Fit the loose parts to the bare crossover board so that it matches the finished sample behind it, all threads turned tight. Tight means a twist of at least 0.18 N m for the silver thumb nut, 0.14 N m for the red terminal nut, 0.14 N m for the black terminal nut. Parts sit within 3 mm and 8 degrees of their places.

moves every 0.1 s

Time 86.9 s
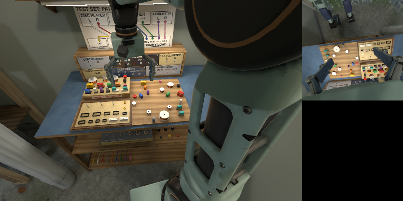C546 R484577355500600500403500477138e522497277

hold
B505500495
B518499484
B534497471
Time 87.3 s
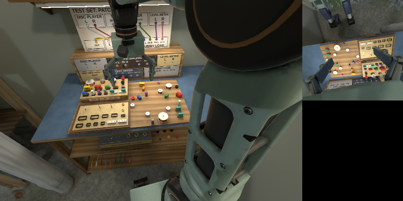C546 R484577355500600500403500477138e522497276

B543496463
B542497464
B533498471
B517499485
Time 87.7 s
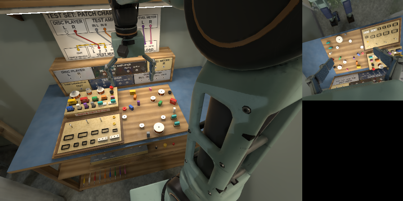C546 R485578355500600499403499477138e522497275

hold
hold
hold
hold
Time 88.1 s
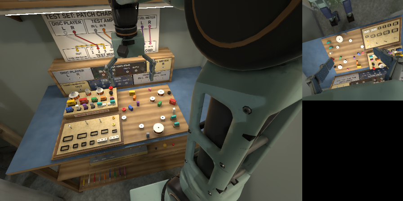C546 R484577355500600500403500477138e522497277

hold
R506510498500501500493
R512522497500501500478
R518531496500502500500
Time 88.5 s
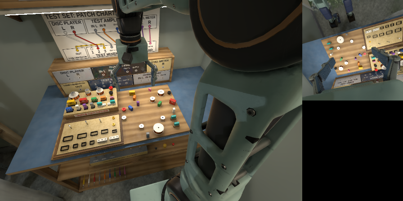C546 R487582354500600500402500478130e523497276

R521538495500503500472
R523542494501503500500
R523542494501503500482
R524542494500503500500
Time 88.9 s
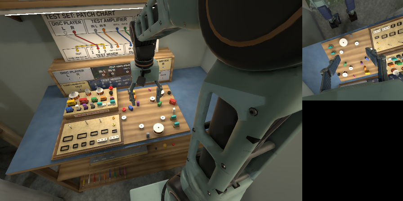C546 R498602352499600500401500483091e524497276

R524542494500503500477
R524542494500502499500
R524543494500502499490
R522543495501503500500
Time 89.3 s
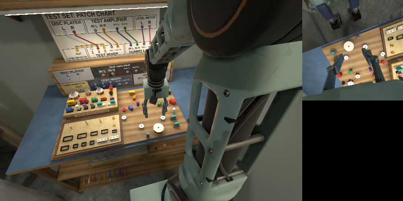C546 R507619349500600499401500486072e523498281

R519541495501503500500
R513533496500502500500
R508525498500502499500
R504514499
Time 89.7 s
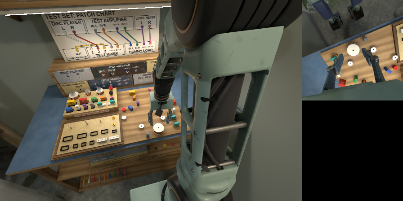C546 R513635347500600500400500490072e520500289

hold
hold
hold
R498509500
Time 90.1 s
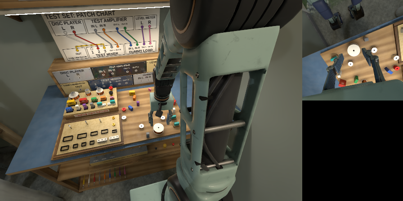C546 R513636348500600500400500491072e520500290

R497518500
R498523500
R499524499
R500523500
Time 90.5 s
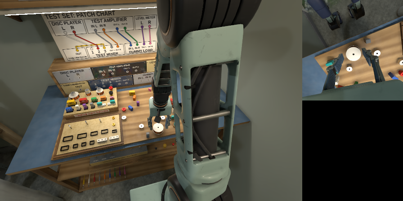C546 R513645348500600500400500491072e517503298

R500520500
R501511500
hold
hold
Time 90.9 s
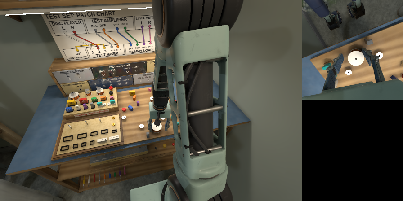C546 R512650348500600500400500490072e515506303

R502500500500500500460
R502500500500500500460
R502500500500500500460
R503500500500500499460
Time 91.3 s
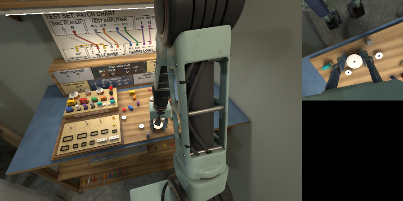C546 R512650348499600500401499490051e516506303

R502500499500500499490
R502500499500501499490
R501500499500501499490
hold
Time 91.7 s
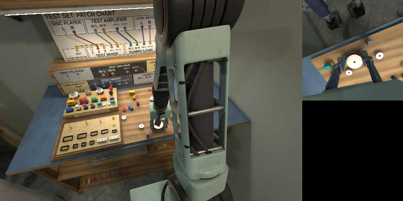C546 R512650348500600500400500490050e516506302

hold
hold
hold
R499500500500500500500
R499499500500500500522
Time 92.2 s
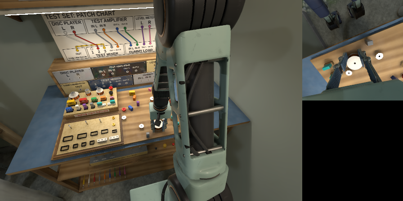C546 R512650347500600500400500490041e516505303

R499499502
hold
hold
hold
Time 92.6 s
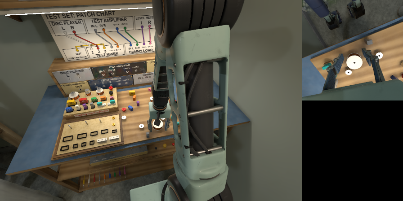C546 R512650348500600500400500490072e515505302

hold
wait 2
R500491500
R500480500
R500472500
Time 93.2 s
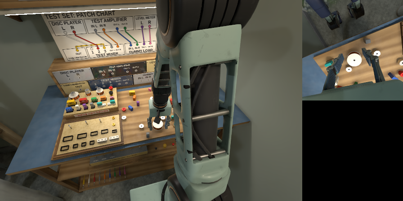C546 R512644348500600500400500490072e516504299

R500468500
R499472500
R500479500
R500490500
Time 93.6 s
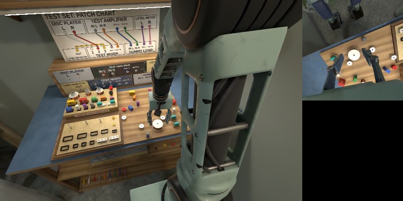C546 R512633348500600501400500490072e520500288

R500497500
hold
hold
R500509510
R500518518
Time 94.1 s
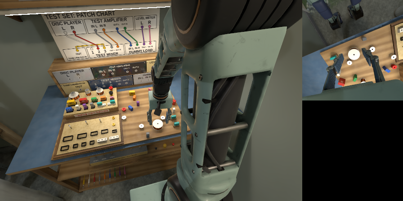C546 R512634350500600501400500490072e519500291

R500524517
R500524510
R500515505
hold
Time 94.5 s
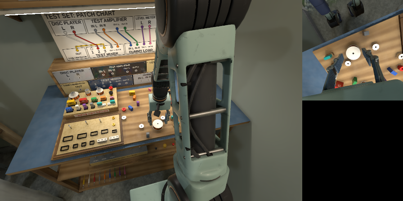C546 R512643354500600500400500490072e516505301

hold
hold
R499507500
R498514501
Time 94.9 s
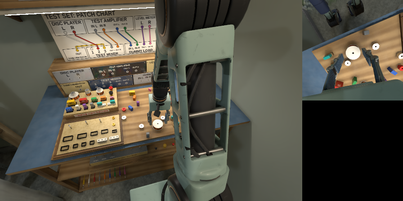C546 R512644355500600500400500490072e516505302

R499517501
R500515500
R500509500
hold
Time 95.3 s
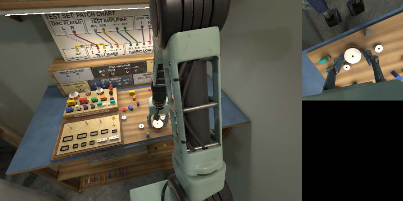C546 R512651355500600500400500490072e514508307

hold
R500499500500500500460
R500500500500500500460
R500500500500500500460
R500500500500500500460
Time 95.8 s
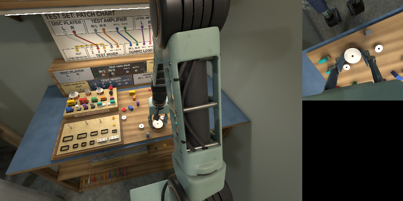C546 R512651355500600500400500490057e514508307

R500500500500500500460
R500500500500500500490
R500500500500500500490
R500500500500500500490
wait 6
R500488500
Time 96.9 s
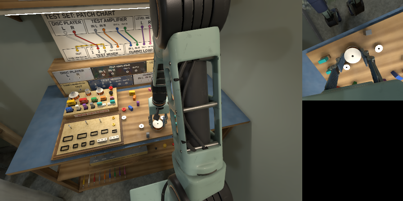C546 R512651355500600500400500490057e514508307

R499474500500499500500
R493462500500497500500
R485458500500494500500
R470469499500490500500
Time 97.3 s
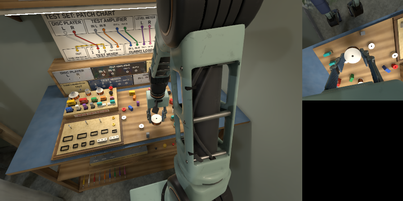C546 R508636355500600500401500485057e517502296

R456482498500487500500
R449493498500486500500
R448497498500486500500
R448499498500486500500
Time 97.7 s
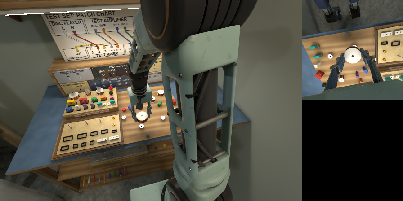C546 R488631354501600500406501465057e512503294

R448500498500486501500e479507506
R449500497500486501500
R447499497500486501500
R448499498500487501500
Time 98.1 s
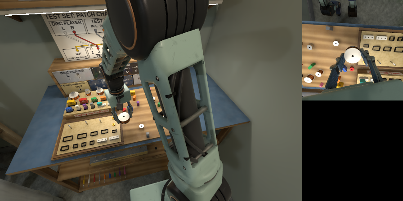C546 R464632353501600500416501446057e502507297

R449500498500486501500
R448500498500486501500
R448499498500486500500
R448499498501486500500
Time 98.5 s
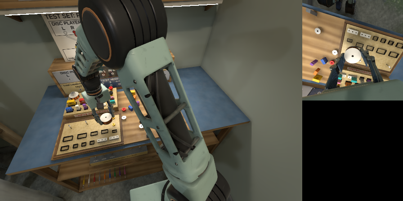C546 R442632352501600499429500429057e492513301

R449500497501486501500
R449499497500486501500
R448499498500486501500
R449500498500487501500
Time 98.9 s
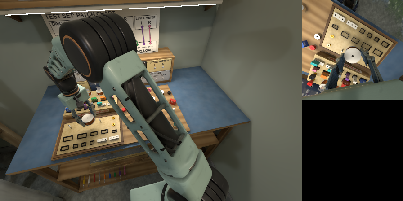C546 R421631351501600500444500417057e480522305

R449500497501487501500
R449502497501486501500
R452506497500486501500
R465510499500490501500
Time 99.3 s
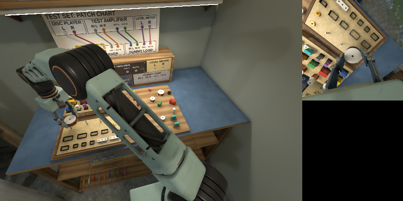C546 R397633350501600500465500406057e468536308

R478512499501493501500
R490507499
R497502500
hold
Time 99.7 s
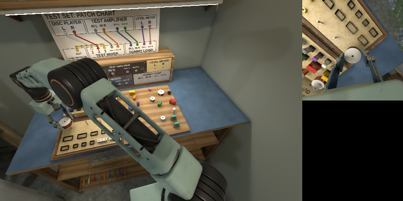C546 R391637350500600500471500404057e464542309

hold
R501504501
R502509502
R502510502
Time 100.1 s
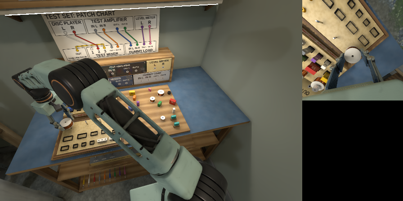C546 R391639350500600500471500404057e463543309

R501507501
R500504500
hold
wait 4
R500498499
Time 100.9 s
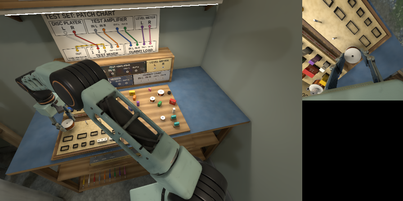C546 R391641350500600500471500404057e463543310

hold
hold
hold
R500504500
R500510500
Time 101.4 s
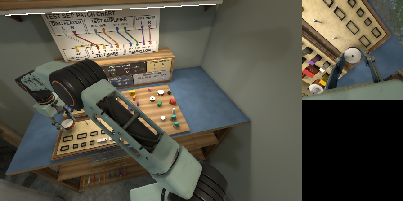C546 R391642350500600500471500404057e463544310

R500513500
R500512500
R499509500
R499507500
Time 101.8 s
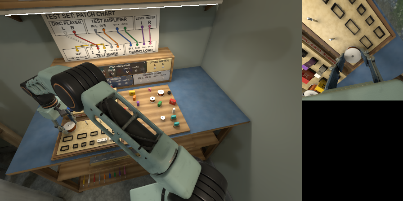C546 R391648350500600500470500404057e462546310

hold
R500502499
R500502499500499500500
hold
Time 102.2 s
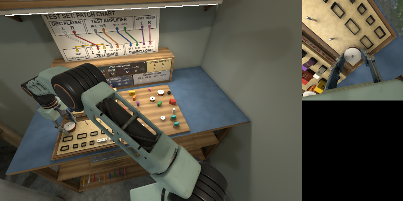C546 R391648351500600500471500404057e462546311

hold
R500503499500500500510
R500503499500500500507
hold
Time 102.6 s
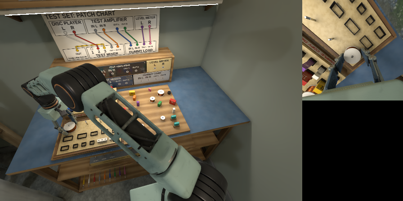C546 R391649350500600500471500404064e462547311

hold
hold
hold
R500486501
R502473501500499500497
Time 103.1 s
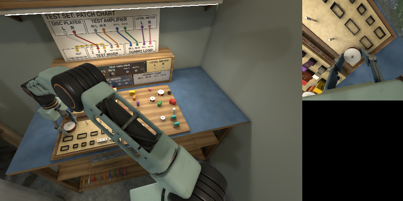C546 R391647350500600500471500404064e462546310

R513469500500493500500
R527475501500487500496
R538483502500484500500
R543493502499483499497
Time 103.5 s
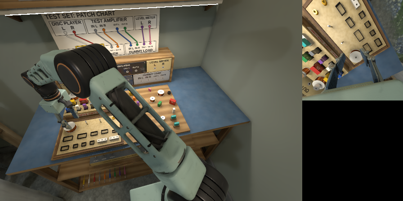C546 R399636351499600501484501401058e472533310

R545498502499482499500
R545499501499482499497
R547499501499482499500
R545500502499482499497
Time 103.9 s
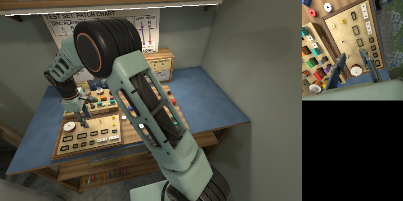C546 R419635351499600500512500401052e485522310

R546500502500482499500e527482496
R546499501500482500497e527483495
R545499501499482500500e527485497
R545500502499482499500
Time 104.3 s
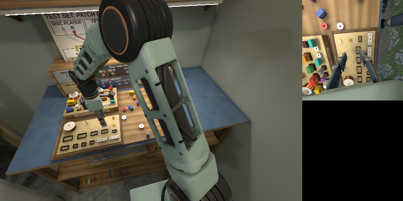C546 R442635352499600500543501410046e498514309

R545500502500482499497
R545500501500482499495
R544500501499482499500
R544500502499482499500
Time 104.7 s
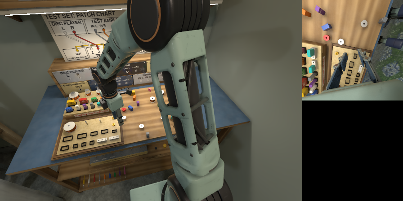C546 R462635352500600500566501425041e510509306

R546500502500482500500
R546501501500482500500
R544506501500482499500
R540512502500483499500
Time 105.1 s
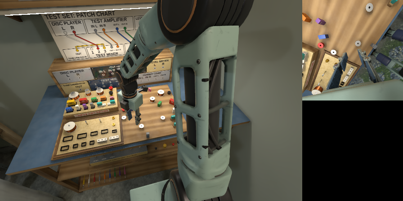C546 R482637353499600501584501446041e520505303

R526520500499488499500
R511523499499494499500
R502516500
hold
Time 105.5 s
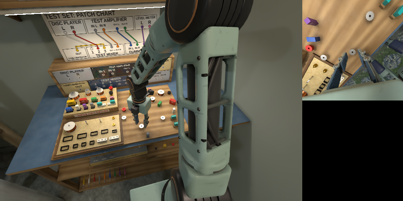C546 R489645353500600500590500456041e522508308

hold
hold
R500506500
R500512500
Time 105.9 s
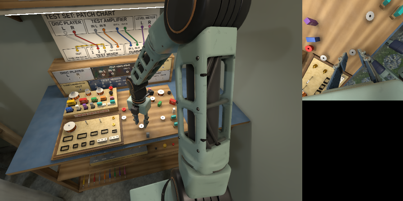C546 R489646353500600500590500456041e521508309

R499514500
R499512500
R500507500
hold
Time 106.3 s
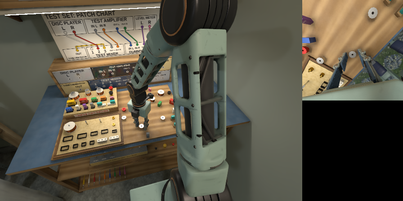C546 R489651353500600500590500456041e520510313

R500500500
R500500500500500500460
hold
hold
hold
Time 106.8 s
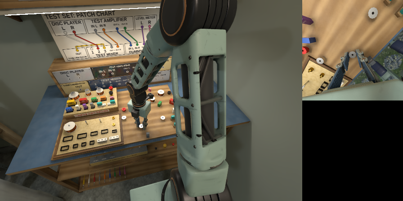C546 R489651353500600500590500456025e520510313

hold
hold
hold
hold
R500487500
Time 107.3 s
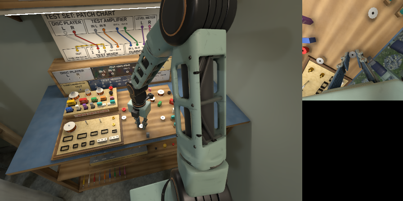C546 R489651353500600500590500456024e520510313

R499473500501499500500
R494463500500495500500
R487461500499491500500
R474471499499487500500
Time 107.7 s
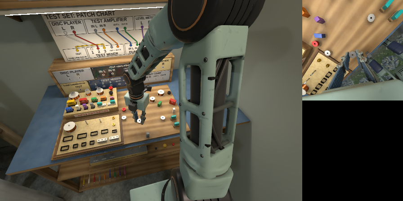C546 R486636353500600500593500463024e523505303

R462484499500484500500
R455494499500482500500
R454498499500482500500
R453500499500482501500
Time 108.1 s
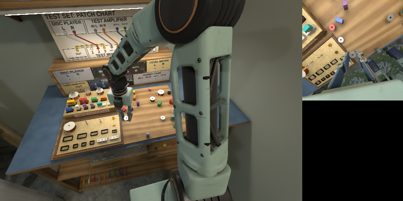C546 R471631353501600500599499485024e517507306

R454501498500482501500
R455501498500482500500
R454500498500482500500e477514513
R454500499500482501500
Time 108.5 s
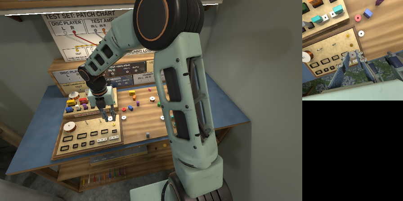C546 R448631352501600500599499516024e508513313

R455501499500482501500
R454501499500481501500
R454501498501482501500
R455500498501483500500
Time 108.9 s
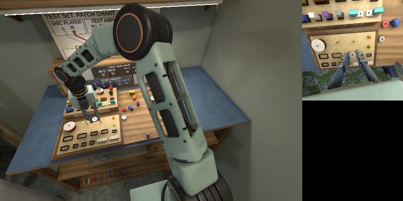C546 R430631352500600499592500540024e498522320

R455500498500482500500
R455501499500482501500
R455502499501482501500
R455503498501482501500
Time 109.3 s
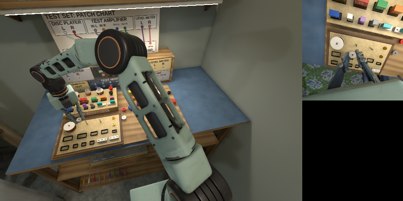C546 R407631351501600500575500566024e484534323

R456506498501483501500
R466511499501486500500
R478514499500489500500
R489510500500494501500
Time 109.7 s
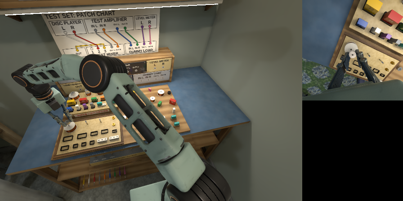C546 R393635351501600500560499580024e472547323

hold
hold
R500505500
R500511500500500500500
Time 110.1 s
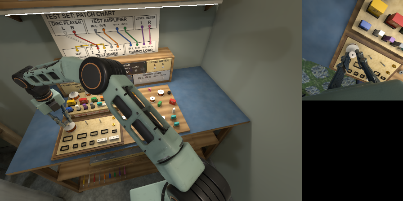C546 R391637351500600500557500582024e471548323

R500511500
R501508500
R500506500
hold
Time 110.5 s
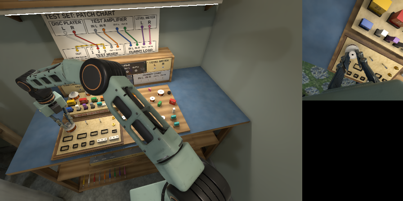C546 R391640351500600500557500582024e471549324

hold
R500502500500522500500
R500502500500545500500
R500502500501554500500
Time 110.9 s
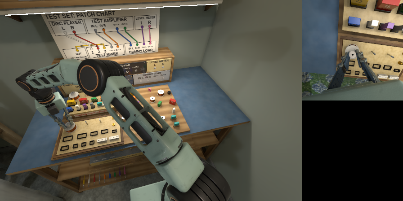C546 R391640351500600500586500550024e470548322

R500502500501554500500
R500502500501555500500
R500502500500554500500
R500501500500555500500
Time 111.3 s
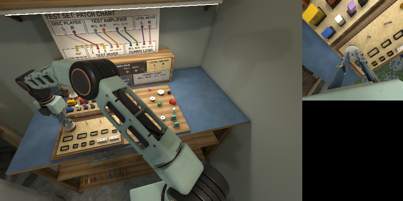C546 R391641351500600500596500471024e468546318

R500501500501554500500
R500501500501554500500
R500501500501554501500
R500501500501554501500
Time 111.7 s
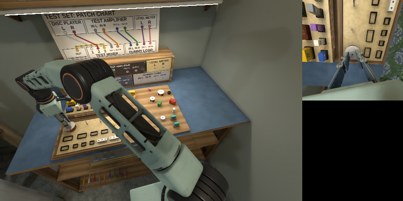C546 R391641351499600500543500410024e466544314

R500501501501554500500
R500501501500554500500
R500501500501554500500
R500500500501554500500
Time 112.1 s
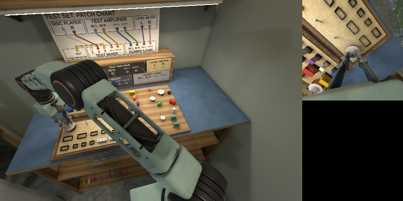C546 R391641351500600500462500407024e463544310

R500500500501553501500
R500500500501553501500
R500500500501554501500
R500500500501554500500
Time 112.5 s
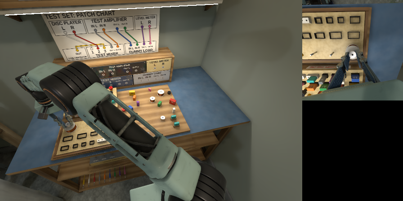C546 R391641351500600500406500465024e461543306

R500500500500554501500
R500500500501553501500
R500499500501554501500
R500499500501553501500
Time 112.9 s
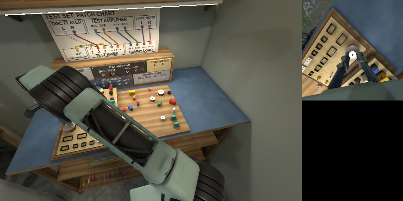C546 R391641350500600500410500544024e458544302

R500499500501554501500
R500499500501554501500
R500499500501554501500
R499499500501554501500
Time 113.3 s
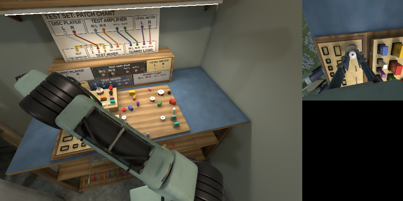C546 R391641350500600499472501596024e456545298

R499499500501553501500
R499499501502553501500
R499498501502551501500
R499498501501536501500
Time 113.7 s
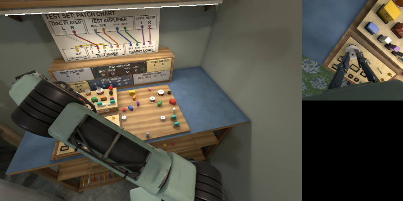C546 R391642350500600500547500588024e453547294

R499498501501520501500
R499498500501512500500
R500498500501511500500e494505491
R500499500501511500500e490509485
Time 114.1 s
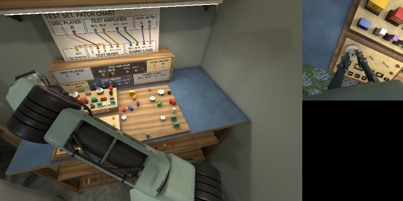C546 R391642350500600500564500577024e452548292

R500498500501511500500e486516480
R501499500501511500500e483523476
R501498500501511500500e481531477
R501498500501512499500e481542477
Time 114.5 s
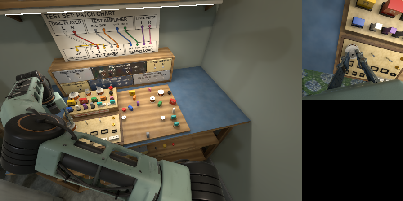C546 R392642351500600499576501565024e445558282

R499497499501508500500e486539481
R498497498
hold
R499497499501500500500
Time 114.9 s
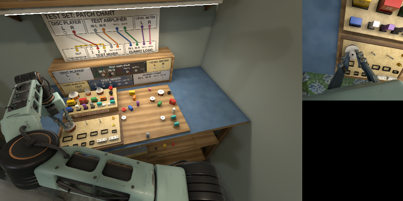C546 R391642350500600500579500561024e441568277

hold
hold
R499497500500500500511
hold
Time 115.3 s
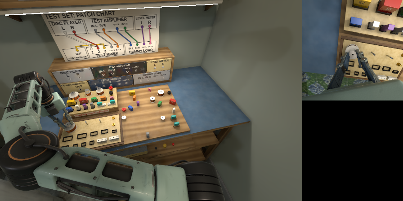C546 R391641350500600501579500561031e441568277

hold
hold
R501501501499488500500
R500500500499466499500e501498502
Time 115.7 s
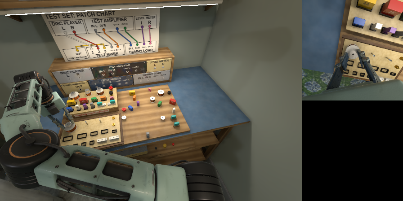C546 R391641351500600500570500572035e442567278

R500500500500451499500
R500500500500447499500
R500499500500447499500e501495502
R501500501500447499500
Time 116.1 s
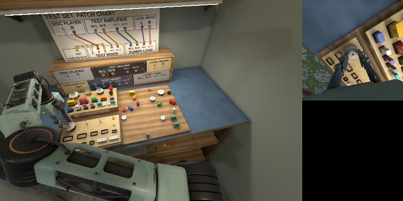C546 R391641351500600500496500600035e442565278

R500500500499446499500
R500499500499447499500e502496503
R500500500500446499500
R500500500500447499500
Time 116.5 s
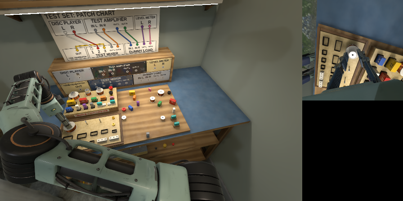C546 R391641350500600500431500573035e443562279

R500499501500446499500e502494503
R500500501500447499500
R500501499500446498500
R501499500500446499500e502493504
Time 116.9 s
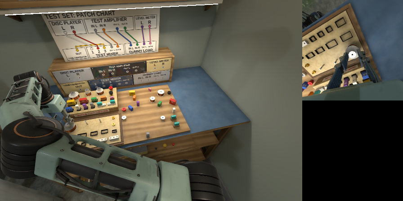C546 R391641350500600500401500488035e444559281

R500499500499446499500
R500500500499446499500
R500500501500447499500e503493504
R500499500500447499500
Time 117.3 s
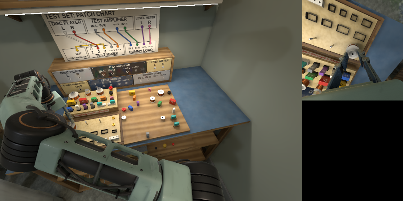C546 R391641351500600500433500425035e446556283

R500500499500447499500e502494504
R500500501500446499500
R501500501500446499500
R500500500500447499500e503494505
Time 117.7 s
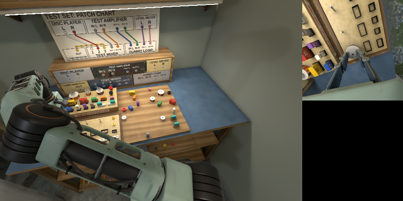C546 R391641351499600500520500402035e448553285

R500499500500447499500
R500500500500447498500
R500500500499446499500e504495507
R500500500499447499500
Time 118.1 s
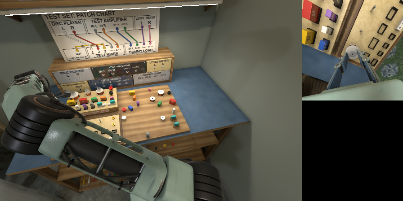C546 R391641351500600500585500448035e449551288

R501500500500447499500
R500500500500446499500e505494506
R500499500500447499500
R500500500499447499500
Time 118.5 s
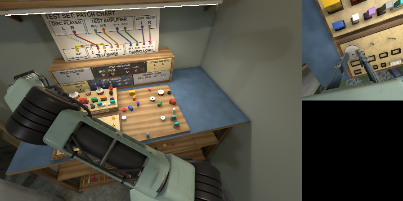C546 R391641350500600500596500527035e452548291

R500500501499453499500
R500500501500468500500
R501501499500478500500e513490519
R501502499499481500500e521490534
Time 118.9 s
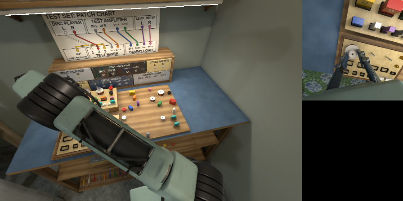C546 R391641350500600500573499569035e455545297

R500501501499480500500e524494540
R499500499499482500500e522498536
R498498500500490501500
hold
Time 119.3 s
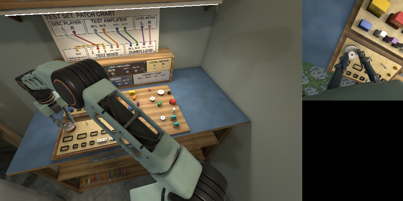C546 R391641351500600500557500582035e463543310

hold
hold
R500500499500500500464
hold
hold
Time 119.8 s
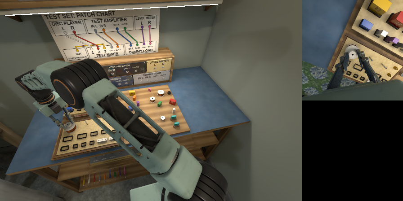C546 R391641351500600500557500582032e464543310

hold
hold
R500500500500514500500
R500500501500537500500
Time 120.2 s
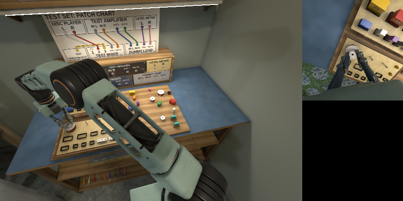C546 R391641350500600500564500577025e463543310

R500500501500550501500
R500500501501553501500
R500500501501554501500
R500500501500554500500
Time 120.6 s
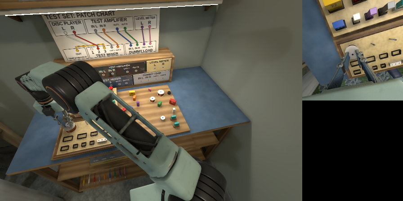C546 R391641351500600500600500509025e461543306

R500500501500554501500
R500499501501553501500
R500499501501554500500
R500499501501554500500
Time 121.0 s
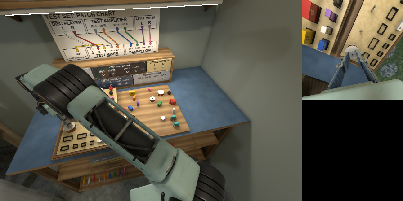C546 R391641350500600499574500432025e459544303

R500499501501553501500
R500499501501553501500e493502487
R500499501501554500500
R500499500501554500500
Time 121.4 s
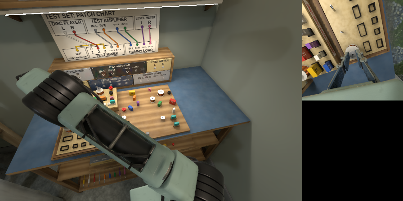C546 R391641351500600499501499400025e456545299

R500498500502553501500
R500498500502553501500
R500498500501554500500
R500498500500555500500
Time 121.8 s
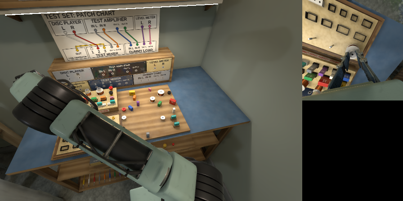C546 R391641350500600500434500425025e454546295

R500498500501553501500e493505490
R500498500501553501500
R500498500501553501500
R500498500501553501500
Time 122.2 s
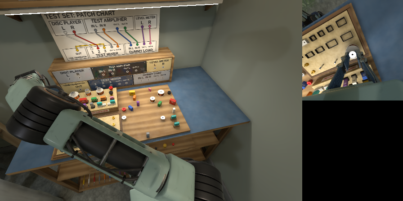C546 R391641351500600500400500497025e451548291

R500498500501554501500
R500498500501553501500e494506490
R500498500501553501500
R500498500501554501500
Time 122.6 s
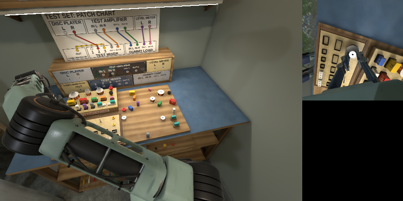C546 R391641351500600500430501571025e449551288

R500497500501554501500
R500497500501554501500
R499498500501554501500e496507492
R499498499502554501500
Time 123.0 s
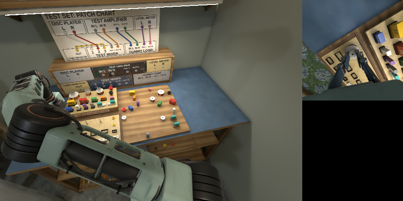C546 R391642351500600499516501599025e447554285

R500497499502542501500
R500497500501524501500
R500498500500514500500
R499498500500512500500
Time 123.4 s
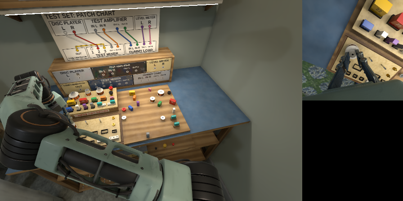C546 R391642351500600500557500582025e446555284

R500497500500511500500
R500497500500510501500
R500497500501511501500e498502495
R500497499501512500500e496507493
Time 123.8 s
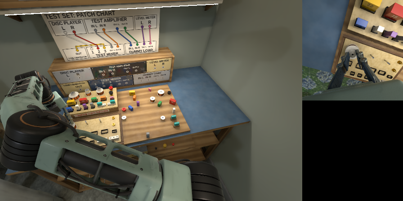C546 R391641351500600500570500571025e446556283

R502499501500512499500e490525490
R500498499500509500500e486538485
R498498498501505500500
Re497509495
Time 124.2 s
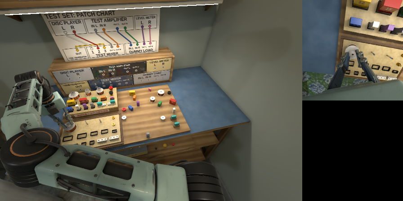C546 R392641351500600499579500561025e442567278

R499497499
hold
R499497499500500500510
hold
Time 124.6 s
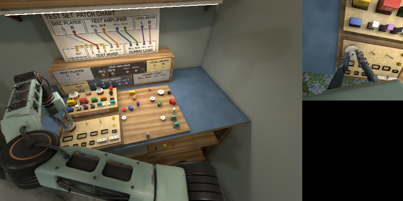C546 R391642351500600500580500560025e441568278

hold
hold
R501502500500494500500
R501501500500474500500
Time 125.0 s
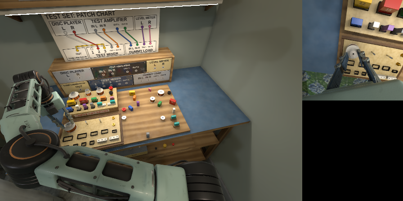C546 R391641351500600500578500563035e441568278

R500500500500456499500e501496501
R501500501500448498500
R501501500499446499500e501496502
R500500500499447499500
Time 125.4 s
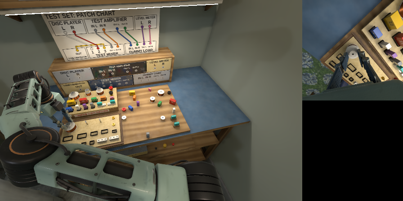C546 R391641351500600500514500599035e442565278

R500500500500447499500
R500500500500446499500e501495502
R500499500500447499500
R500500501500447499500
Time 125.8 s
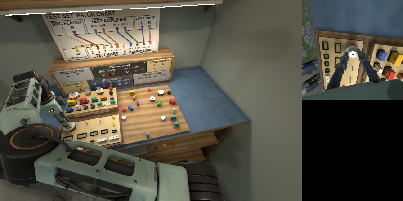C546 R391641350500600500437500577035e443563279

R500500501499447499500e503495503
R500500500499446499500
R500500500500447499500
R501500500500447499500e502494503
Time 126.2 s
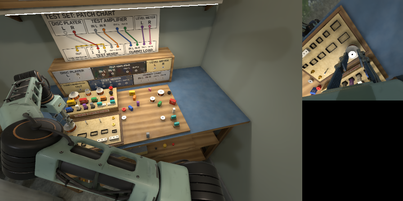C546 R391641351500600500401500517035e444559281

R500500500500447498500
R500500500500447498500
R500499500499446499500e503494504
R500499500499446499500
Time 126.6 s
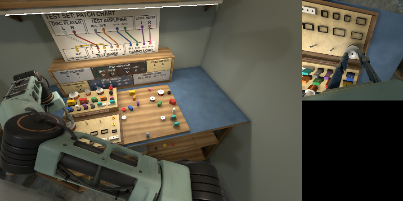C546 R391641351500600500421500439035e445557282

R500501500500447499500
R500500500500447499500
R500500500499447499500e503496505
R500500501499447499500
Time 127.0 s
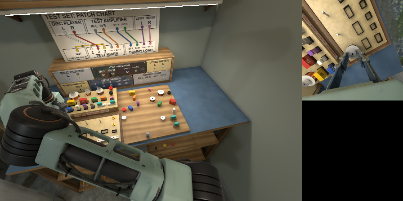C546 R391641351500600500491500400035e447554285

R500500500500447499500
R500499500500446499500
R500500500500446499500e504494505
R500501500500447499500
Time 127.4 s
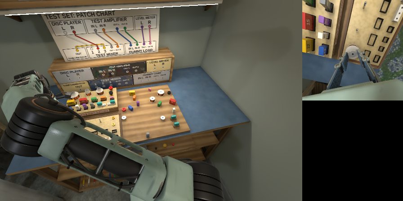C546 R391641351500600500575500434035e449551287

R501500500499448499500
R500500501499447499500e505496507
R500500500500446499500
R500500499500447499500
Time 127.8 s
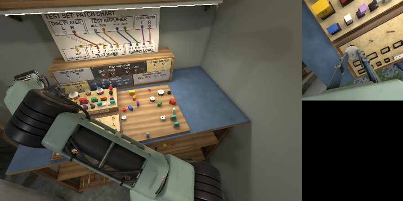C546 R391641351500600500600500509035e451548290

R500500500499450499500
R500501501499463500500
R501501500500475500500e510491515
R502502499500479499500e518489529
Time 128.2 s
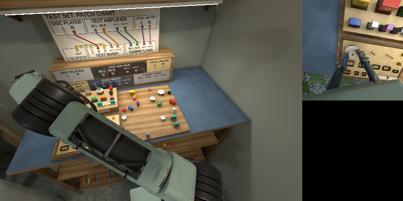C546 R391641351500600500577500563035e455545296

R500501500499480500500e523491538
R499500500499481500500e524497539
R499499500500487501500e517500528
R499499500500495501500
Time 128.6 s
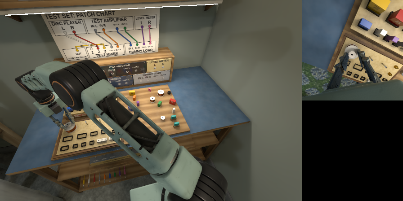C546 R391641351500600501558499582035e464543310

hold
hold
hold
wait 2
R500501500
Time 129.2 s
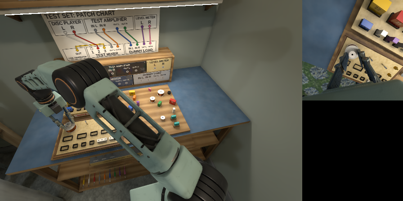C546 R391641351500600500557500582035e464543311

hold
hold
R500500500500500500465
hold
hold
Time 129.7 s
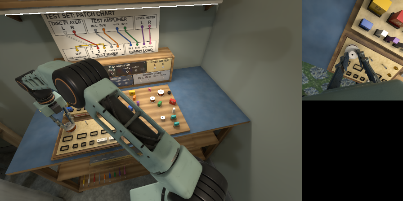C546 R391641351500600500557500582027e464543311

hold
R500500500
hold
hold
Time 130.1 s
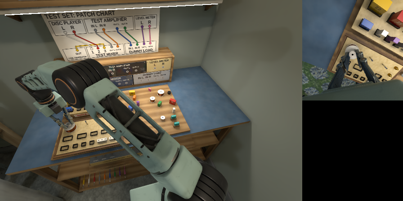C546 R391641350500600500557500582024e464543311

R500500500500516500500
R500500500500539500500
R500500500500551500500
R500500500501552501500
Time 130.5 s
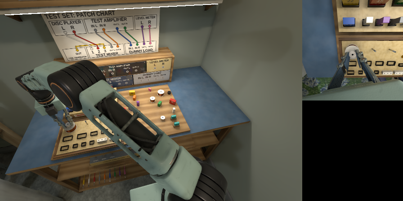C546 R391641350500600500589500546024e463544309

R500500501501554501500
R500499501501554500500
R500499501500554500500
R500499501501554500500e493501488
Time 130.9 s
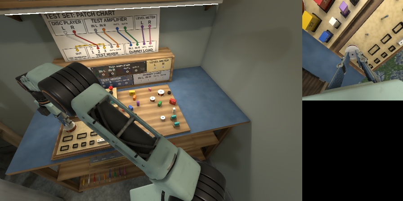C546 R391641350500600500594500466024e460543305

R501499501501554500500
R501499501501553501500
R501499501501553501500
R500499500501553500500
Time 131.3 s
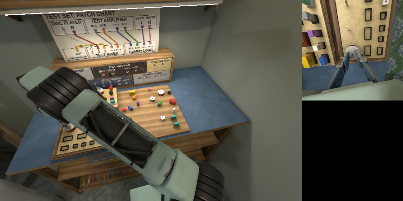C546 R391641350500600500529500404024e458544301

R500499500501553500500e492504487
R501499500501553501500
R501499500501554501500
R500499500501554500500
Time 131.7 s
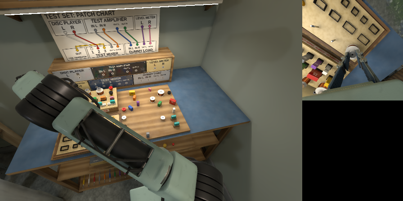C546 R391642350499600500458499409024e455545296

R500499500501553500500
R500499500501554500500
R500499500501554501500e493505489
R500499500501554501500
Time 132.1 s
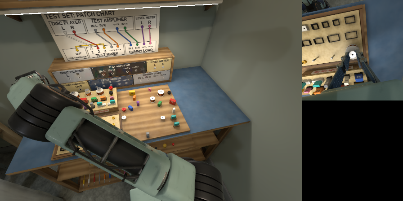C546 R391642350500600500405500469024e452547292

R500499500501553501500
R500499500501553501500
R500499500501554501500
R500499500501554501500e494507491
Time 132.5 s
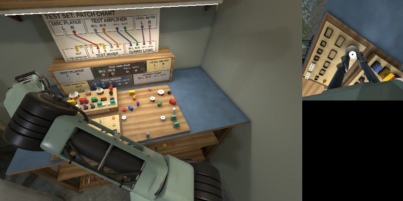C546 R391642351500600500413500549024e450550289

R500499500501553501500
R500499500501554501500
R500499500501554502500
R500499500501554502500
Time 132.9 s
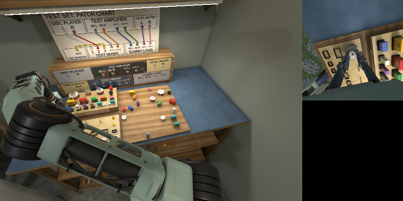C546 R391642351500600499486501599024e448552286

R499499500501554501500e494509491
R499499500501553500500
R499499500501541500500
R499499500501524501500
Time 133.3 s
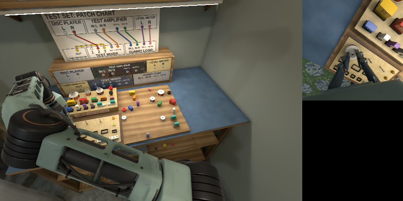C546 R391642351500600499548501588024e446556284

R499499500501514501500
R499499500501512500500
R499499500501511500500
R499499500501511500500
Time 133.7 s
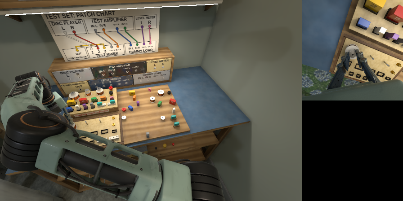C546 R391642351500600500567500575024e446556283

R499499500501511500500e498504496
R500499500501511500500e495509493
R502500501500512500500e490527485
R499499499501509500500e488534483
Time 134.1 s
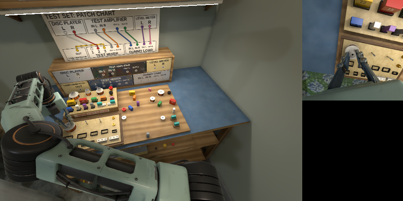C546 R392642351499600499579501562024e443562280

R498498498
Re498508496
hold
hold
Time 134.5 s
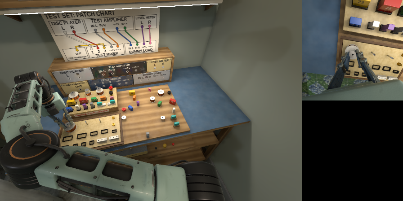C546 R391642351500600500580500560024e441568278

hold
R499498499500499500511
hold
hold
R501501500500500500500
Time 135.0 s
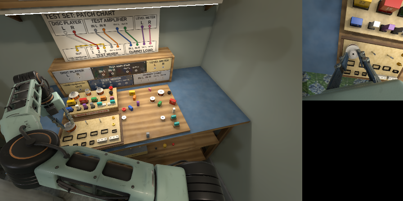C546 R391641351500600500580500561035e441568278

R501501500500490500500
R500501500500469499500
R500500500499454499500e502495502
R500500501499449499500
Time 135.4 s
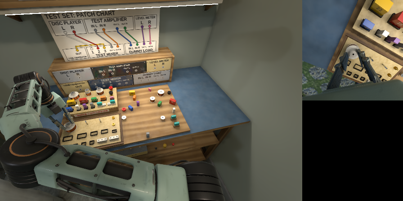C546 R391642350500600500549500587035e442566278

R501500501500448499500e501495501
R500500500500447499500
R500500499500449499500
R500499500500449499500e501495502
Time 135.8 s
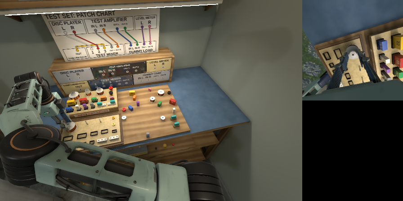C546 R391642350500600500472499596035e443563279

R501499500499448499500
R501500500499448499500
R500500501500448499500e502494503
R500500501500448499500
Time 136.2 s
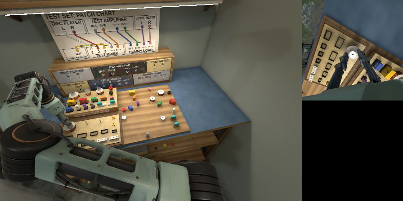C546 R391642351499600500412499547035e443561280

R500500500500447498500e502496503
R500499500500449499500
R499500500499448499500
R500500500499448499500e502496504
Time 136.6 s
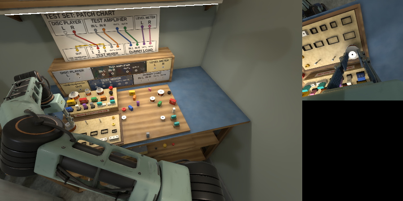C546 R391641351500600500405500469035e445558282

R501500500500448499500
R500500499500448499500
R500499501500448499500
R500500501500448499500e503494505
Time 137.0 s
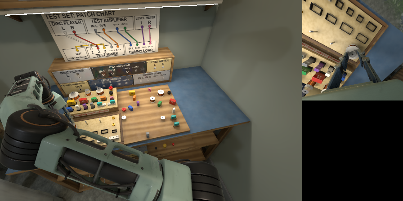C546 R391642350500600500456500410035e446555284

R500500500500449499500
R501500500500448498500
R500499500499449499500e503495506
R500500500499449499500
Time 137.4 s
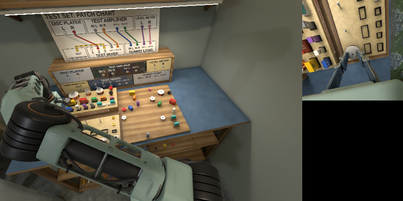C546 R391641351500600500534500406035e448552286

R500501500500448499500
R500500500500448499500
R500499500500448499500e504495506
R500500500500448499500
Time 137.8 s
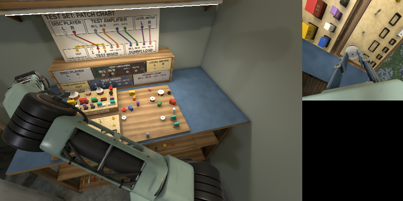C546 R391641351500600500591500459035e450550289

R500500500499449499500
R500500501499448499500e505495508
R500500500500455500500
R500500499500467500500
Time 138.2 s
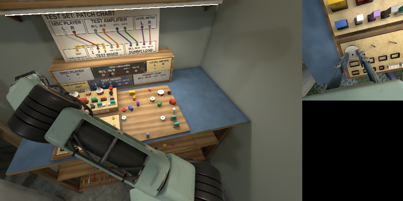C546 R391642351500600500597500526035e452547292

R501500500500477499500
R500500501500480499500
R500501500499481500500e507496511
R500501500499483500500e512493519
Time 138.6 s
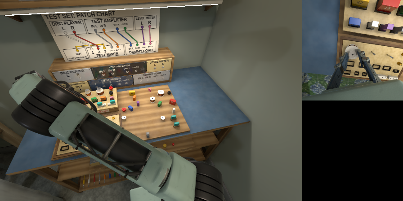C546 R391642351500600500581500559035e454546295

R500500500500491500500
hold
R500500499500500500500
hold
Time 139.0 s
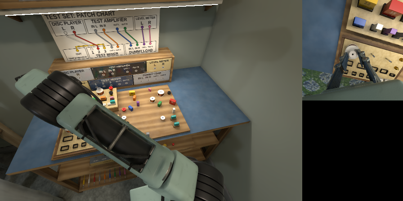C546 R391641350500600500573500569035e456545298

R501500501500500500465
R500500500
hold
hold
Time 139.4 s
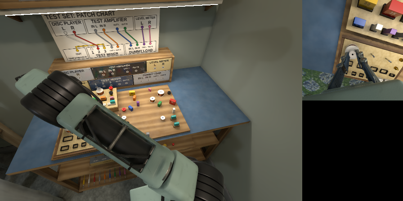C546 R391641350500600500573500569025e456544298

hold
hold
R500500500500507500500
R500500500500526500500
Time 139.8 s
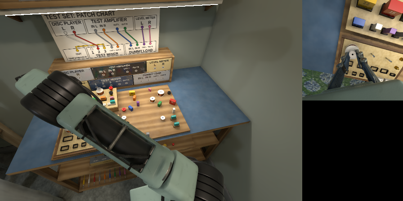C546 R391642350500600500574500568024e456545298

R500500500500543501500
R500500500501549501500
R500500500501551501500
R500500500500551501500
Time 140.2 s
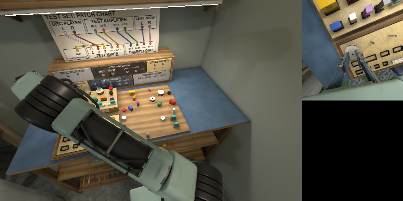C546 R391642350500600500600500501024e454545295

R500500500500552501500
R500500500500551500500e493508490
R500500500501550500500
R500500500501550501500
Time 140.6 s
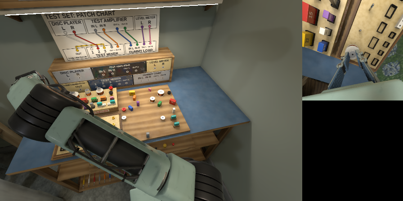C546 R391642351500600500577500436024e452548292

R500500500501550501500
R500500500500551501500
R500500500501551501500e494506491
R500500500501552501500
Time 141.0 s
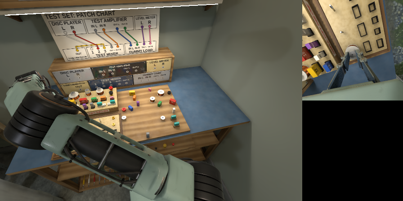C546 R391642350500600500501500400024e450550289

R500500500501551501500
R500500500501551501500e495506492
R500500500501551501500
R500500500501550501500
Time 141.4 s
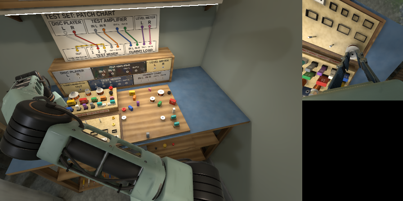C546 R391642351500600500437500422024e448552286

R500500500500550501500e495509493
R500500500500551501500
R500500499501551501500
R500500499501552501500
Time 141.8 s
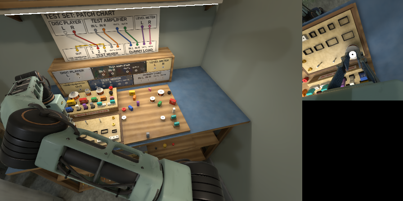C546 R391642351500600500401500488024e446555283

R500500500500552501500
R500500500500550501500e496509496
R500500499500550501500
R500500499501551501500
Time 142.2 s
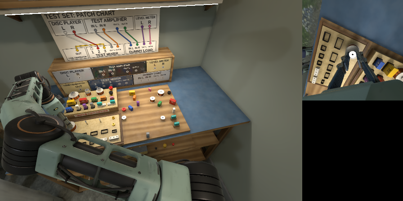C546 R391642351500600500421500562024e445559282

R500500499501552501500
R500500499501551501500e497507494
R500500499501550501500
R500500499501551501500
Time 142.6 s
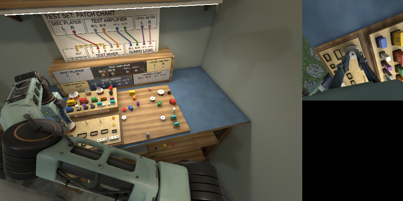C546 R391642351500600500498500600024e444561281

R500500499501544501500e497506495
R499500499501525501500
R499500499500508500500
hold
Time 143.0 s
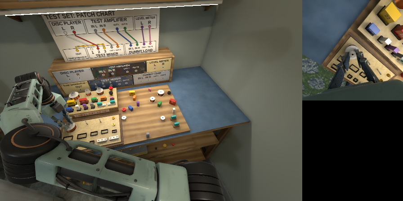C546 R391642351500600500538500592024e443563280

hold
R500500499500507501500
R500500499500514501500
R500500499500516500500
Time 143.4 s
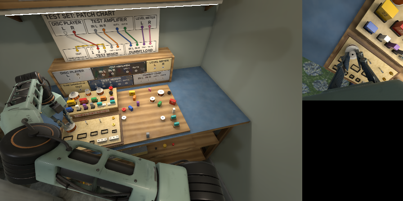C546 R391642351500600500548500588024e443563279

R500500499500515500500
R500500499500510500500
hold
hold
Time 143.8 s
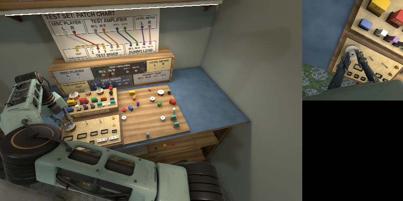C546 R391642351500600500560500580025e443564279

R499500499500500500510
R499500499500500500508
hold
hold
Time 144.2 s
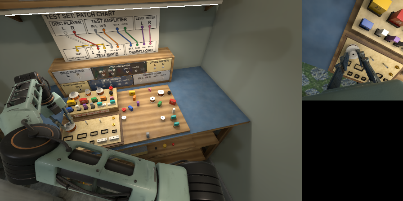C546 R391642350500600500560500580033e443564279

hold
hold
hold
R501488500
R502474501
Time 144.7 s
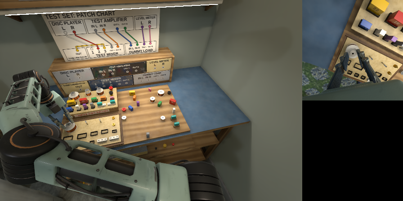C546 R392639350500600500560500580033e443563279

R507463504500497500500e506484500
R516461508500492500503e506481501
R530473515500487500500
R542487522500484499505
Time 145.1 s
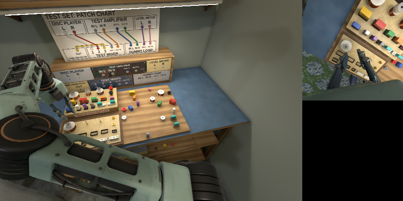C546 R401625356499600501547500588037e446554279

R548496524499483499500
R549499525499482499500e508486507
R548499524500482499500e507488509
R548499524500483499504e509487511
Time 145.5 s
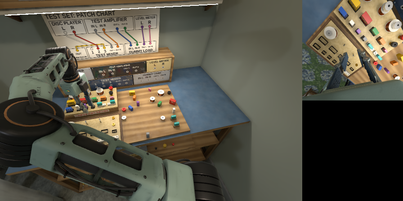C546 R423625366499600500521500598039e450547282

R550499525500483499500e510487514
R549500525500482498500e511488517
R548500524500482498500e512489518
R548500524500482499503e513491520
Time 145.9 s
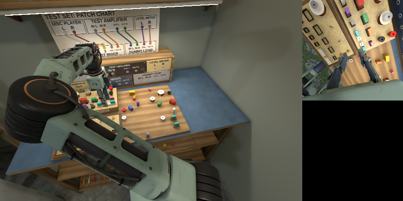C546 R444625377500600500494500600043e455541289

R549500524500482499500e514491522
R549500524500482499500e515492523
R549500524500482499500e516493524
R549500524500482499504e517494526
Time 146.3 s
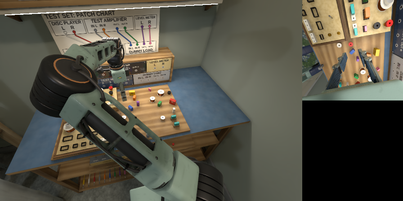C546 R466625387500600500467500594046e462537299

R548500524500483499500e518495526
R549500524500482499500e520496527
R548500524500482499500e522497527
R547500523500483500500e523499528
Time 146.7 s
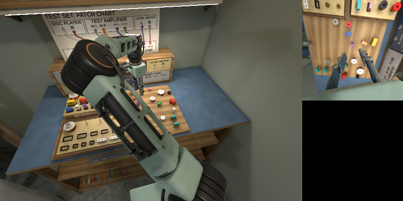C546 R487625398500600500443500582049e471535311

R549503524500482500500e523503529
R546510522500483499500
R534524516500487499500
R519537509500491500500
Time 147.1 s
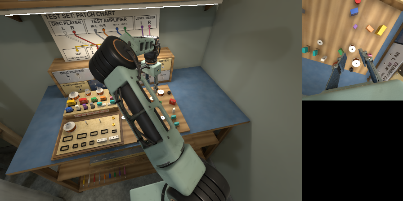C546 R504632406500600500426500567049e480538323

R508538504
R502530501
R499515500
hold
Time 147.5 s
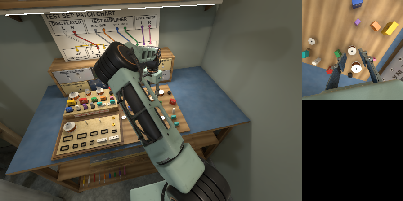C546 R505643406500600500424500565049e481543328

hold
hold
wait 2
R500500501500499500500
hold
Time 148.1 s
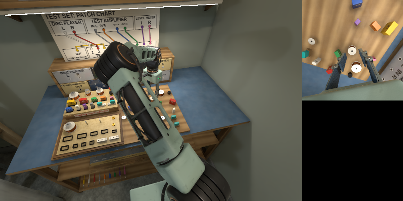C546 R505642406500600500424500565049e481542328

R500500500
hold
hold
R499507498
R497515495e493507500
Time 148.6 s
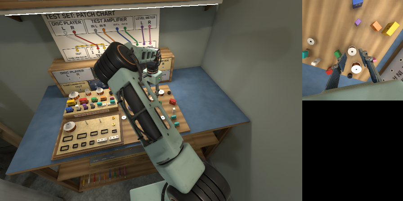C546 R505643406500600500424500565049e480543328

R498520496
R499518499
R501511500
hold
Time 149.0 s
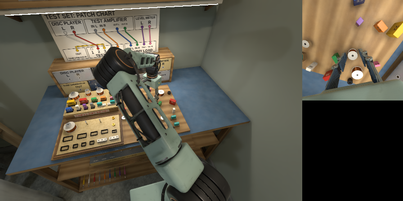C546 R505651405500600500424500565049e479546328

hold
R499500500500500500460
R499500500500500500460
R500500500500500500460
R500500500500500500460
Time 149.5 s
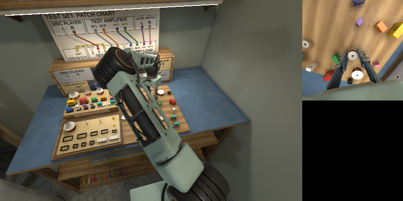C546 R505651405500600500424500565036e479546329

R500500500500500500466
hold
hold
hold
R500487500
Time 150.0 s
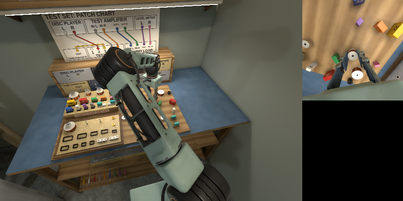C546 R505651405500600500424500565033e479546329

R500473500
R500459500
R498451499e503481488
R491454495500496500500e500482485
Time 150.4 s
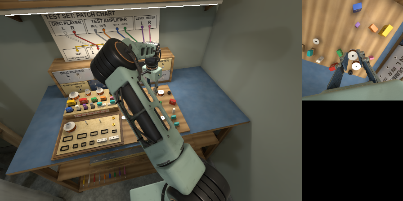C546 R504634405500600501424499565033e480539324

R482463491499490500500
R472477486499486499500
R463490482500483499500
R459497479500482500500
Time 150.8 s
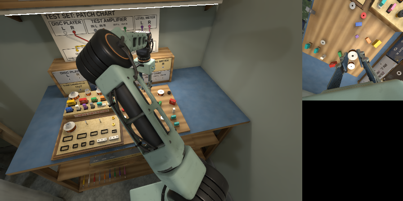C546 R495623400500600500414500551033e477531315

R459499478499482500500
R459499479499482500500e488495479
R458500479499482500500
R459500479499483500500
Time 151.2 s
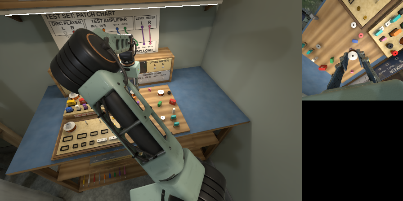C546 R474623390500600500402500522033e473528305

R459500479500482500500
R458500478500482501500
R458500478499482501500e492499483
R459500479499482500500
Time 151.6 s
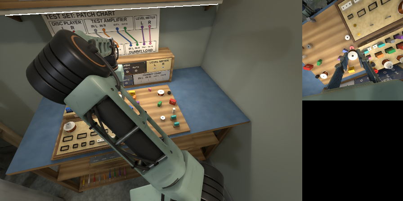C546 R456623380500600500400500494033e469527297

R458500479500482500500
R459500479500483500500
R459499479500483501500
R458500478500482501500e491505489
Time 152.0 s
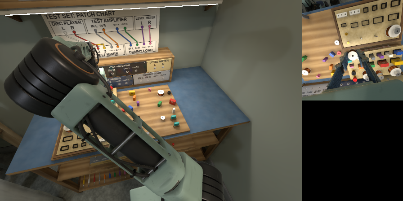C546 R437623371500600500405500468033e466527292

R458500478500481500500
R458502478500482500500
R461505480500483500500
R465514482499483500500
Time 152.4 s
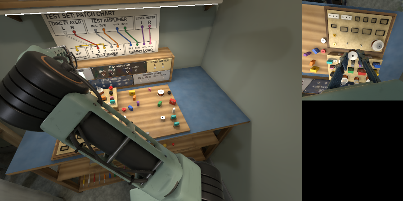C546 R419623361500600500418500443033e462530288

R472524485499485500500
R485528493500492501500
R496525498
R501515500500500501500
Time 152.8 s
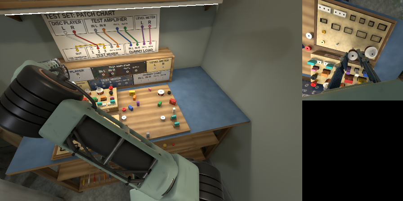C546 R411634357500600500427500432033e458536289

hold
hold
hold
R499506498e495504497
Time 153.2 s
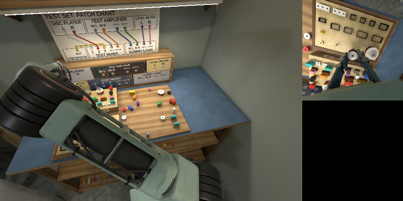C546 R412636357500600500427500432033e458536289

R499513497
R500514498
R501509500
R500504501
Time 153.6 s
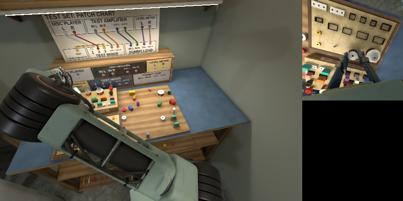C546 R411641357500600500427500432033e456539288

R500501500
hold
hold
R500505500
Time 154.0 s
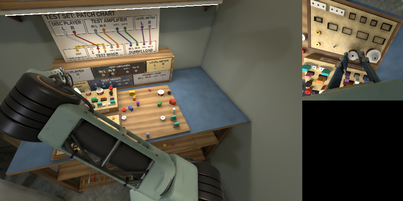C546 R411642357500600500427500432033e456539288

R500511500
R500513500
R500512500
R500510500
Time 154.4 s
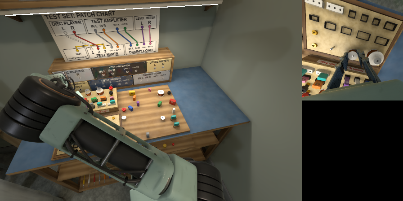C546 R411647357500600500427500432033e455541289

R500508500
hold
hold
R500502500500500499510
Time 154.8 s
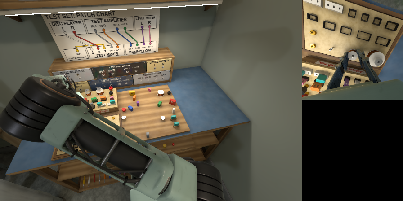C546 R411648357499600500427499432033e454542290

R500502500500500499508
hold
hold
hold
hold
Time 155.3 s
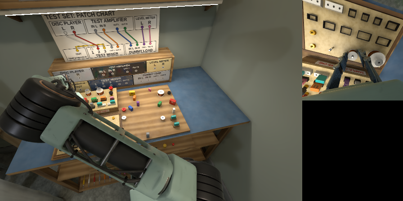C546 R411649357500600500427500432041e454542290

R500486500
R503473500500498500500
R518470502500491500500
R535476504500484500500e520471496
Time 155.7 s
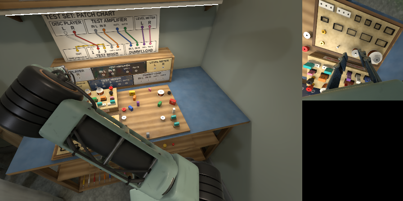C546 R415640357500600500431500428041e458536289

R547485505500480500500e524471499
R553493505499478499500e526473503
R556498506499477499500e526476506
R556500506499478499500
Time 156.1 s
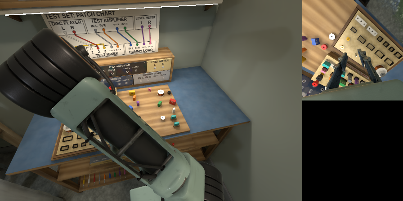C546 R440636359499600500462500407041e469523289

R556500505500478499500
R555500506500478499500
R554500505499478498500
R554500505499478498500e525487508
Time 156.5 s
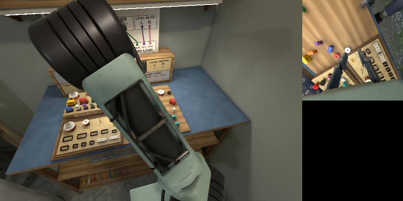C546 R461636361499600500491500400041e482515294

R555500505500477499500e525488508
R554500506500478499500e526489508
R555500506499478499500e526491509
R555500505499478499500e525493509
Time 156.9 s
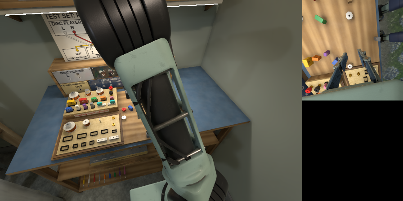C546 R488636364499600500529500404041e495510297

R554500505500478499500e525493508
R554501505500478499500e524495509
R553503505499478499500e523498511
R551507505499478499500e520500514
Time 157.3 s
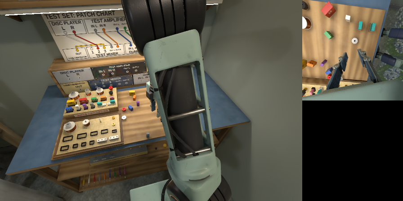C546 R512637366500600500559500420041e506507302

R538514503500483499500e513503515
R521518501500489499500e505506514
R508512501e501505509
R502504501500498500500e500501503
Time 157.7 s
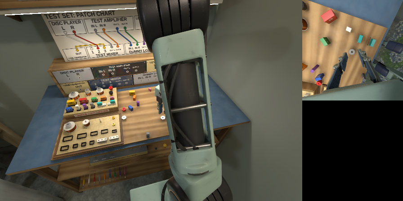C546 R520642367500600500570500429041e510509307

hold
R500500500
R500501500
R499508500
R497516501
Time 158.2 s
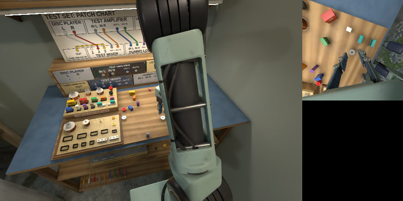C546 R520644367500600500571500429041e509510309

R497520501
R499518500
R500511499
R500504500
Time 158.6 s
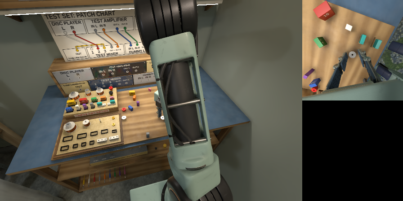C546 R519651367500600500571500429041e508513314

hold
R500499500501500500460
hold
hold
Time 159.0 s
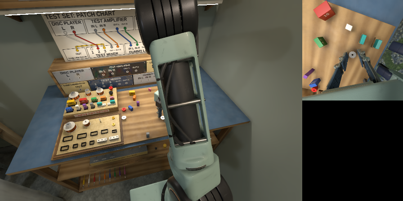C546 R519651367500600500571500429037e509513313

hold
hold
hold
hold
hold
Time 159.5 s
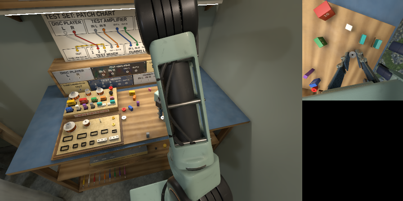C546 R519651367500600501571501429024e509513313

R500488500
R499475500
R494464499499496500500
R486460499499490500500
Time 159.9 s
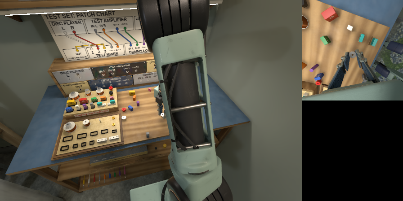C546 R519644367500600501571501430024e510509307

R471470498499485500500e496490477
R456484496500481500500
R449494496500478499500
R448498495500478500500
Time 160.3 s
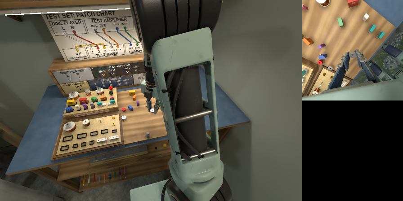C546 R502632366501600501589500454024e507506299

R449500495499479501500
R448500495499478501500
R448501494500478500500
R449501495500479500500e481506500
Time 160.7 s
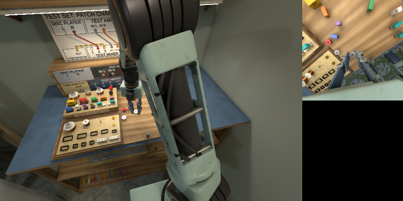C546 R479632363501600500599499485024e501508299

R448500495500479501500e481508501
R447500495500479501500e482509503
R448500495500479501500e482510504
R450501495500479501500
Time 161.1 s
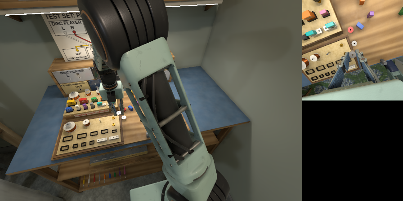C546 R456632361500600500598500517024e493512300

R449501495500478501500
R448501494500478500500
R449501494500479500500e487515514
R449501494500479501500e492517521
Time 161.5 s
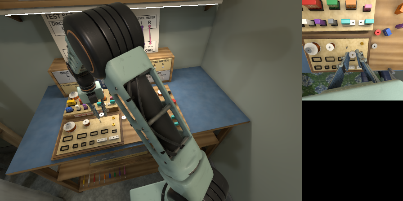C546 R434632359501600500587499549024e485518305

R451503496500479501500e492521523
R453507495500480501500e489525524
R464512496500484501500e491522520
R478513498500489501500e494517515
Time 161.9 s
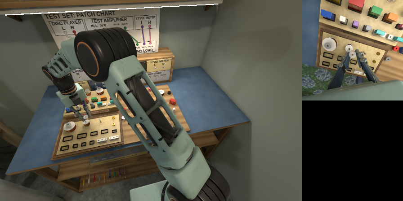C546 R414635357501600500569499572024e480529314

R490509499500494501500
hold
hold
hold
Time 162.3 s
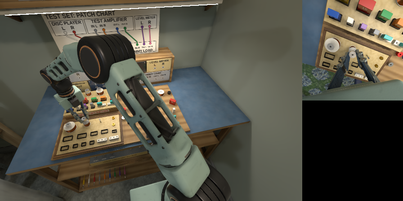C546 R411637357500600500565500576024e479531316

R500504500
R499509501
R499510501
R500508500e501504505
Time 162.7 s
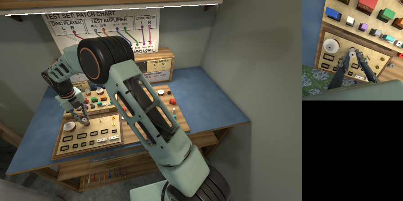C546 R411640357500600500565500576024e479533317

R501504500
hold
hold
R500502500500523500500
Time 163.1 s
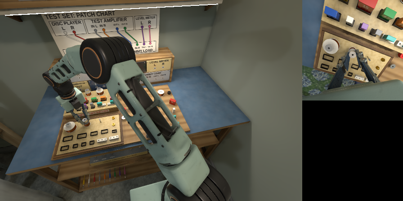C546 R411641357500600500565500576024e479533318

R500502500500546500500
R500502500501553500500
R500501500501554500500
R500501500501555501500
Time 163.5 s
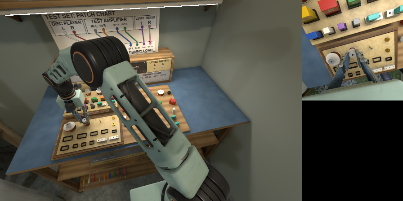C546 R411641357500600500599500511024e476532314

R500501500501555501500
R500501500501554500500
R500501500500553500500e488501486
R500501501500553501500
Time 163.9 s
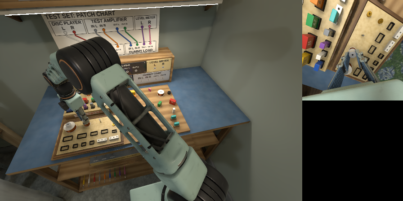C546 R411641357500600500575500434024e472532309

R499500501501554500500
R499500501501554500500
R500500501501554501500
R500500501501553501500
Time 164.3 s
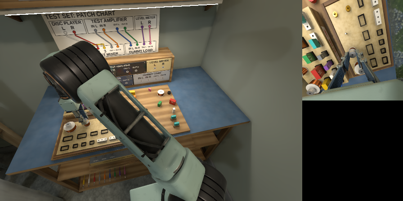C546 R411641357500600499503499400024e468532304

R500500501501554500500
R500500501501554500500e488504485
R500499501502554500500
R500499501502553500500
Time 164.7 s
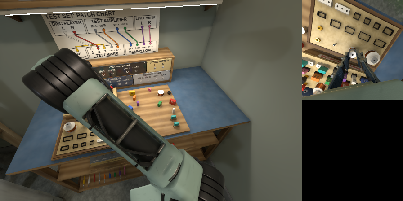C546 R411642357500600499428499431024e464534298

R500499501501553501500
R500499501501553501500
R500499501501554500500
R500499501501555501500e489508487
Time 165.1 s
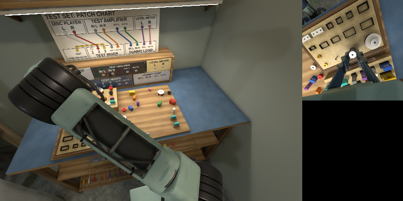C546 R411642357500600499400500506024e460536294

R500498501502553501500
R500498501502554500500
R500498501501553501500
R500498501501553501500
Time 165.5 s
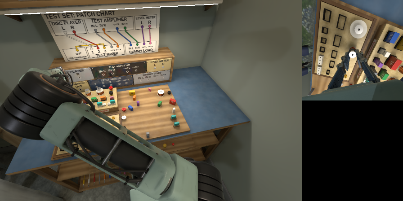C546 R411642357500600499436501577024e456539289

R500498501501554501500
R500498501502553501500
R500498501502554501500e490510487
R499498501502554501500
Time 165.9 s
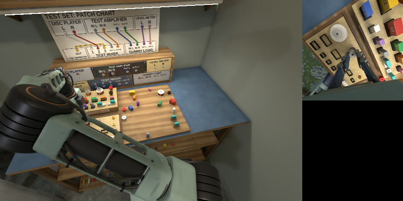C546 R411642357500600499513501599024e452543285

R499497500501554501500
R499497500501554501500
R499497500501550501500
R499497500501531500500
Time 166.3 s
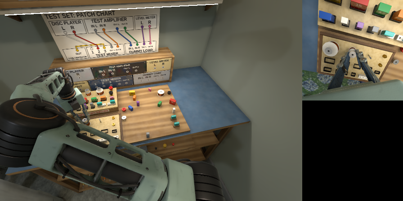C546 R412642357500600499580501560024e449547282

R499497500501511500500
hold
hold
R499497500501499500511
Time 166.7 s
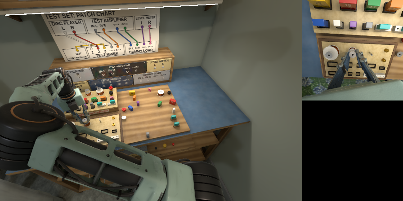C546 R411642357500600500586500551024e449548281

hold
hold
hold
R501502500499487500500e500501501
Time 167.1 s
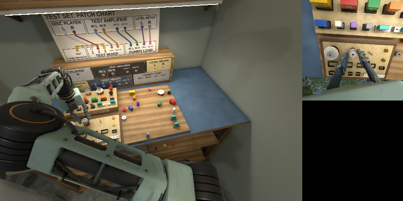C546 R411641357500600501586500552035e449548281

R501501500499466499500
R501501500499451499500
R500500500500447499500
R500500500500447499500
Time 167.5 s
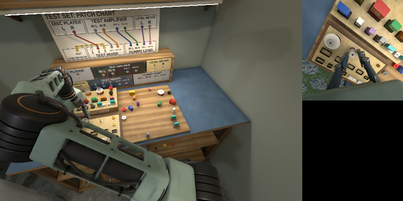C546 R411642357500600500536500593035e451544283

R500500500499447499500
R500500500499447499500e507492508
R500500500500446499500
R500500500500446499500
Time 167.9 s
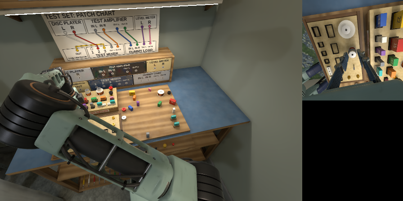C546 R411641357500600500457500590035e455540287

R501499501499446499500
R501500500499446499500e508493510
R500500500499447499500
R500500500499447499500
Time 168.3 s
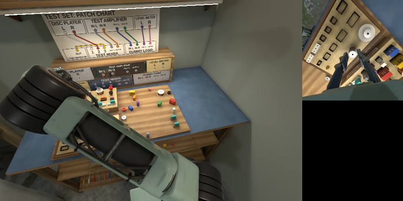C546 R411641357500600500408500539035e458537292

R500500500499446500500
R500501499499446499500
R500500500500446499500e507496509
R499500500500446499500
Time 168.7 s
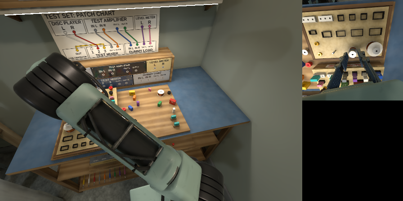C546 R411641357500600500409500458035e463534297

R500500500499447499500
R500500500499446499500
R500500500499447500500
R500500500499447500500e508497510
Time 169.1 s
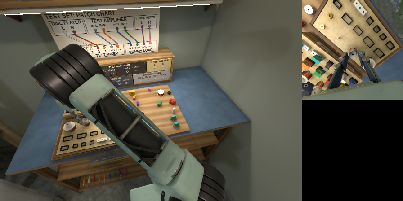C546 R411641357500600500468500405035e467532302

R501500500499446499500
R500501499500447499500
R500500500500447500500
R500500500499446500500
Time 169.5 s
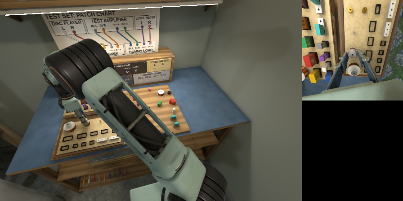C546 R411641357500600500548500412035e471531307

R500500500499446499500
R500500500500447499500
R500500500500447500500e507500509
R500500500499446500500
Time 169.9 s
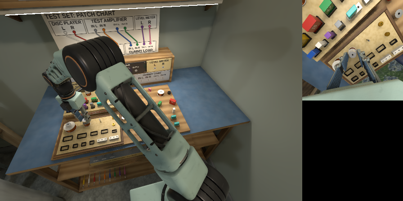C546 R411641357500600500597500476035e475532312

R500501499499446500500
R500501500499446500500
R500500500500446499500
R500500500500458500500
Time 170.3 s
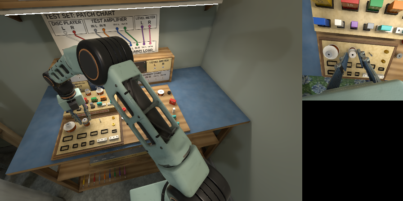C546 R411641357500600500584500555035e478533317

R500500500500480500500
hold
hold
hold
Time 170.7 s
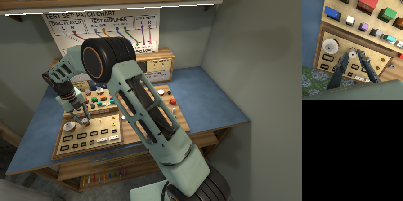C546 R411641357500600500565500576035e480533319

R500500500500500500464
hold
hold
hold
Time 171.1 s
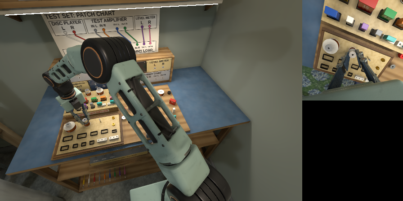C546 R411641357500600500565500576025e479533319

hold
hold
R500500500500513500500
R500500500500535501500
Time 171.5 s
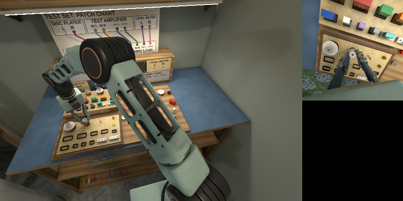C546 R411641357500600500576500565025e479533318

R500500500500549501500e491496487
R500500500500553500500
R500500500501554500500
R500500500501553500500
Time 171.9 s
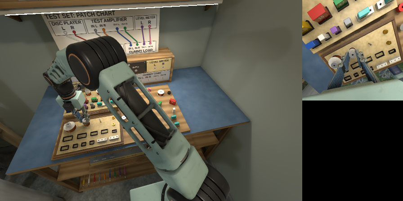C546 R411641357500600500600500490025e475532313

R500499500501553500500
R500499500501554500500
R500499500501554501500
R500499501501554501500
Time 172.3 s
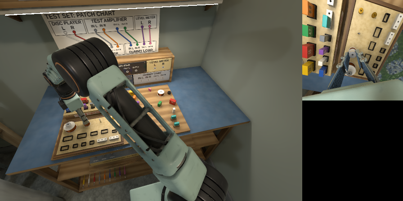C546 R411641357500600500560500420025e472532308

R500499501501553501500e489501486
R500499501501554500500
R500498501501554500500
R500498501501553501500
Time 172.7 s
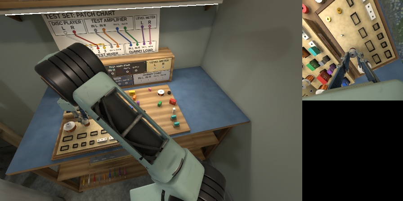C546 R411641357500600499482499402025e467533303

R500498501501554501500
R500498501501553500500
R500498501501554500500e489504485
R500498501502555501500
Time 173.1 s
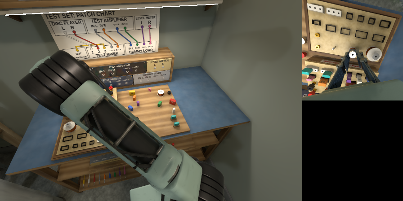C546 R411642357500600499422499438025e463534298

R500497500502554500500
R500497501501553500500
R500497501501554501500
R500497501501553501500
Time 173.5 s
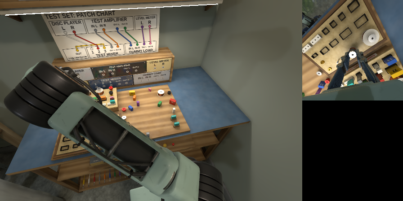C546 R411642357500600499403500526025e459536293

R500497501501554501500e490507487
R500497501502553501500
R499497500502554501500
R499496501501554501500
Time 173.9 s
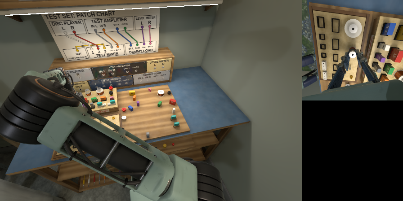C546 R411642357500600500453500588025e455540288

R499496501501554501500
R499496501501554501500
R499496500502553501500e492510488
R499496500502554501500e491511488
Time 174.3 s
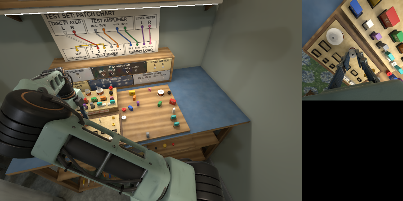C546 R411642357500600500533500594025e452544284

R499496500501553501500e493509490
R499496500501554501500e493509491
R499497500501542501500
R499497500501520501500
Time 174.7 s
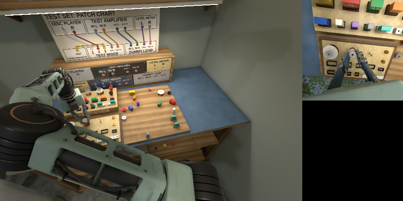C546 R411642357500600500585500553025e449549281

hold
hold
R499497500500499500510
hold
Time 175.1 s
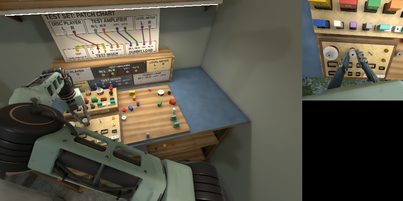C546 R411642357500600500586500551029e448549281

hold
hold
R501501500500496500500
R501501500500477500500
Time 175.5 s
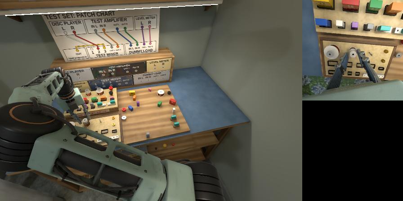C546 R411641357500600500584500554035e449548281

R501501500500457499500
R501500500500448499500
R500500500499446499500e507492507
R500500500499446499500
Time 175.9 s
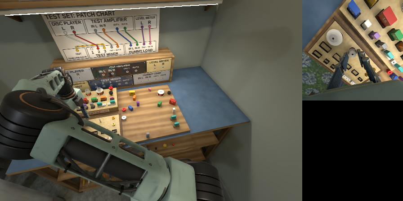C546 R411641357500600500516500599035e451544284

R500500500500446499500
R500499500500447499500
R500500500499447499500
R500501500499447499500e507493509
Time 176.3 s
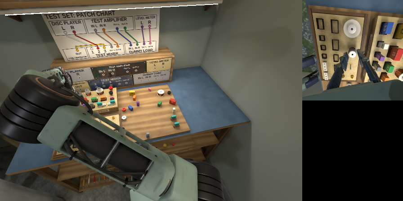C546 R411641357500600500447500585035e455539288

R501501500500447499500
R500500500500445499500
R500500501499446499500
R500500501499446499500
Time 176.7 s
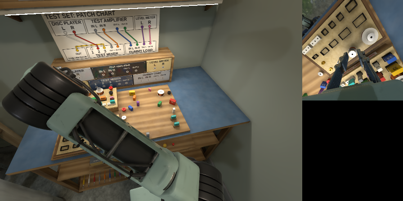C546 R411641357500600500400500509035e459536292

R500500500499446499500e509494510
R500500499499447499500
R500500500499447499500
R500500500499446500500
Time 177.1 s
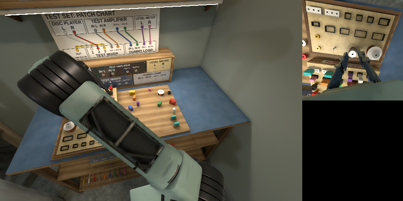C546 R411641357500600500419500441035e463534298

R500501500499446500500e508496509
R500500500500447499500
R500500500500446499500
R500500500499446499500
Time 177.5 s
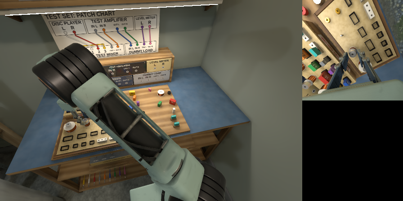C546 R411641357500600500499500400035e467532302

R501501500499447499500
R500501499499446500500
R500500499499446500500
R500500500500447500500e507499509
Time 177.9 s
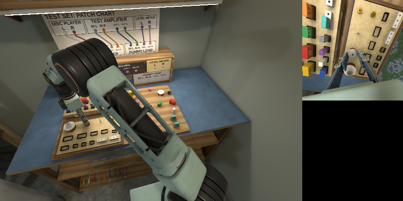C546 R411641357500600500566500425035e471532308

R500500500500447500500
R500500500500446499500
R500500501500447499500
R500501500499446500500
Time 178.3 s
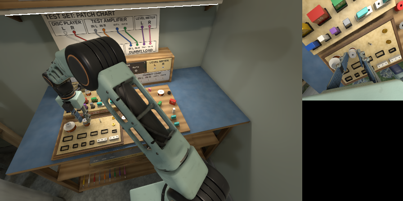C546 R411641357500600501600500507035e475532313

R500501499499446500500
R500501499499447500500
R500500499500451499500e506503508
R500500500500469500500
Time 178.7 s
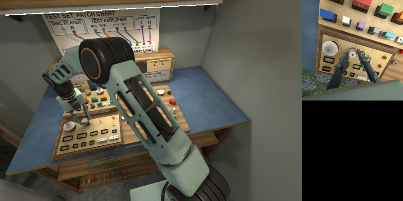C546 R411641357500600500572499570035e479533318

hold
hold
hold
R500500500500500500465
hold
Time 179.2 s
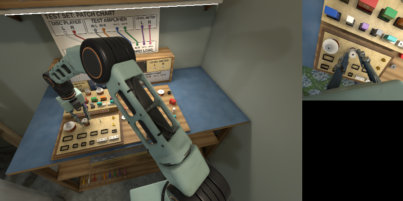C546 R411641357500600500565500576035e479533318

hold
R500500500
hold
hold
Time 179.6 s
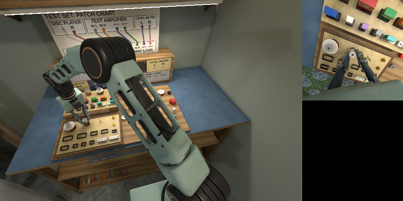C546 R411641357500600500565500576024e479533318

R500500500500513500500
R500500500500534500500
R500500500500549500500
R500500500500554500500
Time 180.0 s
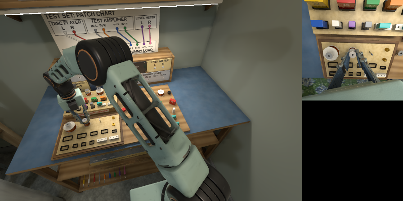C546 R411641357500600500592500540024e477533316

R500500500501553500500e489497486
R500500500501553500500
R500499500501554500500
R500499500501553500500
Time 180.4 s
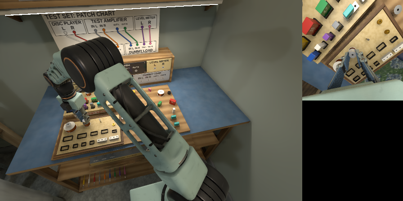C546 R411642357500600500592500460024e473532311

R500499500501554500500
R500499501501554501500e490500486
R500499501501554501500
R500499500501554500500
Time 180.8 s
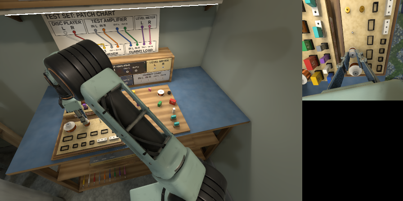C546 R411642357500600500532500405024e469532305

R500499500501553500500
R500499501501554501500
R500499501501554501500
R500499501501554501500e489504486
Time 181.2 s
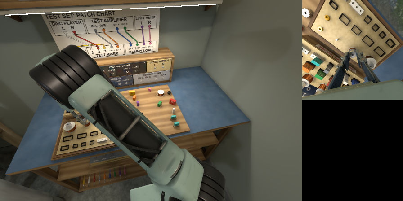C546 R411642357500600500462500407024e465533301

R500499501501553500500
R500499501501554500500
R500499501502553501500
R500499501502554501500
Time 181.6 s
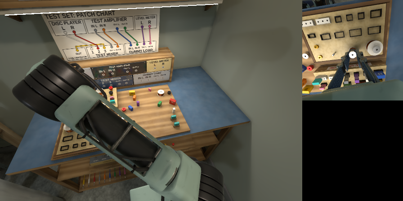C546 R411642357500600499406500465024e461535295

R500499501501553500500
R500498501501554500500
R500498501501553501500e490508487
R500498501501554501500
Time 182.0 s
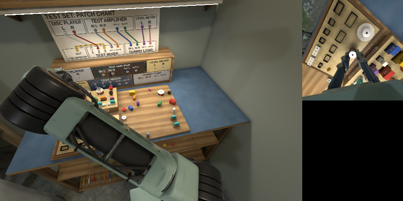C546 R411642357500600500411500545024e457538290

R500498501501554501500
R500498501502553501500
R499498501502554501500
R499498500501554501500
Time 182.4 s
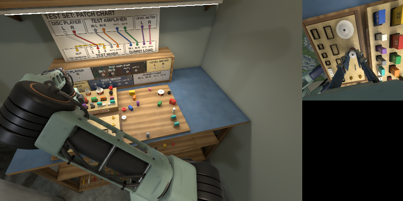C546 R411642357500600500483500599024e453542286

R499498500501553501500e491511489
R499498500501554501500
R499498500502554501500
R499498500502553501500
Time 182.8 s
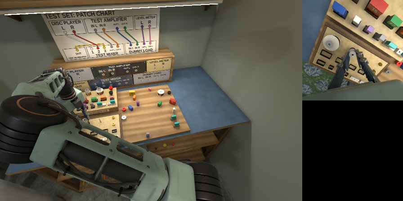C546 R411642357500600499560501580024e450546282

R499498500501541501500
R499498500501519500500
hold
hold
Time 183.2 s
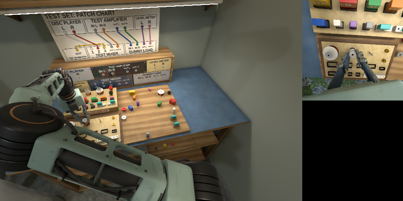C546 R411642357500600500586500551024e449548281

R499498500500500500511
hold
hold
hold
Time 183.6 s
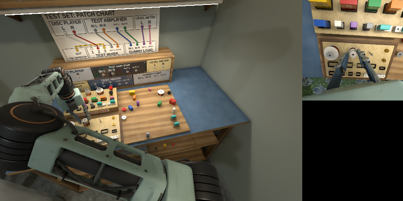C546 R411642357500600500586500551035e449548281

R501501500500496500500
R501501500500477500500e501497501
R501501500500458499500
R500500500500450499500
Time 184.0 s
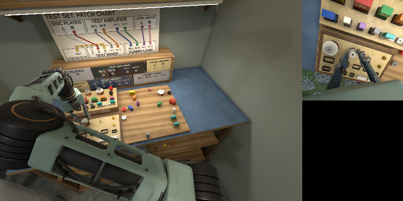C546 R411642357500600500564500577035e449547282

R500499501499449499500
R500500500499448499500
R500500500500448499500e506492507
R500500500500448499500
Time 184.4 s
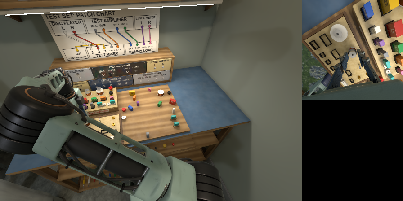C546 R411642357500600500490500600035e453542285

R500500500499447499500
R500500500499449499500
R500500500500448499500e507492508
R501500500499448499500
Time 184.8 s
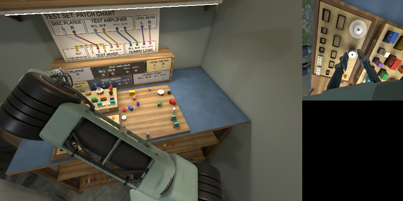C546 R411642357500600500422500562035e456539290

R500500500499448499500
R500500501499448500500
R500500499499449499500e508494508
R501500500500449499500
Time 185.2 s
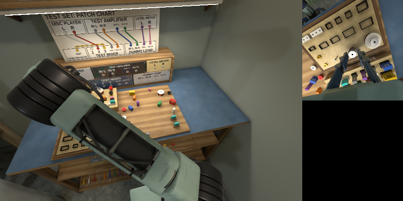C546 R411642357500600500401500487035e460536294

R500500500500448499500
R500500500499448499500
R500500500499449500500e508497510
R500500500499448500500
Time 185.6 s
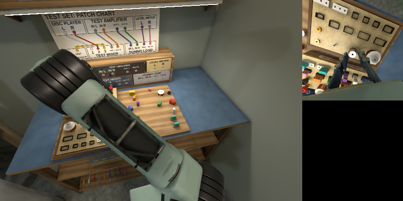C546 R411642357500600500440500420035e464534299

R500500500499448499500
R500500500500448499500
R500500500500448499500
R500500500499448499500
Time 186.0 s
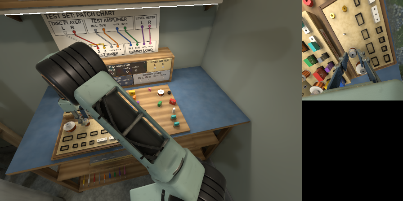C546 R411642357500600501515500401035e468532304

R500500500499447500500
R501501500499448500500e508498509
R500500499500449500500
R499500499500449499500
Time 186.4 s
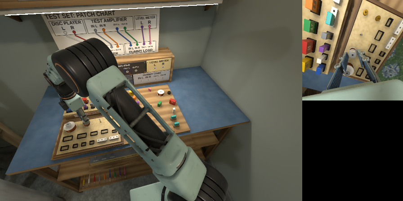C546 R411642357500600500581500442035e472532309

R500500500500447499500
R500500500499448500500
R500500500499448500500
R500500500499449500500
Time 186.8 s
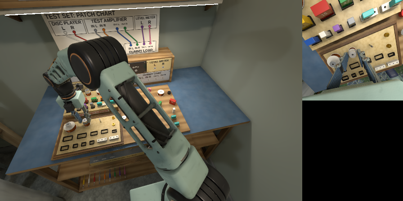C546 R411641357500600500600500508035e476532314

R500501500500452499500
R500501500500471500500e503501504
R500500499500490500500
R500499500500499500500
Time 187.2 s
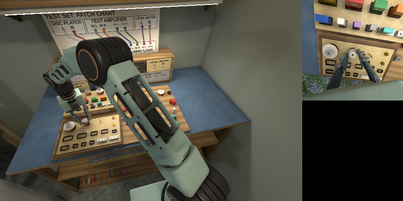C546 R411641357500600500580500561035e478533317

hold
R500500500500500500465
hold
hold
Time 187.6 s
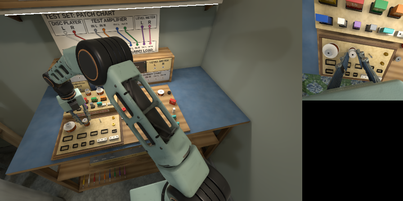C546 R411641357500600500579500561031e478533317

hold
hold
hold
R500500500500504500500
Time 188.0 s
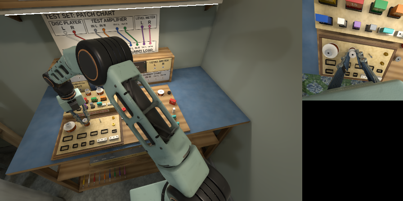C546 R411641357500600501579500561024e478533317

R500500500500522500500
R500500500500541501500
R500500500500550501500
R500500500500550500500
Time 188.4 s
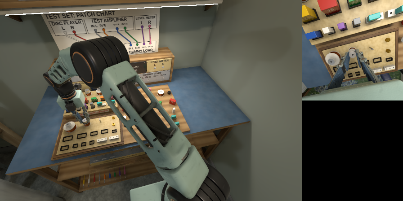C546 R411641357500600500597500522024e476532314

R500500500500551500500
R500500500501551500500e489499486
R500500500501551500500
R500500500501552500500
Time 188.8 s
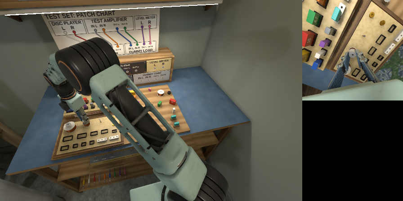C546 R411642357500600500585500447024e472532309

R500500501501551500500
R500500501501550500500
R500500501501551501500
R500500500501550501500e491501487
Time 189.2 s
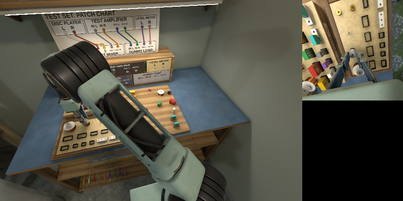C546 R411642357500600500513500401024e468532304

R500499500501550501500
R500499501501551500500
R500499501501551500500
R500499501501550501500
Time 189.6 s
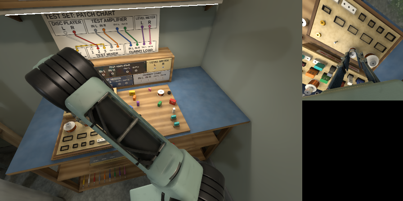C546 R411642357500600499439500421024e464534299

R500499501501550501500e490504486
R500499501501550500500
R500499501501551500500
R500499501501551500500
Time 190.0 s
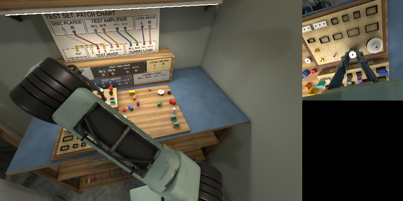C546 R411642357500600499401500486024e460536294

R500499501502551500500
R500499501502550501500
R500499501501551501500
R500499501501550501500e490509489
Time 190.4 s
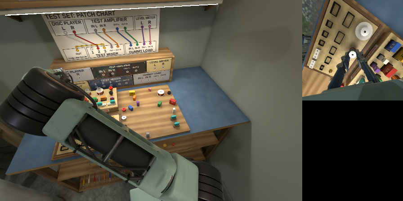C546 R411642357500600500420500560024e457539290

R499499500501551501500
R499499500501552501500
R499499501501550501500
R499499501501550501500
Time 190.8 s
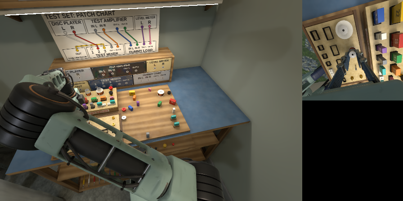C546 R411643357500600499485501599024e453543286

R499499500502550501500e491510488
R499499500502548501500
R499499500501529500500
R499499501501510500500
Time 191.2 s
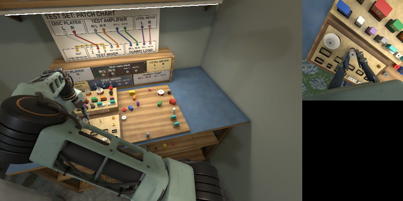C546 R411643357500600500545500589024e450546283

hold
hold
R499499500500507500500
R499499500500514500500
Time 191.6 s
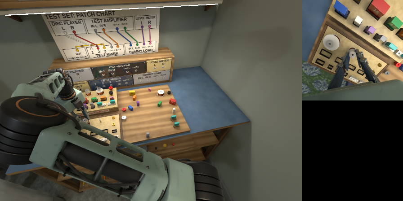C546 R411643357500600500552500585024e450547283

R500499500501516501500
R500499500501515501500
R500499500500509500500
hold
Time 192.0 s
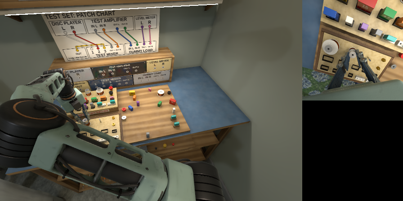C546 R411643357500600500567500574024e449547282

hold
R500499500501501500500
hold
R500499500500501500510
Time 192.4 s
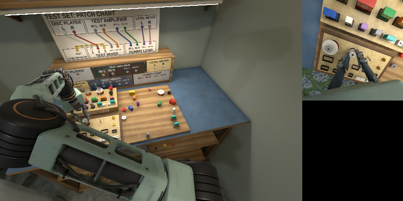C546 R411643357500600500567500574024e449547282

R500499500500501500508
hold
hold
hold
hold
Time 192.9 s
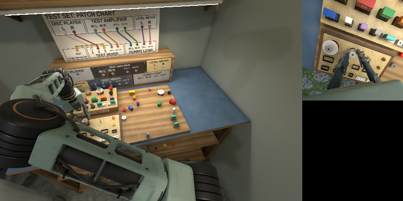C546 R411642357500600500568500573033e449547282

hold
R500487500
R501473500
R507462504500498500500
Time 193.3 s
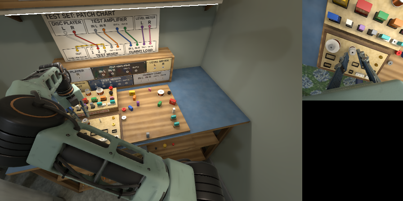C546 R412635357500600500568500574033e451544281

R515461509500495499505
R529472518500492499500e512484507
R541487525499489500508e512487513
R548496529499488500500
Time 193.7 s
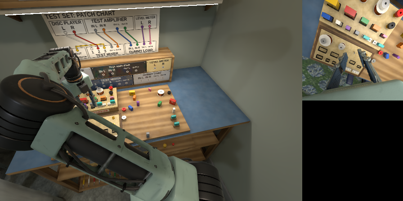C546 R426624366499600500557500582041e456537284

R548499529500488499503
R546500528500489499500
R546500528500489499503
R548500529500488499500
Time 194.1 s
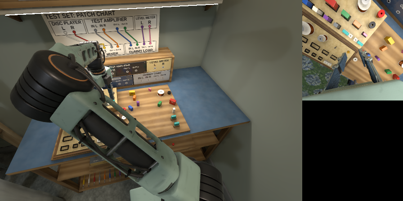C546 R447624378500600500541500591047e463532294

R547500528500489499504e514497523
R547500528500489499500e514499524
R546500528500488500503e515499525
R546500528500488500500
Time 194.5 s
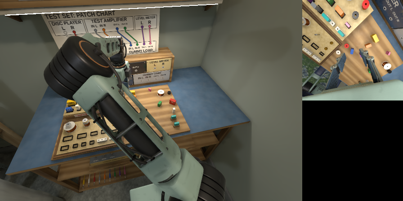C546 R465624389500600500526500597054e470531305

R546500528500489499503
R546500528500489499500
R547500528500489500500
R547501528500488500503
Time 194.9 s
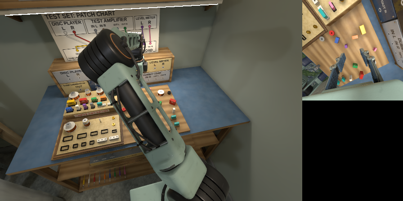C546 R488624404500600500506500600059e479532317

R546501528500488500500
R545500528500489499500e523512527
R546500528500489499500e524514527
R546505527500488500500e527515528
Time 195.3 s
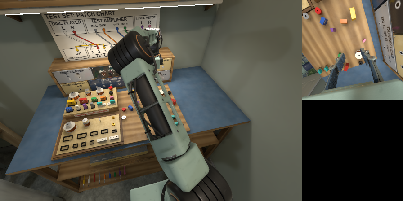C546 R509625416500600499488501599060e490537330

R543511525500489500500
R531526519501492500500
R515540510501495500500
R505540504
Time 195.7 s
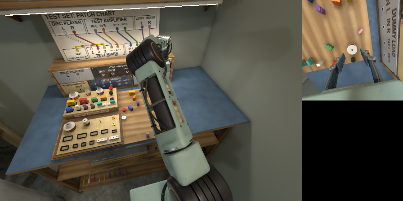C546 R520638423500600499477501597060e499545340

R502529501
R500515500
hold
hold
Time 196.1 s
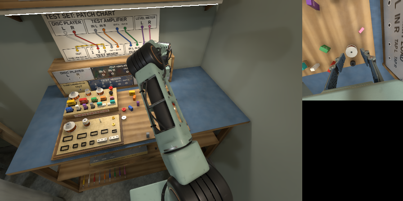C546 R520644423500600500477500597060e499549341

hold
R499507498
R498514496
R499517497
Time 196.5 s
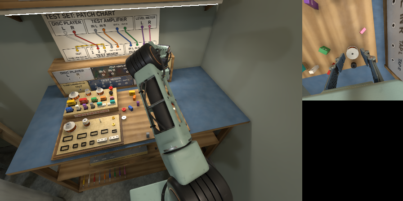C546 R520647422500600500478500597060e498549341

R500515499
R500510500
hold
hold
R500499500500500500460
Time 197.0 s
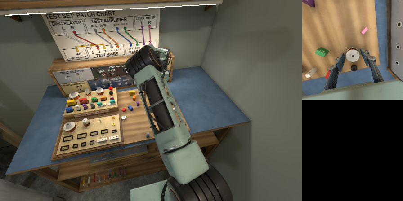C546 R520651422500600500478500597060e498551342

R500500500500500500460
R500500500500500500460
R500500500500500500460
R500500500500500500490
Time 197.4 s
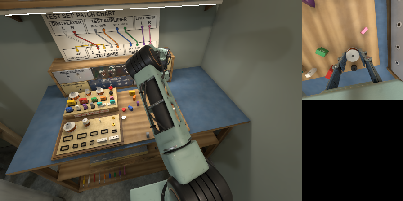C546 R520651422500600500478500597045e498551342

R500500500500500500490
R500500500500500500490
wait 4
R500487500
R500472500e499490495
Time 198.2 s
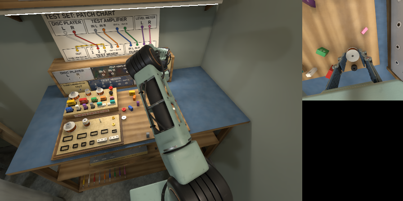C546 R520649421500600500478500597045e498550341

R500458500
R498451499500499500500
R490452494499495500500
R480461487499490500500
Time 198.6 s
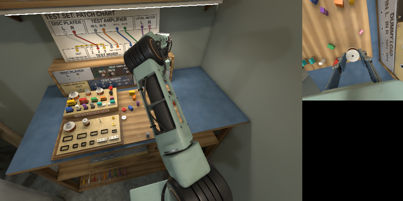C546 R518629421500600500474500597045e498541337

R469477479500486500500
R461490472500484500500
R456496470499483500500e477482471
R455498470499482500500
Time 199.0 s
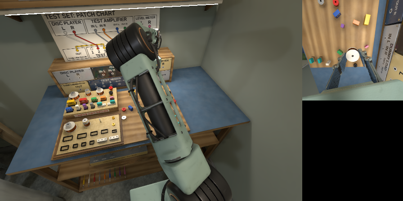C546 R502623409500600501452499588045e490531325

R456499470499482499500
R457500470499483500500
R455500470499482500500
R455499470500482500500
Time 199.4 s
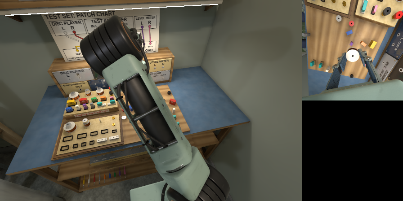C546 R482623396500600500430500571045e483525313

R456499470500482500500
R457499469499483500500
R456500470499483500500
R455500470499482500500e490497480
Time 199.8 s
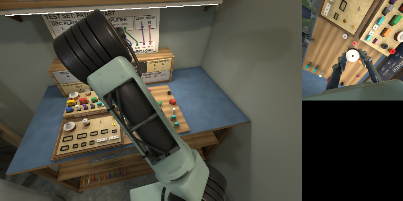C546 R462623383500600501413500549045e480521303

R456499470499482501500e490499481
R455499469499482501500e491499483
R457501470500483500500
R457504471500483500500
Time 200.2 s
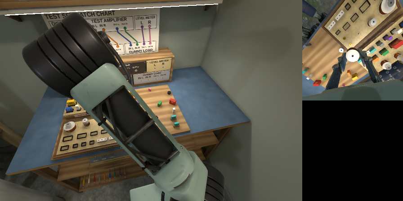C546 R443623369500600500403500523045e475520295

R462514475499484500500
R470524480499486500500
R483528489500492501500
R495525496
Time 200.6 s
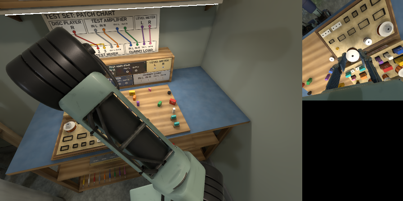C546 R430633361501600500400501504045e470524293

R501514500
hold
hold
hold
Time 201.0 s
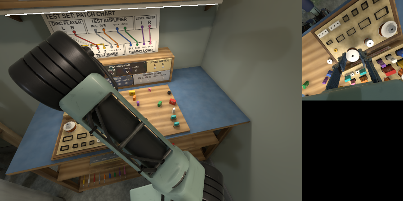C546 R430636360500600500400500504045e469525294

R500506500
R500512499
R500512499
R500508499
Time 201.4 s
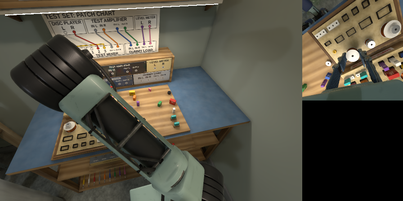C546 R430641360500600500400500504045e468527295

hold
R500501500
hold
hold
R500505500
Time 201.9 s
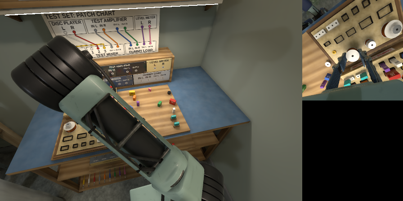C546 R429642360500600500400500504045e468527295

R500510500
R500513500
R500512500
R501510500
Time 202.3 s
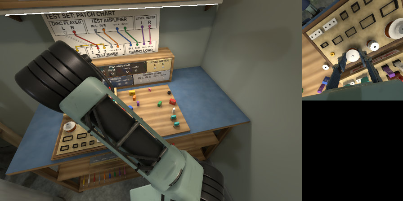C546 R430647360500600500400500504045e466530296

R501507500
R500503500
hold
hold
R499501500500499499510
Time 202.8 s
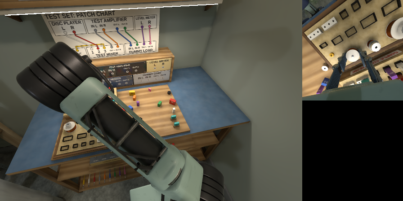C546 R430649360499600500400499504045e466530297

R499501500500499499507
R500501499500500500500
hold
R500499500
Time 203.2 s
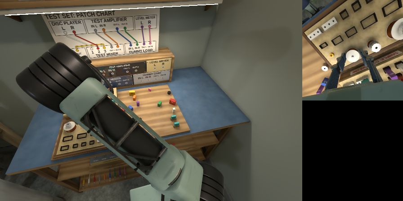C546 R430649360500600500400500504052e466530297

hold
hold
hold
R500487500
R500473500
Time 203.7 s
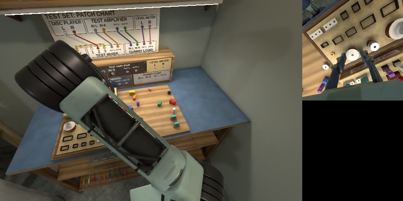C546 R430645360500600500400500504052e466529296

R500459500e509485489
R501454503
R510461516
R521474531500499500500
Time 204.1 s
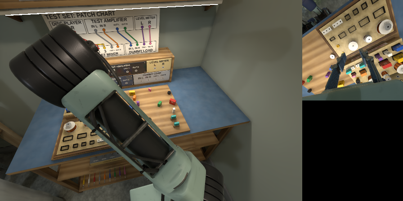C546 R431629363500600501400500503052e471523294

R527488541
R528496543499499499503
R529500545499498499503
R529501545500498500500
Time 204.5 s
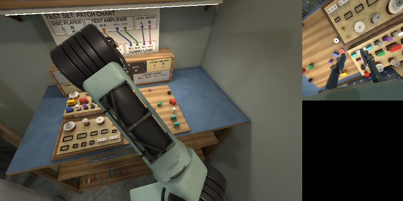C546 R445625384500600499400500501055e475526306

R529501544
R529500544501499500500
R529501544501498500500
R529501544500498500500
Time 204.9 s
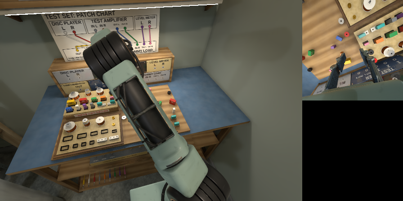C546 R457625402500600500400500499055e480534320

R528503544
R527509543501499500500
R521523532501498500500e508530525
R513535519
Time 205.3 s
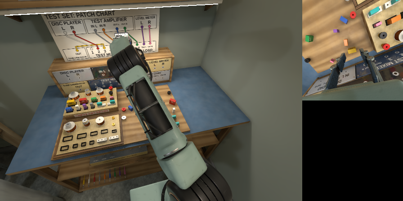C546 R469632420500600499400500496055e486547334

R505536509
R501529503
R500516500
hold
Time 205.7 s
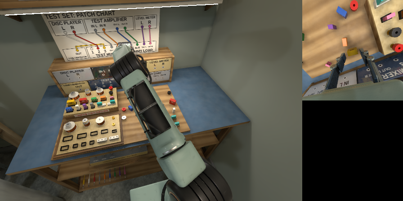C546 R470642421500600500400500496055e486553337

hold
hold
R500507500500499500500
R500513500
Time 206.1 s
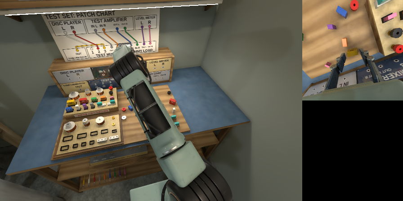C546 R469643421500600500400500496055e486553337

R500516500500499500500
R500514500
R500509499
hold
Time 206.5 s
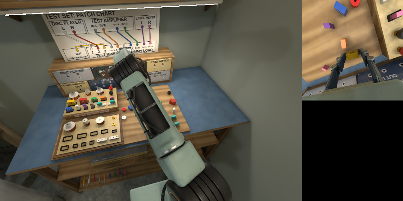C546 R470649421500600500400500495055e486555338

hold
R500500500500500500460
R500500500500500500460
R500500500500500500460
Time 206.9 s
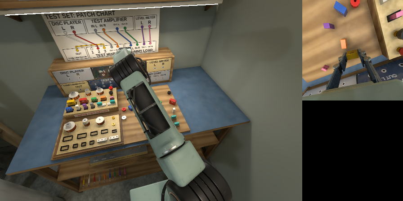C546 R470649421500600500400500495039e485555338

R500500500500500500460
R500500500500500500490
R500500500500500500490
R500500500500500500490
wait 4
R500487500
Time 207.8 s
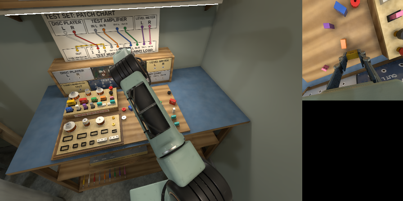C546 R469649421500600500400500495039e485555338

R500473500
R500459500
R499452499
R491455490
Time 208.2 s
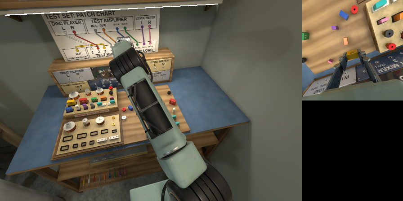C546 R469633421499600501400500495039e487548336

R483463480499499500500
R474479470500498499500
R468491464500498499500
R465498460500498500500e480481469
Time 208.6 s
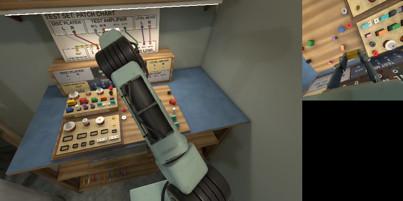C546 R460623411500600501400500493039e482538325

R464499459499498500500
R465499460499498500500
R465500460500497500500
R465500460
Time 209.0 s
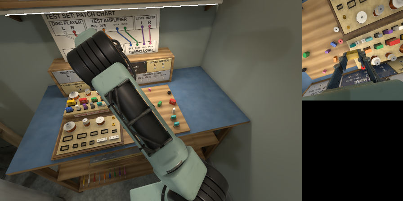C546 R443622391500600501401500489039e475531312

R464500459499498500500
R465500460499498500500
R465500459499498500500
R464499459500497500500
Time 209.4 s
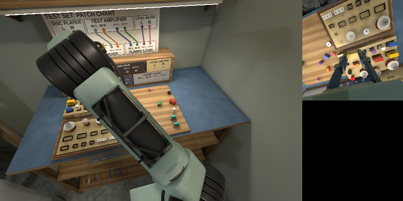C546 R427622372500600500401500486039e471527301

R465500460500497500500
R464501460e488501477
R464500460500498501500e487503478
R463500459500497501500
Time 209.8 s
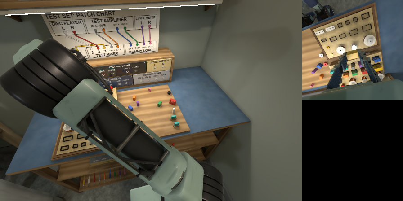C546 R411622355500600500402500482039e466527291

R464501459
R465505459499498500500
R467512463499497500500
R478528475
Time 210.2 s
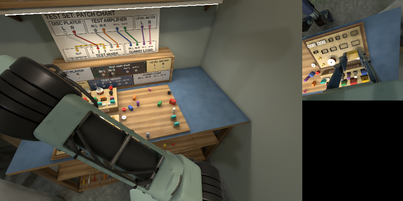C546 R398624339500600500402500479039e460531284

R490541488
R497540497500500501500
R500529500
R500515500
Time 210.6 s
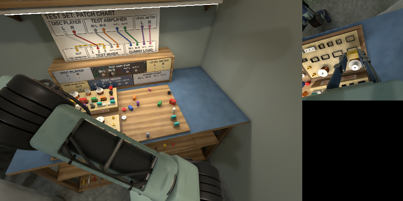C546 R393640334500600500402500478039e456537284

hold
hold
hold
R501507500
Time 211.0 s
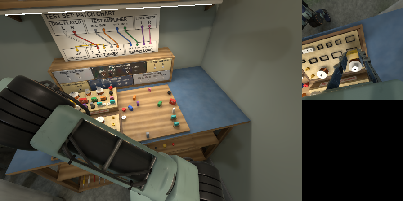C546 R393642334500600500402500478039e456537284

R501513500
R501514501
R500510501
R500506500
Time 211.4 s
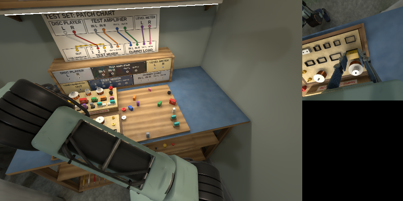C546 R393647334500600500402500478039e454539284

hold
hold
R500501499500500500510
R500501499500500500509
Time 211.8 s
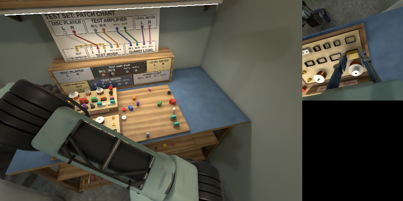C546 R393647334500600500402500478045e454539284

R500500500
hold
hold
hold
R500488500
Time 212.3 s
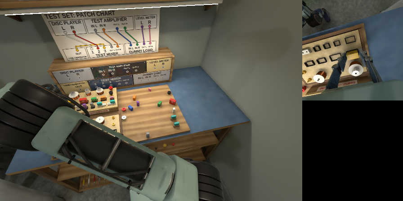C546 R394647334500600500402500478048e455539284

R500475500e505490494
R500461500
R502456502500497500500
R515464511500487499500
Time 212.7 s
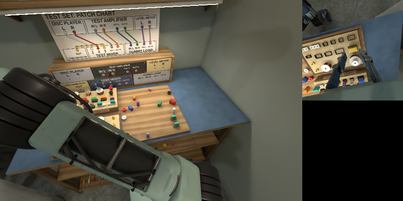C546 R395630335499600500404499474048e458533283

R529477522500476499497
R538488529499471499500
R540496530499470499500
R541500531500469499500
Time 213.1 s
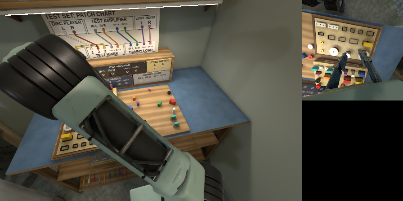C546 R411626347499600500424500435045e468524289

R541500531500470499500
R541499530500470499500e518491517
R541500530500470499496e518493516
R541500530500470499500e519494518
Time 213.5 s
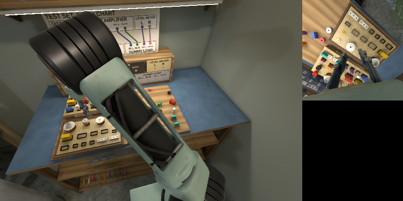C546 R429625361499600500461500408042e477520297

R541500530499470499495
R541500531499470499500
R540501531500470499500
R539502530500470500500
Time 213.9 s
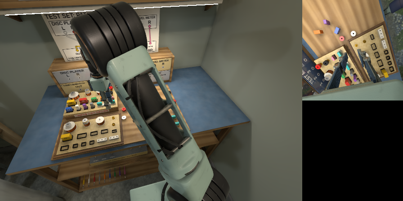C546 R447626374500600500507500400039e487518306

R539505528500471500500
R533516524500474499500
R524527518500479499500
R512530510500488500500e498511514
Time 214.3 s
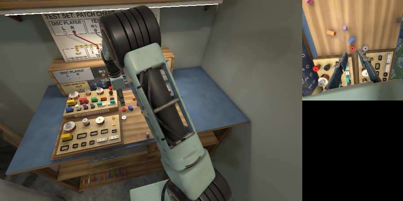C546 R460634384500600499541500409039e493520315

R504525502
R500515499
hold
hold
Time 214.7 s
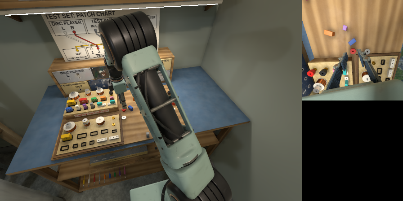C546 R460640384500600500542500409039e491523317

hold
R499511499
R498522499
R499526499
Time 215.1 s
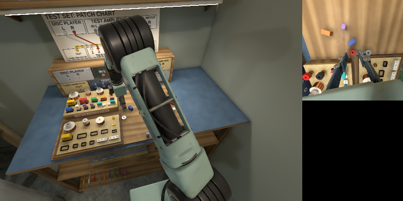C546 R460646384500600500542500409039e490525319

R500523499
R500513500
R500504500
hold
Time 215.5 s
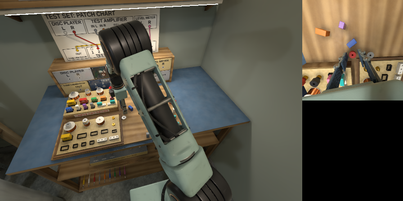C546 R460651384500600500542500409039e489528321

R500500500500500500460
R500500500
hold
hold
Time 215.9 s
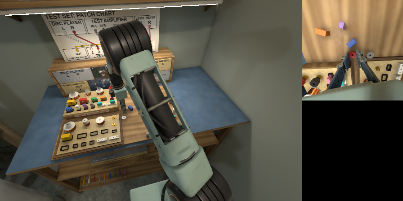C546 R460651383500600500542500409023e489528321

hold
hold
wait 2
R500486500
R500473500500499500500
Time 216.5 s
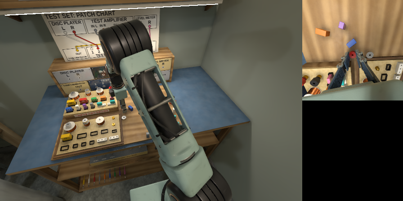C546 R460648383500600500542500409023e490526320

R500468500500495500500
R498472499500488499500
R495478495500476499500
R491485490499465500500
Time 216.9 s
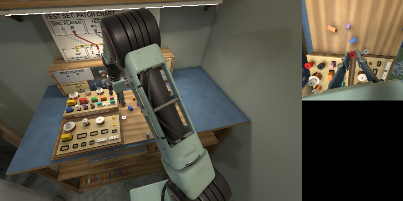C546 R459636382500600501560500420023e493521316

R489492486499459500500e506494495
R488496485499458500500
R486498484500459500500
R487499485500459500500
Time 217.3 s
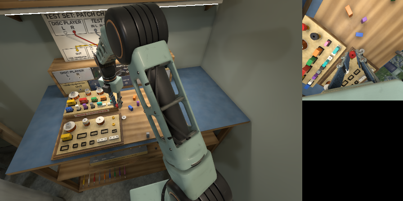C546 R454633376500600500596500471023e496518314

R487502484499459500500
R488505485499459500500
R489509486500459500500
R491513488499461500500
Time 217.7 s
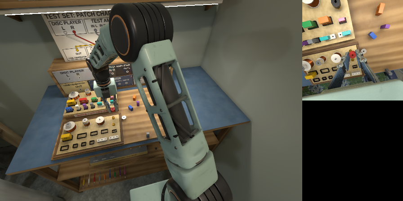C546 R448635369500600500594500533023e498518315

R495517493499473500500e503507512
R498519498500485501500e505508514
R500512499500494501500e504506509
Re502502503
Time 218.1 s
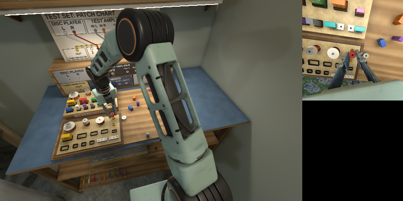C546 R447642367500600500581500559023e499521320

R500500500
R500500500
R500501500
R499504500
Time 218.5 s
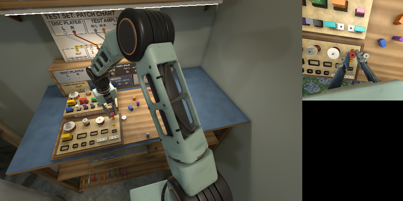C546 R447642368499600500581501558023e500521320

R499507501e500505506
R499508501e502506508
R500507501e502505507
Re501503504
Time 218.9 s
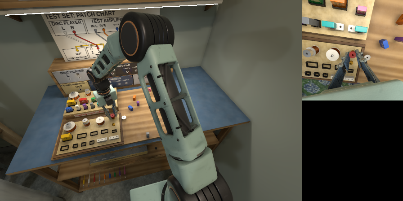C546 R446645368500600500581501558023e500524323

R500501500
hold
hold
R500501500500522500500
R500501501501545500500
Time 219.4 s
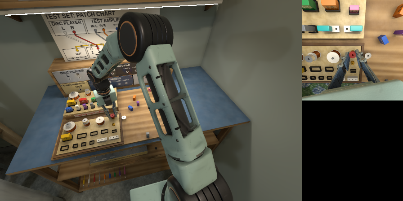C546 R446645368499600500588501547023e499523322

R500501501501553500500
R500501501500554500500
R501501501500554500500
R501501501501553500500
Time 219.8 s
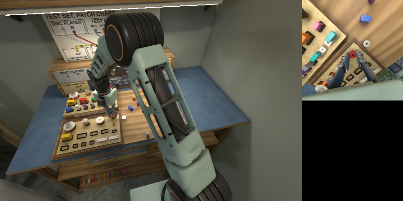C546 R446645368499600500591501458023e494522318

R501500501501555500500
R501500501501554500500
R501500501501554500500e483500487
R501500501501554500500
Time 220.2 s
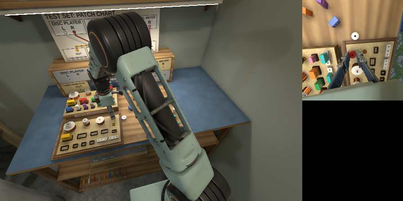C546 R446646368499600500531500405023e488522313

R501500501501554500500
R501500501501554500500
R501499501501553500500
R501499501501553500500
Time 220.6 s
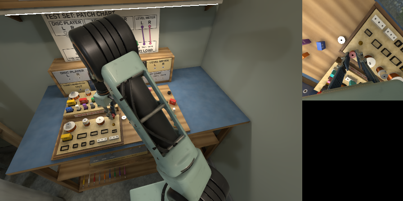C546 R446646368499600500450499413023e483523309

R501499501501553500500
R501499501501553500500e484505487
R501499501501555500500
R501499501501554500500
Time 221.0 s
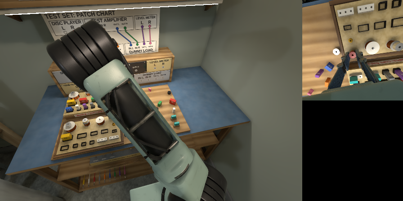C546 R446646368499600499403499478023e476524304

R501498502501553500500
R501498502501553500500
R501498502502553500500
R500498502502554500500
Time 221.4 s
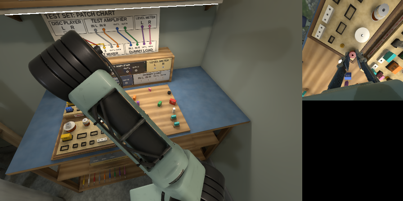C546 R446646367500600499417500556023e471527300

R500497502502555500500e483509486
R500497502502553500500
R500497502502554500500
R500497502502554501500
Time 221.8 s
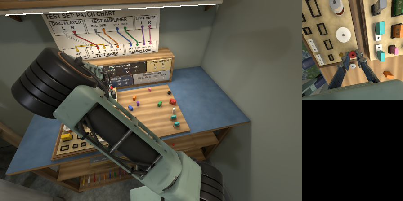C546 R446647367500600499474501597023e464532295

R500497502502554501500
R500497502502553500500e485513487
R500497502502554500500
R500497502502554500500
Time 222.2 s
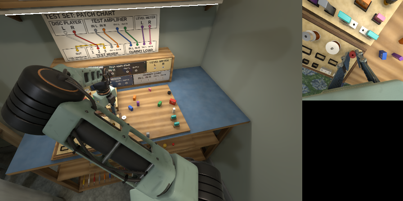C546 R447647367500600499554501584023e458537291

R500497502502553500500
R500497502502549500500
R500496502502531500500
hold
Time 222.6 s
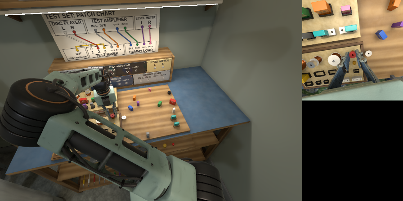C546 R447647367500600499595501532023e454541288

hold
R500497502501500500500
hold
R500497502501499500511
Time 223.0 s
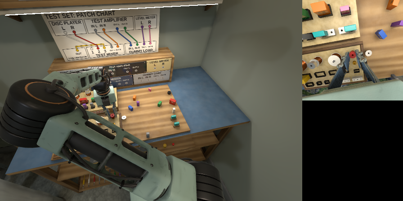C546 R446647367500600499595500530023e454541288

Re498502498
hold
hold
R499501500500496500500
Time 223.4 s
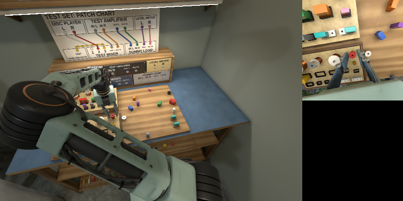C546 R446646368500600500595500532034e454542287

R500500500500477499500
R500500500500457499500
R501500500499448499500
R501500500499447499500
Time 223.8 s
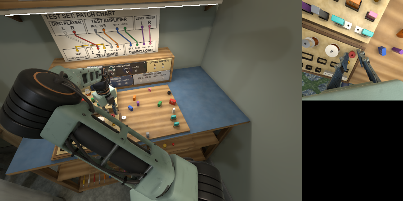C546 R446646368500600500557500582034e457538290

R500500500499446499500e512488508
R500500500499446499500
R500500500499446499500
R500500500499447500500e512489509
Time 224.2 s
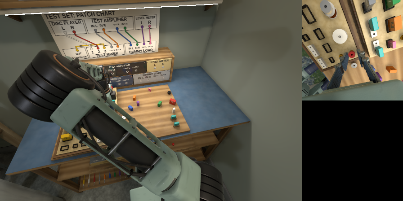C546 R446646368500600500478500598034e463532294

R500500499499446500500
R500500500500447500500
R501500500499447499500
R501500500499447499500
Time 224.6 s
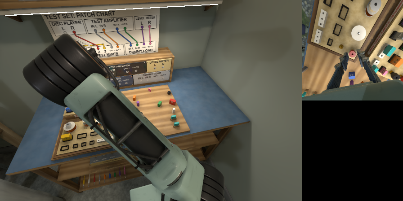C546 R446646368500600500414500551034e469528298

R500501500499446499500
R500500500499446499500e512495509
R499500500499447500500
R500500500499447500500
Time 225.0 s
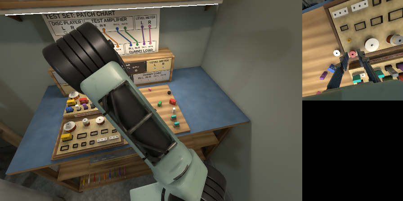C546 R446646368500600500405500470034e475525303

R501500500499447500500
R500500500500447500500
R500501500500447499500e511497509
R500501499499447499500
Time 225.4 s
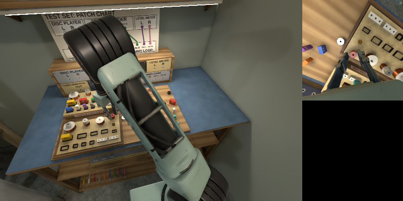C546 R446646368500600501448501415034e481523308

R500500499499446499500
R500500500499446500500
R500500500499447500500e511499509
R500500500499447500500
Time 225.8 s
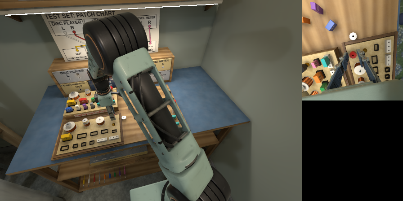C546 R446646368500600500537500407034e487522312

R500500499500447500500
R500500500500446500500
R500501500499446500500
R500501500499447500500
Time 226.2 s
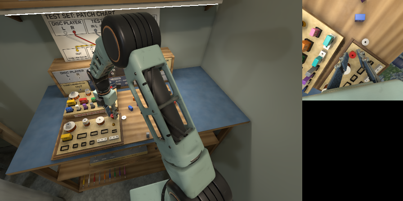C546 R447646368500600500593500464034e493522317

R500500500500447500500
R500500499500446500500e510502509
R500500499499446500500
R500500500499450500500
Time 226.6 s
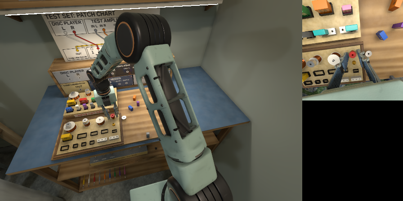C546 R447646368500600500590500544034e498523322

R500500501500469500500
hold
hold
hold
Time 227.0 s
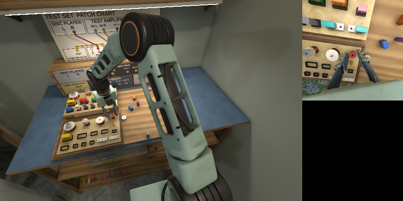C546 R446646368500600500581500559034e500524323

R500500500500500500466
hold
hold
hold
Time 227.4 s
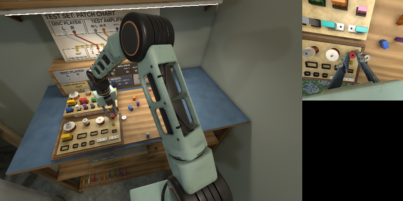C546 R446646368500600500581500559024e500524323

R500500500500504500500
R500500500500523500500
R500500500500543500500
R500500500501552500500
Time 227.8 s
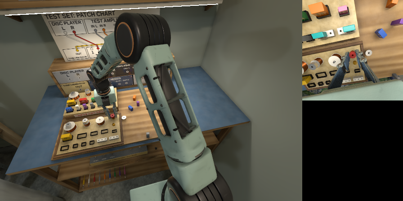C546 R446646368500600500598500518023e498523322

R500500500501553500500
R500500500501553500500e485498487
R501500501500554500500
R501499501501554500500
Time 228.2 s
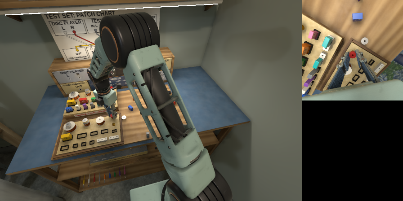C546 R446646368500600500586500449023e492522317

R500499501501554500500
R500499501501554500500
R500499501501553500500e485500487
R501499501501554500500
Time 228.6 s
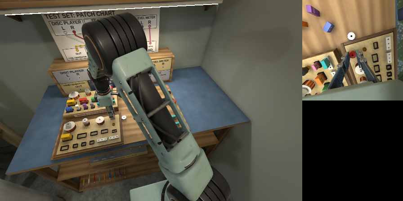C546 R446646368500600499510499401023e486522312

R501499501501553500500
R501498501501554500500
R501498501502553500500
R501498502502553500500
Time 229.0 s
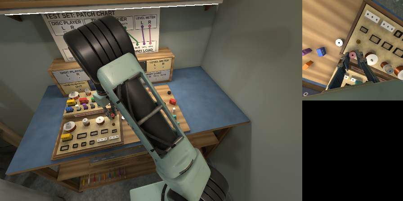C546 R446646367499600499434499425023e481523308

R501498502501553500500e484504487
R501498502501553500500
R501497502502554499500
R501497502502554500500
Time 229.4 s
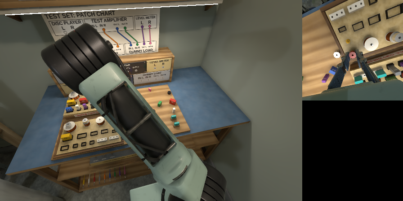C546 R446646367500600499401499488023e474525303

R501497502502553500500
R501497502501554500500
R501497502501553500500
R501497502502554500500e484509486
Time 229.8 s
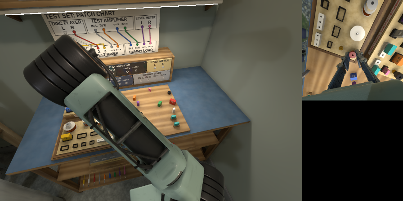C546 R446646367500600499430501571023e469528298

R501497502502553500500
R501497502502554500500
R501497502502553500500
R501497502502553500500
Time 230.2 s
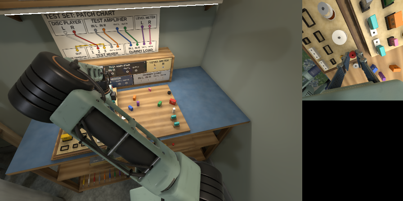C546 R446647367500600499505501600023e462533294

R500497502502553500500e486512487
R500497502502554500500
R500497502503553500500
R500497502503554500500
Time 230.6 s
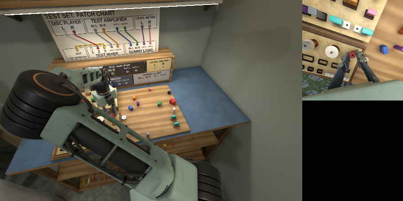C546 R446647367500600499577501564023e457538290

R500497502502551501500e488513490
R500497502502530500500
R500497502501510500500
hold
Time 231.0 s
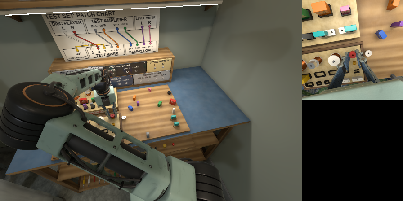C546 R446647367500600499595500531023e453542287

R500497502501500500500
hold
R500497502501499500510
hold
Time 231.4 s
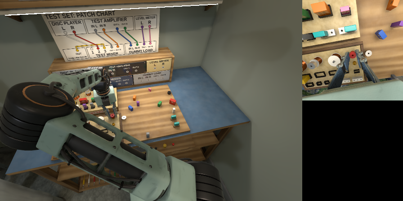C546 R446646368500600500595500530028e453542287

hold
hold
R500501499500496500500
R500501499499477499500
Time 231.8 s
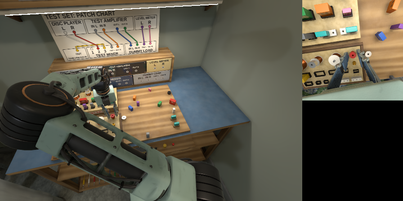C546 R446646368500600500594500533034e454542287

R501501500499457499500
R501500501499448499500
R501500500499447499500
R500500500500446499500e511488507
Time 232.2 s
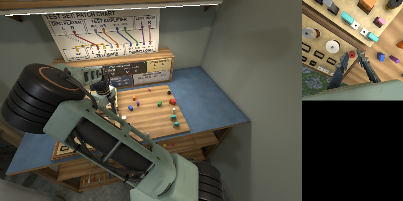C546 R446646368500600500539500592034e458536291

R500500500500447500500
R500500499499446500500
R501500500499446499500
R500500500499446499500e511492509
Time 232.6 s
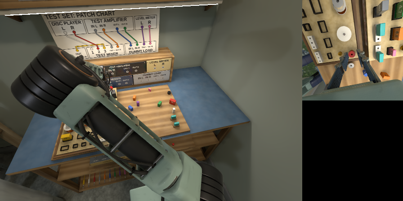C546 R446646368500600500459500591034e464531295

R500500500499447499500
R500501500499446499500
R500500500499446500500
R500500500499447500500
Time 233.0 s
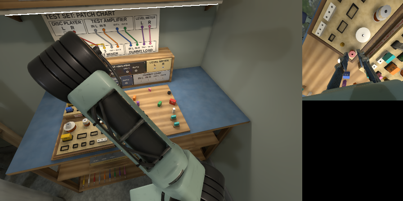C546 R446646368500600500405500531034e470527299

R500500500500446499500
R500501500500447499500e512495508
R500500500499447500500
R500500499499446499500
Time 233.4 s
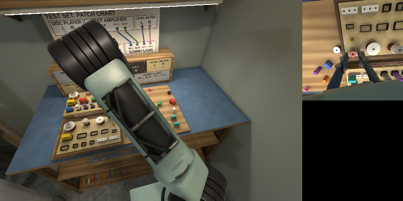C546 R447646368500600500412500452034e476524304

R500500500499447499500
R500501499499446499500
R500501500499446500500e512497510
R500500500499446500500
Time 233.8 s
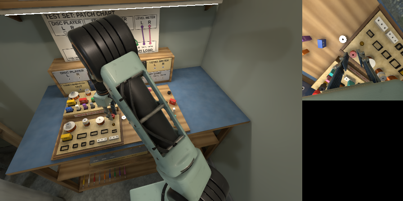C546 R446646368500600500476500403034e482523309

R500500500499446500500
R500500500499447500500
R500500500500447500500
R500500500500447500500
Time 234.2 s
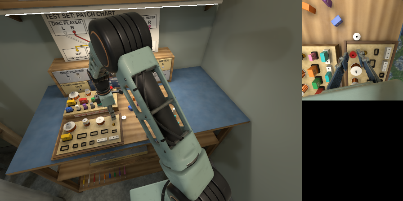C546 R446646368500600500555500417034e489522314

R500500499499447499500e510500509
R500501500499447499500
R500501500499446500500
R500500500500446500500
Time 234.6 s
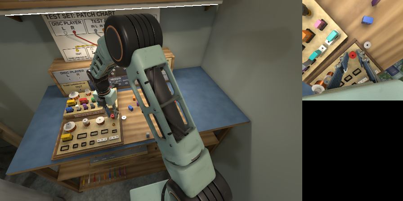C546 R447646368500600500599500484034e494523318

R500500499500447500500
R500501499499447500500e512503509
R500501500499450500500
R499500500500469500500
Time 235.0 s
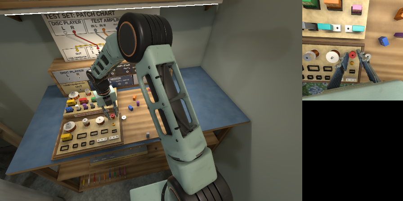C546 R446646368500600500586500551034e499524323

R500500500500490500500
hold
R500500500
R500500500500500500466
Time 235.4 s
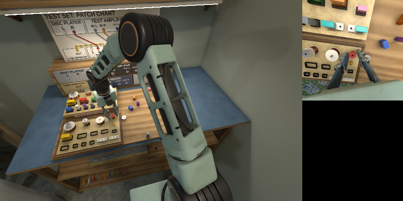C546 R446646368500600500581500559034e500524323

hold
hold
hold
hold
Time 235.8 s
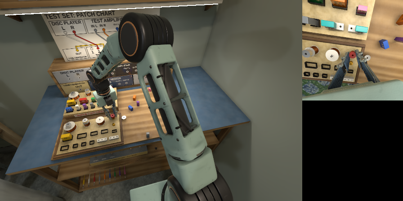C546 R446646368500600500581500559023e500524323

hold
R500500500500504500500
R500500500500523500500
R500500500500543500500
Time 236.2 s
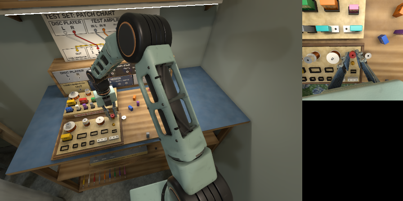C546 R446646368500600500593500537023e499524322

R500500500501552500500
R500500501501553500500
R500500501501554500500
R500500501501554500500e485497487
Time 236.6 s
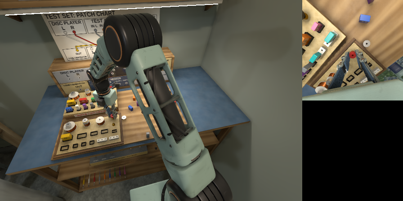C546 R446646368500600500590500457023e493523318

R500500501501553500500
R500499501501553500500
R500499501501553500500
R500499501501554500500
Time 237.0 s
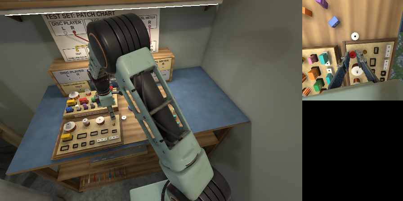C546 R446646368500600499540499409023e488523314

R500499501502554500500e485501486
R500499501502553500500
R500499502502553500500
R500499502501553500500
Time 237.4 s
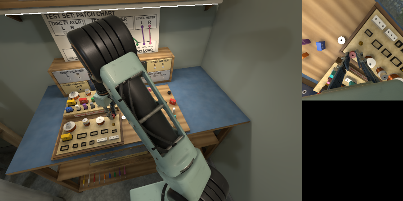C546 R446646368500600499450499413023e482523309

R500499502502554500500
R500499502502553500500e484503486
R500499502502554500500
R500499502502553500500
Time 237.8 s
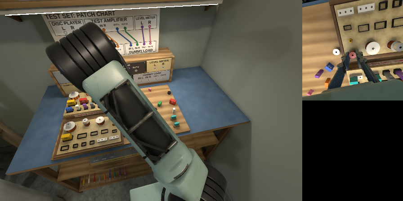C546 R446647367500600499403500477023e475525304

R501499502502553500500
R501498502502554500500
R501498502502553500500
R501498502501554500500e484509487
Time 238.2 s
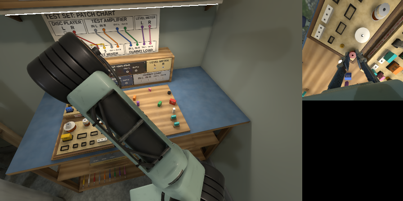C546 R446647367500600499417500556023e470528299

R501498502501554501500
R501498502502554500500
R501498502502553500500
R501498502502553500500
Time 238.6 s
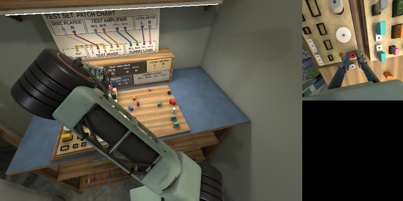C546 R446647367500600499485501599023e464532295

R500498502502555500500e485512487
R500498502502553500500
R500498502502553501500
R500498502502554501500e487513488
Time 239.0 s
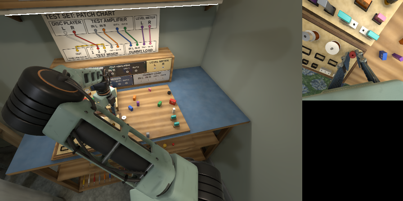C546 R446647367499600499562501578023e458537291

R500498502502553500500
R500498502502550500500
R500498502502532500500
hold
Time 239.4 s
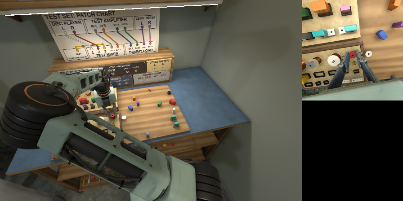C546 R446648368500600499595501532023e453542288

hold
hold
R500498502501500500511
hold
hold
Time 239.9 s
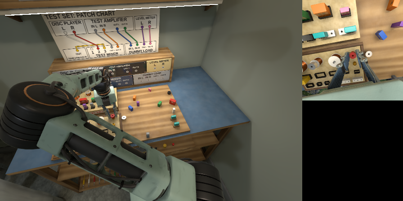C546 R446647368499600500595501530031e453542287

R500501499500499499500
R500501499500487499500
R501500499500466499500
R501500500499451499500e510488506
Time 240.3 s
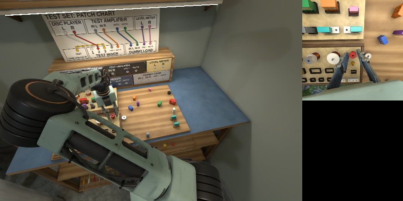C546 R446647368500600501585500553034e455540288

R501500500499448499500
R500500500499447499500
R500500500499446499500e512488509
R500500500499447499500
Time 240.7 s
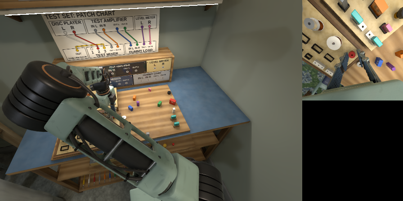C546 R446647368500600500520500598034e460535292

R500500500499447499500
R501500500499447500500e513489509
R500500500499446500500
R500500500499446499500
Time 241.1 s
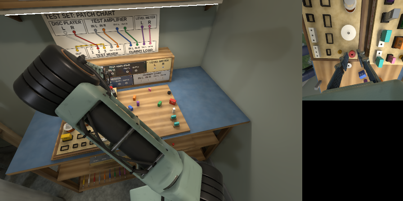C546 R447647368500600500451500587034e466530296

R500500500500447499500
R500500500499448500500
R500500500499446500500
R501500500499447499500e512494509
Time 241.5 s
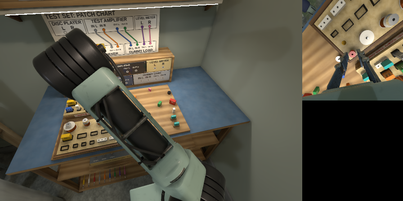C546 R446647368500600500403500523034e473526301

R500500499499448499500
R499500500499446500500
R500500501499447500500
R500500500500448499500
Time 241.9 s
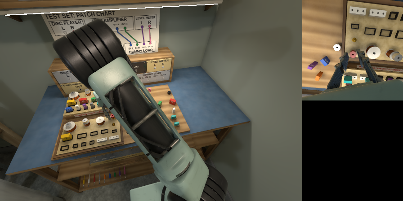C546 R446646368500600500423500437034e478524306

R500500499500447500500e511497508
R501500499499447500500
R501500500499447499500
R500500500500446499500
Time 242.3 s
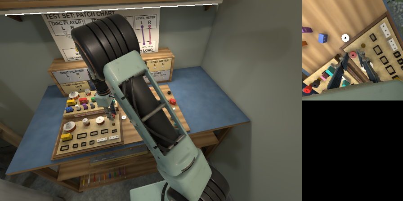C546 R447646368500600500483500401034e484523310

R499500500499447500500
R500500500499446500500
R500501500499447500500
R500500499500447500500e510500509
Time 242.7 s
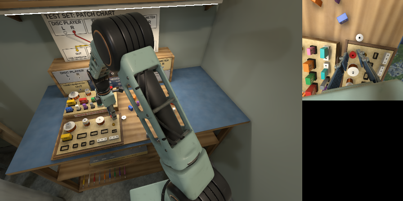C546 R446646368500600500568500427034e490522315

R500500500500447500500
R500500500500447500500
R500501500499446500500
R500500499499459500500
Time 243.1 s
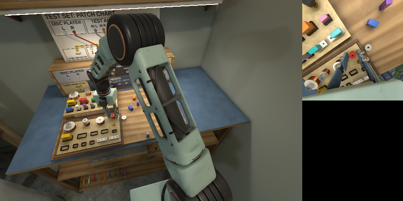C546 R446646368500600500600500500034e496523320

R500500500500480500500
hold
hold
hold
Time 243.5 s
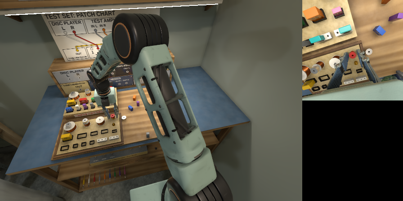C546 R446646368500600500598500518034e497523321

R500500500500501500466
hold
hold
hold
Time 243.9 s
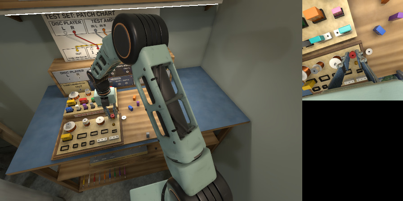C546 R446646368500600500599500517024e497523321

hold
hold
R500500500500511500500
R500500500500532500500
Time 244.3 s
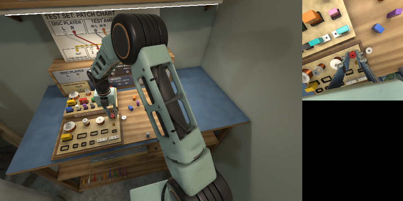C546 R446646368500600500599500511023e496523321

R500500500500547500500
R500500500500551500500e485498487
R500500500501551500500
R500500500501552500500
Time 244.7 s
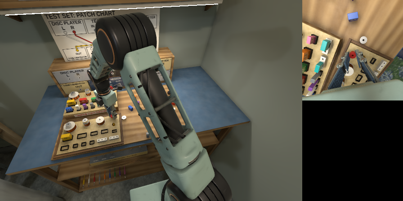C546 R446646368500600500573500432023e491522316

R500500500501551500500
R500499501501551500500
R500499501501551500500
R500499501501550500500
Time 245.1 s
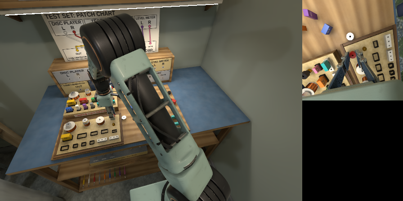C546 R446647368500600499503499400023e485523312

R500499501501551500500
R500499501502551500500e485502487
R500499502502550500500
R500499502502550500500
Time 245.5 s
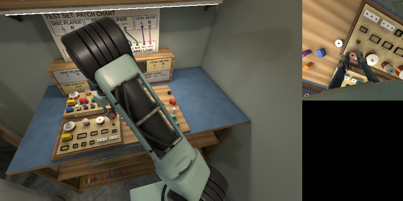C546 R446647367500600499432499427023e480524307

R500499502502552500500
R500499502502551500500
R500499502501551500500e484506487
R500499502501552500500
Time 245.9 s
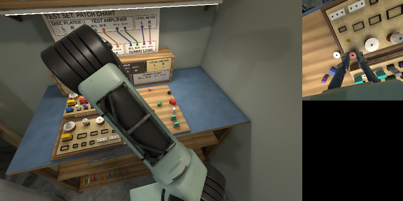C546 R446647367500600499401499487023e474526303

R500498502502552500500
R501498503502552500500
R501498503502551500500
R501498503502550500500
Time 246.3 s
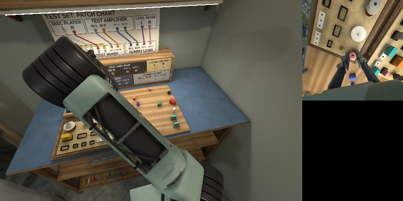C546 R446647367500600499427501569023e468529298

R501498503502551500500
R501498502502551501500e485510488
R501498502502551501500
R501498502502551500500
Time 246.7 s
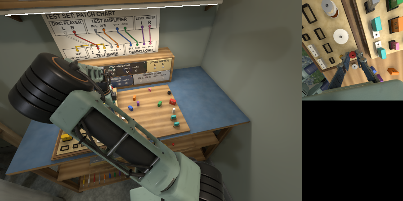C546 R446648367499600499487501599023e462533294

R501498502502552500500
R501498502502551500500
R501498502502540500500
R501498502502520500500
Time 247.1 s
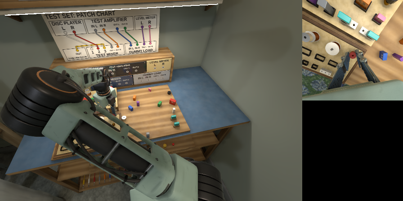C546 R446648368499600500557501582024e458537290

hold
R502498501500501499500
hold
hold
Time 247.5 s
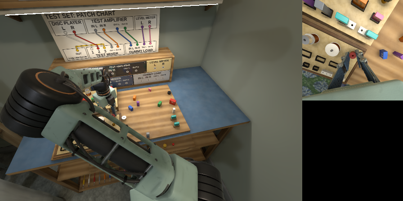C546 R446648368500600499559501581023e457538290

R502498501501519500500
R501497501501536500500e491510492
R501498501501526500500
hold
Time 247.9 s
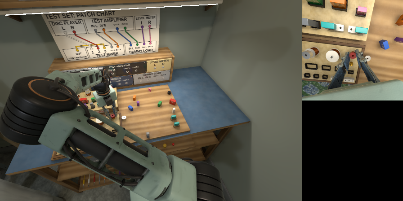C546 R446648368499600500582501557023e455541288

R502498500
hold
R501498500500503500500
R501498500500509500500
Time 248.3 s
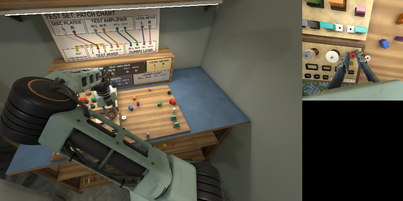C546 R446648368499600500584501554023e455541288

R501498500500516500500
R501498500501518499500
R500498500501518499500
R500498500500511500500
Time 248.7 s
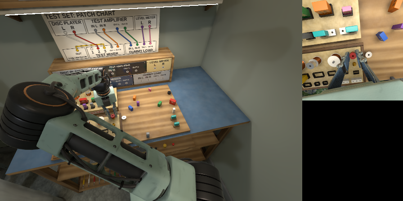C546 R446648368500600500595500532024e453542287

hold
hold
R500498499500500500510
hold
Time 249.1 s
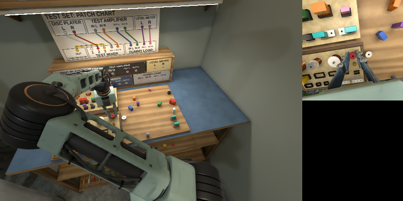C546 R446648368500600500595501531026e453543287

hold
hold
R500500500500492499500
R500500500500476499500
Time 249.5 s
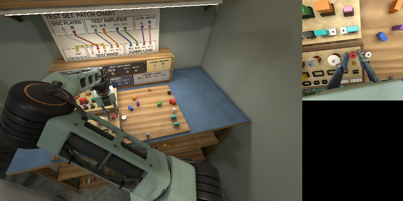C546 R446647368500600500592500540033e454542287

R500499500500465500500e506492503
R501498500500461500500
R501499500499471499500
R500499500500486499500
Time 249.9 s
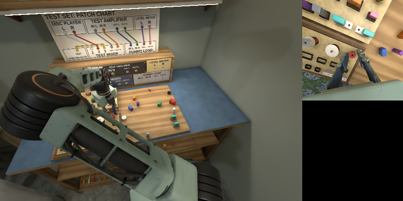C546 R446646368500600500564500577033e456538289

hold
hold
hold
R500500500499500500466
hold
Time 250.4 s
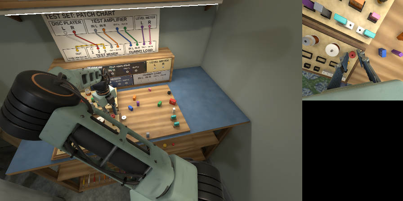C546 R446646368500600500561500579033e457538289

hold
hold
hold
hold
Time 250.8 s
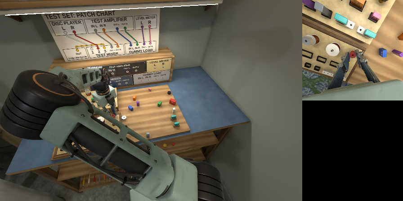C546 R446646368500600499561500579024e457538289

R501500501501503500500
R501500502501506500500
R501500502501507500500
hold
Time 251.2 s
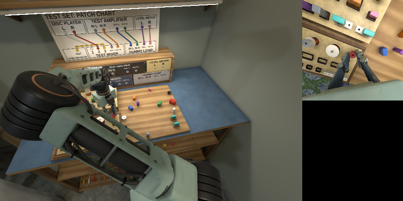C546 R446646368500600500566500575024e456538289

hold
R501500501500507500500
R501500501500514500500
R501500501501517500500
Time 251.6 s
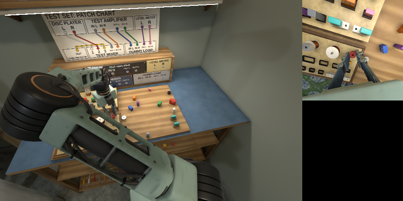C546 R446646368500600499574501567024e456539289

R500500501501515500500
R500500501501510500500
hold
hold
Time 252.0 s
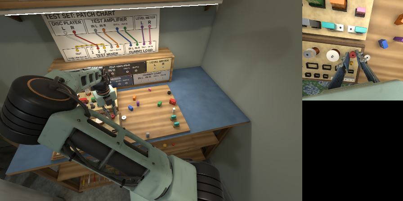C546 R446646368500600500582500557023e455540288

R501500501500501500510
R501500501500501500508
R500500500
hold
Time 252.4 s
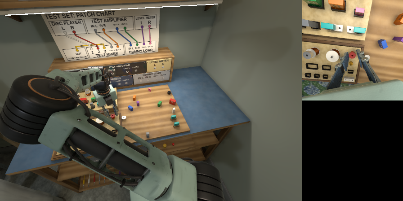C546 R446646368499600500583500556032e455540288

hold
hold
R500487500
R503474501500498500504
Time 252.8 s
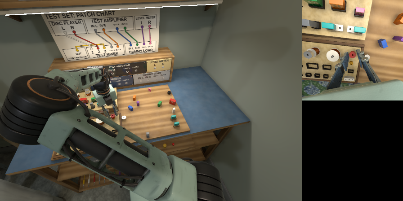C546 R447644368500600500583500556032e456539288

R519472507500487499500e512484501
R537480513499476499507e517482511
R547489517499471499500
R551495518499470499503
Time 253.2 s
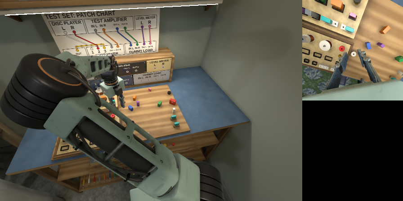C546 R460635373500600500562500579040e463531292

R552499517499470499500
R551500518499470500504
R552500518500470499500e524491524
R552500518500470499504e524494523
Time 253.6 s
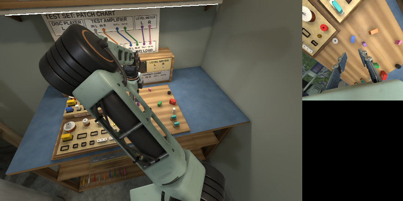C546 R483635381500600500520500598047e474525303

R550500517499470499500e526495524
R551500518499470499503e527495525
R551500518500470500500e528497524
R551501518500470500500
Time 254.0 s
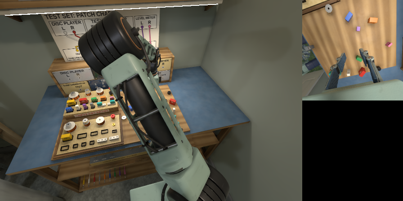C546 R503635388500600500480500598054e487523314

R552500518500470499500
R550500517500471499500
R550504517499471500500
R548508517499471500503
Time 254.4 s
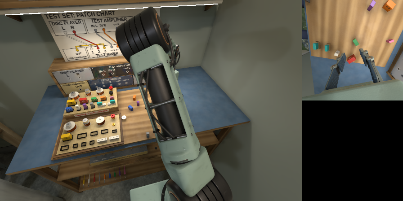C546 R528635397500600500434500575054e501524324

R534514512500478500503
R519517506501485499500
R508512502501493499500
hold
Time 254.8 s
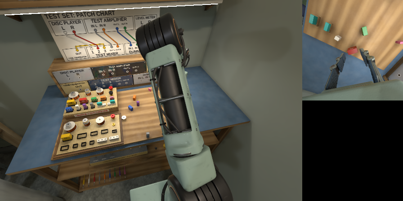C546 R539641400500600500418500557057e508528330

hold
hold
R500500501500500500500
hold
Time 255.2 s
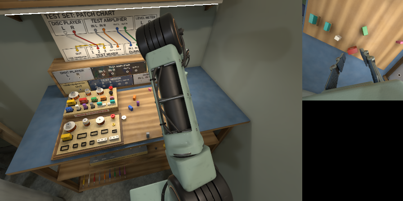C546 R539641400500600500418500557057e508528330

R500500500
hold
hold
R498508499500498500500
R497517497500496500500e496506505
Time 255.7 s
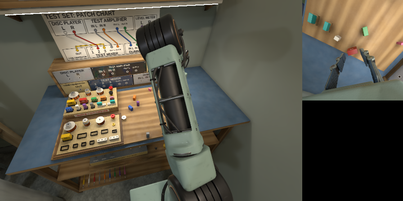C546 R538644400500600500417500555057e508528331

R498520498500497500500
R499517499
R500510499
R500503500
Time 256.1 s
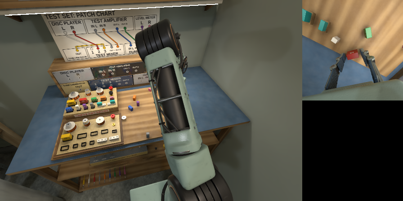C546 R538650399500600500416500554057e507531333

hold
R500500500500500500460
R500500500500500500460
R500500500500500500460
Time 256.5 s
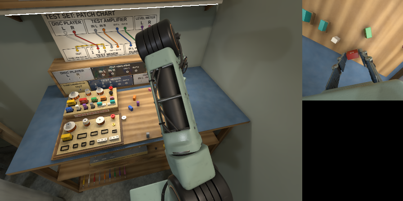C546 R538650399500600500416500554048e507531333

R500500500500500500460
R500500500500500500490
R500500500500500500490
R500500500500500500490
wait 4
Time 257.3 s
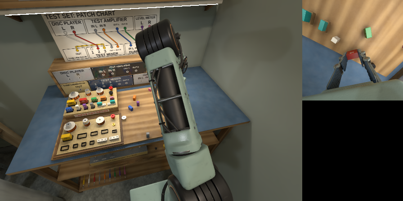C546 R538650399500600500416500554039e507531333

R500488500
R499475500
R493464497500498500500
R486462493500497500500
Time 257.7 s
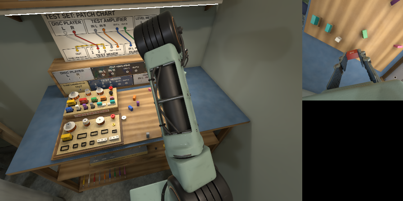C546 R536638398500600501415499552039e507526328

R472472486499495500500
R460488481499493500500
R453496479499492500500
R453499478500491500500e482490477
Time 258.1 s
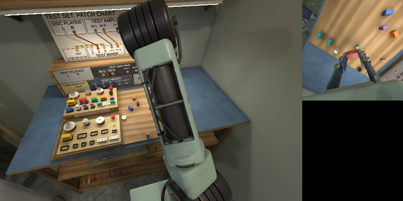C546 R518632390500600501410500543039e502518318

R454500478500491500500
R452500477499492500500
R453500477499492500500
R453500478499492501500
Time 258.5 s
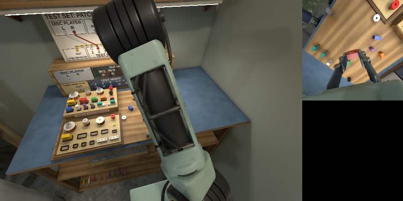C546 R497632380500600500405500531039e495515308

R452500478500492501500
R453500478500492500500
R453500477499492500500
R453500478499492501500
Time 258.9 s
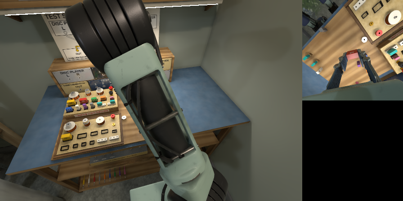C546 R477632370500600500402500519039e490513300

R454500478500492501500e486501484
R453500477500492500500e485502484
R452500477500492500500e486503487
R452500478500491501500
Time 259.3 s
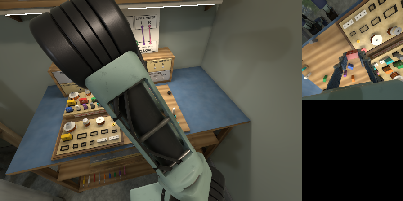C546 R456632360500600500400500506039e484514293

R453501478500491501500
R453500478500492501500
R453500478500492500500
R453500477500492500500
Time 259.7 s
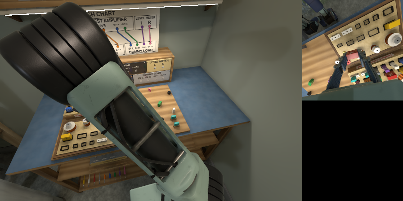C546 R435632350501600500400501493039e477516289

R453501477500492501500
R453502477500492501500
R456508479500492500500
R461514482500492500500e478519494
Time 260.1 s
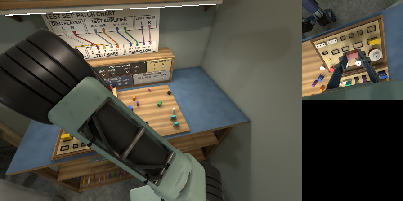C546 R415635341501600500402501481039e469522286

R476520489500495501500
R491521496
R499514499
hold
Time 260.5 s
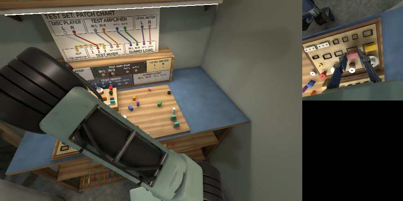C546 R410642338500600500402500478039e464527285

hold
R500500501500499500500
R500500501
hold
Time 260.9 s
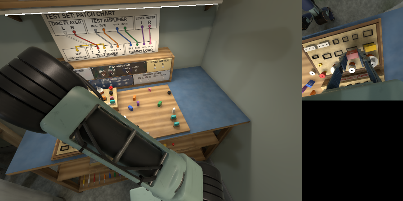C546 R410641339500600500403500477039e464527285

R501501499
R501506498500501500500
R501510498
R500510499
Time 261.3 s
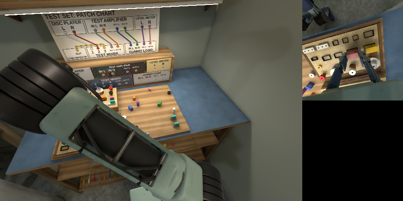C546 R411644338500600500402500478039e463528286

R500508500
R500507500
R500506500
R500504500
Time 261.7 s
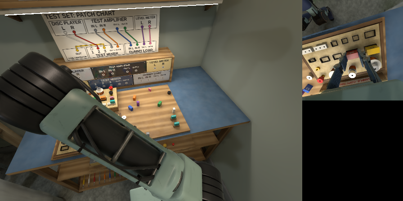C546 R410647338500600500402500478039e462529286

hold
hold
R501501500500500500510
R500501500500500500509
R500500500
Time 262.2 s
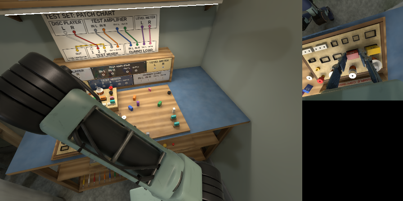C546 R411648338500600500402500478048e462529286

hold
hold
hold
R500487500
R502474501500499500500
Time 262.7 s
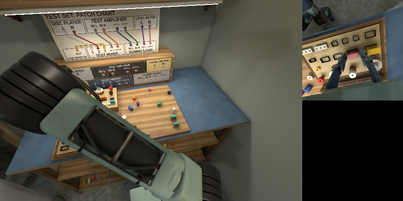C546 R411647338500600500402500478048e463528286

R513469509500493500500
R528474519499486499500
R539484527499482499500
R543494530500480499497
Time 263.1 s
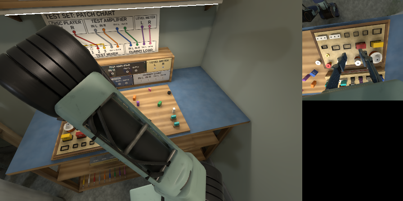C546 R419635344500600500407500464048e472521289

R545499531500479499500
R546499531500480500500e520492518
R546500531499480500500e519494517
R547500531500479499500
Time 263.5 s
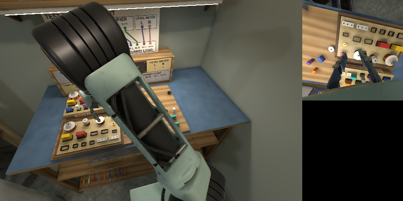C546 R441634359499600500425499434045e481517297

R546500531500479499500
R545500530500480499500
R545500531500480499500
R546500531500479499497
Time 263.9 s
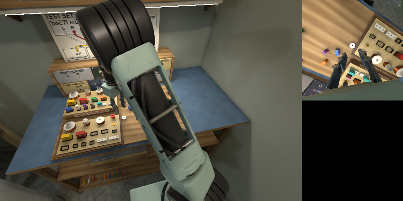C546 R462634372500600500449500414045e491516306

R546500530500479499500
R545500530500480500500
R546500531500480500500
R546501531500480499500e518507520
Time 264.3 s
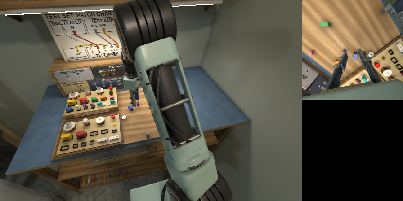C546 R479634384499600500474500403042e501517315

R544501530500480499500e517508520
R545500530500479500500e520509521
R545500530500480500497
R545500530500480500497
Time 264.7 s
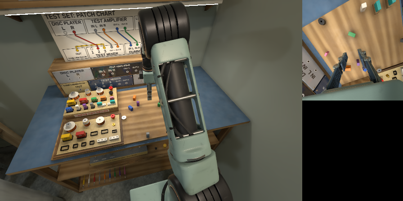C546 R502634400500600500509500400041e510521324

R544500530500480500500
R545501531500480499500
R544502531501479499500
R544504530501479500500
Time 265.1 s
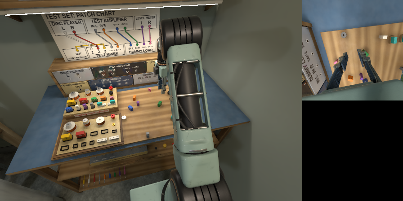C546 R519634412500600499536499407039e521529334

R540512527500481500500
R532522522500484500500
R519528512501490500500
R507526504
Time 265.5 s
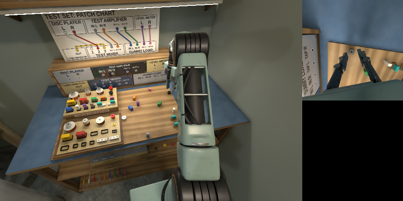C546 R536643422499600499560500420039e530540342

R499515500
hold
hold
hold
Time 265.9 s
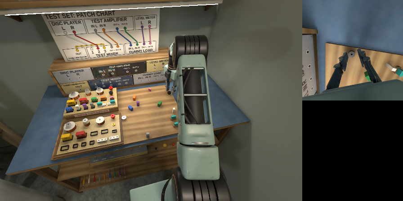C546 R536647423500600500561500420039e530541343

R498507501
R497513502
R497510501500500500461
hold
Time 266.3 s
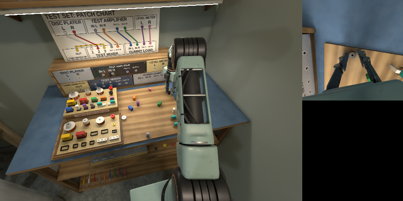C546 R535650423500600500560500420037e530543344

hold
hold
R500501500
hold
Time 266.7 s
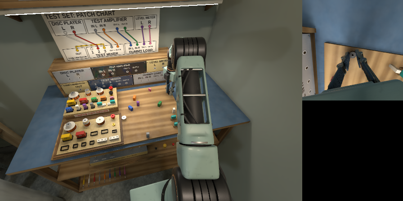C546 R535650423500600501560501420023e530543344

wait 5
R500501500
hold
hold
R500488500
R498474498500498500500e495487493
R488467490500492500500
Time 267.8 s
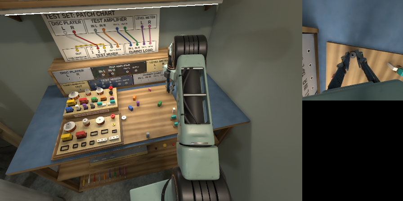C546 R535647423500600501561501421023e529540342

R476470481499486500500
R466481474499481500500
R460491469499479500500
R456498466499478500500
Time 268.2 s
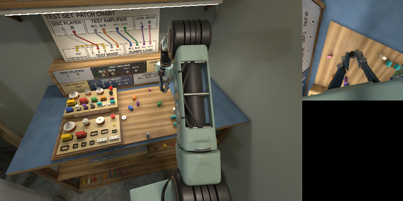C546 R523636414500600501578501437023e524527333

R457499466499478500500
R458500466499478500500
R456500466499477500500
R457500466499478500500
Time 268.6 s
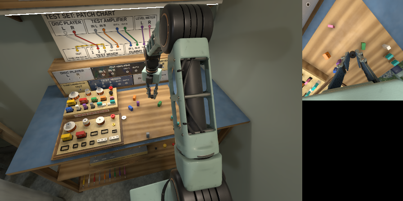C546 R504636398500600501594500467023e519520325

R457500466499478501500
R457500466500478501500
R457500466500478500500e486492485
R456500466499478500500e485494487
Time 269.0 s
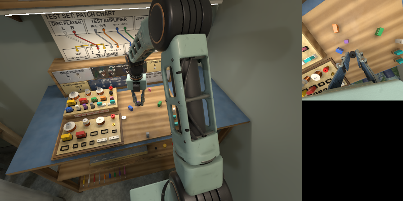C546 R483636382500600501600500505023e514515318

R456500466499478500500
R458500466499478500500
R456500465499477501500
R458503467499478501500
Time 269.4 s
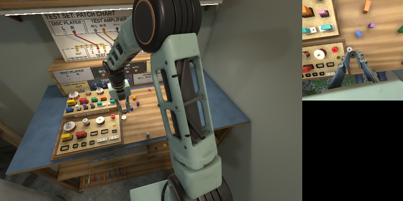C546 R463636366500600500592500539023e508513314

R460507469500479500500
R471513477500484500500
R482517485499489501500
R493512494499495501500
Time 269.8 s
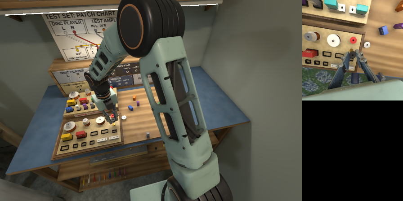C546 R450641356500600500579500561023e502516314

hold
R500500500
hold
hold
hold
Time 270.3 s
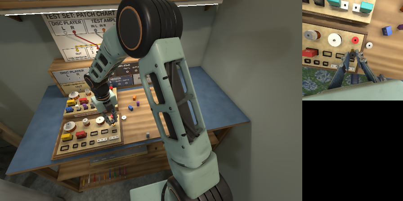C546 R449642355500600500579500562023e502516315

R500504501
R500508502e501505508
R499509501e503506510
R499507500e502504507
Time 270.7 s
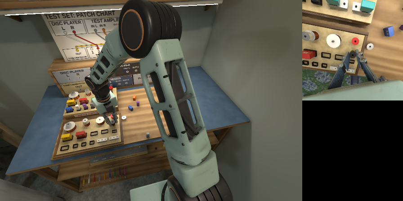C546 R449645356500600500579500562023e502518317

R500504500e501502503
R500503500e500501501
Re500501501
hold
R500503500500503500500
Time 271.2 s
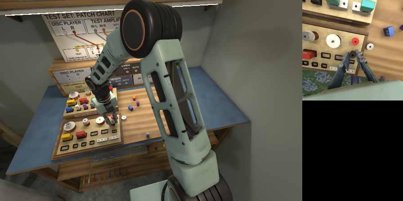C546 R449645356500600500579500562023e502518318

R500503500500522500500
R500503500500543500500
R500503500501553500500
R501503500501555500500
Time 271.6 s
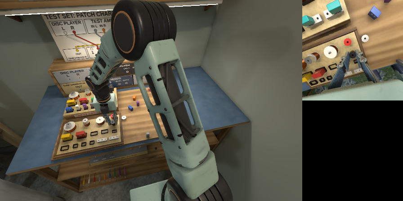C546 R449645356500600500600500502023e499517315

R501503500500554500500
R501502501500554500500
R501502501501554500500
R501502501501555500500e484500487
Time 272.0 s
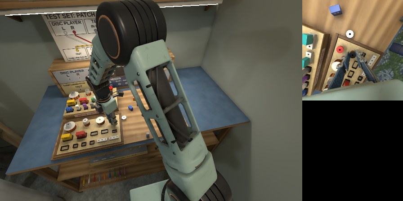C546 R449645356499600500570501429023e494516310

R501502501500555500500
R501502501500555500500
R501502501501554500500
R501502501501554500500
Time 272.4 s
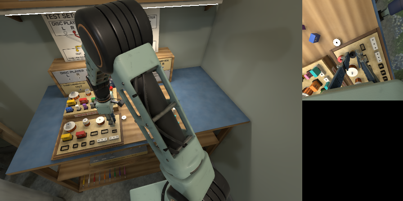C546 R449646356499600500505500400023e489516305

R501501501501554500500
R501501501501554500500
R501501501501555500500e483504486
R501501501501555500500
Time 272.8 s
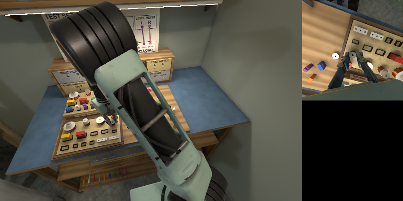C546 R449646356500600500423499436023e483517300

R501501502501554500500
R501501502501554500500
R501500502501555500500
R501500502501555500500
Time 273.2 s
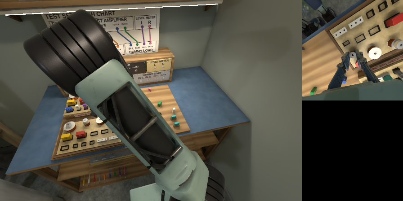C546 R449646355500600499400500503023e477519296

R501500502502554500500
R501500502502555500500e483508484
R501499502502555500500
R501499502502554501500
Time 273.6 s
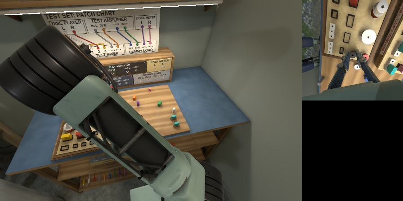C546 R449646355500600499434501575023e470523290

R501499502502555501500
R501499503502554501500
R501499503502555500500
R501498503502555500500e483514486
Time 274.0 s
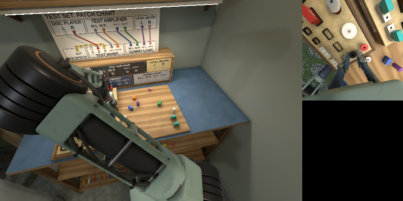C546 R449646355500600499521501598023e464527285

R501498502502554501500
R501498502502554501500
R500498502502555500500
R500498502501551500500e485516487
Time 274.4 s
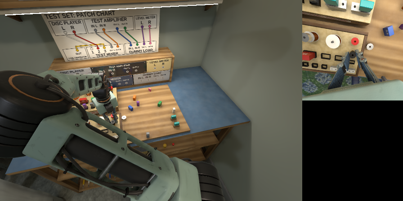C546 R449647356500600499586501552023e458533280

R500498502501532500500
hold
R500498501501502500500
hold
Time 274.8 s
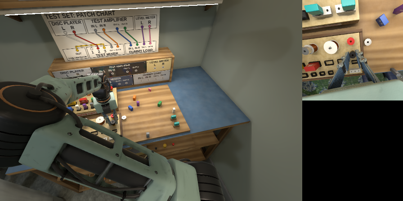C546 R449647356500600499594501534023e456536278

hold
R500498502501500500510
hold
hold
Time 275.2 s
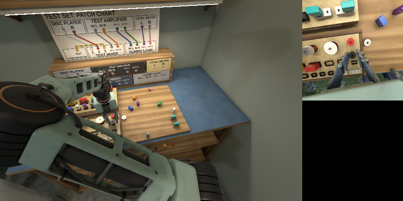C546 R449646356499600500594500534033e456536278

hold
R500500499500496499500
R500500499500477499500
R500500499499456499500
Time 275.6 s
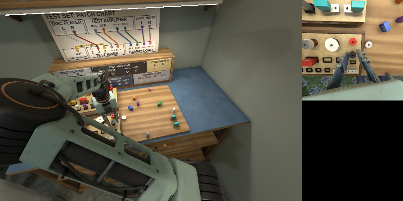C546 R449646356500600500588500548033e457534279

R501500500499448499500
R500500500499447499500e513487510
R500500500499447499500
R500500500499446500500
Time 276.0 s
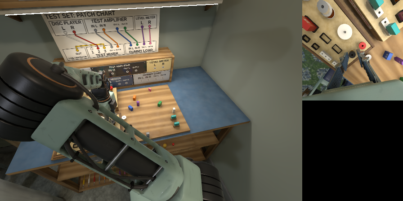C546 R449646356501600500526500597033e463528284

R500500500499446500500
R501500500500446499500e513490510
R500500500500446499500
R500501499499446499500
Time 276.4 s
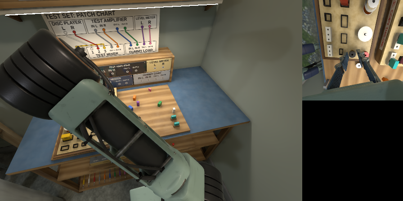C546 R449646356500600500437500578033e469523289

R500500500499446499500
R500500500499447500500
R500500500499446500500e513494511
R501500500499447499500
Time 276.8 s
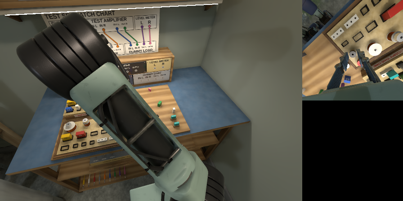C546 R449646356500600500401500517033e475520294

R500500499499447499500
R500500500499446500500
R500500500499446500500
R500500500500447499500
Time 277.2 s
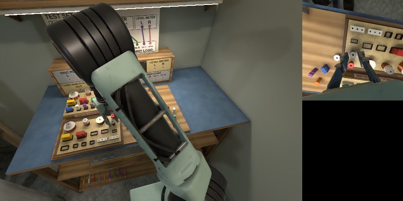C546 R449646356500600500427500432033e482518300

R500501500500446500500
R500501499499446500500e511498510
R500500500499447499500
R499500499500446499500
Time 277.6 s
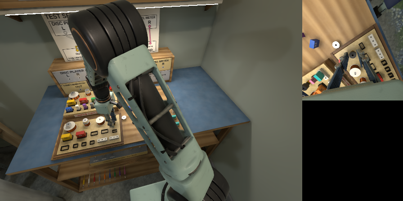C546 R449646356500600500500500400033e487517304

R500500500500446500500
R500500500499446500500
R500500500499447500500
R500500499499448500500e510500509
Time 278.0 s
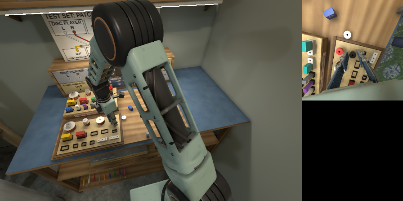C546 R449646356500600500567500426033e493517309

R500500499500447500500
R500500500500446500500
R500500500499446499500
R500500500499447500500
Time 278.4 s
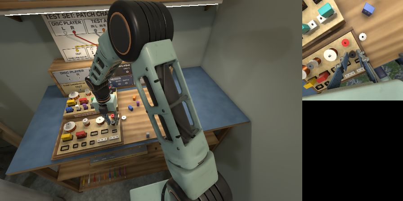C546 R449646356500600500600500498033e498517314

R500501500500446500500
R501501499500451500500
R499500499500470500500
hold
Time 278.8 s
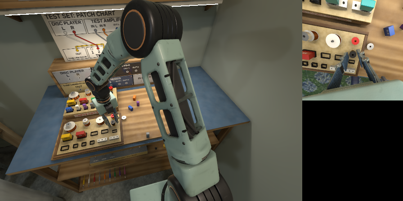C546 R449646356500600501578499562033e503518318

R500500500500499500500
hold
R500500500500500500466
hold
hold
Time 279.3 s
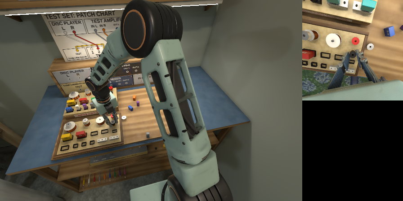C546 R449646356500600501578499562026e503518318

hold
hold
hold
R499500500499504501500
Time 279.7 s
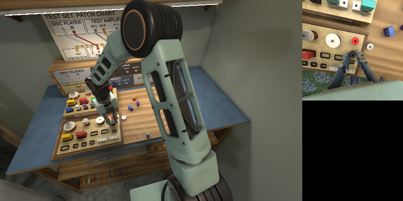C546 R449646356500600501578499562023e503518318

R500500500500523501500e493498493
R500499500500543500500
R500499500500553500500
R500499500501554500500
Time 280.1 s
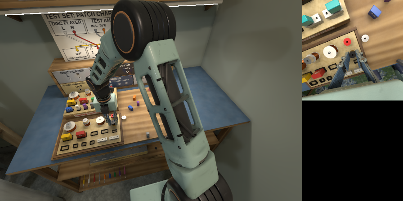C546 R449646356500600500600500501023e499517315

R500499500501554500500
R500499501501553500500
R501499501500553500500
R501499501501553500500
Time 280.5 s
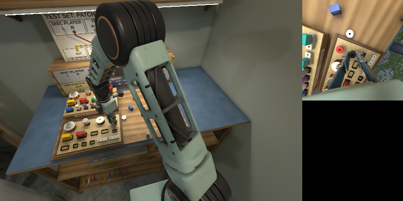C546 R449646356500600500569500428023e494517310

R501499501501554500500e485499485
R501499501501554500500
R502498500501553500500
R502498500501553500500
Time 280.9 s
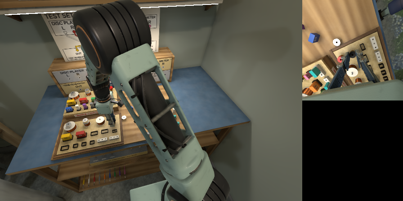C546 R449646356499600500504500400023e488517305

R502498500501554500500
R502498500501554499500
R502498500501554499500
R502498500501554500500
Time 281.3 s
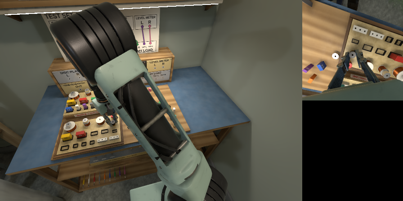C546 R449646356499600500423499437023e483518300

R502497500501553500500e485503486
R501497500501554500500
R501497500501553500500
R501497500501553500500
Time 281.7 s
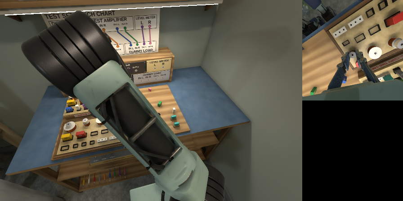C546 R449647356500600500401500514023e476520295

R501497500501554500500
R501497500501553501500
R501497500501554501500e485507485
R500497501501553501500
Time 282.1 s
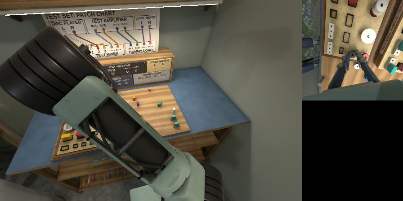C546 R449646356500600499443501582023e470523290

R500498501502553500500
R500498501502553500500
R500498501502554501500
R500498501502553501500
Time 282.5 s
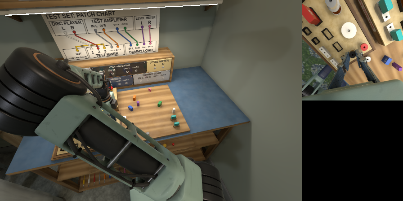C546 R450647356500600499521501598023e464527285

R500497501502554501500
R500497502501555500500e484515486
R500497502501553500500
R500497502502549500500
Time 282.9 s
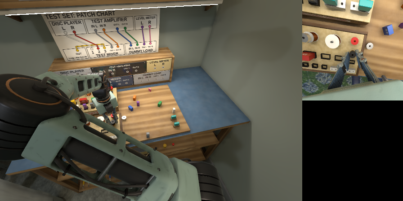C546 R450647355500600499586501551023e458533280

R500497502502530501500
R500498502501510500500
hold
R500498502501500500500
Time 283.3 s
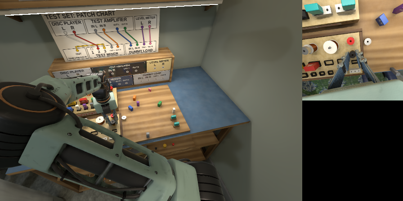C546 R449647355500600499594500534023e456536278

hold
R500498502501499500511
hold
hold
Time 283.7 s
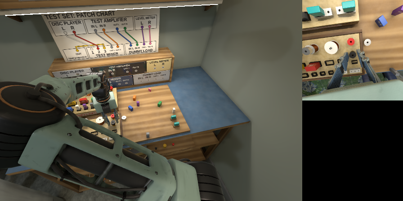C546 R449646356500600500594500535034e456535278

hold
R501501500500496500500
R501500500500477500500
R500500500499457499500e509490507
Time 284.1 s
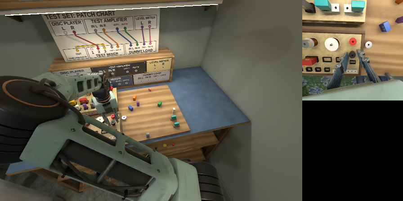C546 R449646356500600500582500557034e457534279

R500500500499449499500
R500501500499447499500
R501500500500446499500
R500500500500446499500
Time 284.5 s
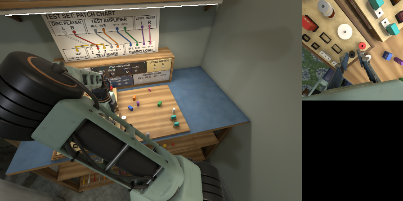C546 R449646356500600500514500599034e463528284

R500500499499447499500e513490510
R500500500499448499500
R500500500499446499500
R500500500499447500500
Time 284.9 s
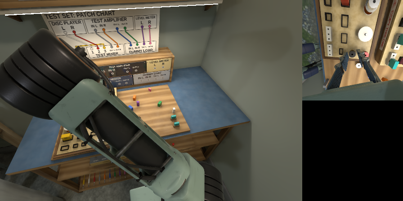C546 R449646356500600500438500578034e469523289

R500500500499447500500
R501501500499446499500e512493511
R500500500499447499500
R499500499499447500500
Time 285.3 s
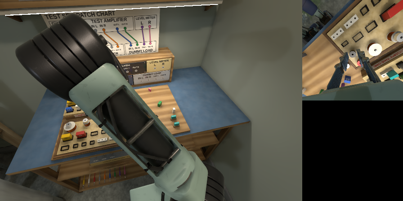C546 R449646356500600500400500507034e475520294

R500500500499446500500
R501501500500447499500
R500501500500446499500e511497509
R500500499499446500500
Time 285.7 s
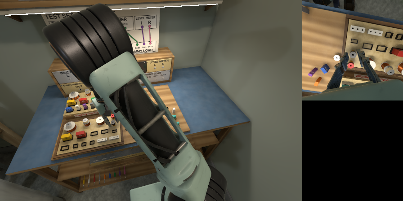C546 R449646356500600500427500431034e481518299

R500500500499447500500
R500500500499447500500
R500500500499447499500
R500500500500446499500e510499509
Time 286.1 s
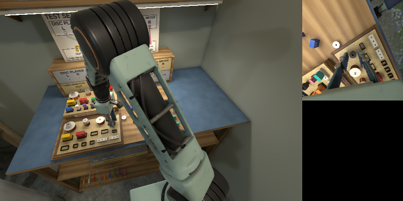C546 R449646356500600500501500400034e487517305

R500500500500447500500
R500500499499447500500
R500501500499448500500
R500501500499447500500
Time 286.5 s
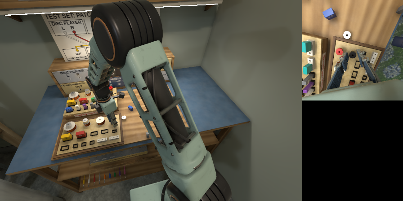C546 R449646356500600500566500425034e493517309

R500500499500446500500e510501509
R500500499500447500500
R499500499500446500500
R500501500499446500500
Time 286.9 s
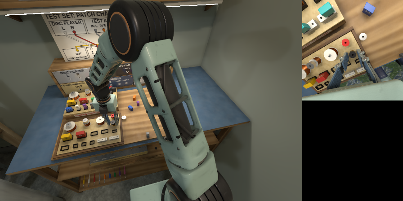C546 R449646356500600500600500508034e498517314

R500500500499447500500
R500500500500450500500
R500500500500469500500
hold
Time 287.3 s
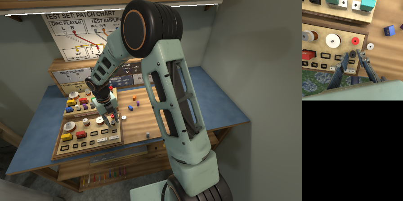C546 R449646356500600500579500561034e503518318

R500500500500499500500
hold
R500500500500500500466
hold
hold
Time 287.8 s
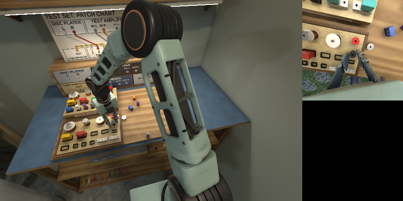C546 R449646356500600500578500562025e503518318

hold
hold
hold
R500500500500504500500
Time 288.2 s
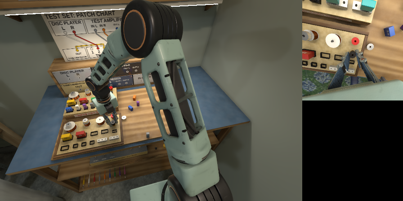C546 R449646356500600500578500562023e503518318

R500500500500523500500e492498493
R500500500500543500500
R500500500501552500500
R500500500501553500500
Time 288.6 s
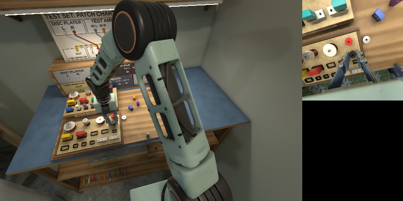C546 R449646356500600500599500512023e499517315

R500500501500554500500
R500500501500554500500
R501500501501554500500
R501500501501554500500e485499486
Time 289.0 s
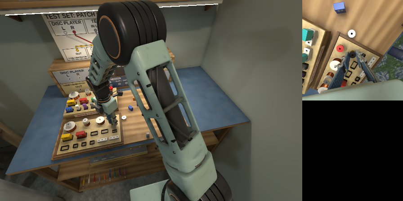C546 R449646356500600500576500435023e494517310

R501500501501554500500
R501500501501554500500
R501500501501553500500
R501500501501554500500
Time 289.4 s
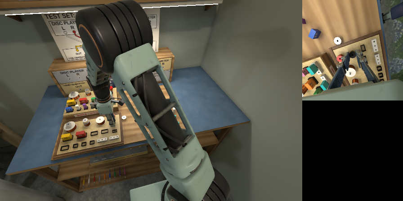C546 R449646356499600500504500400023e488517305

R501500501501553500500
R502499501501554500500
R501499501501554500500
R501499501501553499500e483504486
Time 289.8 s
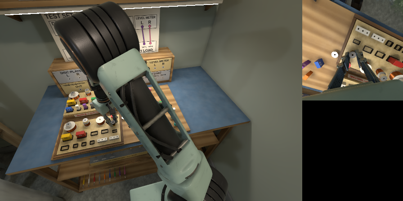C546 R449646356499600500429499429023e483518301

R501499501501553500500
R501499501501554500500
R501499501501554500500
R501499501501553500500
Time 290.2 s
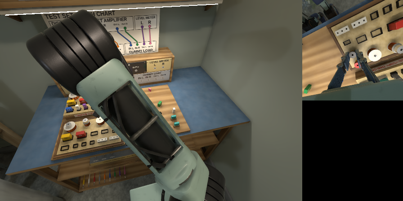C546 R449647356499600499400499503023e477520296

R501499501501554500500e483507485
R501499501501554500500
R500499501502553500500
R500498501502554500500
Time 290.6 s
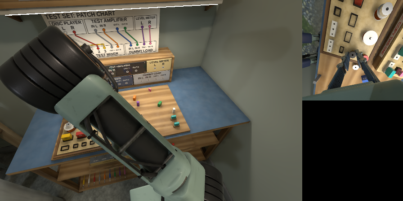C546 R449647356500600499435500576023e469523290

R500498501501553500500
R500498501501554501500
R500498501502553501500
R500498501502554501500e484513484
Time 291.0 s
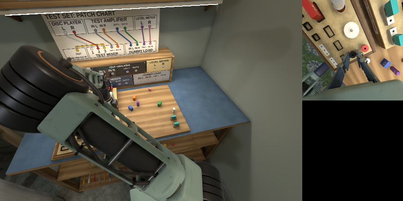C546 R449647356500600499512501599023e464528285

R500498501502553500500
R500498501502553500500
R500498502502553500500
R500498502502550500500
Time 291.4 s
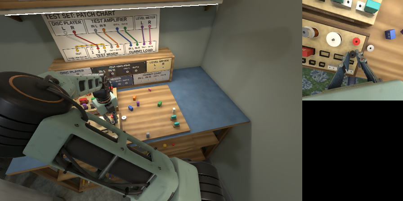C546 R449647355499600499581501559023e457534280

R500498502502531500500
hold
R500498502501502500500
hold
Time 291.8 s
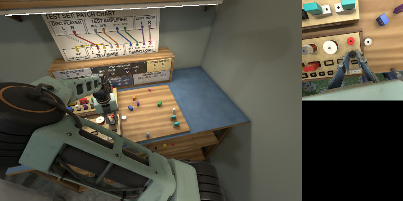C546 R449648355499600499594501534023e455536278

hold
R500498502501499500510
hold
hold
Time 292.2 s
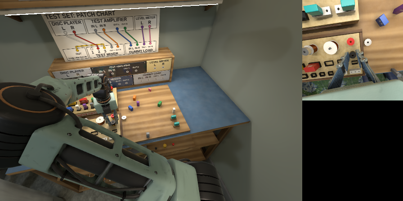C546 R449647356499600500594501534031e455536278

hold
R500501499500496499500
R500501499500477499500
R500500500499457499500e509490507
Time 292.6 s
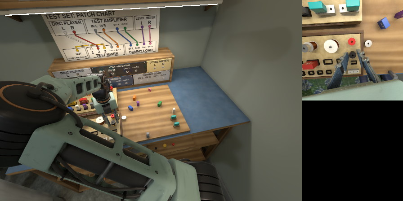C546 R449647356500600500588500548034e456535279

R501500501499448499500
R500500500499446499500
R500500500499447499500
R500500500500447499500
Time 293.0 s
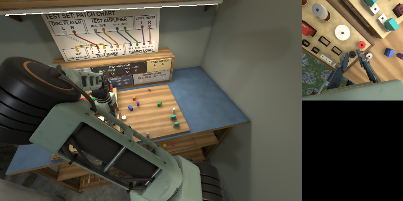C546 R449647356500600500525500597034e462529284

R500500500500448500500e513489510
R501500499499447500500
R501500500499446499500
R500500500499446499500
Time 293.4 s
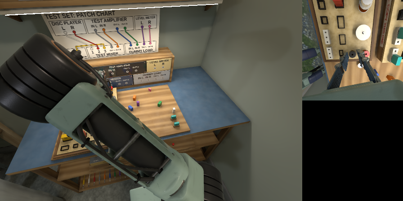C546 R450647356500600500447500585034e469524289

R499500500499447499500
R500500500499447499500
R500500500500447500500e513493510
R500500500499448500500
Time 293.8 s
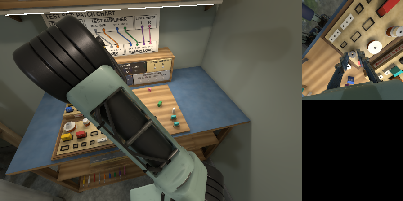C546 R449647356500600500404500529034e475520294

R500500499499447499500
R500500500500447499500
R500500499499448500500
R500500500499448500500
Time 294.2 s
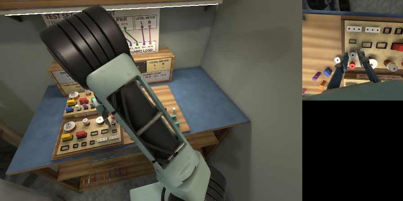C546 R449647356500600500419500441034e481518299

R500500501500447500500e511498509
R500500499499447499500
R500500499499446499500
R500500500499447500500
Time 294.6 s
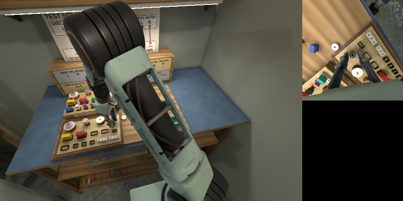C546 R449646356500600500488500401034e486517304

R500500500500448500500
R500500500500447500500
R500500499499447500500
R500500500499447500500e510500510
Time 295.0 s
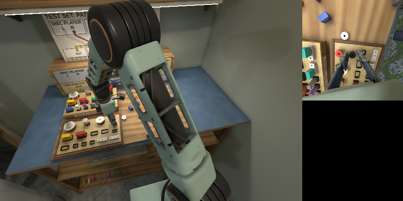C546 R449646356500600500564500423034e493517309

R500500500500447500500
R499500499500446500500
R500500500500447499500
R500500500500450500500
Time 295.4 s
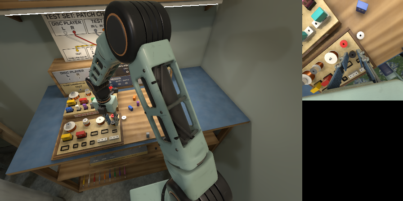C546 R449646356500600500600500494034e497517313

R500500500499469500500
hold
R499501500500499500500
hold
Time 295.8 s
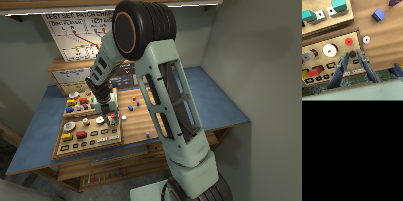C546 R449646356500600500598500522034e499518316

R501500500500500500466
hold
hold
R500500500
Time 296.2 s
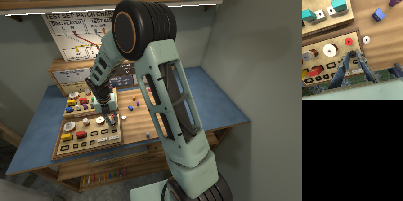C546 R449646356500600500598500522024e499518316

hold
hold
R500500500500504500500
R500500500500522500500
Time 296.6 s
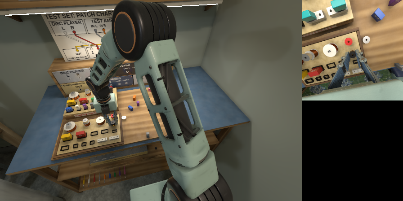C546 R449646356500600500598500520023e499518316

R500500500500542500500
R500500500501550500500e486498487
R500500500501551500500
R501500500501551500500
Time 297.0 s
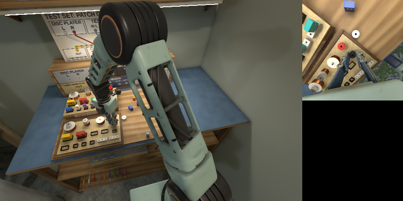C546 R449646356500600500588500452023e494517311

R501500500501551500500
R501500500501551500500
R501500500501552500500
R501500500501551500500e486501488
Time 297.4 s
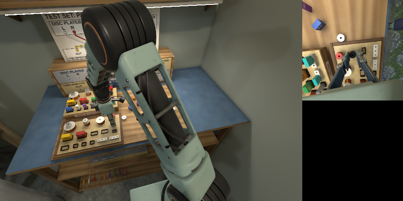C546 R449646356500600500527500404023e489517307

R501500500501551500500
R501500500501551500500
R501500500501551500500
R501499500501551500500
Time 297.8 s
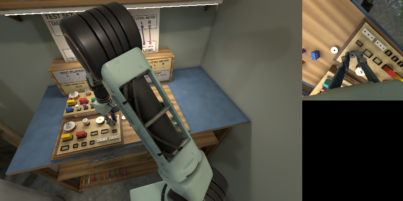C546 R449647356500600500459500409023e484518302

R501499500501551500500e486503486
R501499500501551500500
R501499500501550500500
R501499500501551500500
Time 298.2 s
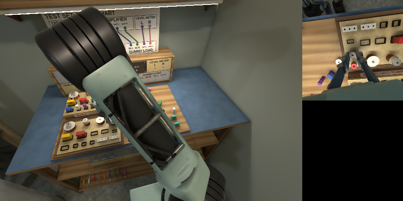C546 R449647356500600499404499473023e478519297

R501499500501552500500
R501499501501552500500
R501499501501550500500e484507486
R501499501502550500500
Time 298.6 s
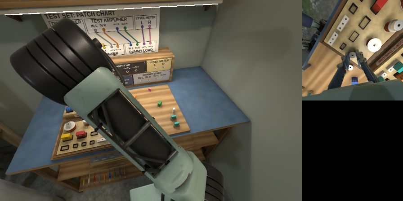C546 R449647356500600499409500541023e472522292

R500499501502551500500
R500498501501551500500
R500498501501551501500
R500498501502552501500
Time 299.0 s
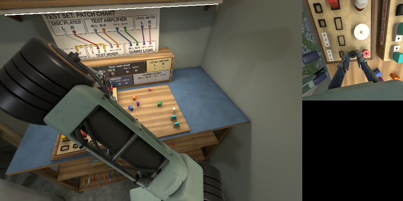C546 R449647356500600499464501593023e466526287

R500498501502552501500
R500498501502552500500e485512486
R500498501502548500500
R500498501502529500500
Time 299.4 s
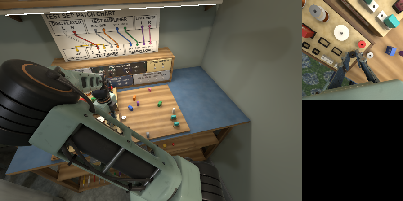C546 R449648356500600499547501588023e460531283

R500498502501511500500
hold
R501498501
R501498501501502500500
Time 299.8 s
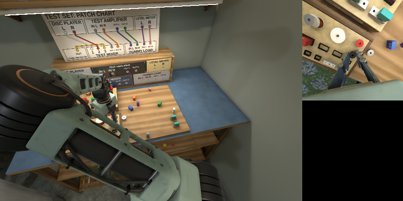C546 R449648356500600499555500584023e460531282

R501498501501510500500
R501498501501519500500
R501498501501523500500
R501498501501522500500e493507493
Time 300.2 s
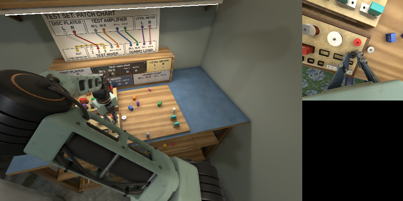C546 R449648356500600500573500569024e458533281

R501498500501514500500
hold
hold
R501498500500500499510
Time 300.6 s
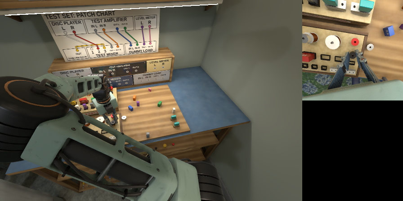C546 R449648356499600500581500559023e457534279

R501498500500500500509
hold
hold
hold
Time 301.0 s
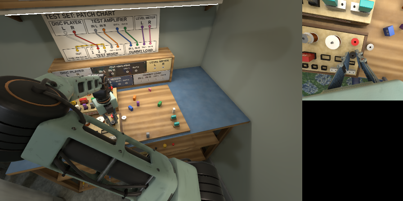C546 R449648356499600500581501559023e457534280

hold
hold
hold
hold
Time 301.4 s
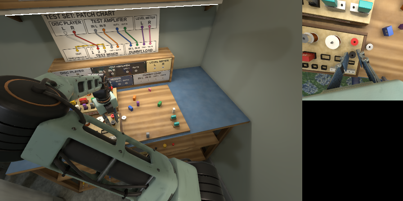C546 R449647356499600500581500559032e457534280

hold
R502487501500496499500
R507475504500491499500
R523476513500480500500
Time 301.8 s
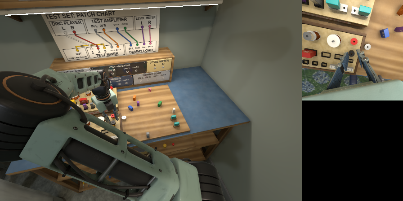C546 R451642357500600501576500564032e459531279

R539485522499469499500
R547492527499463499500
R548498528499462499500e523489533
R547500527499463499500e522494533
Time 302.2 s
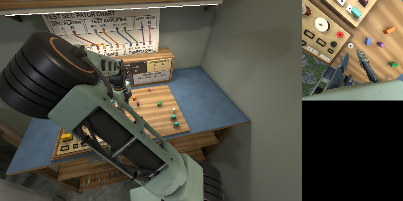C546 R469638368500600500534500594032e469524291

R548500528499462499500e524494533
R548500528499462499500e526495532
R547500527500463500500e527497531
R547500527500463500500
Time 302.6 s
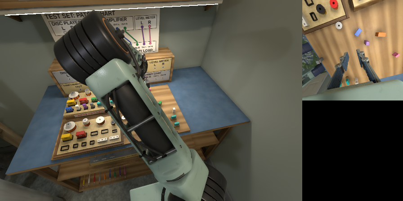C546 R491637380500600500477500597032e481522306

R547500527500462499500
R547503527499462499500
R544506526499464499500
R534511520500471500500
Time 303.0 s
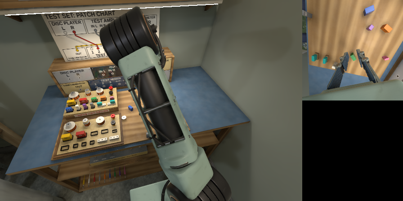C546 R511639392500600499428501569032e494523319

R523514513501479500500
R510509506501489500500
R503503501
hold
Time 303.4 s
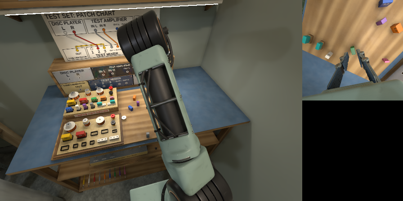C546 R517642396500600500415500553032e499525324

hold
hold
hold
R498507500500501500500
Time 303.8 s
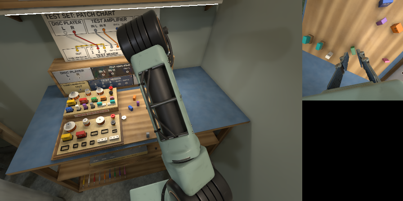C546 R517643396500600500416500554032e499525324

R496514499
R497517499500501500500
R500515500
R501509500
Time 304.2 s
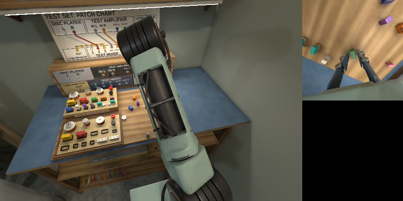C546 R516650395500600500416500555032e498528326

hold
R499499500
R499499500500500500468
hold
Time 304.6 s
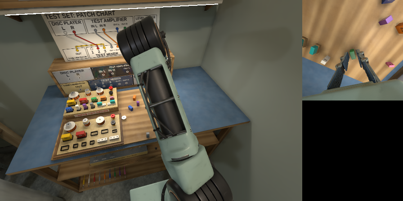C546 R516650395500600500416500555025e498528327

R500500500
hold
hold
hold
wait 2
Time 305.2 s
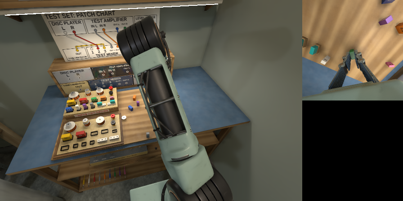C546 R516650395500600500416500555015e498528327

R500487500
R498473499e497490488
R488467493500503500500e492486481
R476469487500507500500e490483475
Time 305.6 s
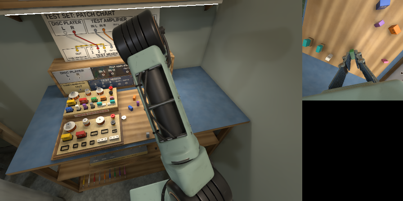C546 R514640394499600501417499556015e496524321

R465480479500510499500
R457491474500511500500
R454498473500511500500
R453500473499511500500
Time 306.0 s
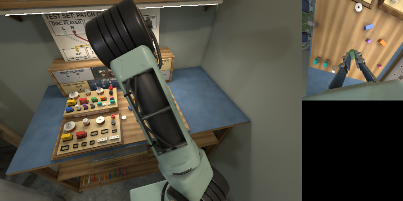C546 R496634383500600501427499569015e489518309

R453500473499511500500
R453500473500511501500
R453500472500511501500
R454500473500510501500
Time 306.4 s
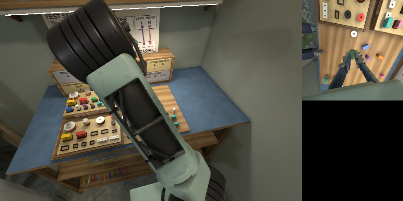C546 R476635371500600500440500580015e482517298

R452500473500511501500e482503475
R454500473500511501500
R452500472500511501500
R453500472500511500500
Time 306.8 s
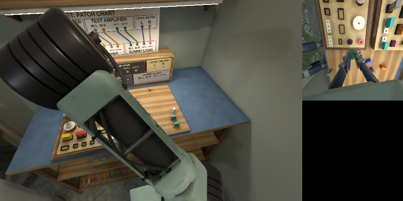C546 R457634361500600501453500588015e474518287

R453500472500511500500
R452501472500511501500
R454504473500511501500
R458509476500510501500
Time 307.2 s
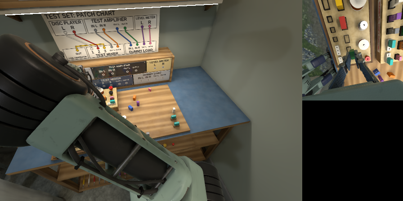C546 R437635348501600501468500595015e467522278

R469516482500507501500
R485520491500504501500e487513496
R495513497
hold
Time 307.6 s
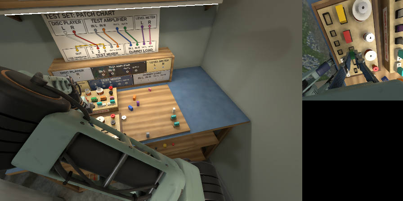C546 R426642342501600500478500597015e461527275

hold
hold
hold
hold
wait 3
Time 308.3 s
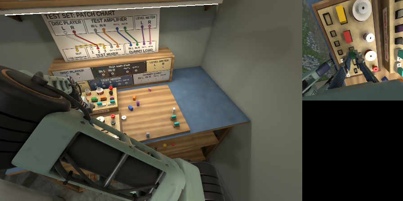C546 R426642342500600500478500597015e462527275

R500505499500501500500
R501511499
R501512499
R500509499
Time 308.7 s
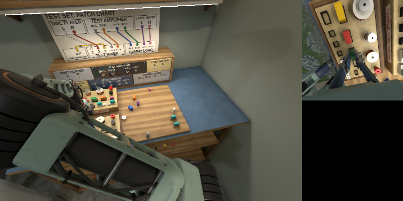C546 R426645341500600500478500598015e461529276

R500507500
R500506500
R500504500
hold
hold
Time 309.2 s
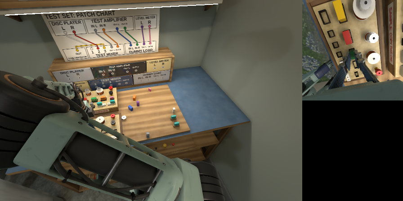C546 R426648341500600500478500598015e460530276

R500501500500500500510
R500501500500500500509
hold
hold
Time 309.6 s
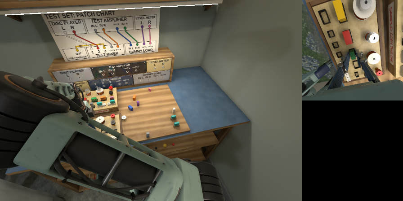C546 R426648341500600500478500598025e460530276

hold
hold
hold
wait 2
R500486500
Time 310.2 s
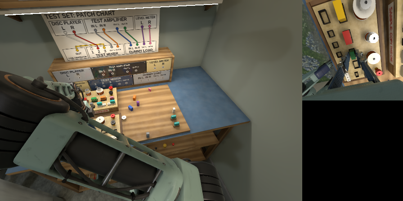C546 R426648341500600500478500598024e460530276

R500471500
R500459500
R502454503500497500500
R512464516499491499500
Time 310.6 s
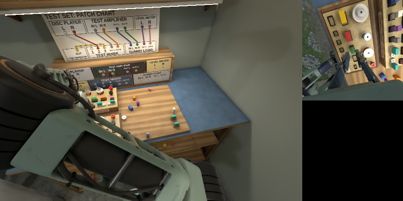C546 R426631342499600501477499597024e466522274

R522479529499485499503
R526492537499482499500
R527497537500481499503e505501525
R527500537500482500500e504503525
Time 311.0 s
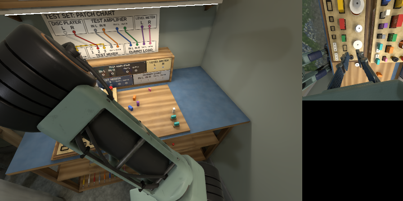C546 R437625356500600500452500588027e470520283

R528500538500482500500
R528500538500482499500
R527500537500481499500
R527501538500481500503
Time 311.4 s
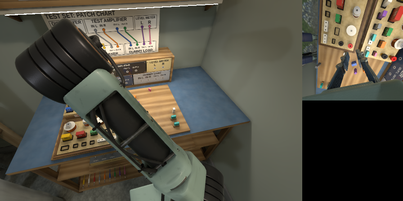C546 R449625373500600500430500571027e474522296

R527501538500482500504
R527500537500482500500
R527500537500482500500
R528501538500482500500
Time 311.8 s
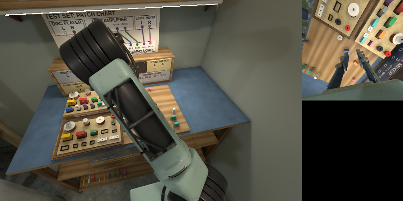C546 R461625390500600500413500549031e479526310

R527502537500482500500
R526504537500482500500
R525510535501482500500
R518525525501486500500e505519522
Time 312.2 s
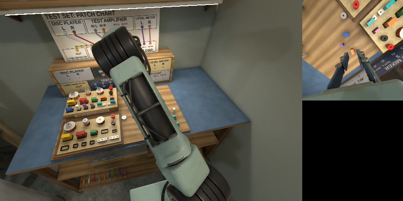C546 R473628406500600500403500523031e486533323

R509538513500491500500
R503538505
R502530501501499500500
R500516500
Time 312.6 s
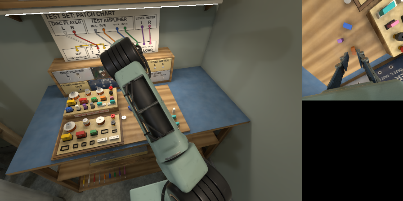C546 R475643410500600499401500514031e485541329

hold
hold
hold
R499509499
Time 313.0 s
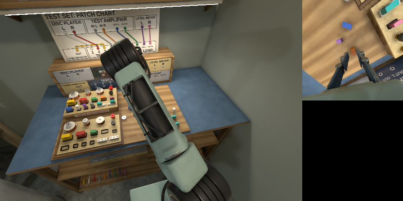C546 R475644410500600500401500514031e485541329

R497518498500500500468
R498514499
hold
hold
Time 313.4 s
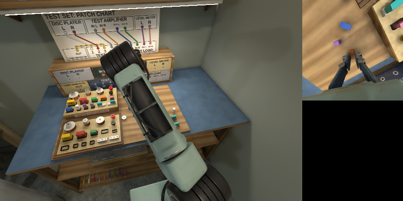C546 R475649409500600500401500514015e484543330

R500500500
hold
hold
hold
R500487500
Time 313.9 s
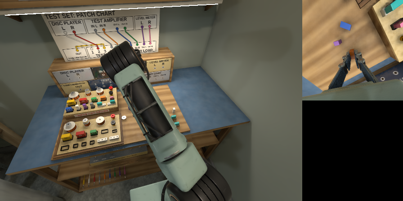C546 R475649409500600500401500514015e484543330

R499474499500501500500
R495465491500506500500
R490465481500512500500
R483476469500518500500
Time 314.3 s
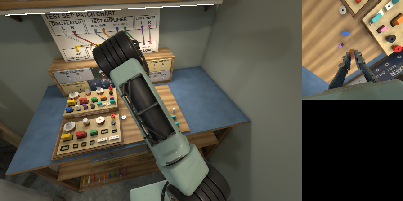C546 R471634404499600501404499527015e484535324

R478489459500522500500
R475496454500523499500e481483462
R475498454500523500500e482487463
R475500456499523500500
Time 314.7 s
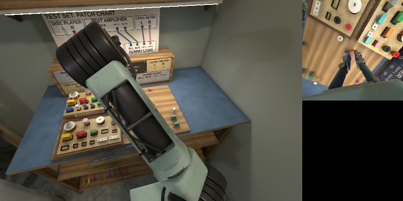C546 R460633384500600501419499559015e477526307

R476500455499523500500
R476500455500523500500
R475500454500523501500
R475500454500524501500
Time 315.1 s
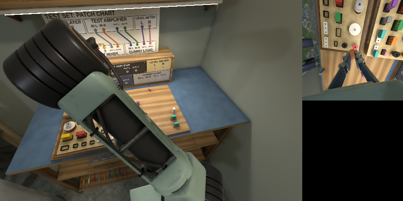C546 R449633363500600501445499584015e473521291

R476501456500523500500
R476508457499523500500
R479514461499521500500
R487520477500514500500
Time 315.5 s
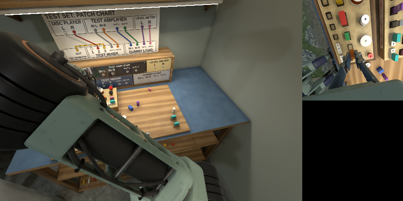C546 R440637346500600500475500597015e469520278

R495522492500506501500
R499516499499502501500
hold
hold
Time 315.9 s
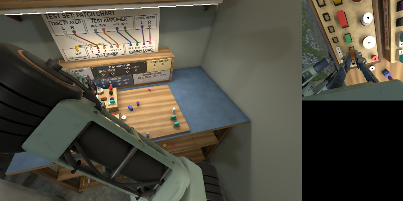C546 R439643345500600500478500598015e466523278

hold
R500506499
R499512499
R499512500
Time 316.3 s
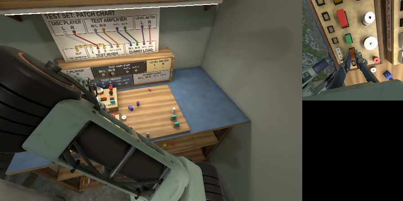C546 R439646344500600500478500598015e465524278

R500509500
R500505500
R500502500
Re497501497
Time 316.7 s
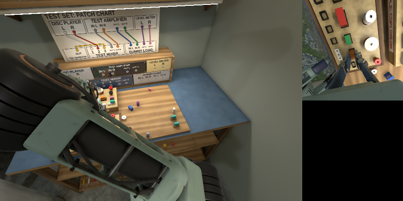C546 R439648344500600500478500598015e464525279

hold
hold
R500500500500500500510
R500500500500500500509
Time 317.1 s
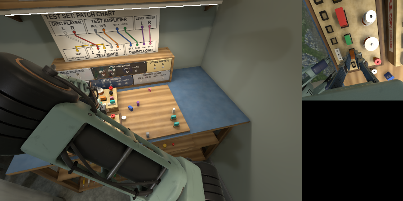C546 R439648344500600500478500598020e464526278

hold
hold
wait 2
R501487500500499500500
R503475504
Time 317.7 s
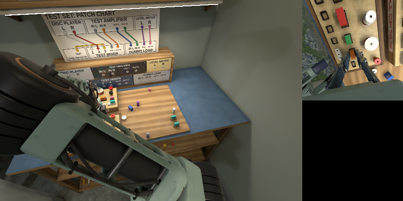C546 R439646344500600500478500597024e465524278

R513475518500496500500
R523482532500493499503
R529491541500492499500
R531497543499492500504
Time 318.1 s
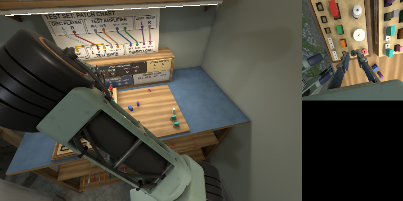C546 R448637357500600500469500595027e469522285

R530500543499492500500
R531500544500492500500
R531500543501492500500
R532500543500492500504e507512532
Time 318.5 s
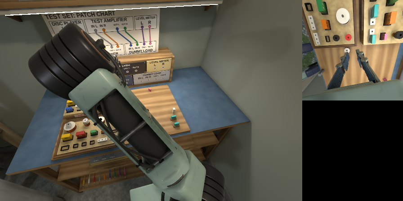C546 R462637376500600500457500590028e473525300

R531500543500492499500
R530500543501492499500
R531501543501491500500
R531501542500491500503
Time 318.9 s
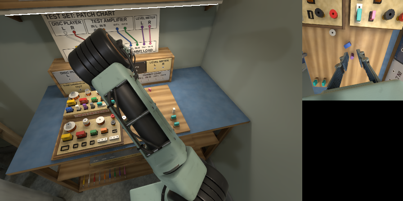C546 R474637393500600500448500585032e478531315

R531500544500492500500
R530500544500492500500
R530501543501492500500
R531502543501492500500
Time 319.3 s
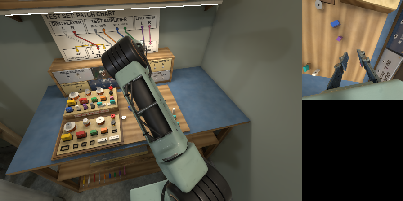C546 R487637412500600499437501578035e487541331

R530506542501492500500
R527512539501492501500
R517519525500495501500
R508522511501497500500
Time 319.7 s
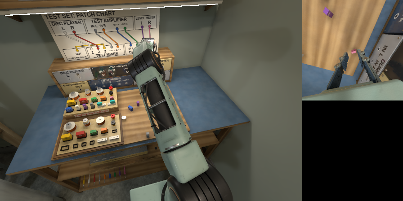C546 R500641429500600499428500570035e499556344

R501514504
R499504501501500500500
hold
hold
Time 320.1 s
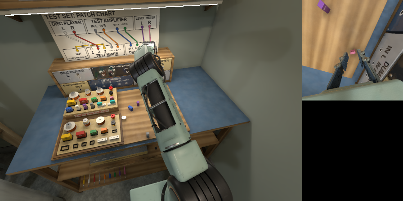C546 R501646431500600500427500569035e499557345

R499506500
R499512500500499500500
R499510499
hold
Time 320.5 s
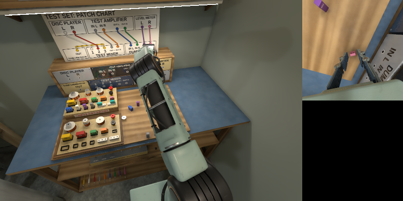C546 R501649431500600500427500568035e499559346

R499500500
R499500500500500500464
R500500500
hold
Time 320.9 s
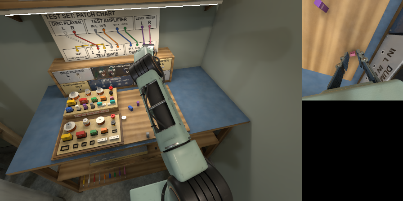C546 R501649431500600500427500568024e499559346

hold
hold
hold
hold
hold
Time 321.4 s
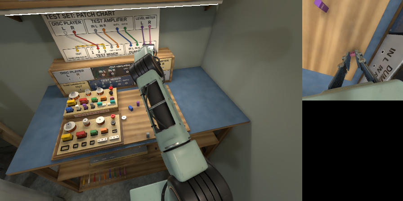C546 R501649431500600500427500568019e499559346

R500488500
R499475498e497490495
R494467490500496500500
R488469479500492500500
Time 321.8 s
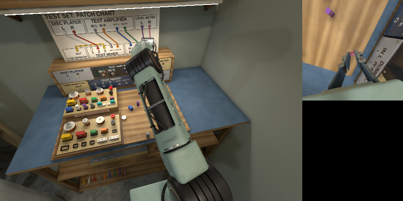C546 R499638428500600501424499565019e497553343

R482477467500489500500
R478489459499487499500
R476497455499486499500
R476499455499486499500
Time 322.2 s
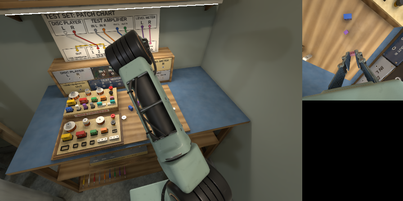C546 R490634412500600501414499551019e489536329

R475499455499486500500
R475500455499486500500
R475500455499486500500
R475500455499486500500
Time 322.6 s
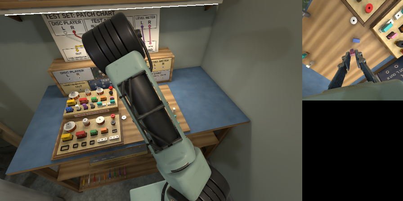C546 R479634392500600501405499531019e486524314

R475500455499486500500
R475500455499486499500e496484471
R475499456499486499500e497486472
R474500455499486500500e500487473
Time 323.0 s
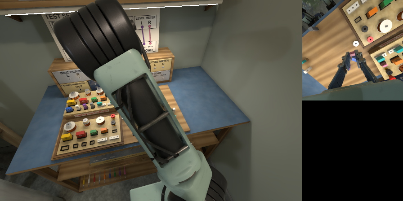C546 R466634370500600501400500506019e485516300

R475501455499486500500
R475502455499486500500
R475505456499486500500
R478511460499487500500
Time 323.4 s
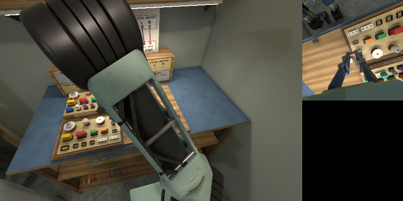C546 R455636350500600501401500485019e486511290

R485518473499491500500
R494520489499495500500
R498513498
R500505500
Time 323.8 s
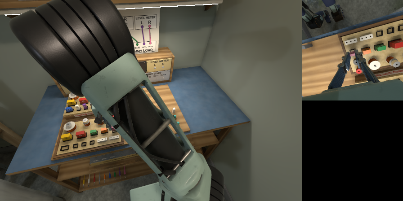C546 R453642345500600500402500478019e483513289

hold
hold
R500505500
R500510499
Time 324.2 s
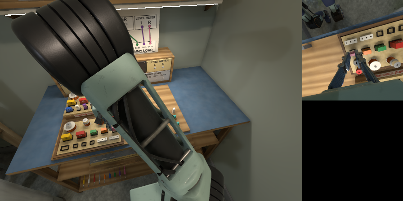C546 R453644345500600500402500478019e482513290

R499512500
R500509500
R501505500
R500501500
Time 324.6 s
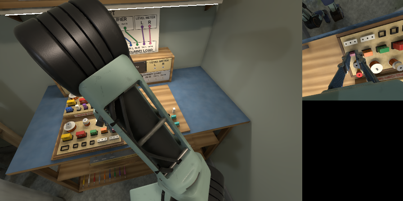C546 R452647345500600500402500478019e481515291

hold
hold
R500500500500500500510
R500500500500500500509
hold
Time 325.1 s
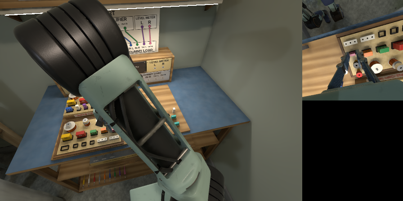C546 R452647345500600500402500478029e481515291

hold
hold
hold
R501488501500498500500
R502476505500496500500
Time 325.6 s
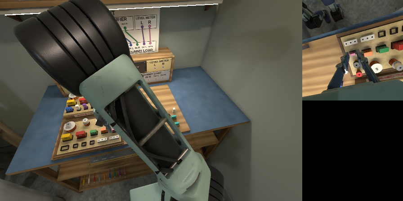C546 R453647345500600500403500478028e482514290

R508477519500491500500
R514484533500486500503
R518492541500483499500e504505521
R519497542500483499500e501509524
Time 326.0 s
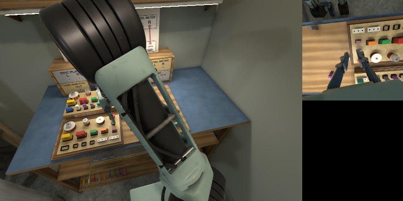C546 R457638355500600500408500462030e486513295

R518500542500483500500e503511527
R519501542500483500500
R519503543500482500500
R518507540500483500500
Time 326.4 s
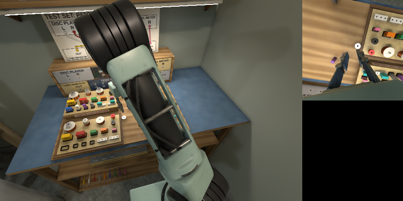C546 R466638377500600500423500436031e488518308

R514513531500486500500
R508516519501490500500
R503510508501495500500
R501503502
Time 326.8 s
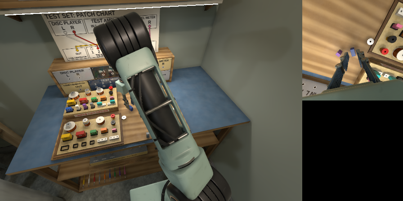C546 R471643386500600500434500425031e490524317

hold
hold
R499505500501501500500
R499511500500502500500
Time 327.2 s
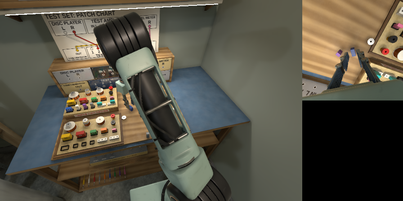C546 R471643386500600500434500425031e489524317

R499514500500502500500
R500513500
R500508499
hold
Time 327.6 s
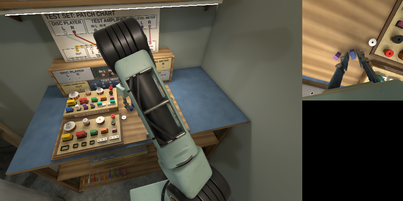C546 R470649386500600500432500426031e488526319

hold
R500499500500500500469
hold
hold
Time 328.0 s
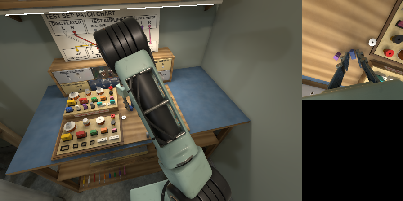C546 R470649386500600500432500426022e488526319

hold
hold
hold
hold
hold
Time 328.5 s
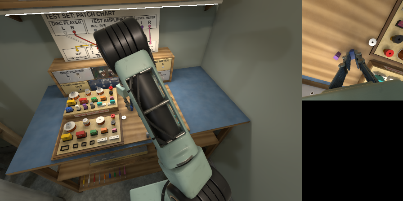C546 R470649386500600500432500426015e488526319

R500487500
R499473499
R493464494500497500500
R485463488500493500500
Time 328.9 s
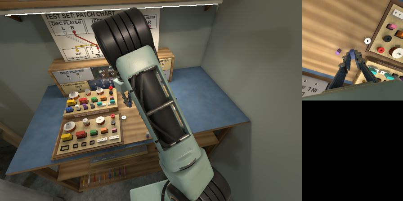C546 R468637384500600501435500424015e490522314

R474474478500490500500
R464488469499487500500e491492479
R460497466499486499500
R458500464499485499500
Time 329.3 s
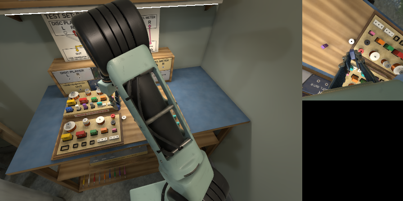C546 R453632371500600500451500413015e488517305

R459500464500485500500
R458500464500485501500
R459500465499486501500
R459501465499486500500
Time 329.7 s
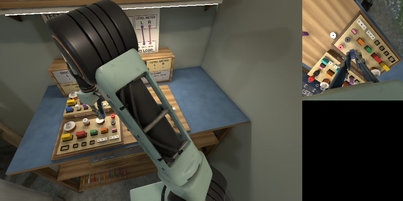C546 R437632357500600500469500405015e483516299

R459501465500485500500
R459500465500485500500
R459500465500486501500
R460500465500486501500
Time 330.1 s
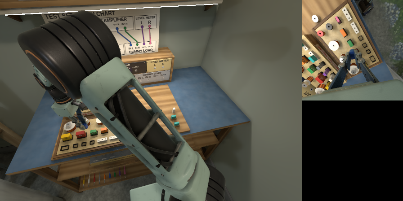C546 R416632340500600500494500400015e477518294

R460501465500486500500e482509487
R460502465500486500500e480511487
R461508465499485500500
R465514470500486501500
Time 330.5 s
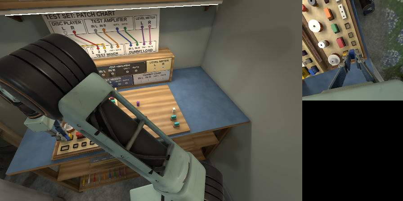C546 R401633326501600500514500401015e469524289

R478521482500491501500
R492523493
R499515500
R501505500
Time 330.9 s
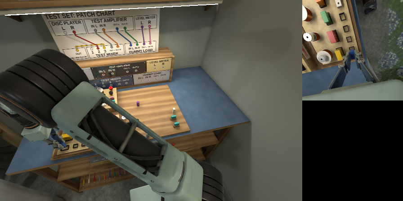C546 R395642321500600500522500402015e464529289

hold
hold
R501506501500499500500
R502512501
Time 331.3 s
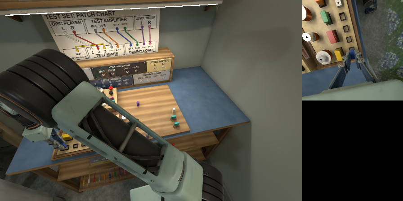C546 R395643321500600500522500403015e464529289

R501514501
R500510500
R500505500
R500501500
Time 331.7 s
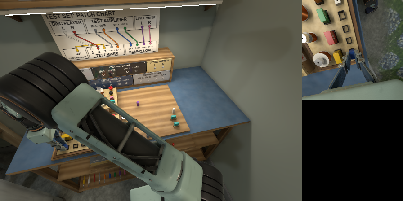C546 R396647322500600500522500403015e462531290

hold
hold
R500501500500500500510
R500501500500500500509
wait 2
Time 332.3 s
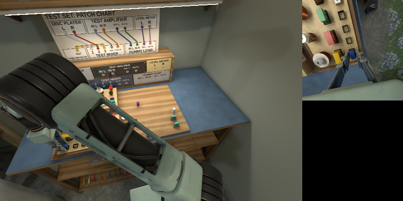C546 R396647322500600500522500403024e462531290

hold
hold
R500487500
R503475501
R518472507
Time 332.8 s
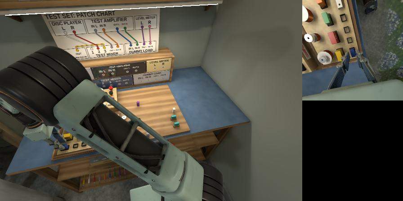C546 R396642322499600500522500403024e465528289

R534478514500501499500
R544487519500502499500
R547495520500502500503e525480503
R549499521e525483504
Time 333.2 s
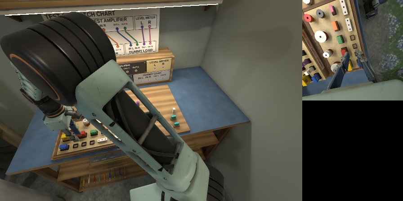C546 R416635330499600501520501402027e476518290

R550499521499501499500e524485505
R550500521499502499500
R549500521
R549500520500501499500
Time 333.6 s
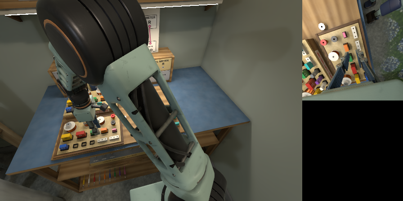C546 R439635339499600500518500402027e487511293

R549499520500501499500
R548499520500502499500
R549500520500502499503
R550500520
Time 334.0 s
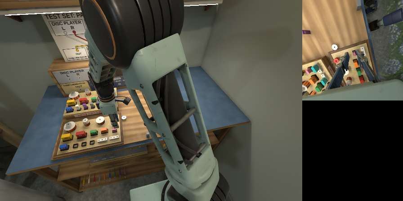C546 R460635348500600500516500401030e497508295

R548500520500501499500
R548500521500502499500
R549500521e514498505
R549500520500501500500e513498505
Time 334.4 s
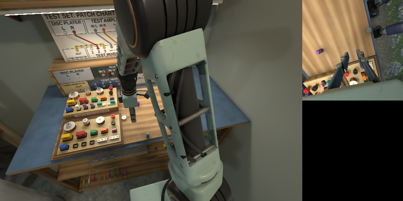C546 R479635356500600500515500401030e505506298

R550500520500502500500
R550500520
R549500520500501499500
R549500520500502499500
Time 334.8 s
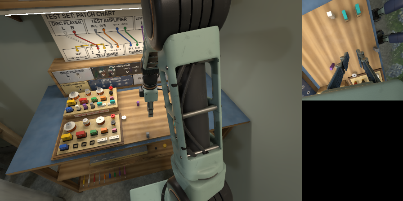C546 R504635366499600500512500401030e512506302

R549500520
R549500520501501499500
R549501520501501499500
R548503520500502499500
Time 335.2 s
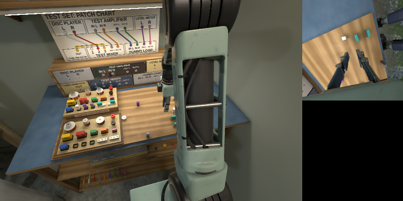C546 R525636375500600500510500401030e519508308

R545505519
R534510514e508510517
R521514508
R510510504
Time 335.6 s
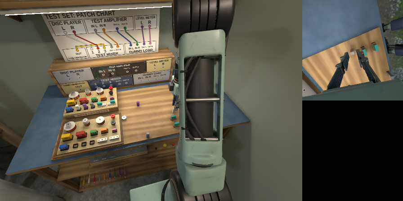C546 R538640380500600500509500400030e523512316

hold
hold
R499500500500501500500
R500500500
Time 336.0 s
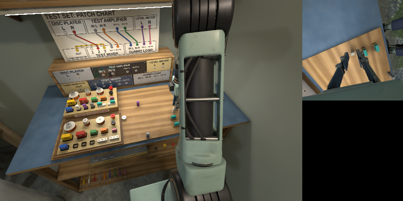C546 R538640380500600500509500400030e523513317

R500501500
R497508500
R495515500
R496518500
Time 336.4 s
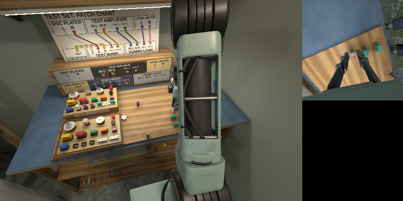C546 R537645380500600500508500400030e523514319

R499517500
R500511500
hold
hold
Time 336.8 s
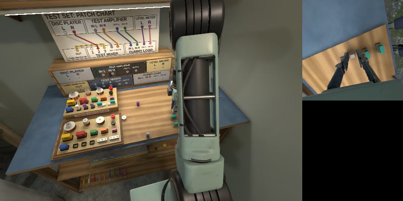C546 R537649380500600500508500400030e523516321

R500500500500500500470
hold
hold
hold
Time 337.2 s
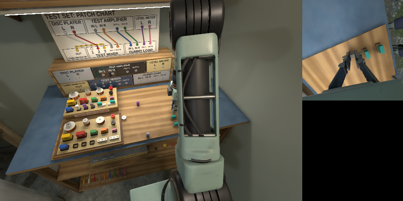C546 R537649380500600500508500400015e523516321

hold
hold
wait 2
R500486500
R498473499
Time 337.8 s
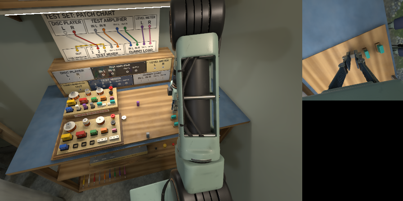C546 R537647380500600500508500400015e523515320

R489465495500504500500
R477466490500509500500
R463476484500513500500
R454490480500514500500
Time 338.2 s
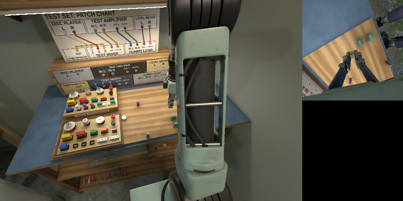C546 R527633376500600501496501400015e519508309

R451498479499515500500
R449500479499516500500
R449501479500516501500e480497484
R448500478500516501500
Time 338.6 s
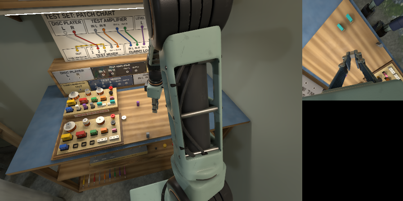C546 R508633368501600500476500403015e511506301

R449499478500516501500
R450500478500516501500
R450500479500515501500
R448500478500516501500
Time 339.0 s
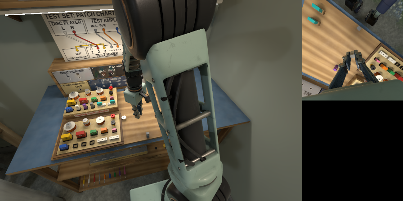C546 R483632357500600501450501413015e504505294

R449500478500516501500
R449500478500516501500
R450501478500515500500
R449500478500515501500
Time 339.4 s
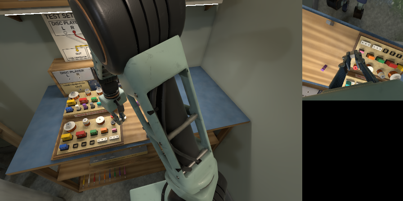C546 R460632347501600501431501428015e495507290

R449500478500516501500
R450500478500516501500e475509489
R449501478500516501500e474510488
R449500478500516501500e475512488
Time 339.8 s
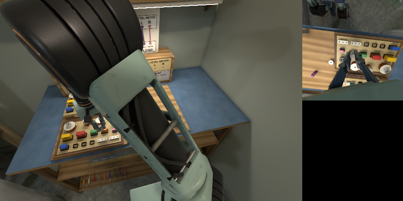C546 R438633338501600500416501446015e484511285

R449500478500515501500
R450501478500515501500
R450506479500516501500
R456512481500515501500
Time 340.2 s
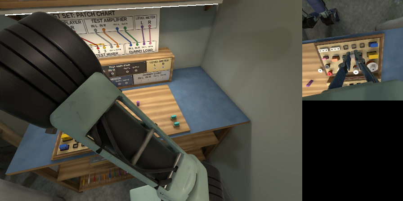C546 R418633329501600500406501465015e472518280

R471519487500510501500
R488522495500505502500
R497515500
hold
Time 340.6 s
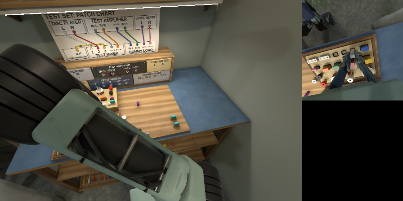C546 R408641325500600500402500478015e466524280

hold
hold
R500506499
R500513499
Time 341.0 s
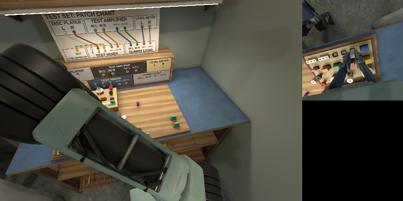C546 R407642324499600500402499478015e465524280

R500514499
R501510500
R501505500
hold
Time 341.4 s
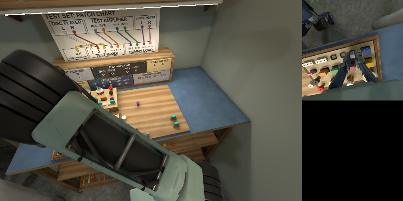C546 R408647324500600500402499478015e464526281

hold
R500500500500500499510
R500500500500500499509
hold
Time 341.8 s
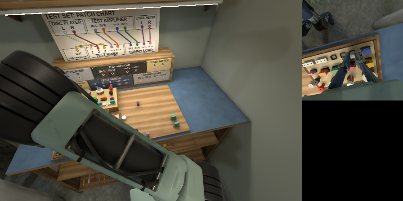C546 R408647324500600500402500478023e464526281

hold
hold
hold
R500488500
R502476502500499500500
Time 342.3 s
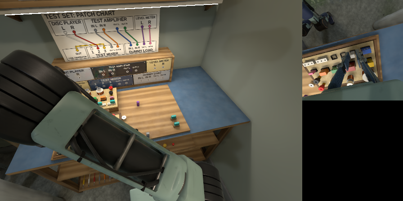C546 R408645324500600500402500478024e465525280

R512473512500493500500
R524478524500487500500
R533487531500484500500e518487514
R537494534500484500503
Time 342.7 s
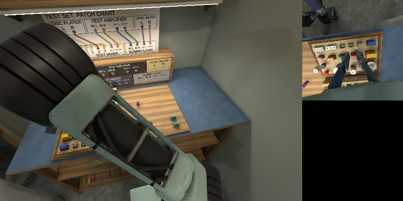C546 R417635333499600500408500462024e472519284

R537499535500484499500
R537500536500484499500
R538500535499483499500
R537500535500483499500
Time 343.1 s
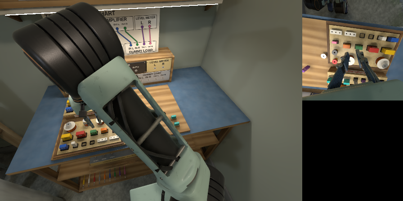C546 R433635349500600500420500440027e480516293

R537500536500483499500
R537501535500484500500
R538500536500484500500
R538500535500483499503e513503519
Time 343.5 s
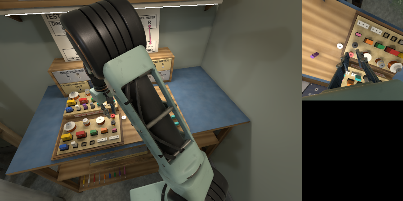C546 R450635364499600500438500422027e487516303

R537500535500483499500e512504519
R536500535500484500500e514504521
R538500536500484500500
R536501535500484500500
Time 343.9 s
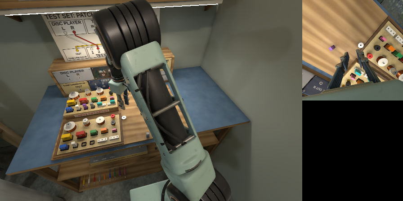C546 R464635378499600500456499410030e493518312

R536504534500484499500
R534507531500484499500
R525512523501488500500
R515515514501492500500
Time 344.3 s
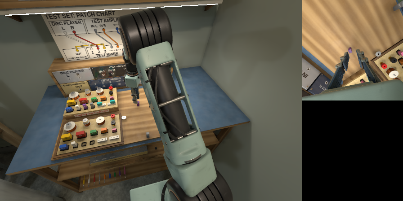C546 R481638393500600499481499402030e500523322

R506511506
hold
hold
hold
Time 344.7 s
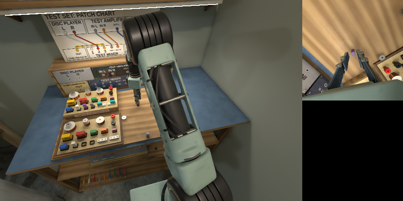C546 R482641395500600500484500401030e500524324

R498507500
R497515500
R497518500
R499515499
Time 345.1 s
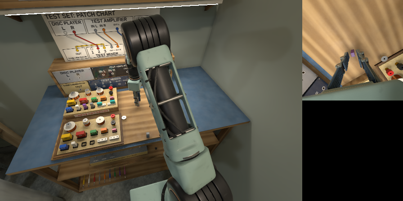C546 R481645395500600500484500401030e499526326

R500509499
R500503500
hold
R500500500500500500470
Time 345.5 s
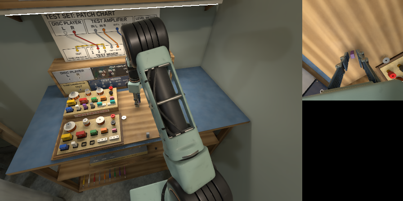C546 R481649395500600500484500401030e499527326

hold
hold
hold
hold
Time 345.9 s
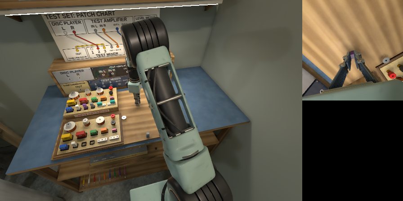C546 R481649395500600500484500401012e499527326

hold
hold
hold
R500486501
R498472499
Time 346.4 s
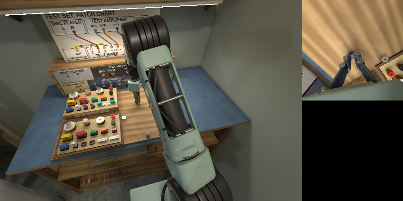C546 R481644395500600500484500401012e499526325

R490466490500498500500
R481468479500496500500
R472479469500495500500
R465491462499494500500e488488476
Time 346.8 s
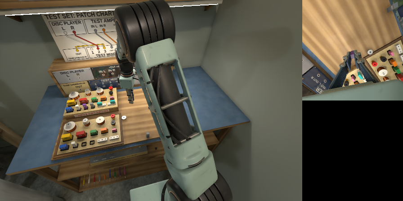C546 R471633384500600501490501400012e499518316

R462499461499494500500
R462500461499494500500
R463500460499494500500
R462500459499493500500
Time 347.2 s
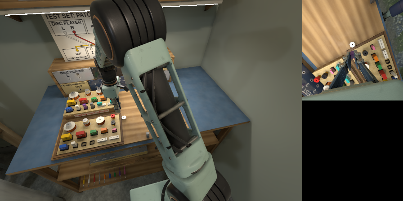C546 R455633366500600500500500400012e494514307

R462500459500493500500
R463500460500494500500
R462500460500494501500
R462500460499494501500
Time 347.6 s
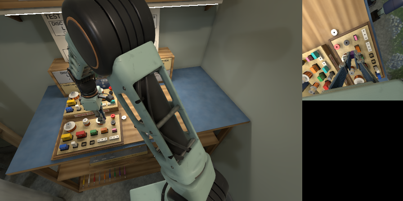C546 R440633351500600501509501400012e489513299

R463500460499494500500
R462502460500494500500
R462506460500493500500
R466511464500494501500e480508487
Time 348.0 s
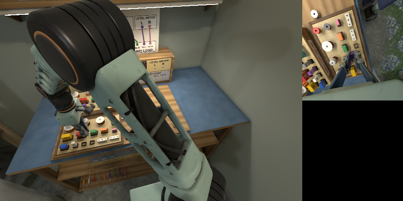C546 R423634333500600500518500402012e483514293

R478518477500496501500
R491522489
R498515497499499501500
hold
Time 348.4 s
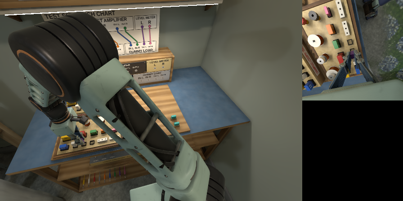C546 R417642326500600500522500403012e477518291

hold
R500506500
R500511500
R500512500
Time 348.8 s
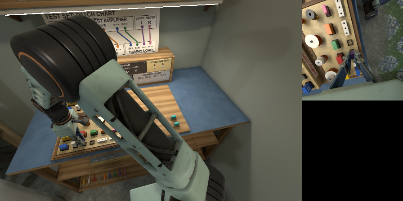C546 R417644326499600500522500402012e476519292

R500509500
R500505500
hold
R500501500
hold
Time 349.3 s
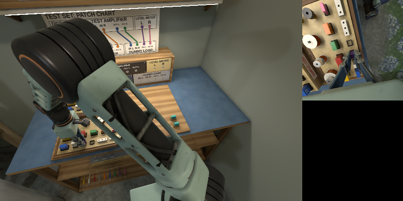C546 R417647326499600500522500402012e475520293

R500501500500500499510
R500501500500500499509
hold
hold
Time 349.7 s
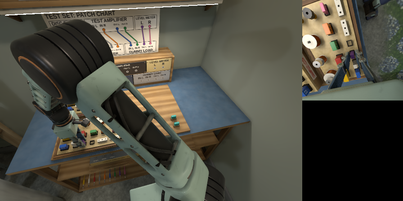C546 R417647326500600500522500402021e474520293

hold
hold
R500487500
R503475501
R518473503500501500500
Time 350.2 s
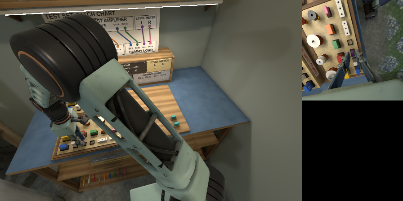C546 R418641327500600500522500403021e477518292

R534477505500502500503
R545486507500503500500
R550494508500503500504
R551499508
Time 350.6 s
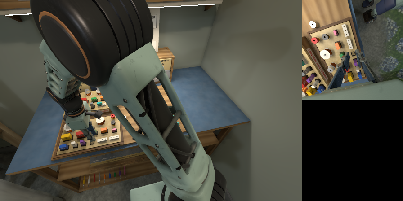C546 R436635329499600501519501402025e490509290

R552499508499502499500
R551499507499503499500
R551500507500503499503
R551500508500502499500
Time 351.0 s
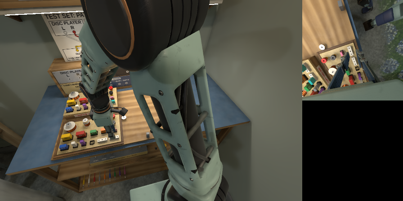C546 R459635332499600500515500401028e503503288

R551500508500502499500
R551500508500503499500
R552500507500503499500
R551502507500502499500
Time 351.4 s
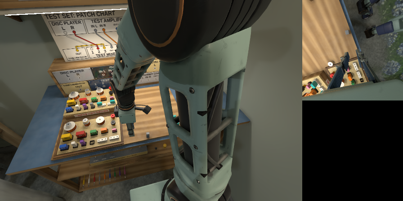C546 R479635335499600500512500401028e513500286

R549505507500502499500
R536510505500502499500
R523514504
R511510502500501499500
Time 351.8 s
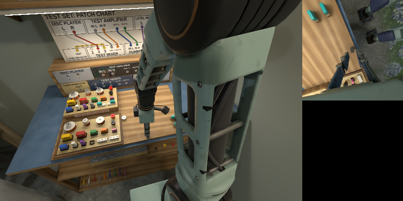C546 R498639338499600500509500400028e516500288

hold
hold
hold
hold
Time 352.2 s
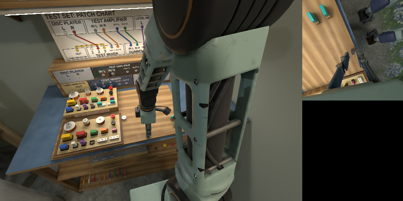C546 R499640338500600500508500400028e516500288

hold
R499510500500502500500e491503506
R498518499500504500500
R498521499
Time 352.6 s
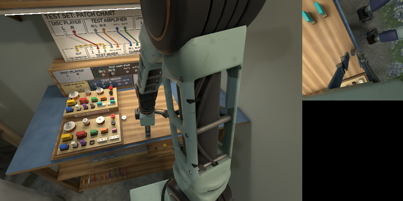C546 R498644338500600500505500400028e513502291

R500519500500501500500
R500511500
hold
hold
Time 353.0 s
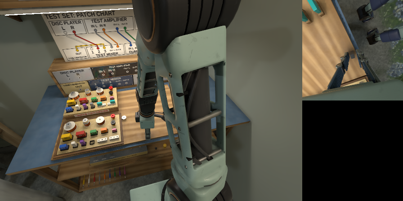C546 R498649338500600500504500400028e510504295

R500500500500500500472
hold
hold
hold
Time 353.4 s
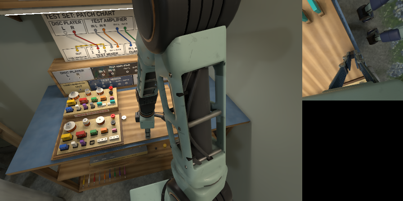C546 R498649338500600500504500400012e510504295

hold
hold
hold
hold
R500487500
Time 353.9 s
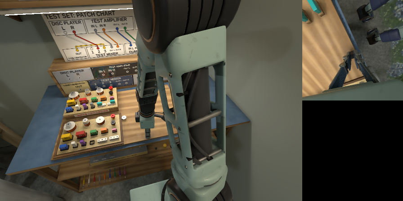C546 R498648338500600500504500400012e510504295

R496475500
R481472498500498500500
R464477495500497500500
R452486494500496500500
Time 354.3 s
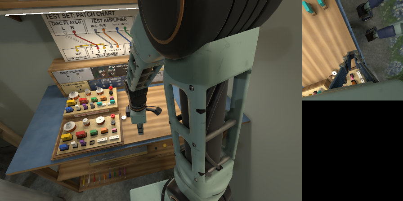C546 R487637337500600501507501400012e513500287

R450495493500496500500
R448500493499496500500
R448500493500497501500
R447500494500497501500
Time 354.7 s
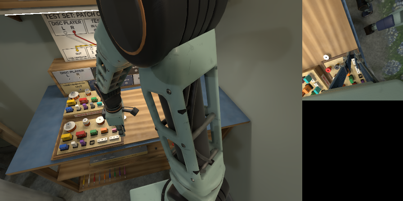C546 R467636334501600500512500401012e505503288

R447500493500496501500
R447501493500496501500
R448501493500496501500e473511502
R449503493500496501500e471513501
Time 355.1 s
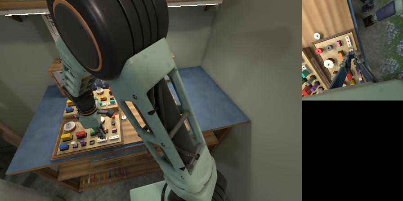C546 R441637331501600500519500402012e493508290

R453506493500497501500
R464511495500497501500
R476514497
R489509499
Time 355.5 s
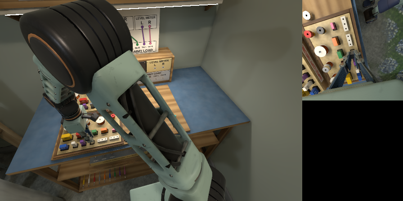C546 R427641329501600500522499402012e482514292

R497503500
hold
hold
R500505500
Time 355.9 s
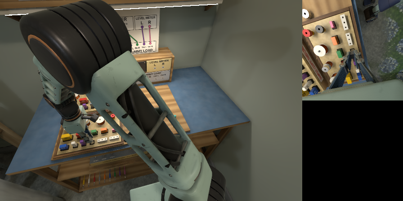C546 R427642329500600500522500402012e481515292

R500511500
R500513500
R500510500
R501505500
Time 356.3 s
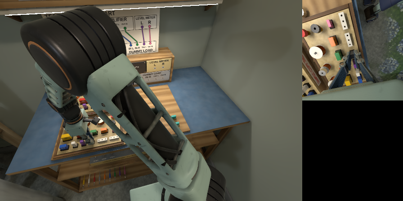C546 R427647329500600500522500402012e479517293

hold
R500501500
hold
R500501500500499500510
R500501500500499500509
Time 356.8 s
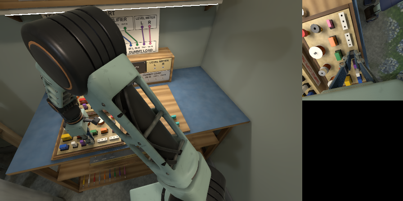C546 R427647329500600500523500403015e479517294

hold
hold
hold
hold
R500487500
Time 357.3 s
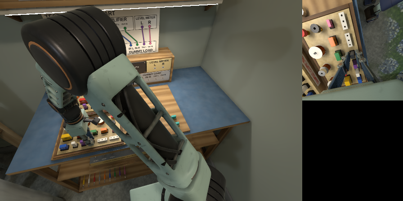C546 R427646329500600500523500403021e479517293

R502475501500502500500
R516473504500508500503
R530478507500514500505
R540486510500516500500
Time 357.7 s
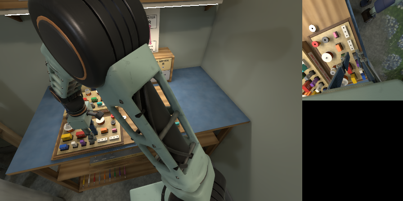C546 R434636330500600500511500401026e488510290

R544494511500517500503
R545499511500518500500
R546499511500518499500
R546499511500517499500
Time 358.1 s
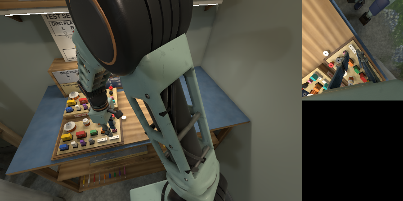C546 R454635335499600501484500401029e498505288

R546500511500517500505
R546500511500518500500
R546500511499518499503
R547500511499518499500
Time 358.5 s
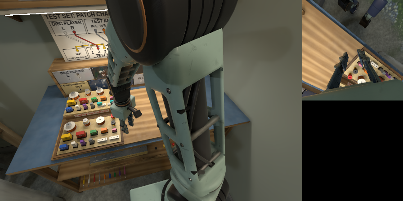C546 R477635341499600500455500410037e506502288

R546500511500517499500
R546500511500517499500
R546500511500518499505e509498500
R546500511500518499500e508499501
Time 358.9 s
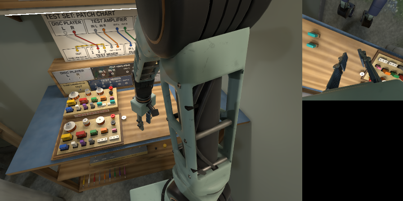C546 R494635345499600500436499424042e512501288

R546500511500517499500e508500503
R547500512500518499500e508500505
R546500511500517499500e507500507
R546500511501517499500
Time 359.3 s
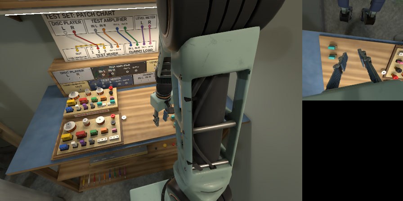C546 R517635350499600500416499446042e516501290

R546501511501517499503
R546504511500518499500
R542508510500517499500
R530515507500513499500
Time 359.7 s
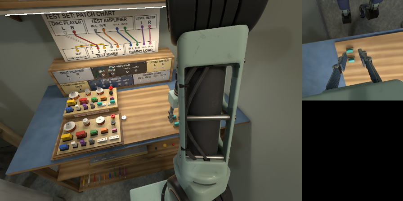C546 R535637354500600500405499468045e518503297

R517518504500508499500
R506512501
R501504500501501500500
hold
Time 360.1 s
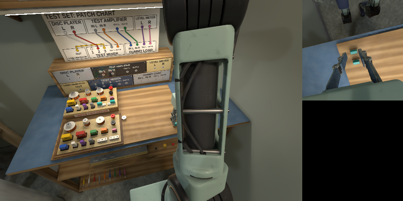C546 R539642355500600500403500475045e518505303

hold
hold
hold
R498506500500502500500
R497513500500503500500
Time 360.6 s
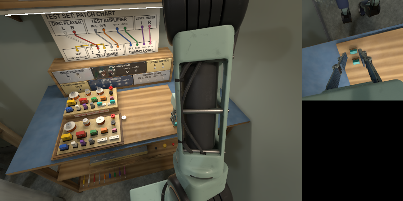C546 R539643356500600500403500476045e518506304

R497516500500502500500
R498514500500501500500
R500508499
hold
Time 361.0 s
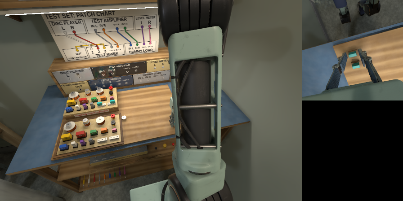C546 R538649355500600500402500478045e517508308

R500500500
R499500500500500500460
R500500500500500500460
R500500500500500500460
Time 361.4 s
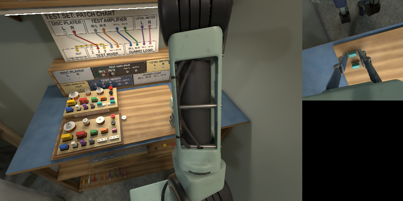C546 R538649355500600500402500478042e517508308

R500500500500500500463
hold
hold
hold
hold
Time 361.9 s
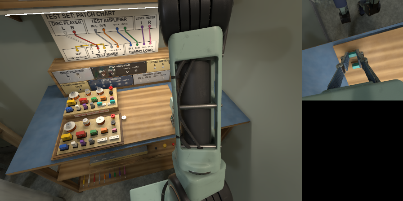C546 R538648355500600500402500478027e517508308

R500487500
R498472500
R490463498
R479463495
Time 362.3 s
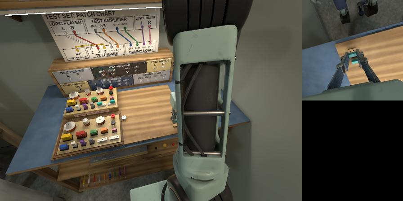C546 R536638355500600501402500478027e518504299

R463475492
R452489489
R446497488
R445499486
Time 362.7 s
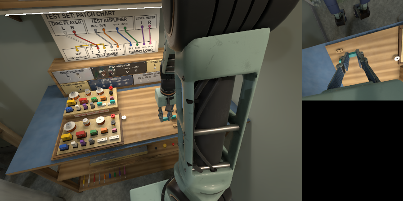C546 R517631350501600500402501478027e516500288

R446500487500500501500
R446501487
R446501487e484502494
R446500487e482502495
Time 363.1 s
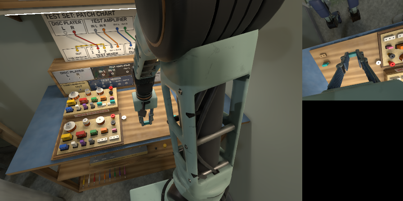C546 R494631345501600500402501478027e511500285

R445500487e483503496
R447500488e482504497
R447500487
R447500487
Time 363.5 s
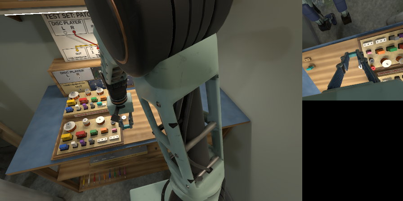C546 R473631340501600500402501478027e502502283

R447501487
R447502487
R448506487501499502500
R453512488
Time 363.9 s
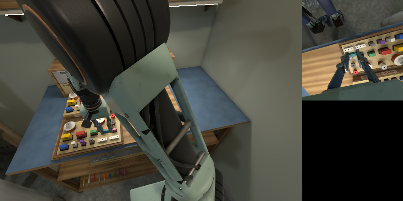C546 R446632333501600500402501478027e491507283

R469519493500500501500
R488522498
R498515500
hold
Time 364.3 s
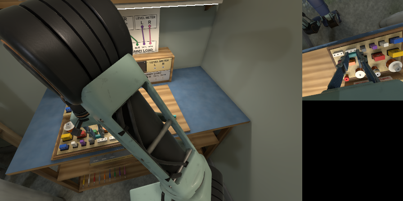C546 R438640331500600500402500478027e483512285

hold
hold
R500506500
R500511499
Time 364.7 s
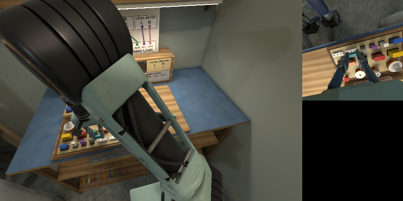C546 R438641331500600500402500478027e482512285

R500512499
R500508499
R500505500
hold
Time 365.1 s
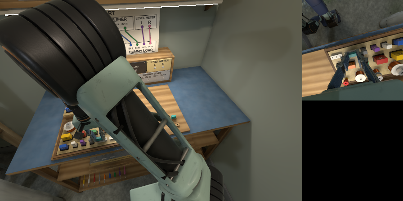C546 R438645331500600500402500478027e480513286

hold
hold
R500502500
R500505500
hold
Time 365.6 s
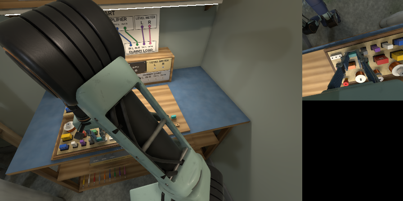C546 R438646331500600500402500478027e480514287

hold
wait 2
R500501500500500500510
R500501500500500500509
hold
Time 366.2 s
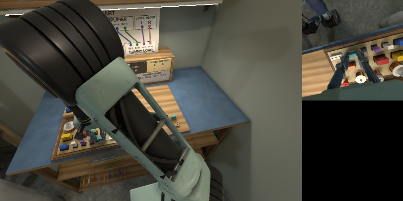C546 R438646331500600500402500478034e480514287

hold
hold
hold
R500487500
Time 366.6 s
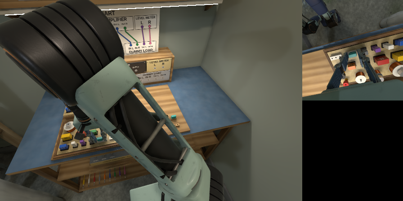C546 R438646331500600500402500478036e480514287

R503475501
R518473507e520486492
R535480513500500500503e524485496
R545488517500499500500
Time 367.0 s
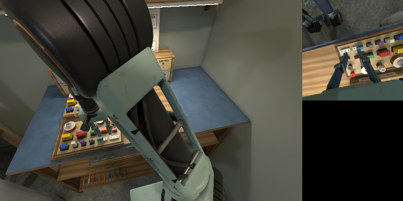C546 R448636335499600500403499478039e488508284

R549495518
R549499518
R549500518
R550500519
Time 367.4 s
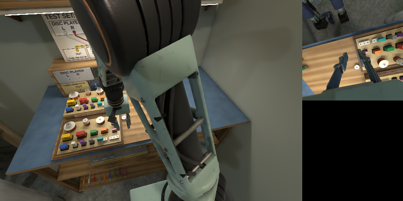C546 R467635342499600500403499477039e499504287

R549499519500499499500
R549500518500499499503
R550500518500500499504
R550500519500500499500
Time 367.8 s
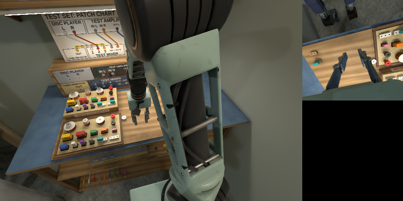C546 R492635351499600500403499476043e506503291

R549500519
R549500518
R549500518500500499500e507503513
R549501518500499499500e506504515
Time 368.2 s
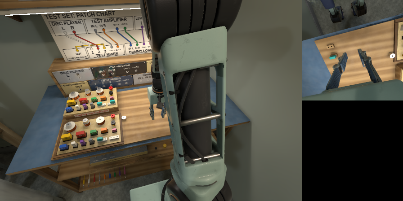C546 R514635359499600500403499476043e511504296

R548501518
R549504518
R545509516500500499500
R531516511
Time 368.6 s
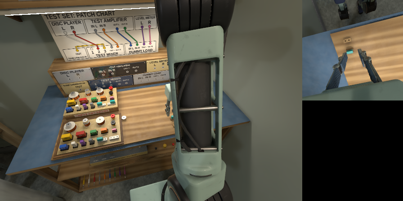C546 R534638366499600500403499475043e516507305

R516519506
R505512502
hold
R500500500
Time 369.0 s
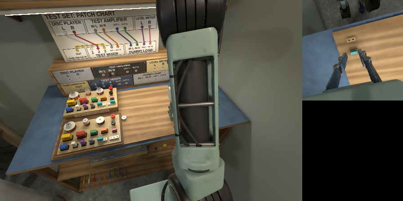C546 R536643367500600500403500475043e517509310

hold
R500501500
R498506500500501500500
R496511501500502500500
R497513501500502500500
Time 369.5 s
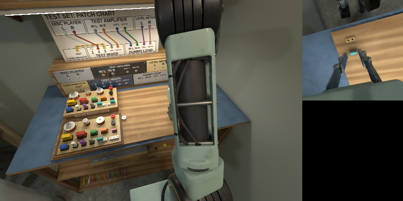C546 R535645368500600500403500476043e516511312

R499512500
R500508499500501500500
hold
hold
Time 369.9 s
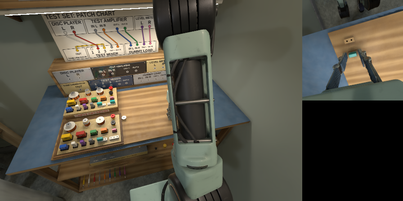C546 R535649367500600500402500478043e516512314

R500500500500500500460
R500500500500500500460
R500500500500500500460
hold
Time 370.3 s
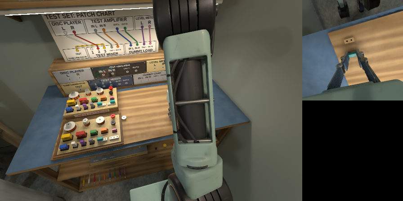C546 R535649367500600500402500478027e516512314

hold
hold
hold
hold
R500486501
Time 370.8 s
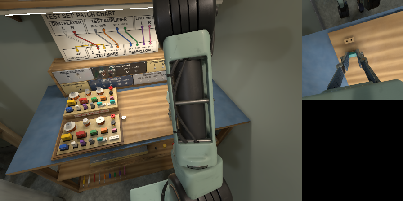C546 R535648367500600500402500478027e516512314

R497473500
R484469493
R468474487
R457484483500500500500
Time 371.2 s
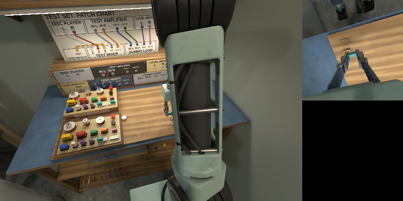C546 R526636364500600501402500478027e515506303

R452494480
R449499479
R449500479
R449500479
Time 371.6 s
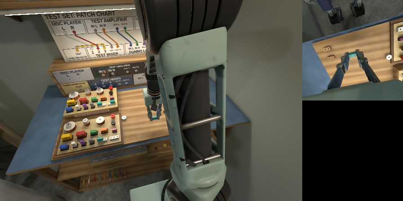C546 R504635355501600500403501478027e510503294

R449500480e486499486
R448501479500500501500e485500487
R448501479e486501489
R450500479e486502490
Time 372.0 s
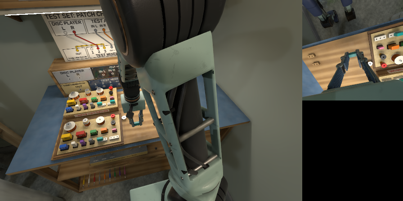C546 R481635345501600501402501478027e504503288

R450500479
R450502480
R453506481
R464512485
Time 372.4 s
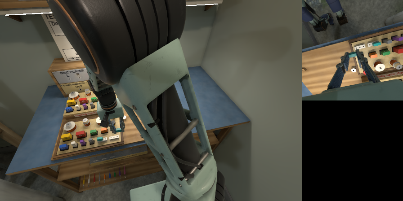C546 R460637337501600500402501478027e495505285

R479515491
R491510496
R497504499
R500500500
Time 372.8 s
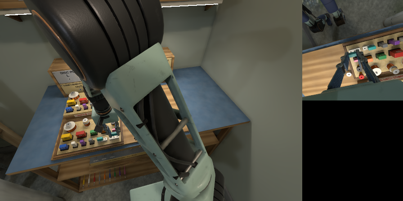C546 R456641335500600500402500478027e491507286

hold
R501501500
R500505500
R499510500
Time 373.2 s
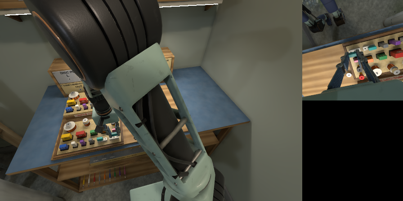C546 R456642335500600500402500478027e490508286

R499511500
R500509500
hold
hold
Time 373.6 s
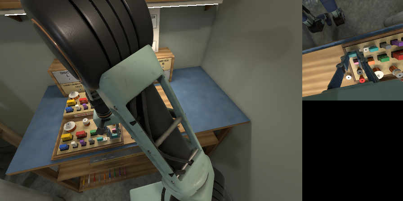C546 R456645335500600500402500478027e488509288

hold
R500503500
R500505500
R500504500
hold
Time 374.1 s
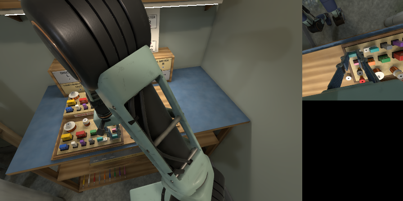C546 R456646335500600500402500478027e488510288

hold
R500501500500500500510
R500501500500500500509
hold
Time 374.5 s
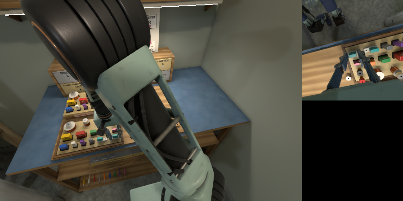C546 R456647335500600500402500478036e488510288

hold
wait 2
R500488501500498500500
R500478503500494500500
R502478512500481500500
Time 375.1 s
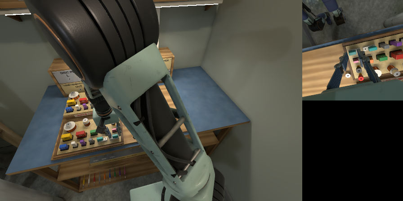C546 R456643335500600500403500475036e491508287

R504484522500468500503
R505490529499462500500
R506496530499461499500
R506499530500462499500e501506519
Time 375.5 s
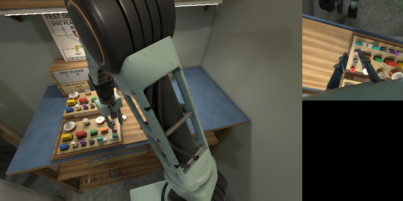C546 R458637345500600500426500433039e495508294

R506500530500462500500e501507519
R506502530500461500500
R506504531500462500500
R505508530500461500503
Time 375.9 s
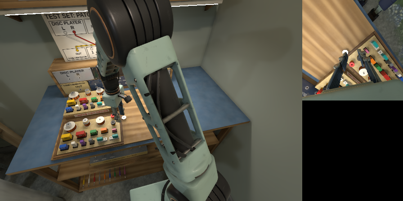C546 R461637361500600500482500402039e496512303

R505513526500463500503
R503519515501476500503
R501521506501488500500
R501514501
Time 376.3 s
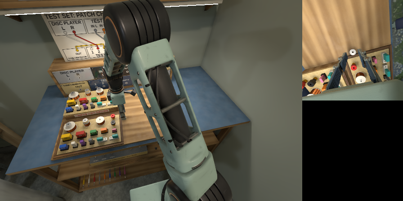C546 R462645368500600500522500402042e496517313

hold
hold
hold
R499500500
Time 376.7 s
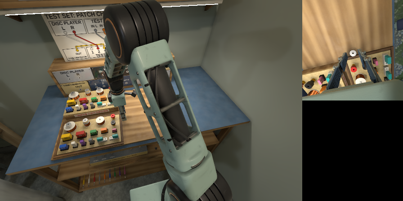C546 R462646368500600500522500402042e496517313

hold
hold
hold
R500509499500499500500
R499517499500499500460
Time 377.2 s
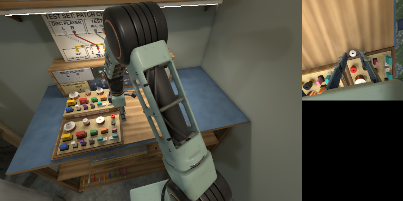C546 R462649368500600500523500403042e495518314

R500513499500500500460
R500504500500500500460
hold
hold
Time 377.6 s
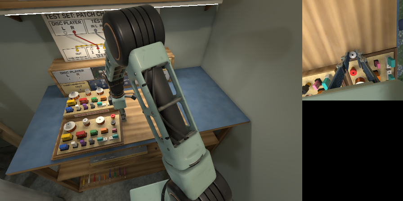C546 R462651368500600500523500403025e494520315

hold
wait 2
R500488500
R500476500
R499469500500496500500
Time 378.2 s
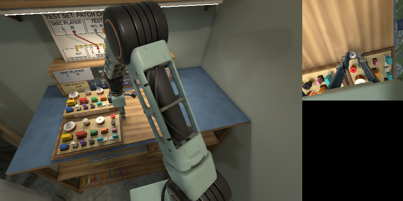C546 R462646368500600500523500403024e496517313

R497470499500489500500
R491476498500477500500
R485484496499467500500e502497497
R481489496499462499500
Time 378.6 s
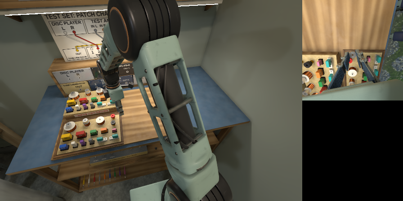C546 R458635367500600500554500416024e499514309

R478493495500462500500
R477496495500462500500
R477498495500462500500
R477500495500463500500
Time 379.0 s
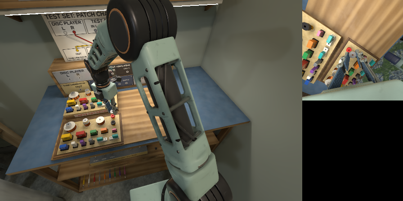C546 R450633365500600500588500453024e498515311

R477501494500463500500
R477501494499461500500
R477502495499461501500
R477504495500462501500
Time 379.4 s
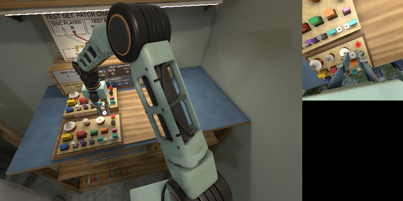C546 R440633363500600500599500510024e497519316

R478506495500463500500
R482510495500465500500e492511508
R487513497500470501500
R492508498500482501500
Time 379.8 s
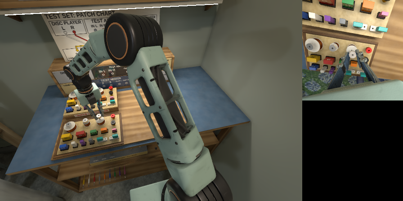C546 R430637361500600500576500565024e494524320

hold
hold
hold
R501505501
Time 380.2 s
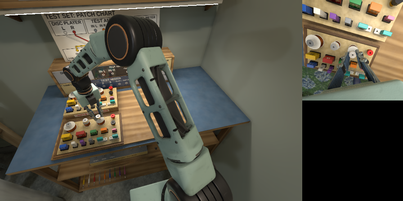C546 R430637361499600500573500568024e494524320

R501509501
R500509501
R500507500
hold
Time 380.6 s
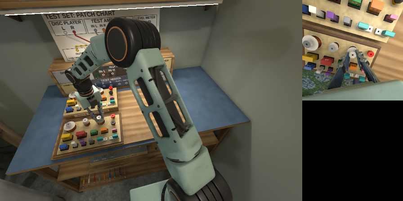C546 R430641361500600500573500568024e493526321

R500502500
hold
hold
R500501500500523500500
R501501500500546500500
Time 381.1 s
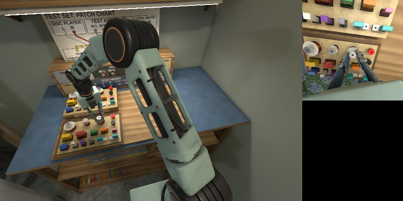C546 R430641361499600500587501549024e492525321

R501501500501553500500
R501501500501554500500
R501501501500554500500
R501501501500553500500
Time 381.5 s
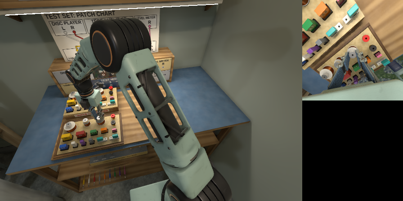C546 R430641361499600500595501469024e488524316

R501501501500555500500e486499486
R501501501501554500500
R501500501501554499500
R501500501501552500500
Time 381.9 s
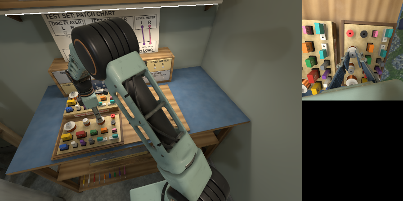C546 R430641361500600500542500409024e483523310

R501500501501554500500
R501500501501554500500
R501500501501554500500
R501500501501553500500
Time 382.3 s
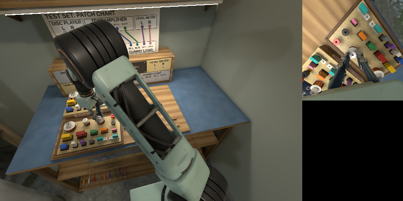C546 R430641360500600500463500407024e478524305

R501499501501554500500
R501499501501554500500e486503486
R501499501501553500500
R500499502501554500500
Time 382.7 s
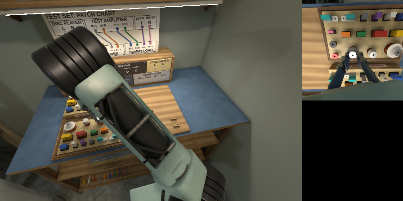C546 R430642360500600499406500465024e473525300

R501499502501554500500
R501498502502554501500
R501498502502554501500
R500498502501554500500e486508486
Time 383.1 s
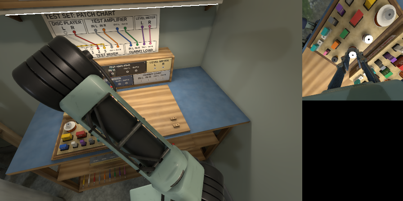C546 R430642360500600499411500545024e468527295

R500498502501554500500
R500498502502554501500
R501498502502553501500
R501497502502554501500
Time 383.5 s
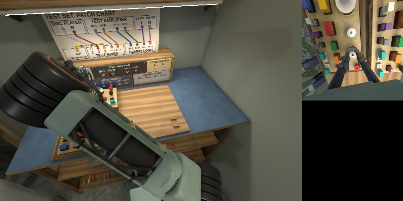C546 R430642360499600499472500596024e462531290

R500497502501554500500
R500497502501554500500e486513487
R500497502502553501500
R500497502502554501500
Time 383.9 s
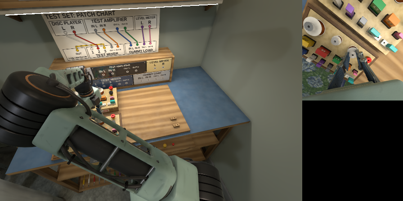C546 R430642360499600499543501590024e457536285

R500497502501553500500
R500497502501550500500
R500496502502530500500
R500496502501511500500
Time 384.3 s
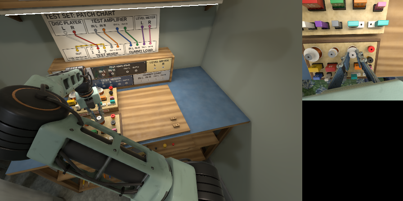C546 R430643360500600500590500543024e453540282

R500497502501502500500
hold
hold
R500497502501499500511
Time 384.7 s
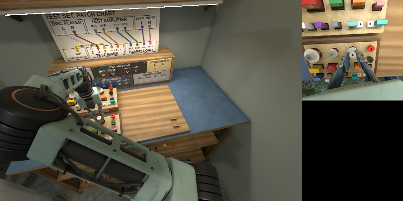C546 R430643361500600500591500542024e453540282

hold
hold
R500500499
R500500499499496500500
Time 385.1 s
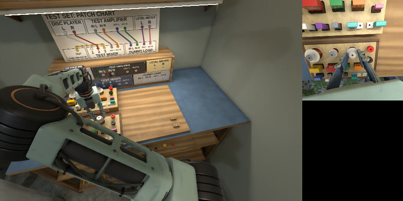C546 R430642361500600500590500543035e453540282

R500500500499477500500e503497503
R500501500500457499500
R501500500500448499500
R500500500499446499500
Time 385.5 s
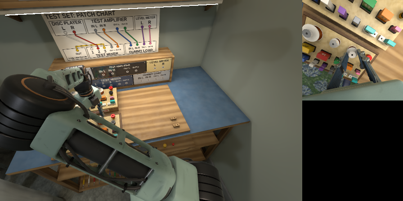C546 R430642361500600500555500583035e456537284

R500500500499446499500
R500500500499446499500
R501500500500447499500e510491509
R500500500500447499500
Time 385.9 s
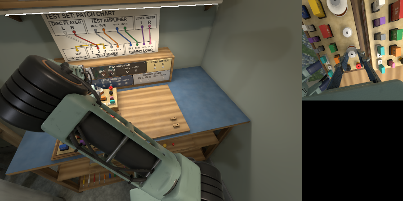C546 R430642361500600501466500594035e461532289

R500500499499447499500
R500500501499446499500
R500500501499447500500e511493511
R500500499499447500500
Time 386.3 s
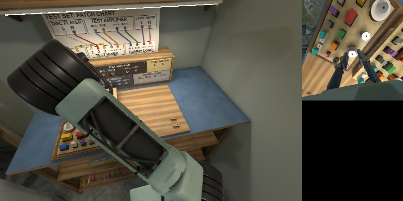C546 R430641361500600500408500539035e466528294

R500500499499447499500
R500500500499446499500
R500501500499446499500
R500500500500447500500
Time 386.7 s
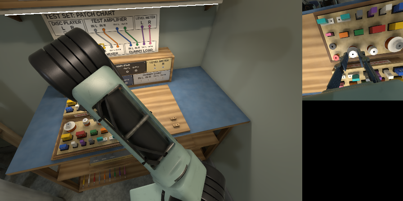C546 R430641361500600500409500459035e472526299

R500500500500447500500e510496510
R501500500499446499500
R500500500499447499500
R500500500499446500500
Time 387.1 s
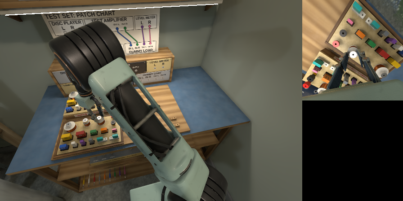C546 R430641361500600500468500405035e477524304

R500501499499447500500
R500501500500447499500
R500500500500447499500e508500509
R500500500499447500500
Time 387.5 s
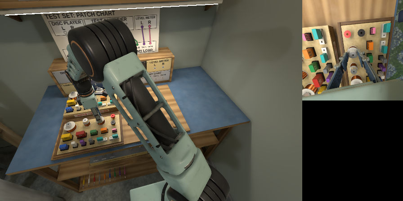C546 R430641361500600500539500408035e481524309

R500500500499446500500
R500500500500447500500
R500501499500447500500
R500501499499447499500e508502510
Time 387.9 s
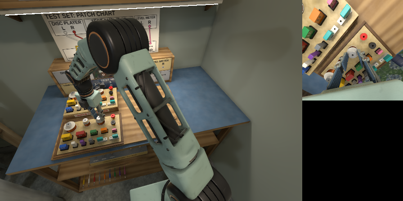C546 R430641361500600500597500476035e487524315

R500500500499447499500
R499500500499447500500
R501500500500446500500
R500500500500450500500
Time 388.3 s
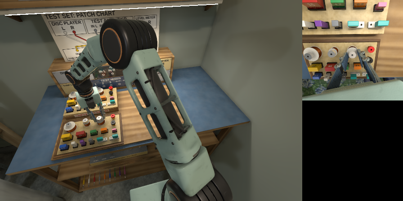C546 R430641361500600501584500555035e491525320

R500500499499469500500
R500500500499490500500
hold
hold
R500500500500501500464
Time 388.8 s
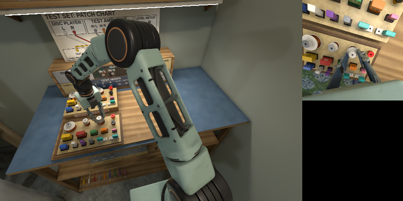C546 R430641361500600500573500569035e493526322

hold
hold
hold
R500500500500504500500
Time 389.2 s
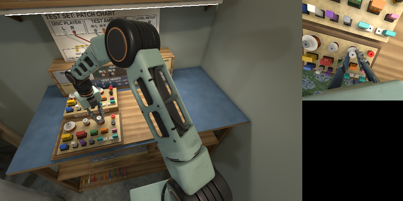C546 R430641361500600500573500568025e493526322

R500500500501523500500
R500500500501543500500
R500500501501552500500e488496486
R500500501501553500500
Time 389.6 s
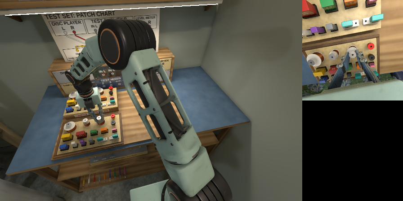C546 R430641361500600500595500530025e490525318

R501500501501553500500
R501500501501554500500
R501499501501555500500
R501499501501554500500
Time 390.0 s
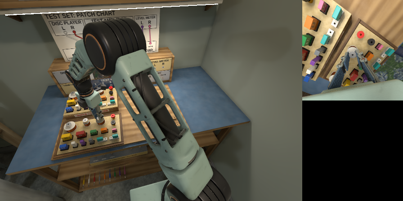C546 R430641361500600500587500451025e485524313

R501499501501554500500e487499486
R501499501501553500500
R501499501501553500500
R501499501501554500500
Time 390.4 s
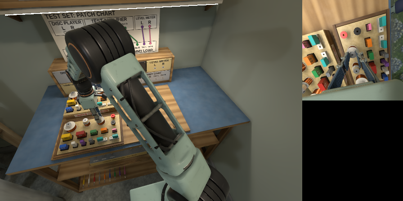C546 R430642361500600499513499401025e480524308

R501499501501554500500
R501498501502553500500
R501498501502554500500e486502484
R501498501501554500500
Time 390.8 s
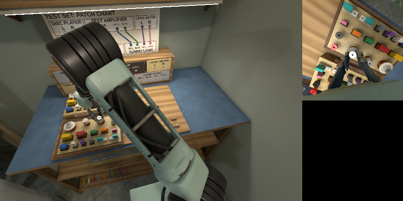C546 R430642360499600500436499423025e475525302

R501498501501554500500
R501498501501554500500
R501498501501553500500
R501497501501553500500
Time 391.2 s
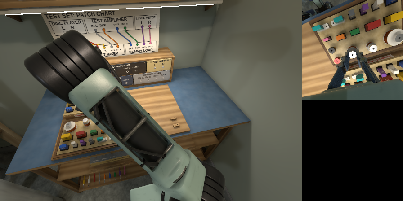C546 R430642360500600499401500485025e470526298

R501497501501553500500
R501497501502554500500e487506485
R501497501502554500500
R501497502502553501500
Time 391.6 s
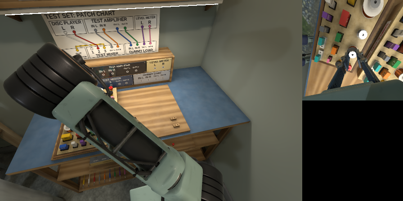C546 R430642360500600500422500563025e465529292

R500497502501553501500
R500496502501555501500e487510486
R500496502502554500500
R500496502502553500500
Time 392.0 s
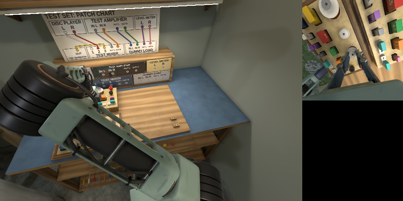C546 R430642360500600499493501600025e459534287

R500496502502553501500
R500496502502553501500
R500496502502554501500
R500496502502550500500
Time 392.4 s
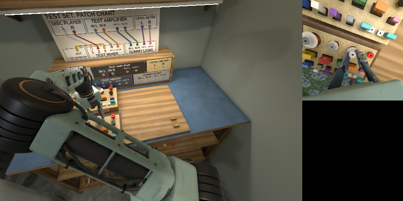C546 R430643360500600499576501565025e455538283

R500496502501531500500
hold
hold
hold
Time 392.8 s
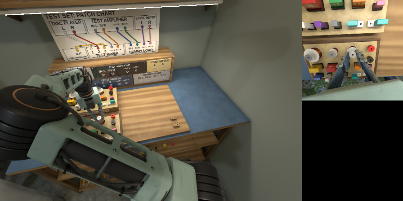C546 R430643360500600499591500542025e453540282

R500496502501500500510
hold
hold
R500500499500499500500
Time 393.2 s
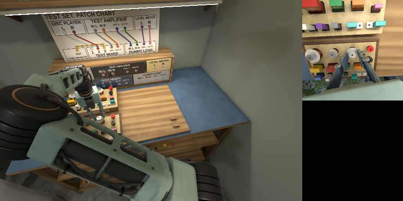C546 R430641361500600500591500542035e453540282

R500501499500487500500e500499499
R500501499500465499500
R500501500500451499500
R500500501499446499500
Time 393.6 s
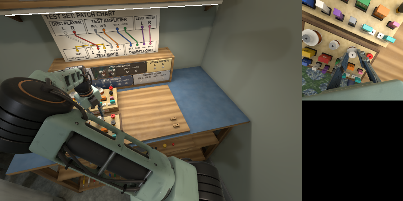C546 R430642361500600500564500577035e455537284

R501500500499446499500
R500500500499447499500e510490508
R500500500500446499500
R500500500500447499500
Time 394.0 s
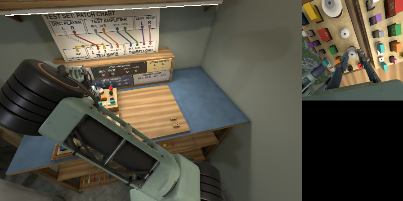C546 R430642361500600501476499597035e460533288

R501500500499446499500
R500500500499446499500
R500501500499447500500e511493510
R500500499499447499500
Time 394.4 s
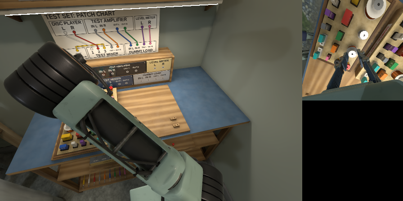C546 R430642361500600500412500548035e465529293

R500500500499447499500
R500500501499446500500
R501501500499446500500
R500500499500447499500
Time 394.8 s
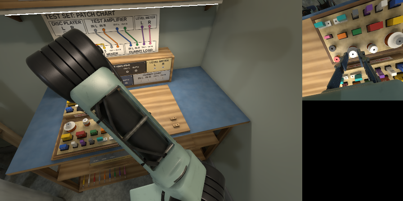C546 R430642361500600500405500468035e471526299

R500500500500447499500
R500501500499447499500e509498510
R500500501499447499500
R500500500499447500500
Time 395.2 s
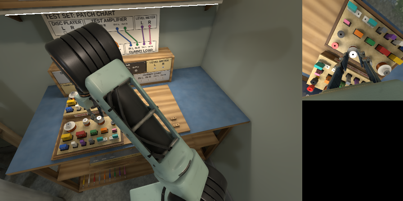C546 R430641361500600500459500409035e476525303

R500500500499447500500
R500501500500446500500
R500501499500447500500
R501500499499447499500e509500509
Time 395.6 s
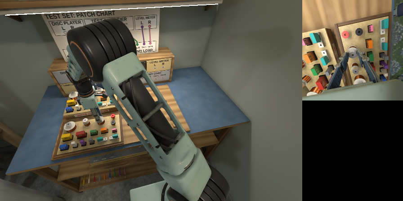C546 R430642361500600500529501404035e481524309

R500500500499446499500
R499501499499446500500
R500500500500447500500
R500500500500446500500
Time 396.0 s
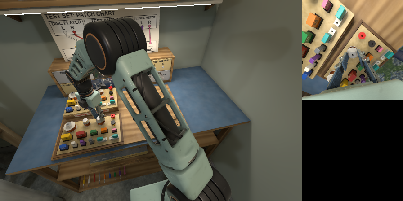C546 R430641361500600500594500467035e486524314

R500500500499447500500
R500501500499447500500
R500501500500446500500e509502510
R500500499500446500500
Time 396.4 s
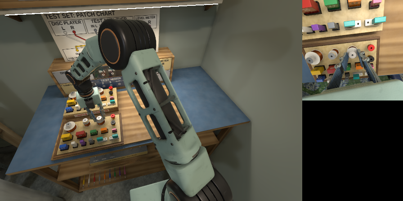C546 R430642361500600500589500546035e491525319

R500500499500458500500
R500500500500480500500
R500500500
hold
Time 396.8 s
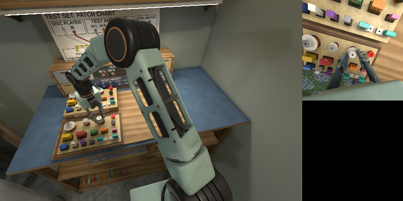C546 R430642361500600500572500569035e493526321

hold
R500500500500501500465
hold
hold
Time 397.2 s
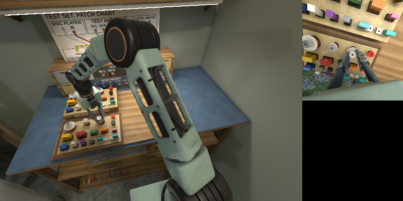C546 R430642361500600500573500568025e493526321

hold
hold
hold
R500500500500512500500
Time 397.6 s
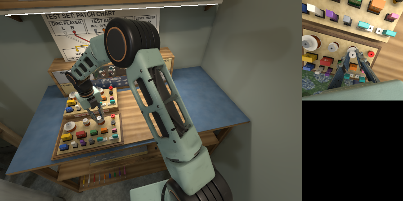C546 R430642361500600500575500566024e493526321

R500500500500534500500
R500500501500548500500
R500500501500552500500
R500500501501553500500
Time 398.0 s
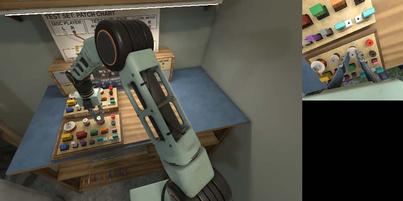C546 R430642361500600500600500500024e489525318

R501500501501554500500e486497485
R501500501501554500500
R501500501501554500500
R501500501501554500500
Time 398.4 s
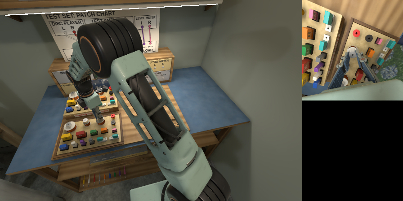C546 R430642361499600500575500433024e484524312

R501500501501553500500
R501500501501553500500
R501500501501553500500
R501500501501554500500
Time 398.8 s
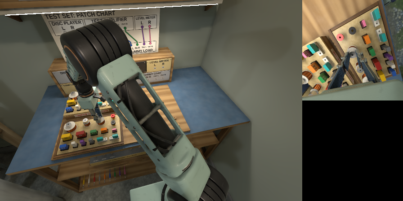C546 R430642361500600500492500400024e479524307

R501499501501553500500e487502486
R501499501501554500500
R501499501501554500500
R501499501501554500500
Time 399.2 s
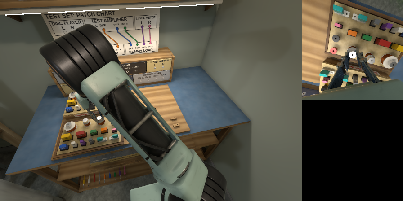C546 R430642360500600499422499438024e474525302

R501499501501554500500
R501499501501554500500
R501499501501554500500e486506485
R501499501502553500500
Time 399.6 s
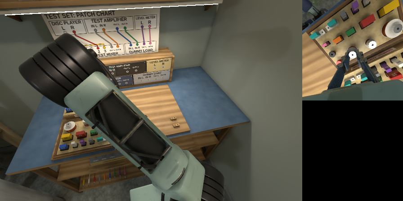C546 R430642360500600499400500505024e469527297

R501499501502554500500
R501499502501554500500
R501498502501553501500
R500498502502554501500
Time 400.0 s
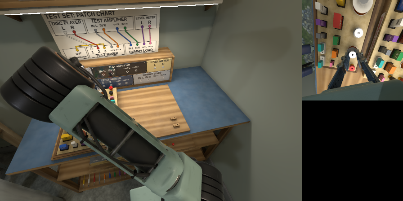C546 R430642360500600499436500577024e464530292

R500498502501554500500
R500498502501554500500e486511487
R500498502502553501500
R500498502502553500500
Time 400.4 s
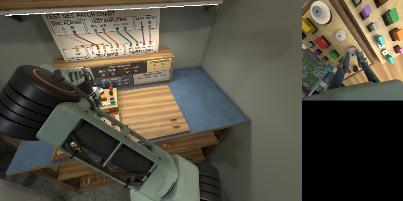C546 R430643360500600499524501597024e458535287

R500498502502554500500
R500498502502553501500
R500498502502553501500e489513488
R500498502502541500500
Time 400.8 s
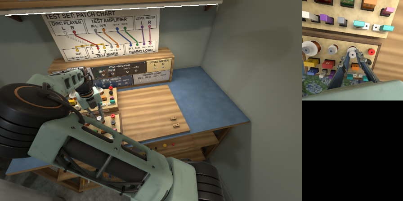C546 R430643360499600499586501551024e454540283

R500498502501520500500
hold
hold
R500498502501499500511
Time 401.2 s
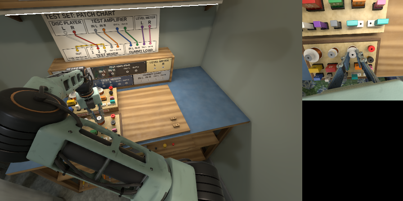C546 R430643360500600499591501542024e453541282

hold
hold
hold
R500501499500496499500
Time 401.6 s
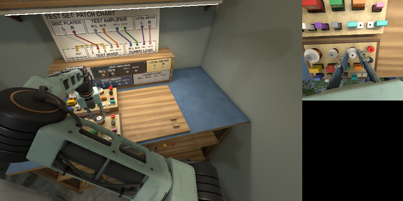C546 R430642361499600500590500543035e453541282

R500501499500478499500
R500500500500459499500
R500500500499449499500
R501500500499448499500e509490509
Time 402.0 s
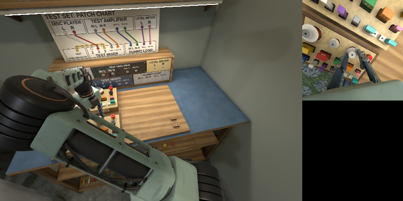C546 R430643361500600500547500588035e456537284

R500500501499449500500
R500500500499449499500
R500500500500448499500
R500500499500447499500
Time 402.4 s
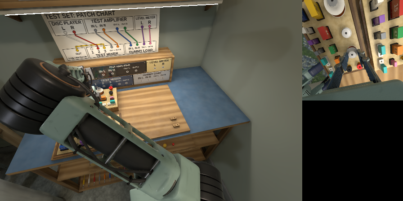C546 R430643361500600501471500596035e460533289

R501500500499448499500
R500500501499448499500e510493511
R500500500499449500500
R500500499499447500500
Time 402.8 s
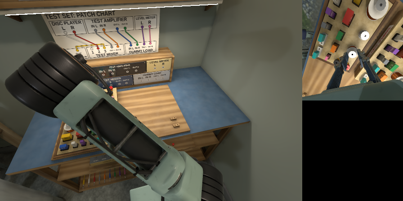C546 R430642361500600500411500546035e466529293

R500500500499448499500
R500500500499449499500
R500500500500449500500e510495509
R500500500500447500500
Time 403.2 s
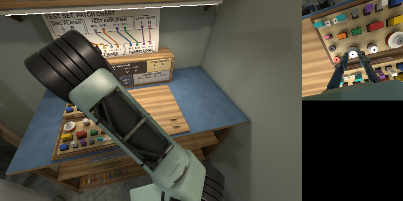C546 R430642361500600500405500468035e470526298

R500500500499447499500
R500500500499448499500
R500500500499449499500
R500500500500448500500
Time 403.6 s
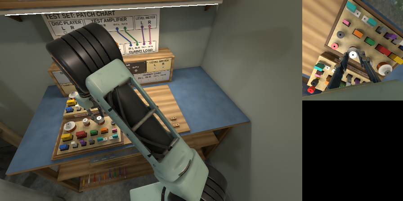C546 R430642361500600500448500414035e476525304

R500500500500449500500e509498509
R500500500499448499500
R500500499499449499500
R501500500499449500500
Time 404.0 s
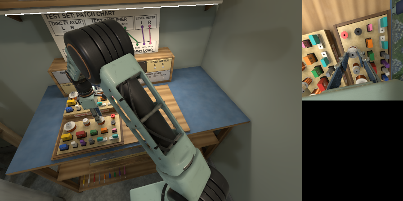C546 R430642361500600500525500403035e480524308

R500500500500448500500
R500501500500447500500
R500501499499449499500e509501510
R500500500499449499500
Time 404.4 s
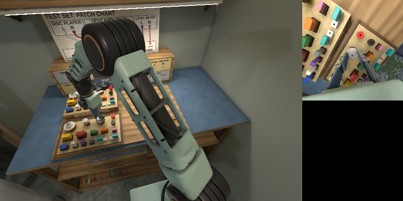C546 R430642361500600500591500459035e485524313

R499500500499448500500
R500500500500449500500
R500500499500447500500
R500500499499452500500e509502509
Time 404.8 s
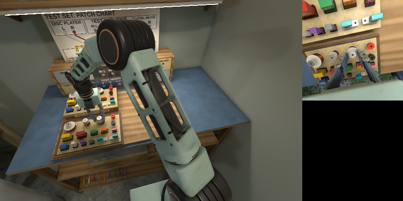C546 R430642361500600500593500536035e490525319

R500500500499471500500
R500500500500489500500
hold
hold
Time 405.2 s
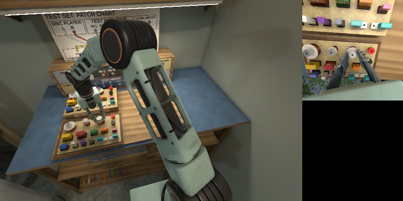C546 R430642361500600500585500552035e491525320

R500500500500501500465
hold
hold
hold
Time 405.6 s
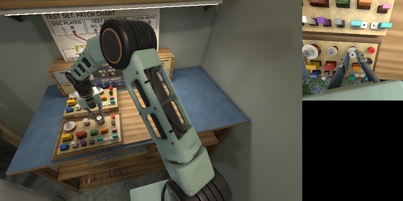C546 R430642361500600500586500552025e491525320

hold
hold
R500500500500503500500
R500500501500522500500
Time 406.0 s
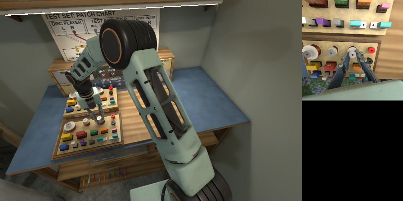C546 R430642361500600500589500546024e491525320

R500500501500541500500
R500500501501549500500
R501500501501551500500
R501500501501551500500
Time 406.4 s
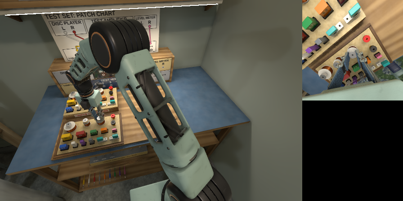C546 R430642361500600500599500483024e487524316

R501500500501551500500
R501500501501550500500
R501500501501550500500e487499487
R501500501501551500500
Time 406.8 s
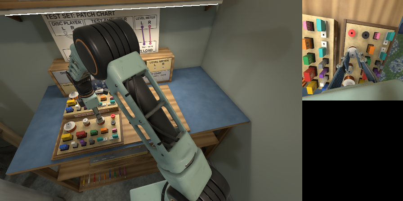C546 R430642361500600500549500413024e483524311

R501500501501552500500
R501500501501550500500
R501500501501550500500
R501499501501550500500
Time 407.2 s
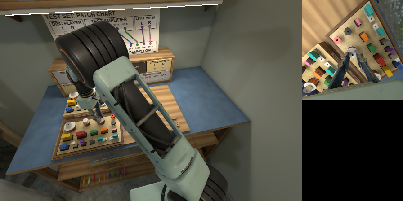C546 R430642361500600500483500401024e478524306

R501499501501550500500e488503486
R501499502501551500500
R501499502501551500500
R501499502502551500500
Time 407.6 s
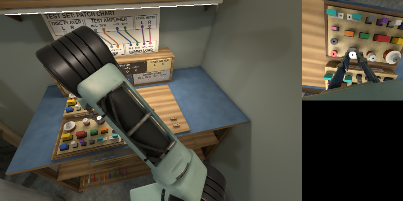C546 R430642360500600499419499442024e473525301

R501499502502551500500
R501499502501552500500
R501499502501550500500
R501499502502551500500e486506486
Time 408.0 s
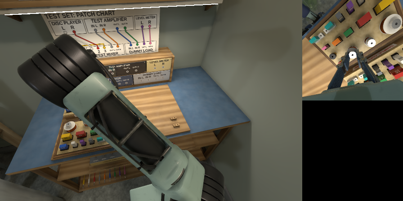C546 R430642360500600499401500515024e469527297

R501499502502552500500
R501499502501551500500
R501499502501550500500
R501498502502551500500
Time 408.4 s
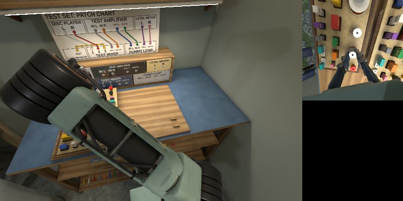C546 R430643360500600499441501581024e463531292

R501498502502550500500e488509486
R501498502502551501500
R501498502502551501500
R501498502501551500500
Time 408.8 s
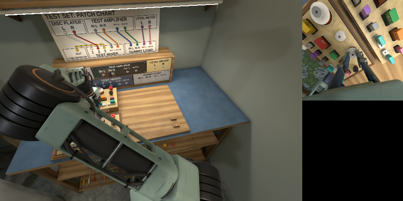C546 R430643360499600499514501599024e459535287

R500498502501548500500
R500498502502529500500
R500498502502510500500
hold
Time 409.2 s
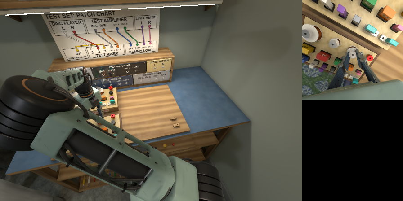C546 R430643360500600500557500582024e456537285

hold
R500498502501507500500
R500498502501514500500e496505496
R500498502501516500500
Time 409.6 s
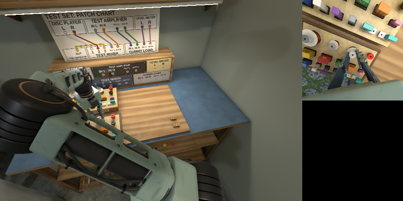C546 R430643360500600500565500576024e455538284

R500498502501515500500
R501498501501510500500
hold
R501499501
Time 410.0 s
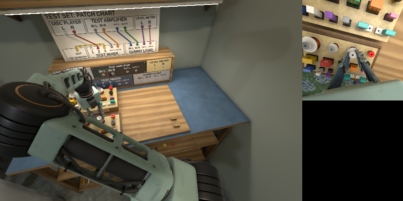C546 R430643360500600500575500566024e454539283

hold
R501499501500500500510
R501499501500500500508
hold
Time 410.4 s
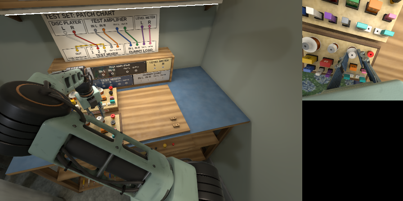C546 R430643361500600500575500566035e454539283

hold
hold
hold
hold
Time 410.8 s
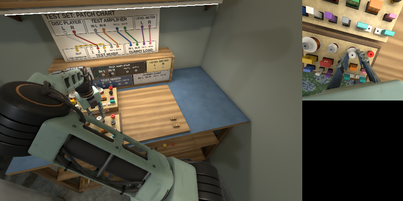C546 R430643361500600500575500566033e454539283

hold
hold
R500487500
R500473500500499500504
R503466499500491500500
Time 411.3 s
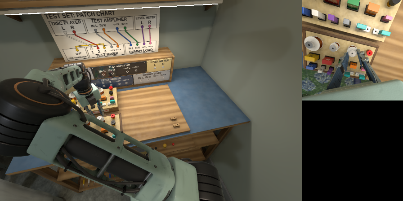C546 R430637361500600500575500567033e456536282

R508465498500482499510
R517472496500472499500e517477495
R526480494499463499507e522474496
R531489493499460499500e525473499
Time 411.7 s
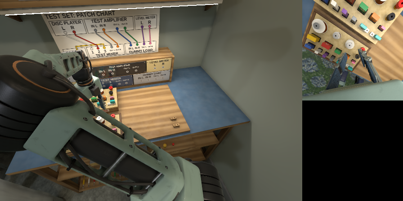C546 R436626359500600501549499587045e464526280

R534494493499459499507e527474500
R535498492499459499500
R535501492499459499508
R534501492499459499500
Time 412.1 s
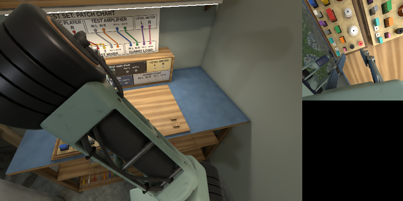C546 R452623355499600500480500598061e477515281

R534501492500459499507
R535501492500459499500
R535501492499459499507
R534500492499459499500
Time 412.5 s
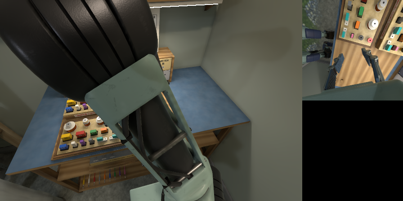C546 R465624352499600501431499573070e491506282

R534501492499459499506e527488499
R534501491499459499500e525490498
R534501492500459499500
R535501492500460499500
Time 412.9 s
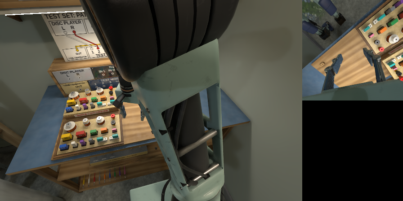C546 R481624348499600500402499518080e504501281

R535501492499460499500
R533501492499461499500
R529500492500465499500
R518500495500479499500
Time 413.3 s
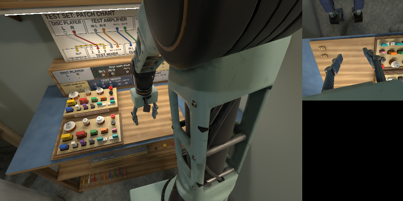C546 R495625345499600500409499459080e515499279

R506500499500492499500
hold
hold
hold
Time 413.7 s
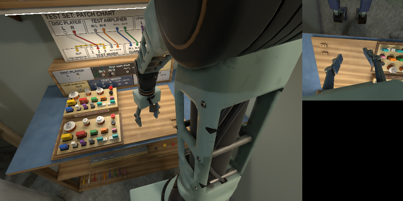C546 R498624344500600501415500448080e516498279

hold
hold
hold
hold
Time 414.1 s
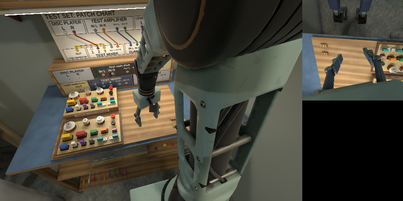C546 R498624344500600500415500448080e516498279

hold
hold
hold
hold
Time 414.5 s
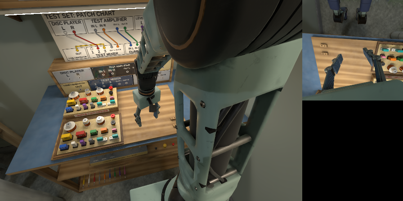C546 R498624344500600500415500448080e516498279

done
